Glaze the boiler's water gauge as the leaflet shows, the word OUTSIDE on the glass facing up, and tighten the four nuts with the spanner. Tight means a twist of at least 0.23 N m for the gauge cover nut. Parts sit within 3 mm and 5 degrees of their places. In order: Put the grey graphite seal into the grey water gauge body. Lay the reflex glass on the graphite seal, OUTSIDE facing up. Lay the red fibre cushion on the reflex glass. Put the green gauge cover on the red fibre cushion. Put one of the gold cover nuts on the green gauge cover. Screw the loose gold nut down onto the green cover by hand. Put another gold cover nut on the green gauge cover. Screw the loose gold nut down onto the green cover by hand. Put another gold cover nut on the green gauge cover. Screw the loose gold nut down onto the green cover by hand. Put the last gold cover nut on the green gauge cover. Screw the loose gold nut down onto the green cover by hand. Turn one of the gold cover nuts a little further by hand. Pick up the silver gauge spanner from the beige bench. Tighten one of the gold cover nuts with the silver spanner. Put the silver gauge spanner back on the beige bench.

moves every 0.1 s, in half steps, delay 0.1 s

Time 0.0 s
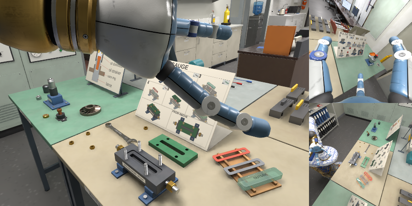C524 R522510303598518511511501401142t500418647i571541647m429541647e381508288

hold
R502498501
R508496501506502500500
R521490501515502501500
R536482500523504502500
R549476498531506502500
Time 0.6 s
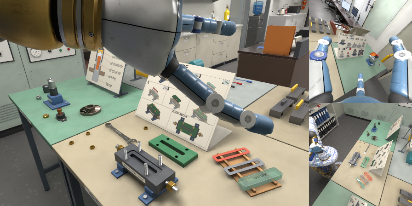C524 R524509303598518511511506401142t500418647i571541647m429541647e382506288

R565474497540510501500
R578472496548510502500
R591472500554508504500
R586480539551494512500
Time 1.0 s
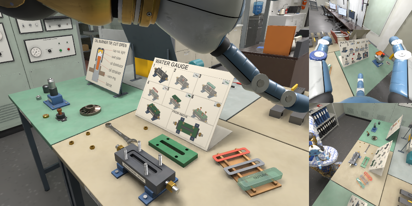C524 R537503303598517510504533406142t500418647i571541647m429541647e395497290

R548494610532468524500e583458445
R493508665506444530500e563470431
R448518679487434530500e552480436
R420524671477432528500e552484444
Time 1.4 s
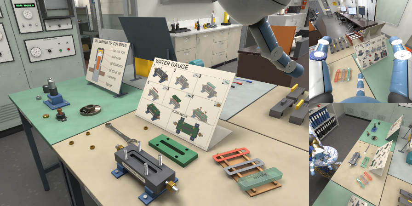C524 R547502322590528532512555417142t500418647i571541647m429541647e412488282

R406528653471434528500e556486456
R393530634467436527500e560486468
R385530614464440525500e562488481
R385530593462444523500e560492493
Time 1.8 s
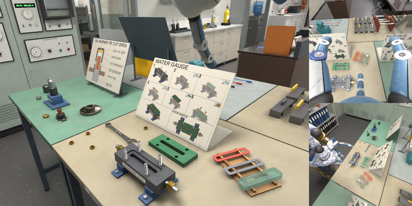C524 R528508355561553559540544420142t500418647i571541647m429541647e423485273

R389530573462450518500e554494504
R398526555462456512500e548496513
R406522539463462510500e540496518
R416518528466468507500e533498522
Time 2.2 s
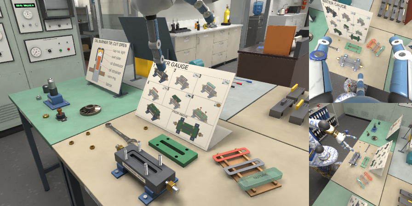C524 R504515371532575558562529427142t500418647i571541647m429541647e434483274

R429514520469474504500e526498524
R440510513474478501500e520500522
R455508507478484501500
R467504503485488501500
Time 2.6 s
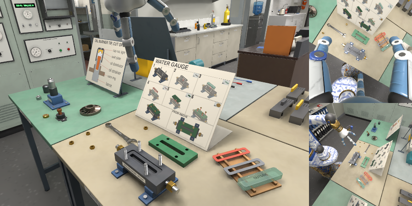C524 R489518375520587544574516435142t500418647i571541647m429541647e439483278

R480502502491494501500
R492502499496498501500
hold
hold
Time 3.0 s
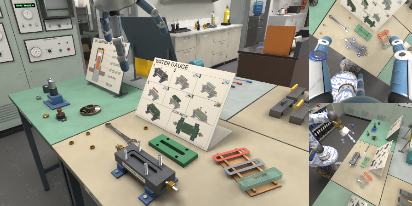C524 R484519375518591538578511438142t500418647i571541647m429541647e440483280

hold
R500504500
R500518500e503518499
R500534500e503536499
R500546500e500546500
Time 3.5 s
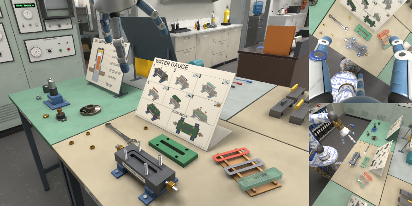C524 R484521375518591538578511438142t500418647i571541647m429541647e440484280

R500552500e498544499
R500550500e499544497
R500544500e500544500
R500542500e500544500
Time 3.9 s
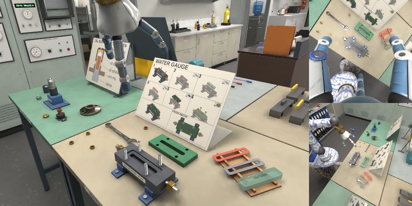C524 R484531375518591538578511438142t500418647i571541647m429541647e440494280

R500542500e500544500
R500542500e500544500
R500536500e499544502
R500522500e501534503
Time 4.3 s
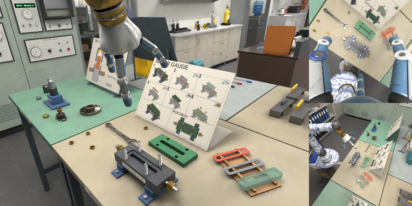C524 R484541375518591538578511438142t500418647i571541647m429541647e440503280

hold
hold
hold
hold
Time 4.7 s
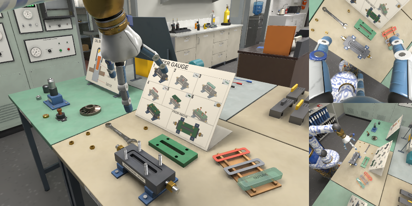C524 R484543375518591538578511438142t500418647i571541647m429541647e440507280

hold
B501502497
B506508486
B513516470
B519525454
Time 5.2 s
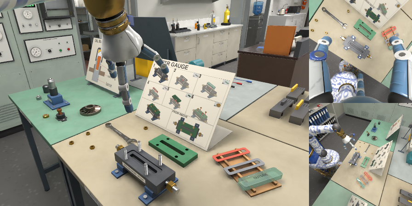C524 R485543375518591538577511437142t500418647i571541647m429541647e440507282

B525531441
B529535433
B530537430
B529536432
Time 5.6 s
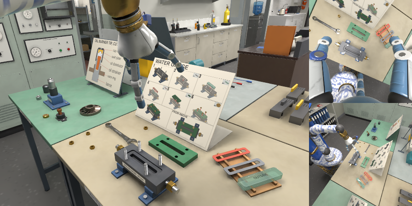C524 R496543380524591535566511425142t500418647i571541647m429541647e436507294

B526532439
B522527450
B515520464
B508510481
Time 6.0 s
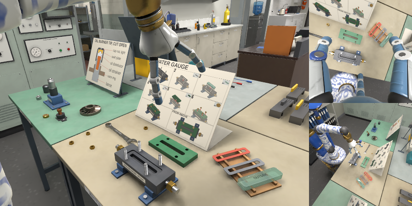C524 R508543383530591530551511415142t500418647i571541647m429541647e434507309

hold
hold
hold
hold
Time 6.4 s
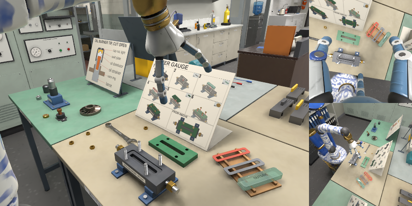C524 R511543383531591529548511413142t500418647i571541647m429541647e434507312

hold
Rt500500498i498499499m502499499
Rt500506502i487493504m512493504
Rt500508502i482490505m518490505
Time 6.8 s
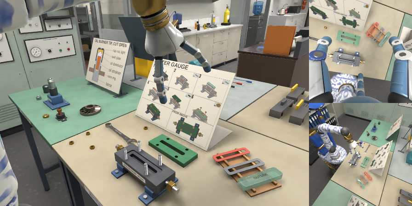C524 R511543383531591529548511413142t500419646i569540647m431540647e434507312

Rt500510503i482490505m518490505
Ri482489503m518490503
Rt500506500i482489501m518489501
Rt500505500i482490500m518489500
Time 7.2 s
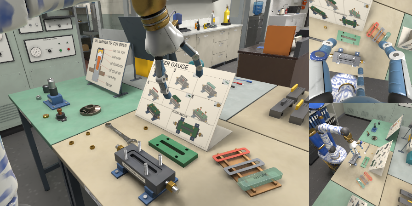C524 R511543383531591529548511413106t500429649i548528652m452528652e434507312

Rt500506500i482490499m518490499
Rt500508500i483490497m517490497
Rt500509499i484491497m516491497
Rt500510499i486492497m514492497
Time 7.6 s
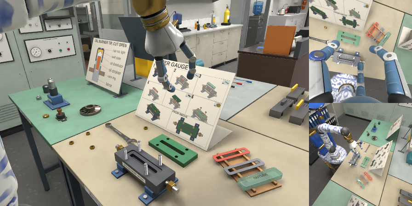C524 R511543383531591529548511413067t500437649i527516651m473516651e434507312

Rt500510498i488493497m512493497
R504504499i490494497m511494497
R524524498499502502500t500504499i493496498
R546548497497504501500
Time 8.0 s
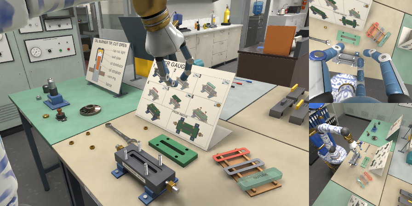C524 R512544383531591529548511413038t500449647i513508647m487508647e434507312

R565570495496506501500
R574580494496506499500
R579584492499506497500
R579586492499508497500
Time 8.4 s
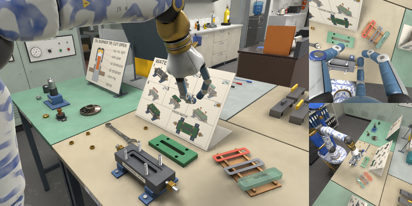C524 R525559382531592525545509411034t500449647i510506647m490506646e441508317

R579586492499508497500
R579586494497506497500
R581584493496506501500
R580584494494506506500
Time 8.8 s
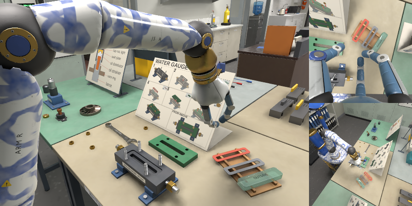C524 R542577381533592522540507409034t500449647i510506647m490506646e451511324

R583586493490506516500
R583584493486506523500
R582582495480508531500
R577580498478506537500
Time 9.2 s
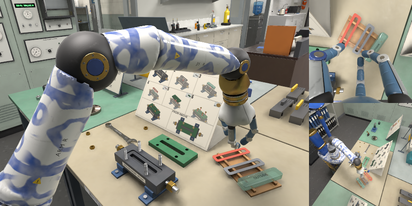C524 R559595379520597512535504407034t500449647i510506647m490506646e471521334

R558576497482504532500
R535566497489504519500
R515538499495502509500
hold
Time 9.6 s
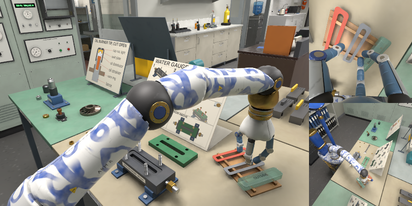C524 R569609379501600500532500405034t500449647i510506647m490506646e494545344

hold
hold
R500500500
hold
R502508501
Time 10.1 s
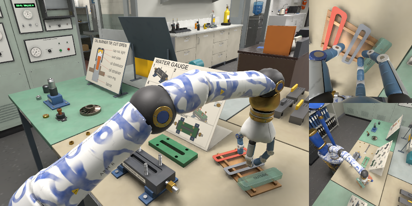C524 R569610379500600500532500405034t500449647i510506647m490506646e496548344

R503528503
R504542506
R501536504
R500522500
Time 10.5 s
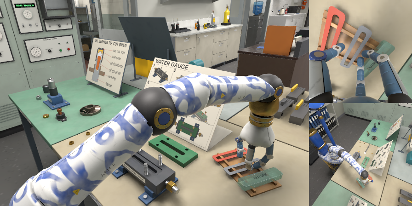C524 R570615379500600500532500405034t500449647i510506647m490506646e496549345

hold
hold
hold
Rt500505500
hold
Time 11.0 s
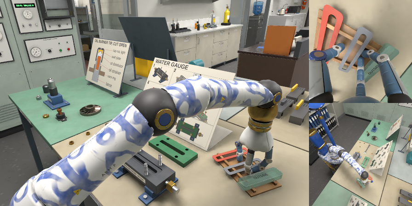C524 R570618379500600500532500405034t500449647i510506647m490506646e496549345

Rt500505500
Rt500504500
Rt500504500
Rt500504500
Rt500504500
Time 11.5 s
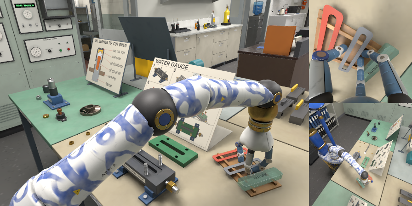C524 R570618379500600500532500405029t500456647i510506647m490506646e496549345

Rt500504500
Rt500504499
Ri500499500m500499500
Ri500498500m499498500
Rt500503500i500497500m500497500
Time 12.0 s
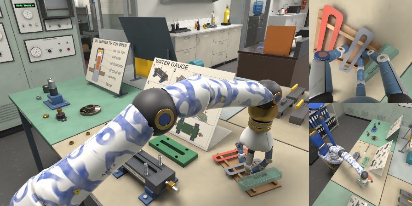C524 R570618379500600500532500405027t500459647i510507647m490507647e496549345

hold
R500494500
R500486500
R500474500
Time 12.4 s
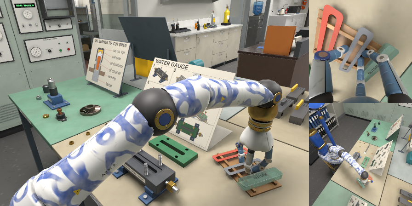C524 R570617379500600500532500405027t500459647i510506647m490506647e496549345

R500470500
R500478500
hold
hold
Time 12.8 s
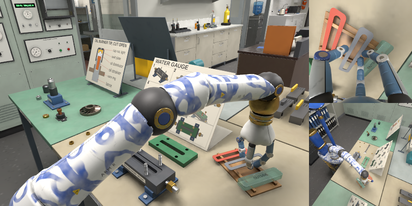C524 R570612379500600500532500405027t500459647i510506647m490506647e496549345

hold
R483482500502486494500
R461466501505470487500
R440462502506460483500
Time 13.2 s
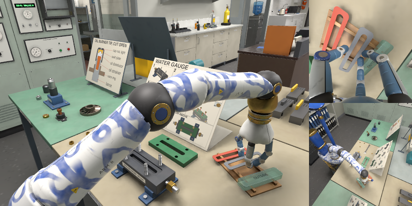C524 R568610379503600501538500408027t500459647i510506647m490506647e495546344

R431472503507456481500
R425476501507452481500
R422474500504452482500
R423476501502452484500
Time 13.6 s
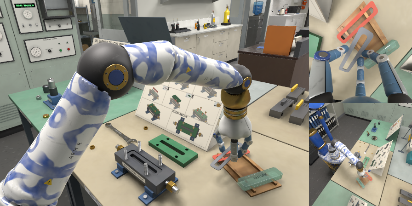C524 R554604380516598509566497425027t500459647i510506647m490506647e477526338

R423476502499452485500
R423476502498450487500
R421474502496450488500
R421474502494450492500
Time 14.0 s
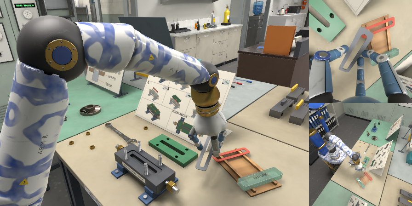C524 R538599381523596516587487453027t500459647i510506647m490506647e461515329

R421474502494450494500
R423476502492450497500
R423476502491450501500
R425476503490450503500
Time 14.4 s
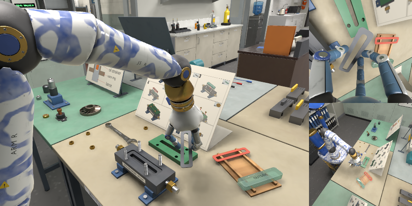C524 R521594381522596519597480488027t500459647i510506647m490506647e449510322

R427476504492450506500
R428476504492450510500
R431478503492450512500
R435478505493450514500
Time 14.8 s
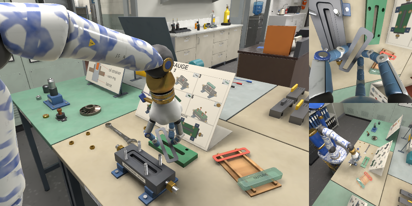C524 R505589382511597520595484525027t500459647i510506647m490506647e441508317

R439480504494450517500
R441482505496450518500
R444488503496454518500
R461516503495468513500
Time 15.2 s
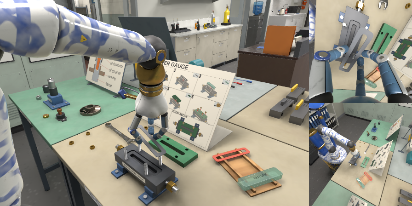C524 R491586382495598517581494558027t500459647i510506647m490506647e438508316

R480540502497482508500
R493534502
hold
hold
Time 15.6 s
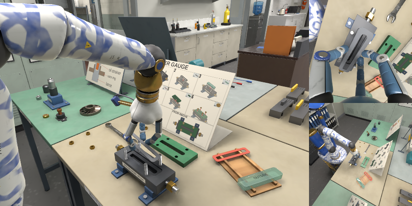C524 R487591383489598515574498568027t500459647i510506647m490506647e440508318

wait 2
R501516503
R503532503
R503540503
R500538500499500497500
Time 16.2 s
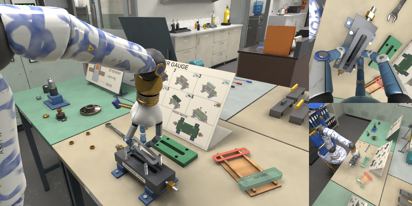C524 R487595383488598515574499567027t500459647i510506647m490506647e441508319

R500534500
R500528500
R501522498
R501516496
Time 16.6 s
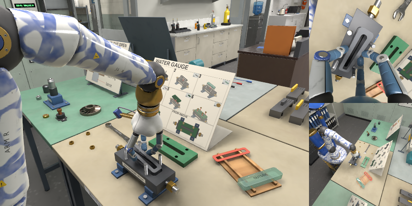C524 R488602383489598514574498567027t500459647i510506647m490506647e443509320

R503508497
hold
Ri500500499m500499500
Ri501501500
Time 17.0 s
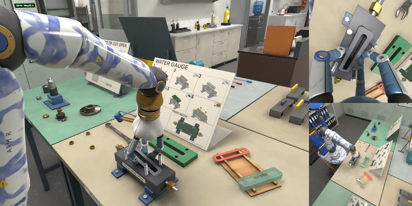C524 R488604383489598514574498567027t500459647i510506647m491506647e444509321

Rt500495500m499501500
hold
Ri502500500
Rt500496500m498500500
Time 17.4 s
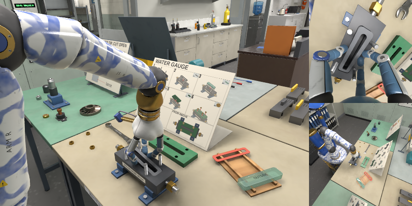C524 R488604383490598514574498567030t500456647i511507647m490506646e444509321

Rt500496500
Rt500497500i502501500
Rt500499500i501501500m499501500
hold
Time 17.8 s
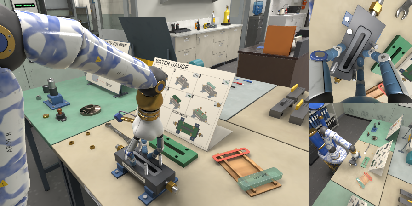C524 R488604383490598514574498567035t500451647i513507647m489506646e444509321

hold
Rm499501500
hold
Rm498501500
hold
R500498500m498501501
R500486500500502500500
R502472501501508496500
R508452503505518491500i501501500m499501500
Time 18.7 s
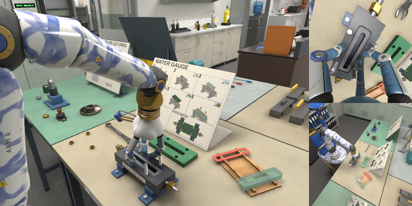C524 R488603383490598514574498567037t500451647i513507647m487508647e444509320

R519442507508530488500
R546460519512544485500m499500500
R575488529514554484500m499500500
R591506526517560483500
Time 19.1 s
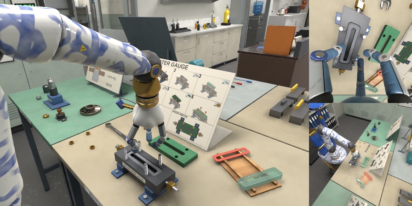C524 R493594385501598521586488550039t500451647i514508647m486509647e439508317

R593510512517562483500i501500500
R596512493517562487500
R599514478516562491500
R599514465514562496500
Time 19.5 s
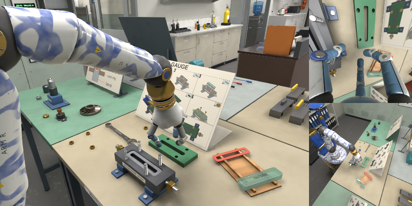C524 R513595388522594526597476506039t500451647i515508647m485509647e444508320

R599514459512560502500
R601514455510560508500
R601514455505560515500
R602514457503560520500
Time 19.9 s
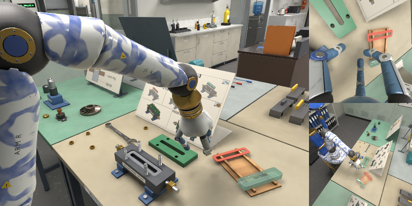C524 R534598380531592523590479463040t500451647i515508647m485509647e452511323

R601514459501560522500e587540531
R597512460498560525500
R592512462494558528500
R589512465493556532500
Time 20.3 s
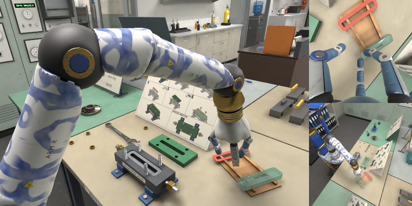C524 R555600371522597511568493427040t500451647i515508647m485509647e470519330

R584514466492554529500
R564526474492540523500
R539534484495526515500
R518524491
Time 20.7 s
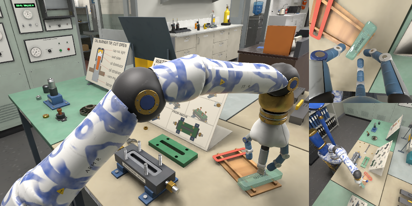C524 R571604364503600501537500407040t500451647i515508647m485509647e492538336

R508508496499504502500
hold
hold
R496522505
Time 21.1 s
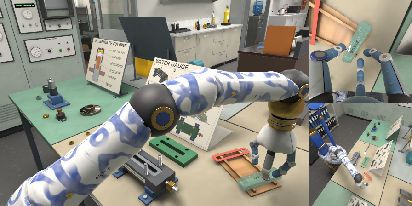C524 R573607363499600500532500405040t500451647i515508647m485509647e497544337

R495540509501500498500
R497540509
R499526504
R500514500
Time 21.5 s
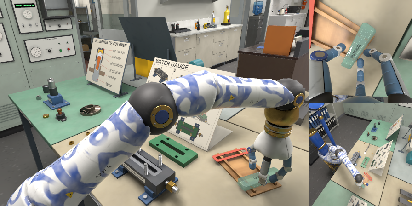C524 R573613364500600500532500405040t500451647i515508647m485509647e496544338

hold
Ri500500499
hold
Rt500511500
hold
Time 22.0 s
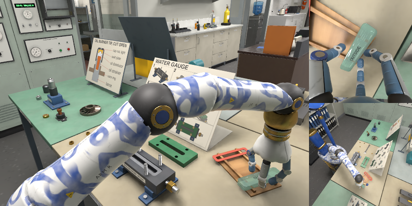C524 R573615364500600500532500405040t500451647i515509646m485509647e496544338

Rt500511500
Rt500507500
Rt500510499i500500501
Rt500513498
Rt500514496i499498501m500498499
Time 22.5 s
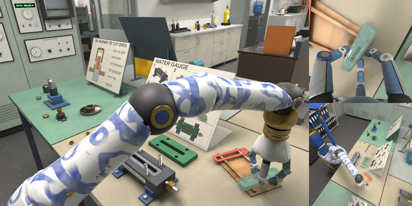C524 R573615364500600500532500405033t500463648i515510646m485510647e496544338

Rt500513496i499495500m499496499
Ri499492499m500493498
Ri498491497m501492497
Rt500510496m502491497
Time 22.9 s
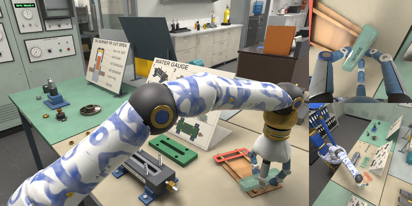C524 R573614364500600500532500405032t500466647i515511648m485512647e496544338

hold
hold
R500492500
R499484502
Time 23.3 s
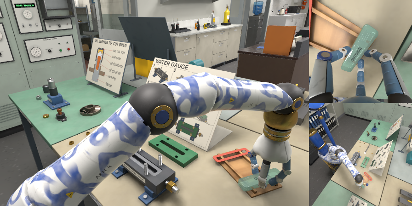C524 R573615364500600500532500405032t500465647i514510647m485510646e496544338

R500474500
R500468500
R498476499
hold
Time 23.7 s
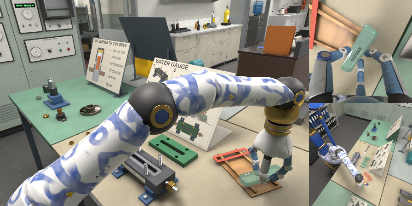C524 R573610364500600500532500405032t500465647i514510647m485510646e496544338

hold
R500498500
R500492500500498500500
R494470500502488494500
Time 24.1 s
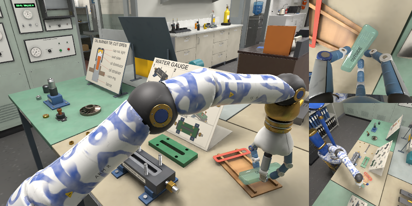C524 R573609364500600500532500405032t500465647i514510647m485510646e496543338

R482446502504476489500
R457448508503464484500
R434466513504456482500
R421478514503452480500
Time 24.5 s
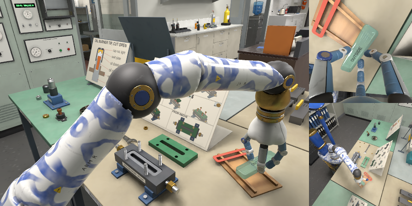C524 R567601365509600503550498413032t500465647i514510647m485510646e488534336

R417480513503450480500
R419482514500450483500
R419482514499450485500
R416480515498450487500
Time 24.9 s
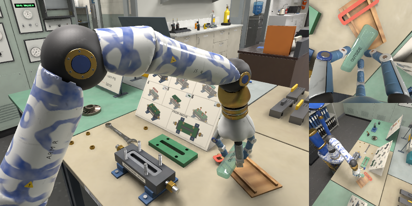C524 R550597368521597510577490437032t500465647i514510647m485510646e469518329

R416480515496450488500
R416480515494450492500
R418482516493448495500
R416482515491448497500
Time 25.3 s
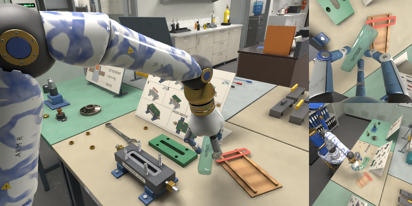C524 R533593372525596516593481469032t500465647i514510647m485510646e453511322

R417482518490448499500
R417480518489450502500
R420480516487450506500
R424482516487450508500
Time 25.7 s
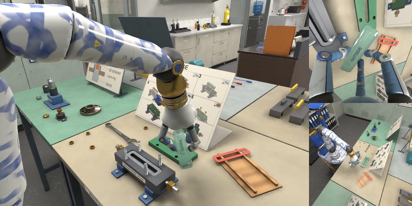C524 R515590375521596517597478508032t500465647i514510647m485510646e442508317

R426482516486448510500
R431484516485450512500
R433484517485450514500
R435486515485452514500
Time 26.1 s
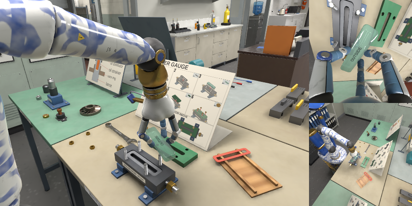C524 R500587378509599512588486545032t500465647i514510647m485510646e437508315

R440494515486454514500
R458520511490468511500
R476542507493482508500
R490534503
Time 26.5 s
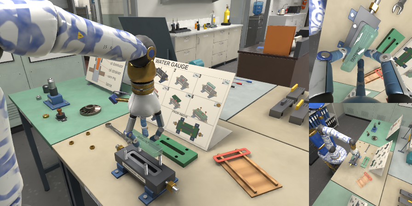C524 R489589380500600505573497568032t500465647i514510647m485510646e438508317

hold
hold
hold
hold
hold
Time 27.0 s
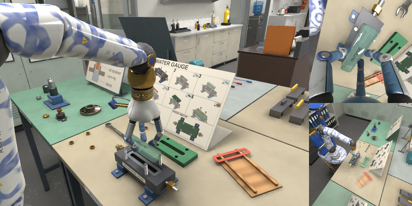C524 R488592381498600504572498569032t500465647i514510647m485510646e439508318

R501516498504498501500
R501536496506496502500
R499544496
R498540499502500501500
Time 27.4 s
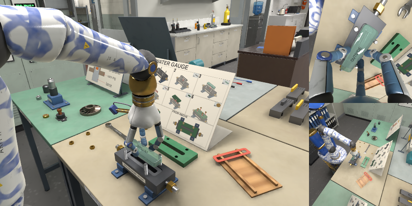C524 R488597380497600506571497571032t500465647i514510647m485510646e440508318

R498532499
R500522500
R500510500
hold
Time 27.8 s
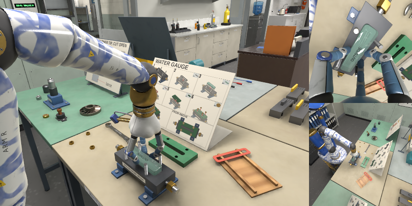C524 R488603380497600507571497570032t500465647i514510647m485510646e441508319

hold
hold
R500500500t500490500i499500500m501500500
Rt500489500i499500500m501500500
Rt500488501i500501500m500501500
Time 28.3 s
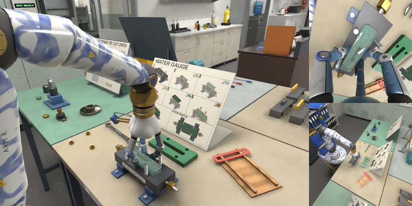C524 R488603381497600507571497570034t500461647i514510647m485509646e442508320

Rt500490500m499500500
Rt500497500i501500500
Rt500501500m500499500
Rt500503500
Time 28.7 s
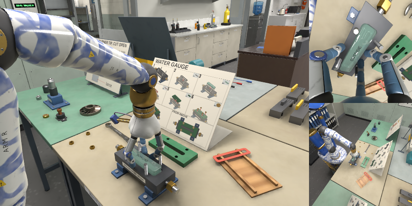C524 R488603380497600507571497570042t500450647i514510647m484510646e442508320

hold
hold
Rt500501500
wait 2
R500502500492500497500
R500502500487502495500
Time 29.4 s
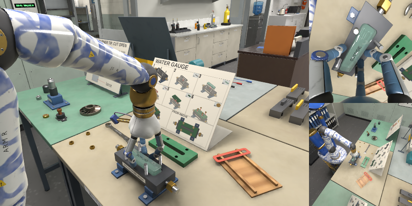C524 R488603380497600506571497570039t500453647i515510647m485510646e442508320

R501502503489502494500
R500500500
hold
Rm499500500
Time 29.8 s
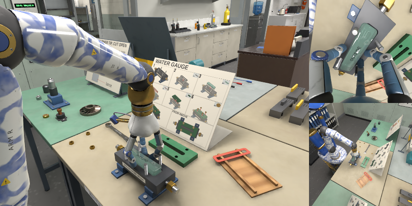C524 R488604380500600500572499570039t500453647i515510647m485510646e443509321

hold
Rm498500500
Rt500510500
hold
Rt500510500
Rt500506500m500499501
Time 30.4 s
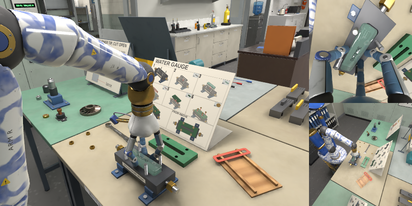C524 R488604380500600500572499570035t500461647i515510647m483510646e443509321

Rt500508499m501498500
Rt500511498i501499500m502497500
Rt500513497i501497499m503496499
Rt500513496i501496499m504495498
Ri501494498m504493497
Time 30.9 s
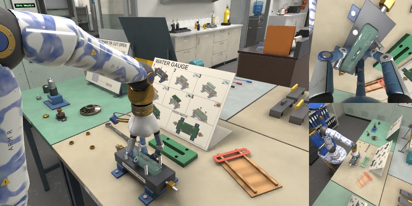C524 R488604380500600500572499570033t500465647i515512647m484511647e443509321

Rt500510496i500492498m503491497
hold
hold
hold
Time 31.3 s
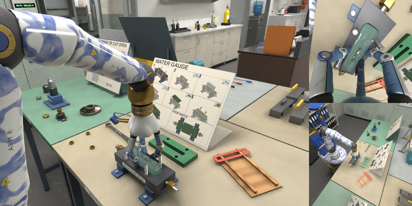C524 R488604380500600500572499570033t500465647i516510646m485511647e443509321

R500496500506504496500
R501494498510508491500
R501494498507506492500
hold
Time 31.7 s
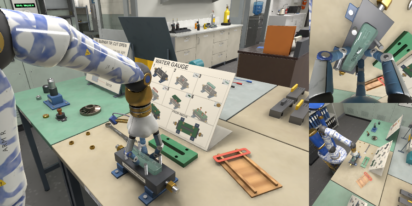C524 R488603380505600504574494567033t500465647i516510646m485511647e440508319

hold
hold
R498502499500502500500
R499506502498504499500
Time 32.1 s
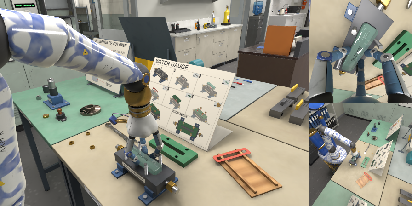C524 R488603380505600505574493567033t500465647i516510646m485511646e440508319

hold
R500500500
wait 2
Rt500490500i502501500m498501500
Rt500489501i504502500m496502500
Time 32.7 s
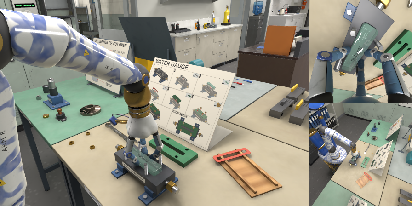C524 R488604380506600504575493566033t500465647i516510646m485510646e440508319

Rt500488501
Rt500489500m495503500
Rt500491499i499500500
Rt500493498i498499500m496501501
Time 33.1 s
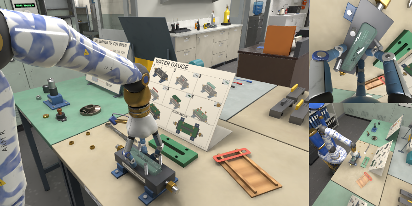C524 R488604381506600504575493566044t500453647i519511646m484512646e440508319

Rt500502499i497498500m496499502
Rt500505500m499496501
Rt500506501i500499500m500494501
Ri501500500m501493501
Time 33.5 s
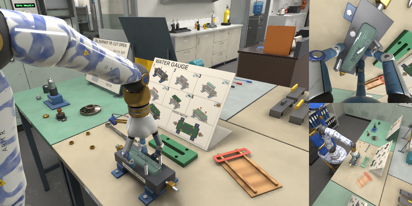C524 R488604381506600504575493566045t500450646i517510646m483513646e440508319

Rm501494500
Rt500501500m500496500
Rm499498499
R498488499503498499500m499500498
R500470500505494498500m497503498
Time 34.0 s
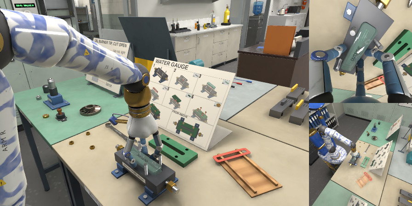C524 R488604381506600504575493566041t500453647i518510646m484509647e440508319

R507450511510486491500m497505498
R520444528514476484500m498503500
R540466554518466479500m500500501
R562498571519458475500
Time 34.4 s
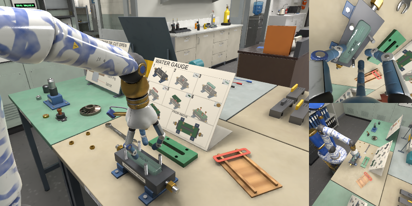C524 R490595383511599511567484572044t500453647i518510646m482513645e436508316

R583518565516456472500m501498501
R598522547511456470500
R605522527501458473500
R611522516493458478500
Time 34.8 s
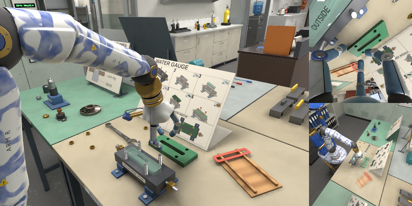C524 R506596396523594526538466586043t500453647i518510646m482511646e444509322

R615522511486460486500
R616522509479460493500
R617522512474458501500
R615522511471458509500e622576551
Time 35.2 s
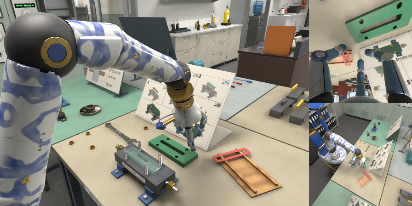C524 R530601399524594524507473596043t500453647i518510646m482511646e460515330

R603520509472462513500e620592551
R588518508474466519500e608606555
R576518508476470519500e596626564
R561530507482476515500e575626563
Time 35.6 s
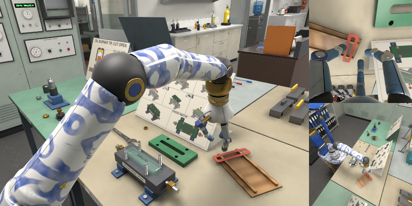C524 R551604401509599510481492598043t500453647i518510646m482511646e485533342

R543538505488484511500
R520526503492492506500
hold
hold
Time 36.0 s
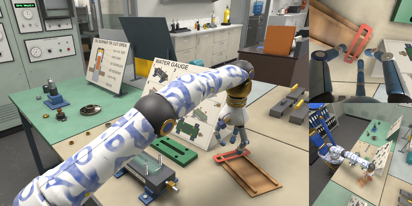C524 R560610401499600500469500595043t500453647i518510646m482511646e496556352

R500502500
R502522501501500498500
R503538499
R501538498
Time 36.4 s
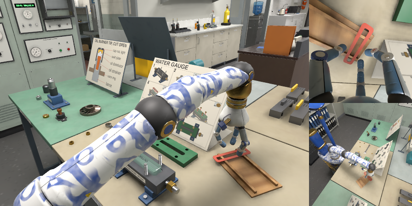C524 R560612401500600500468500595043t500453647i518510646m482511646e496556352

R501526498
R500512500
R500504500
hold
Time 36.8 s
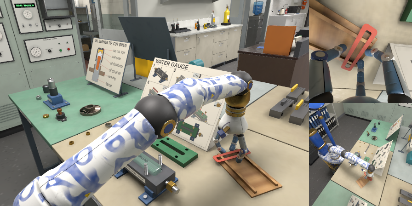C524 R561618401500600500468500595043t500453647i518510646m482511646e497556351

hold
Rt500504500
Rt500503500
Rt500503500
Rt500503500
Rt500503500
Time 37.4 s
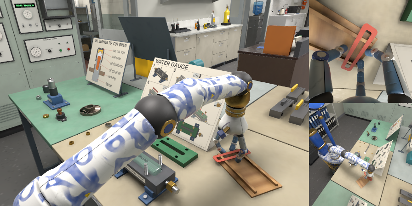C524 R561618401500600500468500595040t500457647i518510646m482511647e497555351

Rt500503500
Rt500503500
Rt500503500
Rt500503500
Rt500503500
Rt500503500
Rt500503500
R500498500t500503500
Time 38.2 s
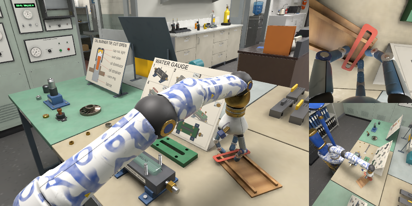C524 R561618401500600500468500595036t500463647i518511646m482511647e497555351

R500492500t500503500i501500501m499499500
R500486500
R500476500t500504499i501498500m498498500
R500470500t500504499
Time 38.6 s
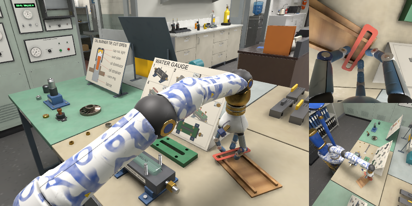C524 R561616401500600500469500595037t500464647i519511647m482511647e496555351

R500478500i500497499m499498500
Rt500504499i499498499m500498500
Rm501498500
hold
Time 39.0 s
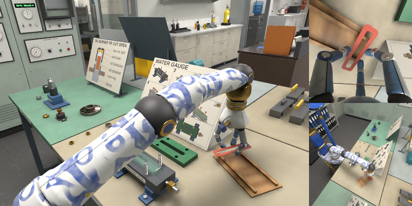C524 R561612401500600500469500595036t500465647i518511647m481511647e496556352

R500494500
R500468500503500499500
R498440499504504495500
R485426495510516489500
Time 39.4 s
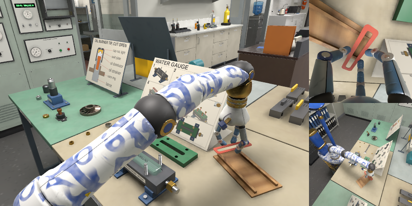C524 R561608401501600501469499595036t500465647i518511646m482511647e496555352

R467430491514528486500
R441448481518534485500
R419472476520536486500
R406484471519536488500
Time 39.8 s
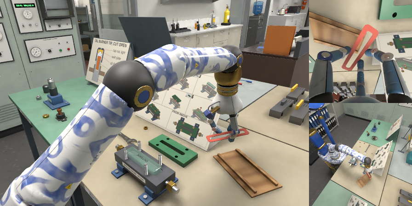C524 R552596399513599510488491599036t500465647i518511646m482511647e485535343

R403488468517536493500
R404490471515536499500
R406488471514534503500
R406486473510534508500
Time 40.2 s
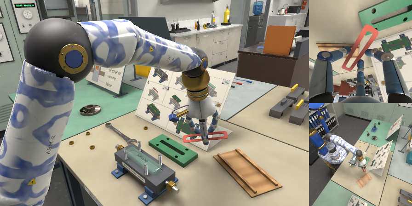C524 R533593393522596518514478597036t500465647i518511646m482511647e463516330

R406486473506536513500
R407488476500536517500
R407488476497536520500
R407488474492538523500
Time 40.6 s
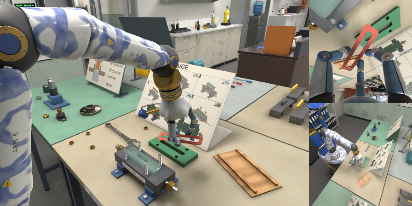C524 R513591388520597517540476588036t500465647i518511646m482511647e447509322

R409488474488538523500
R412490478484540526500
R418496480482538528500
R443520486484526520500
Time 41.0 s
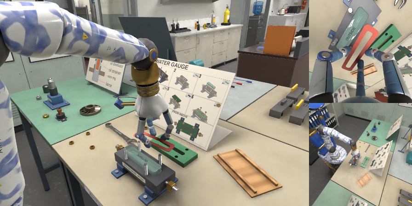C524 R494589382507600506567490574036t500465647i518511646m482511647e439508318

R473544493492512512500
R492538497495504507500
R498514499
hold
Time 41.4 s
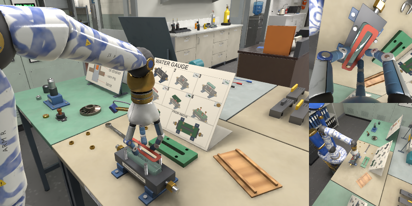C524 R488595381500600500574500568036t500465647i518511646m482511647e440508319

hold
R500512500
R498524499498498499500
R498530499
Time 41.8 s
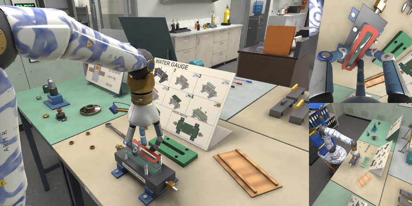C524 R488597381500600500573500568036t500465647i518511646m482511647e441508320

R500528500
R500522500501500498500
R500518500
hold
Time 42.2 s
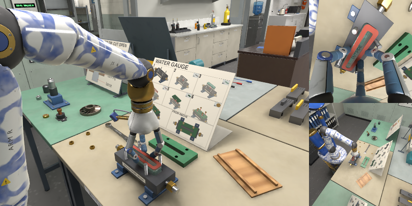C524 R488602381501600499573500569036t500465647i518511646m482511647e442509321

hold
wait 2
Rt500497501i501501500m499500500
Rm498500500
Rt500496501
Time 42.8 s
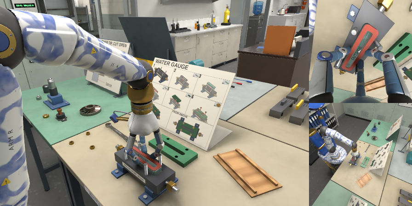C524 R488603381501600499573500569036t500464647i518511646m482511647e443509321

Rt500498500i502501500
Rt500499499i501500500
Rt500499499i501500500
Rt500498499i502500500m499501499
Rt500497500m499501500
Rt500497500i503500501
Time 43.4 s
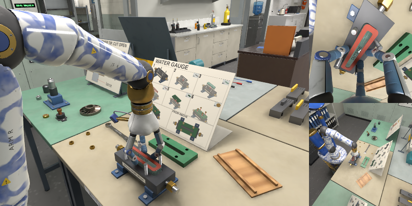C524 R488603381501600499573500568041t500459647i519512646m480511646e443509321

Rt500497500m499501500
Rt500497500
Rt500497500
R500498500t500497500m499499500
R500488500m499498501
R498474499
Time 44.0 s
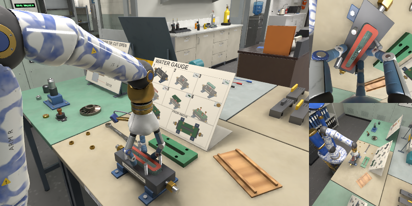C524 R488602381501600499573500568046t500454647i520512647m480512646e443509321

R499450497506500496500
R503432503514500490500t500501500m501500500
R518438521526500480500
R537456545537502473500
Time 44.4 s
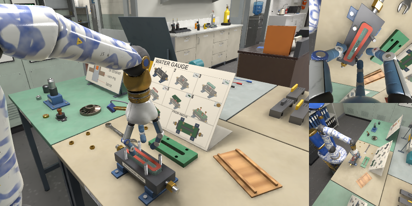C524 R488591381506600506573491568046t500454647i521512647m480511647e438508317

R554474564537502473500
R563484573529502478500
R569490582
R568492583
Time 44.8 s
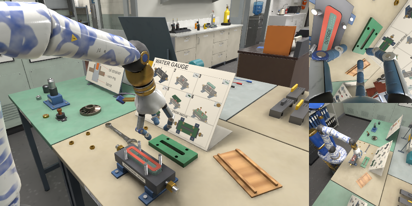C524 R500586395523593528570465562046t500455647i521512647m480511647e436508316

R570494584494500506500
R568498583485502514500
R560526570470502524500
R543558551465502528500
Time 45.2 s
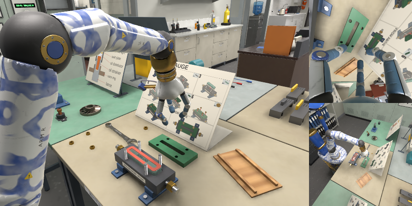C524 R514585412516597520572475564046t500455647i521512647m480511647e454513332

R524586528470500524500
R507596509479500516500
R500586500
R500568500e518516509
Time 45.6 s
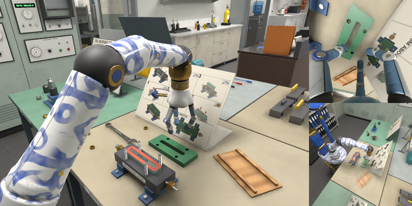C524 R518602417500600500575499566046t500455647i521512647m480511647e471528350

R500536500500500500500e511506500
R501512498
hold
hold
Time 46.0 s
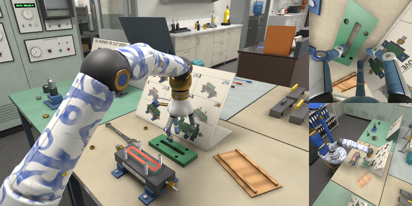C524 R518609417500600500575500566046t500455647i521512647m480511647e473530351

R500500500t500488500i493496500m507497500
Rt500487501i492496500
Rt500485500
Rt500488500i496498499
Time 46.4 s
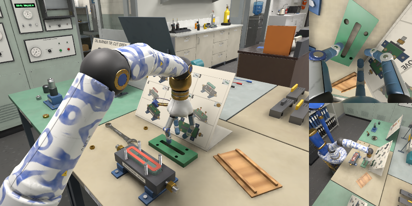C524 R518609417500600500575500566045t500444647i516509647m485509647e473530351

Rt500490500m501499499
Rt500492500
Rt500492500
Rt500492500
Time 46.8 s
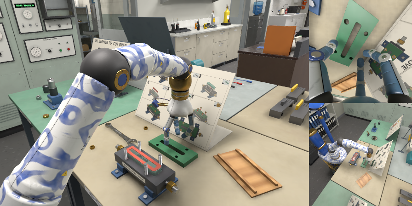C524 R518609417500600500575500566050t500432647i513508647m487507646e473530351

Rt500493499
Rt500492499
Rt500492498
Rt500493498
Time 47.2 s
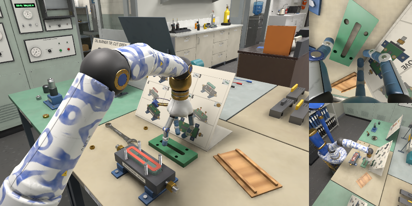C524 R518609417500600500575500566057t500421647i513508647m487507646e473530351

Rt500493498
Rt500494498
Rt500494498
Rt500494498
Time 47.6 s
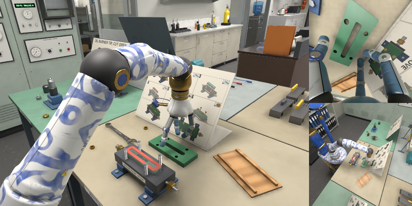C524 R518609417500600500575500566063t500413644i513508647m487507646e473530351

Rt500495498
Rt500495498
hold
hold
R500520500
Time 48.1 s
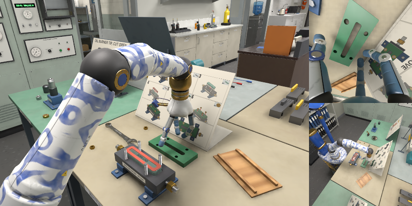C524 R518609417500600500575500566068t500405641i513508647m487507646e473530351

R501540498
R500542500
R500532500
R498524499
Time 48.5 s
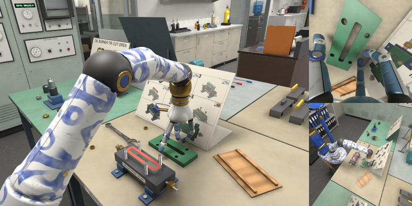C524 R518615417500600500575500566068t500405641i513508647m487507646e474531352

R500518500
R500510500
hold
hold
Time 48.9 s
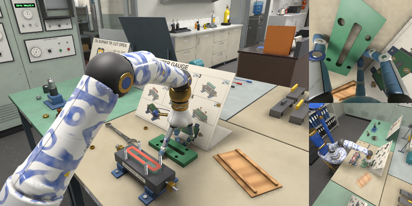C524 R518619417500600500575500566068t500405641i513508647m487507646e475532353

hold
Rt500518505i496498500m504498500
hold
Rt500514504i496498500m504498500
R500498500t500509502i495497500m500499500
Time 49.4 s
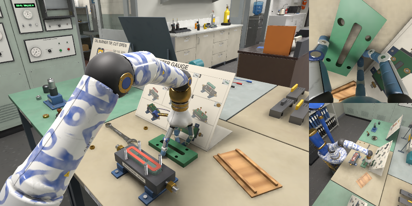C524 R518619417500600500575500566058t500416644i511507647m489507647e475532353

Rm499499500
Ri495496499
Rt500513503i497497498m502498499
Rt500529503i486489490m515490491
Rt500541502i475483479m526484480
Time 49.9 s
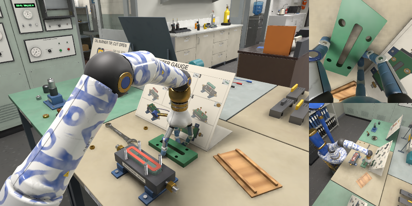C524 R518619417500600500575500567055t500418644i508507648m489508647e474532352

Rt500547500i469477469m532478471
Ri470475470m528477473
Rm527475473
Ri472474471m526475474
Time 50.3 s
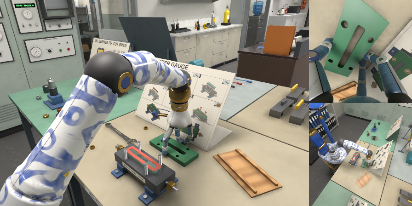C524 R518619417500600500575499567050t500424644i505510646m494510646e474532352

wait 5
R502492501
R502484501i473473471
R502470501
R500460500
R498466499
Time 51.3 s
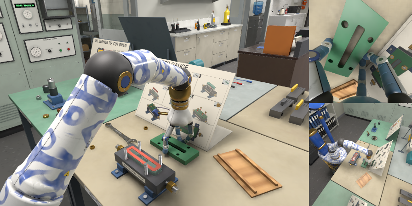C524 R518617417501600501575499566050t500424644i505510646m494510646e474531352

R499472497
hold
hold
R498458499
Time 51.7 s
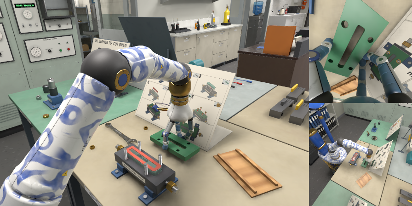C524 R518613417501600501575498566050t500424644i505510646m494510646e473530351

R498422499
R499398497503500499500t500543499i470476471m529477473
R498414495506500496500t500520494i469494478m532494479
R481428476509500493500t500498502i501515507m498516508
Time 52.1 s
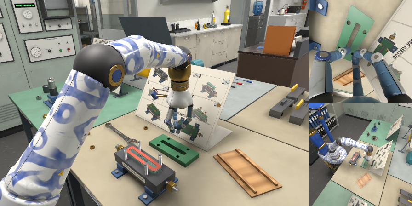C524 R518598417502600503575496566023t500467644i504488640m495488639e471528349

R478456473t500499503i499514506m501514507
Rt500497504
R501502498
R500502500t500504500
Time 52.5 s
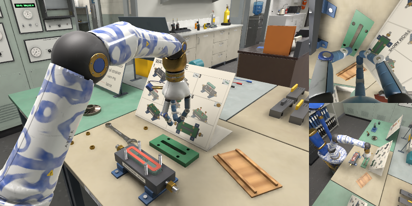C524 R515590413505600506574492566014t500469646i506502647m493502647e466521343

Rt500505500
Rt500505500i497500499m503500499
Rt500505500
Rt500505500
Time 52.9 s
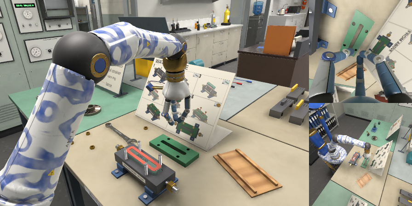C524 R515590413505600506574492566011t500474646i507502648m493502647e466521343

Rt500505500
Rt500505500
Rt500505500
Rt500505500
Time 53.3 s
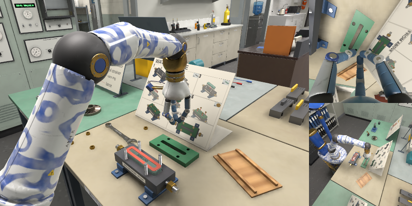C524 R515591413505600506575492566007t500480646i507502648m493502647e466522343

Rt500505500
Rt500505500
Rt500505500
Rt500487500i507505500m493505500
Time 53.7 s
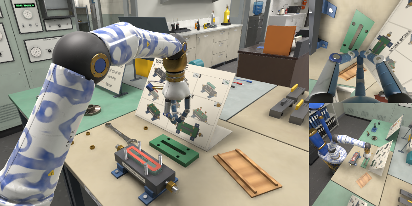C524 R515591413505600506575492566002t500486646i507502648m493502647e466522343

Rt500483502
Rt500475505i507505500m493505500
Rt500475503i503503499m497503499
Rt500474501
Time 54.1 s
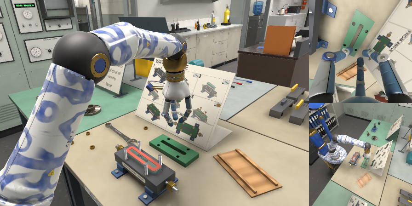C524 R515591413505600506575492566026t500466650i513507647m487507647e466522343

Rt500474499
Rt500474497
Rt500480497
Rt500485497
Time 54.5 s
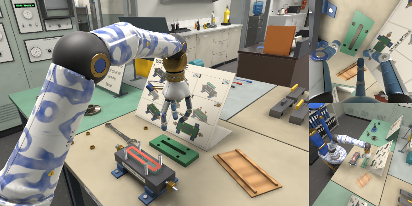C524 R515591413505600506575492566049t500434649i513508646m487508646e466522343

Rt500490498
Rt500491498
Rt500492498
Rt500493498
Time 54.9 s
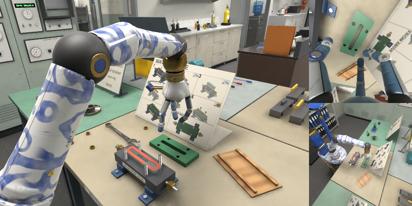C524 R515591413505600506575492566058t500419646i513508646m487508646e466522343

R503512503t500493498
R508532507497498503500t500493498
R514554514494498504500t500493497
R517568517492498506500t500494497
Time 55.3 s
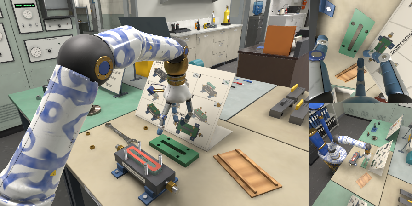C524 R516595414504600504574494567065t500410643i513508646m487508646e467523345

R516566516494498506500
R509558510
R504540501497500501500
R500518500
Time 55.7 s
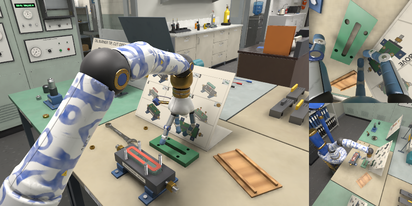C524 R519608417500600500574500568068t500406641i513508646m487508646e473530351

hold
hold
hold
hold
R501520498
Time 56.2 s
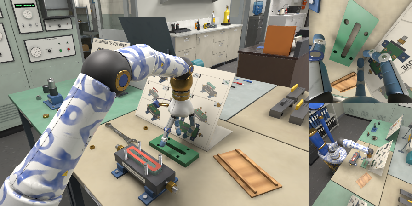C524 R519609417500600500574500568068t500405641i513508646m487508646e473531352

R499538497
R499542497
R498534499
R500526500
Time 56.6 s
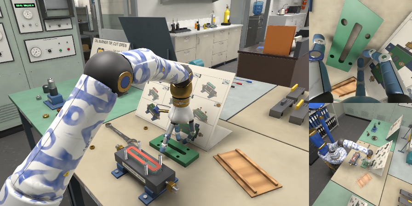C524 R519616417500600500574500568068t500405641i513508646m487508646e474532353

R500518500
hold
hold
hold
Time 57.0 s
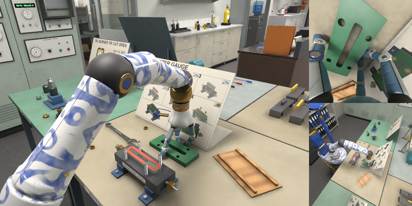C524 R519619417500600500574500568068t500405641i513508646m487508646e475533353

R500500500t500518505i496497500m503498500
hold
Rt500516504m503498500
Rt500511502i501500500m504497500
hold
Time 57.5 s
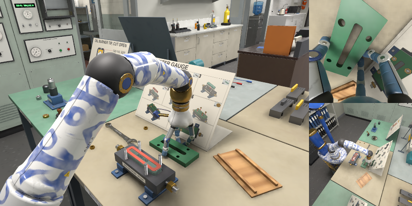C524 R519619417500600500574500568057t500417644i511507647m489508647e475533353

Rm505496499
Rm505495499
Rm505495499
Rm506494499
Rt500523503i492494495m508493494
R501502503502498501500t500536503i479487486m521486484
Rt500547500i470481475m530479471
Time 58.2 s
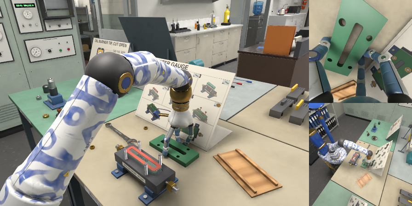C524 R519619416501600500574500567055t500420644i512508647m492508649e475532353

R502500501t500547499i471478474m529475470
R502500501500500500500
Rt500544500i473475475m526473472
Ri474476476
hold
R502496501
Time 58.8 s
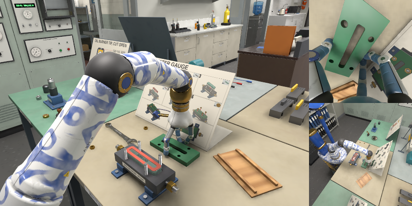C524 R519619416500600500573500568050t500425644i507511645m496511646e475532353

R502494501
R502488501
R502480501
R500474500i474475475m526472471
R498470499
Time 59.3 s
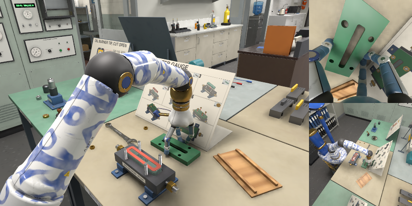C524 R519618417501600501573499568050t500425644i507511646m496511646e474532352

R498476499
R500474500
hold
R499484497497500503500i475475476m525471472
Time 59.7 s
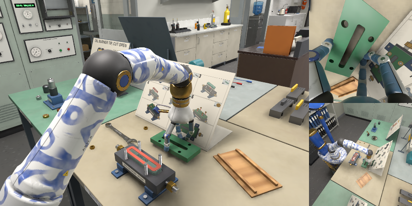C524 R519615417501600501573498568050t500425644i507511646m496511646e474531352

hold
hold
hold
hold
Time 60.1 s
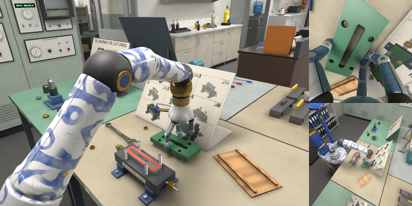C524 R519614417501600500573499568050t500425644i507511646m496511646e474531352

hold
R497490497i476475477
Rm524470472
hold
hold
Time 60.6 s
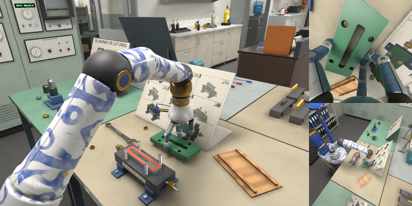C524 R519614417501600500573499568050t500425644i507511646m496511646e474531352

R499486497
R497482497
R496474494499500504500t500543500i477475478m523470473
R496466494
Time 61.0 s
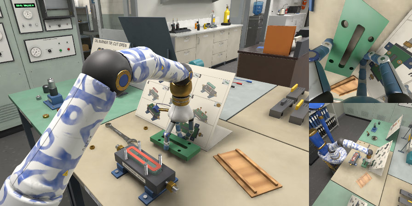C524 R519614416501600500573499568050t500425644i507511646m496511646e473531352

R494456492
R493448491
R491442490
R491438488
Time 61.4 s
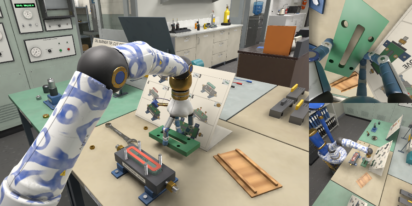C524 R518607415500600501573500568050t500425644i507511646m496511646e472528350

R485436482499502504500i478475479m522469474
R480436474
R469446462
R462456453499500502500
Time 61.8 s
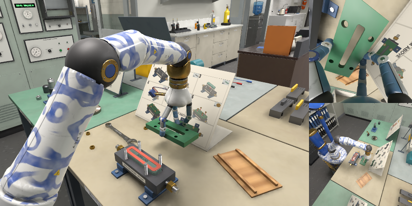C524 R515596412499600501574500567050t500425644i507511646m496511647e468524346

R456472444
R454484444
R455490446499500504500i479475479
R457490447
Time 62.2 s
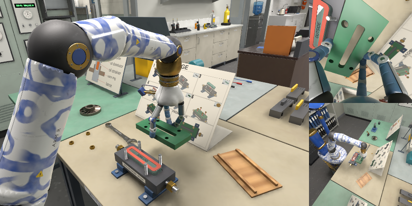C524 R506591401500600502574498567050t500425644i507511646m496511647e459516335

R461490448
R463492453
R466492458t500542500i480475480m522468474
R470494464
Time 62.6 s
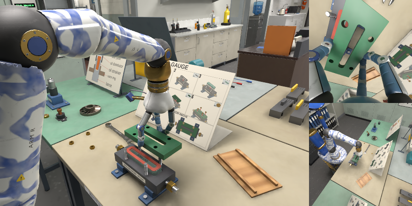C524 R498591391500600503574498567050t500425644i507511646m496511647e450511327

R476494470
R481496476
R487494483
R493492491i481475481m521468474
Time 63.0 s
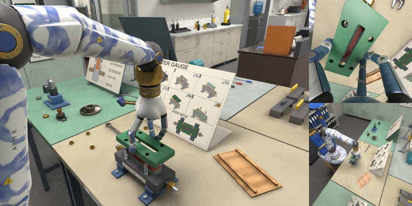C524 R493592384500600503574499567050t500425644i507511646m495510647e444509322

R497492497
hold
hold
hold
hold
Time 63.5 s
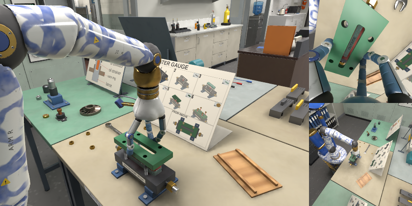C524 R492592383499600502574499567050t500425644i507511646m495510647e443509321

Ri482474481
R500490500
hold
hold
Rt500542500i483474482m520467474
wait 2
R499498497
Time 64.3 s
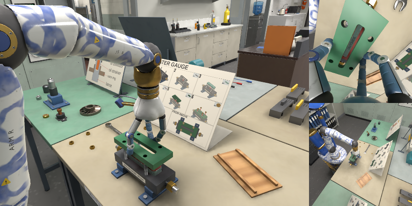C524 R492592384499600502574499567050t500425644i507510646m495510647e443509321

R499506497499502502500
R498508499
R498504499499500502500
hold
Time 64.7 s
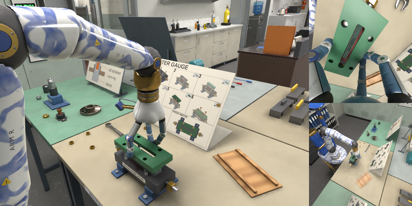C524 R492595384500600503574498567050t500424644i507510646m495510647e443509321

hold
Rt500542500i484474482m519468475
hold
R501494498
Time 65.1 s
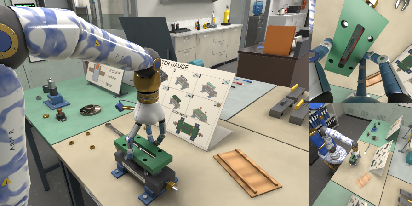C524 R492595384500600503574498567050t500424644i507510646m495510647e443509321

R501502498
R499510497
R498512499
R498512499
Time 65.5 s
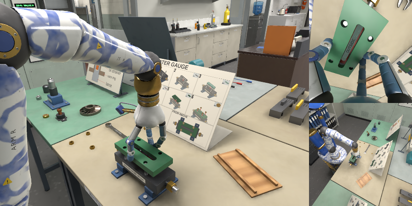C524 R492598383500600503574498567050t500424643i507510646m495510647e444509322

R498508499
R501506498
R499500497i485474483m519469476
hold
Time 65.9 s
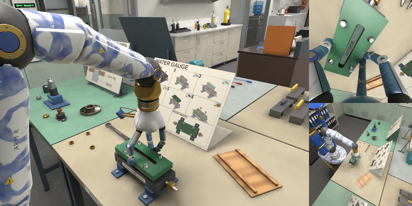C524 R492602384500600503574498567050t500424643i507510646m495509647e445509323

hold
Rt500498501i507504499m494503499
Rt500495501m493504500
Rt500497501i507504499m492504500
Rt500495500i508503499m492503499
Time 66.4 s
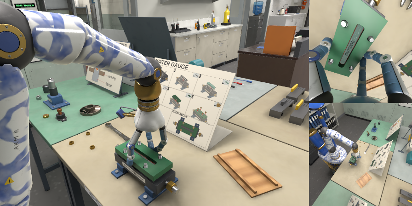C524 R492601383499600503574498567059t500421644i512513645m491513646e445509323

Rt500492498i508503500m492502499
R500508500501500498500t500491497i503501501m495502500
Rt500493498i500499502m497500501
Rt500498500i499497501m499497501
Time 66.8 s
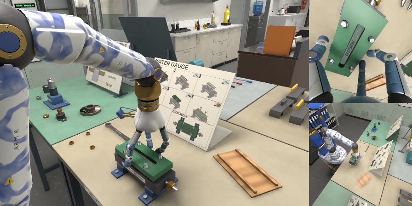C524 R492602383500600503574498567074t500412642i519515645m484515646e445509323

Rt500500502i499496501m499496501
Rt500500501
Rt500497499m499497500
Rt500495498i500496500m499495500
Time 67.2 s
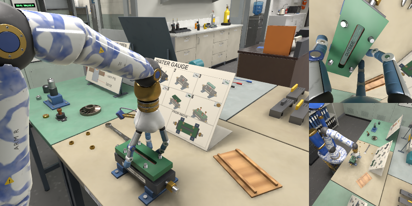C524 R492602384500600503574498567073t500410643i518512647m483513647e445509323

R500498500i501495500m499494499
R500494500i501494500m499494499
R499486497m499494499
R499472497i500496499
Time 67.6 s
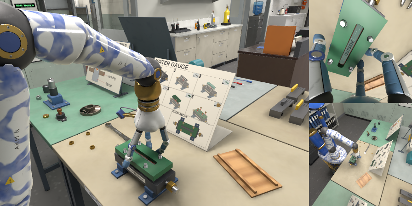C524 R492601384500600503574498567075t500405641i519510647m481510647e445509323

R499462497i499497498m501496499
R499456497
R498458499i499504500m502504500
R500474500i500504501m501504501
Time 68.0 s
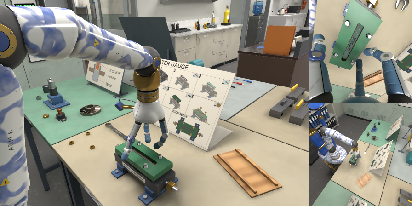C524 R492593383500600503574498567073t500405641i518507646m482507646e443509321

Rt500501501
Rm499501500
hold
Rt500501500
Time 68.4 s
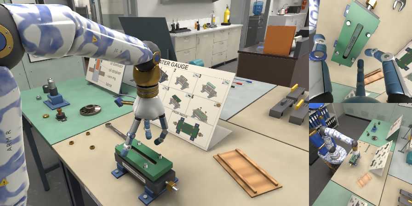C524 R492591383500600503574498567074t500406642i518511647m482511647e443508321

Rt500501500
R501500503
hold
Rt500499500
hold
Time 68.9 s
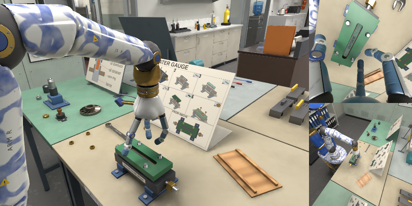C524 R492591384500600503574498567074t500407642i518511647m482511646e443508321

hold
Rt500501500i503501501m497501501
Rt500504502i516509505m485509505
Rt500508503i530517505m466519505
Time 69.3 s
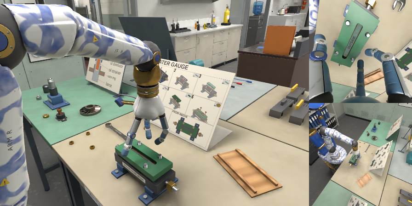C524 R492591384500600503574498567076t500407642i519511647m481511647e443508321

Rt500508503i543525500m462522502
Rt500506503i537521497m464521497
Ri526515494m475515494
Ri513508496
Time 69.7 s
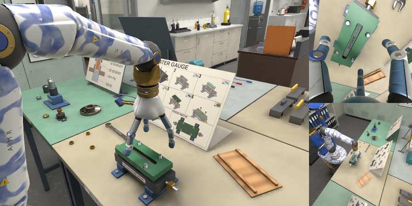C524 R492591384500600503574498567135t500415646i562536650m439535650e443508321

Rt500501500
hold
R495484502505498498500t500507500i496497500m504497500
R488460509511494493500t500513500i490494500m509494500
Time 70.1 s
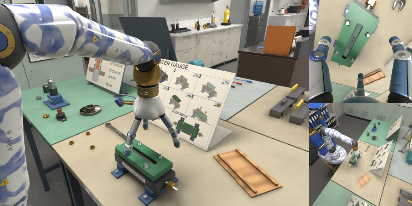C524 R492591384500600503574498567142t500417647i571541647m430541647e443508321

R468458525517488487500t500512500m510494500
R440486549523482483500t500510499i492495499m509495499
R419510567527480484500t500507500i491495500m509495500
R413520571528478487500t500505500i491495500m510494500
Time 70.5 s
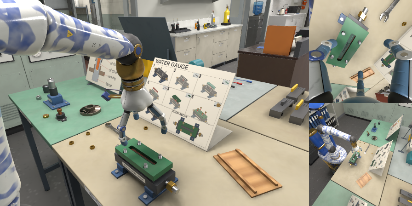C524 R483586391509598517566481573120t500432647i559534647m442534647e435507316

R413520571525478490500t500505500i490494500m510494500
R413520571521478495500t500506500i491495500m510494500
R415520572516478497500t500508500i491494500m510494500
R415522574511478500500t500508500i490494500m510494499
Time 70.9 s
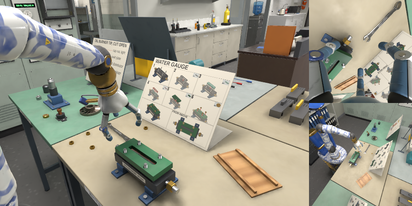C524 R465590407511593534553465578097t500439647i548528647m454527647e431507313

R415522574504478501500t500508500i490494498m510494495
R416520576497478503500t500508500i490494493m510494491
R416520576489478502500t500509500i490494489m511494487
R415522578482476504500t500509498i489494488m510494490
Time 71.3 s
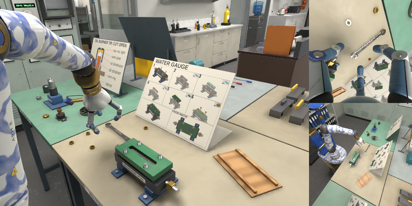C524 R448594423506593535540466585071t500449647i535520643m467519640e436508322

R415522578473474503500t500511493i490495492m510494495
R417520579463472502500t500512490i490495496m509495499
R424536571462476499500t500513488i492495498m505497499
R443564554466482499500t500511492i495497499m504498499e503586628
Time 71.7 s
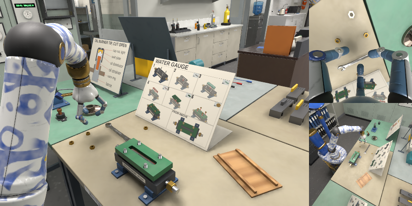C524 R430599438499599513523487596043t500464639i523514633m478512633e444517348

R463576532477488498500t500508496
R485574514t500506499
R495554502t500505500
R501526498502500501500t500502500
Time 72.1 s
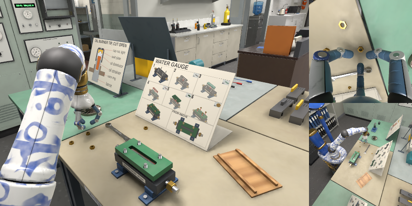C524 R423614444500600499516501599031t500474633i520511632m481511632e444531368

Rt500501498i494497497m505497497
Rt500502499i499500500m500500501
Rt500503499i498498499m503499499
R500510500t500506499i496497498m505497498
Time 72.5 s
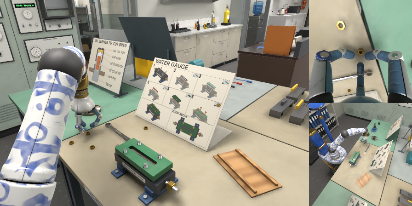C524 R423616444500600500516500599026t500477632i517510631m483510632e444532369

R503532499t500501501i502501501m498501501
R503544499t500499501
R501536498
R498520499
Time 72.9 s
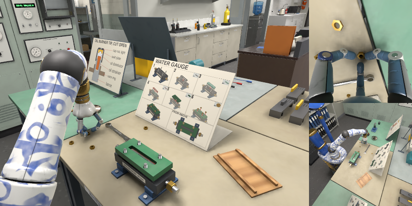C524 R424622444500600500516500599026t500479632i518510632m482510632e445533370

R500508500
hold
hold
Rt500505500i496498500m504498500
hold
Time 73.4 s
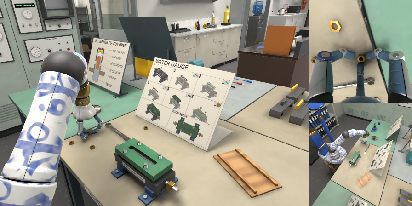C524 R424624444500600500516500599028t500478632i519511632m481511632e445534371

Rt500505500
Rt500504501i496498501m504498501
Ri496498501
Rt500503500i496498500m504498500
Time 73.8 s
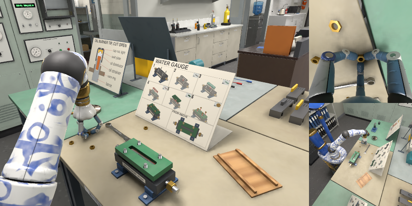C524 R424624444500600500516500599017t500485632i514509632m486508632e445534370

Rt500499500i500499500m501500500
Rt500501499i497498498m503498498
Rt500502498i496497497m504498497
hold
Rt500503499m504498498
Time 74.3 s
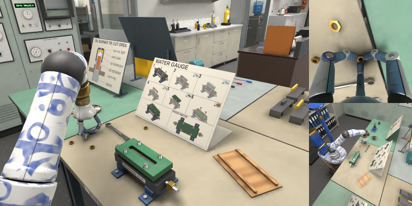C524 R424624444500600500516500599014t500485632i513507632m487507632e445534370

Rt500503499i496498498
hold
R500500500
hold
R500496500
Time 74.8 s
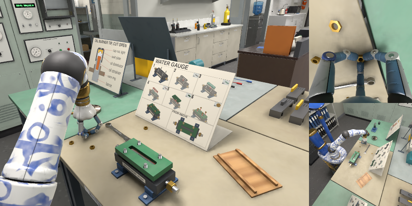C524 R424624444500600500516500599013t500486632i513507632m487507632e445534370

R500488500
R500478500
R500468500
R500472500
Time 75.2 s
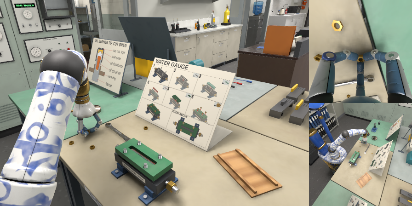C524 R424621444500600500516500599013t500486632i513507632m487507632e445533370

R500486500
hold
hold
hold
R513484481509492499500
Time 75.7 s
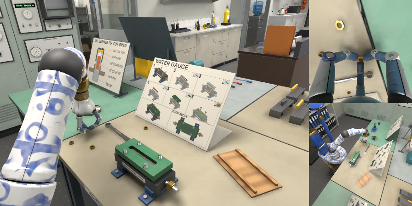C524 R423618444500600500516500599013t500486632i513507632m487507632e444532369

R529468459518482498500
R547458438522474497500
R557460429525470496500
R561464422524470493500
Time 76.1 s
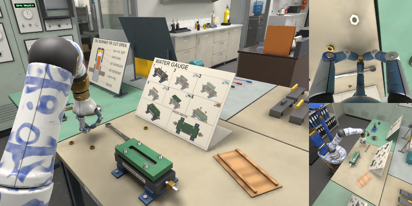C524 R429613437501599511505489599013t500486632i513507632m487507632e447522356

R560464419518470491500
R560464421512470489500
R561464424508470488500
R561464424503470486500
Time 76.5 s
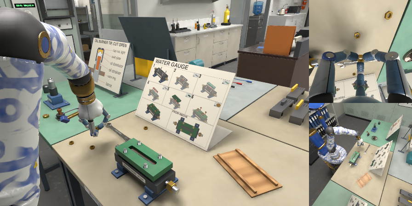C524 R442605421502597526482475595013t500486632i513507632m487507632e443511331

R561464424496470488500
R561464424489470490500
R563464425484470490500
R562464426479468495500
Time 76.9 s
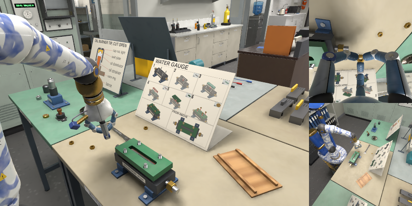C524 R454598405505596526459478589013t500486632i513507632m487507632e431507316

R562464426473466499500
R561468428468464501500
R557476433466466505500
R541506455475478504500
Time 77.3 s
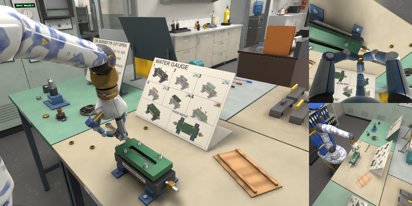C524 R467591389503599511438493578013t500486632i513507632m487507632e428507313

R520536479489490502500
R504532495
R500512500
R500500500498500499500
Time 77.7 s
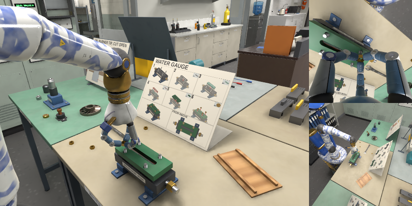C524 R472595382500600501430499572013t500486632i513507632m487507632e433507316

hold
Rm503497498
R500500500500492500500
R500500500500452500500
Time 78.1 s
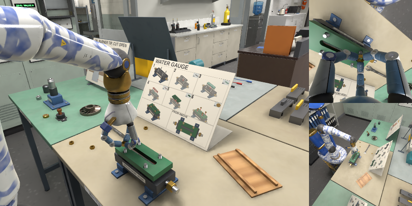C524 R472595382500600500430500572013t500486632i513507632m487507632e433507316

R500500500500406500500
R500500500500384500500
R500500500500380500500
R500500500500378500500
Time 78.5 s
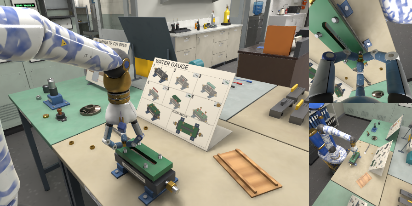C524 R472595382500600500403500524013t500486632i513508632m487506632e434507316

R500498500500386500500
R500498500500428500500
hold
hold
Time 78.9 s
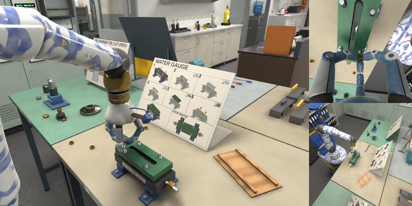C524 R472595382500600499412500452013t500486632i513508632m487506632e434507316

hold
R501512503502500501500
R501524503
R499522502
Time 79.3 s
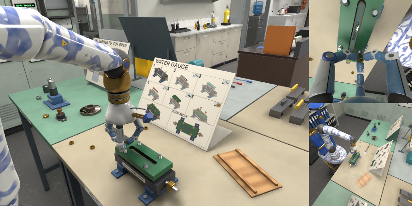C524 R472596382500600500413500450013t500486632i513508632m487506632e434507316

R500514500
R500510500
R500510500
R500506500t500503498i497497498m505498497
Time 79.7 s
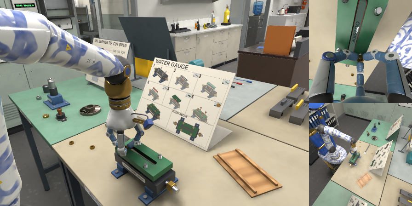C524 R472600383500600500413500450013t500486632i513508632m487507632e435507317

hold
hold
R500502500500546500500t500504497i495496496m506497496
R500502500500594500500t500505497i493495496m507496496
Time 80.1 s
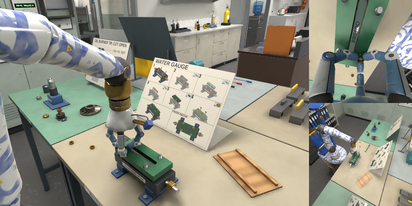C524 R472600383500600500412500453013t500486632i513507632m487507632e436507317

R500502500500616500500
R500500500500616500500
R502500501499616502500
R502502501499618502500
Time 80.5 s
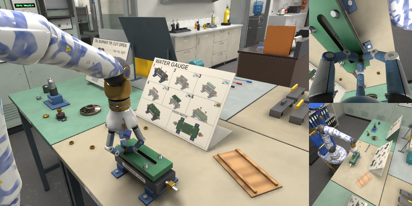C524 R472601383500600501405500532012t500486632i513506632m488507632e435507317

R502502501498618499500
R500500500498618499500
R502500501500616500500
R503502499502616501500
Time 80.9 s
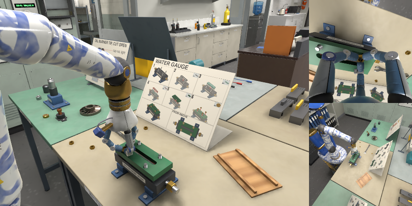C524 R473601383500600500463501593012t500486632i513506632m488507632e436507317

R501502498500616500500
R500500500499618502500
R500500500499618502500i492497495m506495496
R500502500500616500500
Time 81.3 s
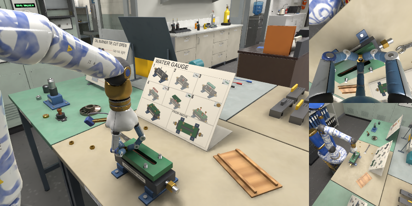C524 R473601382500600500545500589012t500486632i513506632m488507632e436507317

R500502500500616500500
R503500499500616500500
R503500499500618500500
R500500500500618500500
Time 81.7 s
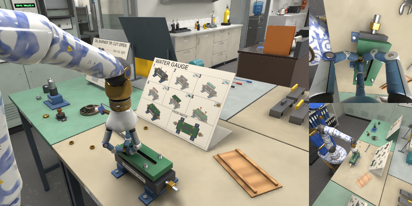C524 R473601382500600500597500525012t500486632i513506632m488506632e436507317

R500500500500616500500
R500500500500616500500
R500500500500618500500
R500500500500618500500
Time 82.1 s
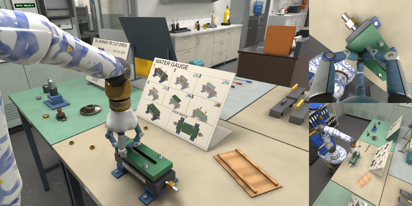C524 R472601382500600500583500444012t500486632i513507632m488506632e436507317

R500500500500616500500
R500500500500616500500
R500500500500616500500
R500502500500608500500
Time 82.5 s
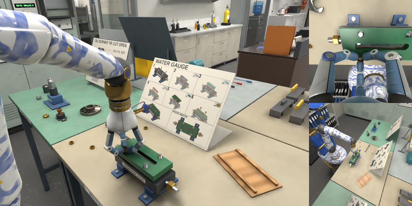C524 R472601382500600500512500401012t500486632i513507632m488506632e436507317

R500502500500568500500
R502500501498526499500
hold
R500500500500500500500
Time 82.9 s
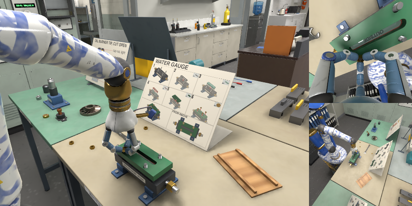C524 R472601382500600500471500404012t500486632i512507632m488506632e436507317

hold
hold
Rt500504498i495498498m505497497
R500500500500496500500t500501499i498499499m502499499
R500502500500488500500t500499500i501500500m499500500
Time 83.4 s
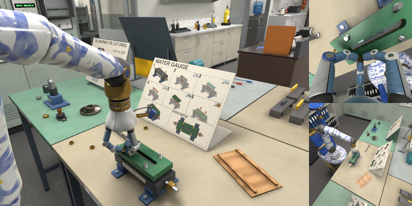C524 R472601382500600500472500404013t500486632i513507632m488506632e436507317

R500502500500474500500t500499500i501500500m499501500
R500500500500438500500t500498500i502501500m498501500
R501500498500404500500t500498500
R501500498500386500500
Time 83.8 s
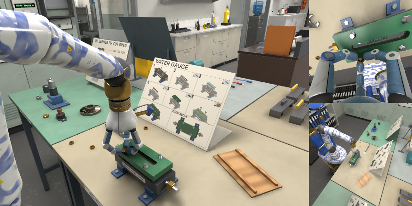C524 R472601382500600500504500400017t500483632i514508632m485507632e436507317

R502500501500382500500i501500499
R502498501500382500500t500500499
R500498500500382500500m499501500
R500498500500384500500t500499500i500501501
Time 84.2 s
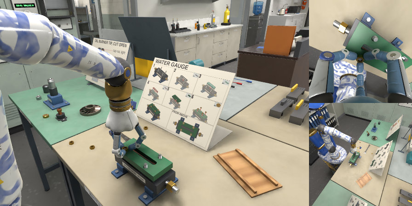C524 R473601382500600500578500437019t500482632i515508631m485508632e436507317

R500500500500384500500t500499501i500501501
R502500501500384500500
R500500500500382500500m500501500
R500500500499382502500
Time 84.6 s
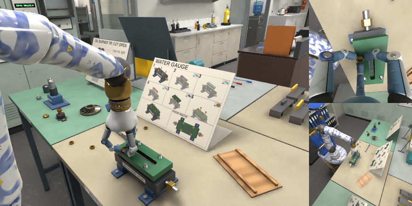C524 R473601382500600500599500517021t500481632i516509632m484508632e436507317

R500498500499382502500
R502498501500382500500
R500500500500382500500
R500500500500382500500
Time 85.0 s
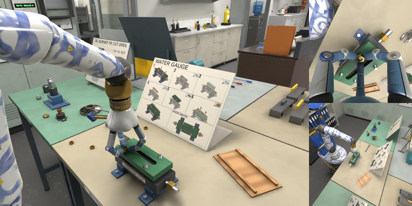C524 R473601383500600500552500586021t500481633i516509632m484509632e436508317

R500500500500384500500
R500498500500384500500
R500498500500382500500
R500500500500382500500i501500500
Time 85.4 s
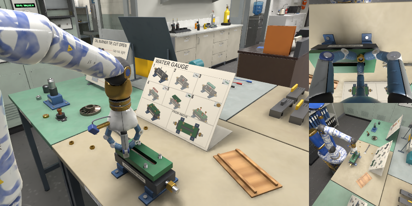C524 R473600383500600500470500595021t500481633i516509632m484509632e436507317

R500500500500382500500
R499500502500384500500
R500498500500384500500
R498498499500382500500
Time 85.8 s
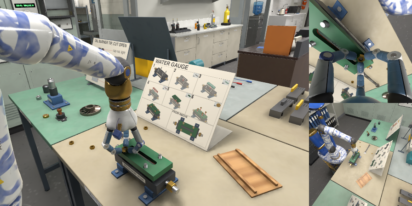C524 R473600383500600500408500539021t500481633i516509632m484509632e436507317

R498498499500390500500
R500500500500430500500
hold
R500500500500496500500
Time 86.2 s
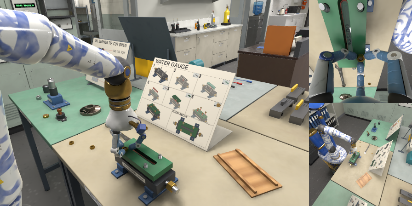C524 R472600383500600500403500477021t500481633i516509632m484509632e436507317

hold
Rt500503500i498499500m502499500
R500500500500502500500t500505500i496498500m504498500
R500500500500504500500t500505500
R500500500500512500500t500504500i496498500m504497500
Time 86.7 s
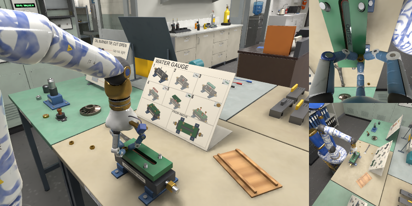C524 R472600383500600500402500478016t500485633i514508633m486508632e436507317

R500500500500526500500t500500499i499499499m501499499
R500500500500562500500t500502498i496498497m503498497
R500500500500596500500t500504497i493496495m506496495
R500500500500614500500t500506496i492496494m507495494
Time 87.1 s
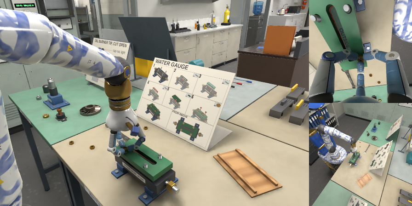C524 R472600383500600500401500510014t500485632i514507632m488508632e436507317

R502500501500618500500i492496495m507496496
R502498501500618500500t500505497
R502498501500618500500
R500498500500618500500m506496496
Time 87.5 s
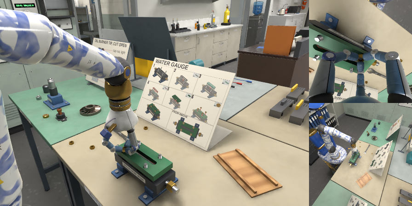C524 R473600383500600500442500581013t500486632i513507632m488507632e436508317

R500500500500618500500
R500500500500616500500
R500500500500616500500
R502498501500618500500
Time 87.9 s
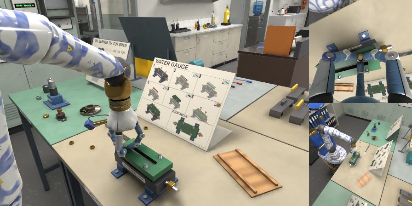C524 R473601382500600500523500597013t500486632i513507632m488507632e436507317

R502498501500618500500
R500500500500618500500
R500500500500618500500
R500500500500618500500
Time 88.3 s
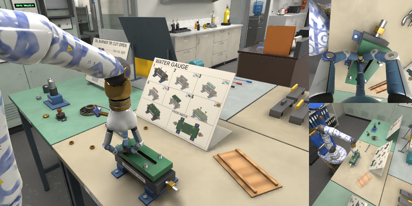C524 R472601382500600500589500546013t500486632i513507632m488507632e436507317

R500500500500618500500
R500498500500618500500
R500498500500616500500
R500500500500616500500
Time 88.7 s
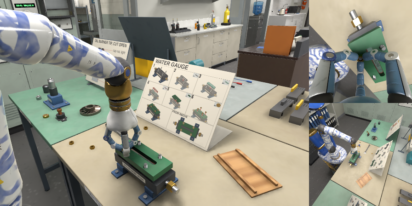C524 R472601382500600500593500463013t500486632i513507632m488507632e436507317

R500500500500618500500
R500498500500618500500
R500498500500618500500
R500500500500618500500
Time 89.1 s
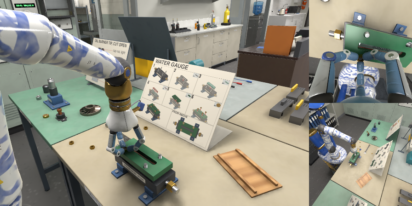C524 R472601382499600500533500406013t500486632i513507632m488507632e436507317

R502500501500610500500
R502498501500570500500
hold
hold
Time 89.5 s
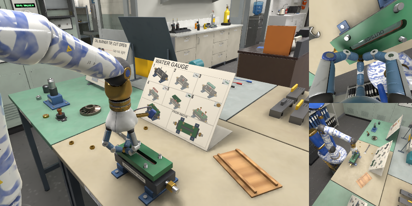C524 R472601383500600501471500404013t500486632i513507632m488507632e436507317

hold
Rt500503499i497498498m504498498
R500500500500496500500t500499500i499500500m501500500
R500500500500488500500i501500500m499500500
R501500498500474500500t500498500i501501500m499501500
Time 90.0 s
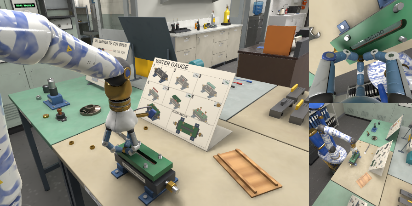C524 R472601383500600501473501404014t500485633i513508633m487507633e436507317

R501500498500438500500t500498499i502501499m498501499
R500500500500404500500
R500500500500386500500t500498500
R501500498500382500500t500499500i501500500m499501500
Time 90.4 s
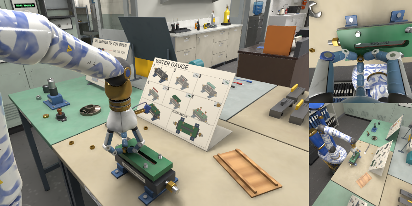C524 R472601382500600500524500403019t500483632i515509632m485508632e436507317

R501500498500382500500
R502498501500382500500
R502498501500384500500
R500500500502384501500t500500501i501501501
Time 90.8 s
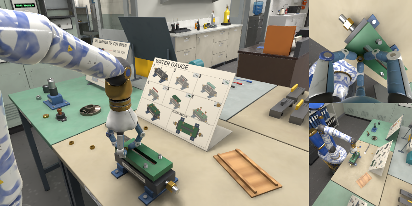C524 R473600382500600500589500455020t500482632i515508632m484509632e436507317

R500500500502382501500
R500500500500382500500
R502500501500384500500
R500500500500384500500
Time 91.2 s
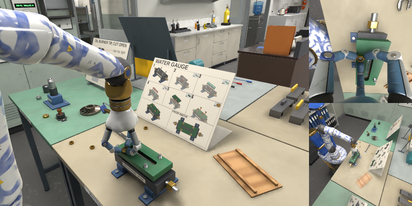C524 R473601382500600500593500538021t500482633i516509633m484509632e436507317

R500500500500382500500
R500500500500382500500
R499500502500382500500
R499500502500384500500
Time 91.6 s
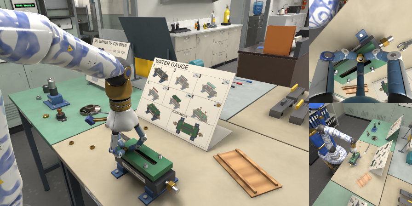C524 R473601382500600500532500595021t500482633i516509633m484509632e436507317

R500500500500384500500
R500500500500382500500
R500498500500382500500
R500498500500382500500
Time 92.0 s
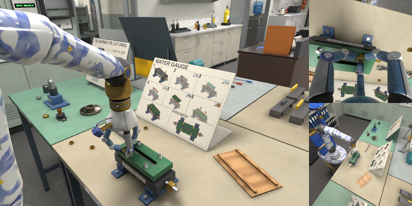C524 R473601383500600500450500586021t500482633i516509633m484509632e436508317

R500500500500384500500
R498500499500384500500
R498500499500382500500
R500500500500390500500
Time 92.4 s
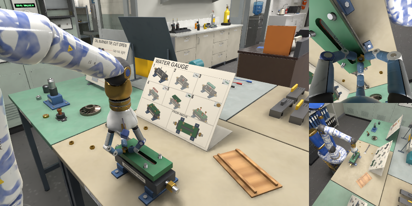C524 R472601383500600500402500519021t500482633i516509633m484509632e436508317

R500500500500430500500
hold
hold
hold
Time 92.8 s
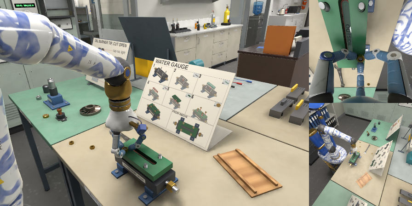C524 R472601383500600500403500477021t500482633i516509633m484509632e436508317

Rt500503500i498499500m502499501
R500500500502504501500t500505500i496497500m504498501
R500500500502512501500t500505500m504498500
R500498500500526500500t500502500i496497500m505497500
R500498500498562499500t500501499i498499499m502499499
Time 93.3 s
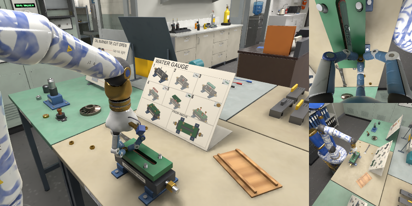C524 R472601383500600501401500483015t500485633i514508633m487508633e436507317

R500500500500596500500t500503497i495498496m504497496
R502500501500614500500t500506496i492496494m507495494
R502500501500618500500t500507496i491496494m508495494
R500500500500618500500t500506496
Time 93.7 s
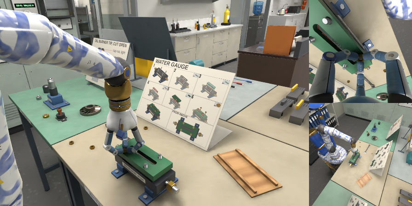C524 R473601383500600500414500550013t500486633i513507633m488507632e436507317

R500498500500616500500
R500498500500618500500
R502498501500618500500
R502498501500618500500
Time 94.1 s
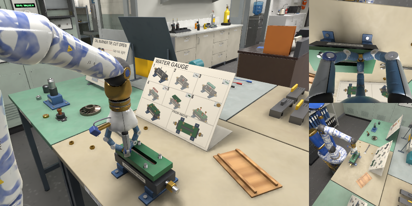C524 R473601383501600500481500598013t500486633i513507632m488507632e436507317

R502498501500618500500
R500498500500618500500
R500498500500616500500
R500498500502616501500
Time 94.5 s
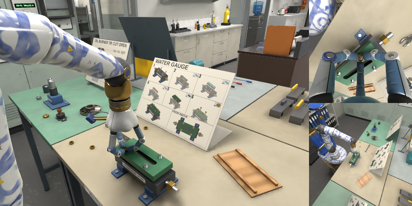C524 R473601382500600499562500579013t500486633i513507632m488507632e436508317

R500498500502618501500
R502498501500618500500
R502498501500616500500
R500498500500616500500
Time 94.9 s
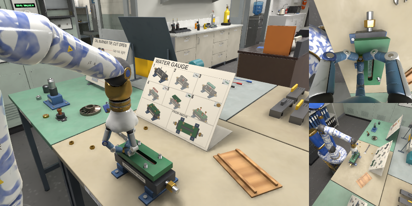C524 R472601382500600500600500505012t500486633i513507632m488506632e436507317

R500498500500618500500
R500498500500618500500
R500498500500618500500
R500498500500618500500
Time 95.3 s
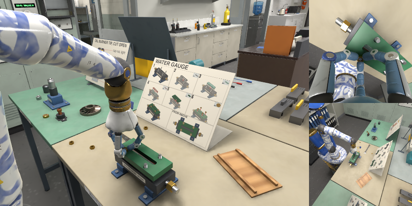C524 R472601382500600500569500428012t500486633i512507632m488507633e436507317

R500498500500618500500
R500498500500618500500
R500498500500610500500
R500498500500570500500
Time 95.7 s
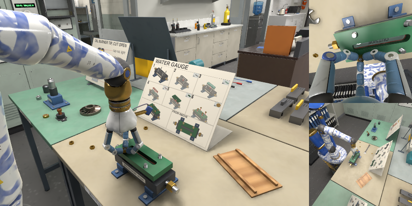C524 R472601382500600500491500400012t500486632i512507632m488507633e436507317

R500498500500526500500i493495494m507496495
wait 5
R501496498
hold
hold
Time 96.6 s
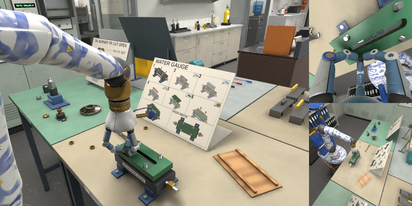C524 R472601382500600500471500404012t500486633i513507632m488506633e436507317

Rt500504497i495496496m505497496
R500498500500496500500t500502499i498499499m502499499
R500498500500488500500t500499500i501500500m499500500
R500496500500474500500t500499500i501501500m499501500
R501498498500438500500t500498500i502501500m499501500
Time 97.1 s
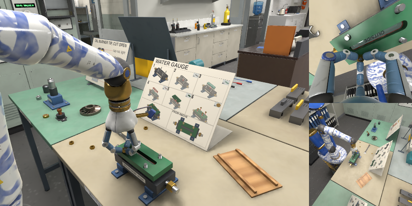C524 R472601382500600500477500403015t500485633i514507633m486507633e436507317

R501500498500404500500t500498499m498501499
R500500500500386500500t500497500i502501500m498501500
R500500500500382500500t500498499m498501499
R502500501500382500500t500499500m499501500
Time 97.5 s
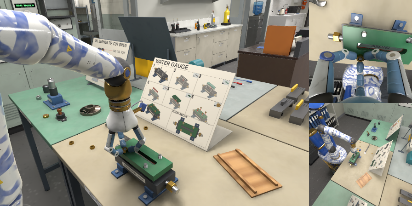C524 R472601382500600500544500410020t500482633i515508633m485508633e436507317

R503500499500384500500
R500500500500382500500m500501500
R500500500500382500500
R500500500500382500500
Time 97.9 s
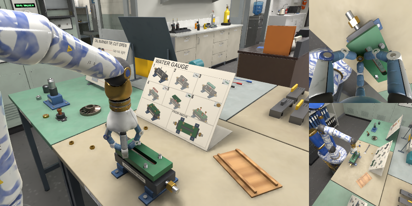C524 R472601382500600500597500475021t500481633i516509633m484509632e436507317

R500498500500384500500
R500498500500384500500
R502500501500382500500
R502500501500382500500
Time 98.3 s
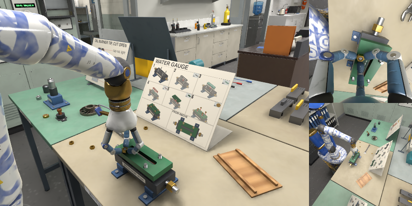C524 R473601382500600500583500556021t500481633i516509633m484509632e436507317

R500500500500384500500
R500500500498384499500
R500500500498382499500
R499500502500382500500
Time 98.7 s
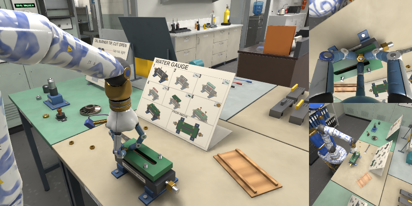C524 R473601382500600500512500599021t500481633i516509633m484509632e436507317

R497500501500382500500
R498500499500382500500
R500498500500382500500
R500498500500384500500
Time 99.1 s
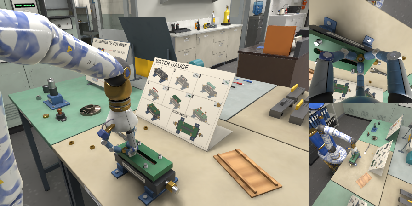C524 R472601383500600500432500574021t500481633i516509633m484509632e436507317

R500500500500384500500
R500500500500382500500
R500500500500390500500
R500500500500430500500
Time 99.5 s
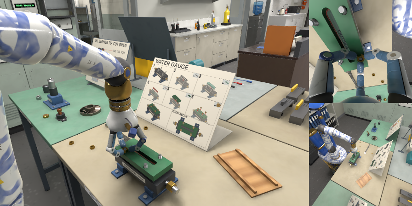C524 R472601383500600500400500498021t500481633i516509633m484509632e436507317

hold
hold
R501498498501500498500
hold
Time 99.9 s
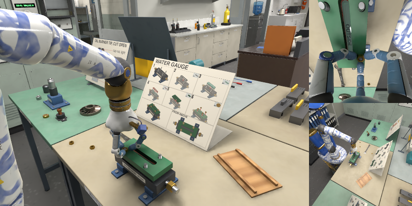C524 R472601383500600500403500477021t500481633i516509633m484509632e436507317

R498500499500500500500
hold
R500500500
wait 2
R500502500
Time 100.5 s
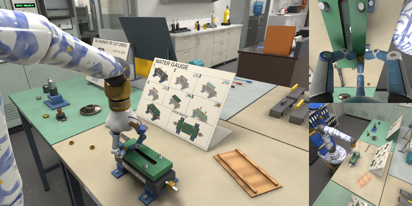C524 R472601382500600500403500477021t500481633i516509633m484509632e436507317

hold
R500500500
hold
Rt500505500i495498500m504498500
R500500500500502500500
R500500500500508500500t500505500m504498500
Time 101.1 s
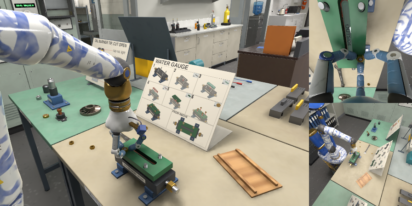C524 R472601383500600500403500477020t500482633i515509633m484509632e436507317

R500500500500518500500t500499500i500500499m502499500
R500500500500544500500t500501498i497498497m503498498
R500500500500580500500t500504497i493496495m506496496
R502500501500606500500t500506497i492496495m507495495
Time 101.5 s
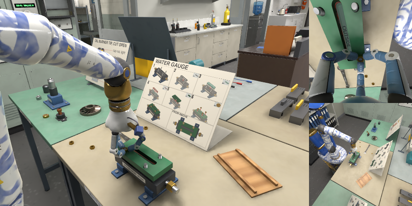C524 R472601383500600500400500493015t500484633i514507633m487508633e436507317

R502500501500616500500t500506497i491496495m507495495
R502498501500618500500t500505497
R502498501500618500500
R502500501500618500500
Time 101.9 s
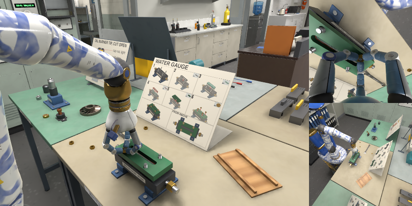C524 R472601383501600500426501567013t500486632i513507632m488507632e436507317

R502500501500618500500
R502498501500616500500
R503498499500616500500
R503500499502618501500
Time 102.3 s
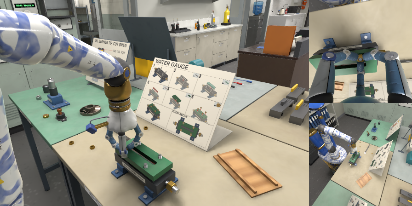C524 R472601383501600499502501600013t500486632i513507632m488507632e436508317

R503500499502618501500
R503498499500618500500
R501498498500616500500
R501500498500616500500
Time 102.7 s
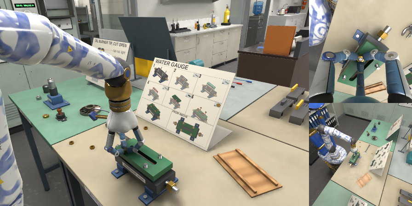C524 R473601383500600500577500564013t500485632i513507632m488507632e436508317

R501500498500618500500
R501498498500618500500
R501498498500618500500
R500498500500618500500
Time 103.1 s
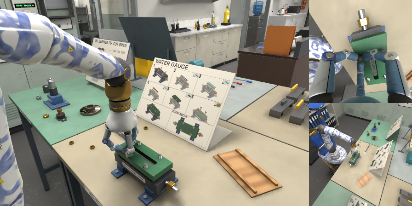C524 R473601382500600500599500484013t500485632i512507632m488507632e436508317

R500498500500618500500
R500500500500616500500
R500500500500616500500
R500498500500618500500
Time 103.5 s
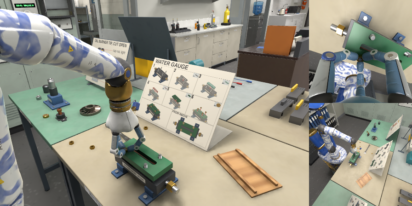C524 R472601382500600500552500415013t500485632i512507632m487507632e436508317

R500498500501618498500
R500498500501592498500
R500498500500546500500
hold
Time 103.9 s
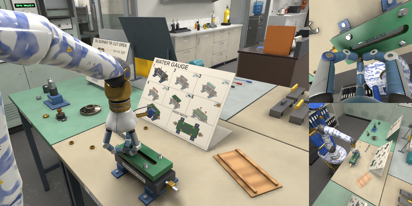C524 R472601382500600500476500403013t500485632i512507632m487507632e436507317

Rt500504497i495496496m506497495
Rt500503498i496497497m505498496
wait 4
Rt500502499i498498498m503499498
R500498500500496500500t500500501i499500500m501500500
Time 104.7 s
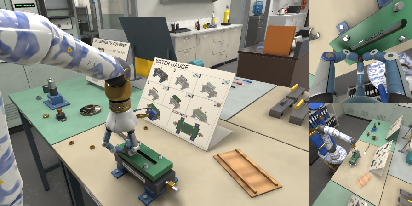C524 R472601382500600500471500404013t500485632i512507632m487507632e436507317

R500498500500488500500t500499500i501500500m499500500
R500498500500474500500t500498500i501501500m499501500
R500498500500440500500t500497499i502501499m498501499
R500500500500408500500
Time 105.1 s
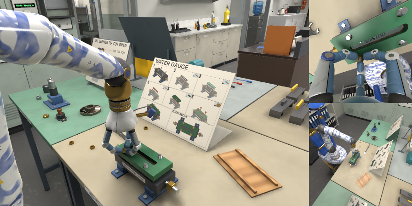C524 R472601382500600500485500401016t500483633i513508633m486508632e436507317

R500500500500392500500t500499500
R501500498500388500500i501500500
R501500498500388500500
R500500500500388500500m500500501
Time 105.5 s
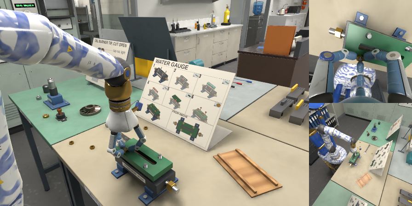C524 R472601382500600500559500420019t500482632i515508632m485508632e436507317

R502500501500388500500i501501501m500501501
R502500501500388500500
R500500500500388500500i501501500
R500500500500388500500
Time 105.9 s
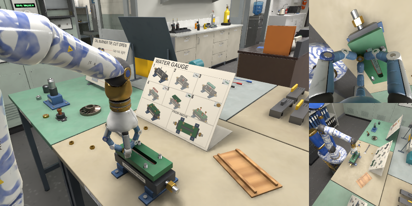C524 R473601382500600500599500488020t500482633i516509633m485509633e436507317

R500500500499388502500
R500500500499388502500m499500500
R500498500500388500500
R500498500500388500500
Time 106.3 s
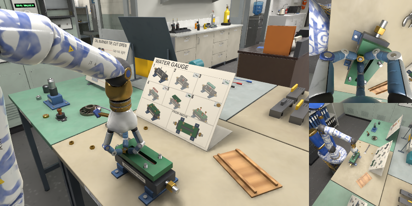C524 R473601382500600500577501564021t500482633i516509632m484509633e436508317

R500500500500388500500
R502500501500388500500
R500500500500388500500
R499500502500388500500
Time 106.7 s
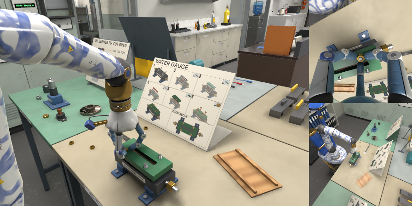C524 R473601382500600500505500600021t500482633i516509632m484509633e436508317

R499500502500388500500
R500498500500396500500
R498500499500434500500
R500500500500474500500
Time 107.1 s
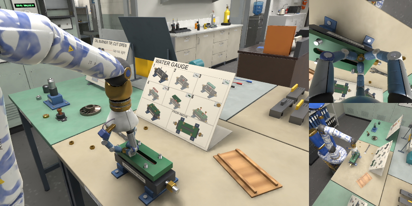C524 R473601383500600500435500576021t500482633i516509632m484509633e436508317

R500500500
hold
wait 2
R500500500500502500500t500505500i496498500m504498500
R500500500500504500500
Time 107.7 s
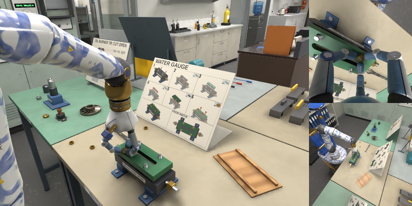C524 R473601383500600500431500573021t500482633i516509632m484509633e436508317

R500500500500512500500t500505500i496498500m504498500
R500498500500526500500t500499500i501500500m505497500
R500500500500560500500t500500499i499499499m501499499
R500500500500592500500t500503498i496498497m503498497
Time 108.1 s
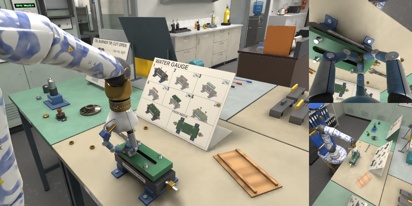C524 R473601383500600500439500579015t500485633i514508633m487508633e436508317

R501500498500608500500t500506496i492496495m505497495
R501500498500612500500i492496495m506496495
R500500500500612500500t500505497
R500500500500612500500
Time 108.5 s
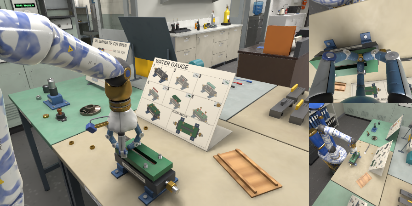C524 R473601382500600500507500600013t500486632i513508632m488507632e436508317

R502498501500612500500
R502498501500612500500
R500500500500612500500
R500500500500612500500
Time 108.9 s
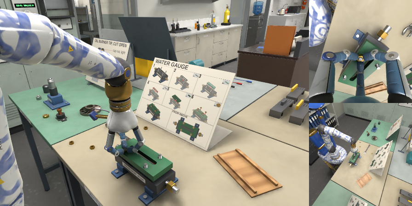C524 R473601382500600500577500563013t500486632i513507632m488507632e436508317

R500500500500612500500
R500500500500612500500
R500500500500610500500
R500500500500610500500
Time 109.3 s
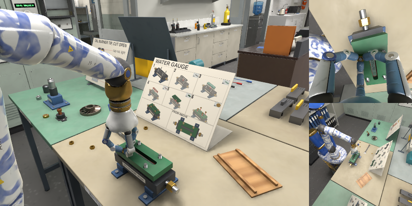C524 R472601382500600500599500487013t500486632i512508632m488507632e436508317

R500500500500612500500
R500500500500612500500
R500500500500612500500
R500500500500604500500
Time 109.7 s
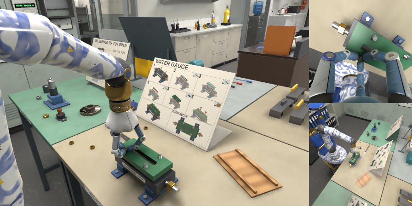C524 R472601382499600500559501419013t500486632i512508632m488507632e436507317

R500500500500566500500i495495496
hold
R502500501498504499500i496496497m505497497
Rt500504498i497497498m504498498
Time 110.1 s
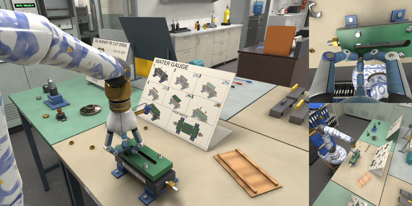C524 R472601382500600501513501401013t500486632i513507632m488507632e436507317

R500500500500500500500
Rt500503498m503498498
Rt500501499i499499499m501499499
Rt500499500i500501500m499500500
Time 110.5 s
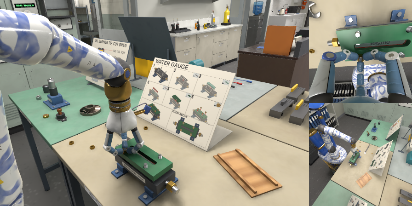C524 R472601382500600500513500401014t500485633i513508632m487507632e436507317

Rt500499500i501501500m499501500
Rt500498500i502501500m498501500
Rt500497500i502501500m498501500
Rt500494500i505503500m495503500
Ri504502500
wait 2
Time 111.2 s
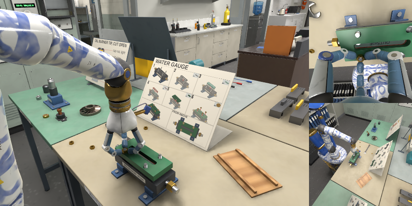C524 R472601382500600500513500401025t500479633i518510632m483510632e436507317

hold
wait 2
R501484498503490497500
R498470499508478494500
R485466505515454488500
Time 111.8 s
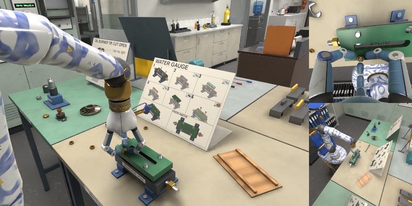C524 R472600382500600501515501401027t500478633i519511632m481510632e435507316

R472474513519430481500
R457492519521416478500
R448510522521410476500
R445520525519408475500
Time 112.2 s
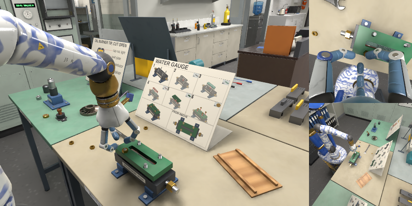C524 R467595385509598516558508419027t500478633i519511632m481510632e428507307

R445522525516408474500
R445522525512408472500
R444524527507408473500
R443522529503408473500
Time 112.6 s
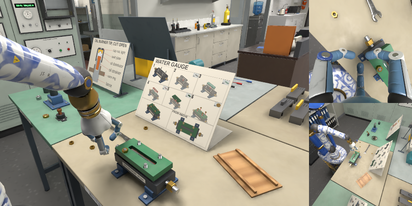C524 R456600391511594533596498473027t500478633i519511632m481510632e425508300

R443524529501408473500
R443522529495408473500
R445522529490406475500
R449522535485406478500
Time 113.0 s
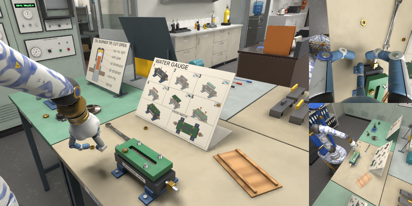C524 R444605397506592538590479538027t500478633i519511632m481510632e428507303

R459520539482408479500
R471518545479408480500
R482518551476408483500
R493516557471408486500
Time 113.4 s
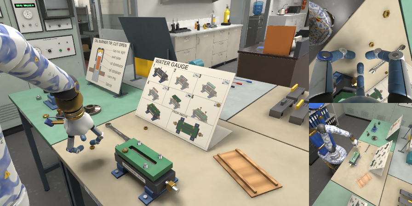C524 R435609405498596527541476588028t500478633i519511632m481510632e432508318

R500516559471412486500
R503522552474422489500
R501526540480440491500
R500518523489466494500
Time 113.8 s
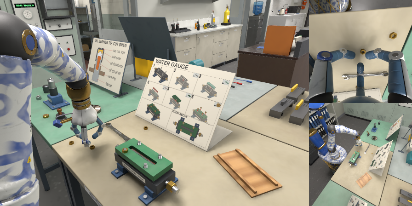C524 R434613416498600504479495598027t500478633i519511632m481510632e437513341

hold
R501500498502498501500
hold
hold
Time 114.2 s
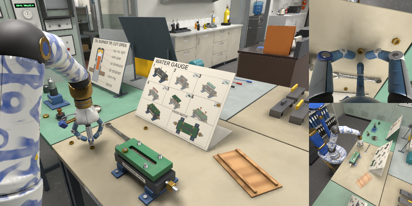C524 R434615419500600499464501593027t500478633i519511632m481510632e438516347

R500522500500502500500
R500544500
R501546498
R501530498
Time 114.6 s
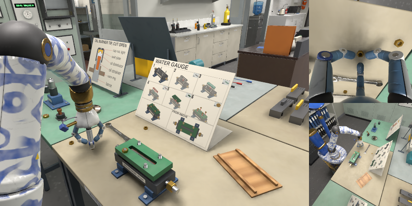C524 R434620419500600499464501593027t500478633i519511632m481510632e438517349

hold
R500504500
hold
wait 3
R500502500
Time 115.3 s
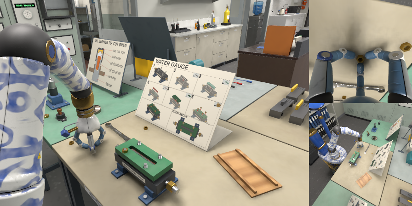C524 R434624419500600500464500593027t500478632i519511632m481510632e438518351

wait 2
Rt500505500i496498500m504498500
hold
Rt500505500
Rt500504501i496498501m504498501
Ri496498501m504498501
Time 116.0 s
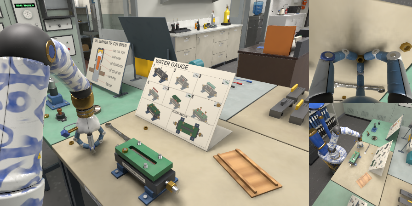C524 R434624419500600500464500593018t500483632i515509632m485509632e438518351

Rt500503501
Rt500500499i499499499m501500499
Rt500502498i497498497m503498497
Rt500502497i496498496m504498496
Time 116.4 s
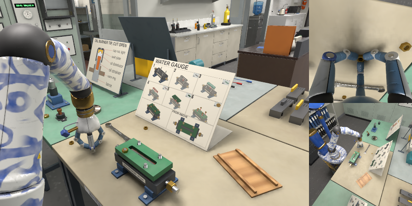C524 R434624419500600500464500593015t500485633i513508633m487508633e438518351

Rt500503498i495498497m505497497
Ri496498498
hold
Rm504498498
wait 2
R500492500
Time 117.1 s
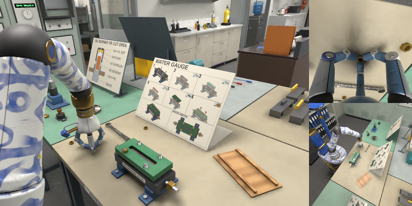C524 R434624419500600500464500593013t500485632i513507632m487507632e438518351

R500482500
R500472500
R500470500
R500478500
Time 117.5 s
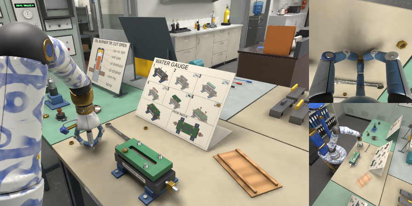C524 R434620419500600500464500593013t500485632i513507632m487507632e438517349

hold
hold
hold
R500466500503498499500
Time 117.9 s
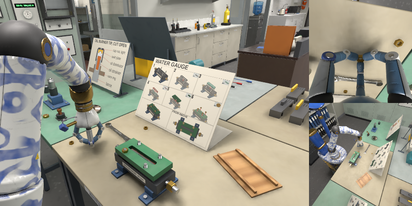C524 R434618419500600500464500593013t500485632i513507632m487507632e438516348

R505432498504494499500
R521418482516478497500
R543430468525462494500
R567448449527456488500
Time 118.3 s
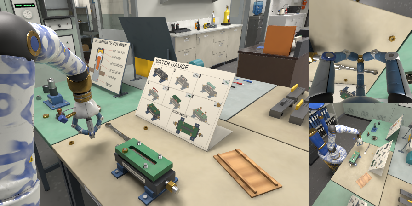C524 R437605417501600508454493589013t500485632i513507632m487507632e437513340

R585468441522456485500
R592478437515456482500
R590478436509456480500
R590478436503456480500
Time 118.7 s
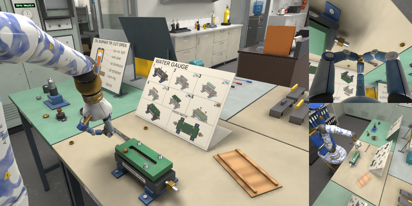C524 R455598405506597524427488568013t500485632i513507632m487507632e434508318

R592478437497456480500
R592480437487456483500
R592480437482458485500
R593478440477456492500
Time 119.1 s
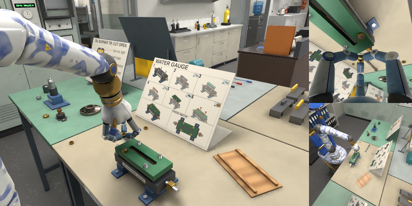C524 R474594391510597524409500541013t500485632i513507632m487507632e431507309

R593478440473452499500
R595482440468450506500
R590488445467452510500
R562516462476466508500
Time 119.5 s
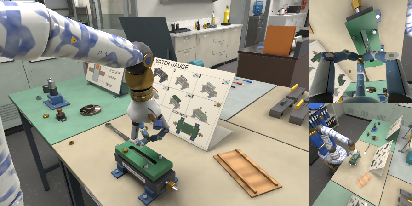C524 R493590378504600509400503507013t500485632i513507632m487507632e436507314

R531542483488482504500
R510536495
R503514499498498499500
R501502498498500499500
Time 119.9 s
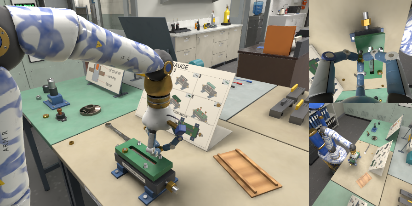C524 R499595374500600501400500494013t500485632i513507632m487507632e442508321

R500500500
R499502502
R499512502t500502499i496497497m503497498
R499522502
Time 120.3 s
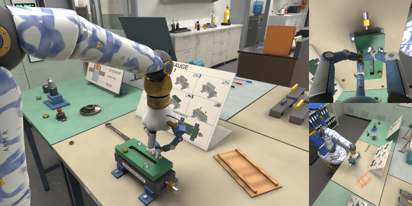C524 R499596374500600500400500494013t500485632i513507632m487507632e443509322

R499520502
R500514500
R500510500
R500508500
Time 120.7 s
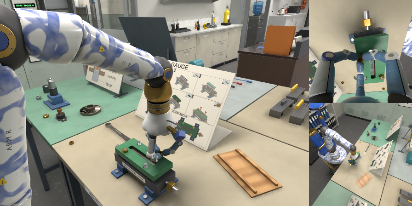C524 R499600375500600500400500494013t500485632i513507631m487506632e444509323

hold
hold
R500502500500546500500t500503499i495497498m505497498
R502502501498592499500t500505497i493496496m507496496
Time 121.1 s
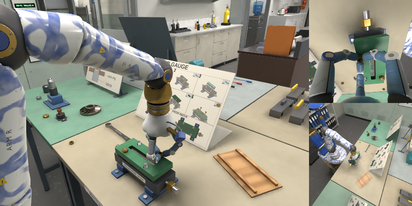C524 R499600375500600500400500497013t500485632i513507631m487506631e444509323

R502502501498612499500
R502502501500614500500
R502502501500614500500t500505498i492496496
R502502501500616500500
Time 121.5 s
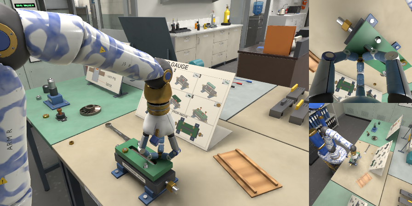C524 R499601375500600500428500570012t500486631i513506632m488507631e444509323

R502502501500614500500
R503502499500614500500
R503502499500614500500
R503502499500614500500
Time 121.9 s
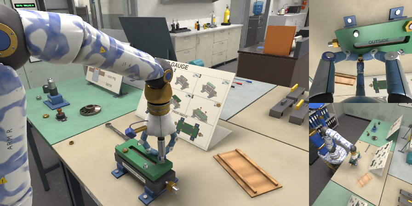C524 R499601375500600500503500600012t500486632i513506632m488507631e444509324

R501502498500614500500
R501502498500614500500
R501502498500614500500
R501502498500614500500
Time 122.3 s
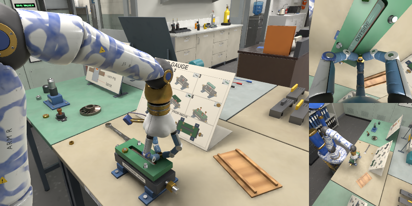C524 R499601374500600500575500566012t500486632i513506632m488507631e443509324

R501502498500614500500
R501502498500614500500
R501502498500614500500
R501502498501614498500i492498495m506495496
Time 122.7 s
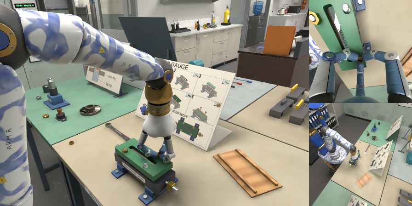C524 R499601374499600500599501489012t500486632i513506632m488506632e443509324

R501502498501614498500
R499502497500614500500
R498502499500614500500
R500502500500614500500
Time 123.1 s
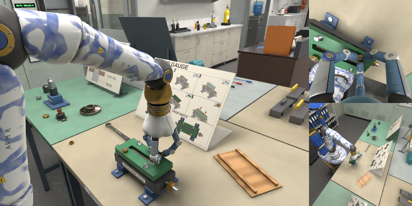C524 R499601374500600500560500420012t500486632i512506631m488506631e443509324

R500502500500614500500
R500502500501614498500
R500502500501614498500
R500502500500606500500
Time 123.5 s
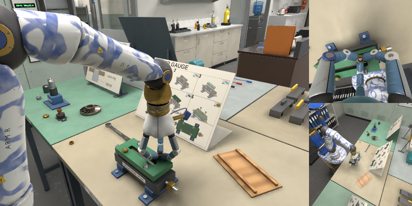C524 R499601374501600500482501402012t500486632i512507631m488506632e442509324

R500502500500568500500
R500502500500526500500
hold
hold
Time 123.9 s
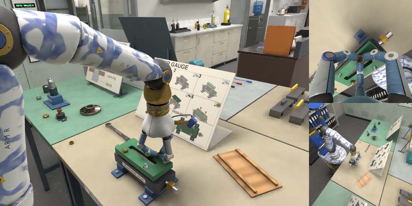C524 R499601374500600500444501417012t500486632i512507631m488506632e442509324

Rt500503498i496498498m503498498
R500502500500496500500t500499500i499500500m501500500
R500502500500488500500i501500500m499500500
R500502500500472500500t500498500i501501500m499501500
R500500500500436500500t500498500i502501500m498501500
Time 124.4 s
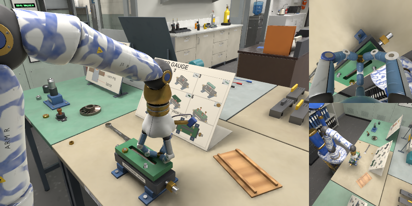C524 R499601374500600501449501414015t500484632i513507632m486506632e442509324

R500500500500404500500
R501500498500388500500
R501500498500384500500
R501498498500382500500i500500499
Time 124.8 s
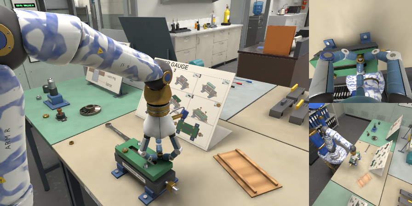C524 R499601374500600501516501401019t500482632i515508632m485507632e442509324

R500498500500382500500m500501500
R502498501500382500500i501501500m499501500
R502500501500382500500
R502500501500382500500
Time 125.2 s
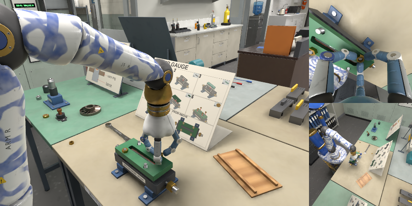C524 R499601374500600501585500447020t500482632i515509631m485508632e443509324

R500498500500384500500i500500501
R500498500500384500500
R500500500498382499500t500499501i500500501m500501501
R502500501498382499500
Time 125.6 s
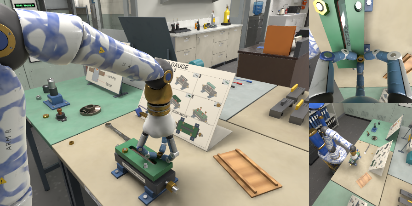C524 R499601374500600501596500530020t500482632i516509632m484508632e443509323

R502500501499384502500
R500498500499384502500e497500508
R499500502500382500500
R497500501500382500500
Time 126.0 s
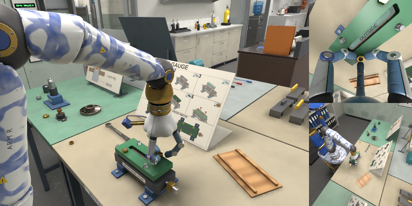C524 R499600375500600500540500591021t500481633i516509633m484509633e443509324

R500500500500384500500
R500498500500384500500
R499498502498382499500
R500498500498382499500
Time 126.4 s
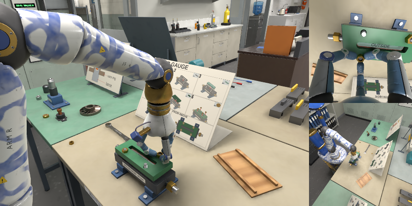C524 R499600375500600500458500591021t500481633i516509633m484509633e443509324

R498500499500382500500
R498500499500382500500
R498500499500390500500
R500498500500432500500
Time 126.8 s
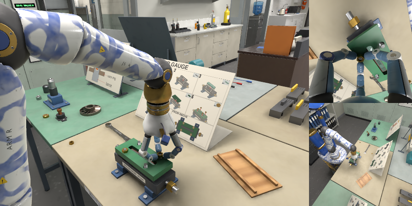C524 R499600375500600500404501527021t500481633i516509633m484509633e443509323

R500498500500474500500
hold
hold
R500500500500502500500t500503500i498498500m503498500
R500500500500504500500t500505500i496497500m505497500
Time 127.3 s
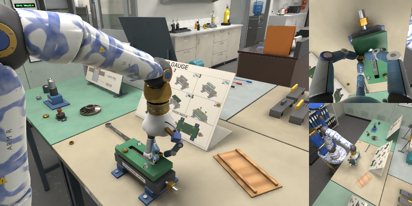C524 R499600375500600500400500507021t500481633i516509633m484509633e444509323

R500500500500512500500t500505500i496497500
R500500500500528500500t500502500i498499500m505497500
R500500500500562500500t500501499i498499499m502499499
R500500500500596500500t500503497i495498496m504497496
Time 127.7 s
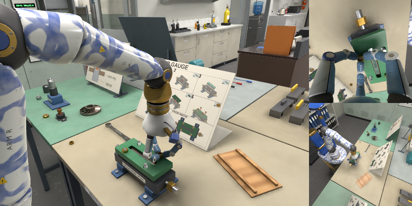C524 R499600375500600500401501517014t500485634i514507633m488507634e444509323

R503500499500614500500t500506496i492496494m507496494
R503500499500616500500t500506496i491496494m508495494
R501500498500618500500
R500500500500618500500
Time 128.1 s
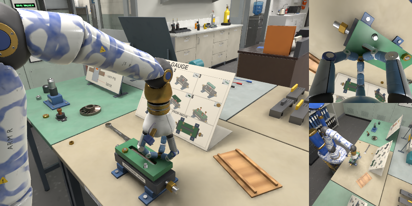C524 R499600375500600499440501580013t500486632i513507632m489507632e444509324

R500498500500618500500
R501498498500618500500
R501498498500618500500
R501498498500616500500
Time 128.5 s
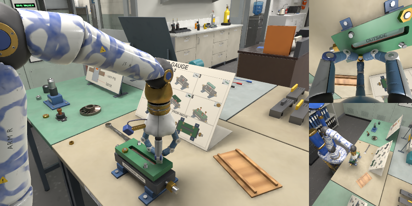C524 R499601375500600499522501598012t500486632i513507632m489507632e443509324

R501500498501616498500
R500500500501618498500
R500498500500618500500
R500498500502618501500
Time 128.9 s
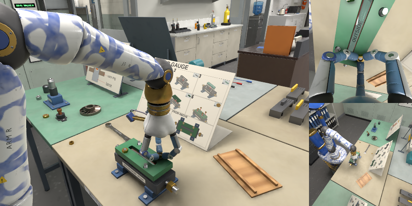C524 R499601374500600500588500548012t500486632i513507632m489507632e443509324

R500498500500618500500
R500498500500616500500
R500500500501618498500
R500498500501618498500
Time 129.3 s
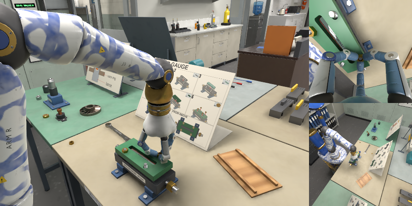C524 R499601374499600500594501465012t500485632i513507632m488506633e443509324

R500498500500618500500
R500498500500616500500
R500498500500616500500
R500498500501618498500
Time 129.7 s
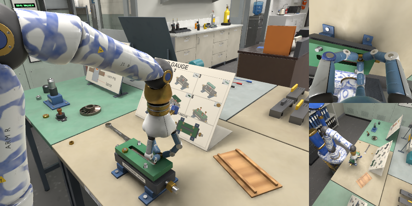C524 R499601374500600500535500406012t500485632i513507632m488506633e442509324

R500498500501618498500
R500498500500610500500
R500498500500570500500
R500498500500526500500i493495495m508496494
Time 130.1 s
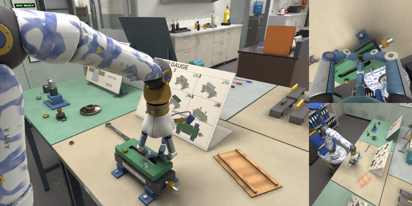C524 R499601374500600500454500411012t500485632i513507632m488506633e442509324

R500498500500504500500t500505497i494496496m507496495
Rt500504498i495497497m505497496
hold
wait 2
R500498500500498500500t500502499i497498498m503498498
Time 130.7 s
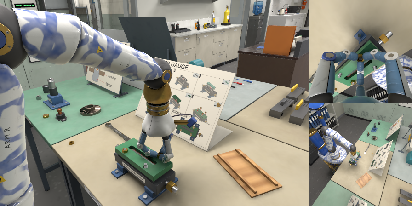C524 R499601375500600500444500417013t500485633i513507633m488507633e442509324

R500498500500496500500t500500499i499500500m501500500
R500500500500488500500t500499500i501500500m499500500
R501500498500474500500t500498500i501501500m499501500
R501500498500438500500t500498500i502501500m498501500
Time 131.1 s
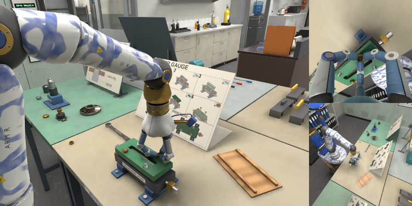C524 R499601375500600500448500415015t500484633i514508633m487507633e442509324

R501500498500404500500t500497500i503501500m498502500
R500500500500386500500i502501499m498502499
R500498500500384500500m499501499
R500498500500382500500m499501500
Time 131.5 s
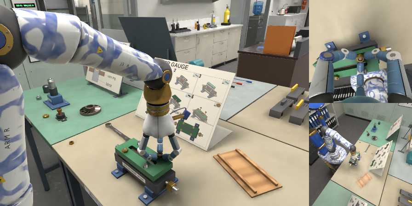C524 R499601374500600500505500400020t500481633i516509633m485508633e442509324

R503500499499382502500t500501500
R503500499499382502500
R502500501500384500500
R500500500500384500500
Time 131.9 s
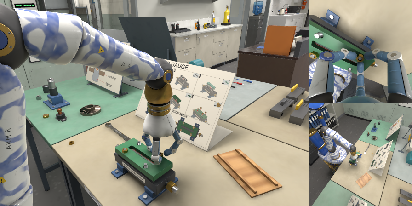C524 R499601374500600500579500439021t500481633i516509632m484509633e443509324

R500500500500382500500
R500500500500382500500
R500500500500382500500
R502500501499384502500
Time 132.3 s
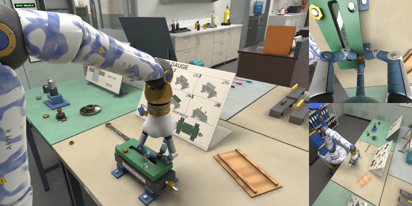C524 R499601374500600500598500519021t500482633i516509632m484509633e443509323

R501500503499384502500
R499500502500382500500
R500500500500382500500
R500500500500384500500
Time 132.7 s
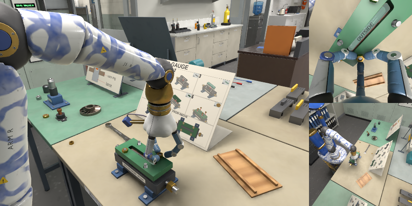C524 R499601375500600500550500587021t500482633i516509632m484509633e444509324

R499500502500384500500e496502505
R498498499500382500500
R497498501498382499500
R501500498498382499500
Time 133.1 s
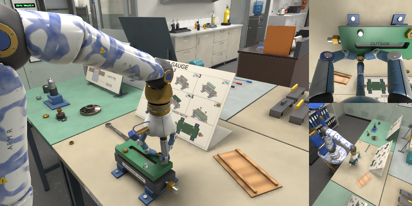C524 R499601375500600500467500594021t500482633i516509632m484509633e443509324

R500500500500382500500
R500500500500382500500
R498500499500392500500
R498500499500430500500
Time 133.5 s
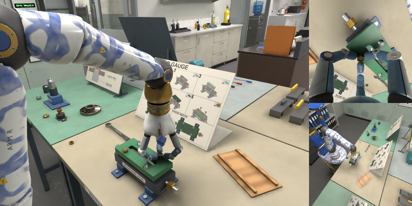C524 R499601375500600500407500537021t500482633i516509632m484509633e444509323

hold
hold
hold
Rt500505500i496498501m505497500
R500500500500504500500
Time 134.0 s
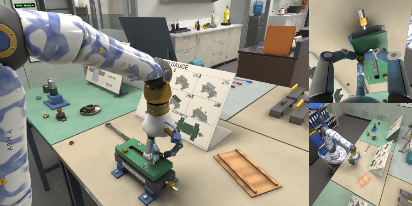C524 R499601375500600500400500507021t500482633i516509632m484509633e444509323

R502500501500512500500t500505500
R500500500500528500500t500499499m501499499
R500500500500562500500t500502498i496498497m503497497
R500500500500596500500t500505497i493496495m506495495
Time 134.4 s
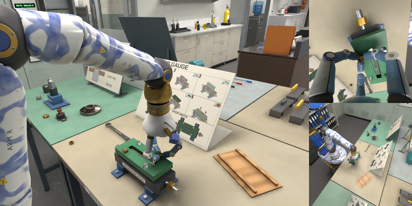C524 R499601375500600500401500517015t500485634i514508634m488508634e444509323

R502500501500614500500t500507496i491496494m508494494
R502500501500618500500
R502498501500618500500
R501498498500616500500
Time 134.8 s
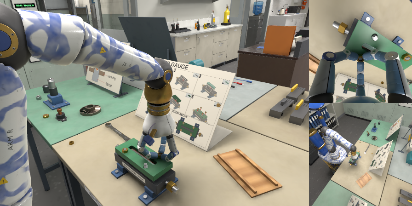C524 R499601375500600500441500580013t500486633i513507633m489507632e444509324

R501498498500616500500
R501498498500618500500
R500498500500618500500
R500498500500618500500
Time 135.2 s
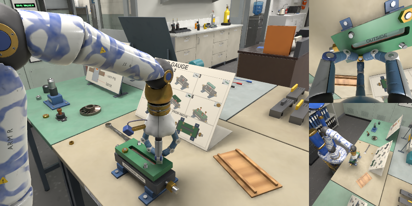C524 R499601375500600499521501598013t500486632i513507633m489507632e444509324

R501498498500618500500
R501498498501616498500
R501498498501616498500
R501498498500618500500
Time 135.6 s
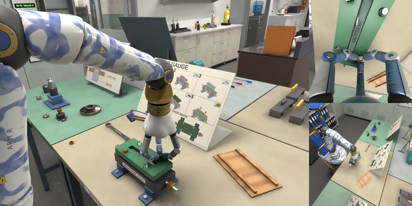C524 R499601374500600500588500548012t500486633i513507633m488507632e443509324

R500498500500618500500
R500498500500618500500
R500498500501618498500
R500498500501616498500
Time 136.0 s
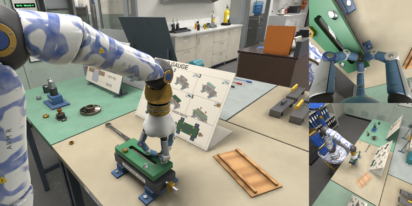C524 R499601374499600500594500465012t500486633i513507632m488507633e443509324

R500498500501616498500
R500498500502618501500
R500498500500618500500i493495494
R500498500500618500500
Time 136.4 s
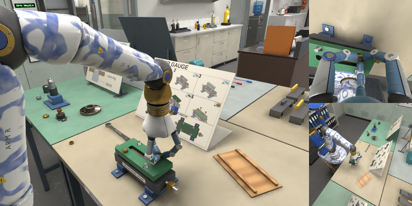C524 R499601374500600500535500406012t500486633i512507632m488506633e442509324

R500498500501618498500
R500498500501610498500
R500498500500570500500
hold
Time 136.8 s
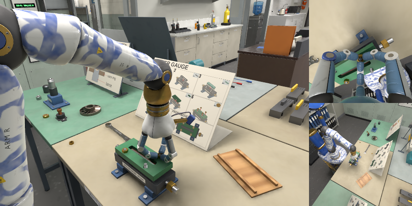C524 R499601374501600500454501411012t500485633i513507632m488507633e442509324

R500498500500504500500
hold
hold
hold
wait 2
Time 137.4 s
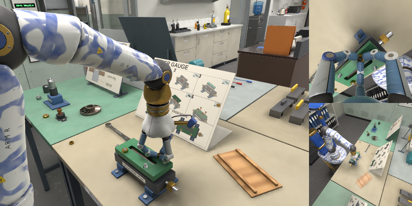C524 R499601375500600500444500417012t500486633i513507632m488507633e442509324

R500496500
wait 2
R500496500500498500500t500504497i494497496m506497496
R500496500500496500500t500501499i498499499m502499499
R500496500500488500500t500499500i501500500m499500500
R501498498500474500500t500499500i501500500m499500500
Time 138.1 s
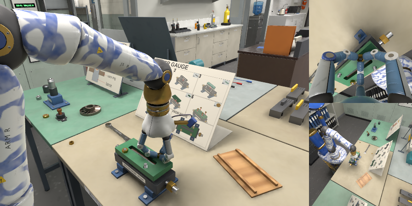C524 R499601375500600500446500416014t500485633i513507633m488507633e442509324

R501498498500438500500t500498499i502501499m499501499
R501500498500404500500t500498499m498501499
R500500500500386500500t500497500i502501500m498502500
R501500498500384500500m498502500
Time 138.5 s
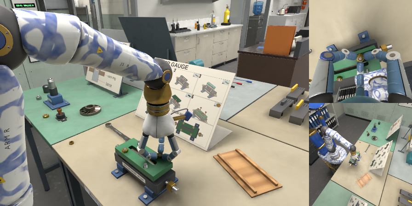C524 R499601374500600501495501400018t500482632i515508632m485508633e442509324

R501500498500384500500m499501500
R501500498500382500500t500501500
R500500500500382500500t500501500
R502498501500382500500
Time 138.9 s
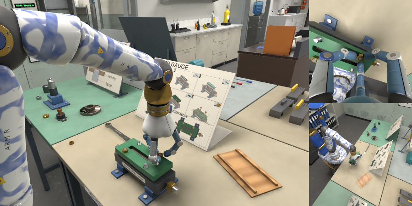C524 R499601374500600501572500431021t500481633i516509633m484509633e443509323

R502498501497382501500i500501500
R500500500497384501500
R500502500500384500500
R500500500500384500500
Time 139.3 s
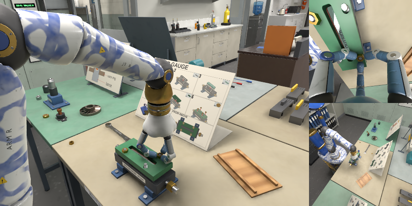C524 R499601374500600500600500509021t500482633i516509633m484509633e443509324

R500500500500382500500
R501500503499382502500
R502500501499382502500
R499500502500382500500
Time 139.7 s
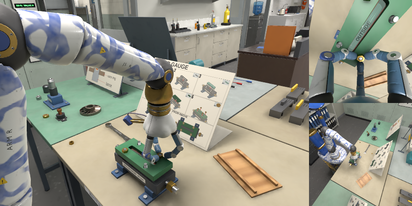C524 R499601374500600500559500581021t500482633i516510633m484509633e444509323

R498500499500384500500e494500504
R497498501500384500500
R499500502500382500500
R501500498500382500500
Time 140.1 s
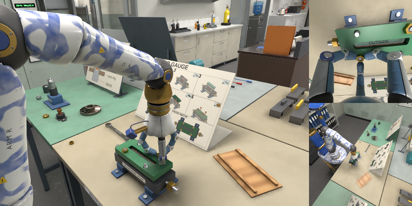C524 R499601375500600500478500597021t500482633i516510633m484509633e443509324

R500500500498382499500
R499498502498384499500
R497500501500384500500
R499500497500390500500
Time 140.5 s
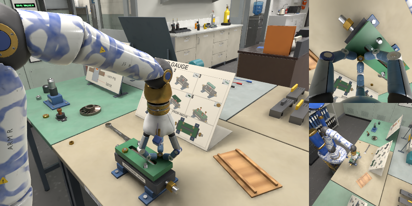C524 R499601375500600499412501547021t500482633i516510633m484509633e443509324

R500500500500430500500
R500498500500474500500
hold
hold
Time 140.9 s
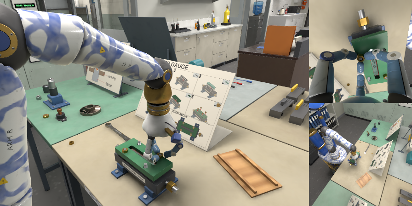C524 R499601375500600500400500507021t500482633i516510633m484509633e444509323

Rt500503500i498498500m503499500
R500500500500504500500t500505500i496497500m505498500
R500500500500512500500t500505500i496497500
R500500500500526500500t500499500i496497500m505497500
R500500500500562500500t500501499i498499499m501498499
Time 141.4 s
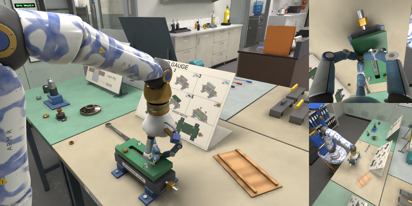C524 R499601375500600500401500511015t500485633i514508633m487508633e443509323

R502500501500598500500t500504497i495498496m504497496
R503502499500614500500t500507496i492497494m507495494
R503502499500616500500t500507496i491496494m508495494
R502500501500618500500
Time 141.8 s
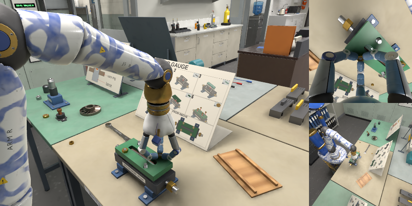C524 R499601375500600500425500566013t500485632i513507632m488507632e444509324

R502500501500618500500t500505497i492495495
R501500498500618500500
R501500498500618500500
R501500498500618500500
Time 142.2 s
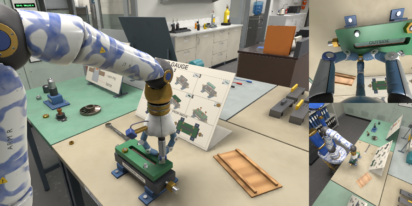C524 R499601375500600499500501600012t500486632i513507632m488507632e443509324

R501500498500616500500
R501500498500616500500
R501500498500618500500
R501500498501618498500
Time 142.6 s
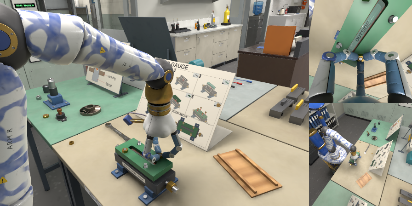C524 R499601374499600500575501566012t500486632i513507632m489507632e443509324

R501500498501618498500
R501500498500618500500
R501500498500618500500
R500500500501616498500
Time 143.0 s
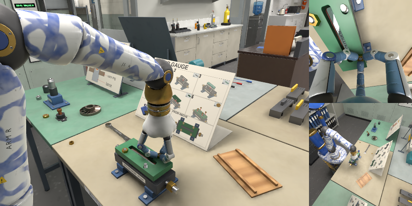C524 R499601374500600500599500486012t500485632i513507632m489507632e443509324

R498500499501616498500
R498500499500618500500
R500500500500618500500
R500500500501618498500
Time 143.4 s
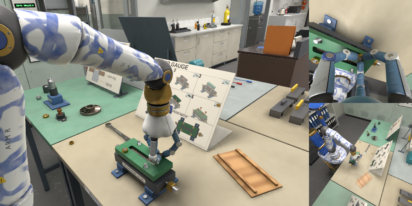C524 R499601374500600500554500416012t500485632i513507632m489507632e442509324

R500500500501618498500
R500500500500616500500
R500500500500608500500
R500500500500570500500
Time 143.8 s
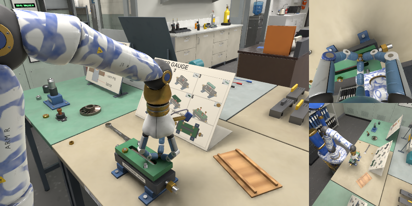C524 R499601374500600500472500404012t500485632i512507632m488506632e442509324

R500500500500528500500
hold
hold
hold
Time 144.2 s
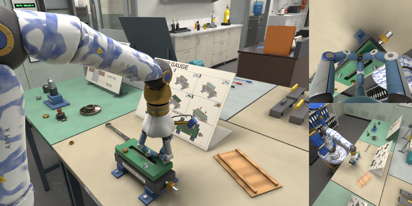C524 R499601374500600500444500417012t500485632i512507632m488506632e442509325

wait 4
R500500500500498500500t500503498i496497497m504498497
R500500500500496500500t500499500i499500500m501500500
R500500500500488500500i501500500m499500500
R500500500500474500500t500498500i502501500m499501500
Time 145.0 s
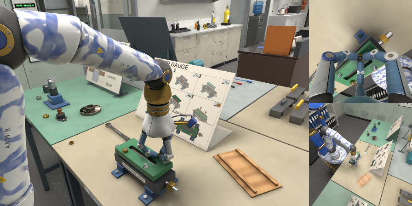C524 R499601374500600500445500416013t500485632i512507632m488507632e442509325

R500502500500438500500t500498500m498501500
R501502498500404500500t500498500i502501500m498502500
R501500498500386500500t500498500i502501500
R501498498500382500500
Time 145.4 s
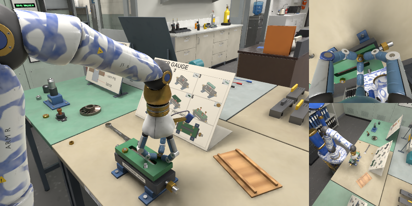C524 R499601374500600500484500401018t500482633i515508633m486508633e442509324

R502498501500382500500
R502500501500384500500t500501500m499500500
R502500501499384502500
R500500500499382502500
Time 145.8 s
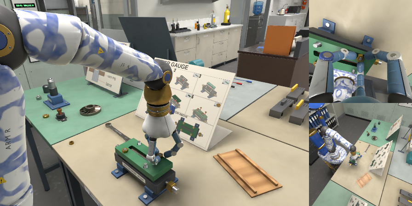C524 R499601374500600500564500423021t500481633i516509633m485509633e443509324

R500500500500382500500m500501500
R501500498500382500500m500501500
R502500501499384502500
R501500503499384502500
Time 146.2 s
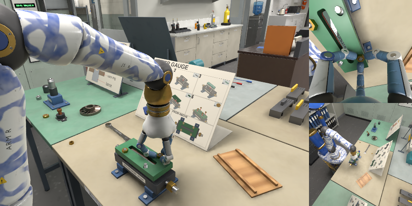C524 R499601374500600500600500498021t500482633i516509633m484509633e443509324

R500500500500384500500
R500500500500382500500
R500500500500382500500
R499500502499382502500
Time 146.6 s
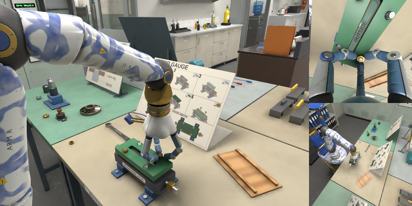C524 R499601374500600500567500574021t500482633i516509633m484509633e444509324

R500500500500382500500
R499500502500382500500
R500500500500384500500
R500498500500384500500
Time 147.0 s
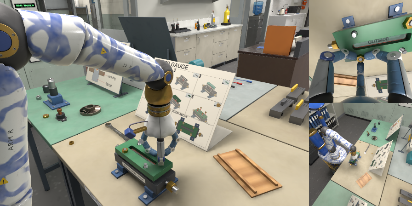C524 R499601375500600500488500599021t500482633i516509633m484509633e444509323

R500500500500382500500
R498500499500382500500
R498500499498384499500
R500498500500392500500
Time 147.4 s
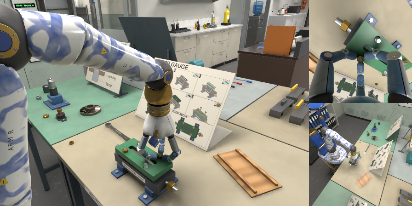C524 R499601375500600500417500556021t500482633i516509633m484509633e444509323

R499498502500430500500
R500500500500472500500
hold
hold
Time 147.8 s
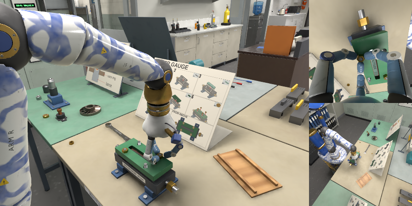C524 R499601375500600500400500507021t500482633i516509633m484509633e444509323

R500500500500502500500t500503500i497499500m503498500
R500500500500506500500t500505500i496497500m505497500
R500500500500514500500t500505500i496497500
R500500500500526500500t500499500i495497500m505497500
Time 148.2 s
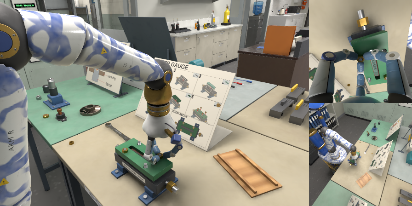C524 R499601375500600500400500510015t500485633i514508633m487508633e444509323

R500500500500562500500t500501498i497499498m502498498
R500500500500600500500t500504497i495498496m504497496
R502500501500618500500t500507496i492497494m506495494
R503500499500620500500
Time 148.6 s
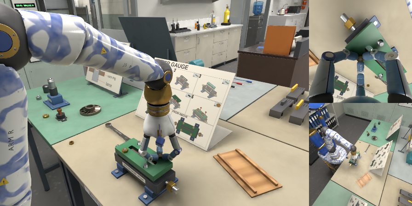C524 R499601375500600500419500559013t500485633i513507633m488507633e444509323

R503500499500622500500t500505497
R502498501500622500500
R502498501500622500500i493496495
R503498499500622500500
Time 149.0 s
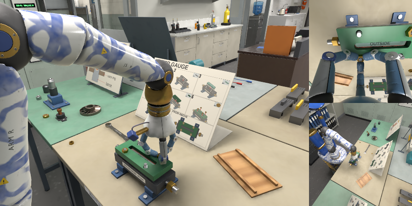C524 R499601375500600500494500600013t500485632i513507633m488507632e444509323

R501498498500622500500
R501498498500620500500
R501498498500620500500
R501498498500622500500
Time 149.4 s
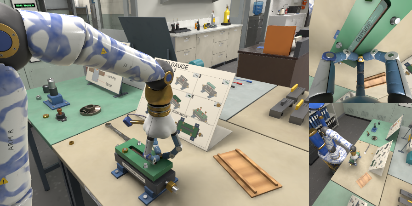C524 R499601374499600500573500568013t500485632i513507632m488507632e444509323

R501498498500622500500
R501498498500622500500
R501498498500622500500
R501498498501620498500
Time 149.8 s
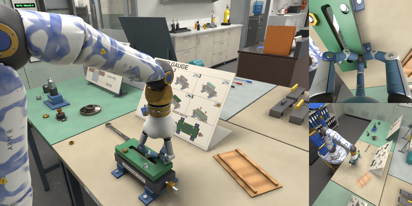C524 R499602374499600500599501487013t500485632i513507632m488507632e444509324

R500498500501620498500
R498498499500622500500
R498500499500622500500
R500500500500622500500
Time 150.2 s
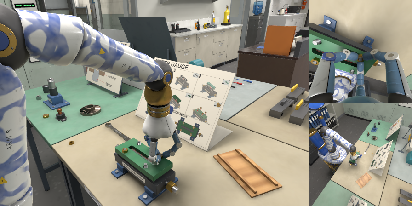C524 R499602374500600500552500415013t500485632i513507632m488507632e443509324

R500498500501620498500
R500498500500612500500
R500498500500574500500
hold
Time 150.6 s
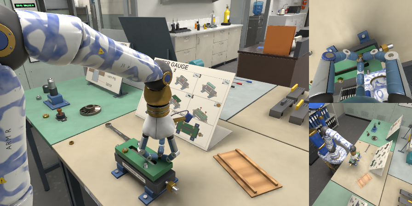C524 R499602374500600500474500404013t500485633i513506632m488507632e443509324

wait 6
Rt500503498i496499498m503497498
Rt500499500i499500500m501500500
Ri501500500m499500500
Rt500498500i502501500m498501500
R500498500t500498500m498501500
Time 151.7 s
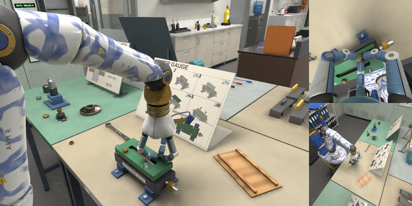C524 R499601374500600500469500405016t500483633i515507633m487508633e443509324

Rt500497500i502502500m497501500
Rt500495500i504503500m495503500
Ri504503500
hold
hold
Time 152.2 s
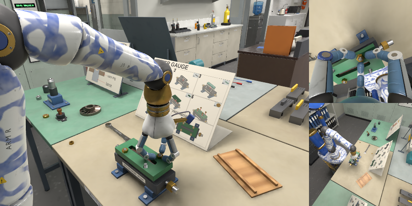C524 R499601374500600500469500405026t500478633i518510633m482511633e443509324

Ri500501500m499500500
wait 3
R500486500
R500470500501498498500
R498446499504486495500
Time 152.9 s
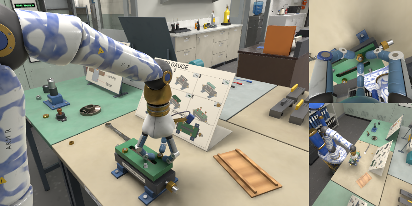C524 R499600374500600500469500405028t500478633i519511633m481511633e443509323

R499430504508470488500
R493446527514448479500
R486476557518428472500
R484500581518416468500
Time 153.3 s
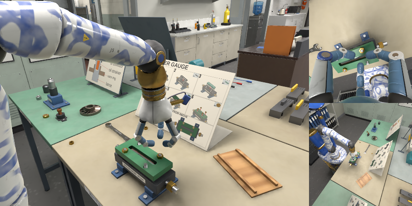C524 R498589377508599507490508401028t500478633i519511633m481511633e438508316

R481512595516414467500
R479520601509414467500
R480522603504412470500
R482520606499410472500
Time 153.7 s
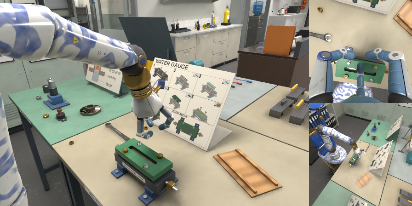C524 R495590396520594526551512415028t500478633i519511633m481511633e437508317

R481520608492410474500
R481522608486412478500
R482522610481412483500
R483522609476412485500
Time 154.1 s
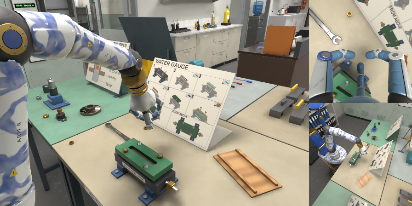C524 R491594419518593533593495464028t500478633i519511633m481511633e442510331

R484522607472412490500e536558614
R484520605468414495500e541578625
R484524600465416498500
R489546573465420503500
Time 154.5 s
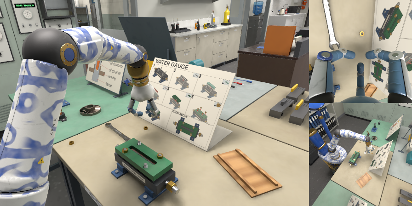C524 R487598441507598520595487529028t500478633i519511633m481511633e450523355

R496570541468430506500
R501576515482456504500
R501566504493482502500
R498538499
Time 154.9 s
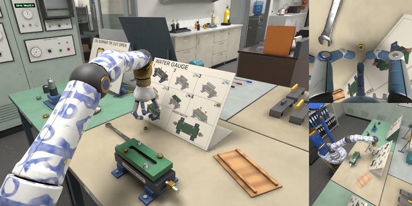C524 R485610451500600500571500571028t500478633i519511633m481511633e457543375

R500514500
hold
hold
R499524502
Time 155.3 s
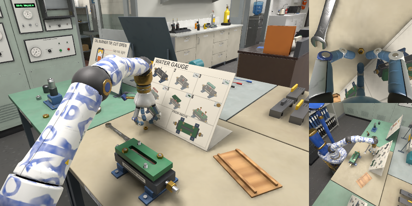C524 R485615451500600500569500572028t500478633i519511633m481511633e458545375

R497546503
R497546501
R500528500
R500512500
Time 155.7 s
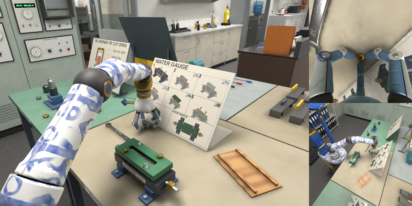C524 R485622451500600500569501572028t500478633i519511633m481511633e458546376

R500504500
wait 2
Rt500505500i496497500m504497500
hold
Rt500505500i496497500m504498500
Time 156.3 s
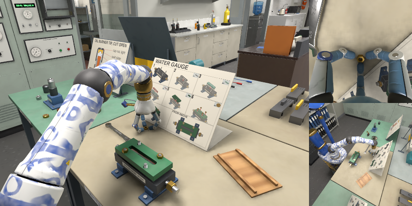C524 R485623451500600500569500572026t500479633i518511633m482511632e458546377

Rt500504500i496498500m504498500
Rt500503500i496498500m504498500
Rt500504500i496498500m504498500
Rt500500499i499500499m501500499
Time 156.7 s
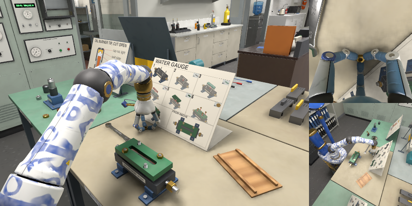C524 R485623451500600500569500572015t500485633i513507633m487508633e458546377

Rt500501498i497498497m503498497
Rt500502498i496498497m504498497
hold
hold
R500492500
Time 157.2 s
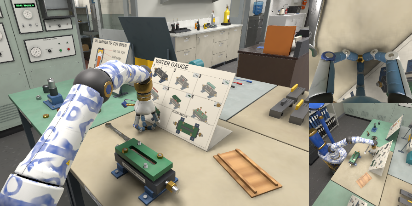C524 R485624451500600500569500572014t500485632i513507632m487507632e458546377

R500484500
R500472500i496498498m504498498
R500468500
R500478500
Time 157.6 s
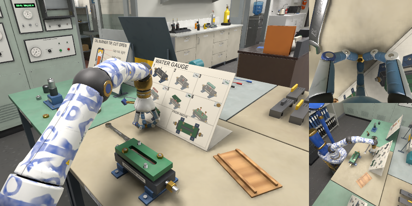C524 R485620451500600500569500572013t500485632i513507632m487507632e458546376

hold
R500498500
hold
R501494498503496499500
R500470494506478496500
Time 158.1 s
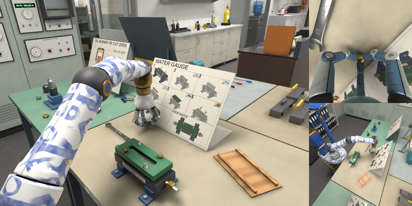C524 R485618451500600500569500572013t500485632i513507632m487507632e458545376

R499448485511458493500
R499448468515436488500
R497460448516420484500
R495468437513414481500
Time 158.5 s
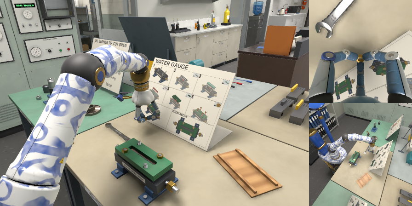C524 R485609447505599510539489591013t500485632i513507632m487507632e456535368

R495472435512414479500
R497476435506414477500
R498476434502414477500
R498474434498414476500
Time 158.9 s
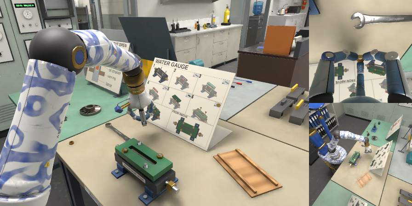C524 R484604434511597522475481595013t500485632i513507632m487507632e454520349

R498474434495414477500
R497474435491412478500
R497476435488412479500
R497476437485414482500
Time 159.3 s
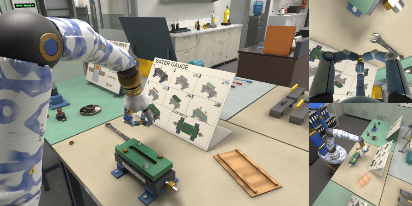C524 R484598420512596526421493561013t500485632i513507632m487507632e450512334

R499474438481414483500
R500474441477412486500
R500476441478412490500
R498478444477412494500
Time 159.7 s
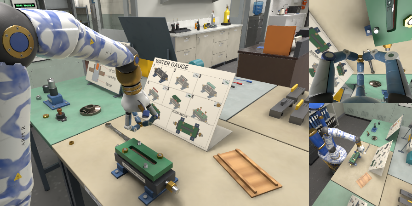C524 R483593407509598520400508503013t500485632i513507632m487507632e445509325

R499480449475414498500
R500484451474414501500
R501492454475418504500
R501516468482442502500
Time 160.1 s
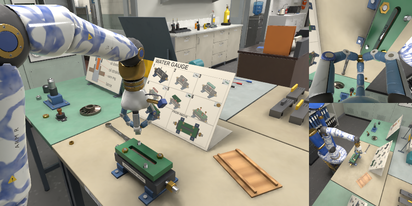C524 R483590395502600506418505442013t500485632i513507632m487507632e443509322

R499540485489470500500
R498534493494488500500
hold
R500500500
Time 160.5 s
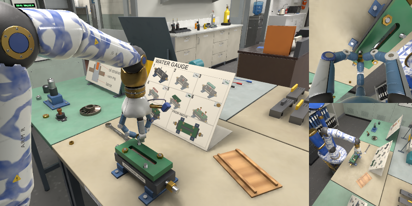C524 R483596392500600499432500426013t500485632i513507632m487507632e446509324

hold
hold
hold
R500510500502500501500
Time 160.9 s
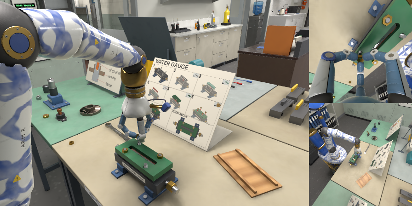C524 R483595392500600499432500426013t500485632i513507632m487507632e446509324

R500520500
R500520500
R499514502i497497498m503497498
R500512500
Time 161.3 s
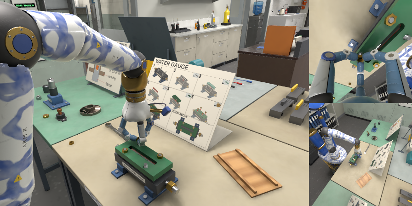C524 R483599392500600500432500426013t500485632i513507632m487507632e446510324

R500510500
hold
hold
R502500501500546500500t500503498i495497497m505497497
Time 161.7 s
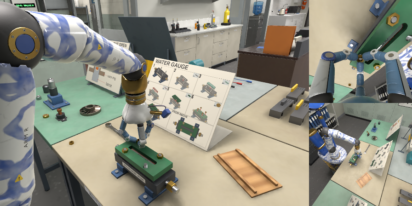C524 R483600392500600500432500426013t500485632i513506632m487507632e447510325

R502500501500592500500t500505497i493496496m507496496
R502502501500614500500
R502502501500614500500
R502500501500616500500
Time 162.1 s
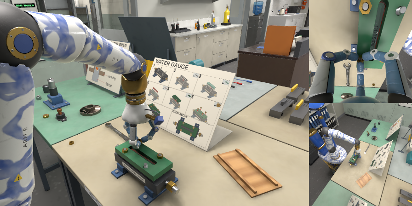C524 R483600392500600500402500481013t500486631i513506632m488507632e446510325

R502500501500616500500
R502500501499616502500i492496495m506495496
R502500501499616502500
R502502501500614500500
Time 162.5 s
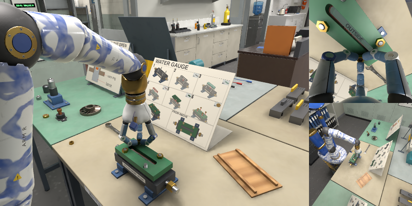C524 R483600392500600500420500561012t500486631i513506632m488507632e446510325

R503500499500614500500
R503500499500616500500
R503500499500616500500
R503500499500616500500
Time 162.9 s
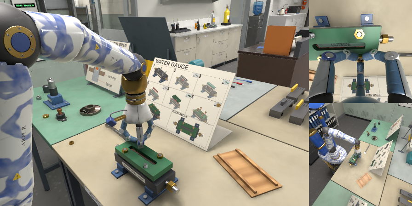C524 R483601392501600500492500600012t500486631i513506632m488507632e445510326

R503500499499616502500
R503500499499616502500
R503500499500614500500
R503500499500614500500
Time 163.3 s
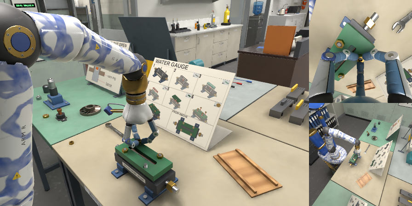C524 R483601392500600500569500572012t500485631i513506632m488507631e445510327

R501500498500616500500
R501500498500616500500
R501500498500616500500
R501500498500616500500
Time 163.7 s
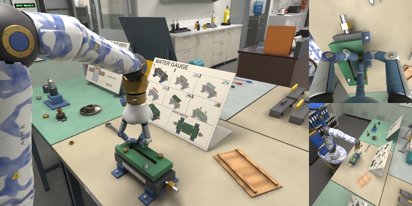C524 R483601392500600500600500497012t500485632i513506632m488506631e444510327

R501500498500614500500
R501500498500614500500
R500500500500616500500
R500500500500616500500
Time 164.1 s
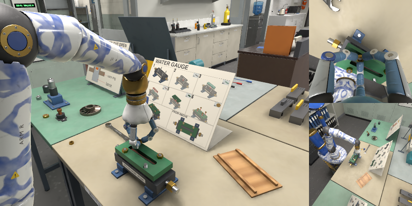C524 R483601392499600500565500424012t500485632i513506632m488506631e444510327

R500500500500614500500
R500500500500614500500
R500500500500608500500
R500500500498570499500
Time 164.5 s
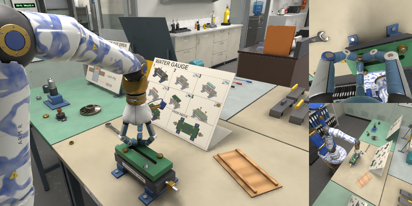C524 R483601392499600501487501401012t500485632i512506632m488506632e443510327

hold
R500500500500504500500
hold
Rt500504498i494498497m505497497
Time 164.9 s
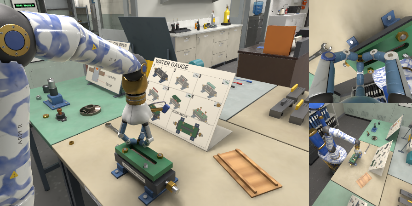C524 R483601392500600500466500406012t500485632i512506632m487506632e443510327

R500500500500498500500t500501499i498499499m502499499
R500500500500496500500t500499500i501500500m499500500
R500500500500488500500i501500500m499501500
R500502500500474500500t500498500i502501500m498501500
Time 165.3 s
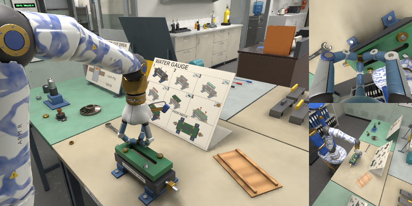C524 R483601392500600500468500405015t500484632i513506632m486507632e443510327

R500502500500438500500
R500500500500404500500t500498500
R501498498500386500500t500499500
R503498499500382500500i500500499
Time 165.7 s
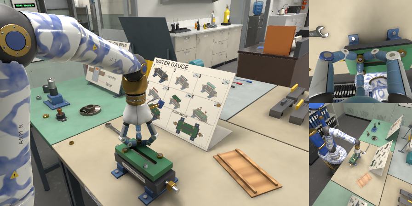C524 R483601392500600500519500402019t500482632i515508632m485507632e443510327

R502498501500382500500
R502500501500382500500t500501500i501501500m500501500
R500500500500384500500m499501500
R500500500500384500500t500500501
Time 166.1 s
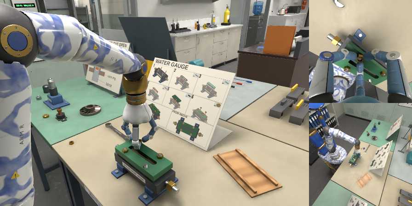C524 R483601392500600500587500451019t500482632i515508632m485508632e444510327

R500498500500382500500
R502498501500382500500m500501500
R502498501500384500500
R500500500499384502500i500501501
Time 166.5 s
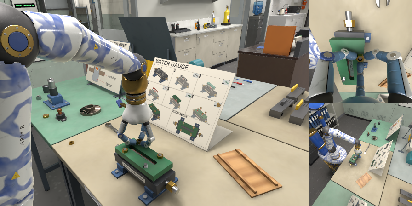C524 R483600392501600500594500533020t500482633i516508632m484509632e444510327

R500500500499382502500
R500500500500382500500
R500498500500382500500
R499498502500382500500
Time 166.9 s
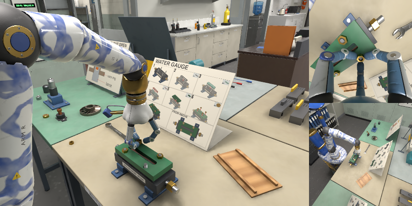C524 R483600392500600500537500593021t500482633i516509633m484509632e445510326

R502500501500384500500
R500500500500384500500
R498498499500382500500
R498498499500382500500
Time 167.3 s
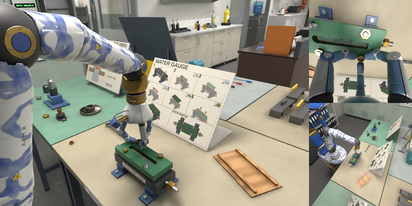C524 R483600392500600500454500589021t500482633i516510633m484509632e445510326

R500498500500382500500
R500500500500382500500
R500500500500384500500
R500500500500392500500
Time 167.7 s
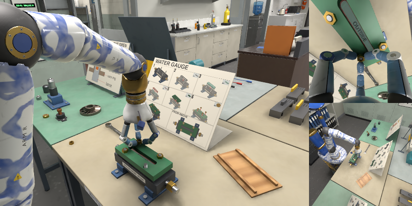C524 R483600392500600500403500523021t500482633i516510633m484509632e446510326

R500498500500430500500
hold
hold
hold
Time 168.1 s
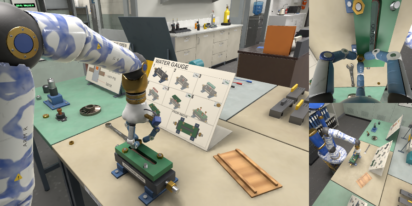C524 R483600392500600500402500482021t500482633i516510633m484509632e446510325

Rt500505500i495497500m504498501
R500500500500504500500
R500500500500512500500t500505500m504498500
R500500500500526500500t500500499i499499499m501499499
R500500500500562500500t500502498i496497497m504498497
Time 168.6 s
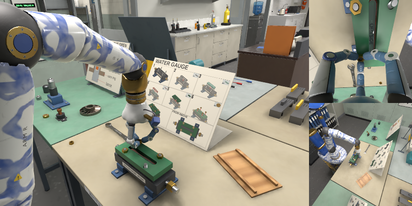C524 R483600392500600500401500488014t500486633i513508634m487508633e446510325

R500500500500596500500t500504496i492496494m506496495
R502500501500614500500t500506496i490495493m508494494
R502500501500618500500i491496494
R502500501500618500500m507495495
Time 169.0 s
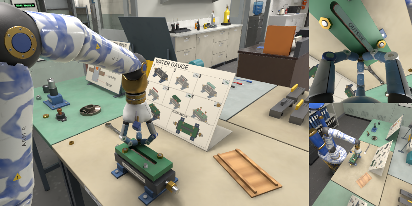C524 R483600392500600500416500554013t500486632i513507633m488507632e446510326

R502500501500618500500
R502500501500618500500i491496494
R502500501500616500500
R502500501500616500500
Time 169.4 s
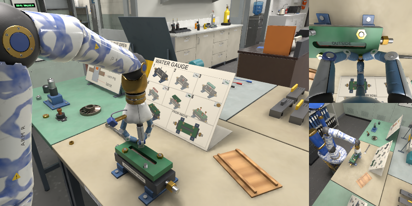C524 R483600392500600500486500599012t500486632i513507633m488507632e445510326

R503500499500618500500
R503500499500618500500
R503500499500618500500
R503500499500618500500
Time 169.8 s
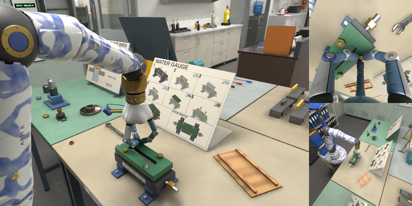C524 R483600392500600500565500576012t500486632i513507632m488507632e444510326

R503500499500618500500
R503500499500618500500
R503500499500616500500
R503500499500616500500
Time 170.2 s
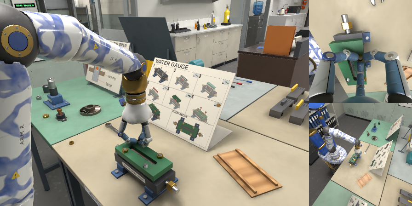C524 R483600392500600499600500500012t500486632i512507632m488506632e444510327

R501500498500618500500
R501500498500618500500
R501500498500618500500
R501500498500618500500
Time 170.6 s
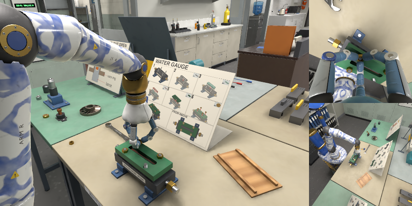C524 R483600392499600500566500425012t500486632i512507632m488506632e443510327

R501500498500616500500
R500500500500616500500
R500500500498610499500
R500500500498570499500
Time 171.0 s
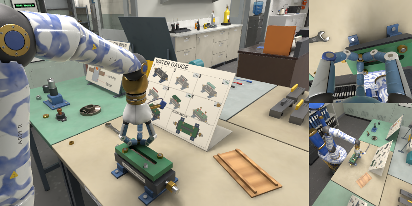C524 R483600392499600500487500401012t500486632i512507632m487506632e443510327

R500500500500528500500
Rt500504498i494497496m507498496
Rt500503498i495497497m505498497
hold
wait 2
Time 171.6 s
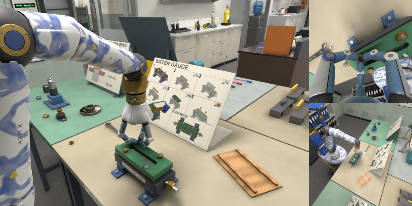C524 R483600392499600500466500406013t500486632i512507632m487507632e443510328

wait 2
R500500500500498500500t500502499i497499498m503499498
R500500500500496500500t500500501i499500500m501500500
R500500500500488500500t500499500i501500500m499500500
R501500498500474500500t500498500i501501500m499501500
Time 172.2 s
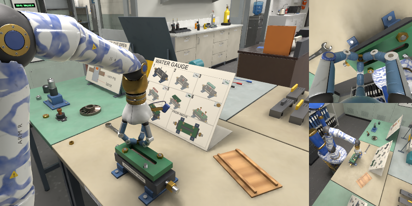C524 R483600392499600500468500405014t500485632i513508633m487507632e443510328

R501502498500438500500t500497499i502501499m498501499
R500500500500404500500
R500500500500386500500m498501500
R500500500500382500500i501500500m499501500
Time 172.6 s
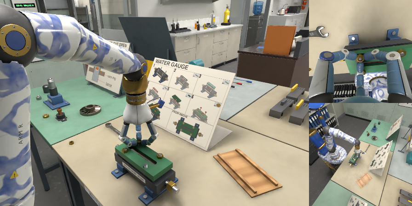C524 R483600392499600500520500402019t500482632i514509632m485508632e443510328

R501500498500382500500
R501500498502382501500i501500500
R502500501502384501500t500500501
R502498501500384500500m500500501
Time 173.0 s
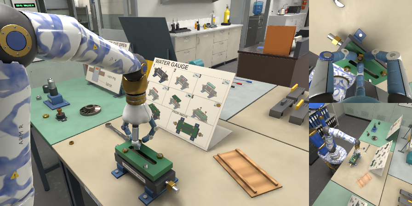C524 R483601392500600500587500451020t500482632i515509632m484509632e443510327

R500498500500382500500t500500501
R500500500500382500500
R502500501500382500500
R502500501500384500500
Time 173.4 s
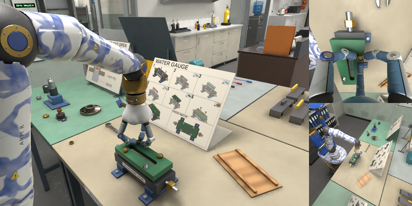C524 R483601392500600500594500533020t500482633i516509632m484509633e444510327

R500500500500382500500
R500500500500382500500
R500500500500382500500i500500501
R500500500500384500500
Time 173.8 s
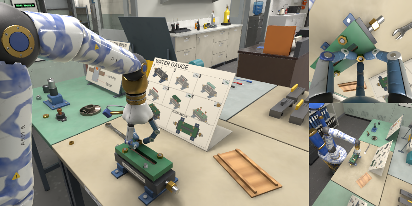C524 R483601392500600500536500593021t500482633i516509632m484509633e444510327

R499500502500384500500m500501500
R499500502500384500500
R500498500500382500500
R500498500500382500500i500500499
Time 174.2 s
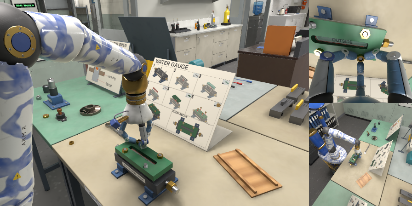C524 R483601392500600500454500589021t500482633i516509633m484509633e445510326

R498500499500382500500
R498500499500384500500
R498500499500384500500
R500500500501390498500
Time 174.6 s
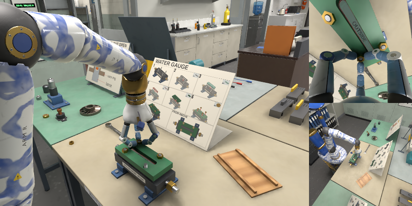C524 R483601392500600500403500524021t500482633i516509632m484510633e446510326

R500500500501430498500
R500498500500474500500
hold
R500500500
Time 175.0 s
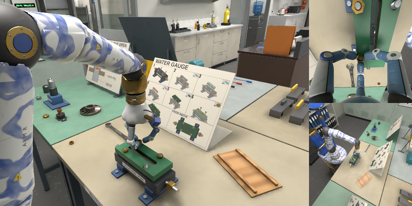C524 R483600392500600500402500482021t500482633i516509632m484510633e446510326

Rt500503500i498499501m503498500
Rt500505500i496498501m505497500
R500500500500504500500t500505500i496498500
R500500500500512500500t500505500i495497500m505497500
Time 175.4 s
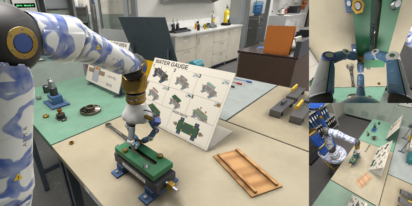C524 R483601392500600500402500482015t500485633i514508633m487508633e446510326

R500500500500526500500t500501499i498499498m502499498
R500500500500562500500t500503497i495497496m505497496
R500500500500596500500t500505495i491495493m508495493
R500500500500614500500
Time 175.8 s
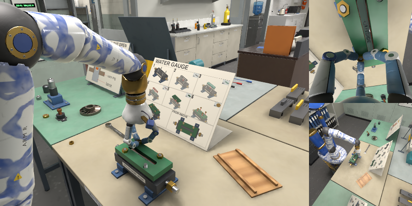C524 R483601392500600500401500515013t500486633i513507633m488508633e446510326

R502500501500618500500
R502498501500618500500m507495495
R502498501500616500500
R503498499500618500500
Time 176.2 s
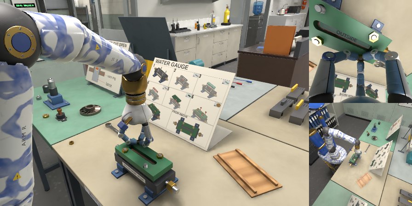C524 R483601392500600500446500584012t500486632i513507633m489507632e445510326

R503498499500618500500
R501498498500618500500
R501498498500616500500
R501498498500616500500
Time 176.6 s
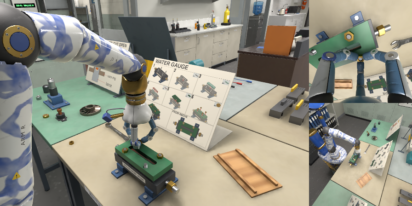C524 R483601392501600500528500596012t500486632i513507633m488507632e445510327

R501498498500618500500
R501498498500618500500
R501498498500618500500
R501498498500618500500
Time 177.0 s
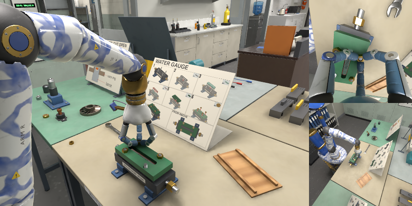C524 R483601392500600499591500542012t500486632i513507633m489507632e444510327

R501498498502616501500
R500498500500616500500
R500498500500618500500
R500498500500618500500
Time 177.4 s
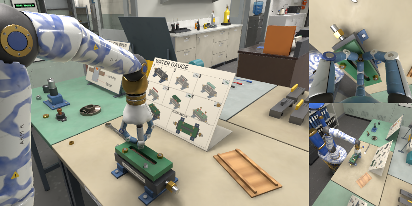C524 R483601392499600499591500459012t500485632i513506632m488506632e444510327

R500498500501618498500
R500498500500618500500
R500498500500616500500
R500498500500616500500
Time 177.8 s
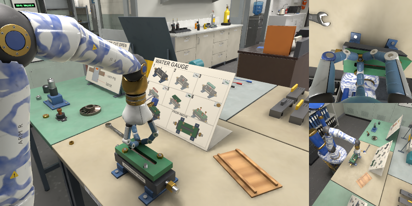C524 R483601392499600500528500404012t500485632i512506632m488506632e443510328

R500498500500610500500
R500498500500570500500
R500498500500526500500
hold
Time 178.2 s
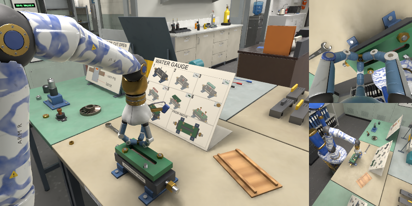C524 R482601392500600500467500406012t500485632i512507632m488506632e442510328

hold
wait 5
Rt500503499i496498498m504498498
R503496499500496500500t500499500i499500500m501500500
R503496499500488500500i501500500m499500500
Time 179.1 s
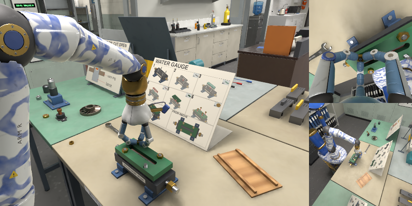C524 R482601392500600501467500406013t500485632i513507633m488507633e442510328

R500498500500474500500t500498499i502501499m499501499
R500500500500438500500t500498499i502501499m499501499
R500500500500404500500t500498500i502501500m499501499
R501500498500386500500
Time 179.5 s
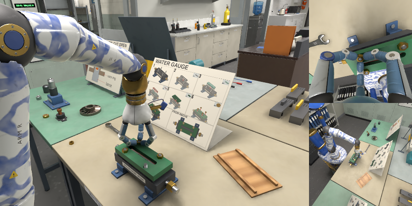C524 R483601392500600500499500400018t500483632i514508632m486508633e443510328

R501500498500384500500m499501499
R500500500500382500500m499501500
R502500501500382500500i501501500
R502498501500382500500
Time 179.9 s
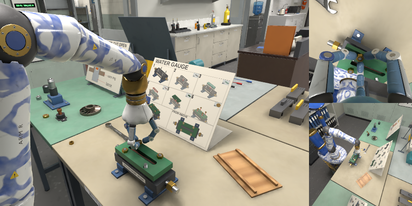C524 R483601392500600500575500434020t500482632i515508633m485509632e443510327

R500498500500384500500
R500500500500384500500
R500500500500382500500
R502500501500382500500
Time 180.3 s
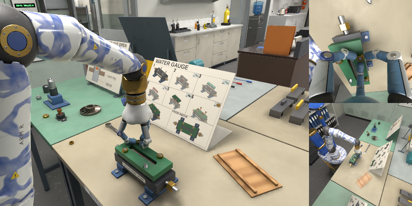C524 R483601392500600500599500512021t500482632i516509633m484509632e444510327

R502500501500384500500
R500500500499384502500
R500500500499382502500
R500500500500382500500
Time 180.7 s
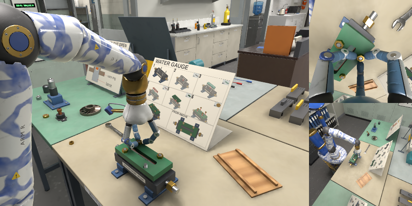C524 R483601392500600500556500583021t500482632i516509633m484509632e444510327

R499500502500382500500
R499498502500384500500
R500500500500384500500
R500500500500384500500
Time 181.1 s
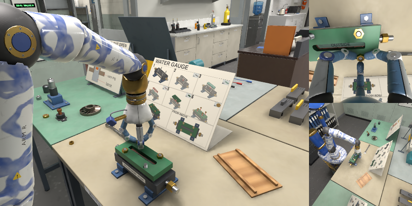C524 R483601392500600500474500597021t500482632i516509633m484509632e445510327

R498500499500382500500
R500498500500382500500
R500498500500382500500
R500500500500382500500
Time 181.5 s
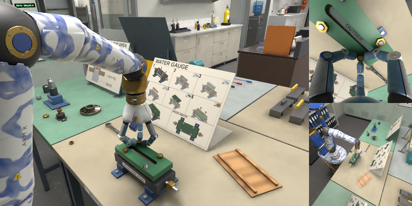C524 R483601392500600500410500544021t500482632i516509633m484509632e445510326

R498500499502390501500
R498500499502430501500
hold
hold
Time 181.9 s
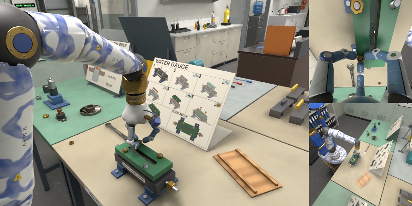C524 R483601392500600501402500482021t500482632i516509633m484509632e446510326

hold
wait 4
Rt500505500i495498500m504498500
R500500500500504500500
R500500500500512500500t500505500i495497500m504498500
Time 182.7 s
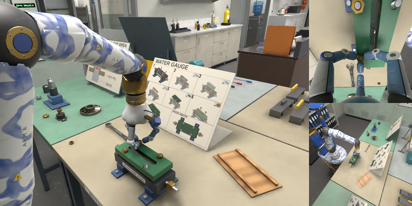C524 R483601392500600501402500483017t500484633i514509633m486508633e446510326

R500500500500526500500t500499500i500500499
R500500500500562500500t500501498i496498497m503498498
R502502501498596499500t500504497i493496495m506496496
R502502501498614499500t500506496i491495494m508495494
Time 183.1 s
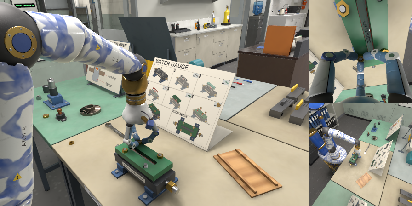C524 R483601392500600501401500515014t500485632i513508633m488508633e446510326

R502500501500618500500
R503500499500618500500
R503500499500616500500m506496495
R502500501500616500500
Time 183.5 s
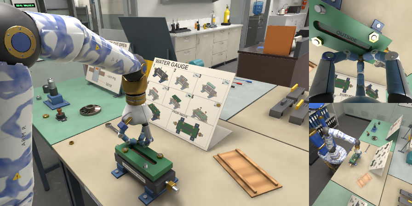C524 R483601392500600500446500584013t500486632i513507632m488507632e445510326

R503500499500618500500
R503500499500618500500
R503500499500618500500
R503500499500618500500
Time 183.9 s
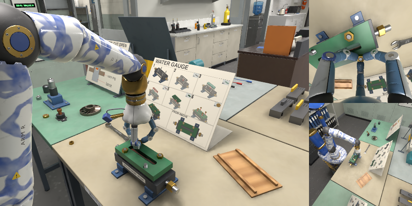C524 R483601392501600500528500596013t500486632i513507632m488507632e445510327

R501500498500618500500
R501500498500618500500
R501500498500616500500
R503500499500616500500
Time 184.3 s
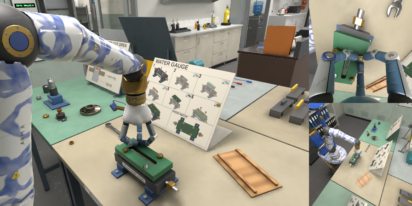C524 R483601392500600499591500542013t500486632i513507632m488507632e444510327

R503500499500618500500
R501500498500618500500
R501500498501618498500
R500500500501618498500
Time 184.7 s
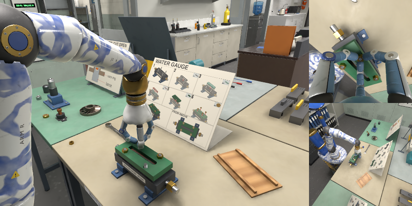C524 R483601392499600499591500459013t500485632i513507632m488506631e444510328

R500500500500616500500
R500500500500618500500
R500500500500618500500
R500500500500616500500
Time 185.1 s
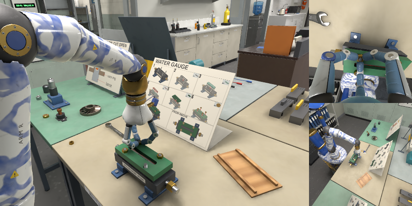C524 R483601392500600500528500404013t500485632i512507632m488506632e443510328

R500500500500608500500
R500498500500570500500
R500498500500528500500
Rt500504498i494497496m506497497
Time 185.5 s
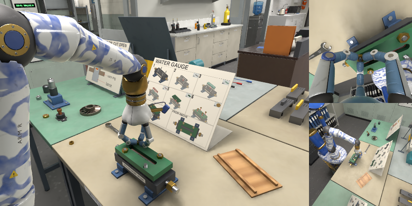C524 R483601392499600500467500406013t500485632i512507632m488506632e442510328

Ri495497497m504498497
Rt500503499i497498498m503498498
R500500500500498500500t500501499i499499499m501499499
R501500498500496500500t500499500i501500500m500500499
R501500498500488500500t500498500i501500500m499501500
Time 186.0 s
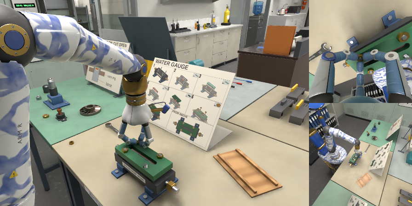C524 R483601392499600500467500406014t500485632i513507632m487507632e442510328

R500500500500474500500t500498500i502501500m499501500
R500500500500438500500m499501500
R501500498500404500500
R503500499500386500500
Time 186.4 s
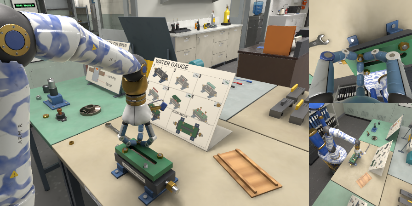C524 R483601392499600500499500400018t500483632i514508632m486507632e443510328

R500500500500382500500
R501500498500382500500
R501498498502382501500
R502498501502384501500i501501500m499501500
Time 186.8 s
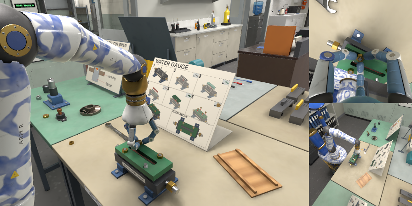C524 R483601392500600500575500433018t500482632i515508632m485508632e443510328

R502500501500384500500
R502500501500382500500
R500500500500382500500
R500500500500382500500
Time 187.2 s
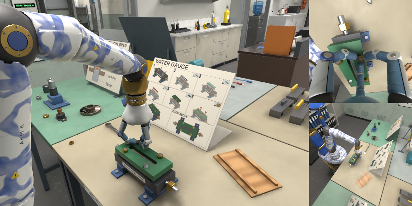C524 R483601392500600500599500513020t500482632i516509633m484509632e444510327

R500500500500382500500
R502500501500382500500t500499500
R502500501500384500500
R499500502500384500500
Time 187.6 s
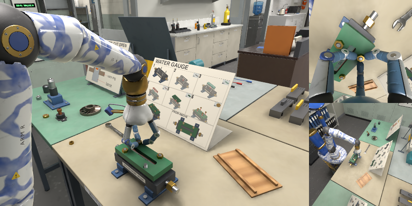C524 R483601392500600500556500583020t500482632i516510633m484509632e444510327

R500500500500382500500
R500500500500382500500
R500498500500384500500
R497498501500384500500
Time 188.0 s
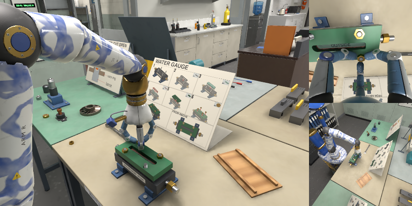C524 R483601392500600500474500596021t500482632i516510633m484509632e445510327

R498500499500382500500i500499500
R500500500500382500500
R500500500500382500500
R500500500500384500500
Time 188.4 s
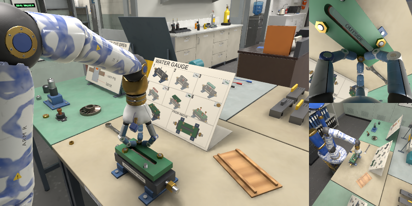C524 R483601392500600500410500544021t500482632i516509633m484509632e445510326

R498500499501390498500
R500498500501430498500
R500498500500474500500
R500500500
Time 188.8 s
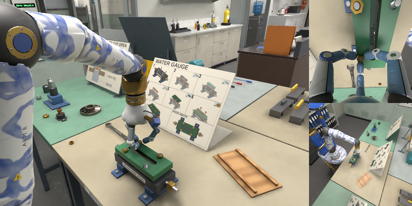C524 R483601392501600500402501482021t500482632i516509633m484509632e446510326

R500500500500500500500
Rt500502501i497499500m502499501
R500500500500502500500t500505501i496498500m504498501
R500500500500504500500i496498500
R500500500500512500500t500505500i499500500m505498500
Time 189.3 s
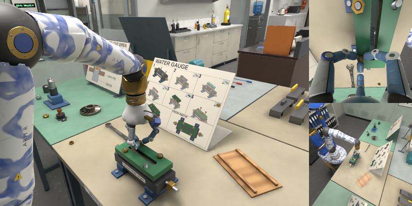C524 R483601392500600500402500483016t500485633i514508633m486508633e446510326

R500500500500526500500t500501499i498499499m502499499
R500500500500562500500t500502497i495497496m505497496
R500500500500598500500t500503497i493496496m505496495
R500500500500616500500
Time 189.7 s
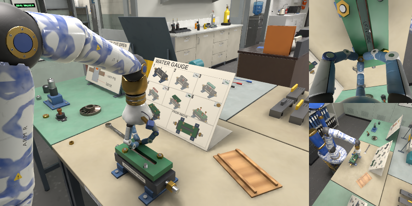C524 R483601392500600500401500515014t500485633i514507633m488507633e446510326

R503500499500618500500t500504497i493497496m506497496
R503498499500618500500m506497496
R502498501500618500500t500505497i492497495m507496495
R502500501500620500500
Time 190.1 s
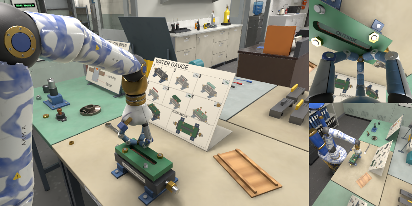C524 R483601392500600500447500584013t500486632i513507633m488507632e445510326

R502500501500618500500
R503498499500618500500m506496496
R503498499500618500500
R503498499500618500500
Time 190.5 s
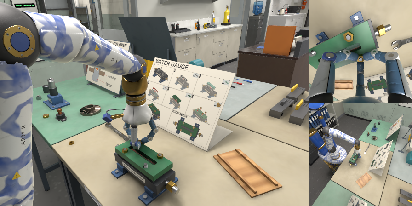C524 R483601392500600500529500596013t500486632i513507632m488507632e445510327

R503500499500620500500
R501500498500620500500
R501498498500618500500
R503498499500618500500
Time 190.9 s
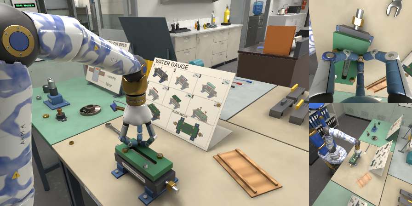C524 R483601392500600499592500539013t500486632i513507632m488506632e444510327

R503498499500618500500
R501500498500618500500
R501500498500618500500
R501498498500618500500
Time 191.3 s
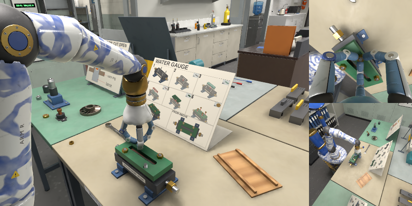C524 R483602392499600500590500456013t500485632i513507632m488506632e444510328

R501498498501612498500
R501498498501572498500
R501498498500528500500
hold
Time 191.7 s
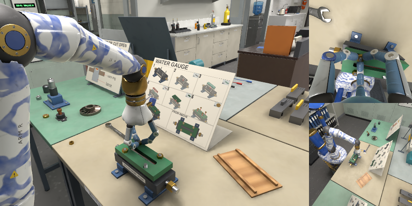C524 R483601392500600500546500411013t500485633i513507632m488506632e443510328

hold
Rt500504498i495498497m505498497
Rt500501499i498499499m502499499
Rt500499500i501500500m499500500
Rt500499500i501501500m499501500
Rt500498500i501502500m498501500
Rt500498500i502502500m498501500
Rt500494500i505503500m495503500
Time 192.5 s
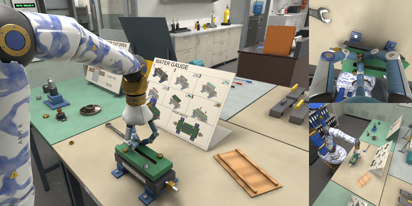C524 R483601392500600500546500411017t500483633i514508633m486507633e443510328

Rt500495499m495503500
Ri503502500
Rt500499500
Rm499501500
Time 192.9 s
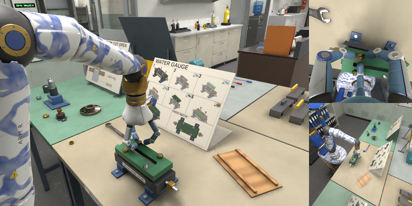C524 R483601392500600500546500411028t500477633i519511633m481510633e443510328

hold
Rt500501500
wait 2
R500486500
R500470500501498498500
R500444500506486496500
R493430502513472492500
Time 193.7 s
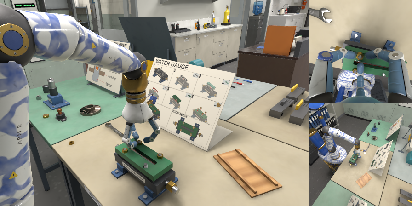C524 R483598392500600500546500411028t500478633i519511633m481511633e442509327

R467452514522450485500
R437488529528430476500
R415516538528420474500
R405528541526418475500
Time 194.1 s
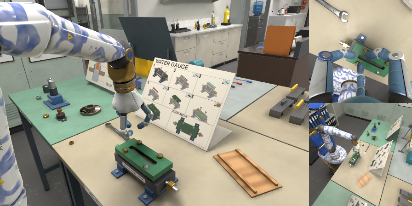C524 R476589395508598516573505432028t500478633i519511633m481511633e435507316

R404534544519418477500
R404536544514420477500
R403536546507420481500
R403536546500420483500
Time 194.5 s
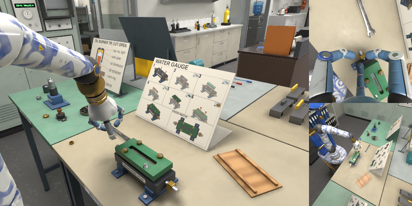C524 R457596405510593535599495485028t500478633i519511633m481511633e431507310

R404536549491420482500
R404536549486418485500
R404536551477418486500
R404536551471418486500
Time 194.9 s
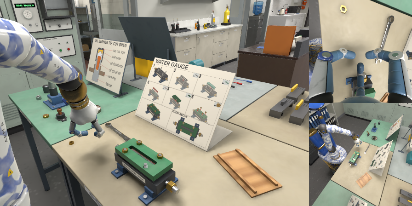C524 R437603415502594534589483542028t500478633i519511633m481511633e433508321

R405536551466418488500e516538624
R411536547463422489500
R432536537471438492500
R451536525480458495500
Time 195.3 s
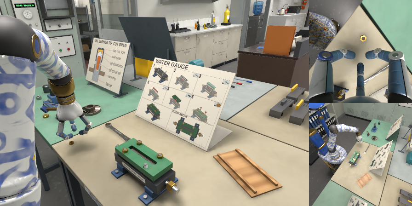C524 R417611425498600510548492588028t500478633i519511633m481511633e435516347

R475522510491478497500
hold
hold
hold
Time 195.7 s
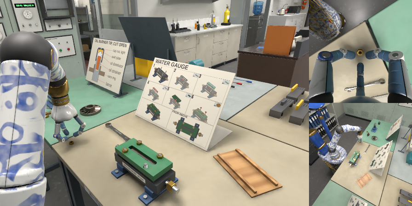C524 R410616428501600500529500596028t500478633i519511633m481511633e434522357

R502522501499500502500
R504544499499498502500
R504544499
R501528498
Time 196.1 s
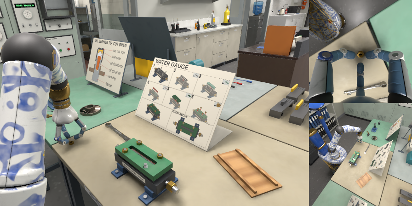C524 R411620428500600499528501596028t500478633i519511633m481511633e435523359

R501514498
hold
hold
Rt500505500i496498500m504498500
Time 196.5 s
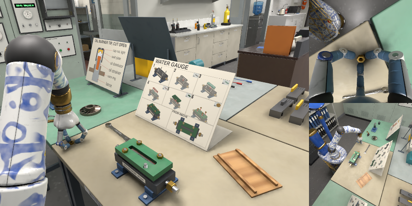C524 R411624427500600500528500596027t500478633i519511632m481511632e435524360

R500502500
Ri496498500
Rt500503500i496498500m504498500
Rt500503501i496498501m504498501
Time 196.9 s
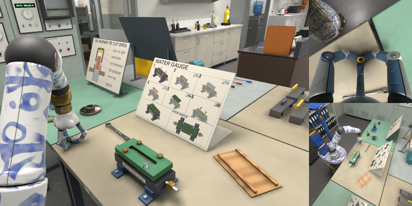C524 R411624427500600500528500596018t500483632i515509632m485509632e435524360

hold
Rt500499500i499500500m500500501
Rt500501498i497498497m503499497
Rt500502497i496498496m504498496
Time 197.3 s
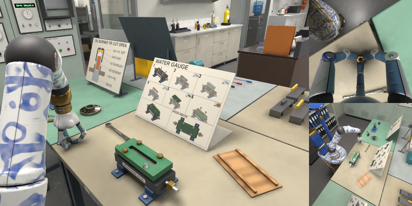C524 R411624427500600500528500596015t500485633i513507633m487508633e435523360

Ri496498497m504498497
Rt500503499
Ri496498499m504498499
hold
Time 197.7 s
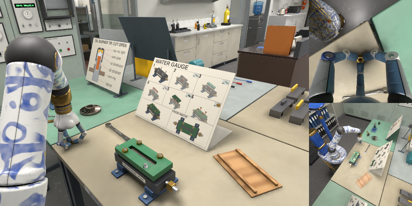C524 R411624427500600500528500596013t500485631i512507631m487507631e435524360

hold
hold
R500492500
R500482500
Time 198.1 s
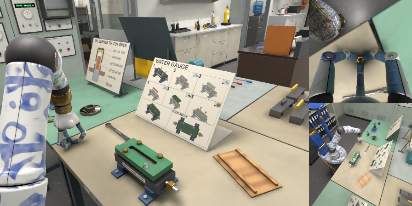C524 R411624427500600500528500596013t500485632i512507632m487507632e435524360

R499472502
R500470500
R500480500
R500490500
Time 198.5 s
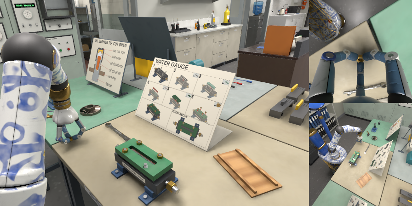C524 R411618427500600500528500596013t500485632i512507632m487507632e435522358

R500498500
hold
R503496499
R506470496504492499500
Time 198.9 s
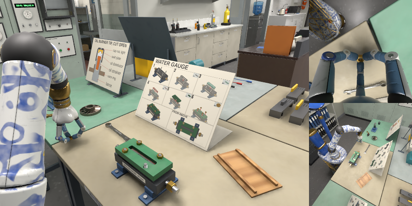C524 R411618427500600500528500596013t500485632i512507632m487507632e435522358

R515446488511482500500
R540448465518470498500
R566462445520460497500
R578472434521456495500
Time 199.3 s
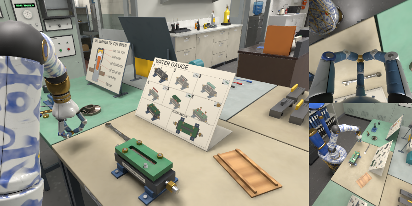C524 R417609423500600509512491599013t500485632i512507632m487507632e436516348

R579474432520454492500
R581476433515456486500
R580476435512456483500
R580476435508456484500
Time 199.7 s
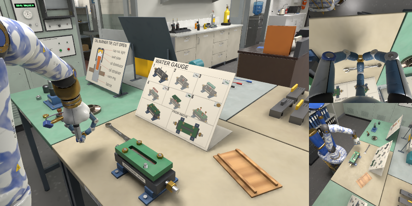C524 R434604409502597523479478595013t500485632i512507632m487507632e434508324

R580476435504456482500
R580476435500456481500
R580476435494456481500
R580476437490458481500
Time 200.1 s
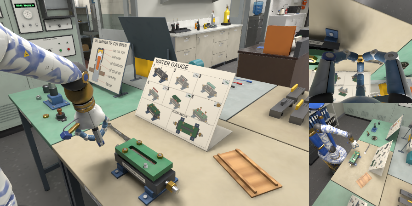C524 R450599396505596528447479582013t500485632i512507632m487507632e427507308

R581476438485458482500
R581476438482456485500
R581476438480454491500
R583476438477452494500
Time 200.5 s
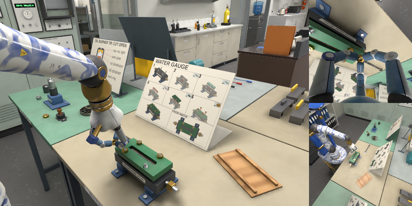C524 R467594382508597521422492562013t500485632i512507632m487507632e425508301

R583478438475452500500
R583480438471450503500t500502500i496497497m504497497
R578488443473452505500
R551516463480468503500
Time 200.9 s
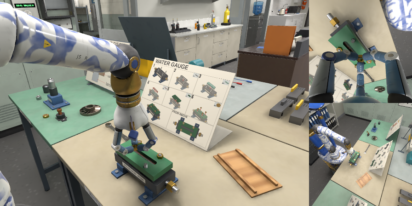C524 R484590369502600507405500531013t500485633i513507632m487507632e430507305

R525540483489486502500
R508532494
R503512499
R500502500
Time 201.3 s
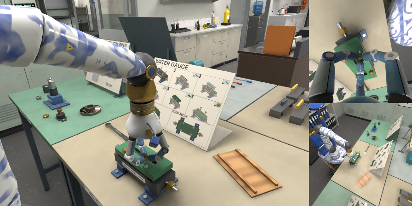C524 R489595365499600500402500521013t500485633i513506632m487507632e434507311

hold
hold
Rt500503498i496498498
R500504500501498498500
R499516502
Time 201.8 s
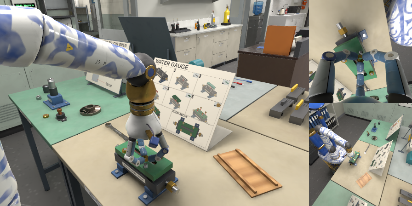C524 R489595365500600500402500522013t500485633i513506632m487507632e434507311

R497522501
R497518501
R500512500
R500510500
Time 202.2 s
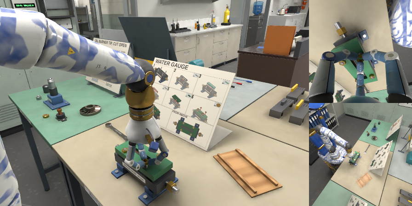C524 R488599365501600500402501521013t500485633i513506632m487507632e435507311

hold
R500502500
hold
hold
R500500500500546500500t500503497i495498496
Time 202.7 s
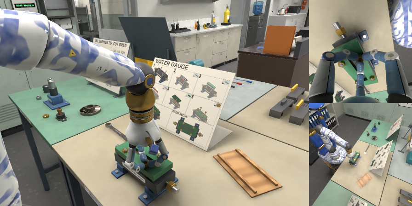C524 R489600365501600500402501521013t500485632i513507632m487507632e435507312

R500500500500594500500t500505496i493496495m507496496
R502500501500614500500i492496495
R502500501500616500500
R502500501500616500500
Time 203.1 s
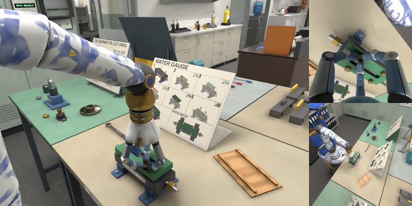C524 R489600365501600500426501568013t500485632i512506632m488507632e435507312

R502500501500618500500
R502500501500618500500
R503500499500616500500
R503500499500616500500
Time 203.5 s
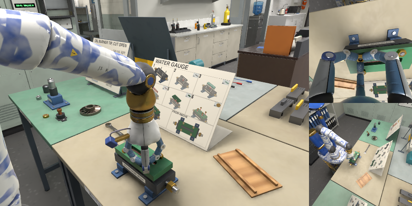C524 R489600365500600499502501600012t500485632i513506632m488507632e436507313

R503500499500616500500
R503500499500616500500
R503500499501616498500
R503500499501618498500
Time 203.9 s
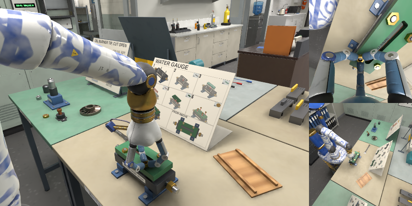C524 R489600365500600499576501565012t500485632i513506632m488507632e436507313

R501500498502618501500
R501500498502616501500
R501500496500616500500
R501500498500616500500
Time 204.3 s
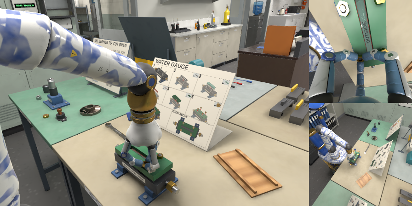C524 R489601365500600500599500485012t500485632i513506632m488506632e435507313

R501500498500616500500
R501500498500616500500
R499500497500616500500
R499500497500616500500
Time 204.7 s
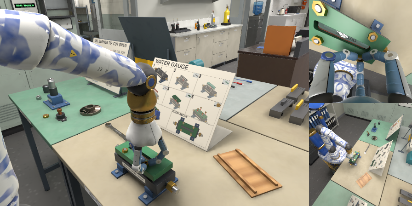C524 R489601365500600500555500416012t500485632i512506632m488506632e435507313

R498500499500618500500
R498500499500618500500
R500500500500608500500
R500500500500570500500
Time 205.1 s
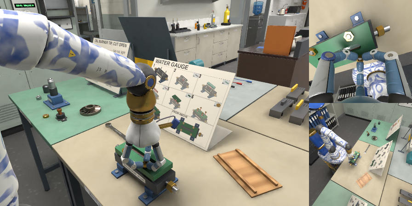C524 R489601365500600500473500404012t500485632i512506632m488506632e435507313

hold
hold
hold
Rt500503499i496499498m503498498
R501500498500496500500t500499500i499500500m501500500
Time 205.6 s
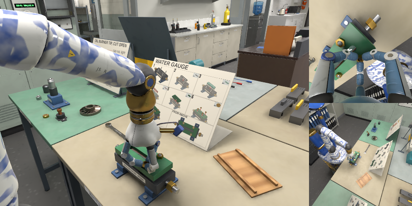C524 R489601365500600500445500416012t500485632i512506632m488506632e435507313

R501500498500488500500i501500500m499500500
R500500500500474500500t500498500i502501500m499501500
R500500500500438500500t500498500i502501500m498501500
R501500498500404500500
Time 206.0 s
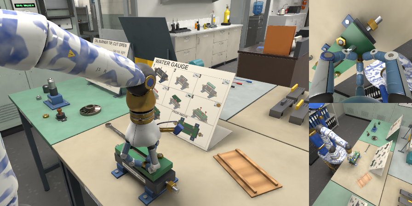C524 R489601365500600500453500412016t500483632i513507632m486507632e435507313

R501500498500386500500
R502498501500382500500t500500499
R502498501500382500500
R502500501500384500500i501501500m500501500
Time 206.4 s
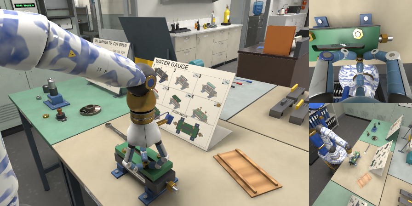C524 R489601365500600500528500404019t500481632i514507632m485507632e435507313

R500500500500384500500t500500501
R500498500500382500500
R502498501500382500500i501501500
R502500501500382500500
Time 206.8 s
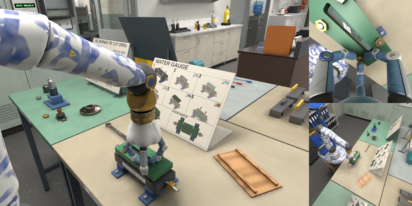C524 R489600365500600500591500458020t500481632i515508632m485508632e435507313

R502500501499382502500m499501500
R499498502499384502500
R499498502500384500500
R499500502500382500500
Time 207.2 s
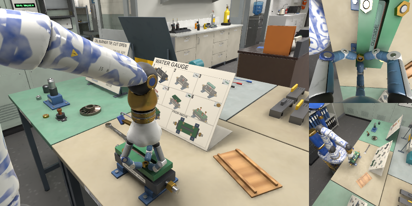C524 R489600365499600500591501541021t500481633i516509632m484509632e436507313

R500500500500382500500
R499500502500382500500
R500498500500384500500
R500498500500384500500
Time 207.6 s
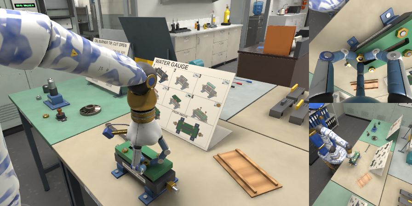C524 R489600365500600500529500596021t500481633i516509632m484509633e435507313

R500498500500382500500
R498500499500382500500
R498500499500384500500
R498498499500382500500
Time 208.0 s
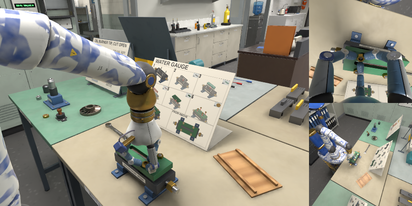C524 R489600365500600500447500585021t500481633i516509632m484509633e435507312

R498498499500382500500
R500500500500390500500
R500500500500430500500
hold
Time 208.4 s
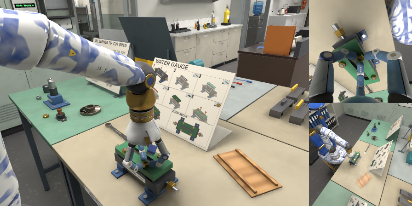C524 R488600365500600500402500517021t500481633i516509632m484509633e435507312

R500498500501496498500
R500500500
hold
Rt500503500i498499500m502499500
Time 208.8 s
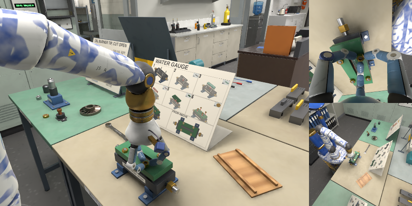C524 R488600365501600500400501506021t500481633i516509632m484509633e435507312

R501500498499502502500t500505500i496498500m504498500
R501500498500504500500t500505500m504498500
R500500500500512500500t500499500i496498500m504498500
R500500500500526500500t500500499i499500500m501500500
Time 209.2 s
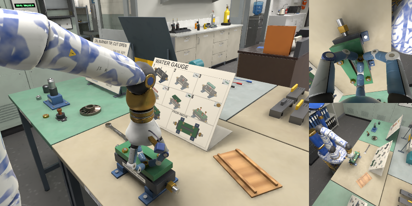C524 R489600365500600500400500507015t500485633i513508633m486508633e435507312

R500500500500562500500t500503498i497499498m503498498
R500500500500598500500t500506497i494497496m506496496
R501500503500614500500t500507496i492496494m508494493
R501500503500616500500t500506497m507494494
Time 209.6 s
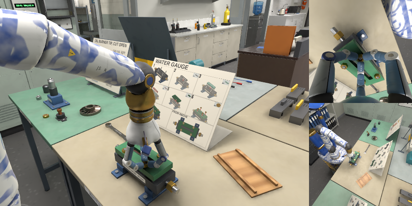C524 R489600365501600500412501548013t500485632i512507632m487508633e435507312

R502500501500618500500
R502500501500618500500
R502500501500618500500t500505497
R504500501500618500500
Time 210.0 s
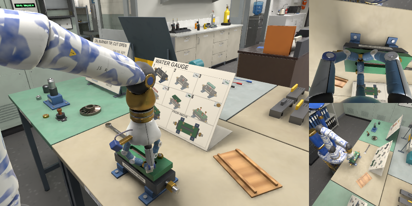C524 R489600365500600499478501598012t500486632i512507632m488507632e435507312

R504500499500618500500
R504500499500616500500
R503500499501616498500
R503500499501618498500
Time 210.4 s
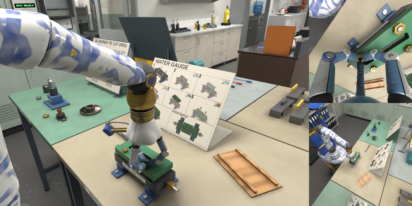C524 R489600365500600499559501581012t500486632i512507632m488507632e436507313

R503500497502618501500
R503500497502618501500
R503500497500618500500
R501500496500618500500
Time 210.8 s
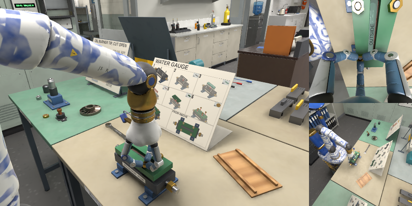C524 R489600365499600500600501508012t500485632i512506632m488507632e435507313

R501500496500618500500
R501500496500618500500
R501500498500616500500
R499500497501616498500
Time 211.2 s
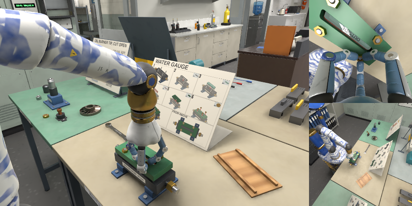C524 R489600365499600500571501430012t500485632i512506632m488506632e435507313

R499500497500618500500
R499500497500618500500
R499500497500618500500
R498500499500610500500i495496496m507497496
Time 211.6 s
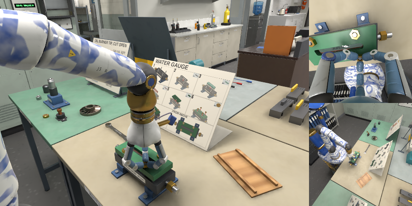C524 R489600365500600501494501400012t500485632i511506631m487506632e434507313

R498500499500570500500
R500500500500526500500
hold
hold
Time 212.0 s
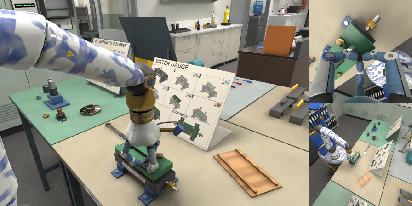C524 R489600365500600501445501417012t500485632i512506631m487506632e434507312

Rt500503498i497498498m504498498
R500500500500496500500t500499500i499500500m501500500
R500500500500488500500i501500500m499500500
R501500498500472500500t500498500i502501500m498501500
R501500498500438500500t500498500i502501500
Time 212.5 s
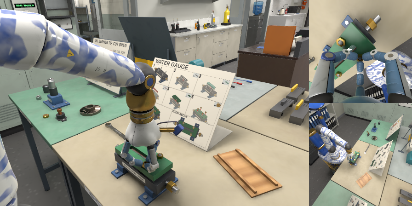C524 R489600365500600501448501415014t500484633i512507632m487507633e434507312

R500500500500404500500t500498500i502501500m498501500
R500500500500386500500
R501500498500384500500
R503500499500382500500
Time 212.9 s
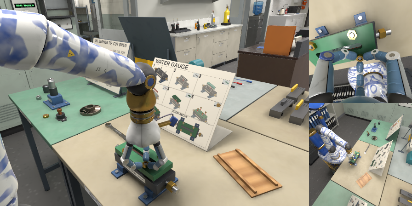C524 R489600365500600501506501400019t500482633i514508632m485507632e434507312

R502500501500382500500
R502500501500382500500
R502498501500382500500
R502498501500384500500
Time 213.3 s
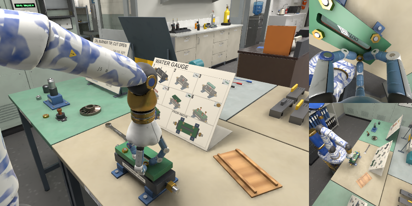C524 R489600365499600500580501440019t500481633i514508632m484508633e435507313

R501500503500384500500
R499500502500382500500
R499500502500382500500i501501500m500501500
R500500500500382500500
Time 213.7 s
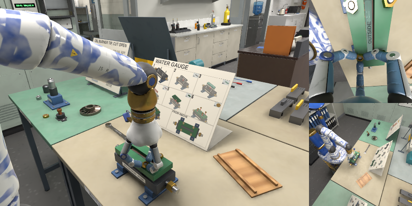C524 R489600365500600500598500520019t500481633i514508632m484508633e435507313

R500500500500384500500i501501501
R499500502500384500500
R499500502500382500500
R500500500500382500500
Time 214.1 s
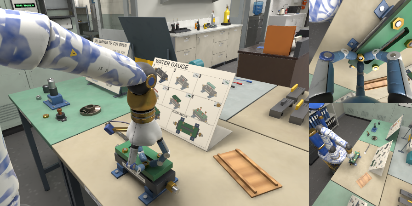C524 R489600365500600500549500587021t500481633i516509632m484508633e435507313

R498500499500382500500m500501500
R498498499500382500500
R498498499498382499500
R500500500498384499500
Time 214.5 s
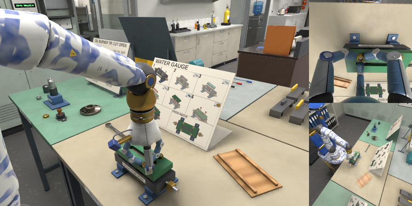C524 R489600365500600500466500594021t500481633i516509633m484509633e435507312

R500500500500384500500
R500500500500382500500
R498500499500390500500
R498500499500430500500
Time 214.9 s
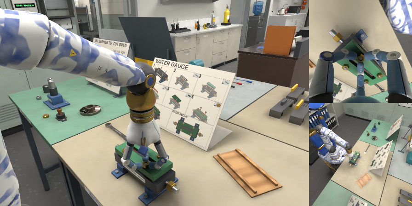C524 R489600365500600500407500536021t500481633i516509633m484509633e435507312

R501500498500474500500
hold
R500500500
Rt500503500i498498500m502498500
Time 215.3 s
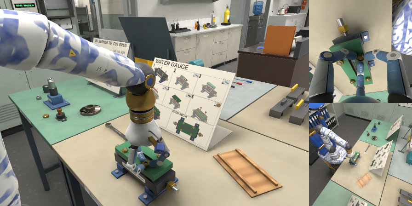C524 R489600365500600500400500506021t500481633i516509633m484509633e435507312

Rt500505500i496497500m504497500
R500498500500504500500t500505500i496497500m504497500
R500498500500512500500t500499500i495498500m505498500
R500500500500526500500t500501499i498499499m502499499
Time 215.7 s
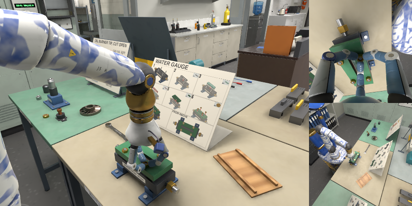C524 R489600365500600500400500508014t500485633i513507633m487507633e435507312

R500500500500562500500t500503497i495498496m505497496
R502500501500596500500t500507496i493497494m507495494
R502500501500614500500i492496494m508495494
R502500501500618500500m507495494
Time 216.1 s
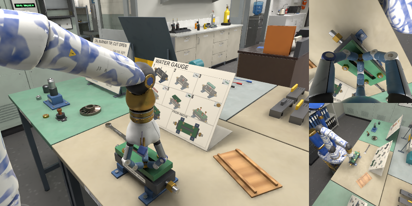C524 R489600365500600500417501556013t500486632i512507632m488507633e435507312

R502500501500618500500
R502500501500618500500
R502500501500618500500
R503500499500616500500
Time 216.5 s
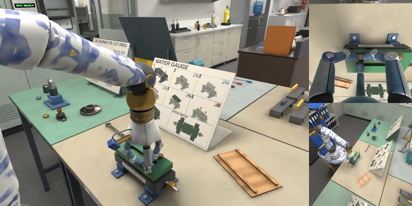C524 R489600365500600499489501599012t500486632i512507632m488507632e435507313

R503500499500616500500
R503500499500618500500
R503500499500618500500
R503500499501618498500
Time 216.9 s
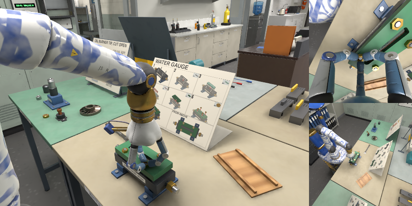C524 R489600365500600499567501574012t500486632i512507632m488507632e435507313

R503500499501618498500
R503500497502618501500
R503500497502618501500
R501500496500616500500
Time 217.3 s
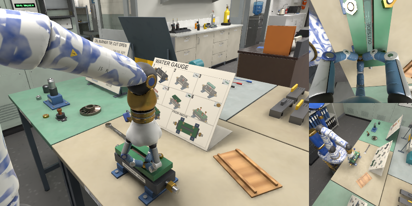C524 R489600365499600500600501497012t500485632i512506632m488506632e435507313

R501500498500616500500
R501500498500618500500
R499500497500618500500
R499500497500618500500
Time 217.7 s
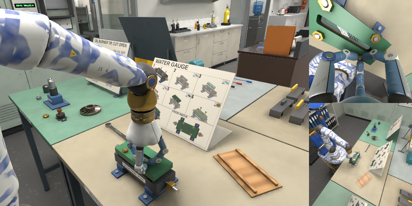C524 R489600365499600500564501423012t500485632i512506632m488506632e435507313

R499500497500618500500
R499500497500618500500
R498500499500616500500
R500500500498610499500
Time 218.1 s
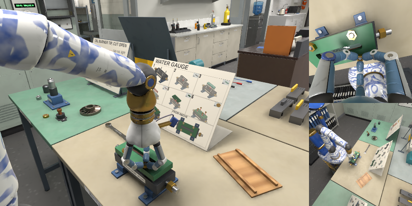C524 R489601365500600501484501401012t500485632i512506632m488506632e434507313

R500500500498570499500
R500500500500526500500
hold
hold
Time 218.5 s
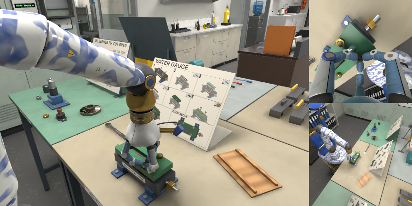C524 R489601365500600500445501417012t500485632i511506632m487506632e434507313

Rt500503499i497498498m504498498
R500500500500496500500t500499500i499500500m501500500
R501500498500488500500i501500500m499500500
R501500498500474500500t500498500i502501500m498501500
R500500500500438500500t500498500i502501500
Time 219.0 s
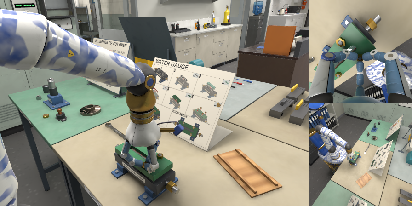C524 R489600365500600500448501414014t500484633i512507632m487506632e434507313

R500500500500404500500t500498500i502501500m498502500
R500500500500386500500
R501500498500382500500
R503500499500382500500
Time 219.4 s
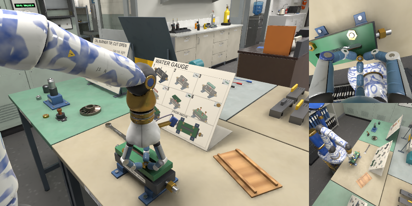C524 R489601365500600500506500400019t500482633i514508632m484508632e434507313

R502500501500382500500
R502500501500384500500
R502500501500384500500
R502500501500382500500
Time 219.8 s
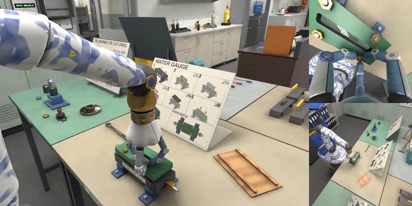C524 R489601365500600500579500439019t500481633i514508632m484508632e435507313

R499500502500382500500
R499500502500382500500
R500498500500382500500i501501500
R500498500500384500500
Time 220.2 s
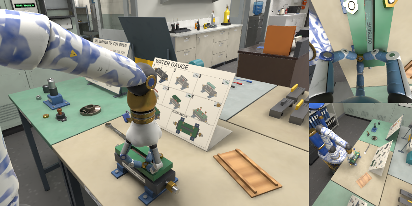C524 R489601365500600500598500520020t500481633i514508632m484508632e435507313

R499500502500384500500i501501500
R499500502498382499500i501500500
R500500500498382499500m500501500
R500500500499382502500
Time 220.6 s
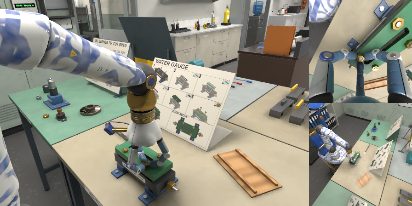C524 R489601365500600500549500587021t500481633i515509632m484508632e435507313

R500500500499384502500
R499500502500384500500
R497500501500382500500
R498500499500382500500
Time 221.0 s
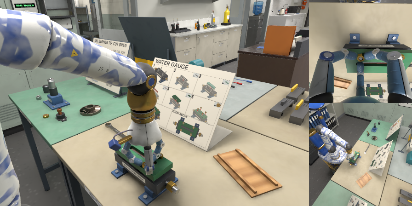C524 R489601365500600500467500594021t500481633i516509633m484509632e435507313

R499500497500382500500
R499498497500384500500
R500498500500390500500
R500500500500430500500
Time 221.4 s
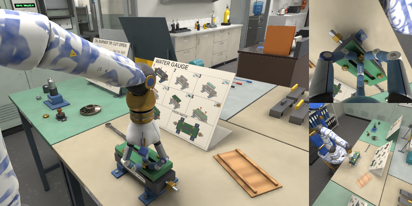C524 R488601365500600500407500537021t500481633i516509633m484509632e435507312

hold
R500500500500496500500
hold
hold
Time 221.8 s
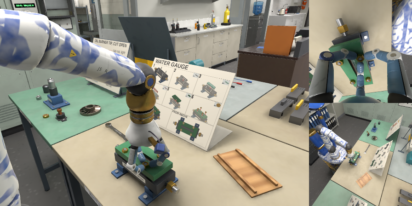C524 R488601365500600500400500506021t500481633i516509633m484509632e435507312

R500498500501502498500t500503500i498499500m502499500
R500498500501504498500t500505500i496498500m504498500
R500500500500512500500t500505500i496498500
R500500500499526502500t500504500i496498500m504498500
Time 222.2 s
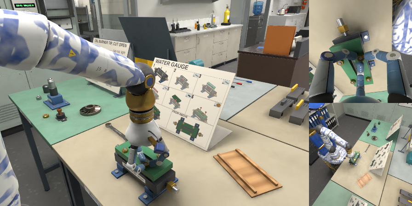C524 R489600365501600500400501507017t500484633i515508633m485508632e435507312

R500500500500562500500t500499500i499500500m501500500
R500502500500596500500t500502498i496498497m503498497
R500502500500614500500t500504496i493496495m506496495
R502500501500618500500t500506496i492496494m507495494
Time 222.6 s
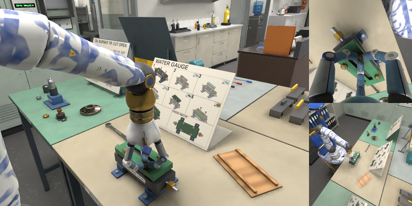C524 R489600365501600500412501547014t500485633i513507633m488508633e435507312

R502500501500618500500
R502500501500618500500
R502500501500618500500m507496496
R502500501500618500500
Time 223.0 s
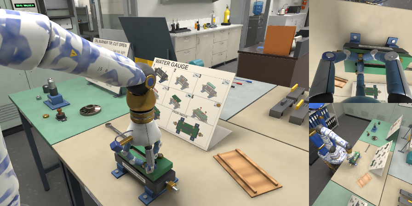C524 R489601365500600499478501598012t500486632i512507632m488507632e435507313

R503500499500616500500
R503500499500616500500
R503500499500618500500
R503500499500618500500
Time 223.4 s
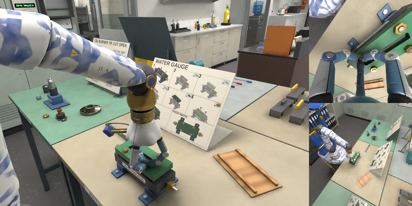C524 R489601365500600499559501581012t500486632i512507632m488507632e435507313

R503500499501618498500
R503500499501618498500
R503500499500616500500
R501500498502616501500
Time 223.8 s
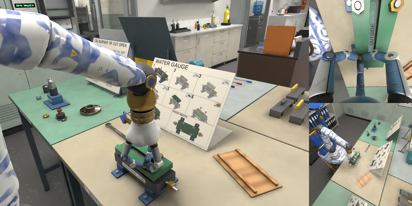C524 R489601365500600499600500508012t500486632i512507632m488506632e435507313

R501500498500618500500
R501500498500618500500
R501500498500618500500
R501500498501618498500
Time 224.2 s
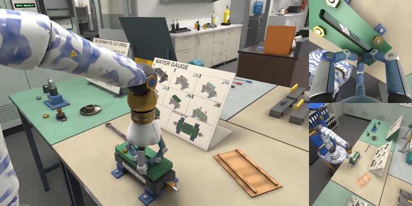C524 R489601365499600500572500430012t500485632i512507632m488506632e435507313

R501500498500618500500
R499500497500618500500i494495496
R499500497500616500500
R501500498500608500500
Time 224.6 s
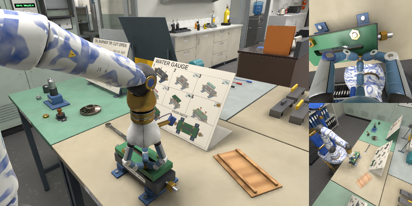C524 R489601365500600501494501400012t500485632i512507632m488506632e435507313

R500502500500570500500
hold
hold
R501500498500500500500
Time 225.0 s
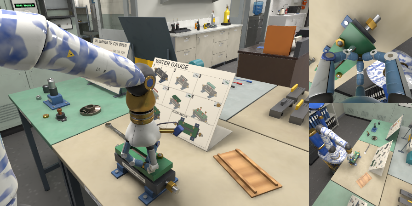C524 R489601365500600501445501417012t500485632i512506632m488506632e434507313

hold
Rt500504497i496496497m505498496
R500502500499498502500t500502499i499499499m502499499
R500502500499494502500t500499500i501500500m499500500
R501500498500486500500t500498500i501501500m499501500
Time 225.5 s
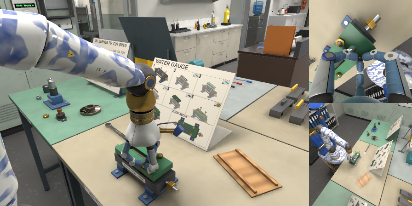C524 R489601365500600501445500416012t500485632i512506632m488506632e434507313

R501500498500474500500t500498500i502501500m498501500
R500502500500438500500t500497500i503502500m498502500
R500502500500404500500i502501500
R500500500500386500500m498501500
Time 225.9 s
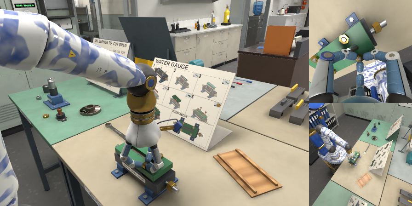C524 R489601365500600500475500403018t500482632i514508632m485507632e435507313

R501498498500382500500m499500500
R503500499500382500500i501500500m499500500
R502500501500384500500t500501500i501501500m500501500
R501500503500384500500
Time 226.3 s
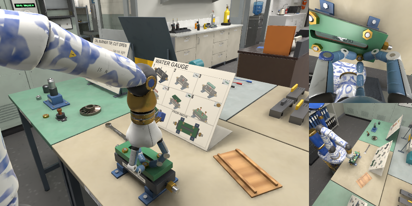C524 R489601364500600500556500417020t500481632i515508632m484508632e435507313

R502500501500382500500
R502500501500382500500
R500500500500384500500
R499500502499382502500
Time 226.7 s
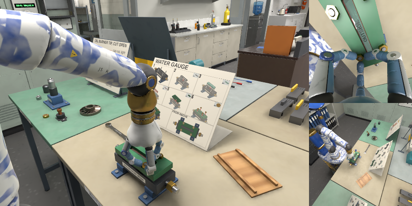C524 R489601365500600500599500488020t500482632i515509632m484509632e435507313

R499498502499382502500
R501500503500382500500i501500501
R500500500500384500500
R500500500500384500500
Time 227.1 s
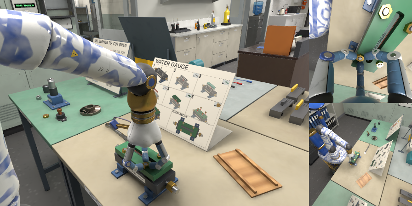C524 R489601365500600500574500567020t500482632i516509632m484509632e435507313

R500498500500382500500
R498500499500382500500
R497500501500382500500
R499500502500382500500
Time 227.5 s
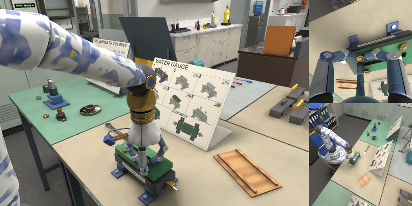C524 R489601365500600500498500600020t500482632i516509633m484509632e435507313

R500498500500384500500
R498500499498384499500
R498500499498384499500
R498500499500382500500
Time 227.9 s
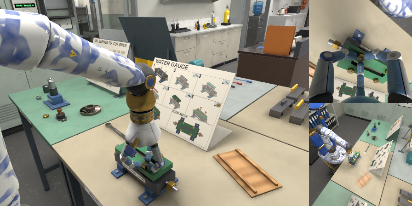C524 R489601365501600500423501564020t500482632i516509633m484509632e435507313

R501500498500390500500
R501500498500430500500
R500500500500474500500
R500498500500496500500
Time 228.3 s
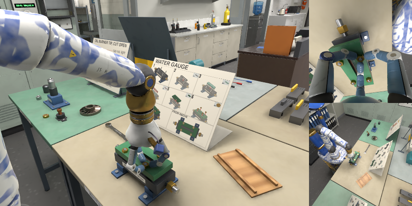C524 R489601365500600500400500506020t500482632i516509633m484509632e435507312

hold
Rt500502500i497499500m502499500
R500500500500502500500t500505500i496498500m504498500
R500500500500504500500i495498500
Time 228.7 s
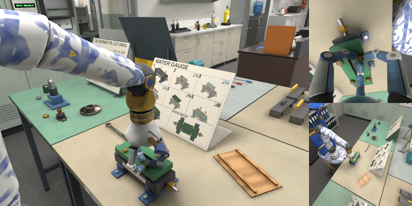C524 R489601365501600500400500506018t500483632i515508633m485508632e435507312

R500500500500512500500t500504500i496498500m504498500
R500500500500526500500t500500499i499499499m501500500
R500500500500562500500t500502498i496498497m503498498
R500502500500596500500t500504496i493496494m506496495
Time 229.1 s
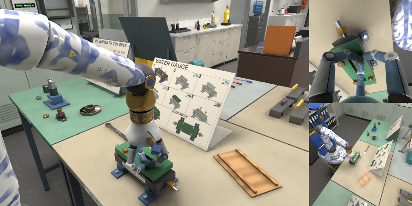C524 R489601365501600500402501521014t500485633i513507633m487508633e435507312

R500502500500612500500t500506496i492496494m507495494
R502500501500614500500t500505497
R502500501500616500500
R502500501500616500500
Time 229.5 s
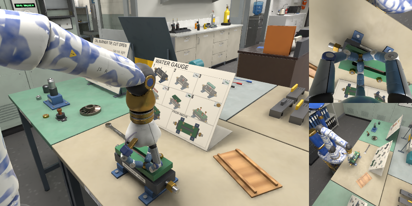C524 R489601365501600500447501585012t500486631i512507632m488507632e435507313

R502500501500616500500
R502500501500616500500
R503500499500616500500
R503500499500616500500
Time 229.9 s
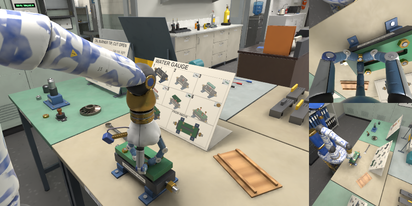C524 R489601365500600499529501596012t500486631i512507632m488507632e435507313

R503500499500616500500
R503500499503616499500
R503500499501616498500
R503500497500616500500
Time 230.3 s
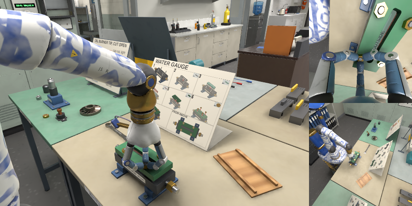C524 R489601365500600500591500542012t500486632i512507632m488507631e435507313

R503500497500614500500
R501500496500616500500
R501500496500616500500
R501500498500616500500
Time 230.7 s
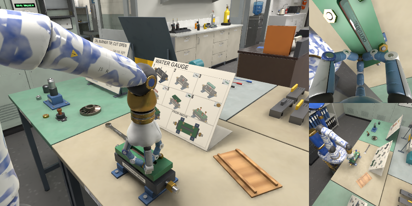C524 R489601365499600499592500461012t500485632i512506632m488506631e435507313

R501500498501616498500
R501500498501616498500
R501500498500616500500
R501500498500616500500
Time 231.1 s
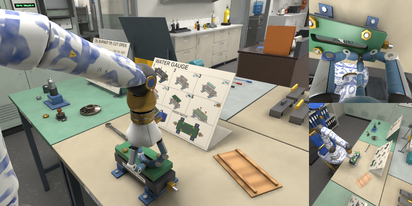C524 R489601365500600500532500405012t500485632i512506632m488506631e435507313

R501500498500616500500
R499502497500608500500
R501502498500568500500
R501502498500526500500
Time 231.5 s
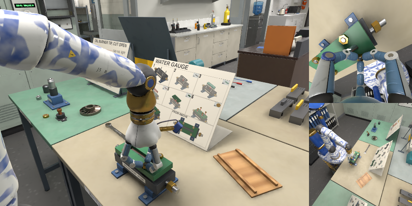C524 R488601365500600501456500410013t500485632i513506632m488507631e435507313

hold
Ri492498496m506494496
R501502498500502500500t500507496i491497495m506494495
R501502498500512500500m507493495
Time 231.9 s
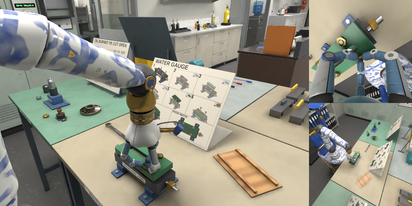C524 R489601365500600501451501413013t500485632i513506632m488508632e434507313

R501502498500522500500i490497494m507493494
R501502498500518500500
hold
hold
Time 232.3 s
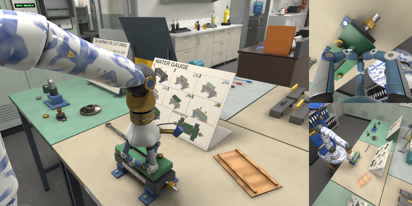C524 R488601365500600501442501419013t500485632i513505632m488508632e434507313

Rt500506497i492498496m505494496
Rt500502499i497499499m502498499
Rt500499500i501500500m499500500
Rt500498500i501501500m499501500
Rt500498500i502501500m498501500
Rt500497500i503502500m497502500
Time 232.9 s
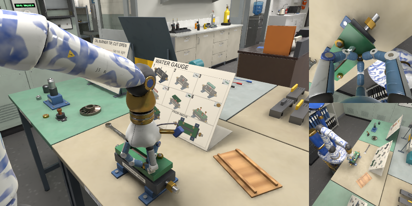C524 R489601365500600501442501419015t500484632i514505632m488508632e434507313

R500500500t500495500i505503500m495503500
Rt500495500i504504500
Rt500497500m496501501
hold
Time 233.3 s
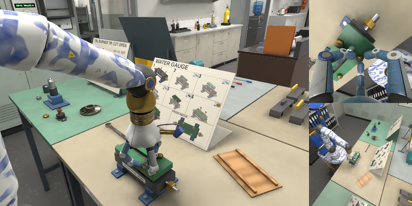C524 R489601365500600501442501419025t500479632i518508632m483510632e434507313

Ri501501501m499500501
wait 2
R500488500i500501500
R500474500500494500500
R497464503500468500500
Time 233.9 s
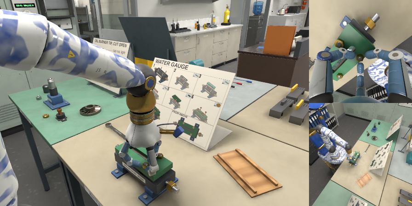C524 R489600365500600501442501419028t500478632i519510633m481511633e434507313

R495464507500438500500
R486476516500420500500
R476490526500414500500
R472500532500412500500
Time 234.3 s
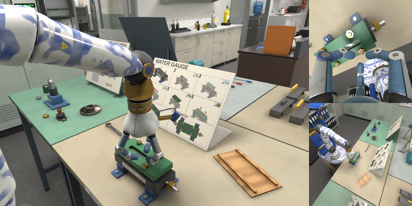C524 R487594366500600501476501403028t500478632i519511633m481511633e432507311

R471500534500412500500
R470500532500412500500
R470500532500412500500
R470500532499412502500
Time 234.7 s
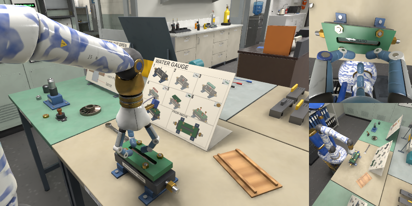C524 R481594373500600500539500408028t500478632i519511633m481511633e433507312

R472500532499412502500
R472500532500412500500
R472500531502418501500
R483500519502450501500
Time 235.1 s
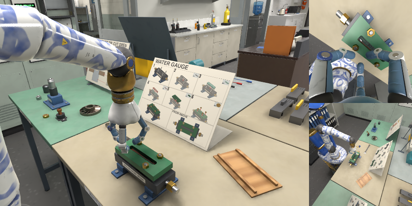C524 R475594380500600499587500451028t500478632i519511633m481511633e434507314

R494500506502482501500
hold
R501498498499500502500
hold
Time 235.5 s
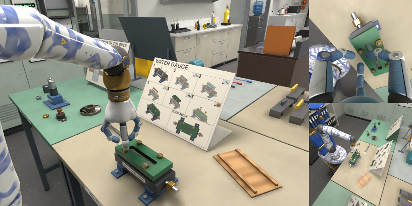C524 R472594382500600500596500472028t500478632i519511633m481511633e434507315

hold
R499522502501500498500
R499540502
R499540502
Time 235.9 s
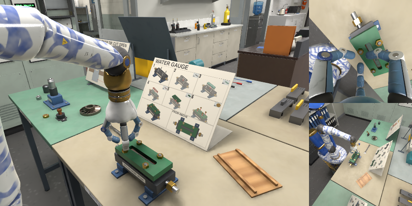C524 R472595382500600500596500472028t500478632i519511633m481511633e435507315

R500526500
R500512500
hold
hold
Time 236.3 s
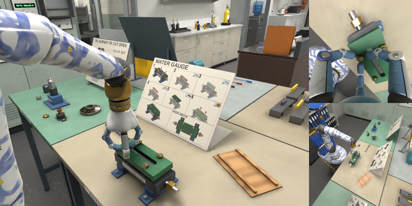C524 R472601383500600500596500472028t500478632i519511633m481511633e436508317

Rt500503500i498499500m503499500
Rt500505500i496497500m504497500
Rm504497500
Rt500504500i496497500m504497500
Rt500504500i496498500m505498500
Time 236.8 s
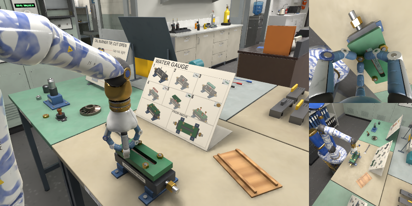C524 R472601383500600500596500472021t500482632i516509633m484509633e436508317

Ri495498500m505498500
Rt500504500i495498500m500500499
Rt500500499i499499499m502499498
Rt500502498i496498496m505497496
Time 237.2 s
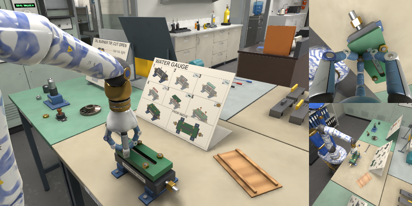C524 R472601383500600500596500472014t500485633i512507634m486508633e436508317

Rt500503497i495497495m508496495
Rm507496496
R500500500
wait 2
R500500500500542500500
R500500500500584500500
R500500500500604500500
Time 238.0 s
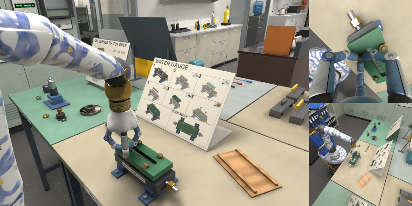C524 R472601383500600500592500462012t500485632i512506632m488507632e436508317

R500500500500606500500t500504498i494497497m507496496
R499500502500606500500i493497496m508495495
R499500502500598500500
R500500500500562500500t500504497i492497495
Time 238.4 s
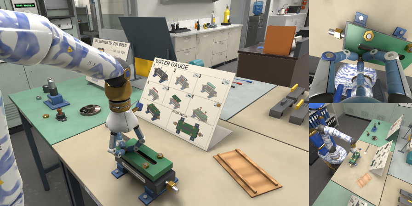C524 R472601382500600500540500409013t500485632i512506632m488508632e436508317

R500500500500524500500
Rm507493494
hold
Rt500504498i493498496m505495496
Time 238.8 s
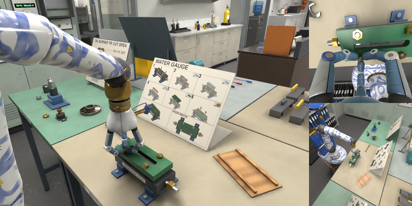C524 R472601382500600500514500401013t500485632i513506632m488508633e436508317

Rt500501499i498499499m502498499
Rt500499500i501500500m499500500
Rt500498500i501501500m499501500
Rt500498500i502501500m498501500
Rt500497500i502502500m498501500
Rt500495500i505503500m494503500
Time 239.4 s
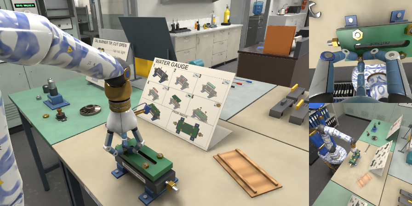C524 R472601382500600500514500401017t500483632i515506632m487509633e436508317

Ri504504500
Rt500497501m496501500
hold
hold
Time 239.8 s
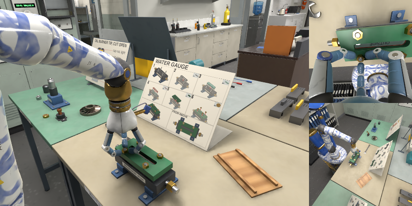C524 R472601383500600500514500401028t500478633i519510632m481511633e436508317

hold
R500488500t500495500i504503500m495502500
R500472500500498500500
R500448500506490496500
R499434504512478491500
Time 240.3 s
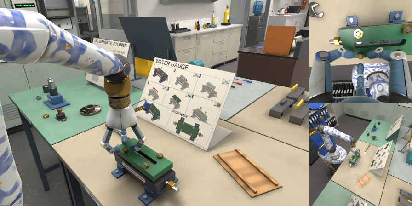C524 R472597383500600501515501401036t500474633i522513632m478513633e435508316

R492446523521456484500
R488474547528434476500
R482500570529422472500
R478516586525420471500
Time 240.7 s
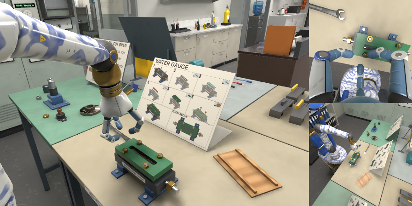C524 R471588390510598519550511414038t500473633i523513632m477513633e429507309

R477524596518420472500
R475526600512418472500
R475526601502418475500
R474526603493418478500
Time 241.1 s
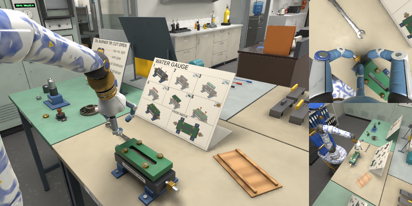C524 R466593410513593536591504458038t500473633i523513632m477513633e432507314

R476526604483418481500
R476526604476418483500e542534621
R477528602468418489500
R477532594462422493500
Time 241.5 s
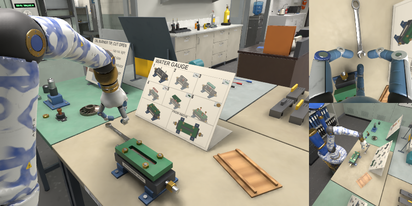C524 R461598431506596527598490517038t500473633i523513632m477513633e442512335

R488550564463430497500
R494570534466440501500
R497574514478462501500
R499564504
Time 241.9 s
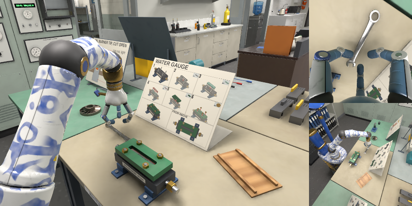C524 R458609442500600501578499562038t500473633i523513632m477513633e450527361

R501536498500498500500
hold
hold
hold
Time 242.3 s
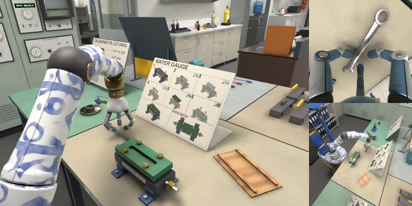C524 R458616443500600500576500564038t500473633i523513632m477513633e451531366

R503522499500498500500
R503542499
R502542501500498500500
R500528500
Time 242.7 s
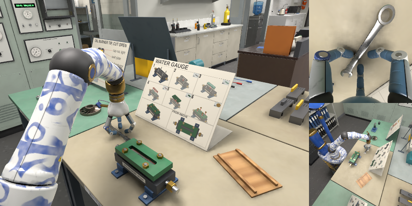C524 R459622443500600500576500565038t500473633i523513632m477513633e452532366

R500514500
Rm500501500
hold
Ri501500501
Rt500503501i499499501m502499501
Rt500505501i497498501m504498501
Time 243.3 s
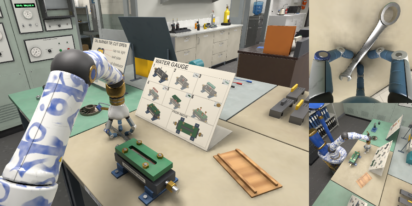C524 R459624443500600500576500566037t500473632i523513632m477513632e452533367

Ri496498501
Rt500503500i496498500m504498500
Rt500503500i496498500m504498500
Ri496498500
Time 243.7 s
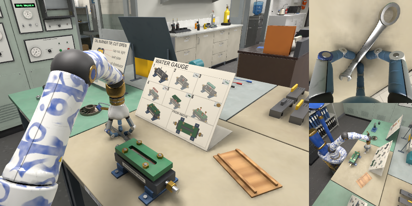C524 R459624443500600500576500566028t500478632i519511632m481511632e452533367

Rt500497501i497498501m503498501
Ri497498501m503498501
Ri497497501m504498501
Ri496498500m504498500
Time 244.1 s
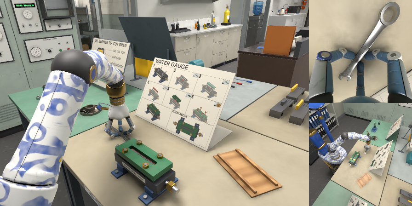C524 R459624443500600500576500566023t500477632i515509632m484509632e452533367

Ri496498500m504498500
R499506497500500500500i496498500m504497500
Ri496497501
Rm503497501
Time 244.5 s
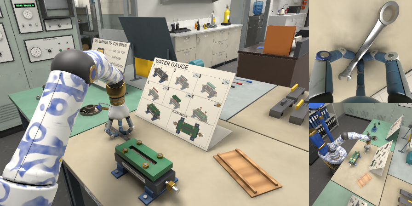C524 R459624443500600500576500566018t500476632i511507632m489507632e452533367

Ri496497501m503497501
Ri496497500m504497500
Ri496497500m504497500
Ri496497500m504497500
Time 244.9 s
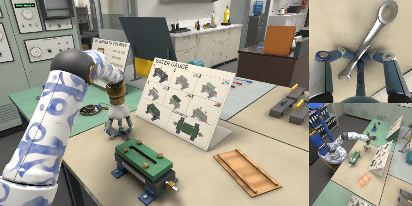C524 R459624443500600501576500566014t500475632i508505633m492506633e452532367

Ri496497500m504497500
Rt500505499i498498498m502498498
Rt500509497i494495494m506496494
Rt500512495i490493491m510493491
Rt500511495i489493491m511493491
hold
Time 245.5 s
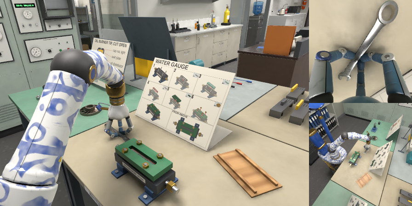C524 R459624443500600500576500566010t500477632i506505632m494505632e452532367

hold
R500498500
R500490500
R500478500
R500466500t500507497i494495495m506495495
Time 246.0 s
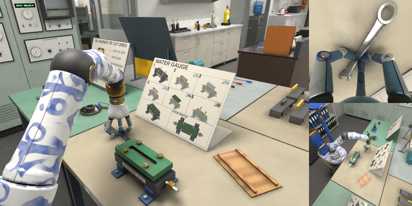C524 R459623443500600500575500566009t500478633i505505632m494505632e452532367

R500458500t500504498i497497498m502497498
R500462500
R500476500
R500488500i497497497
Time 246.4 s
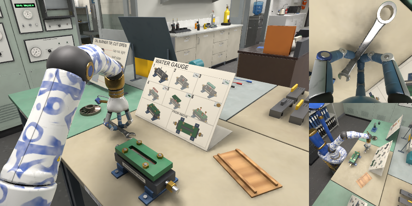C524 R459615443500600500576500566009t500477633i506504632m494505632e451530365

hold
hold
R500472494498494499500
R497444484497486501500
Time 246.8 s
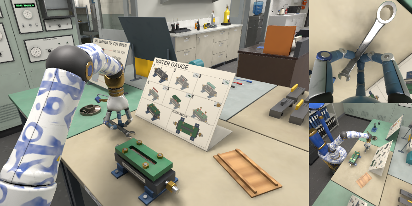C524 R459614443500600500575500566009t500477633i506504632m494505632e451530365

R490440456496478505500
R484452431494472506500
R479460416494468506500
R477464414494466506500
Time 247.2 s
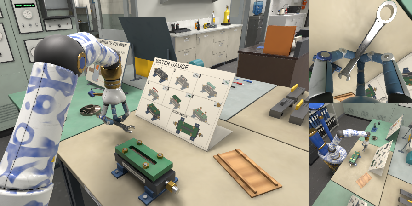C524 R456603432498600497563504578009t500477633i506504632m494505632e450524357

R480466412494468506500
R480466412493468508500
R478464412493468508500
R477464414491466507500
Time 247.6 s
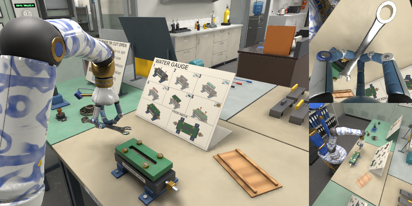C524 R452596414494600493543509590009t500477633i506504632m494504632e447515342

R477464414491466507500
R479466414491468507500
R480464412494468506500
R479468414494466506500
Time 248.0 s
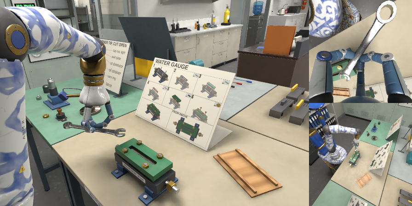C524 R447589395492599487520514597009t500477633i506504632m494504632e440509328

R480490423493464508500
R485516440490466509500
R493540466493476508500
R496554486496488505500
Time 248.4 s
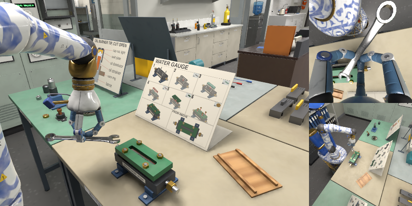C524 R444589381491598481495519598009t500477633i506504632m494504632e432507316

R499548497497496501500
R500532500
R500516500
hold
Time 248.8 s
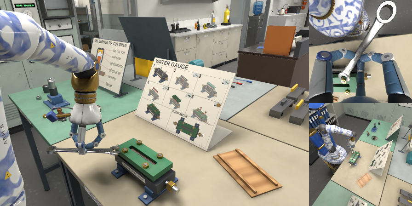C524 R443598380490597479492520598009t500477633i506504632m494504632e434508319

hold
hold
R503502503499502497500
R506506506498504495500
R508504507
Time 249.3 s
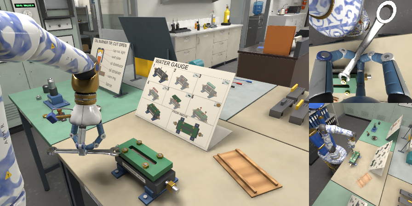C524 R444598380491597479492520598009t500477633i506504632m494504632e434508319

R507502505
R509500503
R511498504
R515498505
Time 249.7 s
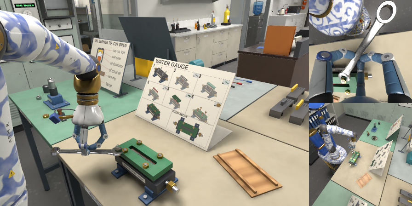C524 R445599381492597478494521598009t500477633i506504632m494504632e436508321

R518498504
R516500503
R513500505
hold
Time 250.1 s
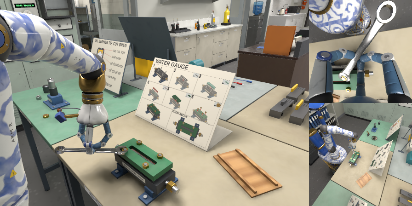C524 R449599382492597479494521598009t500477633i506504632m494504632e437508322

R504498501
hold
hold
R502500507494508500500
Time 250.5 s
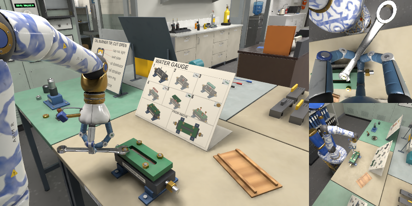C524 R450599383492597479494521598009t500477633i506504632m494504632e437508323

R503500516487518500500
R504502525485528501500
R506502530485536501500
R508502531484538503500m503498498
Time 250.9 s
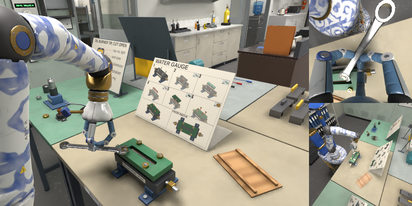C524 R450599386488595472508529595009t500477634i506503632m494504631e441510329

R510502531483538505500
R512502527485534505500
R511502523486528504500
R510500519490522503500
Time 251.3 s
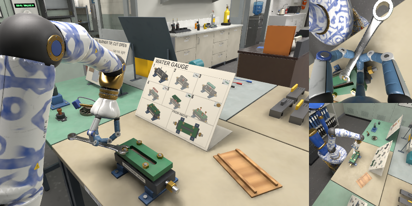C524 R452599391477591466531540586009t500476634i506502631m494503631e448514338

R509500516497516501500
R509500512500514500500
R509500512500514500500
R508500513500516500500
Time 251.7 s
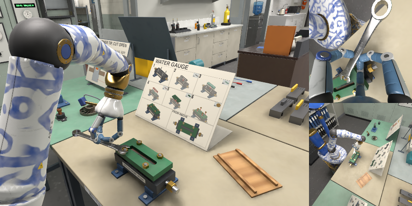C524 R453599394472590466541543581009t500475635i506502631m494503631e451515341

R511498512502514501500
R511498512502514501500
R511500512500514500500
R511500512500516500500
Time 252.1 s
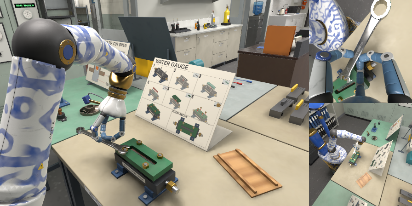C524 R454599396469590469549543576010t500475635i506502631m494502631e452516342

R511500512500516500500
R512498513500514500500
R512498513500514500500
R509500510500510500500
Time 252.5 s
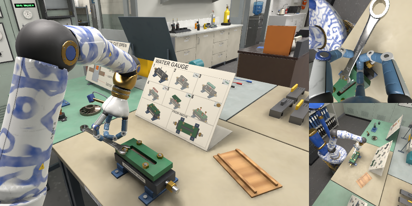C524 R456599397466590472557543570010t500474635i506502631m494502631e453516342

R506500506502506501500
hold
hold
hold
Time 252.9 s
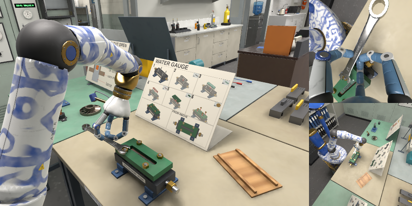C524 R456599398465590474559543568011t500474635i507502631m494502631e453516342

hold
hold
hold
Rm502500499
Ri497500498
hold
hold
hold
hold
Ri498500498
hold
hold
hold
Rm501499499
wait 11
R500500500500494500500
R497500497500488500500
R497500497500486500500
R496498499499490502500m502500499
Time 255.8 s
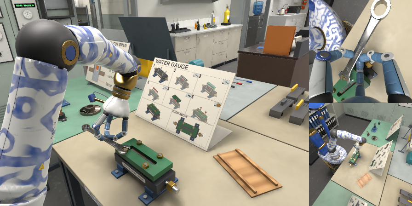C524 R456599398466590473557542571010t500475635i507502631m494502630e453516342

R491498501
R483498505500498500500t500506496i497498498m503499498
R476492508t500506496i496497497m504498498
R471482511t500508496i494496497m506496497
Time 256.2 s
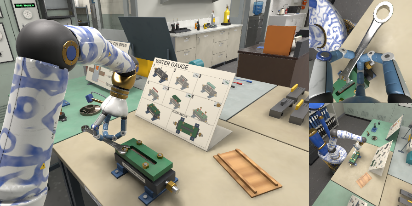C524 R454599397467590471553543573010t500477634i506504631m493504631e452516342

R475466510i493496496m507496496
R483452505500498500500t500509495i492495495m508495495
R494442494500488500500
R503442480502476501500t500510494i491495494m509494494
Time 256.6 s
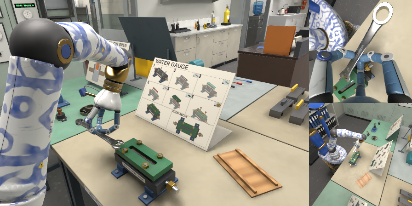C524 R449593399468590471553542574009t500477634i506504632m494504631e450515342

R513466452502460501500
R520496424500448500500t500511493i490494492m510494492
R523512411498444499500
R524514407498442499500
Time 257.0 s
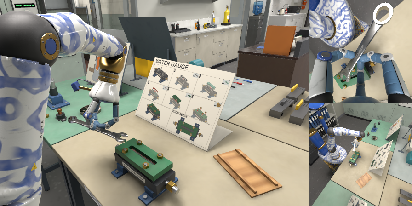C524 R452586390476591465532541585008t500477634i505503632m494504631e446512335

R524514407498442499500
R524516407496442499500
R524516407496442499500
R524516409498444499500
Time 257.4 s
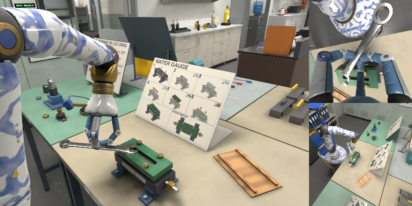C524 R457590370492590458495542591008t500477634i505503631m494504631e439508323

R520524424498452499500
R515532446498464499500
R508532471498480499500
R502526488
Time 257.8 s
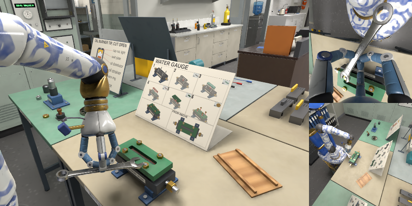C524 R462595354507590457465542583008t500477634i505503631m494504631e430507312

R501516498
hold
hold
hold
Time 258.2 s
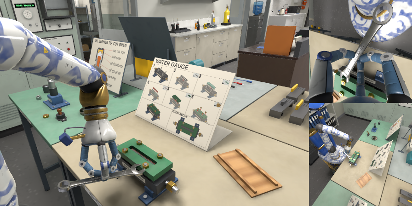C524 R462599353508590457462543582008t500477634i505503631m494504631e430507312

R499502504494502494500
R500504506488504487500
R501504509491502490500
R504502506
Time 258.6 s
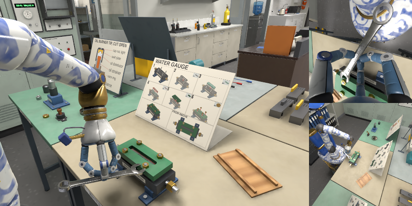C524 R462599353512588453465548581008t500477634i505503631m494504631e432507315

R507500505
R511498506
R512498508
R513500511
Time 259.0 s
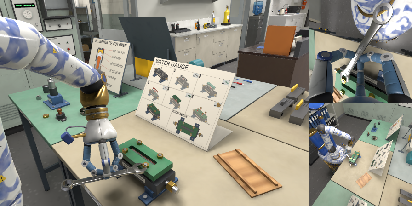C524 R464599355513587452466549580008t500477634i505503631m494504631e433507317

R513500511
R512500508
R507498505
hold
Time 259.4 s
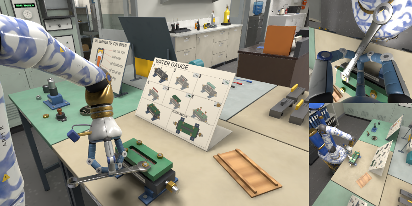C524 R466599357513587452466549580008t500477634i505503631m494504631e435508319

hold
hold
R501500509500510500500
R498500518500520500500
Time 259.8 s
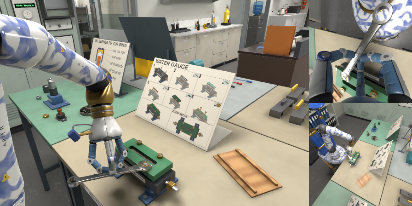C524 R466599357513587452467549580008t500477634i505503631m494504631e435508319

R497500527500530500500
R499498532500536500500m510494493
R501498534500540500500
R503500535500540500500
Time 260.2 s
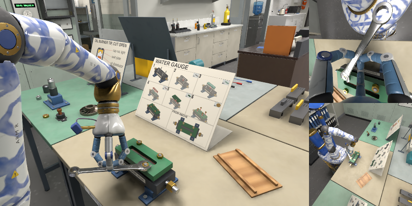C524 R465599362501587450486550586008t500477635i506503632m494504631e440509324

R504500531500536500500
R506500525500530500500
R506498519500522500500
R507498517500516500500
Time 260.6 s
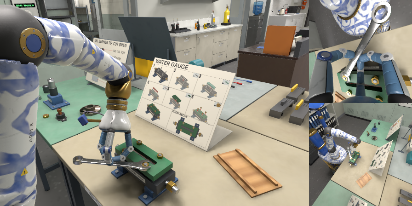C524 R465599368489586451507550586008t500477635i506503632m495503631e446511330

R505500515501514498500
R505500515503516499500
R507498515502516501500
R507498515500514500500
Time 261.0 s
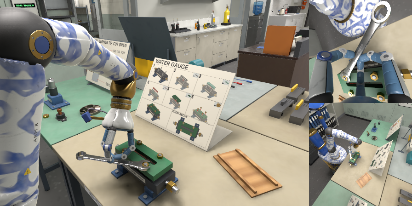C524 R466599370484587453516550585008t500477635i506503632m495503631e448512332

R508500513500514500500
R508500513500514500500
R508498513500514500500
R510498514500514500500
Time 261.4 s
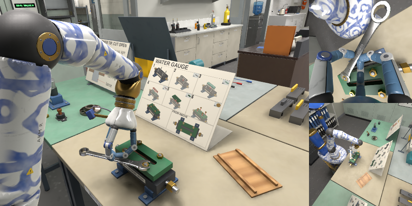C524 R466599373479586454525550583008t500477635i506502632m495503631e450512334

R510498514502516501500
R510498514503514499500
R509498512501510498500
R506500508500506500500
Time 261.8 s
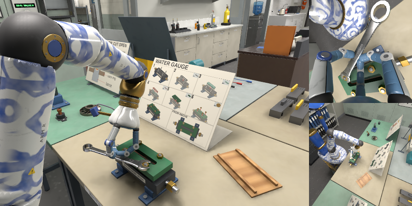C524 R467599375475587457533550580008t500476635i506502632m495503632e451513335

hold
R504498506
hold
hold
R503498499500494500500
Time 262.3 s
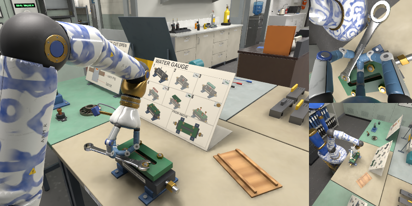C524 R467599375474586457534550580008t500476635i506502632m495503632e452513335

R499498496500488500500
R499498496500490500500
R498498495500492500500
R492498497
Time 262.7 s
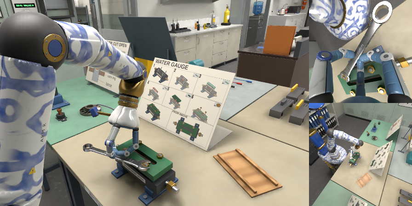C524 R467599374476586456530550581008t500477635i506502632m495503632e451513335

R484498498
R474492501
R470482500
R477466500
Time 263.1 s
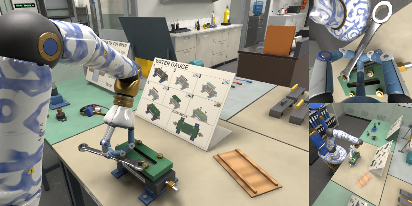C524 R463598374477586455528550582008t500477635i506502632m495503632e449512334

R485452501500502500500
R498442506501512498500
R513442511503524499500
R539468529502540501500
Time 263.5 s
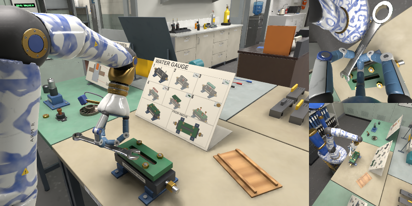C524 R461588375476587457534549581008t500477635i506502632m495503631e446511331

R560496547500552500500
R571514557497558501500
R571518557499560502500
R571520557500560500500
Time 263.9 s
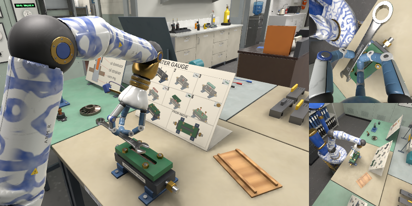C524 R473587385461587469560549563008t500477635i506502632m495503631e454514336

R571518557500560500500
R569518556500560500500
R568520554502558501500
R554528545502548501500
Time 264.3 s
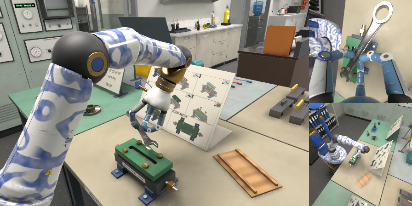C524 R487590398451586487581550531008t500477635i506502632m495503631e465521344

R540534531502534501500
R520534516501520498500
R506526506
R500514500
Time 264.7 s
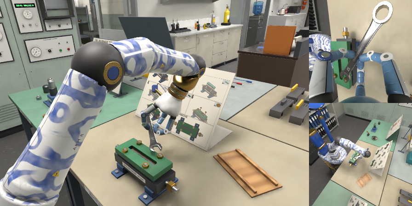C524 R494597404450586498586550513008t500477635i506502632m495503631e471526347

hold
R500500500
hold
R500500500
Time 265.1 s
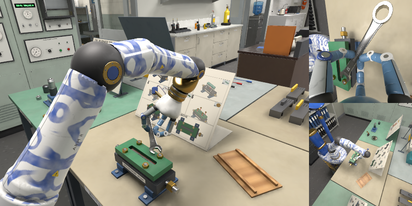C524 R494598404450587499586550514008t500477635i506502632m495503631e471526347

hold
R501500498
R502502494499498504500
R505504491
R505504491e510504495
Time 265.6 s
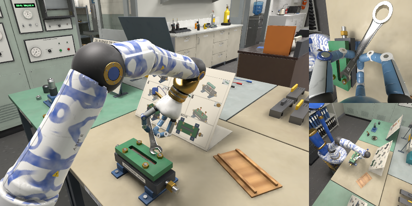C524 R494599403449586498585551514008t500477635i506502632m495503631e472527347

R503500491e507500492
R503498491
R504498489
R507498486
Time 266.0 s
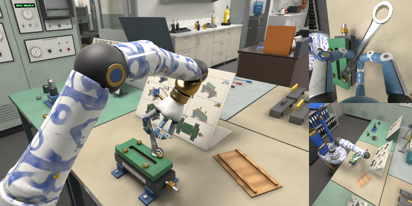C524 R495599401449586498585551514008t500477635i506502632m495503631e473527346

R508498484
R508500484
R506500489
R502498494
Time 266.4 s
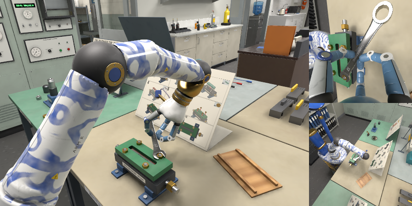C524 R497599398449586498585551514008t500477635i506502632m495503631e473526344

R501498496498500499500
hold
hold
R510498497500510500500
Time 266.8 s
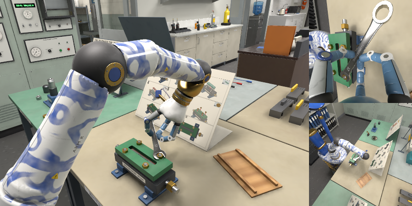C524 R497599398449586497585551514008t500477635i506502632m495503631e473526344

R518498496500520500500
R525498494500530500500
R531500492500536500500
R533498490500540500500
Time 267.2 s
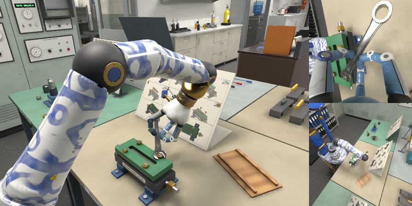C524 R500599398449586506586551500008t500477635i506502632m495503631e473526343

R536498489500540500500
R534498487500538500500
R531498485500534500500
R528498487499528497500
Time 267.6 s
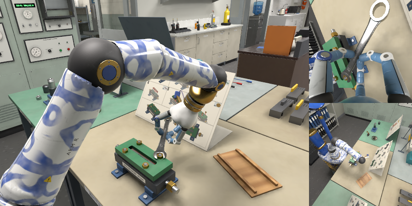C524 R506599397452585519582552477008t500476635i506502632m495502631e473524339

R523498489499520497500
R519498490500516500500
R521498488500516500500
R521498488500516500500
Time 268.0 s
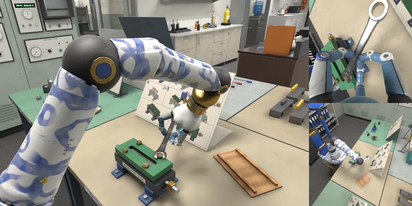C524 R508599396455585526579552466008t500476635i506501632m496502632e472523337

R519498488498516499500
R520498486499516497500
R520498486501516498500
R520498486500516500500
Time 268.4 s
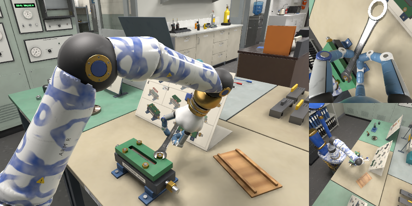C524 R510599395458586530575551458009t500475636i506501632m495502632e471521336

R518498485500516500500
R515496486500516500500
R515498486500516500500
R510498491500512500500
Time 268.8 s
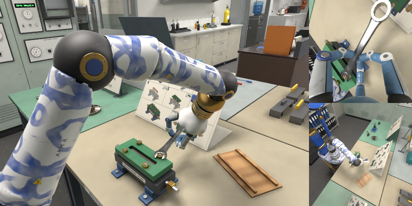C524 R514599393462586535570551450008t500476635i506501632m495502632e471520334

R507498492500510500500
hold
R504498495
hold
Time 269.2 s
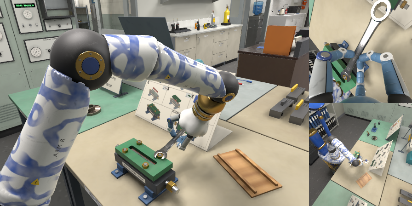C524 R514599392463586537567552446008t500476635i506502632m495502632e470520333

hold
R498498499500496500500
R495498502500490500500
R494498504500490500500
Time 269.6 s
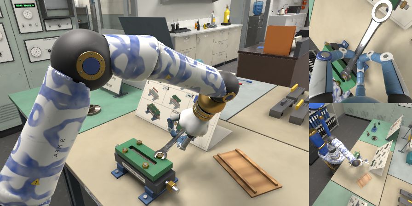C524 R514599392463586536568551447008t500476635i506502632m495503632e470520333

R496498505500492500500
R499498508
R503498516
R508492524
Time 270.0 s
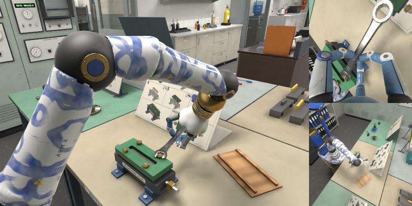C524 R514599393461586534570551450008t500477635i506502632m495503632e471521334

R512482527
R509468522
R504454514501498498500
R493440508499486496500
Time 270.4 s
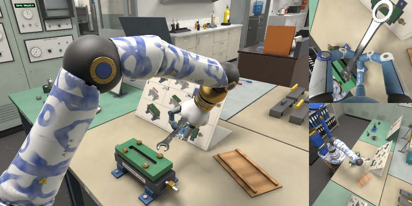C524 R516594398461586534570551450008t500477635i506502632m495503632e473522336

R478440509499470496500
R452466515499454497500
R428494519500442500500
R414510523499436502500
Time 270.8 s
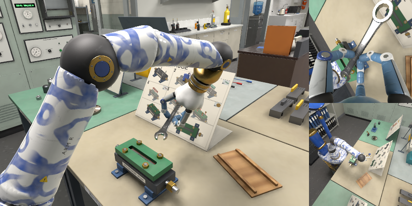C524 R509585400457587523582549469008t500477635i506502632m495503631e471522338

R410512521499434502500
R411512524499434502500
R409512523499434504500
R409512523499436504500
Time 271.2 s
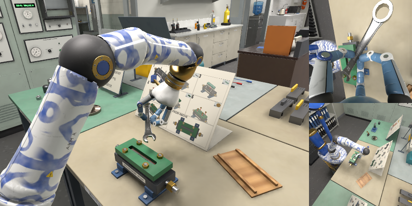C524 R490588405451587500586549511008t500477635i506502632m495503631e468523343

R409512523499436502500
R410510521499436502500
R412512522499436502500
R421522519499444502500
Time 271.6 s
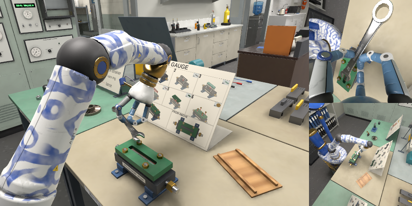C524 R471591408455586477571551549008t500477635i506502632m495503631e464525351

R437530516499456502500
R466532507500476500500
R487528502
R498516499500500500500
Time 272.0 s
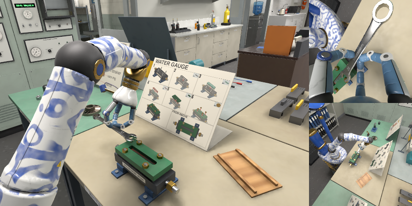C524 R460597411463586465556551566008t500477635i506502632m495503631e460527357

hold
hold
hold
R505500498498498499500
R510502495497496501500
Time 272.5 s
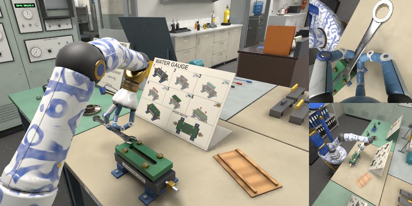C524 R460598411462586465556551565008t500477635i506502632m495503631e460527357

R510502495
R508502494
R508500494
R510498495
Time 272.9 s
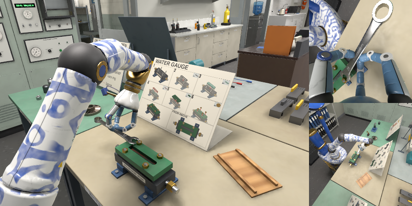C524 R462599410463585464554552566008t500477635i506502632m495503631e461528358

R513498494
R515500493
R516500491
R515498493
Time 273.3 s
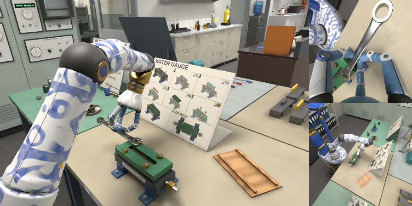C524 R465599408462585464555552566008t500477635i506502632m495503631e462528357

hold
hold
hold
R509500503498508499500
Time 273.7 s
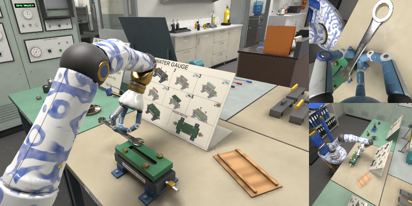C524 R466599408462585464555552566008t500477635i506502632m495503631e462528357

R516500508498520499500
R523500512500530500500
R529498514501536498500
R533498514501540498500
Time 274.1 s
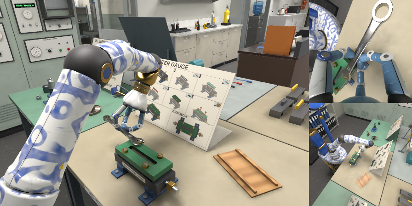C524 R468599410457585469564553556008t500477635i506502632m495503631e464529357

R534500512500540500500
R529498508500534500500
R524498504501526498500
R520498503501520498500
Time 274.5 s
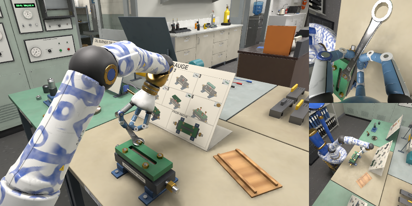C524 R473599413451585481576553537008t500476635i506502632m495503631e466529356

R518498502500516500500
R519498500500516500500
R517498500501516498500
R517498500501514498500
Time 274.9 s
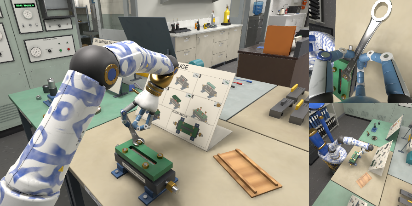C524 R476599414449585487580552528008t500476635i506502632m495503631e467529354

R519498500500514500500
R519500500500516500500
R520498498500516500500
R518498498500516500500
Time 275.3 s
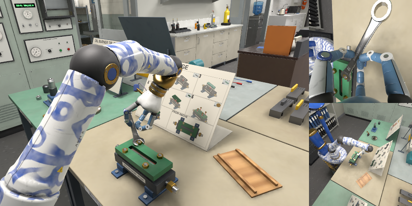C524 R478599415448585493583552520008t500476635i506502632m495503631e468529353

R520498498501514498500
R516498497501514498500
R518498498500514500500
R516500497500510500500
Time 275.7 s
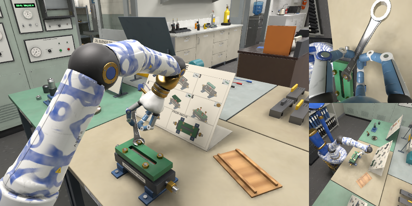C524 R480599415448585498585552512008t500476635i506502632m495503631e468528352

hold
hold
R503498497500494500500
R497498497500488500500
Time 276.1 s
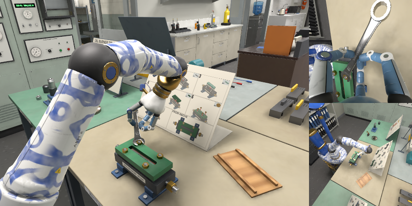C524 R481599415448585499585552510008t500476635i506502632m495503631e468527351

R495498496500488500500
R494498498500490500500
R494498504
R492498512
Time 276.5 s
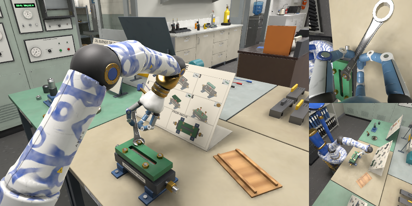C524 R480599415448585495584552516008t500477635i506502632m495503631e469528352

R488492521
R486482527
R490466522
R491458518501498498500
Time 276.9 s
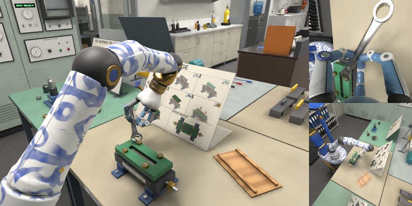C524 R478596419448585495584552516008t500477635i506502632m495503631e468530355

R479476531499490496500
R462500548498480493500
R450516563499472491500
R444518569499468491500
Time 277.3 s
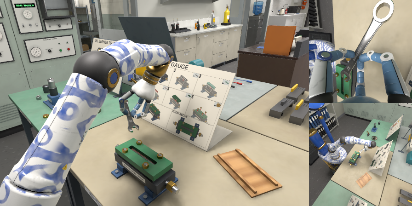C524 R472593427452587489584549524008t500477635i506502632m495503631e466533360

R442522573500466489500
R446530570498464489500
R459552549497464490500
R475576527496468492500
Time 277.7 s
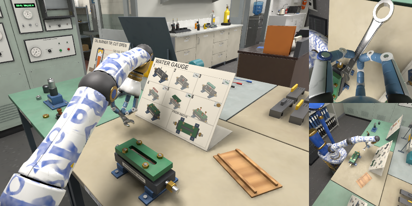C524 R461599441463590477578543545008t500477635i506502632m495503631e461548377

R490584509498476495500
R497582501499486497500
R500566500
R503548499501500498500
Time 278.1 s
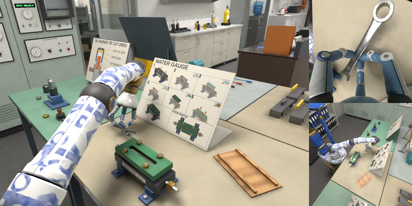C524 R459616443470590470572542555008t500477635i506502632m495503631e457559384

R503530499
R500518500
R500510500
hold
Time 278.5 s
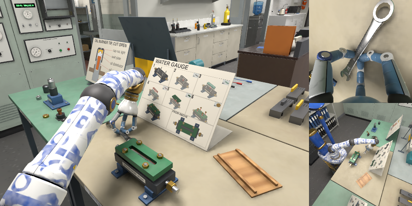C524 R460623443471591470572542555008t500477635i506502632m495503631e458559384

hold
Rt500511493i490496493m508495493
Rt500508495i496499496m502499496
Rt500502496i508506500m490506500
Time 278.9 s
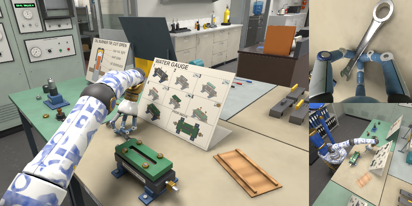C524 R460623443471591470572541555008t500477635i506502631m495503631e458559384

Rt500497498i516511501m482510501
Rt500495499i518511502
Rt500495500i518511503m488507502
Ri514509502m495503501
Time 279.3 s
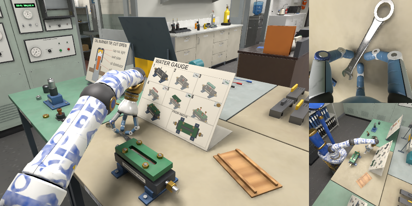C524 R460622443471591471573541555030t500474633i518509630m480511632e458559383

Rt500500499i511508503
Ri509508504m498501501
hold
Ri507507505m498501501
hold
Ri507507506m499502501
Ri506507506
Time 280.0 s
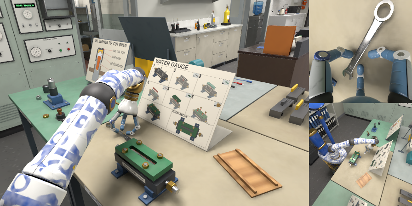C524 R460622443471591471573541555039t500473632i525513630m476513633e458558383

Ri506507507
R497506501t500496500i509510506m496503500
R501498503t500492504i516514510m490505505
R502488505t500489509i523518514m488507511
R507472509500500500500t500483514i527520515m490505511
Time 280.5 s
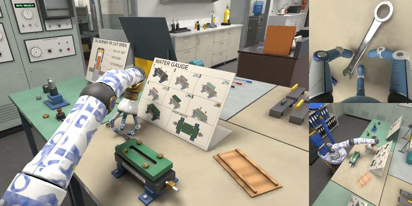C524 R460621443471591471573541555046t500469633i526515633m473516634e458558383

R509462510t500482510i531522509m486508508
R506466506501500498500t500484505i527520502m488506504
R500472500503500497500t500491501i512508499m491505502
R497460490514500490500i493494500
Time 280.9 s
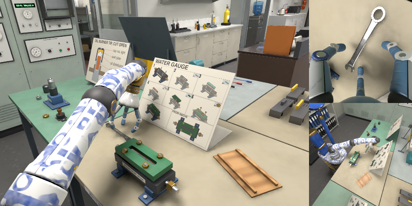C524 R461614445471592472573540556097t500449647i558537647m457525646e458561385

R496446482527502484500i487489500
R494426470542502477500i488490500
R491416465550502471500
R491412461553504470500
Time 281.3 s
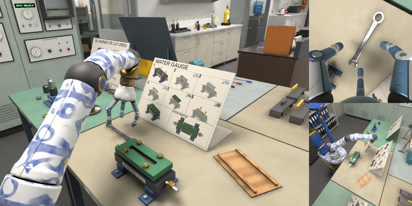C524 R461604443481598490577521561096t500445647i550530647m453527647e454537370

R490414463553504470500
R490424467547504474500
R492438474538502477500
R496464486522502486500
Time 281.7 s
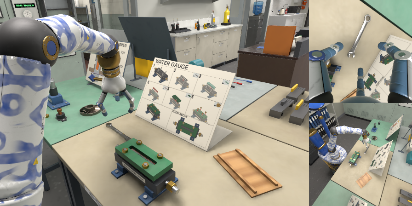C524 R459587436502596527579482559094t500445647i548528647m453527647e442514341

R498486493508500494500
R500500500
hold
hold
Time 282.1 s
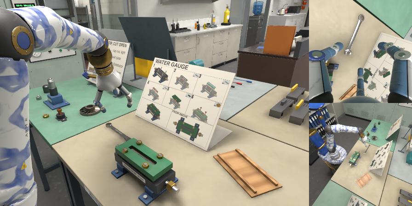C524 R459582434508593537577471556094t500445647i548528647m453527647e439511333

hold
hold
hold
hold
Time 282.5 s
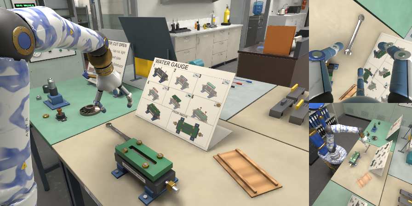C524 R459582434508593537577471556094t500445647i548528647m453527647e439511333

hold
hold
hold
hold
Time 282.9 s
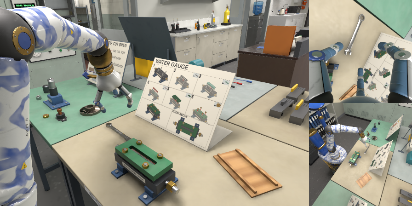C524 R459582434508593537577471556094t500445647i548528647m453527647e439511333

done
